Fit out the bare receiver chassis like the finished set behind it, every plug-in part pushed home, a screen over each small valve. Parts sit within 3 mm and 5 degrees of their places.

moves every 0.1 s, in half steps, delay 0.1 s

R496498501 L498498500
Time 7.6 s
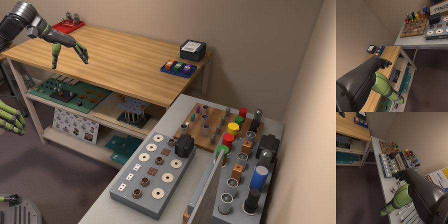C539 R395611364500600499593500537096t515488623i521606624m504606625r487607622l472604602e323589305 L405629477499600500407499463096t515512623i521394624m504394625r487393622l472396602e326618506

Lm500502500
Li498500500m500519499r500511501l500502501
R498496502 Li496500500m500544485r500542494l502524507
L497498503i495500500m501554462r502563467l506554496
Lm502539457r503549448l507560468
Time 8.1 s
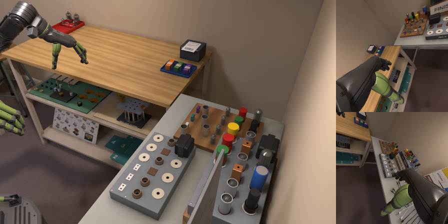C539 R395611364500600500593500537096t515488623i521606624m504606625r487607622l472604602e324589305 L405629477499600500407499463085t515512623i518395624m504430616r487425619l473413608e326618506

Li498500500m502516471l504536455
Lm501503489l501509466
Lm500501494l500499487
Lm500500495r500499495l501500495
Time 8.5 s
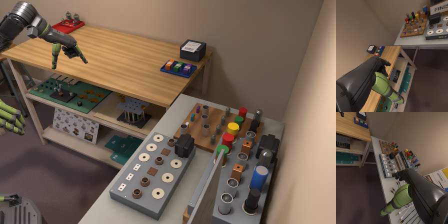C539 R395611364500600500593500537096t515488623i521606624m504606625r487607622l472604602e324589305 L405629477499600500407499463072t515512623i515395624m506456579r490461571l478462564e326618506

R496494501 L498494500l501500497
R496484501e500486498 L498484500e500486500
R496468501e500470498 L496468501e500470500
R498456500e500458500 L496454501e500458500
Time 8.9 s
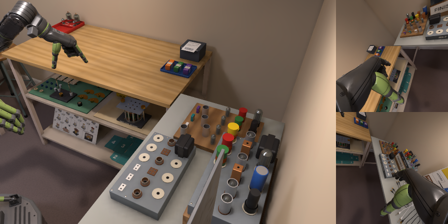C539 R395608364500600500593500537096t515488623i521606624m504606625r487607622l472604602e323586305 L405627477499600500407499463072t515512623i515394624m506456574r490460566l479461560e326615506

R498448500e500454502 L497448503e500452498
R497444503e501452504 L498444500e499450496
R497448503e500456502 L498448500e502454498
R496454501e500458500 L496454501e500458500
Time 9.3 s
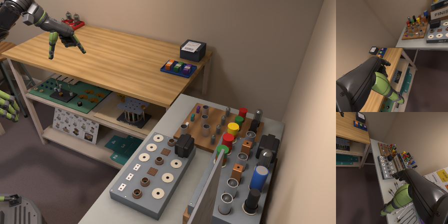C539 R395598364500600500593500537096t515488623i521606624m504606625r487607622l472604602e323576305 L405616477499600500407499463072t515512623i515394624m506456574r490460566l479461560e326604505

R498458500e500460498 L497458503e498460502
R496456501e500460500 L497458503e500458500
R496458501e500460500 L498458500e500460500
R496458501e500460498 L498458500e500460500
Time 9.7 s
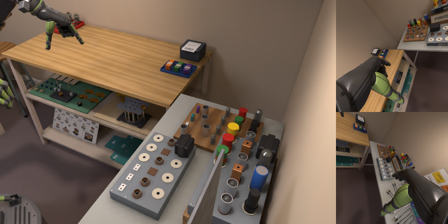C539 R395588364500600500593500537096t515488623i521606624m504606625r487607622l472604602e323567305 L405607477499600500407499463072t515512623i515394624m506456574r490460566l479461560e326595505

R498458500e500458500 L496458501e500460500
R497458503e500460500 L496460501e500462502
R497466503e501464496 L496468501e499466504
R496480501e501476494 L497480503e499476504
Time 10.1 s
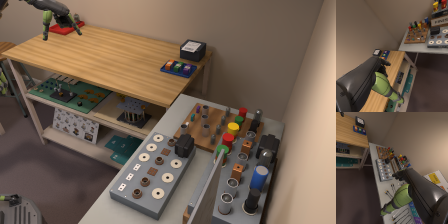C539 R395580364500600500593500537096t515488623i521606624m504606625r487607622l472604602e323559305 L405599477499600500407499463072t515512623i515394624m506456574r490460566l479461560e326587506

hold
hold
hold
hold
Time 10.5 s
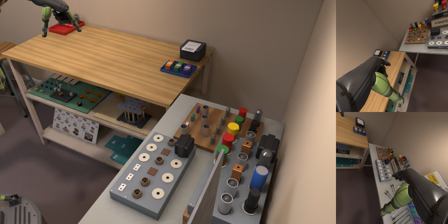C539 R395579364500600500593500537096t515488623i521606624m504606625r487607622l472604602e323558304 L405598477499600500407499463072t515512623i515394624m506456574r490460566l479461560e325586506

hold
B502501498
B506504492
B513509482
B521513472
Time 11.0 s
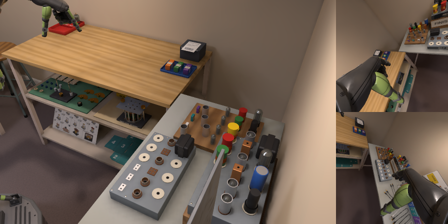C539 R395579363500600500594500535096t515488623i521606624m504606625r487607622l472604602e323557306 L406597476499600500407499464072t515512623i515394624m506456574r490460566l479461560e330586508

B529517463
B535521456
B541525448
B546528441
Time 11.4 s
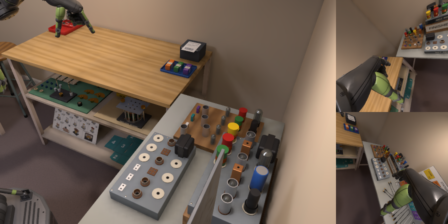C539 R399579362500600500597500524096t515488623i521606624m504606625r487607622l472604602e320557314 L423597473499600500403499475072t515512623i515394624m506456574r490460566l479461560e352586513

B550530434
B554531430
B558533426
B561534423
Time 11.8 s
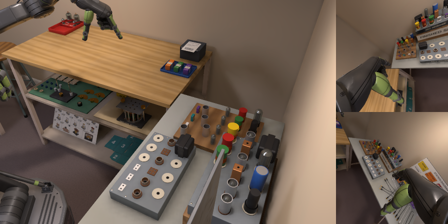C539 R403579358500600499600500504096t515488623i521606624m504606625r487607622l472604602e316558327 L449597462499600500400499495072t515512623i515394624m506456574r490460566l479461560e390586515

L502500502 B562535421
B562535420
B561535422
B560534423
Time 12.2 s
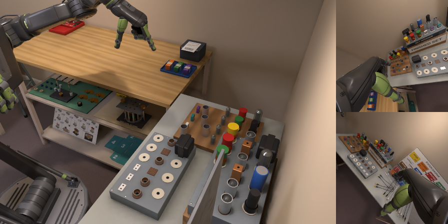C539 R409579352500600499598500480096t515488623i521606624m504606625r487607622l472604602e316558342 L478598442499600501402499519072t515512623i515394624m506456574r490460566l479461560e432586507

B558533426
B555531430
B550529435
B545527441
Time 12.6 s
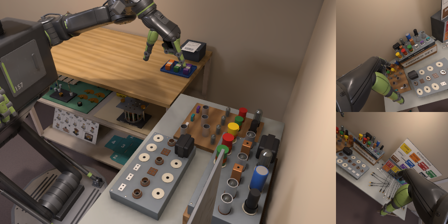C539 R412579346500600499592500460096t515488623i521606624m504606625r487607622l472604602e319558356 L499598418499600501408499540072t515512623i515394624m506456574r490460566l479461560e467586493

B540524449
B534520457
B527517464
B520513473
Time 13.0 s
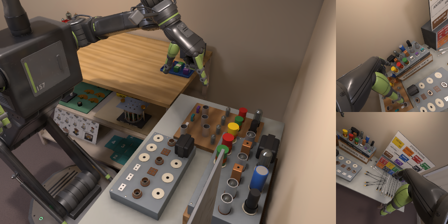C539 R414579341500600499585500447096t515488623i521606624m504606625r487607622l472604602e322558364 L510598400499600501415499553072t515512623i515394624m506456574r490460566l479461560e488586480

B513508483
B506504492
hold
hold
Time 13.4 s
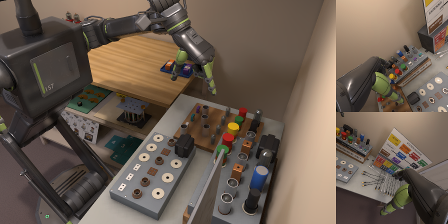C539 R414579339500600500582500443096t515488623i521606624m504606625r487607622l472604602e323558366 L513598394499600501418499557072t515512623i515394624m506456574r490460566l479461560e493586476

hold
hold
hold
hold
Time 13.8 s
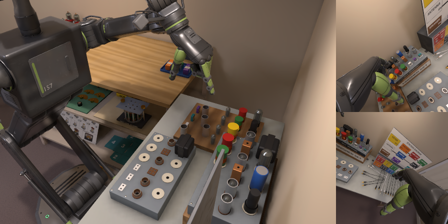C539 R413579339500600500582500443096t515488623i521606624m504606625r487607622l472604602e324558366 L512597394499600501418499557072t515512623i515394624m506456574r490460566l479461560e493586476

hold
hold
L499506515t500491502i500509502
L502516528500498500500t500488502i500511502
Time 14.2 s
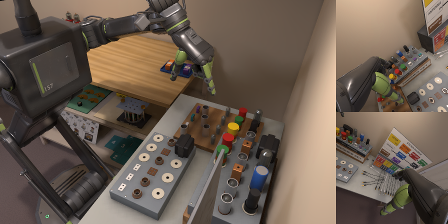C539 R413579339500600500582500443096t515488623i521606624m504606625r487607622l472604602e324558366 L512598394499600501418499557071t515512623i515395624m506456574r490460566l479461560e493586477

L506530544t500487501i500514501
L509538557500496500500t500490500i500511500
L510550572t500491499i500510499
L508558580500496500500t500491500i500510500
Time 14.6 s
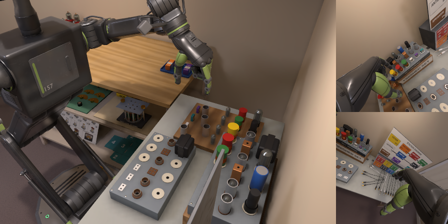C539 R413579339500600500582500443096t515488623i521606624m504606625r487607622l472604602e324558366 L514605404500600501416499555047t515496625i515413626m506456574r490460566l479461560e498593488

L509564584t500489500i500512500
L509564586500496502500t500489500i500512500
L509564586500496502500t500491500i500512500
L509566584500496500500t500491500e497536595
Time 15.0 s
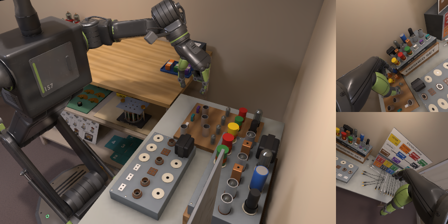C539 R413579339500600500582500443096t515488623i521606624m504606625r487607622l472604602e324558366 L516619422500600500415500552026t515483625i515427626m506456574r490460566l479461560e501604508

L510568582500496500500t500490500i500505500
L510570582t500496499i500506499
L510572580500496502500t501479494i503524492m500500498r500500498l500499498
L509572576t500493498i500507498m500500499r500500499l500500499
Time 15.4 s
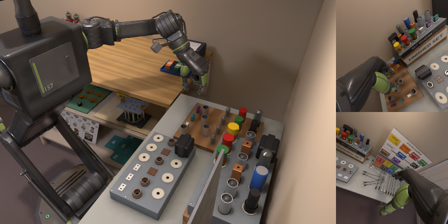C539 R413579339500600500582500443096t515488623i521606624m504606625r487607622l472604602e324558366 L519634439500600500413500550012t515473624i516437625m506456574r490460566l479461560e498612528

L507574574500496500500t502479493i503516493m500500498r500500498l500500498
L506576570500496500500t499508503i498487504m500500501r500500501l500500501
L507580566500496500500
L507582558500496500500m500500502
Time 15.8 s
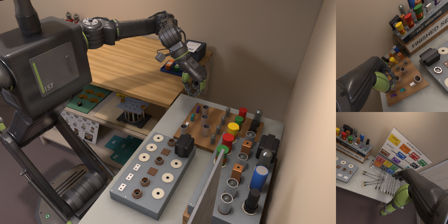C539 R413579339500600500582500443096t515488623i521606624m504606625r487607622l472604602e324558366 L521651455500600500412500547000t515464623i516443623m506456573r490460565l479461559e490617544

L506576544
L503566530500498500500
L502548516
L499532506
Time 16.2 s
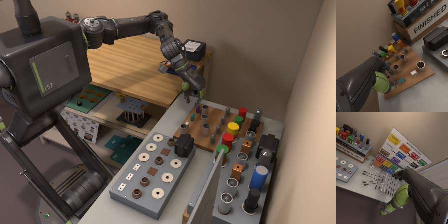C539 R413579340500600500582500443096t515488623i521606624m504606625r487607622l472604602e324558366 L522667463500600500411500546010t515471624i515436625m506456575r490460566l479461560e485619551

L500518502
L500508500
L500502500
L498502500
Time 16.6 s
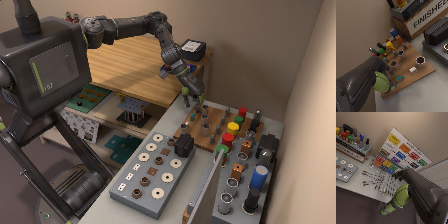C539 R413579340500600500582500443096t515488623i521606624m504606625r487607622l472604602e324558366 L523670464500600500411500546010t515471624i515436625m506456575r490460566l479461560e485620551

hold
hold
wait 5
L503496493
L506498488
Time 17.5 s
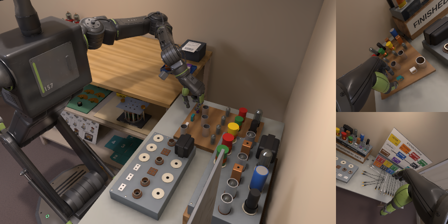C539 R413579340500600499582500443096t515488623i521606624m504606625r487607622l472604602e324558366 L523671464500600500411500545010t515471624i515436625m506456575r490460566l479461560e485620551

L504508491
L501518496
L500524500
L498528500
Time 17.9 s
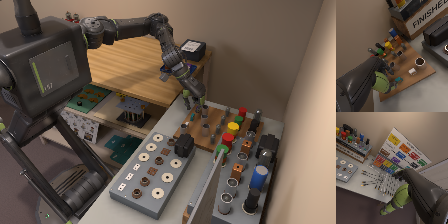C539 R413579339500600500582500443096t515488623i521606624m504606625r487607622l472604602e324558366 L523673462500600500411500546010t515471624i515436625m506456575r490460566l479461560e486621550

L498528500
L498526500t500494500i500504500
L500518502
L500510500t500494500i500504500
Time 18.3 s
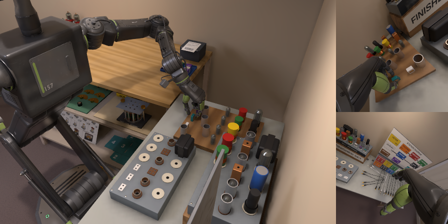C539 R413579340500600500582500443096t515488623i521606624m504606625r487607622l472604602e324558366 L523679462500600500411500545006t515468625i515438625m506456575r490460566l479461560e486623549

Lt500495500i500504500e502494500
Lt500495500i500504500
Lt500499499i500501499
Lt501493497i501507497m500500498r500500499l500500499
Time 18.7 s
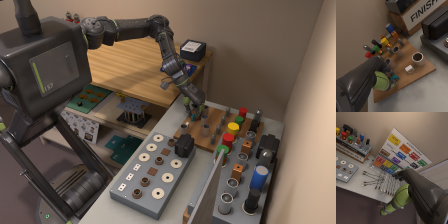C539 R413579339500600499582500443096t515488623i521606624m504606625r487607622l472604602e324558366 L523680462500600500411500546000t515464625i516441626m506456575r490460566l479461560e486622549

L498488500t501487495i502512495m500500497r500500497l500500497
L498472500t502484495i503515495m500500497l501500497
L495454497t502485495m500500497r500500497
L491442488i502514495m500500497r500500497l501499498
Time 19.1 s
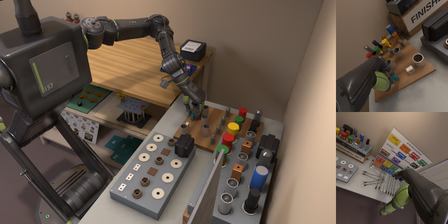C539 R413579340500600500582500443096t515488623i521606624m504606625r487607622l472604602e324558366 L523677462500600500411500546000t515462624i517442625m506456572r490460563l479461557e486621549

L478440468t502486495m500500497l500500498
L464448449m500500497r500500497l500500498
L452464433m500500497l500500498
L445480420m500500497r500499497l500499498
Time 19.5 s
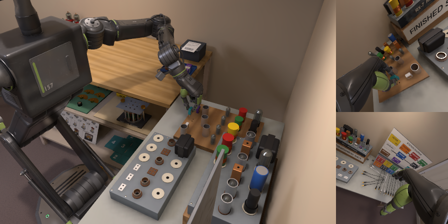C539 R413579340500600499582500443096t515488623i521606624m504606625r487607622l472604602e324558366 L518665454500600500411500545000t515463624i516442625m507456568r491460560l479460554e491621541

L442490415e539514409
L442496415m500500497l500499498e534512404
L442500417r499499499e525516396
L440500417e519516393
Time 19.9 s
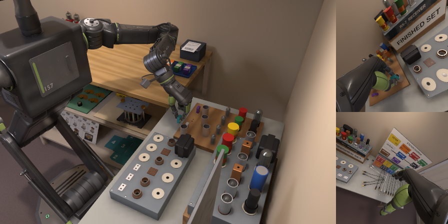C539 R413579339500600499582500443096t515488623i521606624m504606625r487607622l472604602e324557366 L505663435500600500411500545000t515463624i516442625m507456564r491459557l479459552e498625520

L440500417e512510393
L442498417500498498500m500499499r500499499l500499499
L443498419
L442498417
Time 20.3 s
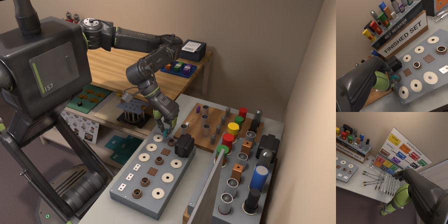C539 R413579339500600500582500443096t515488623i521606624m504606625r487607622l472604602e324558366 L492664417501600500410501545000t515463624i516442625m507455563r490458556l478458551e499627497

L440498417
L440498417e475498397
L443498419e470490402
L443498419e466474405
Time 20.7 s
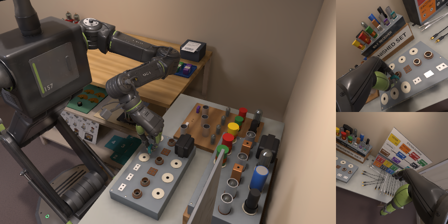C539 R413579339500600500582500443096t515488623i521606624m504606625r487607622l472604602e324558366 L479664398501600500410501544000t515463624i516442625m507455563r490458556l478458551e494627474

L443500421e462474412
L445502422e455486418
L452506433
L461510447e461492445
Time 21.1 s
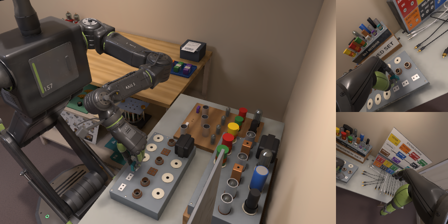C539 R413579339500600500582500443096t515488623i521606624m504606625r487607622l472604602e324557366 L467664381501600500410501545000t515463624i516442625m507455563r490458556l478458551e485624457

L476514467e476486467
L488516484e488488482
R501498504 L495512497
L498504500
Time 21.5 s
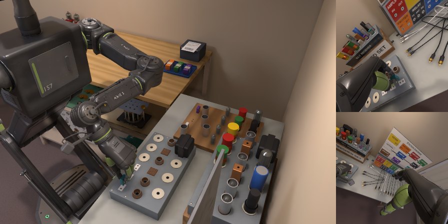C539 R413579339500600500582500443096t515488623i521606624m504606625r487607622l472604602e324557366 L462668374501600500411501545000t515463624i516442625m507455563r490458556l478458551e482622452

hold
hold
L499498504
hold
hold
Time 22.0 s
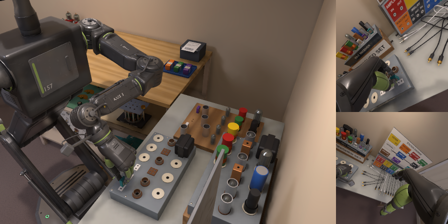C539 R413579339500600500582500443096t515488623i521606624m504606625r487607622l472604602e324557366 L462668374501600500411501545000t515463624i516442625m507455563r490458556l478458551e482622452

L493502506500500498500
L488506509497500497500
L489504507
L497502505
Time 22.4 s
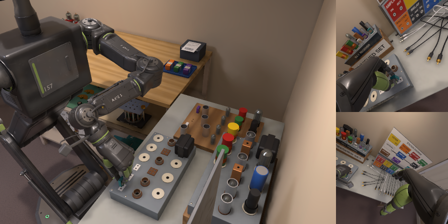C539 R413579339500600500582500443096t515488623i521606624m504606625r487607622l472604602e324557366 L461670375502600499411503545000t515463624i516442625m507455563r490458556l478458551e481623452

hold
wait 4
L499496504
hold
hold
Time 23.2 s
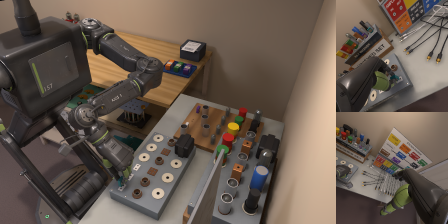C539 R413579339500600500582500443096t515488623i521606624m504606625r487607622l472604602e324557366 L461670375502600499411503545000t515463624i516442625m507455563r490458556l478458551e481623452

hold
L500498502
L500498500500498500500
L500502500
L498504502
L498506502
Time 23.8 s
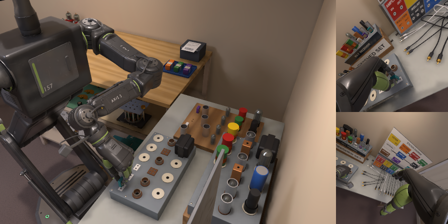C539 R413579339500600500582500443096t515488623i521606624m504606625r487607622l472604602e324557366 L461670375502600499410503544000t515463624i516442625m507455563r490458556l478458551e481623452

L500508502
hold
hold
hold
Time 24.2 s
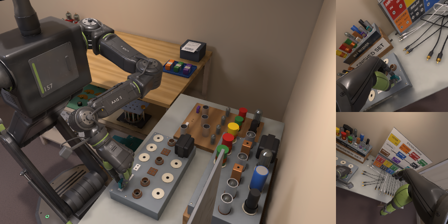C539 R413579339500600500582500443096t515488623i521606624m504606625r487607622l472604602e324557366 L461672375502600499410503544000t515463624i516442625m507455563r490458556l478458551e481624452

L499506504t504475488i505525488m500501501r500499501l501501501
L497512507t507461477i509538476
L497518507t508457473i510541472
L497522507t507458473i510542471r500500499l500499500
L499528506502500500500m500499499
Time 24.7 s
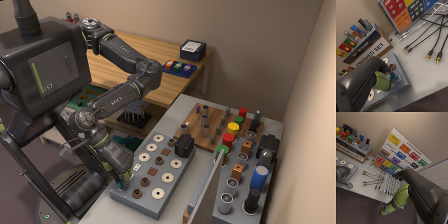C539 R413579339500600500582500443096t515488623i521606624m504606625r487607622l472604602e324557366 L460673375503600498410503544000t515460623i516442625m507456564r490457557l479459552e481626452

L501532506
L502532508
L503530505
L505520503
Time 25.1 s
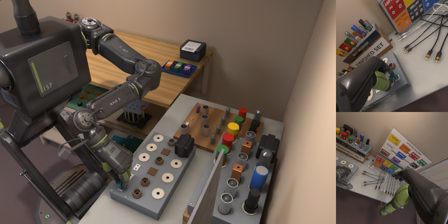C539 R412579340500600499582500443096t515488623i521606624m504606625r487607622l472604602e324557366 L460674375504600497410505544000t515457622i516439625m507455563r490457556l478458551e481626452

L505510503
L505508503
hold
hold
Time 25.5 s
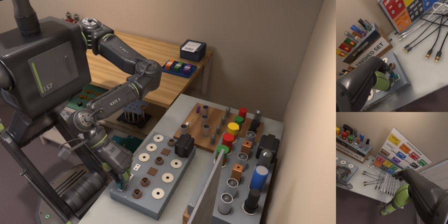C539 R413579339500600500582500443096t515488623i521606624m504606625r487607622l472604602e324557366 L460673375503600498410504544000t515458622i516439625m507455563r490457556l478458551e481626452

hold
L503500503
L502492502
L502492502
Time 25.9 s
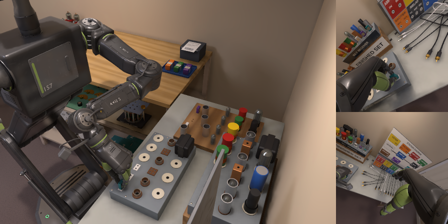C539 R413579339500600500582500443096t515488623i521606624m504606625r487607622l472604602e324557366 L460673375503600499410503544000t515458622i516439625m507455563r490457556l478458551e481626452

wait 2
L502494502t504469483i507536482
L502498502t501489496i502513496
Lt500501500i500499500
L501496504t500502500i499496500e502490500
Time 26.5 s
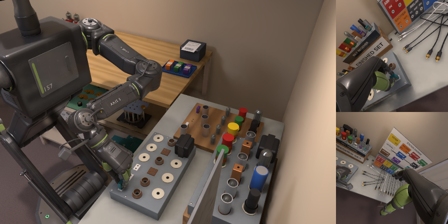C539 R413579339500600500582500443096t515488623i521606624m504606625r487607622l472604602e324557366 L460673375503600499410503544000t515460623i516440625m507455563r490457556l478458551e481626452

L501486504t500502499i500495500
L501474504
L504464507i500501500
L509460514t500503500m500500501r500500501l500500501e514464509
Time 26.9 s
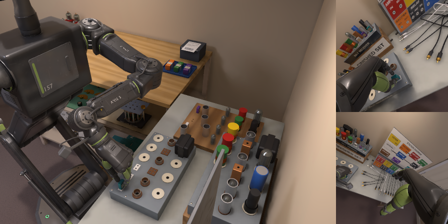C539 R413579339500600500582500443096t515488623i521606624m504606625r487607622l472604602e324557366 L460670375503600499410503544003t515463622i516435625m507455563r490457556l478458551e481623452

L522470534500500502500t500506501i500502500m500501505r500501502l500502503e529462528
L537484553t500507502i499500500m500501504r500502506l501503504e540478548
L550494569i500499500m500501507r500501504l500501504e545488564
L557498579t500503501m499499504l500500503
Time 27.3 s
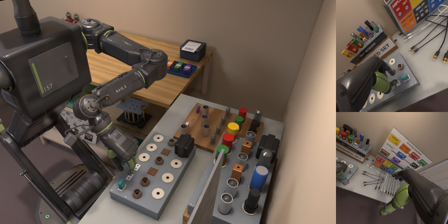C539 R413579339500600500582500443096t515488623i521606624m504606625r487607622l472604602e324557366 L466665383502600499410502544008t515469624i515436625m507456567r490459560l478460555e489617461

L560498585m499499504r500500502l500500503
L560498585500502502500m500500502
L560500585m500500502r500500502
L560500585m500500502r500500502l501500501e527496602
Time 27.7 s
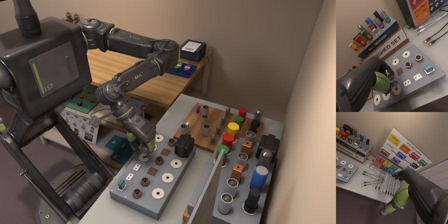C539 R413579339500600500582500443096t515488623i521606624m504606625r487607622l472604602e324558366 L480665401502600499411502545010t515470624i516435625m506456572r490459563l478460558e498617482

L562498584m500500502r500500502e519492602
L562498582502500502500
L560500583m500501501r500501501l500500501
L560500585r500501501
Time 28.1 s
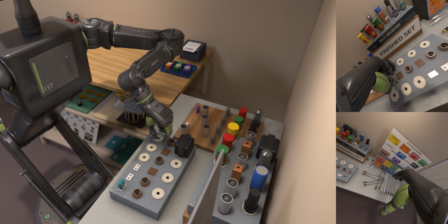C539 R413579339500600500582500443096t515488623i521606624m504606625r487607622l472604602e324558366 L494665418501600500411501545010t515470624i516435625m506456574r490459565l479460559e501616505

L562498584
L562500582
L559506581
L557514577
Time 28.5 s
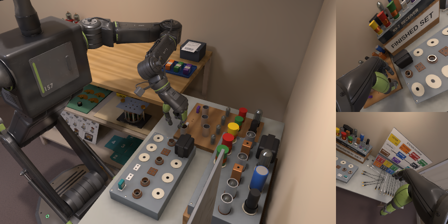C539 R413579339500600500582500443096t515488623i521606624m504606625r487607622l472604602e324558366 L507666436501600500411501545010t515470624i516435625m506457574r490460566l479460560e498616527

L545526562
L533534544
L518534525500500500500
L507526511
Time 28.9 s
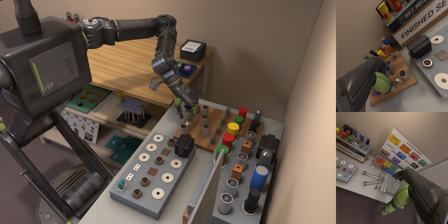C539 R413579339500600500582500443096t515488623i521606624m504606625r487607622l472604602e324558366 L516672448501600500411501545010t515470624i516435625m506457574r490460566l479460560e493618538

L501514504
L500506502
L498502500
hold
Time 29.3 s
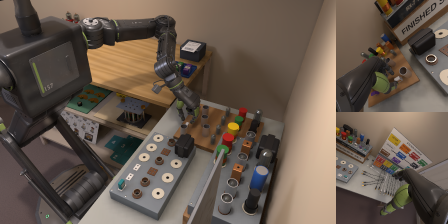C539 R413579339500600500582500443096t515488623i521606624m504606625r487607622l472604602e324558366 L517675449501600500411501545010t515470624i516435625m506457574r490460566l479460560e493619538

hold
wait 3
L500498498
hold
hold
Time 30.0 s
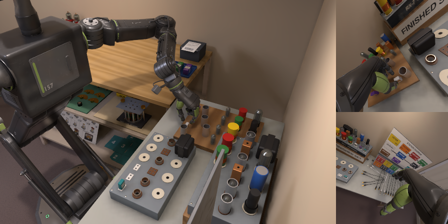C539 R413579339500600500582500443096t515488623i521606624m504606625r487607622l472604602e324558366 L517675449501600500411501545010t515470624i516435625m506457574r490460566l479460560e493619538

hold
L498506500
L498514500
L498520502
L498520502t500496500i500504500
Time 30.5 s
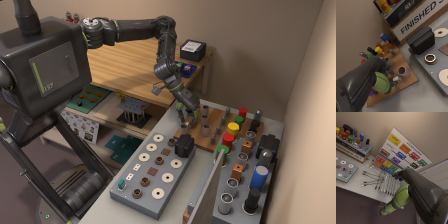C539 R413579339500600500582500443096t515488623i521606624m504606625r487607622l472604602e324558366 L517677448501600500411501545010t515470624i516435625m506457574r490460566l479460560e493620537

L498516500
L500508500t500496500i500504500
L500502500t500496500i500505500
hold
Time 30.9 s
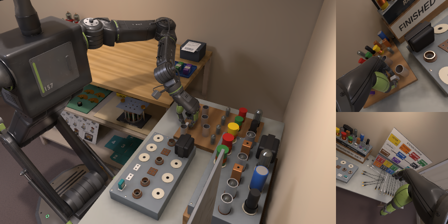C539 R413579339500600500582500443096t515488623i521606624m504606625r487607622l472604602e324558366 L517681448501600500411501545003t515466624i516440625m506457574r490460566l479460560e493621537

Lt500496500i501505500
L498496502t500497499i501504499
L498486502t501492497i502509497m500500498r500499498l500500498
L500472502t501486495i502514494m500500497r500500497e501484504
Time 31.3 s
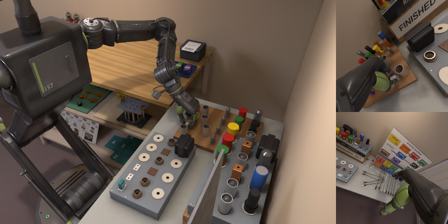C539 R413579339500600500582500443096t515488623i521606624m504606625r487607622l472604602e324558366 L517680449501600500411500545000t515465624i516442626m506457574r490460566l479460560e493621537

L500450500t501485495i502514494m500500497r500500497l501500497e501478506
L497434497t501484495i502514495m500500497r500500497e503472503
L487436489t502484495m500500497r500500497l501499498
L478446474m500500497r500500497l500500498
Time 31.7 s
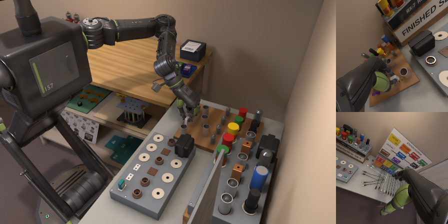C539 R413579339500600500582500443096t515488623i521606624m504606625r487607622l472604602e324558366 L516669448501600500411501545000t515464624i516443625m506456570r490460562l479460556e494615537

L458464452t502486495i503516494m500500497r500500497l500500498
L444480433
L433492421m500500497r500499497l500499498
L430496417e524504396
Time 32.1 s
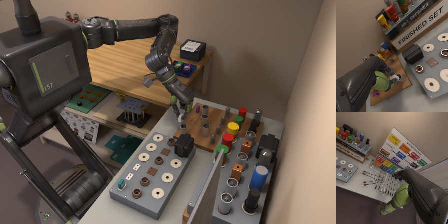C539 R413579339500600499582500443096t515488623i521606624m504606625r487607622l472604602e324558366 L507663437501600500411501545000t515463624i517443626m506456567r491460559l479460554e499616522

L430498417i502515494m500500497l500499498e515502388
L430498417m500499498r499499499l500499498e509500387
L428500418e501504387
L428496418e490504385
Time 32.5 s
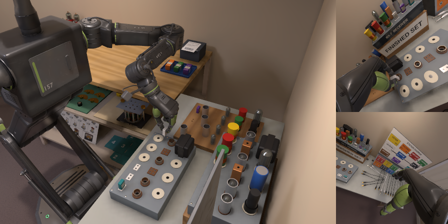C539 R413579339500600500582500443096t515488623i521606624m504606625r487607622l472604602e324558366 L491663418501600500411501545000t515464624i516443625m507456564r490458557l478458551e501616498

L430498417r500498499e480504386
L433504421e474508395
L442514433e472508412
L454520449e472516432
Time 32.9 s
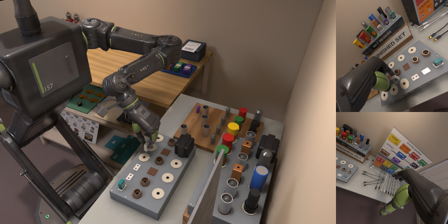C539 R413579339500600500582500443096t515488623i521606624m504606625r487607622l472604602e324558366 L476663400500600500411500545000t515464624i516443625m507455563r490457556l478458551e496617475

L471522470e480518459
L487522487e490516482
L498516498e497506495
L498506502
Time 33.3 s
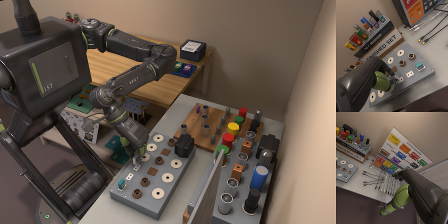C539 R413579339500600500582500443096t515488623i521606624m504606625r487607622l472604602e324557366 L471669394500600500411500545000t515464624i516443625m507455563r490457556l478458551e493620470

hold
L498498502t503485495m500500499
hold
hold
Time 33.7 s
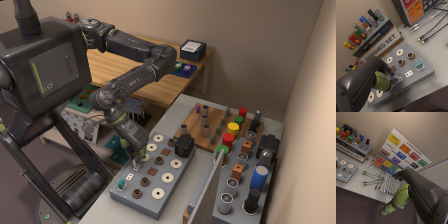C539 R413579339500600500582500443096t515488623i521606624m504606625r487607622l472604602e324557366 L471669394500600500411501545000t515464624i516443625m507455563r490457556l478458551e493620470

hold
hold
L501498504
hold
L501498504
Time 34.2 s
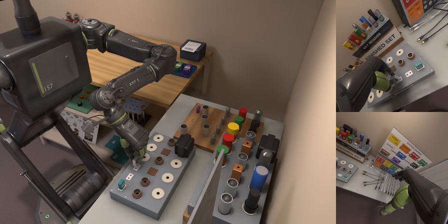C539 R413579339500600500582500443096t515488623i521606624m504606625r487607622l472604602e324557366 L471669394500600500411501545000t516464624i516443625m507455562r490457556l478458551e493620470

hold
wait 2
L498502502500498498500
L498506502499498496500
L498510502
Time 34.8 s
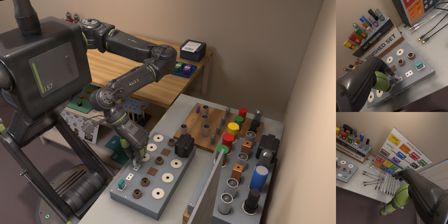C539 R413579339500600500582500443096t515488623i521606624m504606625r487607622l472604602e324557366 L471670394502600500410502544000t516464624i516443625m507455562r490457556l478458551e493621469

L499510504
L501508504
hold
L498498502
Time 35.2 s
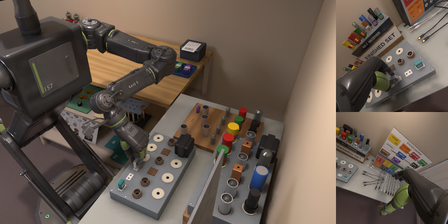C539 R413579339500600500582500443096t515488623i521606624m504606625r487607622l472604602e324557366 L471672394502600499410502544000t516464624i516443625m507455562r490457556l478458551e493622470

hold
hold
hold
L499506504t504474488i505526487m500500501r500501501l500500501
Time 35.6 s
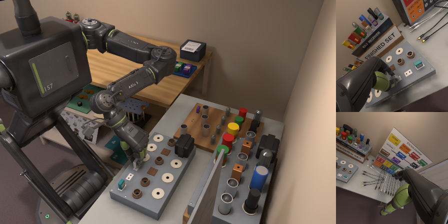C539 R413579339500600500582500443096t515488623i521606624m504606625r487607622l472604602e324557366 L471672394502600499410502544000t516464624i516443625m507455562r490457556l478458551e493622469

L497512505t506460477i508538476
L497518505t507456472i510542470
L495522507500500500500
L497528507r500499499l501500499
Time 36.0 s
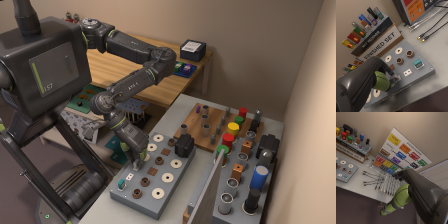C539 R413579339500600500582500443096t515488623i521606624m504606625r487607622l472604602e324557366 L470673394503600498410503544000t516460623i516442625m507455563r490458557l478458552e493623470

L499532506t507461475i511545469m500500499
Lt506461475i510545470
hold
L503518503
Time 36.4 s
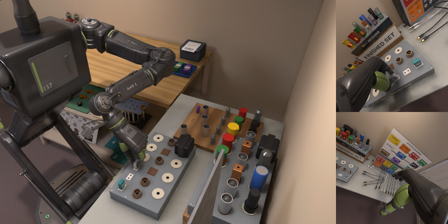C539 R413579340500600499582500443096t515488623i521606624m504606625r487607622l472604602e324557366 L470674395504600497410505544000t516458622i516440625m507455563r490457556l479458551e493624470

L503510503
L503508503
hold
hold
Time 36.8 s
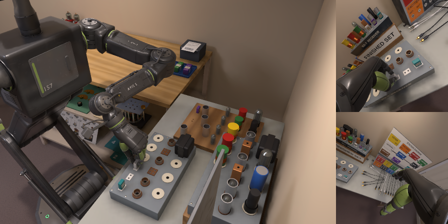C539 R413579339500600500582500443096t515488623i521606624m504606625r487607622l472604602e324557366 L470674395503600498410504544000t516458622i516440625m507455563r490457556l479458551e493623469

L500500502
L500494502
L500492502
hold
hold
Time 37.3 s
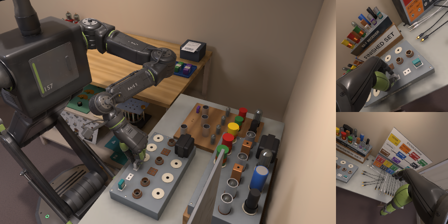C539 R414579339500600500582500443096t515488623i521606624m504606625r487607622l472604602e324557366 L470673395503600499410503544000t516459622i516440625m507455563r490457556l479458551e493623469

L500496502t504469483i507537480
L500498502t501489496i502514496
Lt500501500i500499500
Lt500502500i499496500
L498486502t500504499i500495499
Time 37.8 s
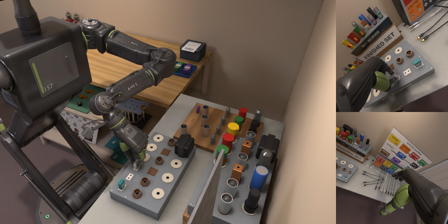C539 R413579339500600500582500443096t515488623i521606624m504606625r487607622l472604602e324557366 L470673395503600499410503544000t516461623i516438626m507455562r490457556l479458551e493623469

L501472504t500499499i500500499
L508458506t500509500i500494500m500500502r500501502l500501501e508474506
L522450514t500510502i500496501m500501506r500503503l500501503e512466516
L545454525t500510502m500500507r500502506l500502506e521468540
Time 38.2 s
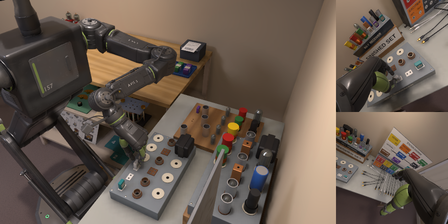C539 R413579339500600500582500443096t515488623i521606624m504606625r487607622l472604602e324557366 L471667395502600499410503544007t516467622i515433625m507455564r490458557l478459551e494618471

L568466538m500500506
L586478544500500502500m500500502r500500503l500500502
L595490548t499502500m500500502r500500502l500500502
L597496550m499500502r500500502
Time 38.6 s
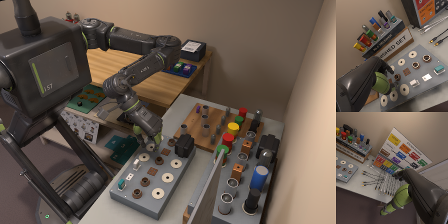C539 R413579339500600500582500443096t515488623i521606624m504606625r487607622l472604602e324557366 L487661403502600500410502544015t515474624i516432626m507456570r490459562l478460556e500615486

L595498550t500501500r500500502e512496579
L595498548m500500502r500500502l501500502e509490576
Re502502500 L595500550m500500502
L595500550500500502500r500500501
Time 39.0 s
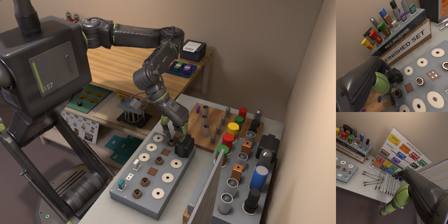C539 R413579339500600500582500443096t515488623i521606624m504606625r487607622l472604602e324558366 L508661413502600500410501544016t515475624i516432626m506456573r490459565l479461559e502614503

L597494548498500500500
L595508548
L591510547
L575518540
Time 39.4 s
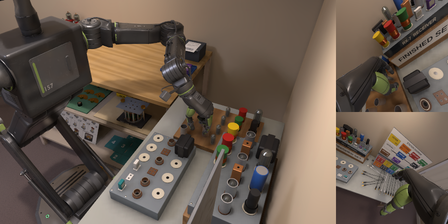C539 R414579339500600500582500443096t515488623i521606624m504606625r487607622l472604602e324558366 L529662423500600500410500544016t515475624i516432626m506456574r490459566l479461560e501615513

L556526530
L535530519
L514526509
L503516503
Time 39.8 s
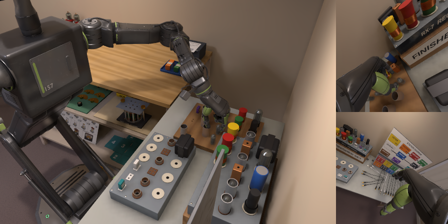C539 R414579339500600500582500443096t515488623i521606624m504606625r487607622l472604602e324558366 L540668428500600500410500544016t515475624i516432626m506456574r490459566l479461560e500617516

L498508502
L498502500
L498502500
hold
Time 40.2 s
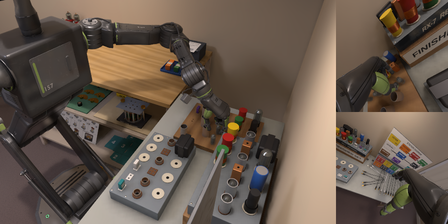C539 R413579339500600500582500443096t515488623i521606624m504606625r487607622l472604602e324558366 L540670429501600500410501544016t515475624i516432626m506456574r490459566l479461560e500618516

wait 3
L498498500
hold
L498498500
hold
hold
L494508499
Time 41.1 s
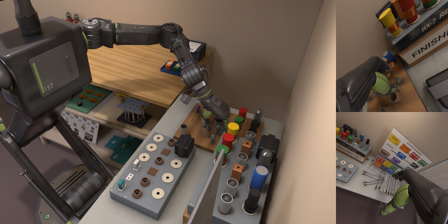C539 R413579339500600500582500443096t515488623i521606624m504606625r487607622l472604602e324558366 L540670428501600500410501544016t515475624i516432626m506456574r490459566l479461560e500618516

L492518500
L494524501500502502500
L498524500t500496500i500506499
L500520502500500500500
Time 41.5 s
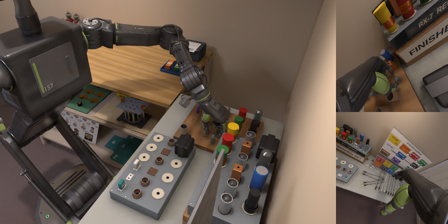C539 R413579339500600500582500443096t515488623i521606624m504606625r487607622l472604602e324558366 L539675428500600500411500545015t515474624i516433626m506456574r490459566l479461560e500620516

L498514502t500496500i500505500
Lt500497500i500503500
Lt500497500i500504500
Lt500497500i500505500
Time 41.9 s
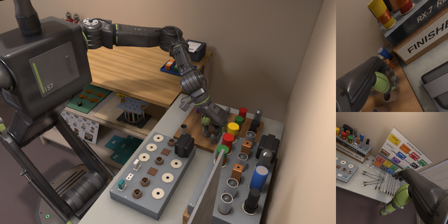C539 R413579339500600500582500443096t515488623i521606624m504606625r487607622l472604602e324558366 L539677428500600500411500545008t515470624i516438625m506456574r490459566l479461560e500621516

L500496500t500499499i500502499
L500486502t500493498i501507497m500500499r500500499l500500499
L498472500t501488497i502511496m500500497r500500497l500500497
L496452499t501486496i502512496e503476497
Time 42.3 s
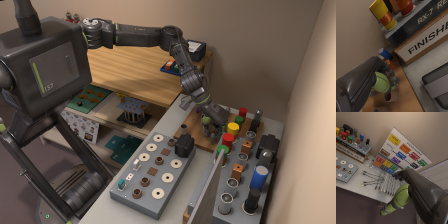C539 R414579339500600500582500443096t515488623i521606624m504606625r487607622l472604602e324558366 L539675428500600500410500545006t515469624i516440625m506456573r490459564l479460558e500620516

L488438492m500500497r500500497l501500497e503470497
L475428479t501487496i501513496m500500497r500500497e505470485
L459428464m500500497l501499498e507470466
L443440449t501487496i502514495m500500497r499500497l500500498
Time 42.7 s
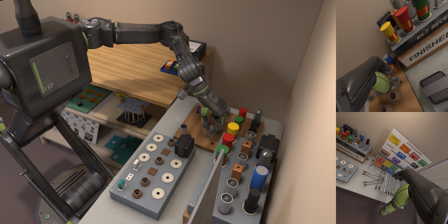C539 R414579339500600499582500443096t515488623i521606624m504606625r487607622l472604602e324558366 L534661423500600500411500545005t515468624i516440625m506456569r491459561l479460555e501614512

L433456441t502486496m500500497l500500498
L426470435m500500497r500499497l500500498
L423480433m500500497l500499498
L423488433e497488425
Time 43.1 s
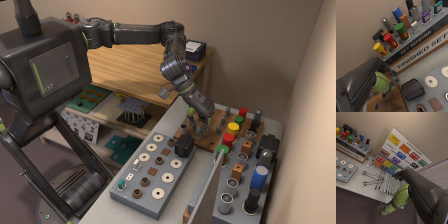C539 R413579339500600500582500443096t515488623i521606624m504606625r487607622l472604602e324558366 L519654410500600500410500545006t515469624i516441625m506455565r490459557l479460552e501612499

L423492433m500499498r499499499l500499499e492490422
L426496435e488496421
L423498433e481498418
L423498433r500499499e477498417
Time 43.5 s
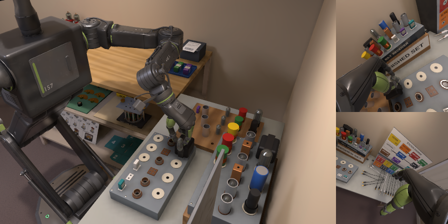C539 R413579339500600500582500443096t515488623i521606624m504606625r487607622l472604602e324558366 L502653395500600500410500545006t515469624i516441625m506454563r490458557l478459552e499610482

L425498433e471498418
L426498435e464498416
L424500435e461498419
L426508437e458504421
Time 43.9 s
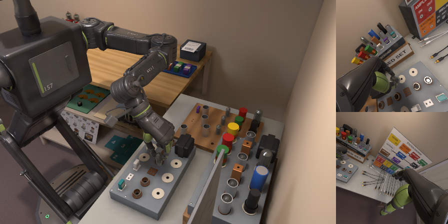C539 R413579339500600500582500443096t515488623i521606624m504606625r487607622l472604602e324557366 L486653380500600500410500545006t515469624i516441625m506454563r490457556l478459551e492609465

L431518440e453510427
L447532455e461514445
L464538469
L482536486
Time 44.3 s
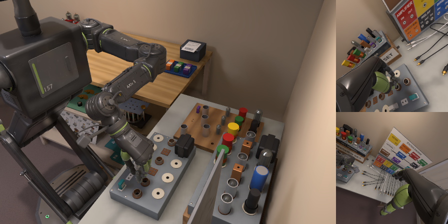C539 R413579339500600500582500443096t515488623i521606624m504606625r487607622l472604602e324558366 L474660369500600500410500545006t515469624i516441625m506454563r490457556l478459551e483612453

L493528497
L498516502
L498506502
hold
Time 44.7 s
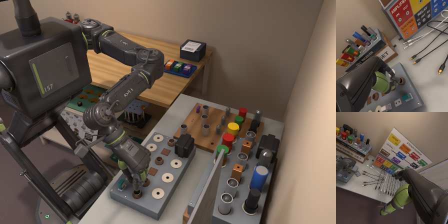C539 R413579339500600500582500443096t515488623i521606624m504606625r487607622l472604602e324558366 L473664368500600500410500545006t515469624i516441625m506454563r490457556l478459551e482615452

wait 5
L501498504
hold
L501498504
hold
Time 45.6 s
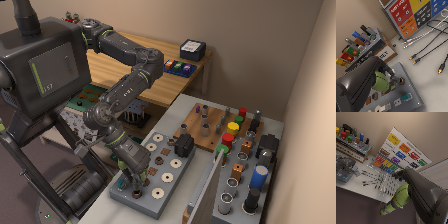C539 R413579339500600500582500443096t515488623i521606624m504606625r487607622l472604602e324558366 L473664369500600500411500545006t515469624i516441625m506454563r490457556l478459551e483615452

hold
L498504502
L498512502
L498514502
L500510502
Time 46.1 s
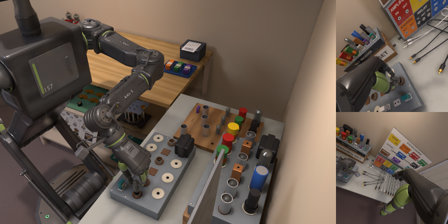C539 R413579339500600500582500443096t515488623i521606624m504606625r487607622l472604602e324558366 L473666368500600500410500545006t515469624i516441625m506454563r490457556l478459551e483616452

L500506502
L498504502
hold
hold
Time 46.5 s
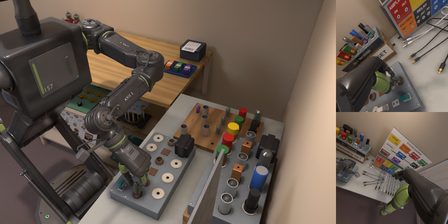C539 R413579339500600500582500443096t515488623i521606624m504606625r487607622l472604602e324558366 L473668368500600500411500545006t515469624i516441625m506454563r490457556l478459551e482617452

hold
L499504504t502476491i504522490m500501500
L497512505t504465483i507533482
L497518505t505464482
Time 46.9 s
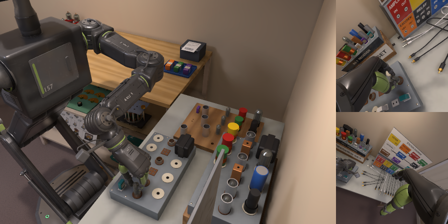C539 R413579339500600500582500443096t515488623i521606624m504606625r487607622l472604602e324558366 L473669368500600499410500545004t513467623i519441625m506455563r490457556l478459551e482618452

L497522507t507465483i504534481
L498526509t509466483
L500528508
L500524508t507466483
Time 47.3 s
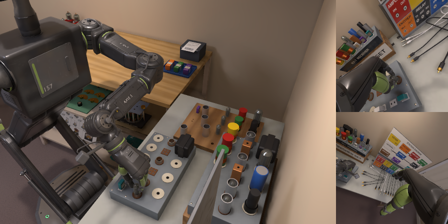C539 R413579339500600500582500443096t515488623i521606624m504606625r487607622l472604602e324558366 L472670368501600498411501545003t513466623i516441625m506455563r490457556l478459551e482619452

L500520508
L500510508
L499502506
L497500507
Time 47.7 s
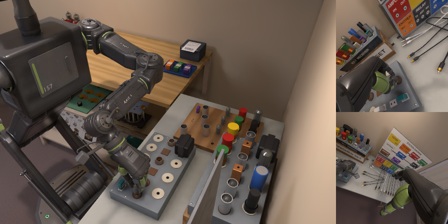C539 R413579339500600500582500443096t515488623i521606624m504606625r487607622l472604602e324558366 L472670368500600499411501545003t512466623i516441625m506455563r490457556l478459551e482619452

hold
hold
hold
L499498506
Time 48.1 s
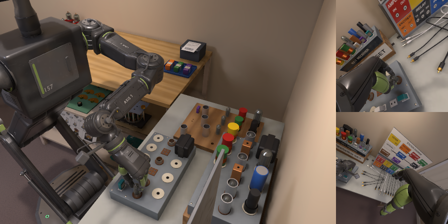C539 R413579339500600500582500443096t515488623i521606624m504606625r487607622l472604602e324558366 L472670368500600499411501545003t512466623i516440625m506455563r490457556l478459551e482619452

L499494506
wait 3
Lt503482493i503519492
L497496507t500501500i500501500
Lt500502500i500498500
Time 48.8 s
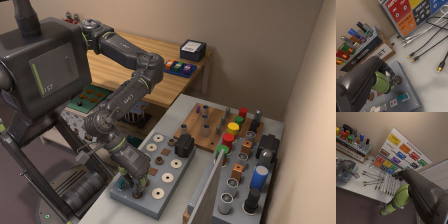C539 R413579339500600500582500443096t515488623i521606624m504606625r487607622l472604602e324558366 L472670368500600499411501545004t513467623i517440625m506455563r490457556l478459551e482619452

L499496504t500504500i500497500
L499486504t500507500i499494499m500500502r500501502l500501502
L501474504t501503501i499498500m500501505r500502503l500501504e502478502
L504462509t502508501i499492500m500500506r500502506l500501503e505476503
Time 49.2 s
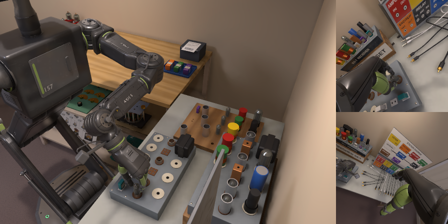C539 R413579339500600500582500443096t515488623i521606624m504606625r487607622l472604602e324558366 L472668369500600500411500545013t513472623i516434625m506456564r490458557l478459552e483617452

L510460518500498500500m500500503r500500504l501502503e511480512
L523470540500494500500i499496500m500500502r500500502l501501503e523486528
L537484561500492500500i500499500m500501505r500500502l501501503e535496547
L547494580500490500500r500500502e543498564
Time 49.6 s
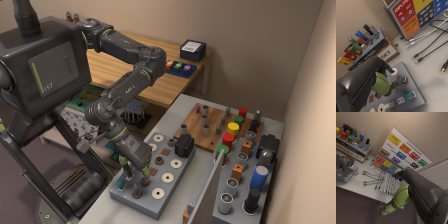C539 R413579339500600500582500443096t515488623i521606624m504606625r487607622l472604602e324557366 L476662374500600500409500542022t514478624i515427625m506456569r490459562l479461557e488614459

L553498588500490500500r500500502l500500502e544502574
L556498592500490500500r500500502e541502581
L556500592500490500500r500500502e535502582
L554500592502490502500e529502584
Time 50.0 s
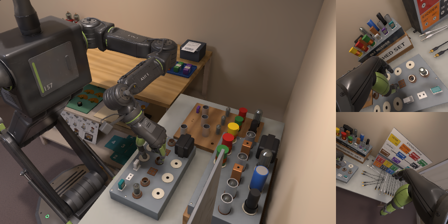C539 R413579339500600500582500443096t515488623i521606624m504606625r487607622l472604602e324558366 L488662393501600499406501535022t514479624i515427625m506457574r490459565l478461559e497614476

L553498590500490502500e523498585
L555500590500490500500e521494592
Re502502502 L556500592500490500500
L554498592502488500500
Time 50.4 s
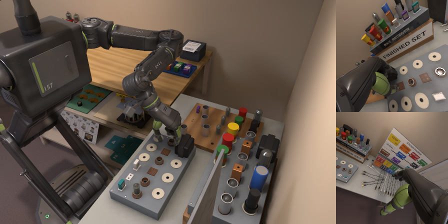C539 R413579339500600500582500443096t515488623i521606624m504606625r487607622l472604602e324558366 L500662412500600499404501528022t514479624i515427625m506457574r490459566l478461559e501614496

L555494590500488500500
L555502590500490502500
L555498590500490500500
L555498590502490500500
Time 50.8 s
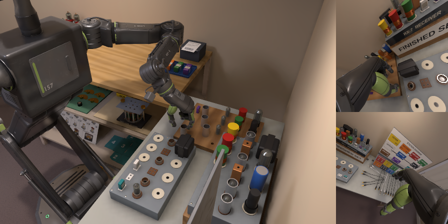C539 R413579339500600500582500443096t515488623i521606624m504606625r487607622l472604602e324557366 L512662431500600499402500520022t514479624i515427625m506457574r490459566l478461559e500613516

L553498590502490500500
L555498590500490500500
L555500588500490500500
L555504588500488500500
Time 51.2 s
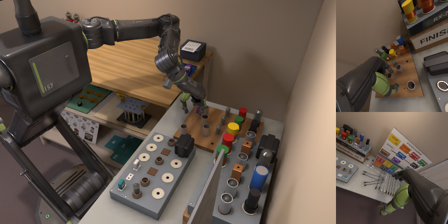C539 R413579339500600500582500443096t515488623i521606624m504606625r487607622l472604602e324557366 L525662450500600500401500513022t514479624i515427625m506457574r490459566l478461559e495614534

L552512583500488498500e471494562
L543520570500490498500
L532528552500492500500
L518530533500494500500
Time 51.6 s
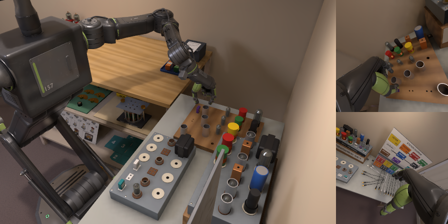C539 R413579339500600500582500443096t515488623i521606624m504606625r487607622l472604602e324558366 L535665467500600500400500505022t514479624i515427625m506457574r490459566l478461559e490614544

L507526515500496500500
L501514504
L500506498
hold
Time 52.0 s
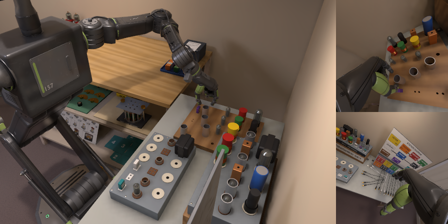C539 R414579339500600500582500443096t515488623i521606624m504606625r487607622l472604602e324558366 L537670470500600500400500503022t514479624i515427625m506457574r490459566l478461559e489615545

L498500500
hold
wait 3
L498498498
hold
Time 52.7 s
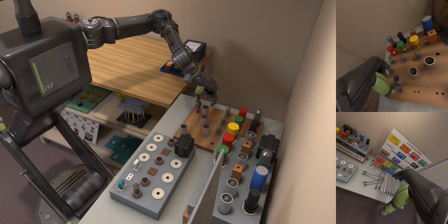C539 R413579339500600499582500443096t515488623i521606624m504606625r487607622l472604602e324558366 L537671470500600500400500503022t514479624i515427625m506457574r490459566l478461559e489615545

hold
hold
L500506498
L500514498
L498520500
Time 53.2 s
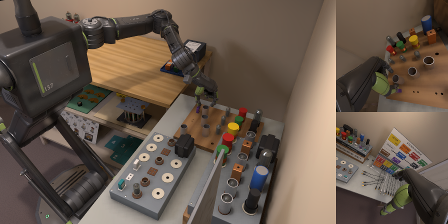C539 R413579339500600499582500443096t515488623i521606624m504606625r487607622l472604602e324558366 L537672469500600500400500503022t514479624i515427625m506457574r490459566l478461559e490615545

L498520500t501496500i500505500
L498516500
L500510500t501496500i500505500
Lt500497501i500505500
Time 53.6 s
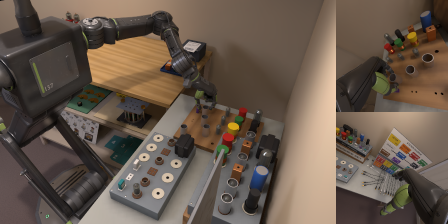C539 R413579339500600500582500443096t515488623i521606624m504606625r487607622l472604602e324558366 L537676469500600500400500503016t515475624i515432626m506457574r490459566l478461559e490616544

Lt500497501i500505500
L498498500t500496500i500506500
L498496500t500497499i500503499
L498484500t501492498i501507498m500500499r500500499l501499499
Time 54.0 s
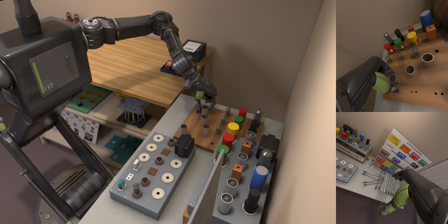C539 R413579339500600500582500443096t515488623i521606624m504606625r487607622l472604602e324558366 L537676469500600500400500503013t515474625i515435626m506457574r490459566l478461559e490616544

L498470500t501488497i502511497m500500497r500500497l501500497
L495450495i502511497l501500497
L490432484500504500500t500487496i501513496m500500497r500500497
L477424464500508500500t501487497m500500497r500500497l501499498
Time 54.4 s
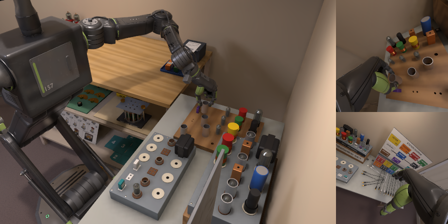C539 R414579339500600499582500443096t515488623i521606624m504606625r487607622l472604602e324558366 L536667468500600500400500504011t515472624i516436626m506457570r490460563l479461556e490614544

L465426444500508500500m500500497l501500498e522476462
L453440427502510500500t501487497i502513496m500500497r500500497l500500498e531476446
L446456418502510500500t501486496m500500497l500500498
L443474410500510500500m500500497r500499497l500500498
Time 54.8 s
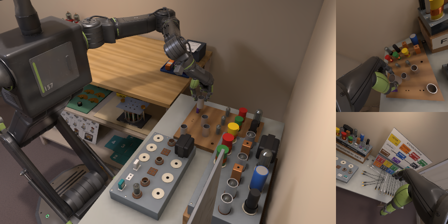C539 R413579339500600499582500443096t515488623i521606624m504606625r487607622l472604602e324558366 L527654453500600501401500511011t515472624i515436625m507457567r490460559l479461554e496610534

L442482409498510500500m500500497l500499498
L443490410500510500500e523494413
L441496411500512500500m500499498r499499498e518494408
L440498409500512500500e513496405
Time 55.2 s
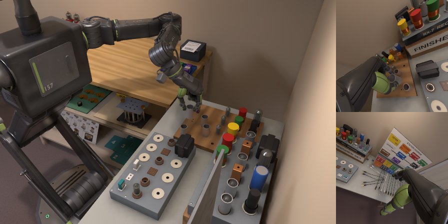C539 R414579339500600499582500443096t515488623i521606624m504606625r487607622l472604602e324557366 L514651433501600500402501519011t515472624i515436625m507456563r490459557l479460552e501609515

L440500409500510500500m500499499r500499499l500499499e506498402
Re500500502 L442498409498510500500e501496403
L443498410498510500500e495498405
Re502504502 L443496410498510500500e486496403
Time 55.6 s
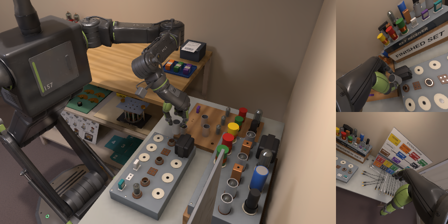C539 R413579339500600500582500443096t515488623i521606624m504606625r487607622l472604602e324557366 L501652413500600500403500526012t515472624i515436625m507455562r490458556l478459551e501608494

L443496410500510500500e480494402
L441498411500512500500
L440494409498512498500
L443498410498510498500
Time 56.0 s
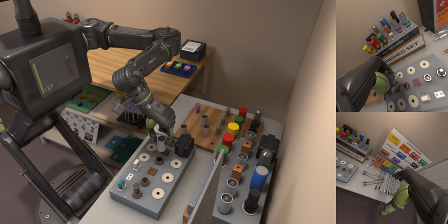C539 R413579339500600500582500443096t515488623i521606624m504606625r487607622l472604602e324558366 L488651393500600500406500534012t515472624i515436625m507455562r490458556l478459551e496608473

L443498412498510500500e458496415
L446496416498510500500e453490420
L449498421498510498500
L460510441500510500500
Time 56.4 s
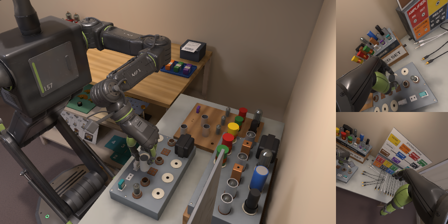C539 R413579339499600500582500443096t515488623i521606624m504606625r487607622l472604602e324558366 L476652374500600500409500541012t515472624i515436625m507455562r490458556l478459551e486607456

L472518459498508500500
L488540482498504500500
L497552497
L501546504
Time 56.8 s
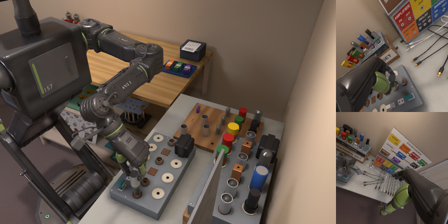C539 R413579339500600500582500443096t515488623i521606624m504606625r487607622l472604602e324557366 L473660368500600500410500544012t515472624i515436625m507455562r490458556l478459551e482612451

L498532502
L498516502
L498506502
hold
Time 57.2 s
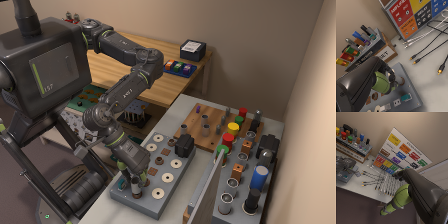C539 R413579339500600500582500443096t515488623i521606624m504606625r487607622l472604602e324558366 L473665368500600500410500544012t515472624i515436625m507455562r490458556l478459551e482615451

L501498504
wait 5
L499498504
hold
L501498504
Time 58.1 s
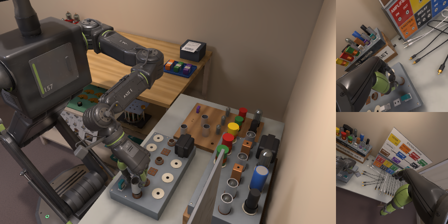C539 R413579339500600500582500443096t515488623i521606624m504606625r487607622l472604602e324558366 L473665368500600500410500544012t515472624i515436625m507455562r490458556l478459551e482615452

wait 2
L498500502
L498504500500500498500
L500506500
L500506502
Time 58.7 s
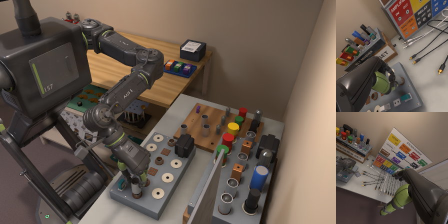C539 R413579339500600500582500443096t515488623i521606624m504606625r487607622l472604602e324558366 L473666368501600500410501544012t515472624i515436625m507455562r490458556l478459551e482615451

L500506502
L498504502
L498502502
hold
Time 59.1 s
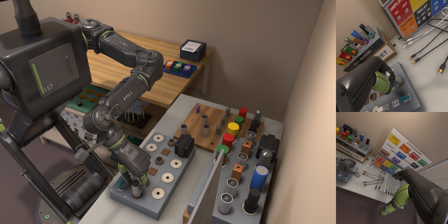C539 R413579339500600500582500443096t515488623i521606624m504606625r487607622l472604602e324558366 L473667368501600499410501544012t515472624i515436625m507455562r490458556l478459551e482616451

hold
hold
L501502504
L501506504t500490497i502510497e500500502
L498506502t500497499i501504499e498498498
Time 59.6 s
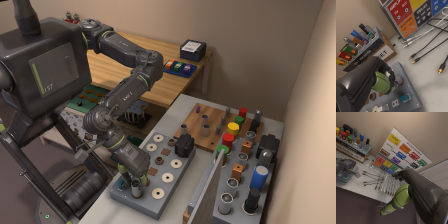C539 R413579339500600500582500443096t515488623i521606624m504606625r487607622l472604602e324557366 L473668368501600499410501544012t515472624i515436625m507455562r490458556l478459551e482616451

L498502502t500501500i500499500
Lt500503500i499497500
Lt500505500i499495500
L500484502t500506500i500493500m500501505r500500503l500500503
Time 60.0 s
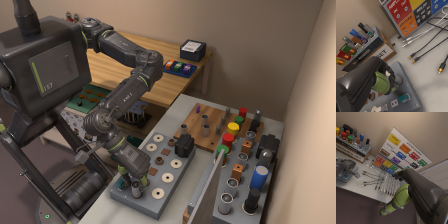C539 R413579339500600500582500443096t515488623i521606624m504606625r487607622l472604602e324557366 L473669368501600500410501544016t515475624i515433625m507455562r490458556l478459551e482616451

L501468504t500498500i500501500m499501512r500502510l501502509
L502452510t501493499i501508499m499501510r500502509l501502507
L506444519t500495500i500505500m500500506l500501505
L520452541t500500501i500501500
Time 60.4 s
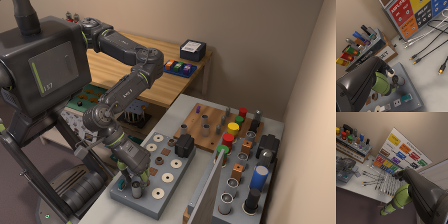C539 R413579339500600500582500443096t515488623i521606624m504606625r487607622l472604602e324557366 L473662369501600499410501544013t515473624i515434625m506457573r490460565l479461558e483612453

L531468565t500496500i500504499m500499500l501500500e543482554
L544484586t500498500i500501500m500500501l501500500e551486579
L549494598t500496499i500505499m500499500
L550500601500502502500t499500500i500499500m500500501
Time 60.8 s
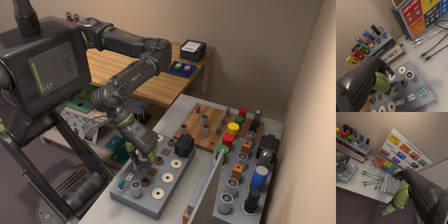C539 R413579339500600500582500443096t515488623i521606624m504606625r487607622l472604602e324557366 L481656383501600499410502544010t515471624i515436625m506457574r490460566l479461559e494610469

L550498601t500501500
L549498600t500501501i500498501e530496604
L549498600
L552500601
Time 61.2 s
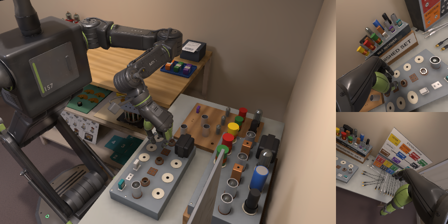C539 R413579339500600500582500443096t515488623i521606624m504606625r487607622l472604602e324557366 L492656405501600499411501545010t515471625i515436625m506457575r490460566l479461559e501610492

L552500601
L551498599
L549498600e490496611
L549498600
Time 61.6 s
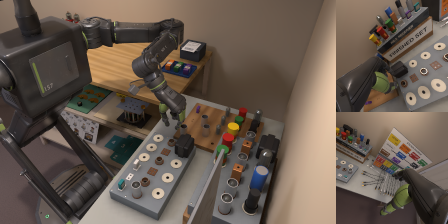C539 R413579339500600500582500443096t515488623i521606624m504606625r487607622l472604602e324557366 L504656426501600499411501545010t515471625i515436626m506457575r490460566l479461559e500611517

L551498599
L551500599
L551502599
L551510597
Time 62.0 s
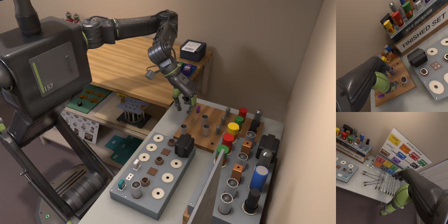C539 R413579339500600500582500443096t515488623i521606624m504606625r487607622l472604602e324557366 L515657447501600499411501545010t515471625i515436626m506457575r490460566l479461559e493611540

L548516596
L548530592
L544542584
L533554562
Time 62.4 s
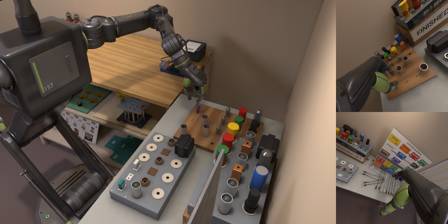C539 R413579339500600500582500443096t515488623i521606624m504606625r487607622l472604602e324557366 L526662468501600500411501545010t515471625i515436626m506457575r490460566l479461559e482612556

L521558540
L511550520
L504534507500500500500
L500518502
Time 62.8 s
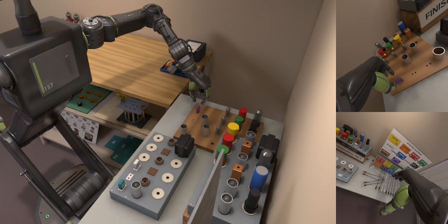C539 R413579340500600499582500443096t515488623i521606624m504606625r487607622l472604602e324557366 L530673475500600500411500545010t515471625i515436626m506457575r490460566l479461559e479614558

L498506500
L498500498
hold
hold
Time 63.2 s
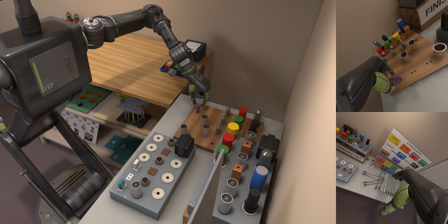C539 R413579340500600499582500443096t515488623i521606624m504606625r487607622l472604602e324557366 L530675476500600500411500545010t515471625i515436626m506457575r490460566l479461559e479614558

L500498500
hold
L500504498
L500512498
L500520500
L500520500t500493500i500506500
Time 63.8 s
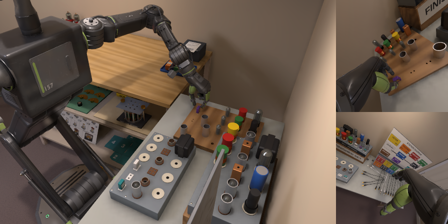C539 R413579339500600499582500443096t515488623i521606624m504606625r487607622l472604602e324557366 L530678475500600500411500545010t515471625i515436626m506457575r490460566l479461559e480614558

L500516500
L498510500t500493500i500506500
L498504500t500494500i501506500
Lt500496499i500504499
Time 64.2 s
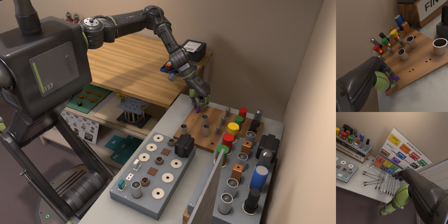C539 R413579339500600499582500443096t515488623i521606624m504606625r487607622l472604602e324557366 L530680475500600500411500545001t515464625i516441626m506457575r490460566l479461559e480615557

Lt501491496i502509496m500500498r500500499l500500499
L500498500t502485494i503515494m500500497r500500497l500500497
L500486500t502483494i503516494m500500497
L500470498t502484494m500500497r500500497l500500497
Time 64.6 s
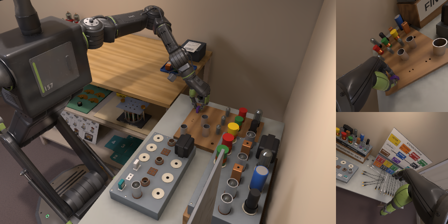C539 R413579339500600499582500443096t515488623i521606624m504606625r487607622l472604602e324557366 L530680475500600500411500545000t515463624i517443626m506456572r490460563l479461557e480615557

L495448495m500500497r500500497
L488432484m500500497r500500497l501499498
L473428463e515484486
L460434441t502485495m500500497r500500497l500499498e530486469
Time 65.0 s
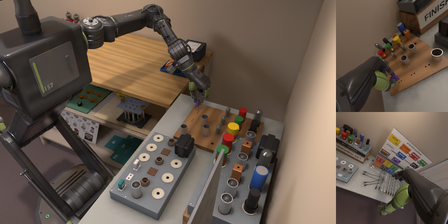C539 R413579340500600499582500443096t515488623i521606624m504606625r487607622l472604602e324557366 L528667472500600500411501545000t515463624i517442626m506456569r491460560l479460554e481613557

L448448426e540490452
L440466415m500500497r500499498l500500498
L437478412
L436488410m500500497r499499499l500499498
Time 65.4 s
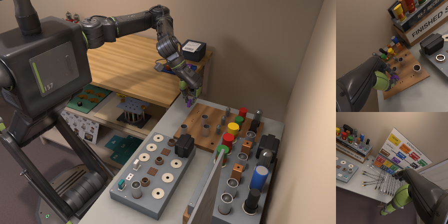C539 R413579339500600499582500443096t515488623i521606624m504606625r487607622l472604602e324557366 L515659454501600500411501545000t515463624i517443626m507456565r491459558l479459552e490611544

L437494412
L436498410e542496394
L437498412t503485495m500499499r500499499e533492386
L437496412502500500500
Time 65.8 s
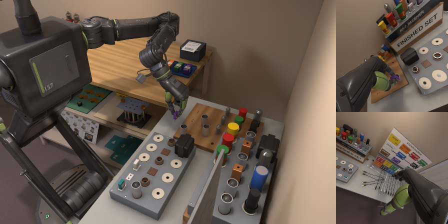C539 R413579339500600499582500443096t515488623i521606624m504606625r487607622l472604602e324557366 L502658434501600499411501545000t515463624i517443626m507456563r490459557l478458551e499611522

L437498412
L437498412
L437498412e499500385
L437498412e488498386
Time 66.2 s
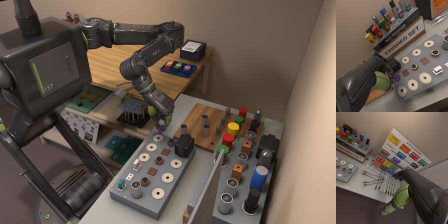C539 R413579339500600500582500443096t515488623i521606624m504606625r487607622l472604602e324558366 L488658415500600500411500545000t515463624i517443626m507455563r490458556l478458551e501611496

L437498412e478496384
L437500412e471498392
L439506413
L441514419
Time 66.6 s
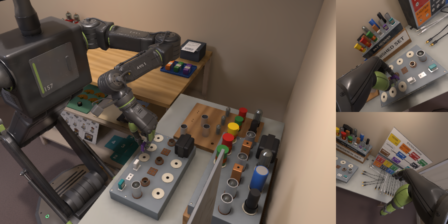C539 R413579339500600500582500443096t515488623i521606624m504606625r487607622l472604602e324558366 L474659395500600500411500545000t515463624i517443626m507455563r490458556l478458551e495611472

L452528435
L467540454
L483540477
L492530494
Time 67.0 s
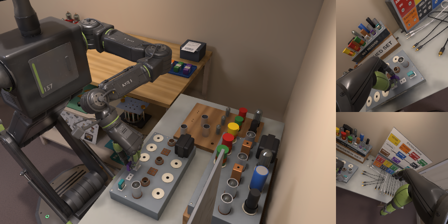C539 R413579339500600500582500443096t515488623i521606624m504606625r487607622l472604602e324557366 L466666384500600501411500545000t515463624i517443626m507455563r490458556l478458551e489616460

L498516500
L498508502
Le500492498
hold
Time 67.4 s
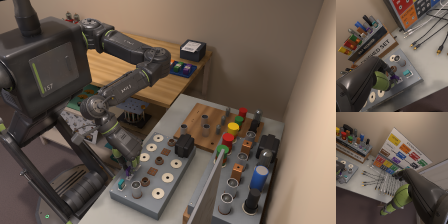C539 R413579339500600500582500443096t515488623i521606624m504606625r487607622l472604602e324557366 L466669384500600500411500545000t515463624i517443626m507455563r490458556l478458551e488617460

L501496504
hold
L501498504498498498500
L499500504497498497500
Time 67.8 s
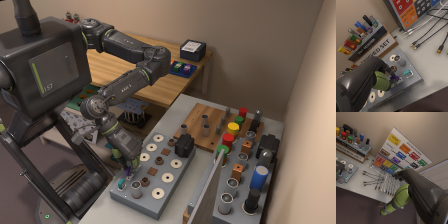C539 R413579339500600500582500443096t515488623i521606624m504606625r487607622l472604602e324557366 L466669384501600499410501544000t515463624i517443626m507455563r490458556l478458551e488617460

L497504505497500497500
L499504504499500496500
L501506504
L498508502
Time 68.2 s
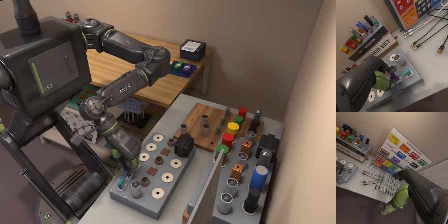C539 R413579339500600500582500443096t515488623i521606624m504606625r487607622l472604602e324557366 L466670384503600499410504544000t515463624i517443626m507455563r490458556l478458551e488617460

L498508502
hold
hold
hold
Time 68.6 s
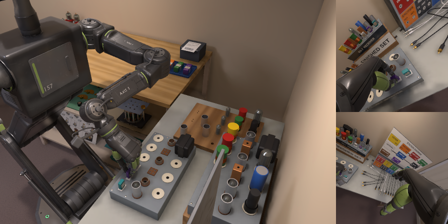C539 R413579339500600500582500443096t515488623i521606624m504606625r487607622l472604602e324557366 L466672384503600499410503544000t516463624i517443626m507455563r490458556l478458551e488618459

L499504504t504473488i504527487m500500501r500499501l500500501
L497512507t506460477i508539475
L497518507t507456472i509543469r500499500
L497522507i510543469
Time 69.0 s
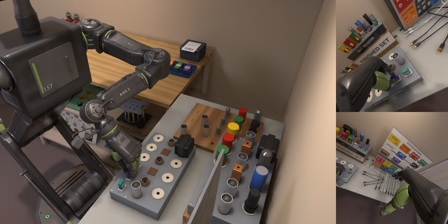C539 R413579339500600500582500443096t515488623i521606624m504606625r487607622l472604602e324557366 L466673385503600498410504544000t516461624i516443625m507455563r490457557l478458552e488619460

L499528506
L502532508t507457473i510544470m500500499l500500499
hold
hold
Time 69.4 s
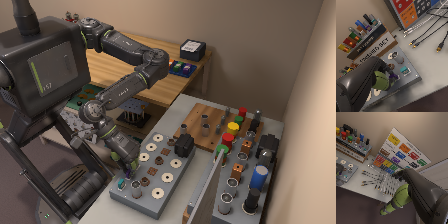C539 R412579340500600499582500443096t515488623i521606624m504606625r487607622l472604602e324557366 L465674385504600496410505544000t515459623i516440625m507455563r490457556l478458551e488620460

L503520505
L503510503
L505510503
hold
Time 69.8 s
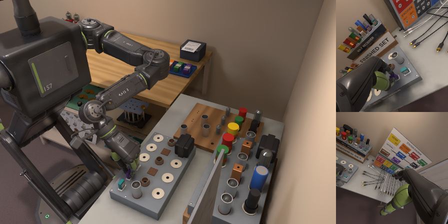C539 R413579339500600500582500443096t515488623i521606624m504606625r487607622l472604602e324557366 L465673385504600498410504544000t515459623i516440625m507455563r490457556l478458551e488620460

L503510503
hold
L503508503
L503500503
L503492503
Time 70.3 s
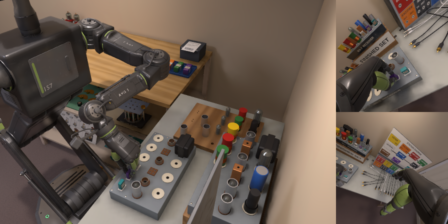C539 R413579339500600500582500443096t515488623i521606624m504606625r487607622l472604602e324557366 L465673385503600498410504544000t515459623i516440625m507455563r490457556l478458551e488620459

L503490503
hold
L503492503
hold
hold
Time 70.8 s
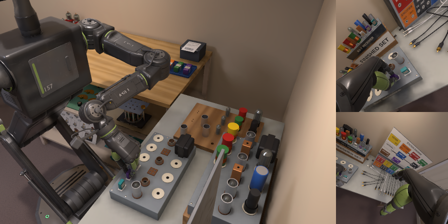C539 R413579339500600500582500443096t515488623i521606624m504606625r487607622l472604602e324557366 L465673385503600499410503544000t515459623i516440625m507455563r490457556l478458551e488620460

hold
L502494502t503477489i505526489
L502496502t500499500i500501500
Lt500501500i500497500
L501496504t500503499i500495500
L501486504t500508500i500494500m500500502r500501502l500501501
L503472503t500505500i500498500r500502504
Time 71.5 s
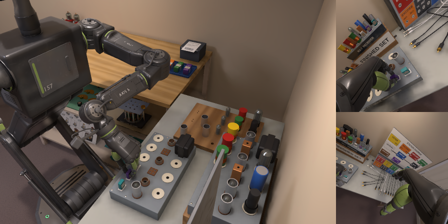C539 R413579339500600500582500443096t515488623i521606624m504606625r487607622l472604602e324557366 L465673385503600499410504544003t515463623i516436625m507455563r490457556l478458551e488619460

L508458506t500510501i500495500m500501507r500501504l501502505e508470506
L518450514i500497500m500501504r500500504l501501504
L538456530500504502500i499498500m500502505r500500504
L560468548500506502500m500501504r500500502l500500502
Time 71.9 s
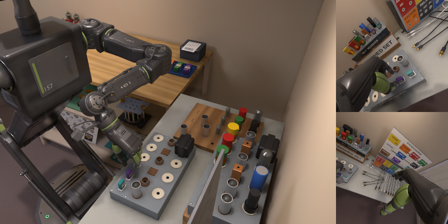C539 R413579339500600500582500443096t515488623i521606624m504606625r487607622l472604602e324557366 L468664387503600498410503544015t515474624i516431625m507456568r490458562l478460555e491614464

L577480558500508500500r500500502
L584490563500508500500m500500502r500500502l500500502
L584496563500508502500m500500502e530496596
L584498563500508502500r500501501l500500502e525490599
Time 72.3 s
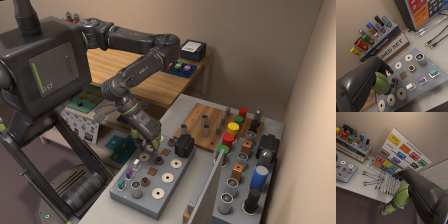C539 R414579339500600500582500443096t515488623i521606624m504606625r487607622l472604602e324557366 L485661399502600499413503549015t515475624i515431626m507458572r490459565l478460557e499612484

L586498562500508500500m499499501r500501501
L584500563500508500500m499499501l501500501
L586496562500508500500l501500501
L586500564500506502500
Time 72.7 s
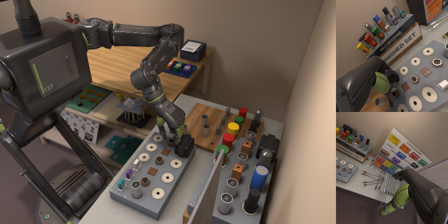C539 R413579339500600500582500443096t515488623i521606624m504606625r487607622l472604602e324558366 L504661412502600499416502555016t515475624i515431626m506457574r490460566l479461559e502612504

L586500564500506502500e495496575
L586498562500508500500e491494570
L586496562500508498500e489496562
L584500563500508500500
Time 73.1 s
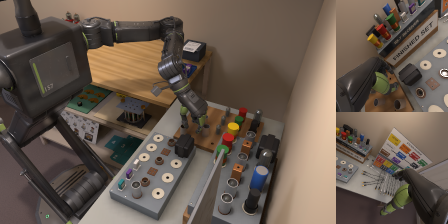C539 R414579339500600500582500443096t515488623i521606624m504606625r487607622l472604602e324557366 L523661425501600500420501559016t515475624i515431626m506457574r490460566l479461559e500611520

L584504561500508500500
L581510557500508500500
L569522550500506500500
L550530538500506498500
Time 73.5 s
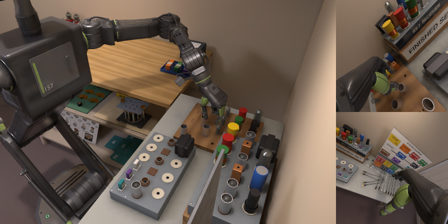C539 R414579339500600500582500443096t515488623i521606624m504606625r487607622l472604602e324558366 L541663438500600500423500564016t515475624i515431626m506457574r490460566l479461559e498613528

L528530522
L510524510500502500500
L501516504500502500500
L498506500
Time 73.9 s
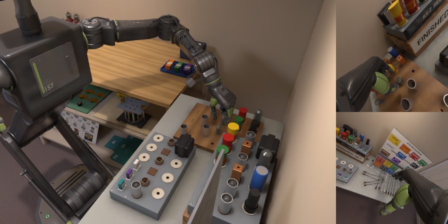C539 R414579339500600500582500443096t515488623i521606624m504606625r487607622l472604602e324558366 L547670442500600500425500566016t515475624i515431626m506457574r490460566l479461559e497616529

hold
hold
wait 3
L498498498
hold
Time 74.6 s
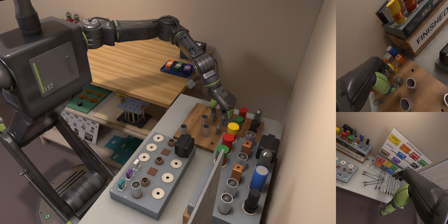C539 R414579339500600500582500443096t515488623i521606624m504606625r487607622l472604602e324558366 L546670441500600500425500566016t515475624i515431626m506457574r490460566l479461559e497616529

hold
hold
L497506503
L497516503
L497524503
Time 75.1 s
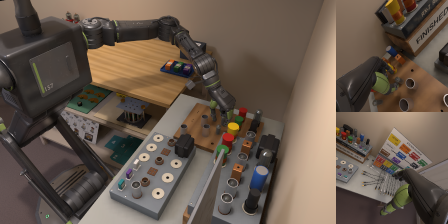C539 R414579339500600500582500443096t515488623i521606624m504606625r487607622l472604602e324558366 L546672442500600500425500566016t515475624i515431626m506457574r490460566l479461559e497616529

L498526500t500495500i500506500e501506496
L500520500e501504496
L500512500t500495500i501506500e501502496
Lt500496500i501506500
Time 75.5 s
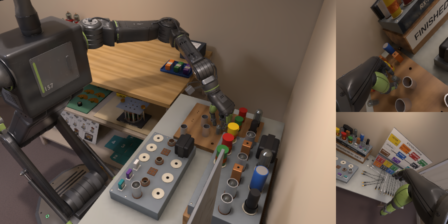C539 R414579339500600500582500443096t515488623i521606624m504606625r487607622l472604602e324557366 L546677441500600500425500566008t515470624i515437626m506457574r490460566l479461559e497618528

L497500503t500496500i501506500
Lt500498499i500504499
L498498502t501492498i501509497m500500498r500500498l500500499
L498488502t501486495i502514494m500500497r500500497l500500497
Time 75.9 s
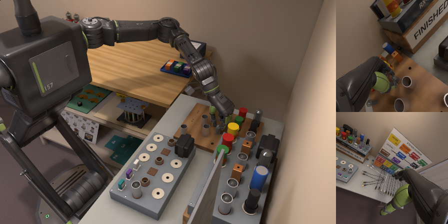C539 R413579339500600500582500443096t515488623i521606624m504606625r487607622l472604602e324557366 L546677441500600500425500566006t515469624i516440626m506457574r490460565l479461559e497617528

L498472500t501484495i502514495m500500497
L495450497t502483495i503515495m500500497r500500497l501500497
L488434491500498500500m500500497r500500497
L472426476500494500500m500500497r500500497l501499498
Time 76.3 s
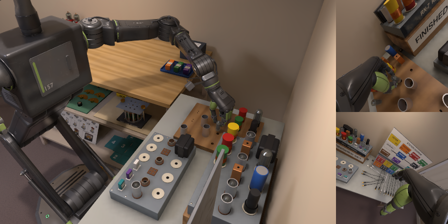C539 R414579339500600500582500443096t515488623i521606624m504606625r487607622l472604602e324557366 L545668441500600500425500566005t515468624i517440626m506456570r490460561l479460556e497615529

L456428461500492500500m500500497r500500497l500500498
L440440446500494500500e513474466
L430454436500494500500i501516494m500500497r500499497l500500498e512476454
L423472431500492500500e512480446
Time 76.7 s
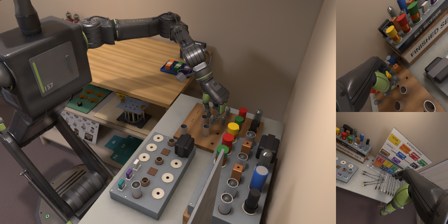C539 R414579339500600500582500443096t515488623i521606624m504606625r487607622l472604602e324557366 L534655430501600500421501562005t515468624i517440626m506456566r491460558l479460553e499609522

L423482431500492500500m500500497l500499498
L423488431500492500500m500499498r499499499
L421494432500492502500
L420498430500494502500
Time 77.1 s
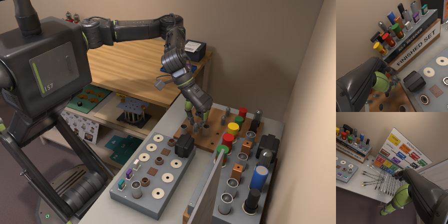C539 R413579339500600500582500443096t515488623i521606624m504606625r487607622l472604602e324557366 L517653414500600500418501557005t515468624i515440626m506455563r490458557l478459551e501608507

L423498431500494500500r500499499l500499499
L423498431500492500500e492488410
L423498431500492500500
L422498429500492500500
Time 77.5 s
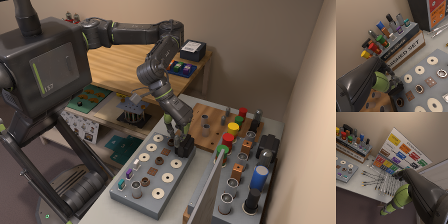C539 R413579339500600500582500443096t515488623i521606624m504606625r487607622l472604602e324558366 L500653399500600500415500552005t515468624i515440626m506455563r490457556l478458550e500606488

L423500431500492500500
L425508433500492500500
L430516438500494500500e464502416
L446530451498494498500
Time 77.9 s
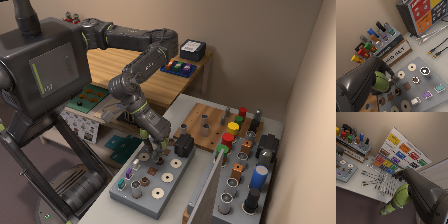C539 R413579339500600500582500443096t515488623i521606624m504606625r487607622l472604602e324558366 L484655384500600500412500547005t515468624i515440626m506455563r490457556l478458550e493607468

L462540468498494498500
L480538486
L493528497
L498516502
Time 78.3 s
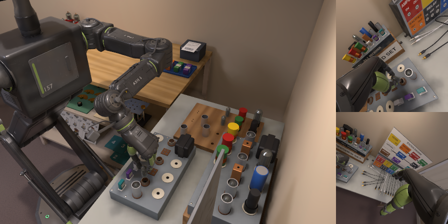C539 R413579339500600500582500443096t515488623i521606624m504606625r487607622l472604602e324557366 L478663379501600499411501545005t515468624i515440626m506455563r490457556l478458550e490611462

L498506502
hold
hold
hold
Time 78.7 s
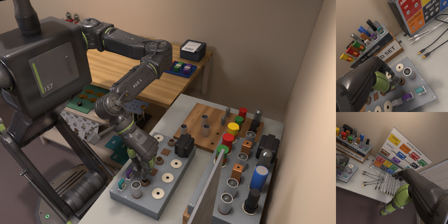C539 R413579339500600500582500443096t515488623i521606624m504606625r487607622l472604602e324557366 L478664379501600499411501545005t515468624i515440626m506455563r490457556l478458550e490612462

hold
hold
hold
L501498504
hold
L501498504
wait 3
L498506502
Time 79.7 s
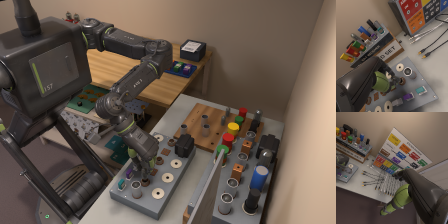C539 R413579339500600500582500443096t515488623i521606624m504606625r487607622l472604602e324557366 L479664379501600499411501545005t515468624i515440626m506455563r490457556l478458550e490612462

L498514502
L500514502
L500510502
L498508502
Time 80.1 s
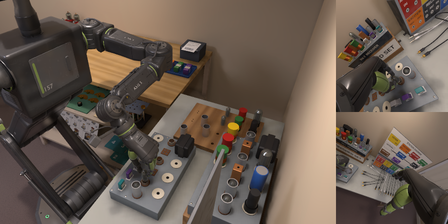C539 R413579339500600500582500443096t515488623i521606624m504606625r487607622l472604602e324557366 L479667379501600499411501545005t515468624i515440626m506455563r490457556l478458550e490613462

L498506502
hold
hold
L499506504t503480493i503519492l500500501
L499514504t505469486i506530485r500500501
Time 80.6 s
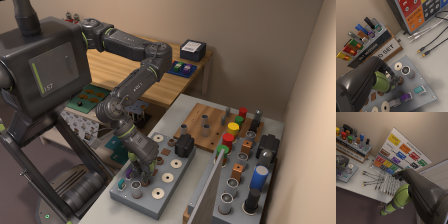C539 R413579339500600500582500443096t515488623i521606624m504606625r487607622l472604602e324557366 L478668379501600499411501545005t515468624i516440625m506455563r490457556l478458550e490614462

L499518506t505463482i507535481
L497524507r500499500
L497528507t505464482i507535480
L499528504i507536480
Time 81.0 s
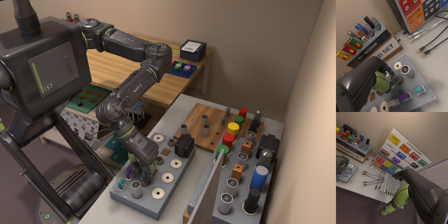C539 R413579339500600500582500443096t515488623i521606624m504606625r487607622l472604602e324557366 L478670379502600498411502545004t515466624i516440625m506455563r490457556l478458551e490616462

L499526506
hold
L499514504
L497504505e496494493
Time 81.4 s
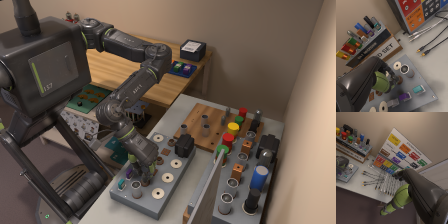C539 R413579339500600499582500443096t515488623i521606624m504606625r487607622l472604602e324557366 L478670379502600498411502545004t515466623i516440625m506455563r490457556l478458551e490616462

L497504503
hold
L497504505
hold
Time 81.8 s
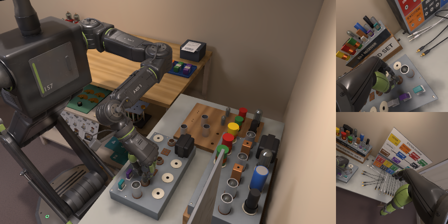C539 R413579339500600500582500443096t515488623i521606624m504606625r487607622l472604602e324557366 L478670379501600499411502545004t515466624i516440625m506455563r490457556l478458551e490615462

hold
L497500505
L497494505
hold
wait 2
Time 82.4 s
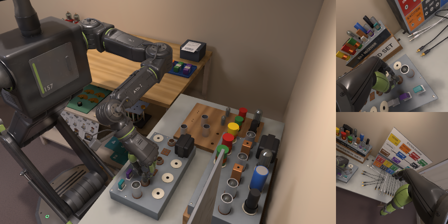C539 R413579339500600500582500443096t515488623i521606624m504606625r487607622l472604602e324557366 L478670379501600499411501545004t515466624i516440625m506455563r490457556l478458551e490614462

L498496502t502481493i503520492
L498498502t499500500i500501500
Lt500502500i500498500
L498496502t500504500i500496500
L498486502t501507500i500493500m500500502r500501502l500500501
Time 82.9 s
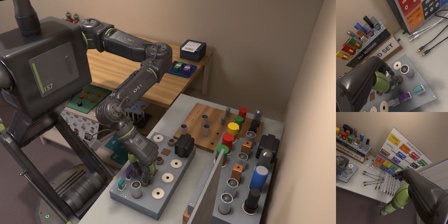C539 R413579339500600500582500443096t515488623i521606624m504606625r487607622l472604602e324557366 L478670379501600499411501545008t515469624i515437626m506455563r490457556l478458551e490614462

L501474504t501503500i500498500m500501505r500500503l500500502
L504464509t500508500i500493499m500500504r500502505l501502505
L508460517m500499504r500500504l501501503
L519470537i500496500m500499504r500503504l501502503
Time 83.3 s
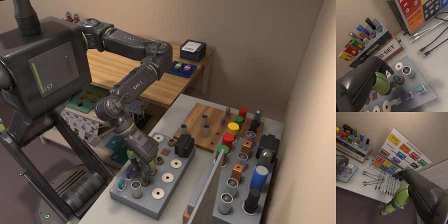C539 R413579339500600500582500443096t515488623i521606624m504606625r487607622l472604602e324557366 L479664380501600499411501545018t515476624i515430625m506456568r490458561l478460555e491611463

L529484557m500501505r500502504l501502503
L540494577m500500502e533488574
L546498586m500500502r500500502l500500502
L549498589m500500502
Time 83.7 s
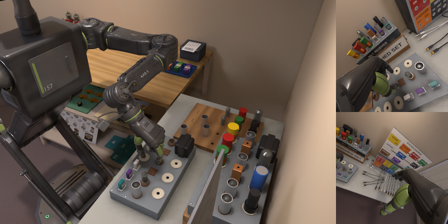C539 R413579339500600500582500443096t515488623i521606624m504606625r487607622l472604602e324557366 L486661393501600499411502545023t515479624i515427625m506456572r490460565l479462558e498609478

L547500590502500502500
L548500592
L549500589e511496602
L549500589
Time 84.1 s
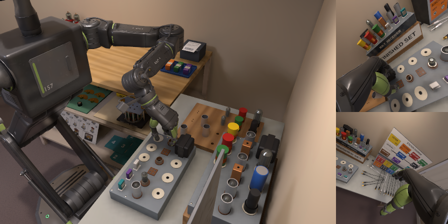C539 R413579339500600500582500443096t515488623i521606624m504606625r487607622l472604602e324557366 L497661412501600500411501545023t515479624i516427625m506456574r490460566l479461559e502610500

L549500589
L547506588
L545512582
L536524568
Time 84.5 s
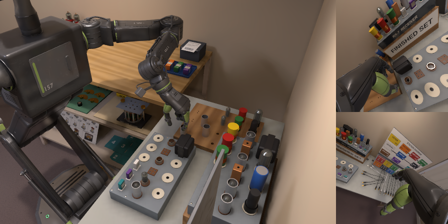C539 R413579339500600500582500443096t515488623i521606624m504606625r487607622l472604602e324557366 L508663431501600500411501545023t515479624i516427625m506456574r490460566l479461559e500611521

L526530550e486510555
L513530528e492506527
L507524513
L501516504
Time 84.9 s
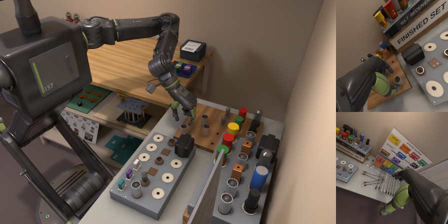C539 R413579339500600500582500443096t515488623i521606624m504606625r487607622l472604602e324558366 L513669440501600500411501545023t515479624i516427625m506456574r490460566l479461559e497613529

L500508502
hold
hold
hold
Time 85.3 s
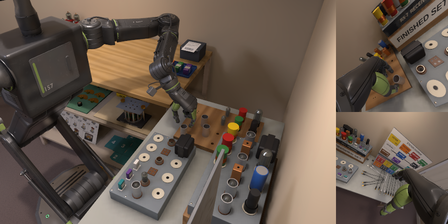C539 R413579339500600500582500443096t515488623i521606624m504606625r487607622l472604602e324557366 L513671440501600500411501545023t515479624i516427625m506456574r490460566l479461559e497614529

hold
L498498500
L498498498
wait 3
L498506502
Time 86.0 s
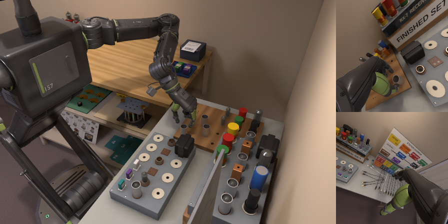C539 R413579339500600500582500443096t515488623i521606624m504606625r487607622l472604602e324557366 L513671440501600500411501545023t515479624i516427625m506456574r490460566l479461559e497614528

L498514502
L498520502
L500522500t500496501i499505500
L500518500
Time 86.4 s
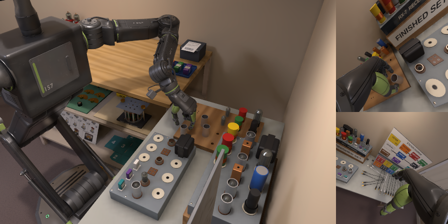C539 R413579339500600500582500443096t515488623i521606624m504606625r487607622l472604602e324557366 L513675440501600500411501545021t515478624i515428626m506456574r490460566l479461559e497615528

L498510500t500496500i500505500
Lt500494500i500506500
L500500502i500506500
Lt500498500i500504500
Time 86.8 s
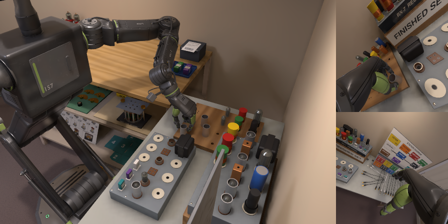C539 R413579339500600500582500443096t515488623i521606624m504606625r487607622l472604602e324557366 L513676440501600500411501545013t515473625i515434626m506456574r490460566l479461559e497616528

L498496502t500496498i501506498
L498486500t501490497i502510497m500500497r500499498l500499498
L498470498t501486496i502513496r500500497l501500497
L497450495m500500497r500500497l501499497
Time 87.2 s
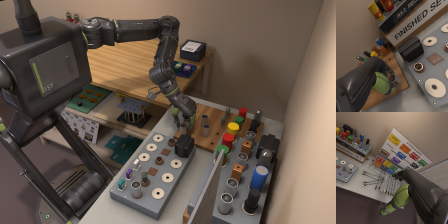C539 R414579339500600500582500443096t515488623i521606624m504606625r487607622l472604602e324558366 L513674439501600500411501545012t515473624i515436625m506456572r490460564l479461557e497615528

L491434488m500500497r500500497l501499498e506468488
L480426468m500500497r500500497l500500498
L470426447m500500497r500500497l500500498
L459438429
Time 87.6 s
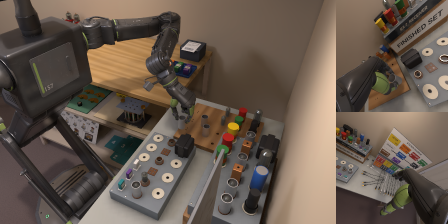C539 R413579339500600499582500443096t515488623i521606624m504606625r487607622l472604602e324558366 L509659433501600500411501545012t515473624i515436625m506456568r490460560l479460554e500609521

L453454418m500500497r500499497l500499498
L449470411e509480393
L449482409m500500497l500499498e500482391
L449492409m500500497r499499498e492488391
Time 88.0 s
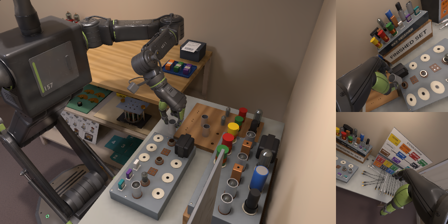C539 R414579339500600499582500443096t515488623i521606624m504606625r487607622l472604602e324557366 L498652414501600500411501545012t515473624i515436625m507456565r491459557l479459552e501604499

L447498410e483496391
L448492407498500498500e476494393
L449496409
L450496415
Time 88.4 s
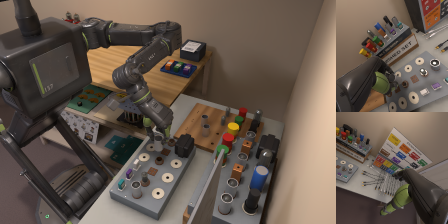C539 R413579339500600500582500443096t515488623i521606624m504606625r487607622l472604602e324558366 L487652393501600500411501545012t515473624i515436625m507456563r490458556l478459551e496603476

L454500424
L466510442
L477522460
L490540482e489514480
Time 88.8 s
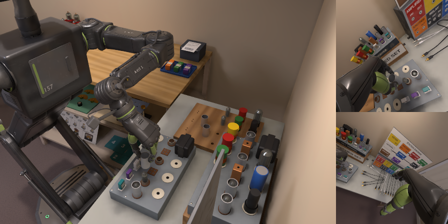C539 R413579339500600500582500443096t515488623i521606624m504606625r487607622l472604602e324558366 L479654380501600500411501545012t515473624i515436625m507456563r490458556l478459551e490606462

L497550497
L501544504
L499532504
L499516504
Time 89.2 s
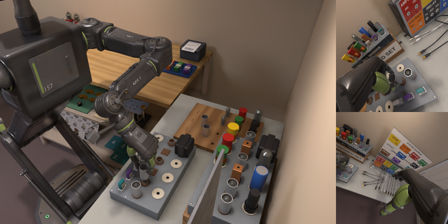C539 R414579339500600500582500443096t515488623i521606624m504606625r487607622l472604602e324557366 L478664379501600500411501545012t515473624i515436625m507456563r490458556l478459551e490610461

L498506502
hold
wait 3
L501498504
hold
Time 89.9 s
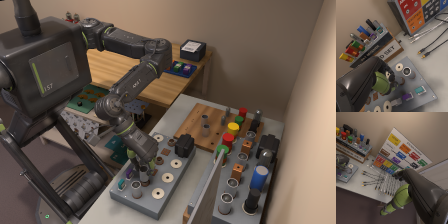C539 R413579339500600500582500443096t515488623i521606624m504606625r487607622l472604602e324557366 L478665379501600500411501545012t515473624i515436625m507456563r490458556l478459551e490610461

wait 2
L498500502
L498504500
L498506500
L500504502
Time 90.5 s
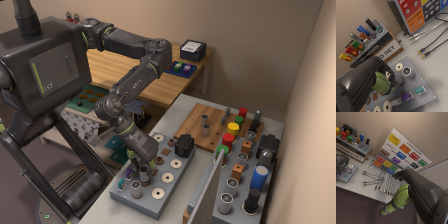C539 R413579339500600500582500443096t515488623i521606624m504606625r487607622l472604602e324557366 L478666379501600500411501545012t515473624i515436625m507456563r490458556l478459551e489611461

L500504502
L501506504
hold
hold
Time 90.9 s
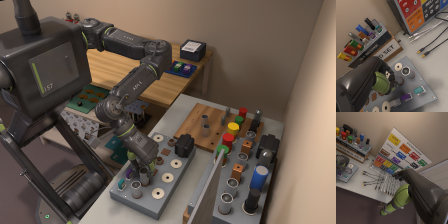C539 R413579339500600500582500443096t515488623i521606624m504606625r487607622l472604602e324557366 L478667379501600499411501545012t515473624i515436625m507456563r490458556l478459551e489612461

hold
L500506502
L500510502t501490498i501509497m500499500r500499500
L498508502t500497499i500503499m500499500
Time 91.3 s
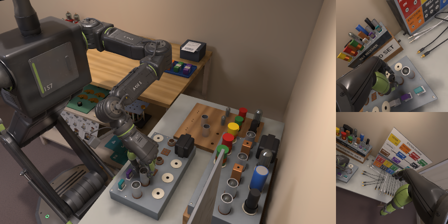C539 R413579339500600500582500443096t515488623i521606624m504606625r487607622l472604602e324557366 L478668379501600500411501545012t515473624i515436625m507456563r490458556l478459551e489612461

L499502504t500501500i500499500m500501500r500501500
L499500504t500503500i500497500m500501500r500501500
L499496504t500505500i500495500
L498486502t500506500i500493500m500501505r500501504l500501501
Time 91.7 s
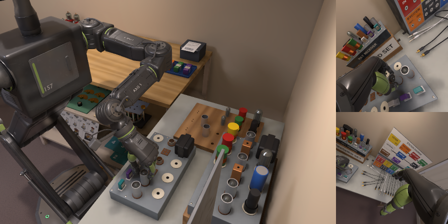C539 R413579339500600500582500443096t515488623i521606624m504606625r487607622l472604602e324557366 L478669379501600500411501545016t515475624i515433625m507456563r490459556l478459551e489613461

L500470502t500499500i500499500m500501508l500502505
L506454507m500500508r500501507l500501504
L512442516m500499506
L530444534498502500500m500500502r500500504l501500502e521468538
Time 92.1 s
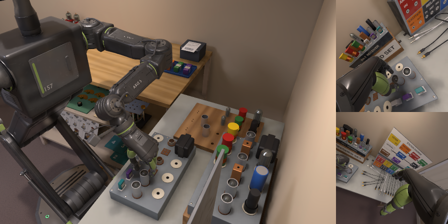C539 R413579339500600500582500443096t515488623i521606624m504606625r487607622l472604602e324557366 L479662380501600500411501545017t515476624i515430625m507457571r490460563l478460555e491609463

L549454554498506500500i500501500m500500502e531468563
L563470570500508500500r500500502l500500502
L571486578500508500500l500500502
L573492578500506500500
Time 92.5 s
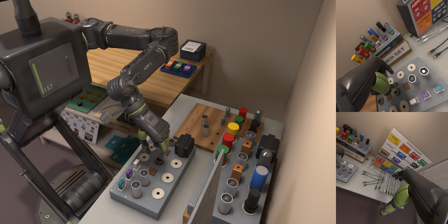C539 R413579339500600500582500443096t515488623i521606624m504606625r487607622l472604602e324558366 L490654391501600499413501549016t515475624i515431625m507457573r490460566l478460558e498605480

L573498578500506500500
L573500578500508500500l500500501e515504595
L573500578500508500500e509502594
L574498580500506500500m499500501e502502590
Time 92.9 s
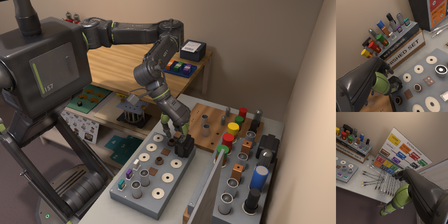C539 R413579339500600500582500443096t515488623i521606624m504606625r487607622l472604602e324557366 L507654408501600499415501553016t515475624i515431625m507457573r490460566l478461559e501606501

L574500580500506500500e496502591
L574498580500508500500
L573496578500508500500
L573500578500506500500
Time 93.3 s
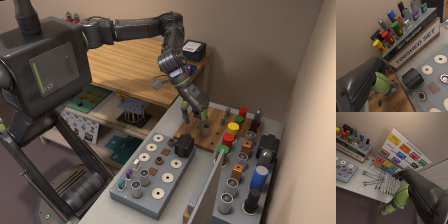C539 R413579339500600500582500443096t515488623i521606624m504606625r487607622l472604602e324557366 L523654424501600499418501558016t515475624i515431625m506457574r490460566l478461559e500607519

L573502576500506500500
L575506577500506500500
L573512578500506500500
L570524574500506500500e487508540
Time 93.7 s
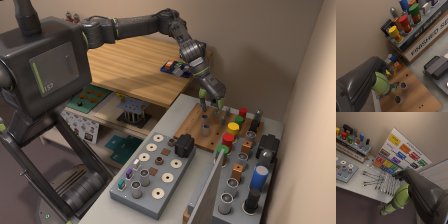C539 R414579339500600500582500443096t515488623i521606624m504606625r487607622l472604602e324557366 L539655441500600500421500561016t515475624i515431625m506457574r490460566l478461559e496609532

L565534567500508498500e489508533
L549546552500506498500
L531550536502504500500
L517540519500504498500
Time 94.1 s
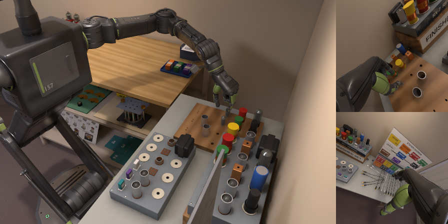C539 R414579339500600500582500443096t515488623i521606624m504606625r487607622l472604602e324558366 L552664454500600500424500565016t515475624i515431625m506457574r490460566l478461559e494612537

L506530507
L500516502
L498506500
hold
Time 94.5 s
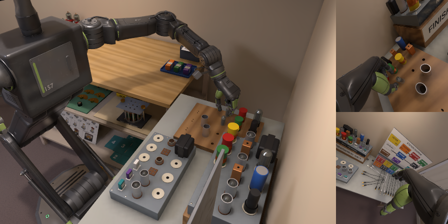C539 R414579339500600500582500443096t515488623i521606624m504606625r487607622l472604602e324557366 L554670455501600500425501566016t515475624i515431625m506457574r490460566l478461559e494614537

hold
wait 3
L498498498
hold
hold
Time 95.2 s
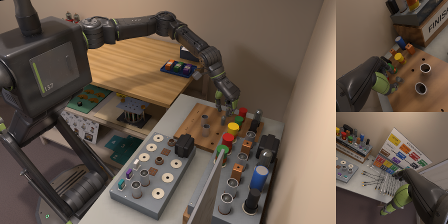C539 R414579339500600500582500443096t515488623i521606624m504606625r487607622l472604602e324557366 L553670455501600500425501566016t515475624i515431625m506457574r490460566l478461559e494614537

hold
L496506499
L496516499
L498524498
L500524500t500496500i500505500
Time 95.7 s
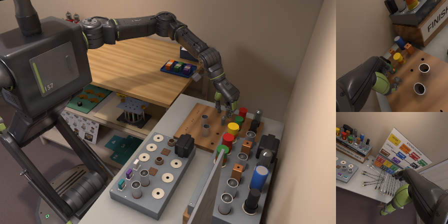C539 R414579339500600500582500443096t515488623i521606624m504606625r487607622l472604602e324557366 L553673455501600500425501566016t515475624i515431625m506457574r490460566l478461559e494615536

L498520500
L498512502t500496500i500505500
L498504502t500496500i500505500
Li500505500
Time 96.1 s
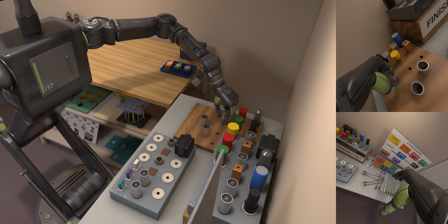C539 R414579339500600500582500443096t515488623i521606624m504606625r487607622l472604602e324557366 L553677455501600500425501566009t515471624i515436626m506457574r490460566l478461559e494616536

Lt500497500i500506500
L498496500i500504499
L498486500t501492498i502509497m500500498r500499498l501500498
L498470500t501485495i502514494m501500497r500500497
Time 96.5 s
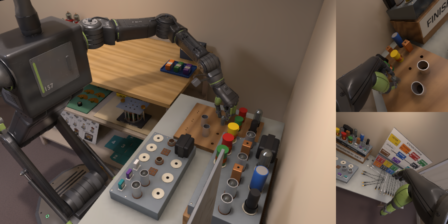C539 R414579339500600500582500443096t515488623i521606624m504606625r487607622l472604602e324557366 L553677455501600500425501566007t515470625i515440626m506457574r490460566l478461559e494616536

L493448497t502484495r500500497l501500497
L486434491500498502500t502483495i503515495m500500497r500500497
L468426475500494502500m500500497r500500497l500500498e505470495
L449428458502492500500m500500497r500500497l500500498
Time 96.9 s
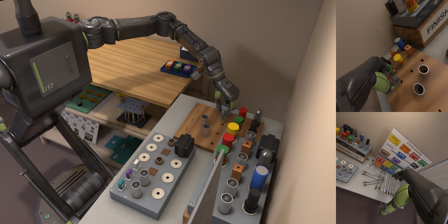C539 R414579339500600500582500443096t515488623i521606624m504606625r487607622l472604602e324557366 L551666453500600500424500565005t515468624i516440625m506457571r490460562l479460556e494612536

L434440445502492500500t502485495m500500497r500500497l500499498
L426456437500492500500
L421472432500492500500i501516494m500500497r500499497l500499498
L417484433500492502500
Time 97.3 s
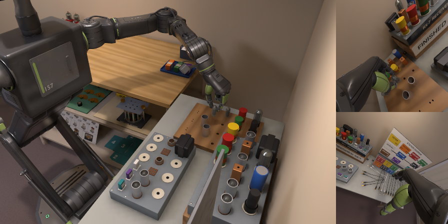C539 R413579339500600500582500443096t515488623i521606624m504606625r487607622l472604602e324557366 L537654441501600500420501560005t515468624i517440626m507456567r490460559l479459554e497608530

L417492431500492502500m500500497l500499498e517488441
L419494430500492500500m500499498r500499499e516486437
L417496431500492500500e515486429
L417498433500492500500
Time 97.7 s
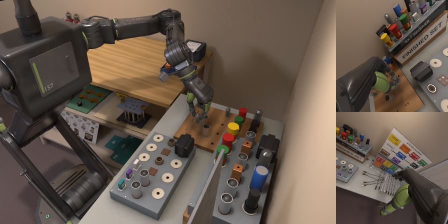C539 R414579339500600500582500443096t515488623i521606624m504606625r487607622l472604602e324557366 L519653426501600500417501555005t515468624i516440625m507456564r490459557l478458552e500606516

L417498433500492500500m500499499r499499499l500500499
L419500432500492500500
L421506434500490500500
L424516437500490500500e490500404
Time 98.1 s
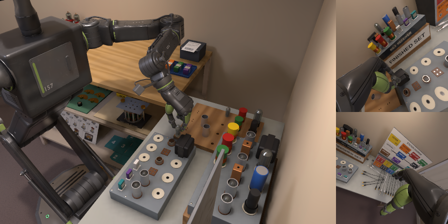C539 R413579339500600500582500443096t515488623i521606624m504606625r487607622l472604602e324557366 L502653411501600500413501550006t515468624i516440625m507455563r490458556l478458551e501605496

L437530451500492500500
L456540467500494500500
L478540484
L493530495
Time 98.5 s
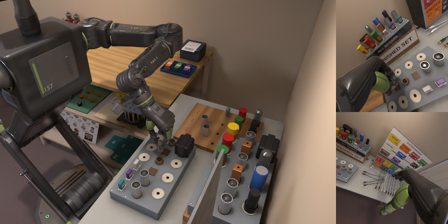C539 R413579339500600500582500443096t515488623i521606624m504606625r487607622l472604602e324558366 L489660401501600500411501545006t515468624i516440625m507455563r490458556l478458551e499609483

L498518502498500500500
L498506502
hold
hold
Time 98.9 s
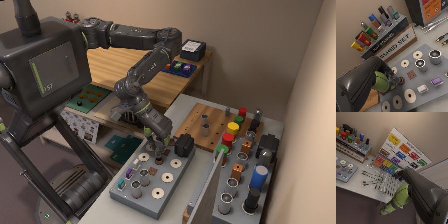C539 R413579339500600500582500443096t515488623i521606624m504606625r487607622l472604602e324558366 L489664400501600499411501545006t515468624i516440625m507455563r490458556l478458551e499610483

L500508502
L503516503
L503516503
L501510504
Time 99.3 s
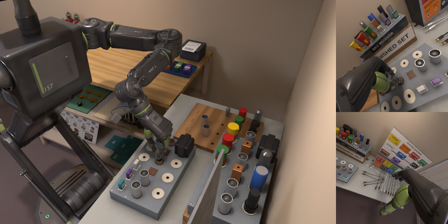C539 R413579339500600500582500443096t515488623i521606624m504606625r487607622l472604602e324558366 L489666400501600499411501545006t515468624i516440625m507455563r490458556l478458551e499612483

L498508502
L498506502
hold
hold
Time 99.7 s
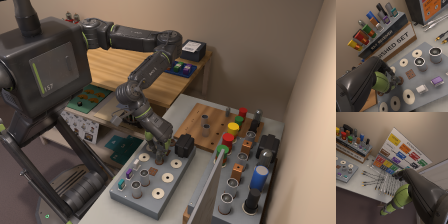C539 R413579339500600500582500443096t515488623i521606624m504606625r487607622l472604602e324558366 L490668400501600499411501545006t515468624i516440625m507455563r490458556l478458551e499613483

hold
L499506504t504475490i505524489m500501501l501500501
L499514504t505464483i507535481
L497520505t505463482i507535480r500499500
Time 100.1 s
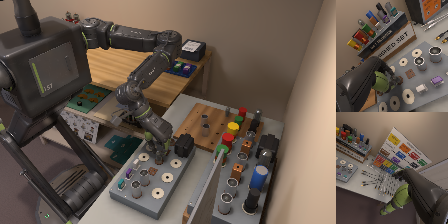C539 R413579339500600500582500443096t515488623i521606624m504606625r487607622l472604602e324558366 L490669400501600499411502545005t515468624i516441625m507455564r490458556l478458551e499613483

L497526507m500500499e500506500
L499528506i507536480
L499528506
hold
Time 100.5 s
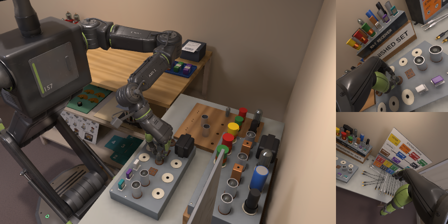C539 R413579339500600500582500443096t515488623i521606624m504606625r487607622l472604602e324558366 L490670400502600498411503545004t514467623i516440625m507455563r490457556l478458551e499613483

L497526505
L497516505
L497506503
L497506503
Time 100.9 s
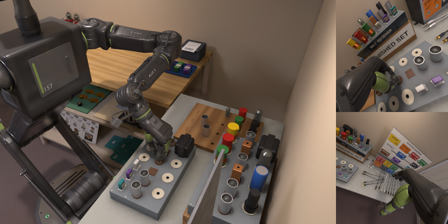C539 R413579339500600500582500443096t515488623i521606624m504606625r487607622l472604602e324558366 L490670400502600499410502545004t514466623i516440625m507455563r490457556l478458551e499613483

L497506503
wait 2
L497500503
L497496503
L497494503
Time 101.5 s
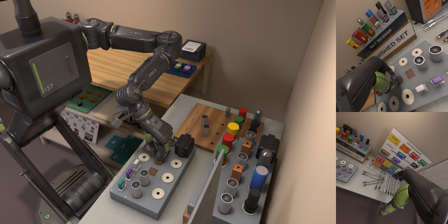C539 R413579339500600500582500443096t515488623i521606624m504606625r487607622l472604602e324558366 L490670400501600499410502544004t514467623i516440625m507455563r490457556l478458551e499613483

hold
hold
L497496503t504472488i505529486
L497498503t501490497i501510497
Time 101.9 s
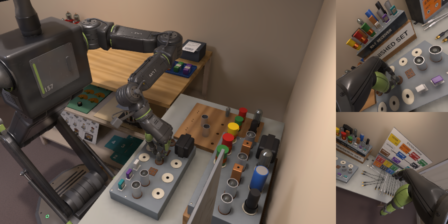C539 R413579339500600500582500443096t515488623i521606624m504606625r487607622l472604602e324558366 L489670400501600499410502545004t514467624i516440625m507455563r490457556l478458551e499613483

Lt500501500i500499500
L498496502t500503500i500497500
L498486502t500505500i500496500
L500474502t501502500i500499499m500500502r500501502l500501502
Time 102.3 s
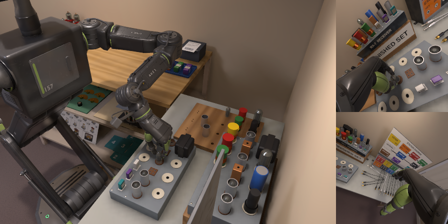C539 R413579339500600500582500443096t515488623i521606624m504606625r487607622l472604602e324558366 L489669400501600499411501545008t514469624i516436626m507455563r490457556l478458551e499613483

L506464507t500508500i499493499m500501505
L513460513t500508501i499492500m500502507r500503504l501503503
L529470530m500501507r500501506l501502503
L548484547m499500506l501502503e511488559
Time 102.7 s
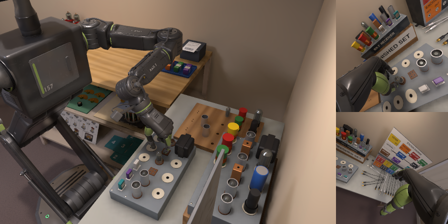C539 R413579339500600500582500443096t515488623i521606624m504606625r487607622l472604602e324558366 L491662402501600499411501545019t514477624i515429625m507457569r490460560l479461554e500610487

L565494559r500500504l500500502e511492575
L572496566t501500500r500500502l500500502e508498582
Re502504500 L575500569r500500502e503500584
L577498569l500500502e498500580
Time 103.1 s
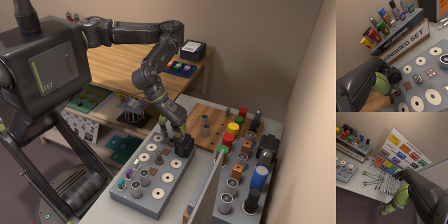C539 R414579339500600500582500443096t515488623i521606624m504606625r487607622l472604602e324557366 L505661415501600499411501545022t515479625i515427626m506457573r490460565l479461557e502608505

L576500571e493502579
L575496569500500500500
L575506567m500499501
L570514562
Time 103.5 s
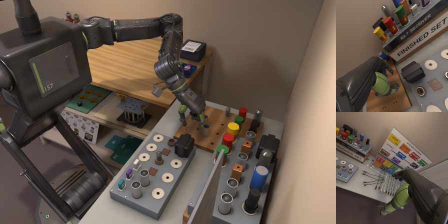C539 R413579339500600500582500443096t515488623i521606624m504606625r487607622l472604602e324558366 L522662429501600500411501545022t515479625i515427626m506457573r490460566l478461559e500609521

L557524553i500501500
L542530540
L522530524
L509524510
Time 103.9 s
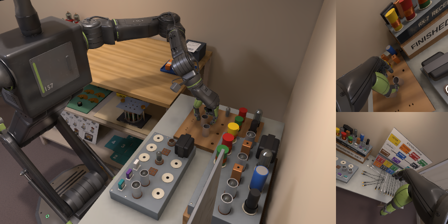C539 R414579339500600500582500443096t515488623i521606624m504606625r487607622l472604602e324558366 L534667439500600500411500545022t515479625i515427626m506456574r490460566l478461559e498612528

L500516502
L498506500
hold
hold
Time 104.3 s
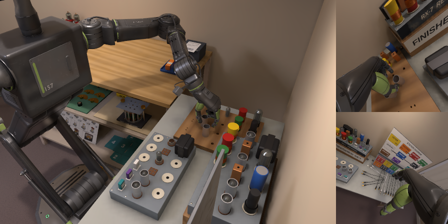C539 R414579339500600500582500443096t515488623i521606624m504606625r487607622l472604602e324558366 L534671440501600500411500545022t515479625i515427626m506456574r490460566l478461559e498613528

L498498500
hold
L498500500
L500506500e502494498
L500514500
L498518502
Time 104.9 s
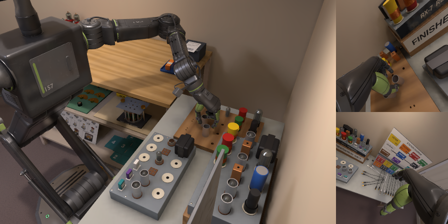C539 R413579339500600500582500443096t515488623i521606624m504606625r487607622l472604602e324558366 L534672440501600500411501545022t515479625i515427626m506456574r490460566l478461559e498613527

L498520502t500494500i500506500
L498516502
L498510500t500495500i500506500
L498504500t500495500i500506500
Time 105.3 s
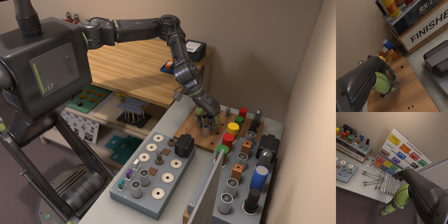C539 R414579339500600500582500443096t515488623i521606624m504606625r487607622l472604602e324558366 L534676440501600500411500545014t515473625i515432626m506456574r490460566l478461559e498614527

Lt500495500i500506500
Lt500497499i500504499
L498496502t500492497i501509497m500500498r500500498l501499499
L498484502t501487496i502513496m500500497r500500497l501499497
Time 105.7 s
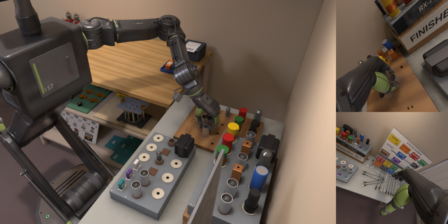C539 R413579339500600500582500443096t515488623i521606624m504606625r487607622l472604602e324558366 L534676440501600500411500545012t515473625i515435626m506456574r490459565l479461559e498615527

L498468500t501486496m500500497r500500497
L495448495i502513496m500500497r500500497l501500498
L488432491m500500497r500500497l501500498
L470422476m500500497r500500497l500500498
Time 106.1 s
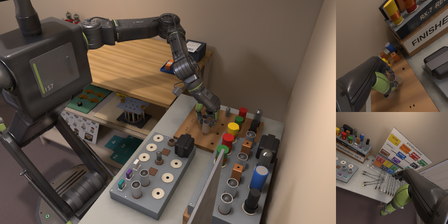C539 R414579339500600500582500443096t515488623i521606624m504606625r487607622l472604602e324558366 L533667439501600500411501545011t515472624i515435625m506456570r490460562l479461555e498611527

L452422460m500500497r500500497l500500498
L436436445e511466450
L426456437m500500497r500499497l500499498
L421474432
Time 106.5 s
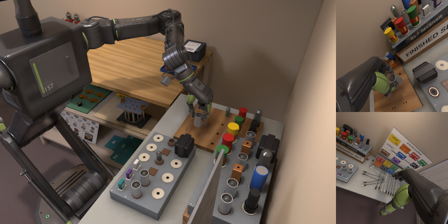C539 R413579339500600500582500443096t515488623i521606624m504606625r487607622l472604602e324558366 L521653428501600500411501545011t515472624i515435625m506456566r490459558l479460553e500605517

L419488430t502486497m500500497
L418494428r500499499l500499499e504492411
L418498428e500490408
L421498434e494492411
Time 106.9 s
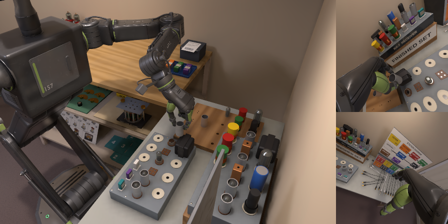C539 R413579339500600500582500443096t515488623i521606624m504606625r487607622l472604602e324557366 L503652412501600500411501545011t515472625i515435625m506456563r490458557l478459551e501603499

L427500441m500499499r499499499e490498418
L442510454e489504435
L462522468e492510455
L480538486e494516473
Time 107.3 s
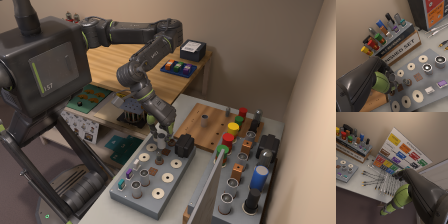C539 R413579339500600500582500443096t515488623i521606624m504606625r487607622l472604602e324557366 L490654401501600500411501545012t515472625i515435625m506455563r490457556l478459551e499604484

L496550499
L499546504
L500532502
L498518502
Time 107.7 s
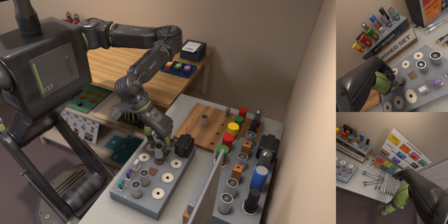C539 R413579339500600500582500443096t515488623i521606624m504606625r487607622l472604602e324558366 L490664400501600500411501545012t515472625i515435625m506455563r490457556l478459551e499609483

L498506502
L498500502
hold
hold
hold
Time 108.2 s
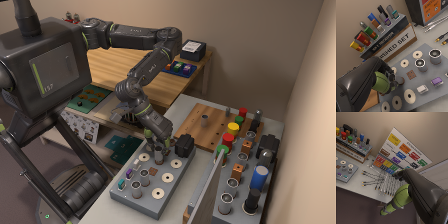C539 R413579339500600500582500443096t515488623i521606624m504606625r487607622l472604602e324558366 L489665400501600500411501545012t515472625i515435625m506455563r490457556l478459551e499609483

hold
hold
L503498503
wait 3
L498500502500500498500
L497502503
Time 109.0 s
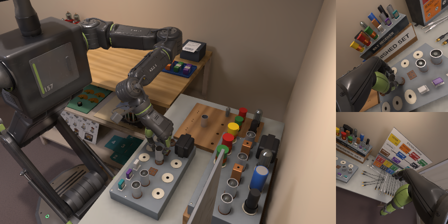C539 R413579339500600500582500443096t515488623i521606624m504606625r487607622l472604602e324558366 L490665400501600500411501545012t515472625i515435625m506455563r490457556l478459551e499609483

L497504503
L498506502
L500506502
L500506502
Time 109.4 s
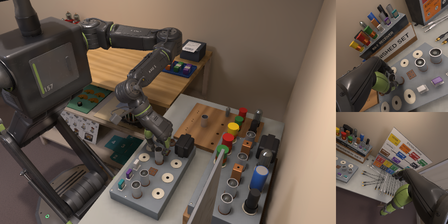C539 R413579339500600500582500443096t515488623i521606624m504606625r487607622l472604602e324558366 L489667400502600500411502545012t515472625i515435625m506455563r490457556l478459551e499610483

hold
hold
hold
L499502504
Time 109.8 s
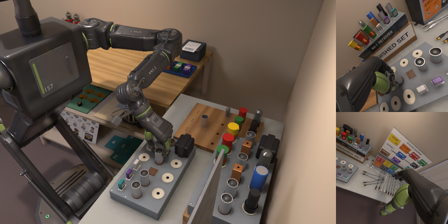C539 R413579339500600500582500443096t515488623i521606624m504606625r487607622l472604602e324558366 L490667400502600500411502545012t515472625i515435625m506455563r490457556l478459551e499611483

L499508504t501490497i501509497
L500508502t500496499i500503499
L500504502t500501500i500499500
Lt500503500i500497500
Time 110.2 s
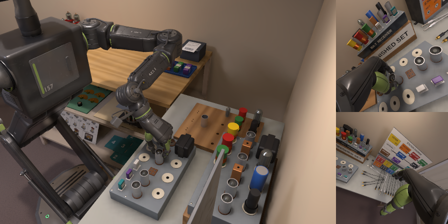C539 R413579339500600500582500443096t515488623i521606624m504606625r487607622l472604602e324558366 L490669400502600500411502545013t515473624i515434625m506455563r490457556l478459551e499612483

L498496502t500505500i500496500
L500484502t500507500i500493500m500501505r500500503l500501502
L501470504t500501500i500499500m500502507r500501504l501502505
L504454507t500498500i500502500m500502508r500502507l500501504
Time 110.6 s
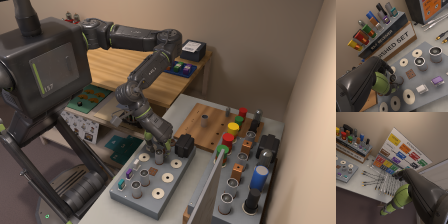C539 R413579339500600500582500443096t515488623i521606624m504606625r487607622l472604602e324558366 L490666400502600500411502545021t515478624i515428625m506456567r490458559l478460554e499610483

L509444512m500500506e504468516
L527452531500502500500t500498500m500500502r500499503l500500502e506466537
L548468549500506500500m500500502r500500502
L564484565500508502500m500500502r500500502l501500502
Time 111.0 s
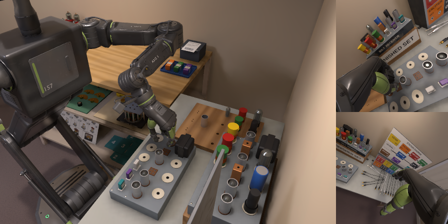C539 R413579339500600500582500443096t515488623i521606624m504606625r487607622l472604602e324558366 L496657406502600500411502546016t515475625i515431625m506457572r490459564l478460557e500605492

L574490573498508500500
L577498579500508500500r500501501l501500502
L575500579500508500500e494500600
L575498577500508500500
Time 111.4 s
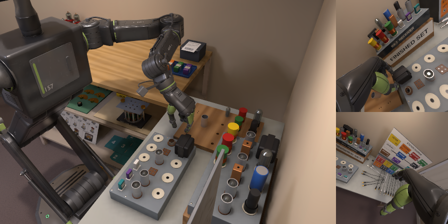C539 R414579339500600500582500443096t515488623i521606624m504606625r487607622l472604602e324558366 L512656422501600500415501552016t515475625i515431625m506457574r490460566l479460559e501606513

L577498577500508500500l500501501
L577500577500508500500
L577498577500506500500
L577498577500506500500
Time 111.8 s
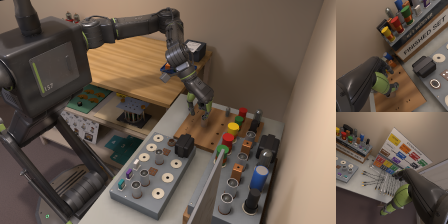C539 R413579339500600500582500443096t515488623i521606624m504606625r487607622l472604602e324558366 L529657438501600500418500557016t515475625i515431625m506457574r490460566l478461560e497607530

L577500577500508500500
L577504577500508498500e479500544
L577508577500508498500
L577514575500508500500
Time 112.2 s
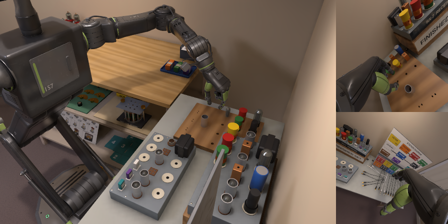C539 R413579339500600500582500443096t515488623i521606624m504606625r487607622l472604602e324558366 L546658455501600500421500561016t515475625i515431625m506457574r490460566l478461560e493608540

L571524570500508500500
L558536557500506498500
L542542540500506498500
L522538524
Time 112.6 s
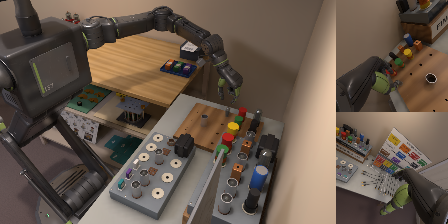C539 R414579339500600499582500443096t515488623i521606624m504606625r487607622l472604602e324558366 L559665467500600500425500566016t515475625i515431625m506457574r490460566l478461560e491612542

L507530511
L500518502
L498506500
hold
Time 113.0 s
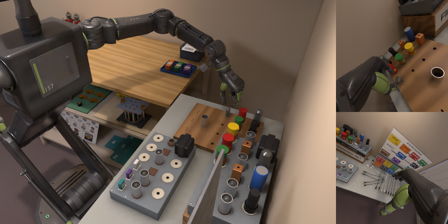C539 R414579339500600500582500443096t515488623i521606624m504606625r487607622l472604602e324558366 L560670468500600500425500566016t515475625i515431625m506457574r490460566l478461560e492613542

L498498500500502500500
hold
hold
hold
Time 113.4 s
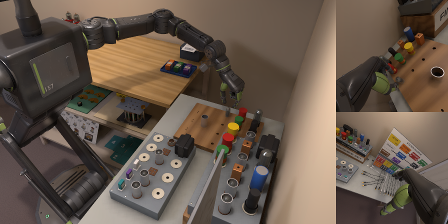C539 R414579339500600500582500443096t515488623i521606624m504606625r487607622l472604602e324558366 L560670468500600500425500567016t515475625i515431625m506457574r490460566l478461560e492613542

hold
L496498499
hold
hold
L498498500
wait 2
L498506500
L498516500
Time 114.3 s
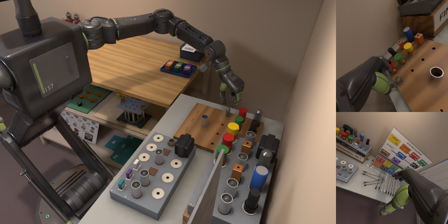C539 R414579339500600500582500443096t515488623i521606624m504606625r487607622l472604602e324558366 L560671468500600500425500567016t515475625i515431625m506457574r490460566l478461560e492613542

L500524500
L500526500t500495500i500505500
L498520498e503496495
L498512500t500495500i500505500e503496495
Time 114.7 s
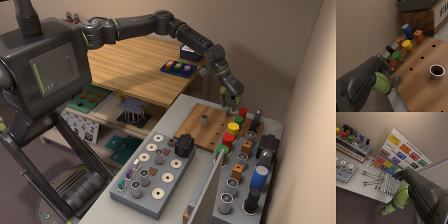C539 R414579339500600500582500443096t515488623i521606624m504606625r487607622l472604602e324558366 L560676468500600500425500567013t515473625i515433626m506457574r490460566l478461560e492614541

Lt500495500i501505500
L498500500t500496500i501505500
Lt500498500
L498496500t500494498i500506498l501500499
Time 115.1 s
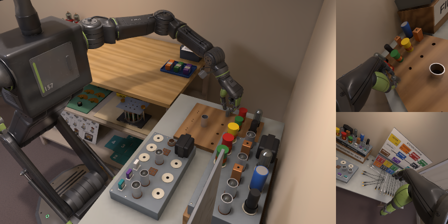C539 R414579339500600499582500443096t515488623i521606624m504606625r487607622l472604602e324557366 L560677468500600500425500567006t515469625i516438626m506457574r490460566l478461560e492614541

L498486500t501488496i501511496m500500497r500500497l501500497
L496474499t501484494i502515494
L488458494m500500497r500500497l501500497
L478446486t502484495i503515495m500500497r500500497l501499497
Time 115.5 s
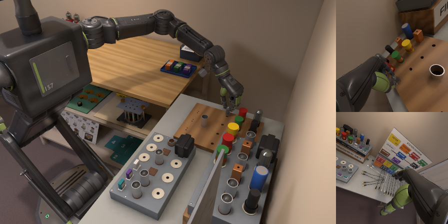C539 R414579339500600500582500443096t515488623i521606624m504606625r487607622l472604602e324557366 L560674468500600500425500567005t515467624i515439625m506457571r490460563l479461557e492613542

L460446468500508500500m500500497
L440454454500516500500m500500497r500500497l500500498
L426466445500520500500m500500497r500499497l500500498
L419476441500520500500
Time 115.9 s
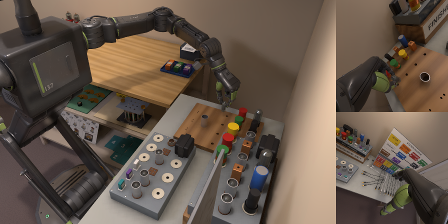C539 R414579339500600500582500443096t515488623i521606624m504606625r487607622l472604602e324557366 L550664460501600500431500572004t515467624i517439625m507457568r490460560l479461554e491611543

L418486437500520500500m500500497r500499498l500499498e508494490
L418492437500520500500e508492480
L416496437500520500500e513494475
L416498437500520500500m500499498r500499499l500499499e514500472
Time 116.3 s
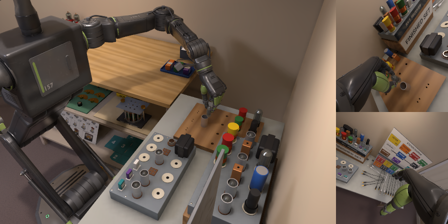C539 R414579339500600500582500443096t515488623i521606624m504606625r487607622l472604602e324558366 L533661447501600500442501582004t515467624i517439625m507456564r490459557l479460552e493609539

L418496437498520502500e515500468
L418498439500520502500e516496463
L419498441500520500500m500499500r499499499
L423498442500520500500
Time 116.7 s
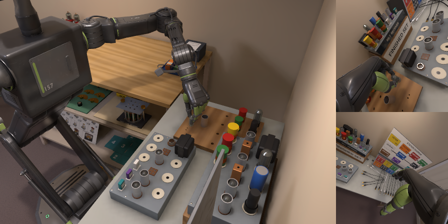C539 R413579339500600500582500443096t515488623i521606624m504606625r487607622l472604602e324558366 L515661433501600500455500589005t515467624i517439625m507455563r490459557l478459551e497609531

L433500450498520500500
L446506459498520500500
L463510474
L478512486500504500500
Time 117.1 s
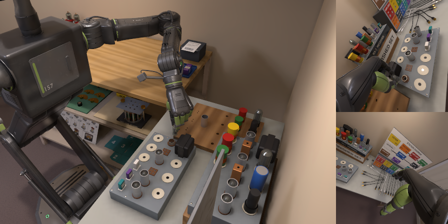C539 R413579339500600500582500443096t515488623i521606624m504606625r487607622l472604602e324558366 L502662423501600499468501595005t515467624i517439625m507455563r490458556l478459551e499610523

L491510498t503485496r500499500
L498506500
hold
hold
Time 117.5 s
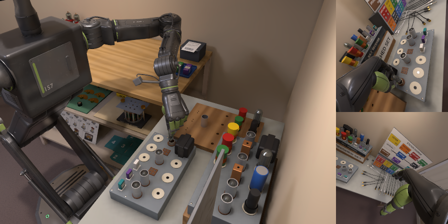C539 R413579339500600500582500443096t515488623i521606624m504606625r487607622l472604602e324558366 L500664421501600499468501595005t516467624i517439625m507455563r490457556l478459551e499611522

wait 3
L501498504
hold
hold
L498498502
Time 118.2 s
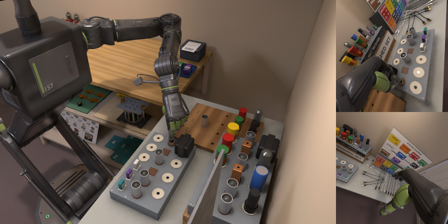C539 R413579339500600500582500443096t515488623i521606624m504606625r487607622l472604602e324558366 L501664422501600499468501595005t516467624i517439625m507455563r490457556l478459551e499611522

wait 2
L500500502
L503500503
L503500503
L500500502
hold
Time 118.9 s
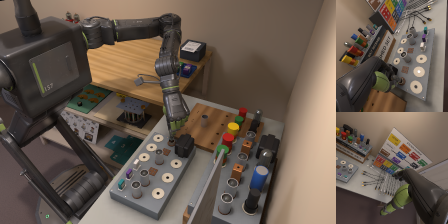C539 R413579339500600500582500443096t515488623i521606624m504606625r487607622l472604602e324558366 L501665422501600499468501595005t516467624i517439625m507455563r490457556l478459551e499611523

L498500500
hold
hold
L498504502
L498510502
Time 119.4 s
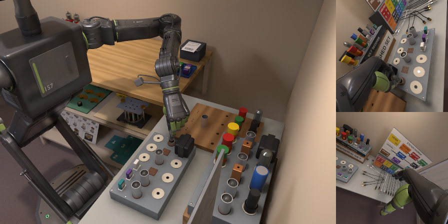C539 R413579339500600500582500443096t515488623i521606624m504606625r487607622l472604602e324558366 L501665422501600499468501595005t516467624i517439625m507455563r490457556l478459551e499612523

L498512502
L498510502
L498508502
L500504502e500496500
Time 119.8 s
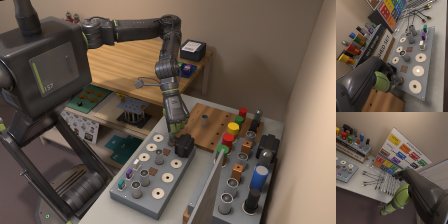C539 R413579339500600500582500443096t515488623i521606624m504606625r487607622l472604602e324558366 L501668422501600499468501595005t516467624i517439625m507455563r490457556l478459551e499613523

L500502502t503485495
hold
hold
hold
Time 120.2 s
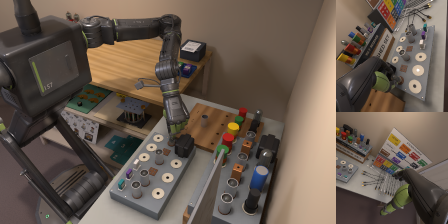C539 R413579339500600500582500443096t515488623i521606624m504606625r487607622l472604602e324557366 L501668422501600499468501595005t517467624i517439625m507455563r490457556l478459551e499612523

L498506502t503481493i502519493
L499512504t504470486i505530485m500500501
L499518506t505464482i507536481
L499524506
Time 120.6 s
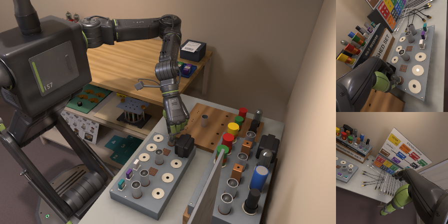C539 R413579339500600500582500443096t515488623i521606624m504606625r487607622l472604602e324557366 L501669422501600499468502595004t517466624i515439625m507455563r490457556l478459551e499613523

L501530506t504465482i508536480m500500499
L501530506
L499526504t502465482
L499524504
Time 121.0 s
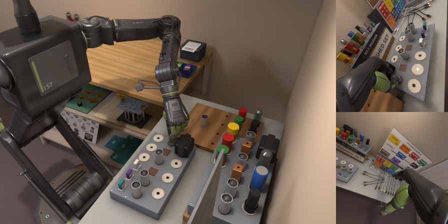C539 R413579340500600499582500443096t515488623i521606624m504606625r487607622l472604602e324557366 L501671422502600498468503595004t518465624i515439625m507455563r490457556l478459551e499614523

L498514502
L497504503
L497504503
hold
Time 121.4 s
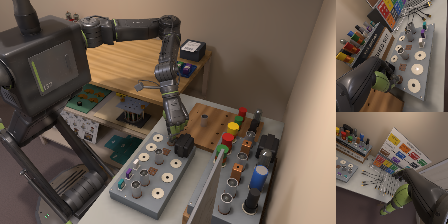C539 R413579339500600500582500443096t515488623i521606624m504606625r487607622l472604602e324557366 L501670422501600499468502595004t517466624i515439625m507455563r490457556l478459551e499614523

hold
L497500503
L498494502
hold
hold
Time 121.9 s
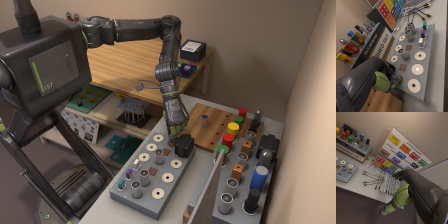C539 R414579339500600500582500443096t515488623i521606624m504606625r487607622l472604602e324557366 L501670422501600499468501595004t517466624i515439625m507455563r490457556l478459551e499613523

hold
Lt502472488i506528487
L498498502t501490497i502510497
Lt500501500i500499500
L498496502t500503500i500497500
L498486502t500505500i500496500
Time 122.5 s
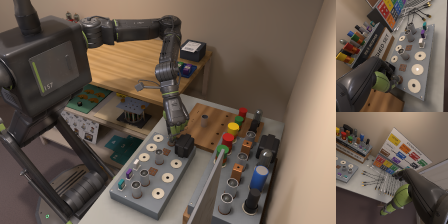C539 R413579339500600500582500443096t515488623i521606624m504606625r487607622l472604602e324557366 L501670422501600499468501595007t517468624i515437625m507455563r490457556l478459551e499613523

L498474502i500499500m500500502r500501502l500501501
L504464507t499509500i500493500m500501505l500500503
L511462514500498500500t499508500m500502507r500502506l500501503
L527470529500486500500t499506500m500500505l501502506
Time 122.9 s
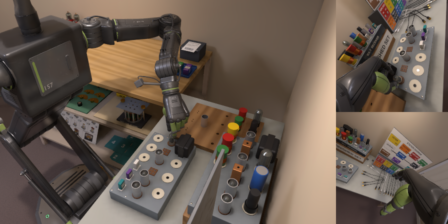C539 R413579339500600500582500443096t515488623i521606624m504606625r487607622l472604602e324557366 L502664423501600499468501595017t517475624i515431625m507456566r490458558l478459553e499611525

Re500500502 L542484542500474500500t499502500i500498500m500500506e491488531
L550494548500466500500t499501500r500500502l501501504
L550498550500464500500r500500502
L550498550500466502500m499500501r500500502
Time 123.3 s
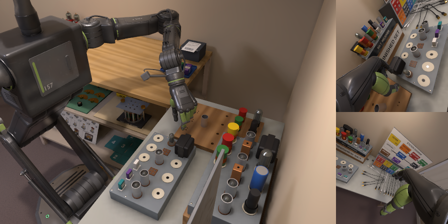C539 R413579339500600500582500443096t515488623i521606624m504606625r487607622l472604602e324557366 L511662432501600499450501587022t516479624i515428625m507456573r490460563l479461559e496609532

L550498550500466502500r500500502
L550500550502466500500m500500501
L550502548502466500500
L550506548500466500500
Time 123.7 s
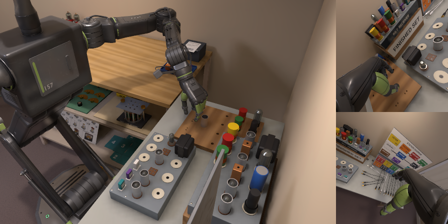C539 R413579339500600500582500443096t515488623i521606624m504606625r487607622l472604602e324557366 L522662442500600500430500571022t515479624i515428625m506456574r490460566l479461559e494610538

L548512549500466500500
L543522544500466500500e494502512
L537530535500470500500e497502507
L523530521502480498500
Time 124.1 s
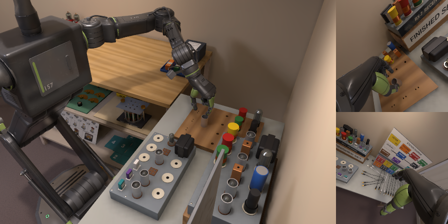C539 R413579339500600499582500443096t515488623i521606624m504606625r487607622l472604602e324557366 L532666452500600500414500551022t515479624i515428625m506456574r490460566l479461559e492611541

L509524510502490498500
L500514502500496500500
L498508500
hold
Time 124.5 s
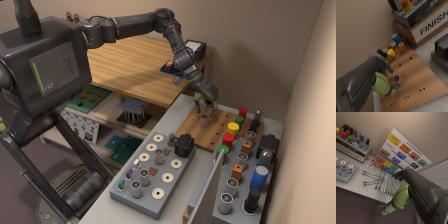C539 R413579339500600500582500443096t515488623i521606624m504606625r487607622l472604602e324557366 L534671454500600500411500545022t515479624i515428625m506456574r490460566l479461559e492612540

hold
hold
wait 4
L500504500
L500512498
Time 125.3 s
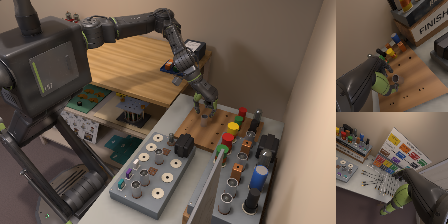C539 R413579339500600500582500443096t515488623i521606624m504606625r487607622l472604602e324557366 L534671454500600500411500545022t515479624i515428625m506456574r490460566l479461559e492612540

L498520500
L498522500t500496500i500505500
L498518502
L498510500t500496500i500505500
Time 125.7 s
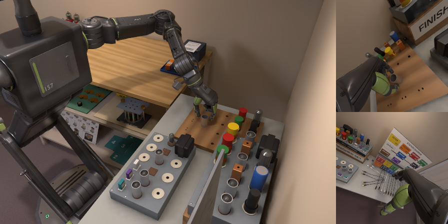C539 R414579339500600500582500443096t515488623i521606624m504606625r487607622l472604602e324557366 L534676454500600500411500545017t515476624i516431625m506456574r490460566l479461559e493614540

Lt500496500i500505500
L498500500i500505500
Lt500497500i500505500
L498496500t500497499i500504498
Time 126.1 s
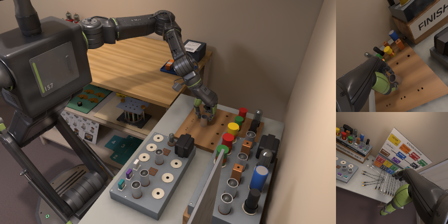C539 R413579339500600500582500443096t515488623i521606624m504606625r487607622l472604602e324557366 L534676454500600500411500545013t515474624i515435626m506456574r490460566l479461559e493614540

L500486500t500492498i501508497m500500497r500500498l500499498
L500470500t501487497i502512496r500500497l501500497
L496452499500504500500m500500497r500500497l501500497
L492438494500508500500m500500497r500500497l501499497
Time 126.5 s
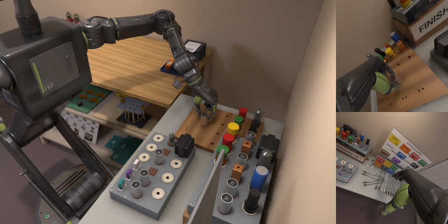C539 R414579339500600500582500443096t515488623i521606624m504606625r487607622l472604602e324557366 L534671453500600500411500546012t515473624i516436625m507456571r490460563l479461557e492613540

L485434487500514500500m500500497r500500497l501500497
L477434481500520498500t501488497m500500497r500500497l500500498
L469442472500526498500m500500497r500499497l500500498e501478496
L461452464500532500500e506480488
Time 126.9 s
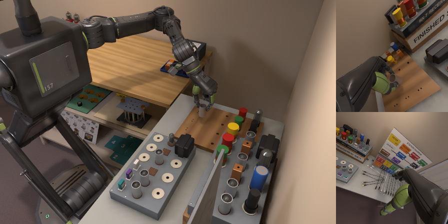C539 R413579339500600500582500443096t515488623i521606624m504606625r487607622l472604602e324557366 L530658449501600500419501558012t515473624i516436625m507456567r490460559l479461554e492609540

L453464457500536500500m500500497r500499498l500499498e508488482
L450476452500536500500e510490479
L448486450500534500500m500500497r500499498l500499499
L446492451500534500500
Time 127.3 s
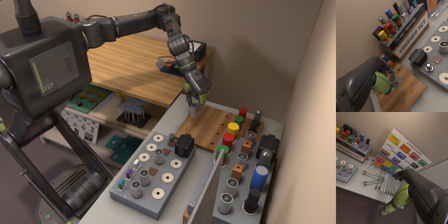C539 R413579339500600500582500443096t515488623i521606624m504606625r487607622l472604602e324557366 L519652439501600500436501577012t515473624i516436625m507456564r490458557l478460552e495606536

L446496451500536500500
L448498452500536500500m500499499r499499499l500499499
L448498452500536500500
L448500452498534500500
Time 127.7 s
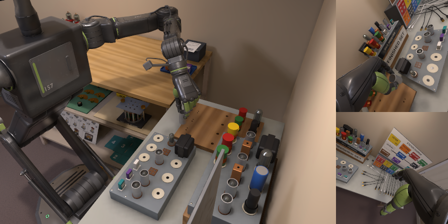C539 R413579339500600500582500443096t515488623i521606624m504606625r487607622l472604602e324557366 L508652429501600500459500591012t515473624i516436625m507455562r490457556l478458551e497606528

L456510461498530500500
L467524473500526500500e507502476
L482540486e505510485
L495548497500504500500
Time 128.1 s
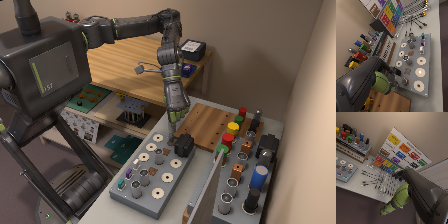C539 R413579339500600500582500443096t515488623i521606624m504606625r487607622l472604602e324557366 L501657422501600500477500597012t515473624i516436625m507455562r489457556l478458551e499608523

L498544502
L498532502
L498516502
L498506502
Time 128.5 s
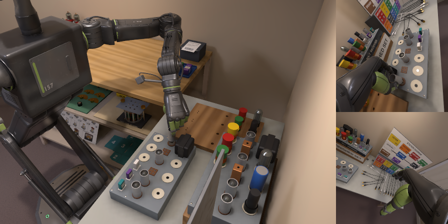C539 R414579339500600500582500443096t515488623i521606624m504606625r487607622l472604602e324557366 L501665422501600500477500597012t515473624i516436625m507455562r489457556l478458551e499611522

L500502502
hold
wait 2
L498500500
L496504501
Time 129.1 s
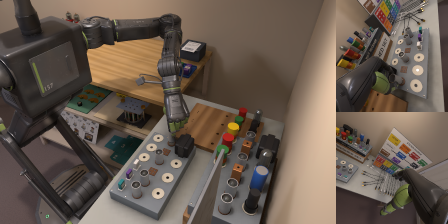C539 R413579339500600500582500443096t515488623i521606624m504606625r487607622l472604602e324557366 L501665422501600500477500597012t515473624i516436625m507455562r489457556l478458551e499611522

L497506503
L498506502
L500506502
L498506502
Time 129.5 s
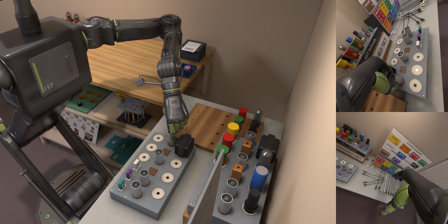C539 R413579339500600500582500443096t515488623i521606624m504606625r487607622l472604602e324557366 L501667422501600500477500597012t515473624i516436625m507455562r489457556l478458551e499612522

hold
hold
hold
L500498502
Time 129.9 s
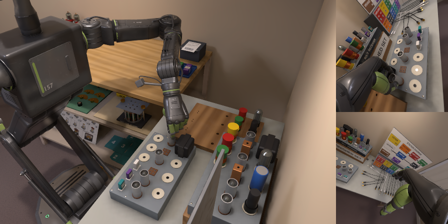C539 R413579339500600500582500443096t515488623i521606624m504606625r487607622l472604602e324557366 L500667421501600500477500597012t515472624i516436625m507455562r489457556l478458551e499612522

L500492502
L500490502
L500490502
L498492502
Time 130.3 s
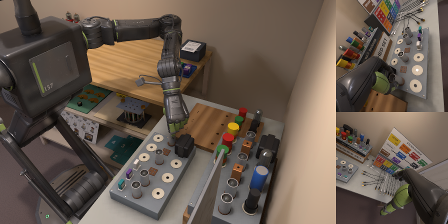C539 R414579339500600500582500443096t515488623i521606624m504606625r487607622l472604602e324557366 L501666422501600500477500597012t515473624i516436625m507455562r489457556l478458551e499612522

L498494502t502488497i501511497
hold
hold
L500500502
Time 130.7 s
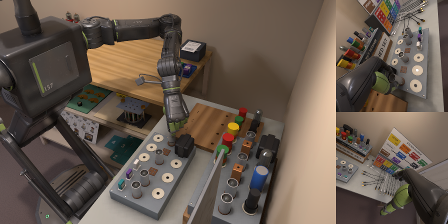C539 R413579339500600500582500443096t515488623i521606624m504606625r487607622l472604602e324557366 L501665422501600500477500597012t516472624i515436625m507455562r489457556l478458551e499612522

L501504504
L499506504
L498506502
L498506502
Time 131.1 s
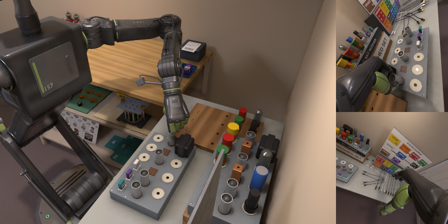C539 R413579339500600500582500443096t515488623i521606624m504606625r487607622l472604602e324557366 L501667422501600500477500597012t516472624i515436625m507455562r489457556l478458551e499612523

L498506500
hold
hold
hold
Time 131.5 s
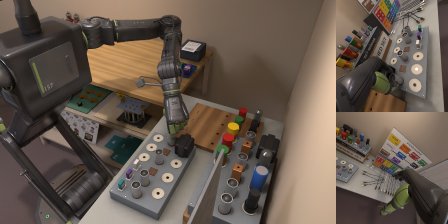C539 R413579339500600500582500443096t515488623i521606624m504606625r487607622l472604602e324557366 L501668422501600500477500597012t516472624i515436625m507455562r489457556l478458551e499613522

L498502502
L498508502t500491498i501508498
L498508502t500497499i500503499
L500504502t500501500i500499500
Lt500503500i500497500
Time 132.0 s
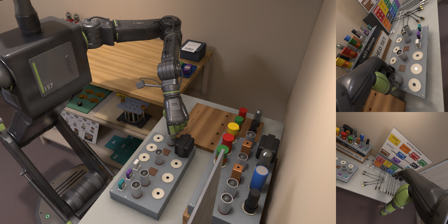C539 R413579339500600500582500443096t515488623i521606624m504606625r487607622l472604602e324557366 L501669422501600500477500597013t516473624i515435625m507455562r489457556l478458551e499614522

L498496500t500505500i500495500
L498486500t500506500i500494500m500501505r500501504l501502504
L500470502t499502500i500497500m500501506l500501503
L507454503m500500507r500502507l501502506
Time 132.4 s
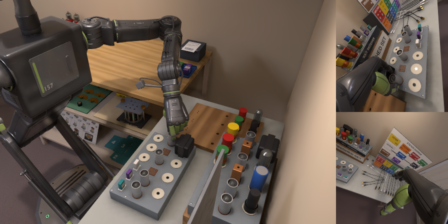C539 R413579339500600500582500443096t515488623i521606624m504606625r487607622l472604602e324557366 L501668422501600500477500597021t516479624i515429625m507456565r490458558l478460553e499613523

Re502500500 L517442502500498500500m500500506r500500504e498470502
L544444504500486500500m499500505r500500503l500500503
L572454508500474500500m499500502r500500502l500500502
L591472510500468500500m500500502r500500502
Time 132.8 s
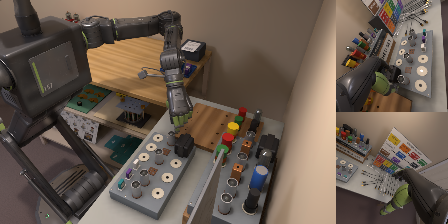C539 R413579339500600500582500443096t515488623i521606624m504606625r487607622l472604602e324557366 L508657422501600500470500595020t515478624i515429625m506456573r490459563l478461558e499607523

L601486510500468500500
L607494509500468500500r500501501l501500501
L607496511500466498500r500501501
L605498511500466498500e503494479
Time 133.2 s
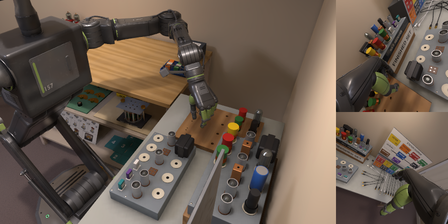C539 R414579339500600500582500443096t515488623i521606624m504606625r487607622l472604602e324557366 L529654424500600501448499585020t515478624i515429625m507456574r490459565l479461559e500607520

L605500511500466498500
L605504511500466498500
L605512511500466498500
L603522509500468498500
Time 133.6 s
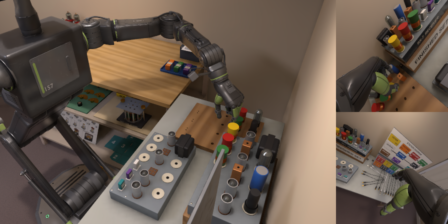C539 R413579339500600500582500443096t515488623i521606624m504606625r487607622l472604602e324558366 L552655426500600501428500570020t515478624i515429625m507456574r490460566l479461559e501608511

L594530509500468498500
L574542508500470498500
L550546505500474498500
L525542502500482498500
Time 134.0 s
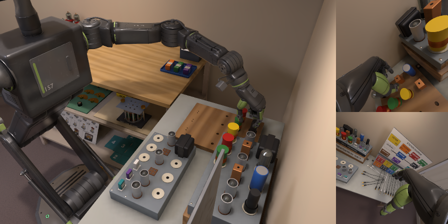C539 R414579339500600500582500443096t515488623i521606624m504606625r487607622l472604602e324558366 L570663428499600500414499552020t515478624i515429625m507456574r490460566l479461559e501612500

L511530502500490498500e498508484
L502518502
L500506500
hold
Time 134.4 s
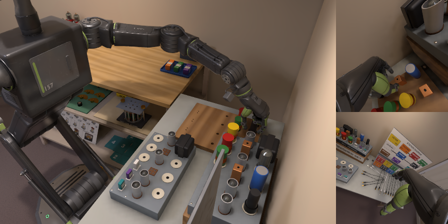C539 R413579339500600499582500443096t515488623i521606624m504606625r487607622l472604602e323557366 L573669428500600500411500546020t515478624i515429625m507456574r490460566l479461559e501613498

hold
hold
L496506501
L494514501
L497520503
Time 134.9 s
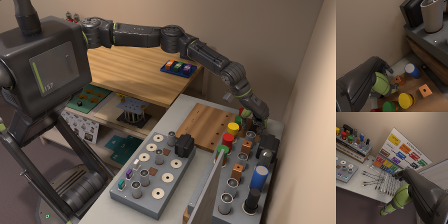C539 R413579339500600500582500443096t515488623i521606624m504606625r487607622l472604602e324557366 L573670428500600500411500546020t515478624i515429625m507456574r490460566l479461559e501614498

L498522502t500496500i500504500
L498518500
L498510500t500496500i500504500
Lt500497500i500504500
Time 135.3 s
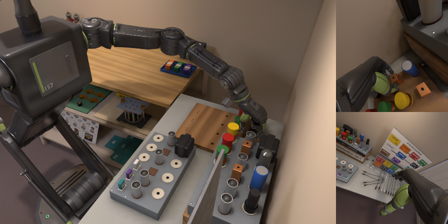C539 R414579339500600500582500443096t515488623i521606624m504606625r487607622l472604602e324557366 L572675428500600500411500546015t515474624i515432625m507456574r490460566l479461559e501616498

Lt500497500i500504500
Lt500497500i500504500
L498496502t500496500i500505500
L498484502t500498499i500503499
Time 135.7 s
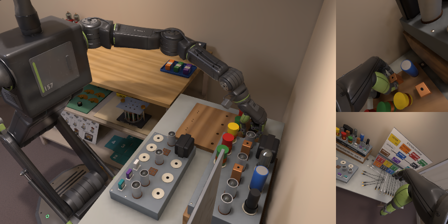C539 R413579339500600500582500443096t515488623i521606624m504606625r487607622l472604602e324557366 L572675428500600500411500546011t515472624i515435626m507456574r490460566l479461559e501616498

L498470502t500492498i501509497m500500498r500500498l500500498
L492448502t501486496i502514495m500500497r500500497
L482430500t501485496m500500497l501500497
L459422501t501484496i502514496m500500497r500500497
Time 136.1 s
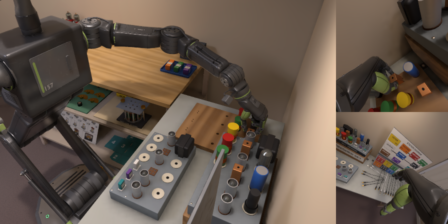C539 R414579339500600500582500443096t515488623i521606624m504606625r487607622l472604602e324557366 L571667428500600500411500546010t515471624i515437625m507456572r490460563l479461558e501612500

L433426501m500500497r500500497l501499497e499454548
L411440498m500500497
L398456494500500502500m500500497r500499497l500500498
L393472488t502486496m500500497l500500498
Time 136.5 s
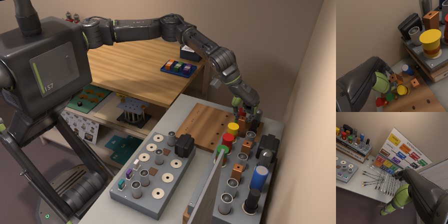C539 R413579339500600500582500443096t515488623i521606624m504606625r487607622l472604602e324558366 L557653427501600500411501546009t515470624i515437625m507456568r490460560l479460554e501604510

L392484484
L392490475m500500497r500499498l500499498
L393496471e500486484
L393498463e501486469
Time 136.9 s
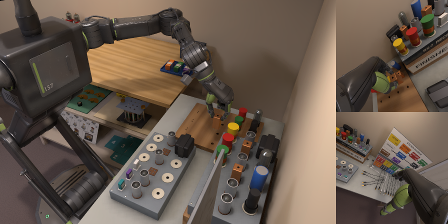C539 R414579339500600500582500443096t515488623i521606624m504606625r487607622l472604602e324557366 L534650423501600500411501546009t515470624i515437625m507456564r490459558l478460552e501601512

L397498460m500499499r500499499l500499499e501488461
L399498453500500502500e500488447
L404498448
L409498443
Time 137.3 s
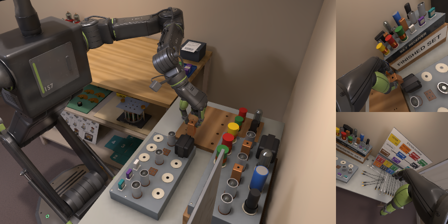C539 R413579339500600500582500443096t515488623i521606624m504606625r487607622l472604602e324558366 L512650413501600499411501545010t515470624i515437625m507455563r490458556l478458551e501599501

L410496438500498500500
L415498435
L421500434e480494410
L433512439e478498421
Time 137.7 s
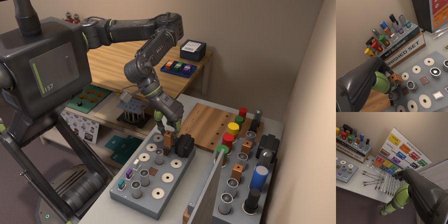C539 R413579339500600500582500443096t515488623i521606624m504606625r487607622l472604602e324557366 L493650399501600500410501544010t515470624i515437625m507455563r490458556l478458551e498598482

L448526452e479508435
L471546472e486522458
L490552490
L496546501
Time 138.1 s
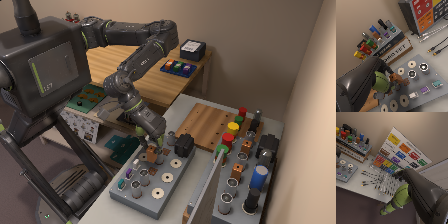C539 R413579339500600500582500443096t515488623i521606624m504606625r487607622l472604602e324557366 L484657390501600500410501545010t515470624i515437625m507455563r490458556l478458551e495602472

L498532502
L498518502
hold
L498500502
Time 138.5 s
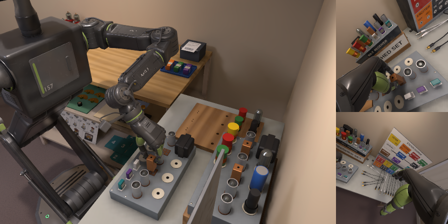C539 R413579339500600500582500443096t515488623i521606624m504606625r487607622l472604602e324557366 L484664390501600499411501545010t515470624i515437625m507455563r490458556l478458551e495605471

hold
hold
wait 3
L501498504
L501498506
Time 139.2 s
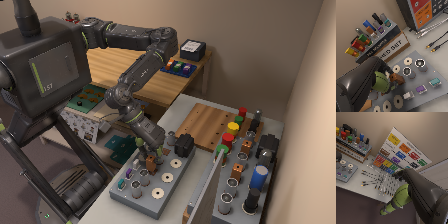C539 R413579339500600500582500443096t515488623i521606624m504606625r487607622l472604602e324557366 L484664390501600499411501545010t515470624i515437625m507455563r490458556l478458551e495605472

hold
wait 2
L500500502
L502502502
L500504502
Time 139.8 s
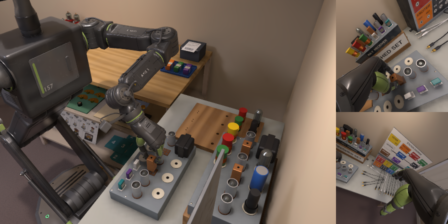C539 R413579339500600500582500443096t515488623i521606624m504606625r487607622l472604602e324557366 L484664390501600499411501545010t515470624i515437625m507455563r490458556l478458551e495605472

L500506502
L498508502
L498508502
hold
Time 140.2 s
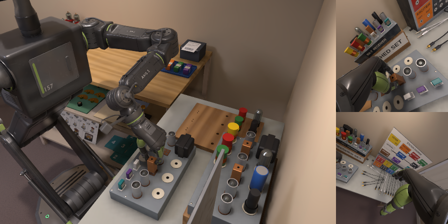C539 R413579339500600500582500443096t515488623i521606624m504606625r487607622l472604602e324557366 L484666390501600499411501545010t515470624i515437625m507455563r490458556l478458551e495606472

hold
hold
L498504502t502474490i505526489m500500501l501500501
L497512505t504460479i508539478
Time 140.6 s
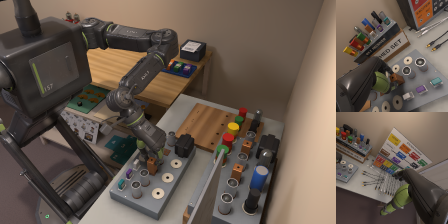C539 R413579339500600500582500443096t515488623i521606624m504606625r487607622l472604602e324557366 L484667390501600499411501545009t515470624i515437625m507455563r490458556l478458551e495607472

L497518507t506456475i510543473
L497524507t506456475i510544472m500500499
L497530507t506457476l500500499
L499534506i510546473r499499499
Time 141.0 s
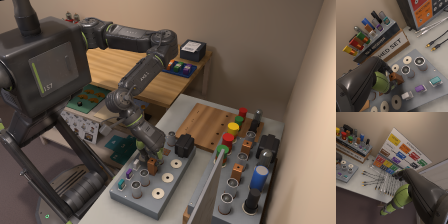C539 R413579340500600499582500443096t515488623i521606624m504606625r487607622l472604602e324557366 L483668390502600498411503545006t515465622i515433625m507455563r490458557l479458551e495608472

hold
L503528505
L503518505
L503510503
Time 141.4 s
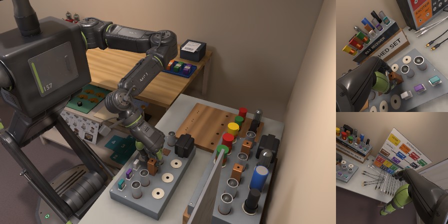C539 R413579340500600499582500443096t515488623i521606624m504606625r487607622l472604602e324557366 L483668390502600498411503545005t515464622i515433625m507455563r489457556l478458551e495608472

L503508503e500498498
Le500498498
hold
hold
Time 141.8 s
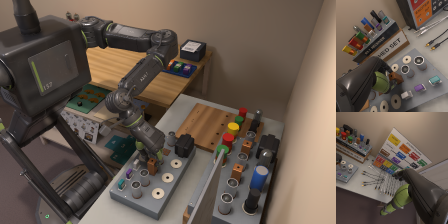C539 R413579339500600500582500443096t515488623i521606624m504606625r487607622l472604602e324557366 L483668390502600499411502545006t515465622i515433625m507455563r489457556l478458551e495607471

L501500504
L502492502
L502492502
hold
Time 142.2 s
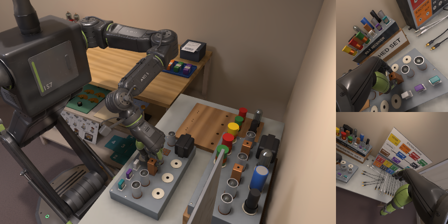C539 R413579339500600500582500443096t515488623i521606624m504606625r487607622l472604602e324557366 L483668390501600499411501545006t515465622i515433625m507455563r489457556l478458551e495607471

hold
L500496502t504469485i507538483
L500498502t501489496i502514496
Lt500501500i500499500
L500496502t500502499i500496500
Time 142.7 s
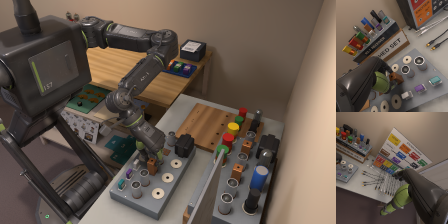C539 R413579339500600500582500443096t515488623i521606624m504606625r487607622l472604602e324557366 L483668390501600499410501545009t515468623i515433625m507455563r489457556l478458551e495607471

L500486502t500503499i500494500
L501472506t500505500i500497500m500501503r500501502l500501501
L507464515t500512501i500491500m500501505r500502504l500501504
L519466529i500496500m499500506r500501503l500501503
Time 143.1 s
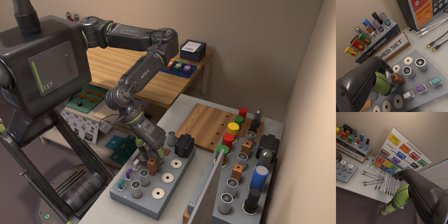C539 R413579339500600500582500443096t515488623i521606624m504606625r487607622l472604602e324557366 L484663391501600499411501545018t515475623i515426625m507456566r490458558l478459552e495605473

L539474546t500508501m499500506r500501506l501501505
L557484563m500500505l501501504e523488575
L571490570m500501504r500501505l501501504e522490587
L580494570r500500502e516494587
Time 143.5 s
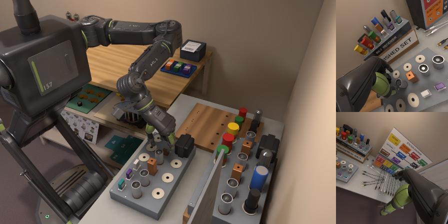C539 R413579339500600500582500443096t515488623i521606624m504606625r487607622l472604602e323556366 L496659403501600499411502545027t515482624i515424625m506456573r490459564l478461558e500602488

L585500565m500500502r500500502l500500502e511500586
L591498557
L597498548
L599500539
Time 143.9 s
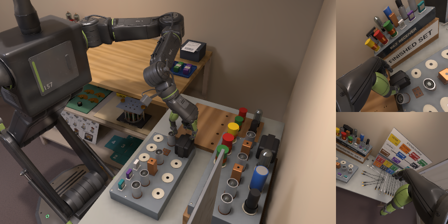C539 R413579339500600500582500443096t515488623i521606624m504606625r487607622l472604602e323557366 L516659415501600500411501545027t515483624i515424625m506456574r490459566l478461560e501603504

L603498530
L605498521
L607498511e501504494
L607498500e501502475
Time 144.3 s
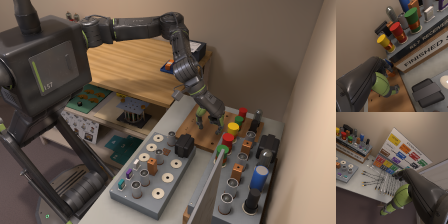C539 R414579339500600500582500443096t515488623i521606624m504606625r487607622l472604602e323557366 L538660419500600500411500545027t515483624i515424625m506456574r490459566l478461560e501605507

L606496490e500502457
L601496485
L588500482
L570510482
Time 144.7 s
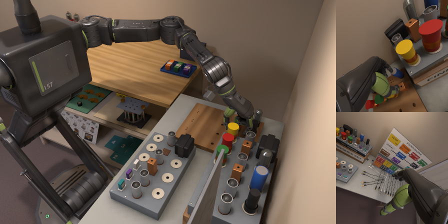C539 R414579339500600500582500443096t515488623i521606624m504606625r487607622l472604602e323557366 L560660416499600500411499545027t515483624i515424625m506456574r490459566l478461560e501606496

L542514486
L517520494
L502514498
L498506500
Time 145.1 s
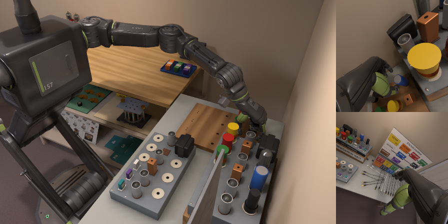C539 R413579339500600500582500443096t515488623i521606624m504606625r487607622l472604602e323557366 L566664415500600500411500545027t515483624i515424625m506456574r490459566l478461560e500610490

L498500500
hold
hold
hold
L498498502
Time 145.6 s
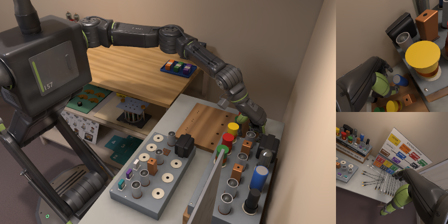C539 R413579339500600500582500443096t515488623i521606624m504606625r487607622l472604602e323557366 L566664414500600500411500545027t515483624i515424625m506456574r490459566l478461560e500610490

hold
L498502502
L498510502
L498518502
L498524502
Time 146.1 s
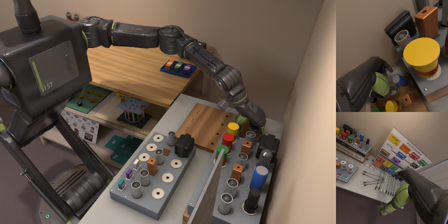C539 R413579339500600500582500443096t515488623i521606624m504606625r487607622l472604602e323557366 L566667414500600500411500545027t515483624i515424625m506456574r490459566l478461560e500611490

L498522502t500495500i500504500
L498516502
L498506500i500504500
Lt500497500i500504500
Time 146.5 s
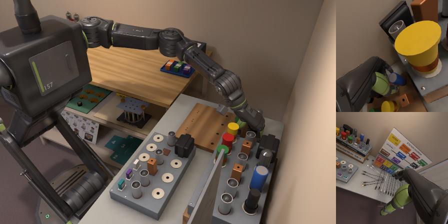C539 R413579339500600500582500443096t515488623i521606624m504606625r487607622l472604602e323557366 L566671414500600500411500545021t515478624i515428625m506456574r490459566l478461560e500613489

L498498502t500497500i500504500
Lt500497500i500504500
L498492502t500501500i500499500
L498478502t501495499i501505499m500500499r500500499l501500499
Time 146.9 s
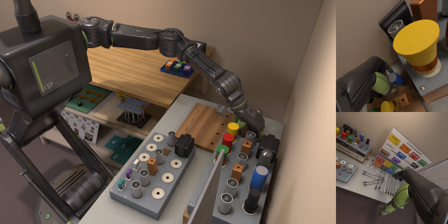C539 R413579339500600500582500443096t515488623i521606624m504606625r487607622l472604602e323557366 L565671414500600500411500545019t515477624i515430625m506456574r490459566l478461560e500613489

L497458503t501489498i501511498m500500497r500500497l501500497
L491440506t502485497i502515497
L473430514t501488497m500500497r500500497l501500497e504458534
L449428526t501491498i501509498m500500497r500500497l501499497e504452561
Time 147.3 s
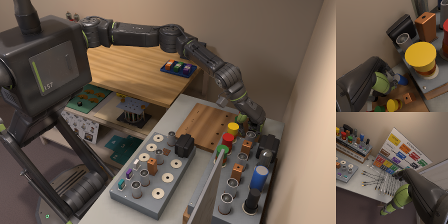C539 R414579339500600500582500443096t515488623i521606624m504606625r487607622l472604602e323557366 L563659415500600500411500545000t516464621i517444623m506456571r490459563l479461557e501607493

L430436536t498506503i498495503m500500503r500500503l500500503
L447462527t498506503i498495503
L478488511t499503502i499497502
L496500501t500497501i500503501
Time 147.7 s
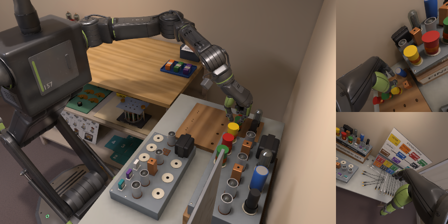C539 R413579340500600499582500443096t515488623i521606624m504606625r487607622l472604602e323557366 L553650420501600500411501545003t515467624i516441625m507457574r490460566l479461559e501602504

Li500504500
Lt500496500i501505500
Lt500495500i501506500
L500494502t500507500i500496500
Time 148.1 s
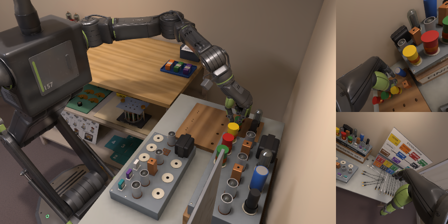C539 R414579339500600500582500443096t515488623i521606624m504606625r487607622l472604602e323557366 L553651420500600500411500545000t515462624i516446626m506456574r490459566l479461560e501602504

R498498502 L506488499t500520500i499478499
L517484492t500520500
L533488484
L545498480i499495500
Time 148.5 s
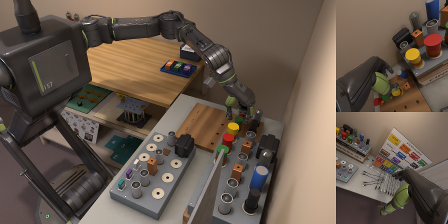C539 R414579339500600500582500443096t515488623i521606624m504606625r487607622l472604602e323557366 L557649418500600500411500545025t515481625i516425625m506456574r490459566l479461560e501601500

L541520482
L534540486
L523554493
L512556497
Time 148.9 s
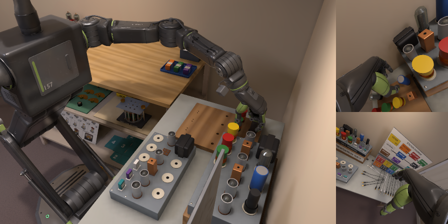C539 R414579339500600500582500443096t515488623i521606624m504606625r487607622l472604602e323557366 L565657415499600500411499545028t515483624i515424625m506456574r490459566l479461560e501606491

L504544501
L500528500
L498514500
L498506502
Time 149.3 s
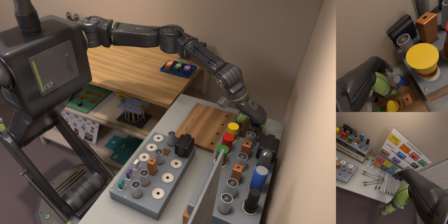C539 R414579339500600500582500443096t515488623i521606624m504606625r487607622l472604602e323557366 L565664414500600500411500545028t515483624i515424625m506456574r490459566l479461560e500610490

hold
hold
hold
L498506502
L498518502
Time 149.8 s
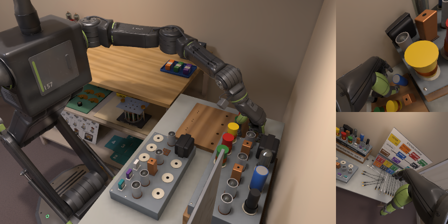C539 R414579339500600500582500443096t515488623i521606624m504606625r487607622l472604602e323557366 L565665414500600500411500545028t515483624i515424625m506456574r490459566l479461560e500611490

L498526502e499508496
L498526500t500493500i500505500e499506494
L498518500
L498512502t500494500i500505500
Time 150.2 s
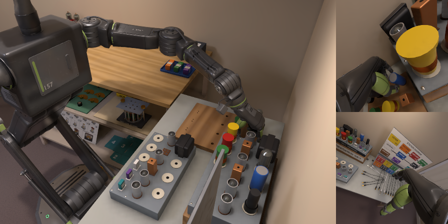C539 R414579339500600500582500443096t515488623i521606624m504606625r487607622l472604602e323557366 L565671414500600500411500545021t515478625i515427625m506456574r490459566l479461560e500612489

L500506502t500495500i500505500
Lt500496500i500505500
L498498502t500496499i501504499
L498496502t501489497i502511497m500500498r500500498l500500498
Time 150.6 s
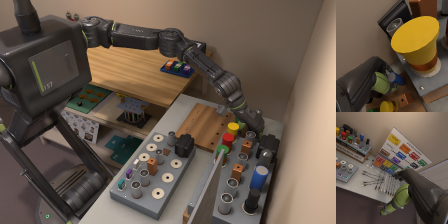C539 R413579339500600500582500443096t515488623i521606624m504606625r487607622l472604602e323557366 L565671414500600500411500545017t515475625i515430626m507456574r490459566l479461560e500613489

L498486502t502482495i503518495m500500497r500500497l501500497
L498470502t502481494i502518495m500500497r500500497
L493448506t502480494i502519494m500500497r500500497l501499497
L484432510m500500497r500500497
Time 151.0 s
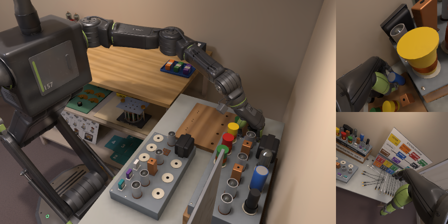C539 R414579339500600500582500443096t515488623i521606624m504606625r487607622l472604602e323557366 L565666414500600500411500545015t515474624i515431625m507456570r490459562l479461556e501610491

L462426521m500500497l500500498
L440428532i503519495m500500497r500499497l500500498
L421440539e502460571
L406454538m500500497r500499497l500499498e497464568
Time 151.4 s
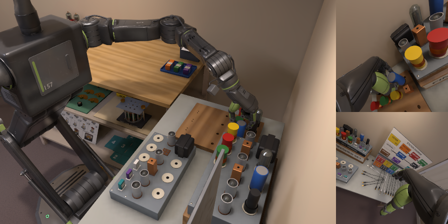C539 R413579339500600500582500443096t515488623i521606624m504606625r487607622l472604602e323557366 L554651420501600500411501545015t515474624i516431625m507456567r490459559l479460553e501602504

L398468531
L395476524
L392484510m500499498r500499498l500499499
L392490496
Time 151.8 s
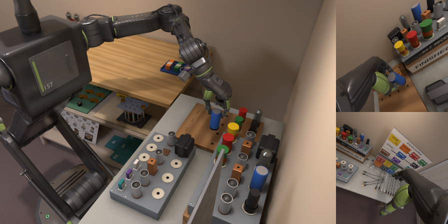C539 R414579339500600500582500443096t515488623i521606624m504606625r487607622l472604602e324557366 L532646425502600500410502545015t515474624i516431625m507456564r490458557l478459552e500598514

L396494475e501484477
L402496457e503484450
L412500438e502486428
L423506425e499490414
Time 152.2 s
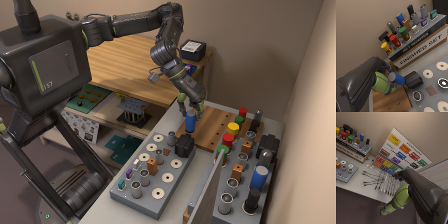C539 R414579339500600500582500443096t515488623i521606624m504606625r487607622l472604602e323556366 L512645416502600500410502545016t515474624i516431625m507455563r490458556l478458551e500596505

L438508416
L449512411
L459520409
L467526411
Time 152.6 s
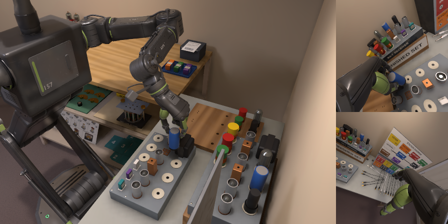C539 R413579339500600500582500443096t515488623i521606624m504606625r487607622l472604602e324557366 L500649397501600500410501544016t515474624i516431625m507455563r490458556l478458551e498596484

L477532425e478518423
L486538446e480518441
L493534469e489518468
L497528488e494516483
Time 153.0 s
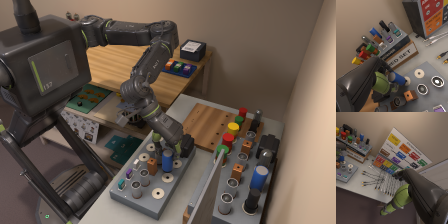C539 R413579339500600500582500443096t515488623i521606624m504606625r487607622l472604602e323556366 L496657384501600500411501545016t515474624i516431625m507455563r490458556l478458551e494600471

L500514500t503481495r500499500
L501506504
hold
hold
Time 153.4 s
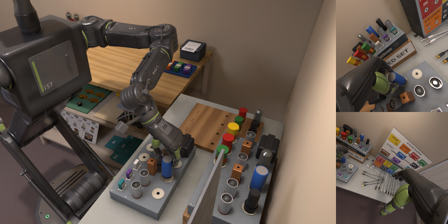C539 R413579339500600500582500443096t515488623i521606624m504606625r487607622l472604602e323557366 L496659383501600500411501545016t516474624i516431625m507455563r490457556l478458551e494602470

L499502504500500498500
L499506504499500496500
L501508504
L501506504500500498500
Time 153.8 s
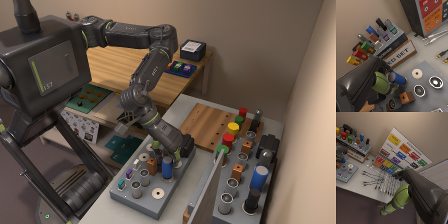C539 R413579339500600500582500443096t515488623i521606624m504606625r487607622l472604602e323557366 L496660383503600499411503545016t516474624i516431625m507455563r490457556l478458551e494602470

L500506502
L498506502
hold
hold
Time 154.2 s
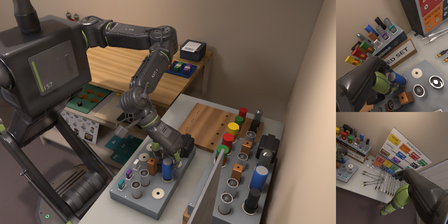C539 R413579339500600500582500443096t515488623i521606624m504606625r487607622l472604602e323557366 L496662384503600499411503545016t516474624i516431625m507455563r490457556l478458551e494603470

hold
L500504502t504469488i504531488m500500501r499500501
L500510502t504470489i504529489
Lt501490498i501510498m499500500r500500499
Lt500502500i499499500m500500499r501500499
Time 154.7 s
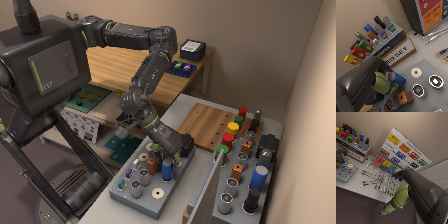C539 R413579339500600500582500443096t515488623i521606624m504606625r487607622l472604602e323557366 L496663383503600499411503545015t516473624i519431626m507455564r490457557l478458551e494604470

Lt500504500i497496500
Lt501504500i499496500
hold
L499498504t500503500m500500502r500501501l500501501
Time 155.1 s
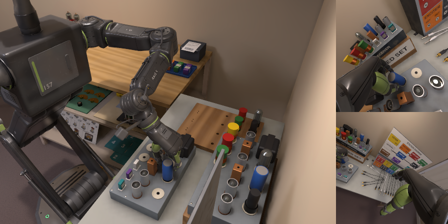C539 R413579339500600500582500443096t515488623i521606624m504606625r487607622l472604602e323557366 L496664383503600499411503545022t516478624i516427626m507455563r491457556l478458551e494604470

Lm500501506r500503503l500500503
Li499500500r499502506l500501504
Lm500500506l501503504
L500494502t499500500m500500506r500500503l501502503
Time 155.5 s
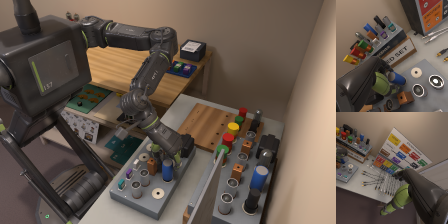C539 R413579339500600500582500443096t515488623i521606624m504606625r487607622l472604602e323557366 L496664384503600499411503545024t516480624i515426626m507456568r490460561l478459555e494604470

L500478500500500502500r500500502l501501504
L498462500501500504500r500500502
L498466500r500500502
L500480502t500495500i500507500r500500503
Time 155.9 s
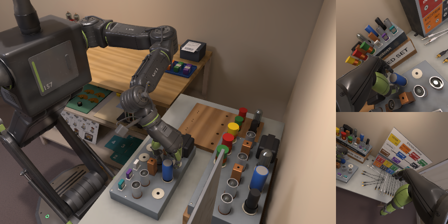C539 R413579339500600500582500443096t515488623i521606624m504606625r487607622l472604602e323557366 L496659383501600500411501545024t515480624i515426626m507456574r490460564l479461559e494602470

L498490502t500489500i500513500
L498492502t500489500i501513500r500500501
Lt500490500i501507499
Lt500497499i501507498
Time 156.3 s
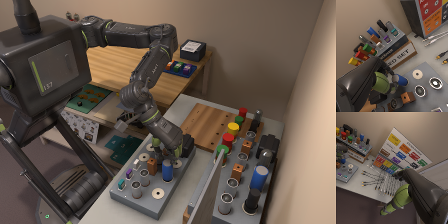C539 R413579339500600500582500443096t515488623i521606624m504606625r487607622l472604602e323557366 L496657383501600500411501545007t515470624i516439626m507456574r490460566l479461559e494601470

L499500504t502483494i503520492m500500498r500500498l500499498
Lt500497499i500503499m499500500r499500500l500499500
L500500502t502483494i503513494m500500499r500500498l500500499
Lt501490497i501506498m500500497r500500497l501500497
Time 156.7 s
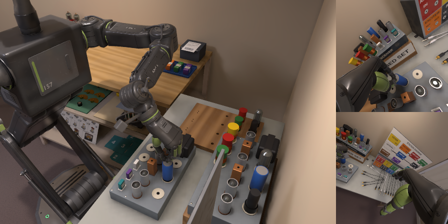C539 R413579339500600500582500443096t515488623i521606624m504606625r487607622l472604602e323557366 L496657383501600500411501545000t516462622i517449623m506456573r490460565l479460559e494601470

Lt499506502i497492503m500500501r500500501l500500501
Lt499504502i497496502m500500501r500500501l500500501
L499500504i499496501m500500503r500500502l500500502
Lt500502501i500497501r500500501
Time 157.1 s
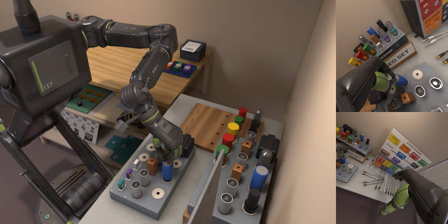C539 R413579339500600500582500443096t515488623i521606624m504606625r487607622l472604602e323557366 L496657383501600500411501545000t515463624i516444625m506456573r490460565l479461559e494601470

L499504504
L499506504l500500501
L499512504
L499518504i499499500
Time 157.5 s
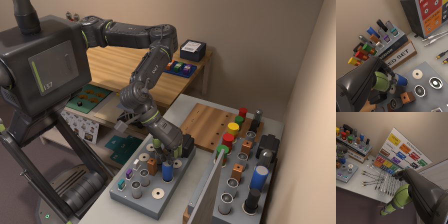C539 R413579339500600500582500443096t515488623i521606624m504606625r487607622l472604602e323557366 L496658383502600499411502545000t515465624i516442625m506456574r490460566l478461560e494602470

L499524506
L500530508e500506498
L500534508i499498501
L498536509t500498500
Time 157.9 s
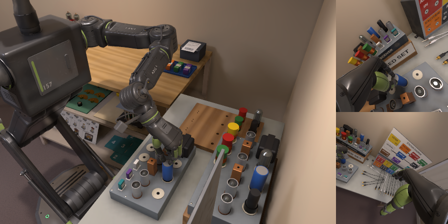C539 R413579339500600499582500443096t515488623i521606624m504606625r487607622l472604602e324557366 L496658383503600498411503545002t515466625i516443625m506456574r490460566l478461560e494602471

L498538509t501494499i500501500m500500499l501500499
Lt501491498i501504499m500500497r500500498l501500498
L500538508r500500497l500500497
Lm500500497r500500497
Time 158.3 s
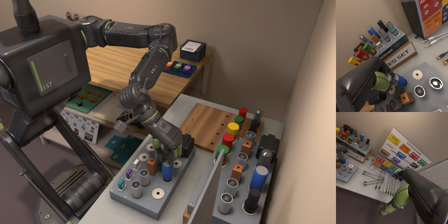C539 R413579340500600499582500443096t515488623i521606624m504606625r487607622l472604602e324557366 L496658383503600497411504545001t515466625i516443625m506456572r490460565l479461558e494602471

Lm500500497r500500497l500500498
Lm500500497r500500497l501499498
L499536506t501493498m500500497l501499498
L499526506i500503499m500500497r500499498l500499498
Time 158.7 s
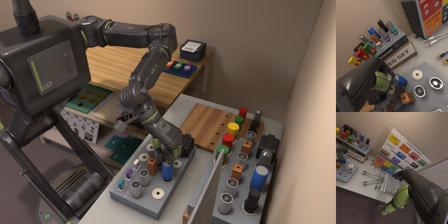C539 R413579339500600499582500443096t515488623i521606624m504606625r487607622l472604602e324557366 L496658383503600497411504544001t515466625i516443625m506456569r490460561l479460555e494602471

L501512504t500494498
L500504502t500499499i499498500m500500501r500500501l500500501
L500494502t500502500i499495501m500500502r500501503
L501484504t500511500i499486501m500502505r500502504l501502504
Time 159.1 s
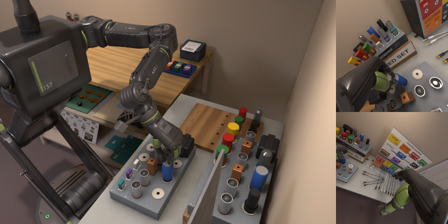C539 R413579339500600500582500443096t515488623i521606624m504606625r487607622l472604602e324557366 L496658383502600500411502545001t515465624i516444624m507456568r490459560l478460555e494601470

L505474511t500512500i499486501
L514476536i499491500m500501504r500500502l500501503
L526484560i500497500
L540494577r500499501e526496578
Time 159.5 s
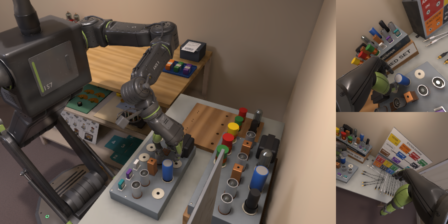C539 R413579339500600500582500443096t515488623i521606624m504606625r487607622l472604602e324557366 L498655388502600500411501545018t515477624i515429625m507458573r490461564l479461559e497600477

L553498586500502502500m500499501r500499501e524496589
L565498586r500499501e519498592
L574500580e512502590
L582500572
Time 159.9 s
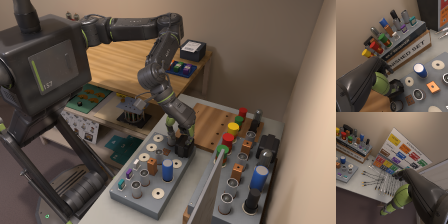C539 R414579339500600500582500443096t515488623i521606624m504606625r487607622l472604602e323557366 L511654405501600500411501545020t515477624i515429625m507457574r490460565l479461559e501599497

L588500562
L595504550
L602512540
L601522530e501514512
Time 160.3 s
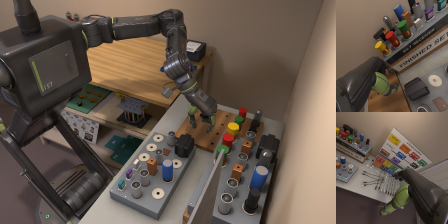C539 R413579339500600500582500443096t515488623i521606624m504606625r487607622l472604602e323557366 L531655417501600501411500545020t515477624i515429625m507457574r490460566l479461559e501602507

L597530521e501514496
L576538511
L553546506
L529540502
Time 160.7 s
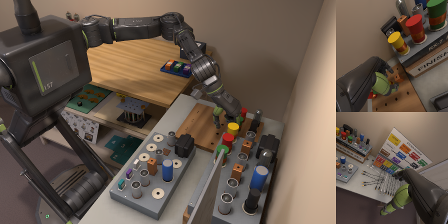C539 R414579339500600500582500443096t515488623i521606624m504606625r487607622l472604602e323557366 L550663421500600501411499546020t515477624i515429625m507457574r490460566l479461559e502607505

L513530501
L502516502
L498506502
L498502500
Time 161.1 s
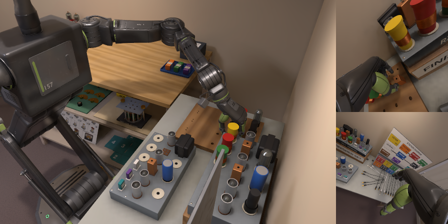C539 R414579339500600500582500443096t515488623i521606624m504606625r487607622l472604602e323557366 L553669421500600501411500545020t515477624i515429625m507457574r490460566l479461559e502609504

hold
hold
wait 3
L496498501
hold
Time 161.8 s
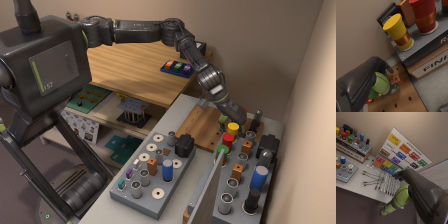C539 R414579339500600500582500443096t515488623i521606624m504606625r487607622l472604602e323557366 L552669421500600501411500545020t515477624i515429625m507457574r490460566l479461559e502609504

hold
hold
L500504502
L500512502
L498520502
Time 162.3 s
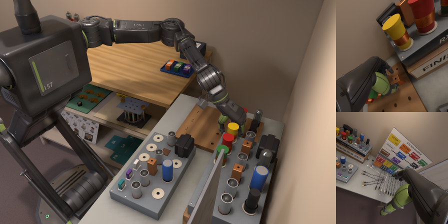C539 R414579339500600500582500443096t515488623i521606624m504606625r487607622l472604602e323557366 L552670421500600501411500545020t515477624i515429625m507457574r490460566l479461559e502610504

L498520502t500496500i500505500
L498514502
L498508500t500496500i500505500
L498504500t500497500i500505500
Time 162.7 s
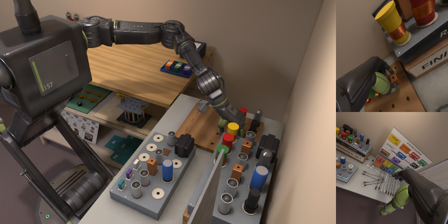C539 R414579339500600500582500443096t515488623i521606624m504606625r487607622l472604602e323557366 L552674421500600501411500545014t515474624i515433625m507457574r490460566l479461559e502612504

Lt500497500i500505500
Lt500497500i500505500
L498496502i500504499
L498486502t501492498i502510497m500500498r500500498l500499499
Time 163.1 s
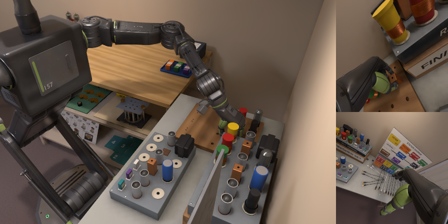C539 R414579339500600500582500443096t515488623i521606624m504606625r487607622l472604602e323557366 L552675421500600501411500545011t515472624i515436626m507457574r490460566l479461559e502612504

L498470502t501485496i502515495m500500497r500500497l501500497
Re502500498 L494446501t501484495i502514495m500500497l501499497e499472506
L484428502t501483495i502516495m500500497r500500497e500462508
L464418502m500500497r500500497l500500498e498462519
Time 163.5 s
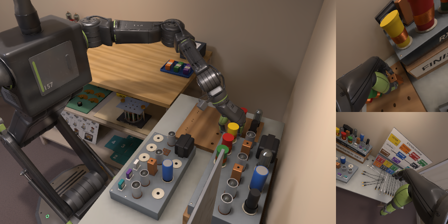C539 R414579339500600500582500443096t515488623i521606624m504606625r487607622l472604602e323557366 L552667421501600501411500546009t515471624i515438625m507457571r490460563l479460556e502607505

L439420504m500500497l500500498e497464523
L416436503m500500497r500500497l500500498e496466526
L399456498e496472517
L391474492m500500497r500499497l500499498e497478505
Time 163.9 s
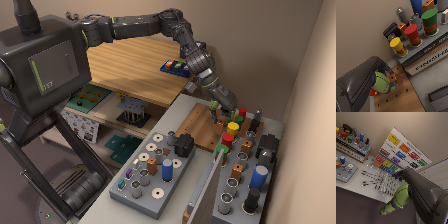C539 R413579339500600500582500443096t515488623i521606624m504606625r487607622l472604602e323557365 L537652421501600500411501545009t515471624i515438626m507456567r490460559l479460554e501600510

L391488488
L391496480m500500497l500499498
L394502475m500499498r499499499
L395514471
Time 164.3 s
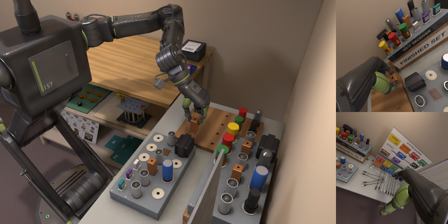C539 R414579339500600500582500443096t515488623i521606624m504606625r487607622l472604602e324557365 L514650418502600500411501545009t515471624i515438626m507456564r491459557l478459552e501597506

L405526470e500502445
L429542477r500498499l500499500e499510449
L456552485500498500500
L478548495
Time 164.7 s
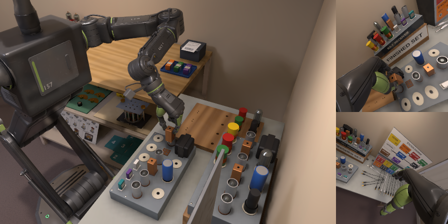C539 R413579339500600500582500443096t515488623i521606624m504606625r487607622l472604602e324557365 L497657412502600500411501545010t515471624i515438626m507455563r490457556l478458551e501600495

L492534500
L499518504
L498508502
hold
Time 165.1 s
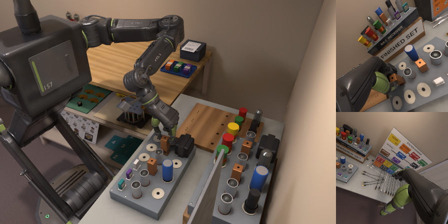C539 R414579339500600500582500443096t515488623i521606624m504606625r487607622l472604602e323557366 L495664411501600500410501544010t515471624i515438626m507455563r490457556l478458551e501603494

L500498502
hold
hold
hold
hold
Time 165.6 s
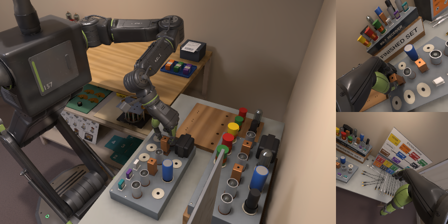C539 R413579339500600500582500443096t515488623i521606624m504606625r487607622l472604602e324557365 L495664411501600500410501545010t515471624i515438626m507455563r490457556l478458551e501603494

hold
L501498504
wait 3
L498500502
L498504502
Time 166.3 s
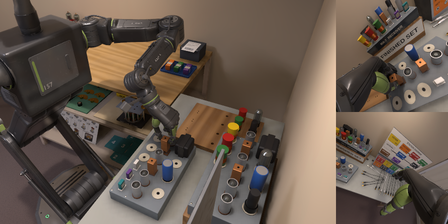C539 R413579339500600500582500443096t515488623i521606624m504606625r487607622l472604602e324557366 L495664411501600500410501545010t515471624i515438626m507455563r490457556l478458551e501603494

L498506502
L500506502
L500506502
L498506502
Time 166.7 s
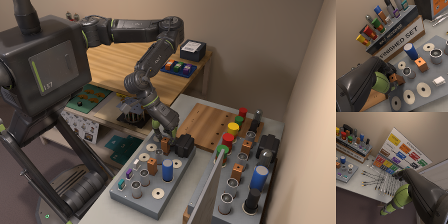C539 R413579339500600500582500443096t515488623i521606624m504606625r487607622l472604602e324557365 L495666411501600500410501545010t515471624i515438626m507455563r490457556l478458551e501604494

L498504502
hold
hold
hold
L497504505t504472490i505527489r500501501l501501501
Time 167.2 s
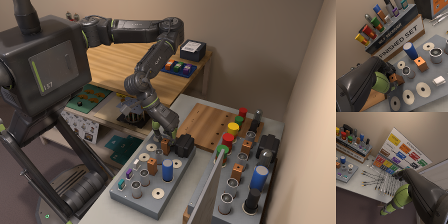C539 R413579339500600500582500443096t515488623i521606624m504606625r487607622l472604602e323557366 L495667411501600500410501545010t515471624i515438626m507455563r490457556l478458551e501605494

L497512507t506458479i509540477m499500501
L497518507t507455475i510544472m499500500
L495524507l500500499
L497530507i510545471r500499499
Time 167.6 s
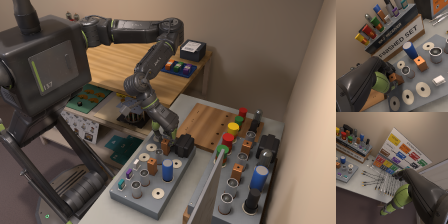C539 R413579339500600500582500443096t515488623i521606624m504606625r487607622l472604602e324557365 L495668411502600499411503545007t515467623i515435625m506455563r490458557l478459552e501606494

L500534508l500499499e499512496
L502534508t506461478e499510496
L503528505e499510496
L503518503e502504498
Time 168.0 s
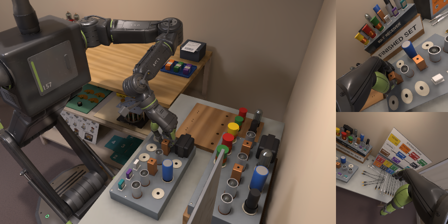C539 R412579340500600499582500443096t515488623i521606624m504606625r487607622l472604602e324557366 L494669411503600498411503545005t515464622i515433625m506455563r490457556l478458551e501606494

L503508503
L502508502
hold
hold
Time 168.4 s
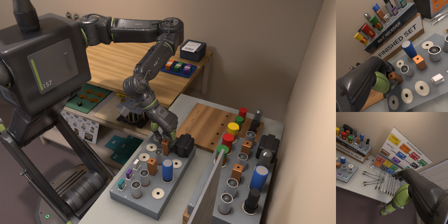C539 R413579339500600500582500443096t515488623i521606624m504606625r487607622l472604602e323556365 L494668411502600499411502545006t515465622i515433625m506455563r490457556l478458551e501605494

hold
L502500502
L502492502
L502492502
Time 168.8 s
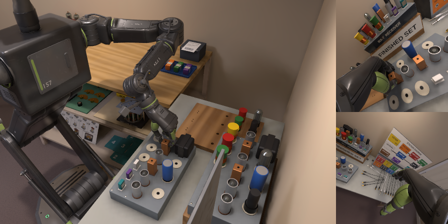C539 R413579339500600500582500443096t515488623i521606624m504606625r487607622l472604602e323556365 L494668411502600500411501545006t515465622i515433625m506455563r490457556l478458551e501605494

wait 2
L500496502t504469485i507539483
L500498502t501489496i502514496
Lt500501500i500499500
L500496502t500502500i500496500
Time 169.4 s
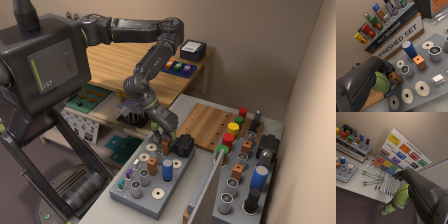C539 R413579339500600500582500443096t515488623i521606624m504606625r487607622l472604602e323556365 L495668411502600500410502544008t515467623i515434625m506455563r490457556l478458551e501605494

L498486502t500503500i500494500
L500474502t500505500i500497500m500501503r500501502l500501501
L503458505t500508500i500497500m500501505r500502503l500502504
L510448508t500507501i500501500m500500506r500501503l500501503
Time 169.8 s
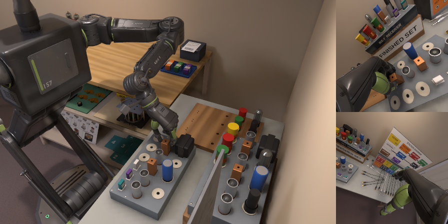C539 R414579339500600500582500443096t515488623i521606624m504606625r487607622l472604602e323556365 L495664411501600500410501545015t515472623i515428625m506456565r490458557l478459551e501603495

L530454514i500501500m500500506r500502506l501501505
L552466519i500501500m500500505r500501505l501501504
L574480528r500501505l500500503e501488549
L588492533m500500502r500500502l500500502e500492555
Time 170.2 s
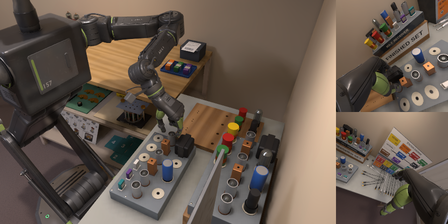C539 R413579339500600500582500443096t515488623i521606624m504606625r487607622l472604602e323556365 L503656414501600500411501545020t515478624i515428625m506457572r490460563l479460557e501599502

L592498536r500500502
L594498536498500500500m500500501
L594498536l500501501
L597498537
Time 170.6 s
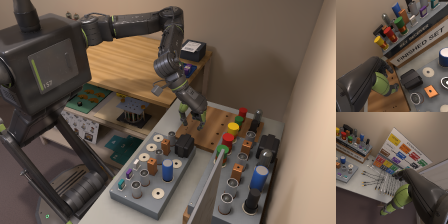C539 R414579339500600500582500443096t515488623i521606624m504606625r487607622l472604602e323556365 L523656421500600500410500545020t515478624i515428625m506457573r490460566l478460559e501601512

L596498536
L594498536l501500500e499504513
L594498536e499500506
L596498536
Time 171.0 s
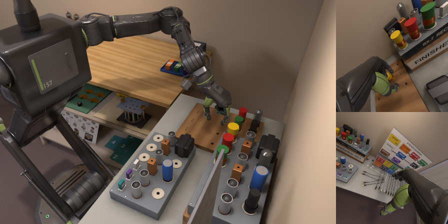C539 R414579339500600500582500443096t515488623i521606624m504606625r487607622l472604602e323556365 L544656429500600500411500545020t515478624i515428625m506457574r490460566l479461559e500602515

L596498536
L594500536
L592506534
L588514533
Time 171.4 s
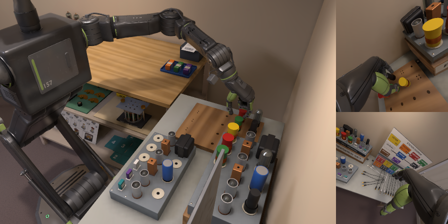C539 R414579339500600500582500443096t515488623i521606624m504606625r487607622l472604602e323556365 L565656436499600500411499545020t515478624i515428625m506457574r490460566l479461559e501604512

L570526527
L550532519502500498500
L527532510
L512524506
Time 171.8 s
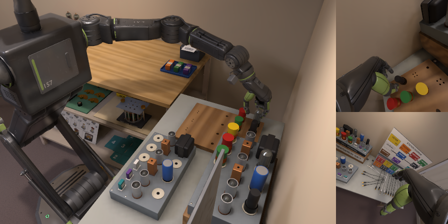C539 R414579339500600499582500443096t515488623i521606624m504606625r487607622l472604602e323556365 L579663441499600501411499545020t515478624i515428625m506457574r490460566l479461559e502609505

L502514502500500498500
L498506502
hold
hold
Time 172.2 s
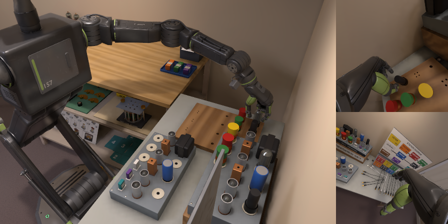C539 R414579339500600500582500443096t515488623i521606624m504606625r487607622l472604602e323556365 L579666441500600501411500545020t515478624i515428625m506457574r490460566l479461559e501610505

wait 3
L498498500
L498498498
hold
hold
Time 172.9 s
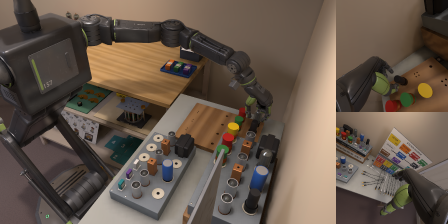C539 R414579339500600500582500443096t515488623i521606624m504606625r487607622l472604602e323556365 L579666441500600501411500545020t515478624i515428625m506457574r490460566l479461559e502610504

hold
L498506500
L498514500
L498522500
L498524502t500496500i500504500
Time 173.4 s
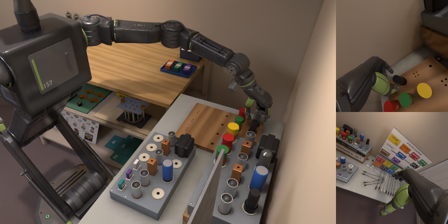C539 R414579339500600500582500443096t515488623i521606624m504606625r487607622l472604602e323556365 L579669441500600501411500545020t515478624i515428625m506457574r490460566l479461559e501612504

L498518500e501502494
L498510500i500504500
Lt500497500i500504500
Lt500497500i500504500
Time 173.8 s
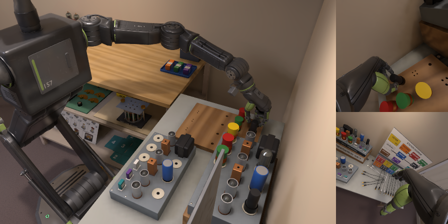C539 R414579339500600500582500443096t515488623i521606624m504606625r487607622l472604602e323556365 L579672441500600501411500545014t515474624i515433625m506457574r490460566l479461559e501612503

Lt500497500i500505500
Lt500501500i500501500
L498486500t501494499i501506498m500500499r500500499l500500499
L498470500t501488497i501512496m500500497r500500497l500500497
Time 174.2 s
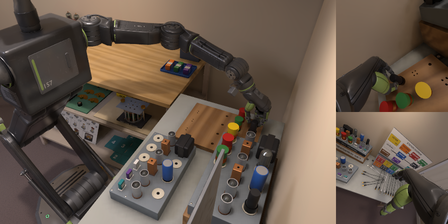C539 R414579339500600500582500443096t515488623i521606624m504606625r487607622l472604602e323556365 L579672441500600501411500545012t515473624i516435625m506457573r490460566l479461559e501612504

L498448500t502484496i502514496
L496432501t501485496m500500497r500500497l501500497
L487414499t501485496i502514496m500500497r500500497
L472406494m500500497l501499498
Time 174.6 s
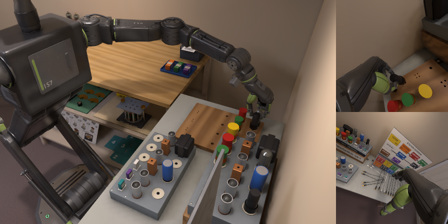C539 R414579339500600500582500443096t515488623i521606624m504606625r487607622l472604602e323556365 L578658441500600501411500545010t515472624i516436625m506457569r491460562l479461555e502606506

L449412485m500500497r500500497l500500498
L431426477e494454528
L415446468500500502500m500500497r499500497l500500498
L408462464
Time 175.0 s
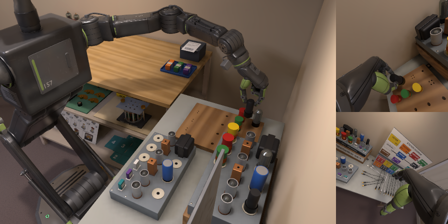C539 R414579339500600500582500443096t515488623i521606624m504606625r487607622l472604602e323556365 L565642436501600501411500545010t515472624i515436625m506457566r490460559l479461553e500597512

L404476458
L403486454m500499498r500499499l500499499
L405492450
L408496447e500484473
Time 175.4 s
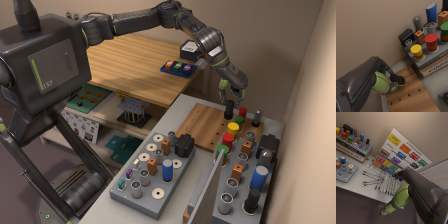C539 R414579339500600500582500443096t515488623i521606624m504606625r487607622l472604602e323556365 L545639426501600501410500545011t515472624i515436625m506456563r490459557l478460552e500594512

L409498443m500499499r500499499l500499499e500482463
L411498440e500486455
L414496438e498488447
L417496435r500498499e496488437
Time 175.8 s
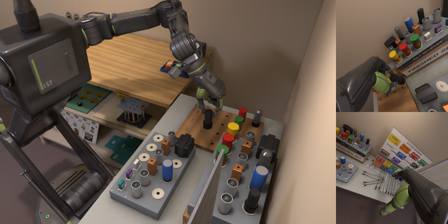C539 R414579339500600500582500443096t515488623i521606624m504606625r487607622l472604602e323556365 L526639413501600500411501545011t515472624i515436625m506455562r490459556l478459551e500591502

L421498432e492488430
L424496427e489492425
L428498426e484492420
L429498424e477490415
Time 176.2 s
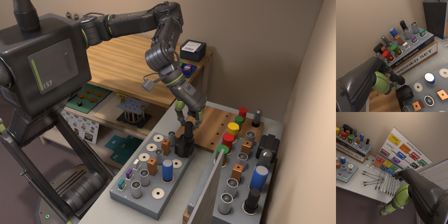C539 R413579339500600500582500443096t515488623i521606624m504606625r487607622l472604602e323556365 L509638397501600500411500545011t515472624i515436625m506455562r490457556l478459551e497589486

L433498421
L437500420
L441510419498500498500
L448522424
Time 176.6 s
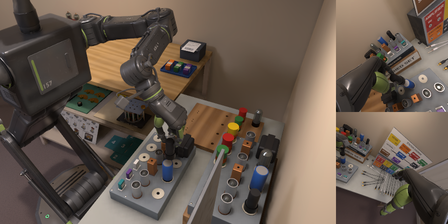C539 R413579339500600500582500443096t515488623i521606624m504606625r487607622l472604602e323556365 L495640379501600500410501545011t515472624i515436625m506455562r490457556l478459551e490589467

L460540439e465518434
L472558459
L488566482
L497564497
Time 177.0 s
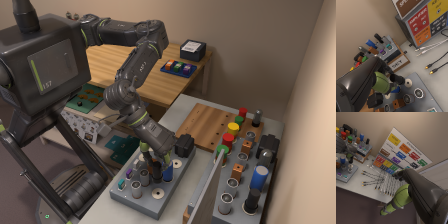C539 R413579339500600500582500443096t515488623i521606624m504606625r487607622l472604602e323556365 L488651369501600500410501544011t515472624i515436625m506455562r490457556l478459551e485595456

L498550502
L499532504
L499516504
hold
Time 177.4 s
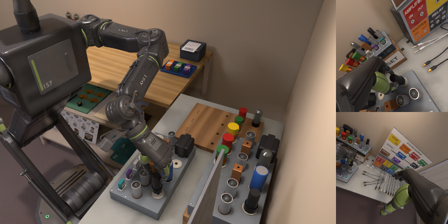C539 R414579339500600500582500443096t515488623i521606624m504606625r487607622l472604602e323556365 L488660369501600500410501545011t515472624i515436625m506455562r490457556l478459551e485600456

L500500502
hold
hold
hold
hold
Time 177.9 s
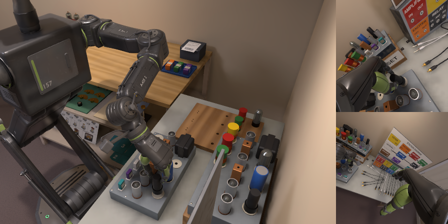C539 R413579339500600500582500443096t515488623i521606624m504606625r487607622l472604602e323556365 L489660369501600500411501545011t515472624i515436625m506455562r490457556l478459551e485600456

hold
L499496504
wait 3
L501502504
L503504505
L501506506502500498500
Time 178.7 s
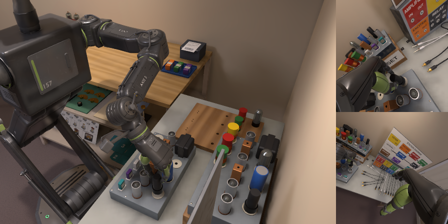C539 R413579339500600500582500443096t515488623i521606624m504606625r487607622l472604602e323556365 L489661369501600500410501545011t515472624i515436625m506455562r490457556l478459551e486601456

L501506504
L498508502500500500500
L498508502
L498506502
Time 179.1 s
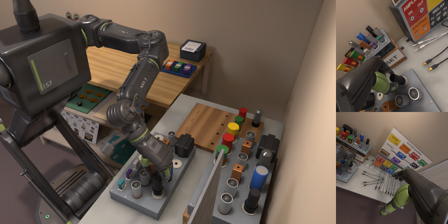C539 R413579339500600500582500443096t515488623i521606624m504606625r487607622l472604602e323556365 L489662369502600500410502545011t515472624i515436625m506455562r490457556l478459551e486601456

hold
hold
L499508504t501482494i503517494
L499512504t502474490i504524490
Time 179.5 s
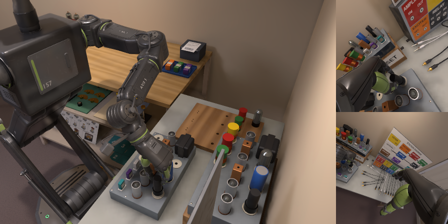C539 R413579339500600500582500443096t515488623i521606624m504606625r487607622l472604602e323556365 L489663369502600500410502545011t515471624i515436625m506455562r490457556l478459551e486602456

L499516504t503473490i505525490
L499514504t503473490i505526490
Li503527489
hold
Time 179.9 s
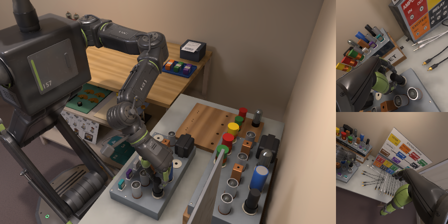C539 R413579339500600500582500443096t515488623i521606624m504606625r487607622l472604602e323556365 L489664369502600499410502544006t509468622i525438625m506455562r490457556l478459551e486603456

L499502504t512476491e497494497
L499494504t511481494i501520493
L499492504t503492498i502507498
Lt496499499i503499500
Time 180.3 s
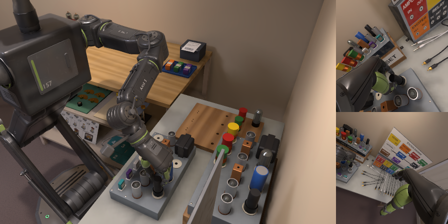C539 R414579339500600500582500443096t515488623i521606624m504606625r487607622l472604602e323556365 L489664369502600500411501545011t512471623i517436625m506455562r490457556l478459551e485601456

Lt496501499i503498500
Lt497501499i502498500
Li501499500
Li501500500
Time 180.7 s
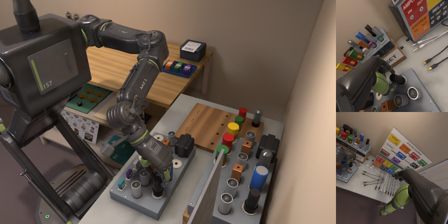C539 R413579339500600500582500443096t515488623i521606624m504606625r487607622l472604602e323556365 L489663369502600500410502545013t508472622i520433626m506455562r490457556l478459551e485601456

hold
L500496502t500502500m500500501r500501501l500500501
L498482502t504503501i498499500m500501505r500502504l500501503
L498468500t505503502i496499500m500502507l501503504
L498470502498500502500t505502502i496498500m500502508r500501506l501502505
L498482502t504496501i497504500m500500507r500501507l501501506
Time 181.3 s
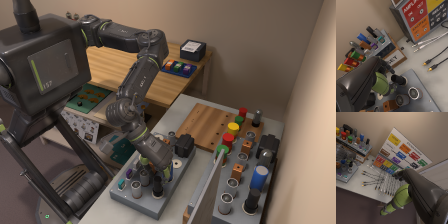C539 R413579339500600500582500443096t515488623i521606624m504606625r487607622l472604602e323556365 L489659369502600500410501545016t512475624i517432626m506457568r490459560l478461554e485599456

L500490502t503497500i499503500
L500494502t503488497i501512497m500499500r500500501l500499501
Lt501495500i500506500m500500501r500500501l500500501
Lt500498501
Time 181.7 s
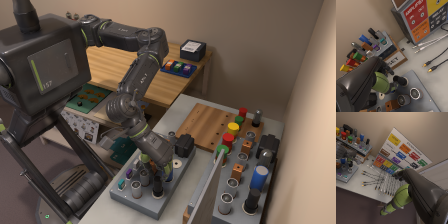C539 R413579339500600500582500443096t515488623i521606624m504606625r487607622l472604602e323556365 L489658369501600500410501545004t516467623i516440624m506456573r490460565l479461559e486599456

Lt499501501i499501501
L499500504t500499500i500501500
Lt501489497i502512496m500500498r500500499l500499499
L498502502t500498500i500501500m499500500r499500500l500499500
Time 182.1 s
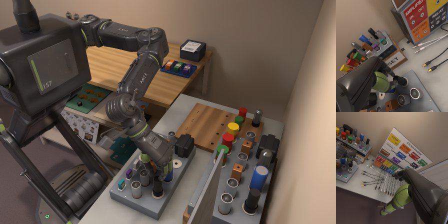C539 R413579339500600500582500443096t515488623i521606624m504606625r487607622l472604602e323556365 L489658369501600500410501545002t515467624i516442625m506457574r490460566l479461560e486599456

L500504502t500493498i501507498m500500499r500500499l500500499
L499508504t499504501i499495501m500500501r500500501l500500501
L499512504t499503501i499495501
L499518506
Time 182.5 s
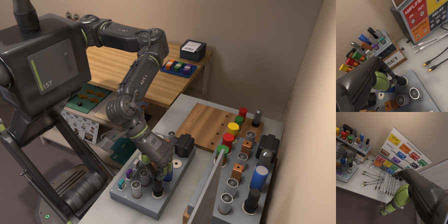C539 R413579339500600500582500443096t515488623i521606624m504606625r487607622l472604602e323556365 L489659369501600499411501545000t515463623i517447624m506457574r490460566l478461560e486600456

L499526506t500501501i499494502
L498534509i499493502
L497536507i498492503
L500536508504500501500i498490504
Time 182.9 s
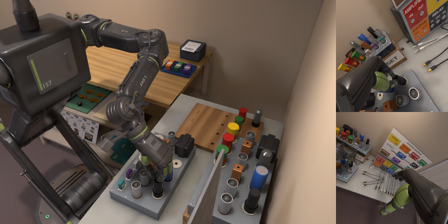C539 R413579339500600500582500443096t515488623i521606624m504606625r487607622l472604602e323556365 L489660369502600498410503545000t515465625i517447623m506456574r490460567l478461560e486601457

L498536509i498489504
L498538509i498487504
Li498486504
Li497485504
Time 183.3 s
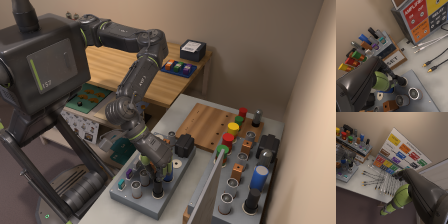C539 R413579340500600499582500443096t515488623i521606624m504606625r487607622l472604602e323556365 L488660369503600497411504545000t515465625i517447624m506456574r490460567l478461560e486601457

Lt500499499i497484503
Li497483503
L502536508i497482503
L501522506t500501500i497481504e497504497
L503508503t500499500i497483504e494494493
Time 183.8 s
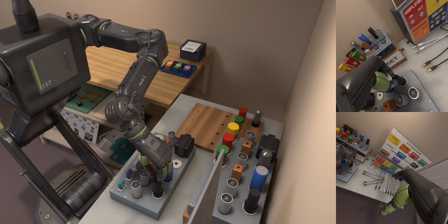C539 R413579339500600499582500443096t515488623i521606624m504606625r487607622l472604602e323556365 L488660369502600498411503545000t515464624i516444624m506456574r490460567l478461560e486601456

L504500501t500502501i498487503
L506494501t500505501i499492501
L505480503t500515500i500493498
L505472513t500514500
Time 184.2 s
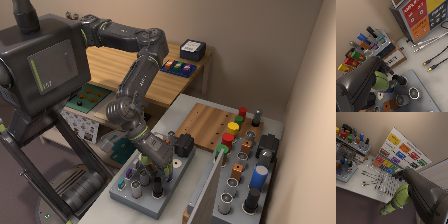C539 R414579339500600500582500443096t515488623i521606624m504606625r487607622l472604602e323556365 L489659369501600500411501545011t515470625i515433626m506456574r490460567l478461560e486599456

L516474533
L532482552
L550492569
L561498578e541494579
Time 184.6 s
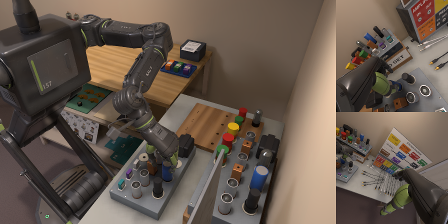C539 R413579339500600500582500443096t515488623i521606624m504606625r487607622l472604602e323556365 L496655379501600500411501545023t515480625i515427625m506456574r490460567l478461560e492597466

L566500583500500502500e536490584
L566498583
L566500583
L570496581
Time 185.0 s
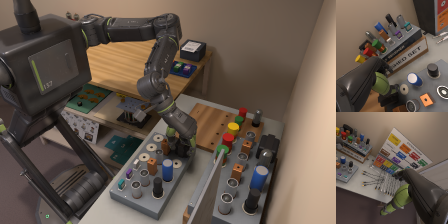C539 R413579339500600500582500443096t515488623i521606624m504606625r487607622l472604602e323556365 L511655396501600500411501545023t515480625i515427625m506456574r490460567l478461560e499596485

L571500578e514500581
L573500578
L575498575
L576498573
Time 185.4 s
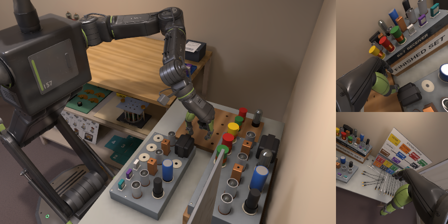C539 R414579339500600500582500443096t515488623i521606624m504606625r487607622l472604602e323556365 L527656412501600500411500545023t515480625i515427625m506456574r490460567l478461560e501597501

L578498571e499504560
L581498570e497504552
L581498568e496506546
L583500567e496510538
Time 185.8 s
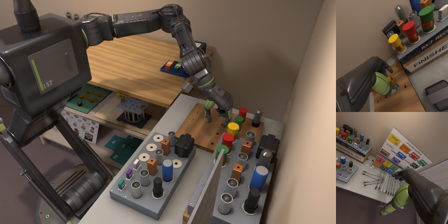C539 R414579339500600500582500443096t515488623i521606624m504606625r487607622l472604602e323556365 L544656427500600501411500545023t515480625i515427625m506456574r490460567l478461560e500599513

L585500565e496512530
L586498562e498508517
L586498561
L588496560
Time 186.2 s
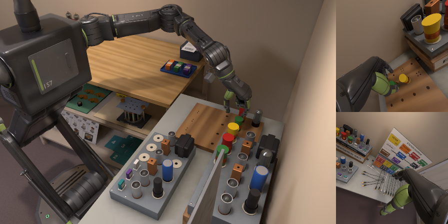C539 R414579339500600500582500443096t515488623i521606624m504606625r487607622l472604602e323556365 L563656440500600501411499545023t515480625i515427625m506456574r490460567l478461560e500601517

L587500558
L586504554
L576510544
L559516536
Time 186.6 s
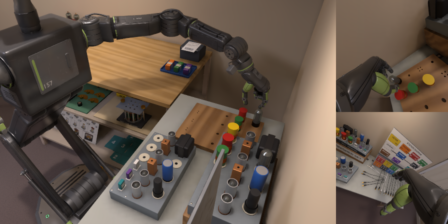C539 R414579339500600499582500443096t515488623i521606624m504606625r487607622l472604602e323556365 L581658452499600500411499545023t515480625i515427625m506456574r490460567l478461560e501605512

L536520523
L517520512
L507512505
hold
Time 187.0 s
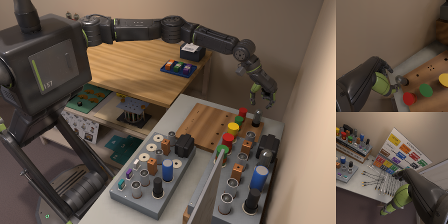C539 R414579339500600499582500443096t515488623i521606624m504606625r487607622l472604602e323556365 L586662455499600500411499545023t515480625i515427625m506456574r490460567l478461560e501609508

L498500500500500498500
hold
hold
L498496500
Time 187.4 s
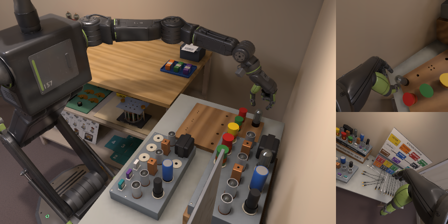C539 R414579339500600500582500443096t515488623i521606624m504606625r487607622l472604602e323556365 L586663455500600500411500545023t515480625i515427625m506456574r490460567l478461560e501609508

hold
hold
L498496498
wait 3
L496510499
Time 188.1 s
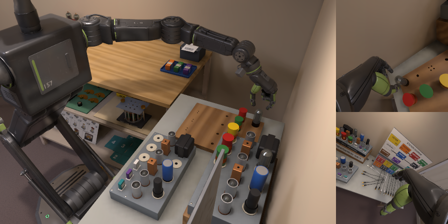C539 R414579339500600500582500443096t515488623i521606624m504606625r487607622l472604602e323556365 L586662454500600500411500545023t515480625i515427625m506456574r490460567l478461560e501609508

L496522499
L496530501
L498532500t500494500i500504500e499510494
L498526500
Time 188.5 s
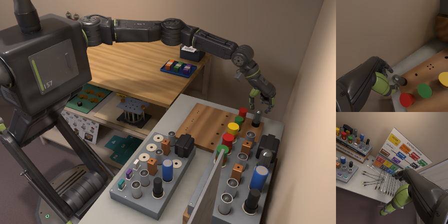C539 R414579339500600500582500443096t515488623i521606624m504606625r487607622l472604602e323556365 L586669454500600500411500545022t515479625i515428625m506457574r490460567l478461560e501611507

L498514500t500494500i500504500
L498506502t500495500i500504500
Lt500495500i500504500
L498498500t500498499i500502500
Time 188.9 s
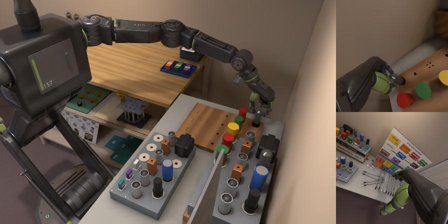C539 R414579339500600500582500443096t515488623i521606624m504606625r487607622l472604602e323556365 L586671454500600500411500545014t515473625i515431625m506457574r490460567l478461560e501612507

L498496500t501492498i501507498m500500498r500500498l501500498
L498486500t501487496i502513496m500500497r500500497
L498468500t501485496i502515496m500500497r500500497l501500497
L494446499t501484496m500500497r500500497
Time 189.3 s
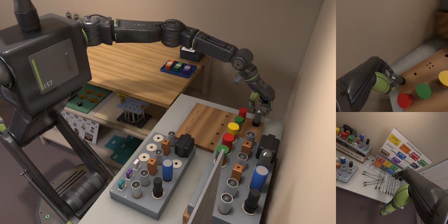C539 R414579339500600500582500443096t515488623i521606624m504606625r487607622l472604602e323556365 L586668454500600500411500545013t515472624i515432625m506457571r490460564l479461558e501611507

L487428495m500500497r500500497l501500497
L467418481m500500497r500500497
L447420465i502515496m500500497r500500497l500500498
L428436453t502486496m500500497r500500497l500500498e494456526
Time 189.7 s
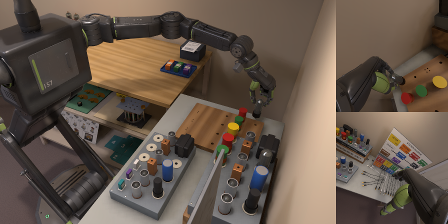C539 R414579339500600499582500443096t515488623i521606624m504606625r487607622l472604602e323556365 L580652450500600500411500545012t515471624i515432625m506456567r490460560l479461555e501603513

L416454445500500502500e494462518
L409470441m500500497r500499498l500499498e496472509
L408482439e497482503
L408490439e500484490
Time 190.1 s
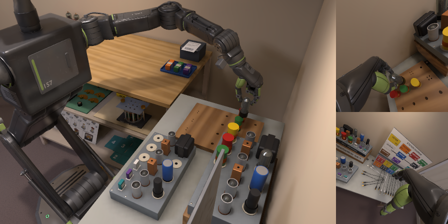C539 R414579339500600500582500443096t515488623i521606624m504606625r487607622l472604602e323556365 L562645437501600501411500545012t515472624i515432625m507456564r491459558l479460552e500596516

L406496437m500499499r499499499l500499499e500484482
L406496437e499486480
L406496437e501488469
L408496439t501485496r500499499l500499499e501488461
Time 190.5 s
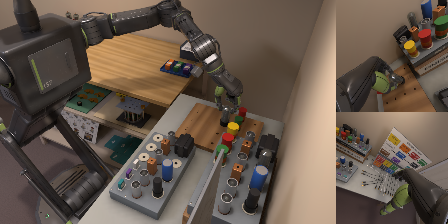C539 R414579339500600500582500443096t515488623i521606624m504606625r487607622l472604602e323556365 L542645424501600500411501545013t515472624i515432625m506456563r490459557l478459552e500593511

L408498439e500486455
L408498439e499486449
L409498441e497490443
L409496441e494488438
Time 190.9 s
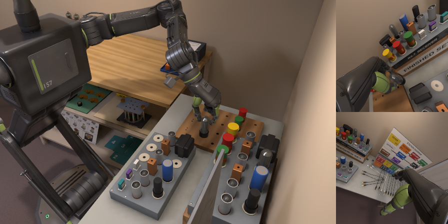C539 R414579339500600500582500443096t515488623i521606624m504606625r487607622l472604602e323556365 L522645410501600500411501545013t515472624i515432625m506455563r490458556l478458551e500590500

L413500442e491488434
L425512449
L438526461
L462542478
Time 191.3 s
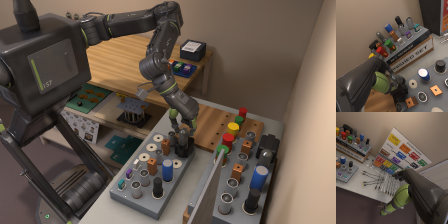C539 R413579339500600500582500443096t515488623i521606624m504606625r487607622l472604602e323556365 L506647399501600500411501545013t515472624i515432625m506455563r490458556l478458551e498590487

L484554493
L496548501
L498534502
L498518502e499504496
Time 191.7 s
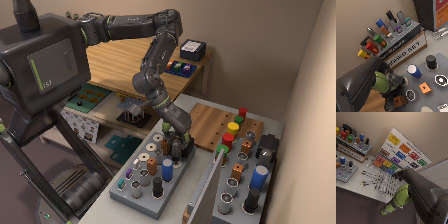C539 R414579339500600500582500443096t515488623i521606624m504606625r487607622l472604602e323556365 L504657397501600500411501545013t515472624i515432625m506455563r490458556l478458551e498595484

hold
L500498502
hold
hold
L499498504500500498500
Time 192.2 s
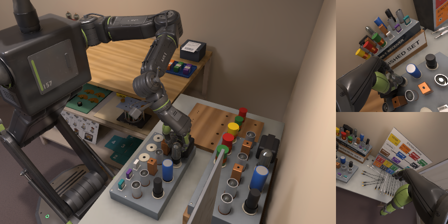C539 R413579339500600500582500443096t515488623i521606624m504606625r487607622l472604602e323556365 L504659397501600500411501545013t515472624i515432625m506455563r490458556l478458551e498595484

hold
hold
L500498502
hold
L500500502
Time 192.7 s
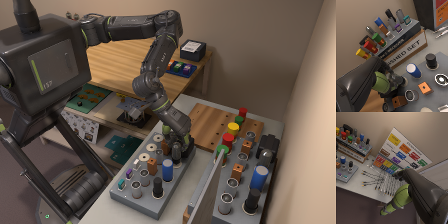C539 R413579339500600500582500443096t515488623i521606624m504606625r487607622l472604602e323556365 L504659397502600500411502545013t515472624i515432625m506455563r490458556l478458551e498595484

L501502504
L501504504
L499506504
L499506504
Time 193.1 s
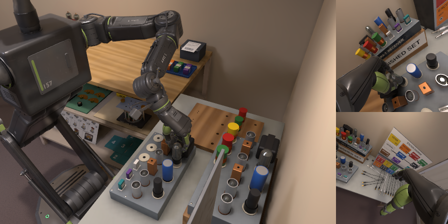C539 R413579339500600500582500443096t515488623i521606624m504606625r487607622l472604602e323556365 L504660398502600500411502545013t515472624i515432625m506455563r490458556l478458551e498596484

L498508502
L500506502
hold
hold
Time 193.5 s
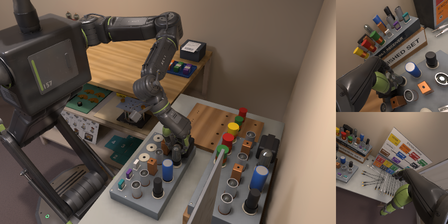C539 R413579339500600500582500443096t515488623i521606624m504606625r487607622l472604602e323556365 L504661398502600500411502545013t515472624i515432625m506455563r490458556l478458551e498596484

hold
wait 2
L501498504
L501498506
hold
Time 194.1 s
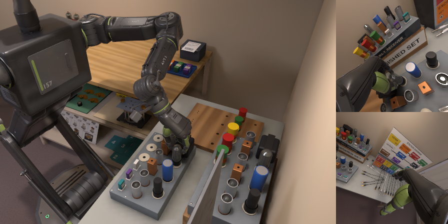C539 R413579339500600500582500443096t515488623i521606624m504606625r487607622l472604602e323556365 L504661398502600500411502545013t515472624i515432625m506455563r490458556l478458551e498597484

hold
hold
L499506504t502474490i504526490m500500501r500499501l501501501
L497514505t504459480i507540480
L497520507t506455476i509543476
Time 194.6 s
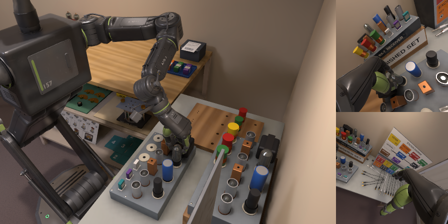C539 R413579339500600500582500443096t515488623i521606624m504606625r487607622l472604602e323556365 L504663398502600500411502545012t515471624i515433625m506456564r490457557l479459552e499597484

L497526507t506455475i509544475m500500499r500500499
L500532508t506456476l500499499
L500536508i509546476
L504536507
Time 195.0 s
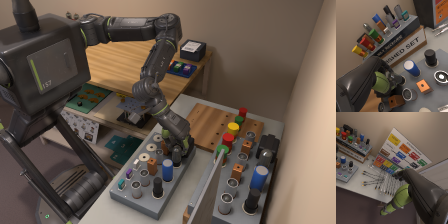C539 R412579340500600499582500443096t515488623i521606624m504606625r487607622l472604602e323556365 L503664398503600498411504545009t515467623i515429624m507456563r490457556l478458551e499599484

L504534507
L504524507
L503516505
L503514505
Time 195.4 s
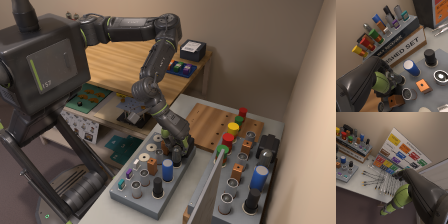C539 R413579339500600499582500443096t515488623i521606624m504606625r487607622l472604602e323556365 L503664398503600498411503545009t515466623i515429624m507456563r490457556l478458551e499599484

hold
hold
L503504505
L503494505e498486498
L503492503e497486497
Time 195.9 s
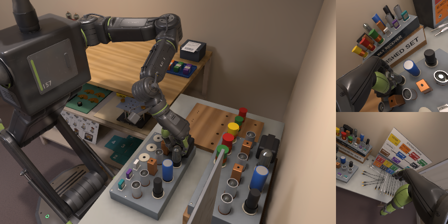C539 R413579339500600500582500443096t515488623i521606624m504606625r487607622l472604602e323556365 L503663398502600499411502545009t515466623i515429624m507456563r490457556l478458551e499597484

L503494503e500496500
hold
hold
hold
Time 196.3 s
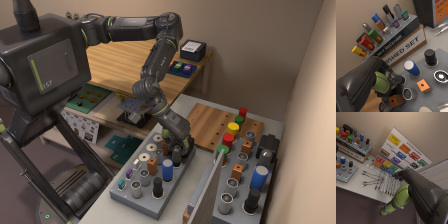C539 R413579339500600500582500443096t515488623i521606624m504606625r487607622l472604602e323556365 L503663398502600500411502545009t515467623i515429624m507456563r490457556l478458551e499597484

hold
L503496503t502477491i504526492
L503498503t501500500i500501500
L501500504t500502500i500497500
L501498504t500503499i500495500
L501488504i500496500
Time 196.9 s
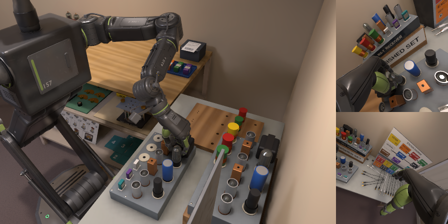C539 R413579339500600500582500443096t515488623i521606624m504606625r487607622l472604602e323556365 L503663398502600500411502545014t516470624i515427625m507456563r490457556l478458551e499597484

L500472502t499500500i500499500
L501458504t499510501i500498501m500501505r500502503l500501501
L506454509t500511501i501500500m500501506r500502506l501502505
L526464523t500508501m500500507r500502506l500502504
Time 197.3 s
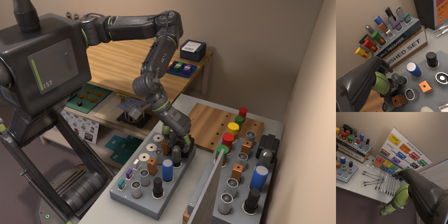C539 R414579339500600500582500443096t515488623i521606624m504606625r487607622l472604602e323556365 L504657399502600500411502545022t515477624i515424625m507456566r490459558l478459552e499594486

L546480539i500501500m500500506r500500502l500501506e506490546
L566490555m500500505r500500502l500501504e508494562
L576496563r500500502l501501503
L579498566r500501503
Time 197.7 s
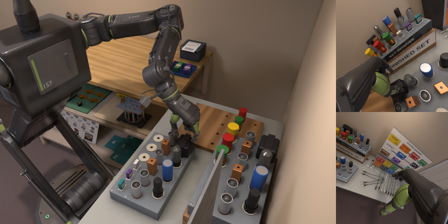C539 R413579339500600500582500443096t515488623i521606624m504606625r487607622l472604602e323556365 L515653407502600500411502545026t515482624i515425625m507457573r490460563l478461558e500593498

L579500568500500502500r500500502l500500501
L581498568r500500502e500508562
L581498566e498508554
L583500565e497510548
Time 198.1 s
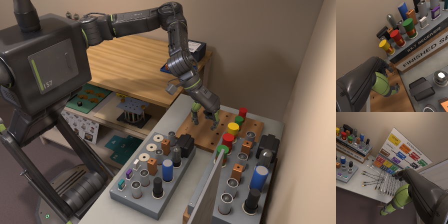C539 R414579339500600500582500443096t515488623i521606624m504606625r487607622l472604602e323556365 L533653421500600500411500545026t515482624i515425625m507457574r490460565l478461559e500595511

L583504567e496512544
L581506568e496510536
L581510566e495512532
L578520564e497518523
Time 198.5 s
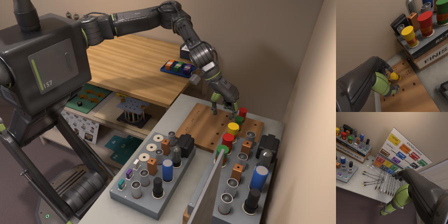C539 R414579339500600500582500443096t515488623i521606624m504606625r487607622l472604602e323556365 L551655436500600501411500545026t515482624i515425625m507457574r490460566l478461560e499598519

L573530559e499524515
L556540547e501526506
L538546532e502524500
L519538518e502516498
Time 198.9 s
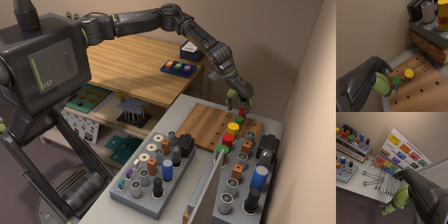C539 R414579339500600500582500443096t515488623i521606624m504606625r487607622l472604602e323556365 L565663447500600501411499545026t515482624i515425625m507457574r490460566l478461560e499603521

L506528507
L500516500
L498504500
L498500500
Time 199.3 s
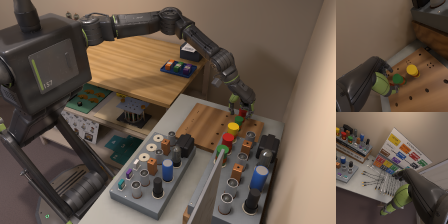C539 R414579339500600500582500443096t515488623i521606624m504606625r487607622l472604602e323556365 L567669448500600501411500545026t515482624i515425625m507457574r490460566l478461560e500605520

hold
hold
hold
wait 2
L496496499
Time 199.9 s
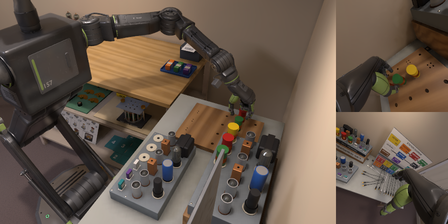C539 R414579339500600500582500443096t515488623i521606624m504606625r487607622l472604602e323556365 L567669448500600501411500545026t515482624i515425625m507457574r490460566l478461560e500605520

hold
hold
hold
L498506500
L498516500
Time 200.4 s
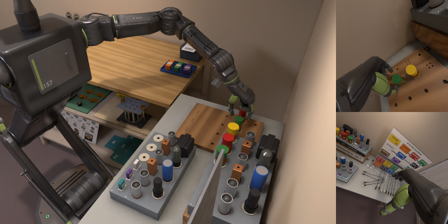C539 R414579339500600500582500443096t515488623i521606624m504606625r487607622l472604602e323556365 L566669448500600501411500545026t515482624i515425625m507457574r490460566l478461560e500605520

L498524500
L498526500t500495500i500504500
L500518500
L498512500t500495500i500504500
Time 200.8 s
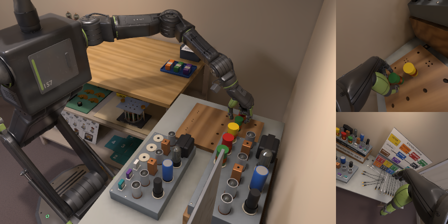C539 R414579339500600500582500443096t515488623i521606624m504606625r487607622l472604602e323556365 L566674448500600501411500545022t515479624i515428625m507457574r490460566l478461560e500607519

L498504502t500496500i500504500
Lt500496500i500504500
Lt500496500i500504500
L498494500t500495500i500504500
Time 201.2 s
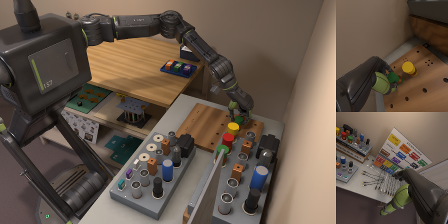C539 R414579339500600500582500443096t515488623i521606624m504606625r487607622l472604602e323556365 L566675448500600501411500545016t515474625i515431625m507457574r490460566l478461560e500608519

L498484500t500497499i500502499
L498470500t501493498i501507498m500500499r500500498l501500499
L498448500t501488497i502512497m500500497r500500497l501500497
L493430497t501487497i502513497e497470507
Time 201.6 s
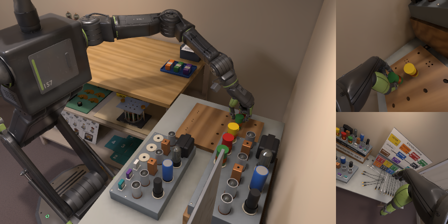C539 R414579339500600500582500443096t515488623i521606624m504606625r487607622l472604602e323556365 L566669448500600501411500545013t515473624i515432625m507456572r490460564l479461558e500606520

L477416491500502500500t501486497i502514497m500500497r500500497l501500497e494460512
L459412483500504500500t501486496m500500497r500500497
L436424471500506500500m500500497r500500497l500500498
L420440463500506500500t501485496i501515496m500500497r500500497l500500498
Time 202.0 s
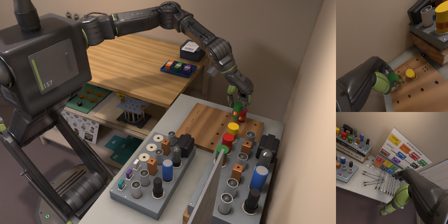C539 R414579339500600500582500443096t515488623i521606624m504606625r487607622l472604602e323556365 L558652444501600500412500547013t515472624i516433625m507456568r491460561l479461555e498598523

L410458457500504502500m500500497l500500498
L405472454500504502500m500500497r500499498l500499498e498478492
L401484455500506500500m500500497l500499498e499478488
L400492455500506500500e502484481
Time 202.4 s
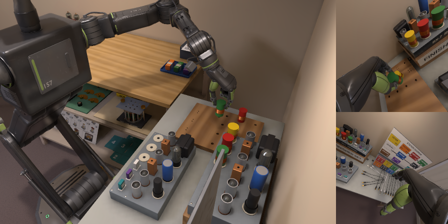C539 R414579339500600500582500443096t515488623i521606624m504606625r487607622l472604602e323556365 L538646434501600500413501550013t515472624i515433625m507456565r491460558l479460552e498593523

L401496455500504502500m500499498r499499499l500499499e504490474
L401498455500504502500e505488466
L401498455500506500500e503482460
L402496457500506500500r500499499l500499499
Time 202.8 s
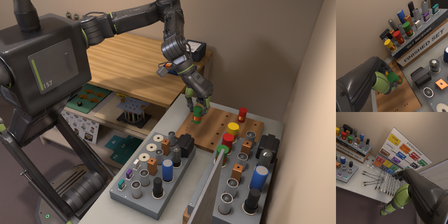C539 R414579339500600500582500443096t515488623i521606624m504606625r487607622l472604602e323556365 L517646424501600500415501553013t515472624i515433625m507455563r490459557l478459551e499590516

L402498457500506502500
L403502454
L404508456500504500500
L404516456500506500500e497494425
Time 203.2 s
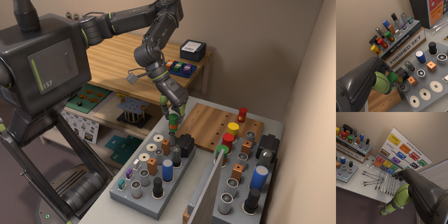C539 R414579339500600500582500443096t515488623i521606624m504606625r487607622l472604602e323556365 L496646414501600500417501556013t515472624i515433625m507455563r490458556l478458551e499588502

L409528459500506500500e495500423
L418540463500504500500e493508424
L439550475500504500500e494520438
L462554484500504500500e496526456
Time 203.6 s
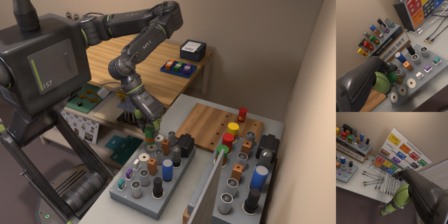C539 R413579339500600500582500443096t515488623i521606624m504606625r487607622l472604602e323556365 L479655406501600500419501559013t515472624i515433625m507455563r490458556l478458551e498590487

L480546494
L492532500
L498516502
L500506502
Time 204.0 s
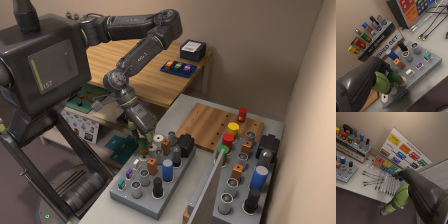C539 R414579339500600500582500443096t515488623i521606624m504606625r487607622l472604602e323556365 L476663405501600500420501560013t515472624i515433625m507455563r490458556l478458551e498594483

L500500502
hold
hold
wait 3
L501498506
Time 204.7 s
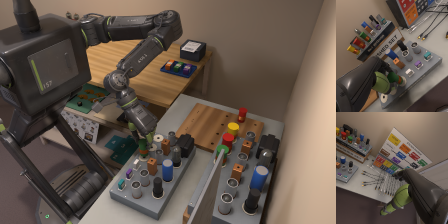C539 R413579339500600500582500443096t515488623i521606624m504606625r487607622l472604602e323556365 L476663404501600500420501560013t515472624i515433625m507455563r490458556l478458551e498595483

hold
hold
hold
L496502501498500500500
L494504501
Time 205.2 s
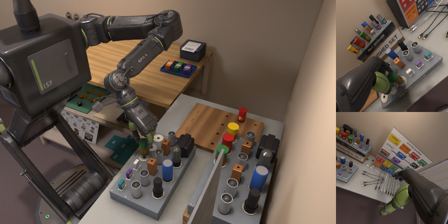C539 R413579339500600500582500443096t515488623i521606624m504606625r487607622l472604602e323556365 L477663405501600500420501560013t515472624i515433625m507455563r490458556l478458551e498595483

L497506503498500498500
L498506502
L498506502
L500506502
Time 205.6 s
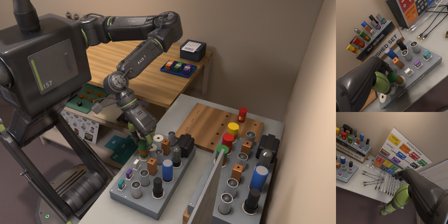C539 R413579339500600500582500443096t515488623i521606624m504606625r487607622l472604602e323556365 L476665405502600499420502560013t515472624i515433625m507455563r490458556l478458551e498596483

L500504502
hold
hold
L499506504t501481494i504520493m500500501r500499500l500500501
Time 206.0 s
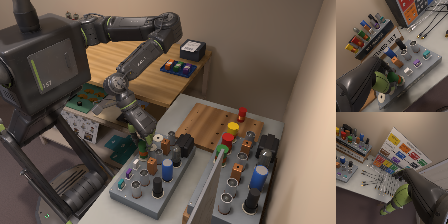C539 R413579339500600500582500443096t515488623i521606624m504606625r487607622l472604602e323556365 L476666404502600498420502560013t515472624i515433625m507455563r490458556l478458551e498597483

L497514507t502467486i506534485r500499501
L497522507t505456477i509544475
L497522507t506455476r499500500
L498528509i508545474
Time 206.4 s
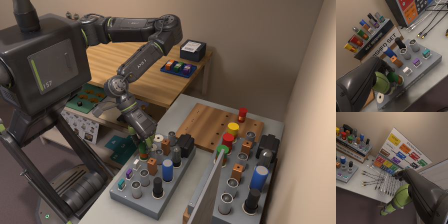C539 R413579339500600500582500443096t515488623i521606624m504606625r487607622l472604602e323556365 L476668405502600497420503560010t513469623i516432625m507455564r490457557l478458552e498599482

L502532508t508458478m500500499r500500499l501500499
L504532507t508458477i509546475
L504528507e499508494
L503520505e499500494
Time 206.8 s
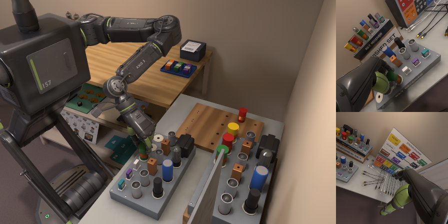C539 R413579340500600499582500443096t515488623i521606624m504606625r487607622l472604602e323556365 L475669405503600497420504560009t513467622i515430624m507455563r490457556l478458551e498599482

L503510505
L503510505
L503510505
hold
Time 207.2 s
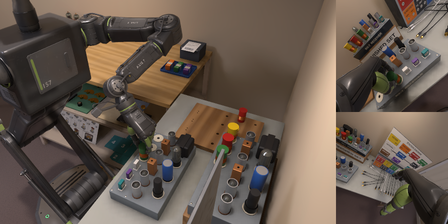C539 R413579339500600500582500443096t515488623i521606624m504606625r487607622l472604602e323556365 L475668405502600498420503560009t513467623i515430624m507455563r490457556l478458551e498598482

hold
L503500503
L503494503
L503492503
hold
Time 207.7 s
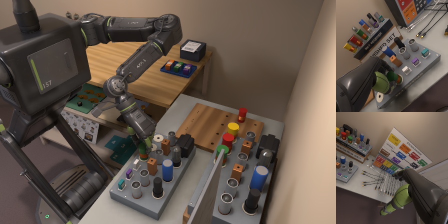C539 R414579339500600500582500443096t515488623i521606624m504606625r487607622l472604602e323556365 L475668405502600498420502560010t513467623i515430624m507455563r490457556l478458551e498598482

hold
L503496503t505467485i506538485
L503498503t502488496i502514497
Lt500501500i500499500
L501498504t500502500i499496500
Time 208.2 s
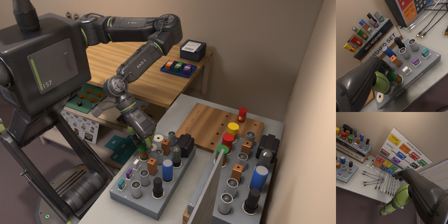C539 R413579339500600500582500443096t515488623i521606624m504606625r487607622l472604602e323556365 L475668405502600498420503560011t514469623i516430625m507455563r490457556l478458551e498598482

L501488504t499504500i499495500
L500474502t500513500i499492500m500501505r500501502l500502504
L503458503t501512500i500494500m500502507r500502506l500501503
L508454506t501507501i500500501m500502507r500500505l500502506
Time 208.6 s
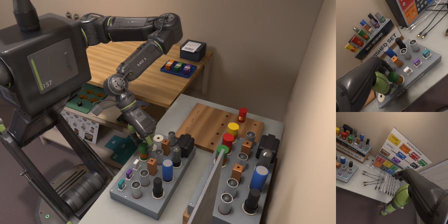C539 R414579339500600500582500443096t515488623i521606624m504606625r487607622l472604602e323556365 L476665405502600498420502560024t513478623i515422625m507456566r490458558l478460553e498595483

L524464517500498500500t501502501i500504501m499500506r500501503
L543480527r500500502l500500503e506484546
L564490539500496502500m500499503r500500502l501500502
L579496548500496502500r500500502
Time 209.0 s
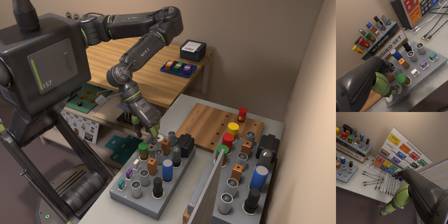C539 R413579339500600500582500443096t515488623i521606624m504606625r487607622l472604602e323556365 L483658409502600499419502559026t515482624i515425626m506457573r490459563l478461558e499592493

L586498552500496500500r500500502
L586498554500496500500l500500501e502506580
L586498552500496500500r500500502e498506574
L588498552500496500500r500501501e495508569
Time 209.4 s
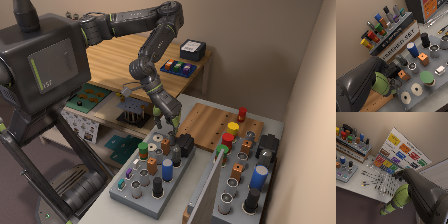C539 R414579339500600500582500443096t515488623i521606624m504606625r487607622l472604602e323556365 L501658420501600500417501556026t515482624i515425626m506457574r490459565l479461559e500594510

L588500554500496500500r500501501e492506563
L588500554498494500500e490506556
L588498554
L588498552500496498500
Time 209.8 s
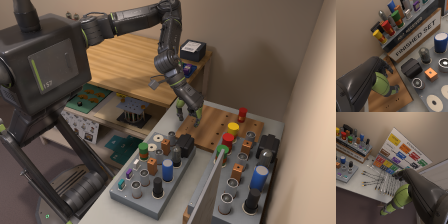C539 R414579339500600500582500443096t515488623i521606624m504606625r487607622l472604602e323556365 L521659431500600499415500553026t515482624i515425626m506457574r490460566l479461559e498596523

L588498552500496498500
L588498552500496500500
L588498554500496500500e494504520
L588498554500494500500e495504515
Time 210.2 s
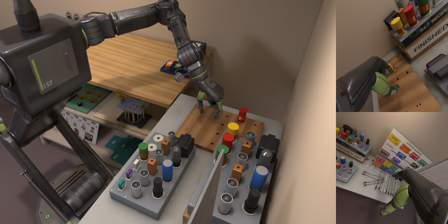C539 R414579339500600500582500443096t515488623i521606624m504606625r487607622l472604602e323556365 L540659442500600500414500551026t515482624i515425626m506457574r490460566l479461559e497598529

L590496553500494498500e498506509
L588500552502496498500e500504500
L585504550502496498500
L581512549500496498500
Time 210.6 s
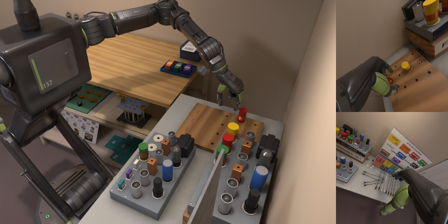C539 R414579339500600500582500443096t515488623i521606624m504606625r487607622l472604602e323556365 L559659453500600500412500548026t515482624i515425626m506457574r490460566l479461559e497599529

L567524540500496500500
L548534530500496500500
L526530515
L510524508500498498500
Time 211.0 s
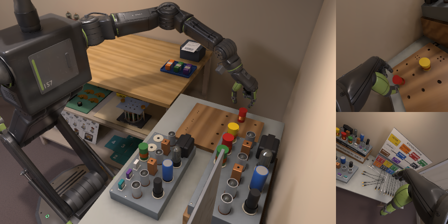C539 R414579339500600499582500443096t515488623i521606624m504606625r487607622l472604602e323556365 L573665461499600500411499546026t515482624i515425626m506457574r490460566l479461559e498603526

L500514502
L498506500
hold
hold
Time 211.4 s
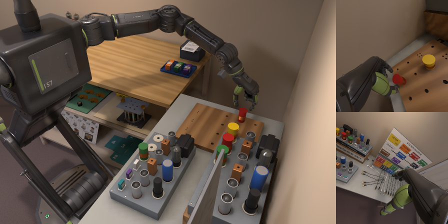C539 R414579339500600499582500443096t515488623i521606624m504606625r487607622l472604602e323556365 L573668461500600500411500545026t515482624i515425626m506457574r490460566l479461559e498604526

hold
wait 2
L496498499
hold
hold
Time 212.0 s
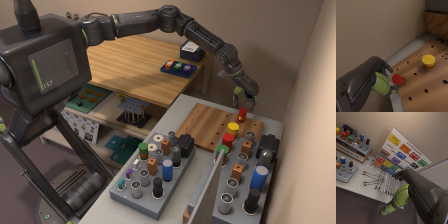C539 R414579339500600500582500443096t515488623i521606624m504606625r487607622l472604602e323556365 L573669461500600500411500545026t515482624i515425626m506457574r490460566l479461559e498604526

hold
L498506502
L498514502
L498522502
L500524500t500495500i500507500
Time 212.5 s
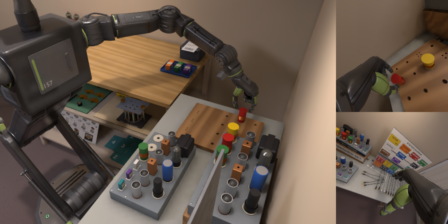C539 R414579339500600499582500443096t515488623i521606624m504606625r487607622l472604602e323556365 L573671461500600500411500545026t515482624i515425626m506457574r490460566l479461559e498606526

L498520500
L498510498t500495500i500507500
L498502500t500496500i500507500
L498500500t500496500i500507500
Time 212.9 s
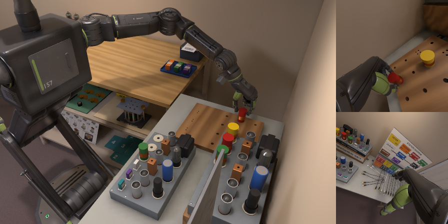C539 R414579339500600500582500443096t515488623i521606624m504606625r487607622l472604602e323556365 L573675461500600500411500545018t515477624i515432626m506457574r490460566l479461559e499607525

Lt500495500i500503499
L498496500t500495499i501508498
L498486500t501489497i502514496m500500497r500500497l500500498
L498472500t502484495i503518494l501500497e498484502
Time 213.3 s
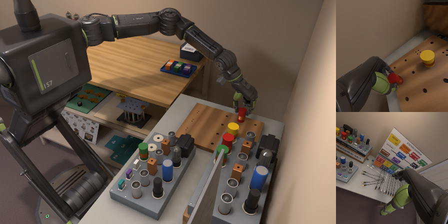C539 R414579339500600499582500443096t515488623i521606624m504606625r487607622l472604602e323556365 L573675461500600500411499545015t515476625i515435626m507457574r490460566l479461559e499607525

L494450499m500500497r500500497e497474507
L489432496t502483496i503517495m500500497r500500497l501499497
L473422488500506500500m500500497r500500497
L452420478500510500500m500500497r500500497l500500498
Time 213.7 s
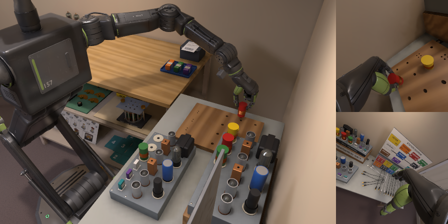C539 R414579339500600500582500443096t515488623i521606624m504606625r487607622l472604602e323556365 L572664460500600500411500546014t515476624i516436626m507456570r490460562l479460555e497601528

L431432467500512500500m500500497r500500497l500500498
L417450459500512500500e490474519
L410466455500512500500m500500497r500499498l500499498e491478514
L405478454500512502500e494486510
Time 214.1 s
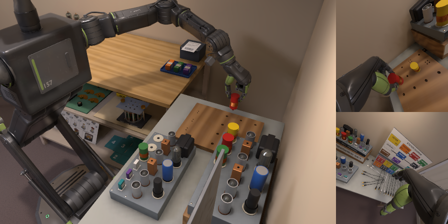C539 R414579339500600500582500443096t515488623i521606624m504606625r487607622l472604602e323556365 L557651453501600500415500553014t515475624i516436626m507456566r491460558l479460553e495596532

L403488454500512502500e498490500
L403494454500512500500m500499498r499499499l500499499e500492498
L403498454500512500500e502492491
L403496454500512502500e505490485
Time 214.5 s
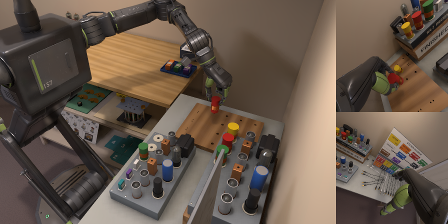C539 R414579339500600500582500443096t515488623i521606624m504606625r487607622l472604602e323556365 L536649443501600500420501560015t515475624i516436626m507456563r490459557l478459552e495594532

L403498454500512502500r500499499e506488480
L403498454500512500500e508488472
L406498456500512500500e508488465
L406500456500512502500e510486461
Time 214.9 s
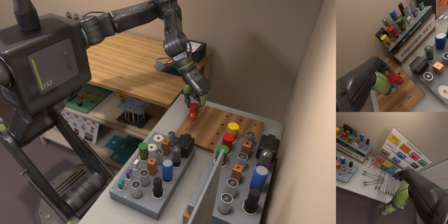C539 R414579339500600500582500443096t515488623i521606624m504606625r487607622l472604602e323556365 L516649433501600500426501567015t515475624i516436626m507455563r490458556l478458551e497591526

L406504456500512502500
L406510456500512500500
L410520457500512500500
L415528460500512500500
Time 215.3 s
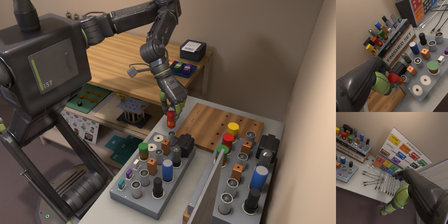C539 R414579339500600500582500443096t515488623i521606624m504606625r487607622l472604602e323556365 L496651423501600500432501573015t515475624i516436626m507455563r490458556l478458551e499590514

L434538470500512500500e508510445
L455544482500510500500e505514458
L475540491
L489530498
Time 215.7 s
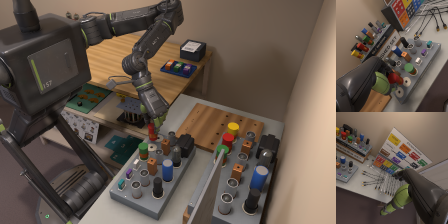C539 R413579339500600500582500443096t515488623i521606624m504606625r487607622l472604602e323556365 L483659416502600501438501578015t515475624i516436626m507455563r490458556l478458551e500593504

L496516501
L498506502
hold
hold
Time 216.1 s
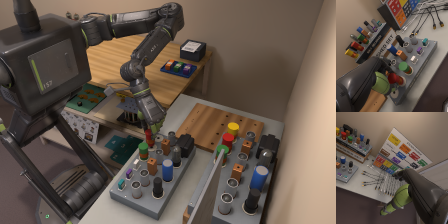C539 R413579339500600500582500443096t515488623i521606624m504606625r487607622l472604602e323556365 L482663416501600500438501578015t515475624i516436626m507455563r490458556l478458551e501595503

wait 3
L501498504
hold
L501498504
hold
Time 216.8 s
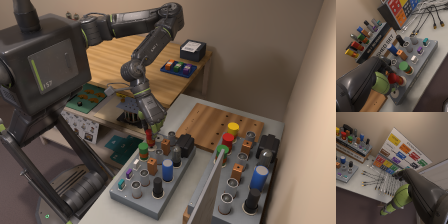C539 R413579339500600500582500443096t515488623i521606624m504606625r487607622l472604602e323556365 L483663416501600500438501578015t515475624i516436626m507455563r490458556l478458551e501595504

hold
L500502500
L500506498
L500506498
L500504502
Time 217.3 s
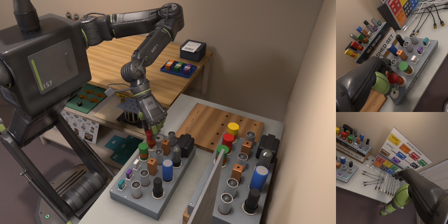C539 R413579339500600500582500443096t515488623i521606624m504606625r487607622l472604602e323556365 L483664416501600500438501578015t515475624i516436626m507455563r490458556l478458551e501596503

L498506502
L498508502
hold
hold
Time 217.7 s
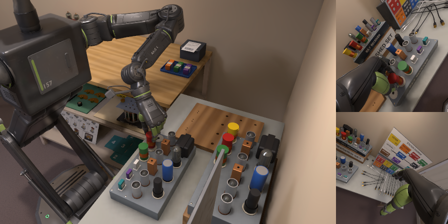C539 R413579339500600500582500443096t515488623i521606624m504606625r487607622l472604602e323556365 L483666416501600500438501578015t515475624i516436626m507455563r490458556l478458551e501597503

hold
L499506504t504471490i505528488m500500501r500499501
L497514507t506457480i508541477l500500501
L498520509t507452475i511545472r500499500
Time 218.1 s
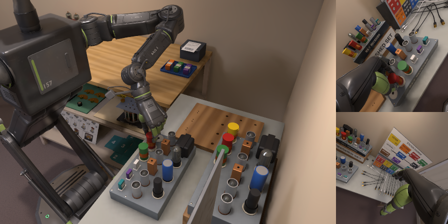C539 R413579339500600500582500443096t515488623i521606624m504606625r487607622l472604602e323556365 L483667416501600500438501578014t516475624i515437626m507455563r490457557l478458551e501598503

L500522508l501500500
L500530508502500502500t506455476i511546471m500500499l500500499
L501534506t505456477i511548471r500500499
L503532505t505458478
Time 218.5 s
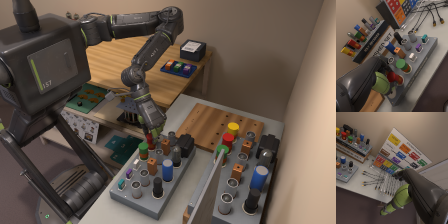C539 R413579340500600499582500443096t515488623i521606624m504606625r487607622l472604602e323556365 L482668416502600499438502579011t516470622i515433625m507455563r490457557l478458551e501599503

hold
L503520503e501500496
L503512503
L503510503
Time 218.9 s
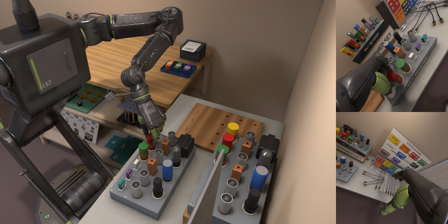C539 R413579339500600499582500443096t515488623i521606624m504606625r487607622l472604602e323556365 L482668416502600500438502579011t516469623i515432625m507455563r490457556l478458551e501598503

hold
hold
L502502502
L502494502
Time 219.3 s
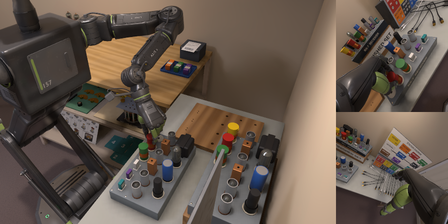C539 R413579339500600500582500443096t515488623i521606624m504606625r487607622l472604602e323556365 L482668416501600500438501579011t516469623i515432625m507455563r490457556l478458551e501598503

L502492502
hold
hold
hold
L500496502t502477492i505528491
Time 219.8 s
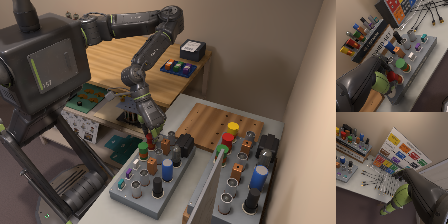C539 R413579339500600500582500443096t515488623i521606624m504606625r487607622l472604602e323556365 L482668416501600501438500579011t516469623i515432625m507455563r490457556l478458551e501598503

L500498502t500501500i500501500
Lt500502500i499497500
L498498502t499502499i498495499
L500488502t499509500i500491500m500501503r500501502l500501501
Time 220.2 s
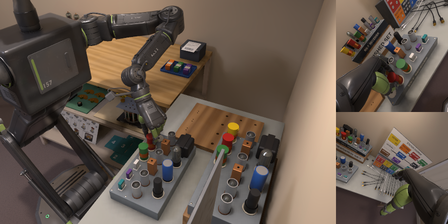C539 R413579339500600500582500443096t515488623i521606624m504606625r487607622l472604602e323556365 L482668416501600501438500578016t517474623i515430625m507455563r490457556l478458551e501598503

L500472502t498510500m500501506r500500504l500500503
L501454504t499507501i501498500m499500507r500501504l501501503
L507444505t499502501i500501500m499500506r500503504l501502506
L527450508500494500500m500500505r500502504e492466520
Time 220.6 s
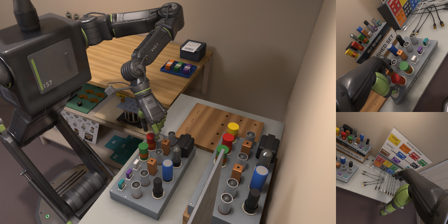C539 R414579339500600500582500443096t515488623i521606624m504606625r487607622l472604602e323556365 L483659417501600501438500579027t515483624i515424625m506456570r490459561l478460555e500593505

L550462513500488500500t500499500m500500504r500502503l500500503
L574478520498486500500r500500502l500500502
L592488524498486500500r500500502
L600498526500484500500
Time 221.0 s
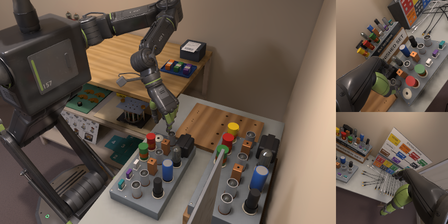C539 R413579339500600500582500443096t515488623i521606624m504606625r487607622l472604602e323556365 L498654420501600500431500572026t515482624i515424625m506456574r490460564l478461559e499591513

L600500526500484500500r500500502l501500501
L600500526500486500500e498506525
L600498526500486498500e498506519
L602498524500486498500e499504513
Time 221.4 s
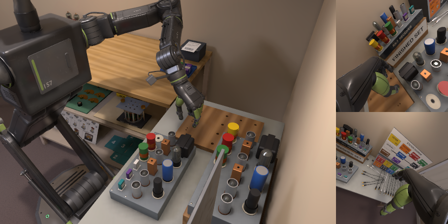C539 R414579339500600500582500443096t515488623i521606624m504606625r487607622l472604602e323556365 L520654425500600501423500564026t515482624i515424625m506456574r490460566l479461560e499593518

L600502526500486500500
L600504524498484500500
L600510524498484498500
L596518525500486498500
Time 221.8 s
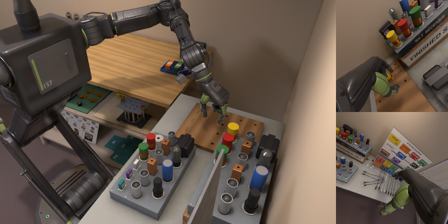C539 R414579339500600500582500443096t515488623i521606624m504606625r487607622l472604602e323556365 L542656430499600500417499555026t515482624i515424625m506456574r490460566l479461560e499596518

L590526525500486498500
L570536519500486498500e506514474
L550542513500488498500e505514476
L526536506500492498500e504518483
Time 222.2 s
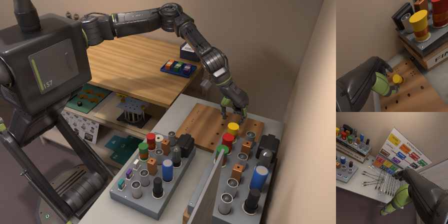C539 R414579339500600499582500443096t515488623i521606624m504606625r487607622l472604602e323556365 L558664434499600500412499547026t515482624i515424625m506456574r490460566l479461560e501599513

L509530504
L500516502
L498506502500498500500
hold
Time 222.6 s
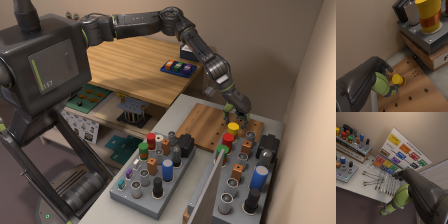C539 R414579339500600499582500443096t515488623i521606624m504606625r487607622l472604602e323556365 L559668434500600500411500545026t515482624i515424625m506456574r490460566l479461560e501602512

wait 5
L498496500
hold
L498498500
hold
hold
L498508502
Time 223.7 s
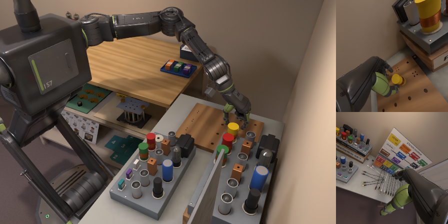C539 R414579339500600500582500443096t515488623i521606624m504606625r487607622l472604602e323556365 L559668434500600500411500545026t515482624i515424625m506456574r490460566l479461560e501602512

L498516502
L500524502
L500524500t500496500i500505500
L498520500
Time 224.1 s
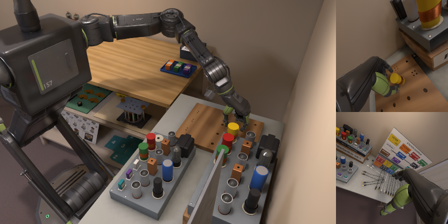C539 R414579339500600500582500443096t515488623i521606624m504606625r487607622l472604602e323556365 L559673434500600500411499545026t515482624i515425625m506456574r490460566l479461560e501604511

L498512500t500496500i500505500
Lt500497500i500505500
Lt500497500i500505500
L498498502t500497500i500505500
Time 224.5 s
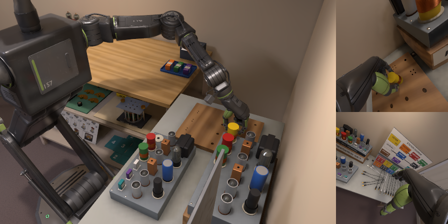C539 R414579339500600500582500443096t515488623i521606624m504606625r487607622l472604602e323556365 L559675434500600500411499545018t515477624i515431626m506456574r490460566l479461560e501605511

L498496502t500497500i500505500
L498486502t500501500i500501500
L498470500t500495499i501507498r500499499l500500499
L494448499t501488497i502512496m500500497r500500497l500500497
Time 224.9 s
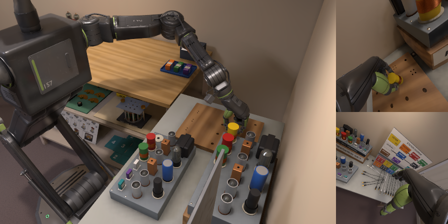C539 R414579339500600500582500443096t515488623i521606624m504606625r487607622l472604602e323556365 L559674434500600500411500545017t515476624i515433626m506456574r490460566l479461560e501604512

L484432500t501484496i502515495e496464511
L461426499500506500500t501484496m500500497r500500497l501500497
L438430496500512500500m500500497r500500497
L414446493500514500500m500500497r500500497l501500498
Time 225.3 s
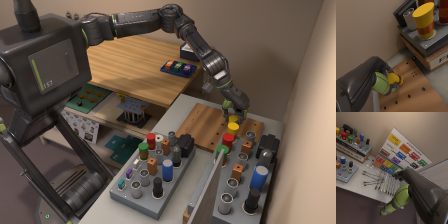C539 R414579339500600500582500443096t515488623i521606624m504606625r487607622l472604602e323556365 L554660434500600500412500548014t515475624i515436625m506456571r490460562l479461556e500597517

L402462492500514500500m500500497r500500497l500500498
L395476491500514500500
L393484491500514500500m500500497r500499497l500500498e492484520
L393492491500514502500e494484512
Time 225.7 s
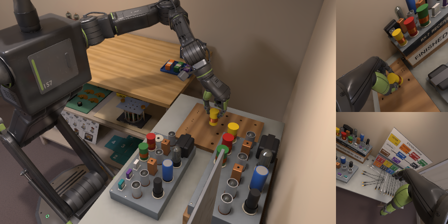C539 R414579339500600500582500443096t515488623i521606624m504606625r487607622l472604602e323556365 L533653432501600500417501556014t515475624i515435625m506456567r491460559l479461554e498593523

L391496492500514502500t502484496m500500497l500499498e497490505
L391498492500514500500r499499499e498492500
L393500491500514500500
L395506491500514502500m500499499r499499499l500499499
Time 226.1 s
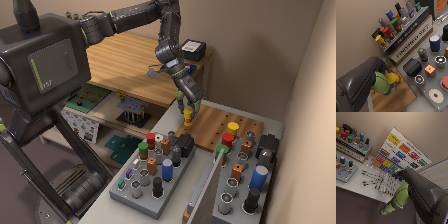C539 R414579339500600500582500443096t515488623i521606624m504606625r487607622l472604602e323556365 L510652430502600500424501564014t515475624i515435625m506456564r490459557l479460552e497591523

L402514492500514502500
L419532496502512502500
L444542498500510500500r500498499
L469540499500508500500
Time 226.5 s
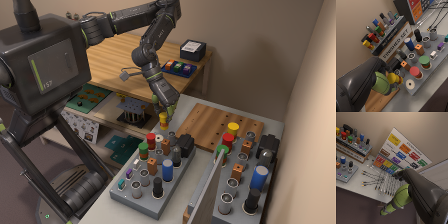C539 R413579339500600500582500443096t515488623i521606624m504606625r487607622l472604602e323556365 L491657428502600500430501571014t515475624i515435625m506455563r490458556l478459551e499594518

L488530501e504510489
L496518501
L498506502
hold
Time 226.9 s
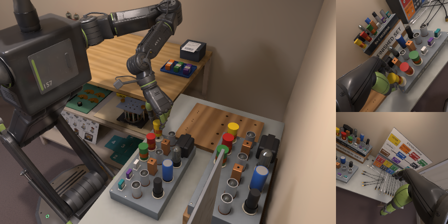C539 R414579339500600500582500443096t515488623i521606624m504606625r487607622l472604602e323556365 L489663428502600500432501573014t515475624i515435625m506455563r490457556l478459551e500595516

L500498502
hold
hold
L500502500500500502500
L500504498503500503500
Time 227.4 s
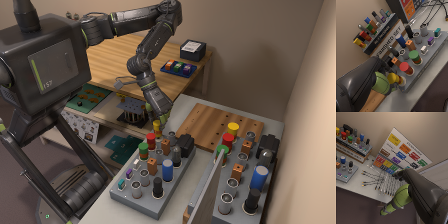C539 R413579339500600500582500443096t515488623i521606624m504606625r487607622l472604602e323556365 L489663428501600500432500573014t515475624i515435625m506455563r490457556l478459551e500596516

L498504500
L498504500
L500508502
L500508502
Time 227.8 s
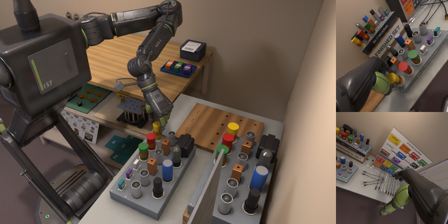C539 R413579339500600500582500443096t515488623i521606624m504606625r487607622l472604602e323556365 L489665427500600502432499573014t515475624i515435625m506455563r490457556l478459551e500596515

hold
L498500502
hold
hold
L499506504t502480494i503518494r500500501
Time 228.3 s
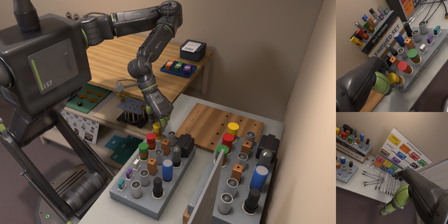C539 R414579339500600500582500443096t515488623i521606624m504606625r487607622l472604602e323556365 L488666427500600502432499573014t515475624i515435625m506455563r490457556l478459551e500597515

L497514507t504465486i506532486m500500501r500501501l500500501
L497520507t506455477i509542476
L497522507t506455477i509543475
L497526507i510544474m500500499r500499499l500500499
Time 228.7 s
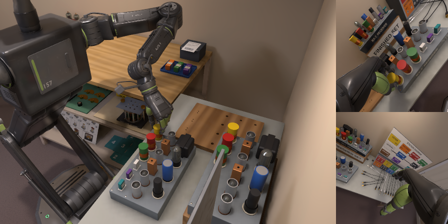C539 R413579339500600500582500443096t515488623i521606624m504606625r487607622l472604602e323556365 L488668428501600501432500573012t515472623i515435625m506455564r490458557l478459552e500599516

L499532506
L501532506
hold
L501518506505498503500
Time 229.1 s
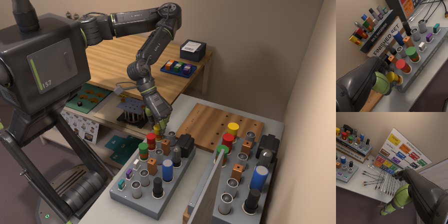C539 R413579340500600499582500443096t515488623i521606624m504606625r487607622l472604602e323556365 L488669428501600500432501573010t515469622i515432624m506455563r490457556l478459551e500599516

L501510504
L500508502
Le502496498
hold
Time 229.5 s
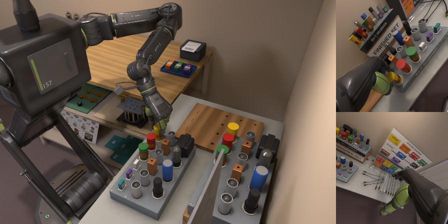C539 R413579339500600500582500443096t515488623i521606624m504606625r487607622l472604602e323556365 L488668428501600501431500573011t515469623i515432624m506455563r490457556l478459551e500599515

hold
L500500502
L500492502
hold
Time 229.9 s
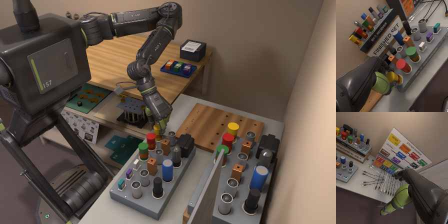C539 R413579339500600500582500443096t515488623i521606624m504606625r487607622l472604602e323556365 L488668428500600501431499573011t515469623i515432625m506455563r490457556l478459551e500598515

hold
L498492502
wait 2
L500496502t502477492i504526491
L500498502t500499500i500500501
L498498502t500501500i500497500
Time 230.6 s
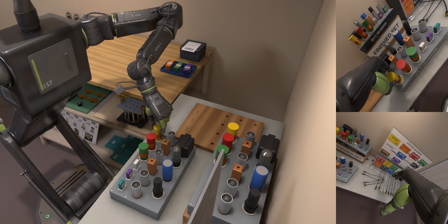C539 R414579339500600500582500443096t515488623i521606624m504606625r487607622l472604602e323556365 L488668428500600501432499573012t515471623i515433625m506455563r490457556l478459551e500598515

L498496502t500503499i500495500
L498478502t500510500i500492500m500501503r500501502l500500501
L500458502t500512500i500492500m500501507r500500504l501503503
L498450502t500507501i501498500m500502507r500501504l501502505
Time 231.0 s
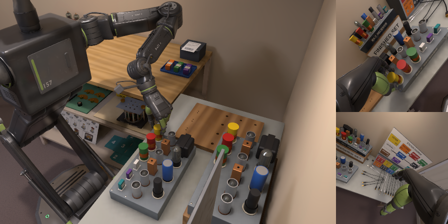C539 R414579339500600500582500443096t515488623i521606624m504606625r487607622l472604602e323556365 L488665428500600502431499573022t515478623i514425625m506456565r490457557l478459551e500596516

L498446502t500507501i501497500m500500506r500503504l501501503e494470510
L497432505500492500500t500506501i500496500m500500505r500502504l501500502e491458504
L494420510498482498500r500501505l500499503e489454505
L484420522498476498500r500499503e486454509
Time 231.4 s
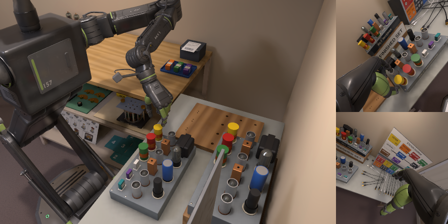C539 R414579339500600500582500443096t515488623i521606624m504606625r487607622l472604602e323556365 L488652429500600502428499570034t515487624i515420625m506457573r490460563l479461556e498588517

L477428536500476498500r500500502l500500503
L473446545500476500500r500500501
L472470547500476500500
L478488538500478500500
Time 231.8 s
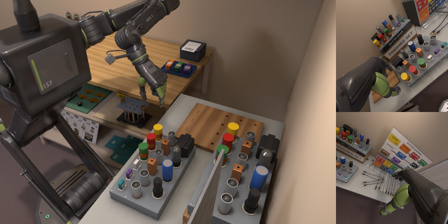C539 R413579339500600500582500443096t515488623i521606624m504606625r487607622l472604602e323556365 L483638436501600500417501556036t515488624i515419625m506457574r490460566l478461559e495581521

L487494525500480500500
L495498513500486500500
hold
hold
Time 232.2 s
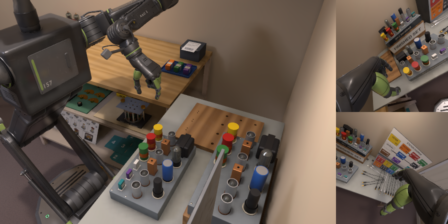C539 R413579339500600500582500443096t515488623i521606624m504606625r487607622l472604602e323556365 L481637441501600499411501545036t515488624i515419625m506457574r490460566l478461559e495580520

hold
hold
hold
L500500500
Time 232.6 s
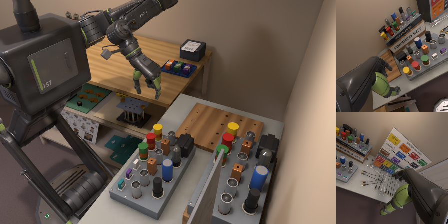C539 R413579339500600500582500443096t515488623i521606624m504606625r487607622l472604602e323556365 L481638441501600500411501545036t515488624i515419625m506457574r490460566l478461559e495580520

hold
L500500502
hold
hold
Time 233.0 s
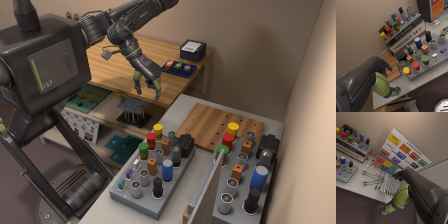C539 R413579339500600500582500443096t515488623i521606624m504606625r487607622l472604602e323556365 L481638440501600500411501545036t515488624i515419625m506457574r490460566l478461559e495580520

done
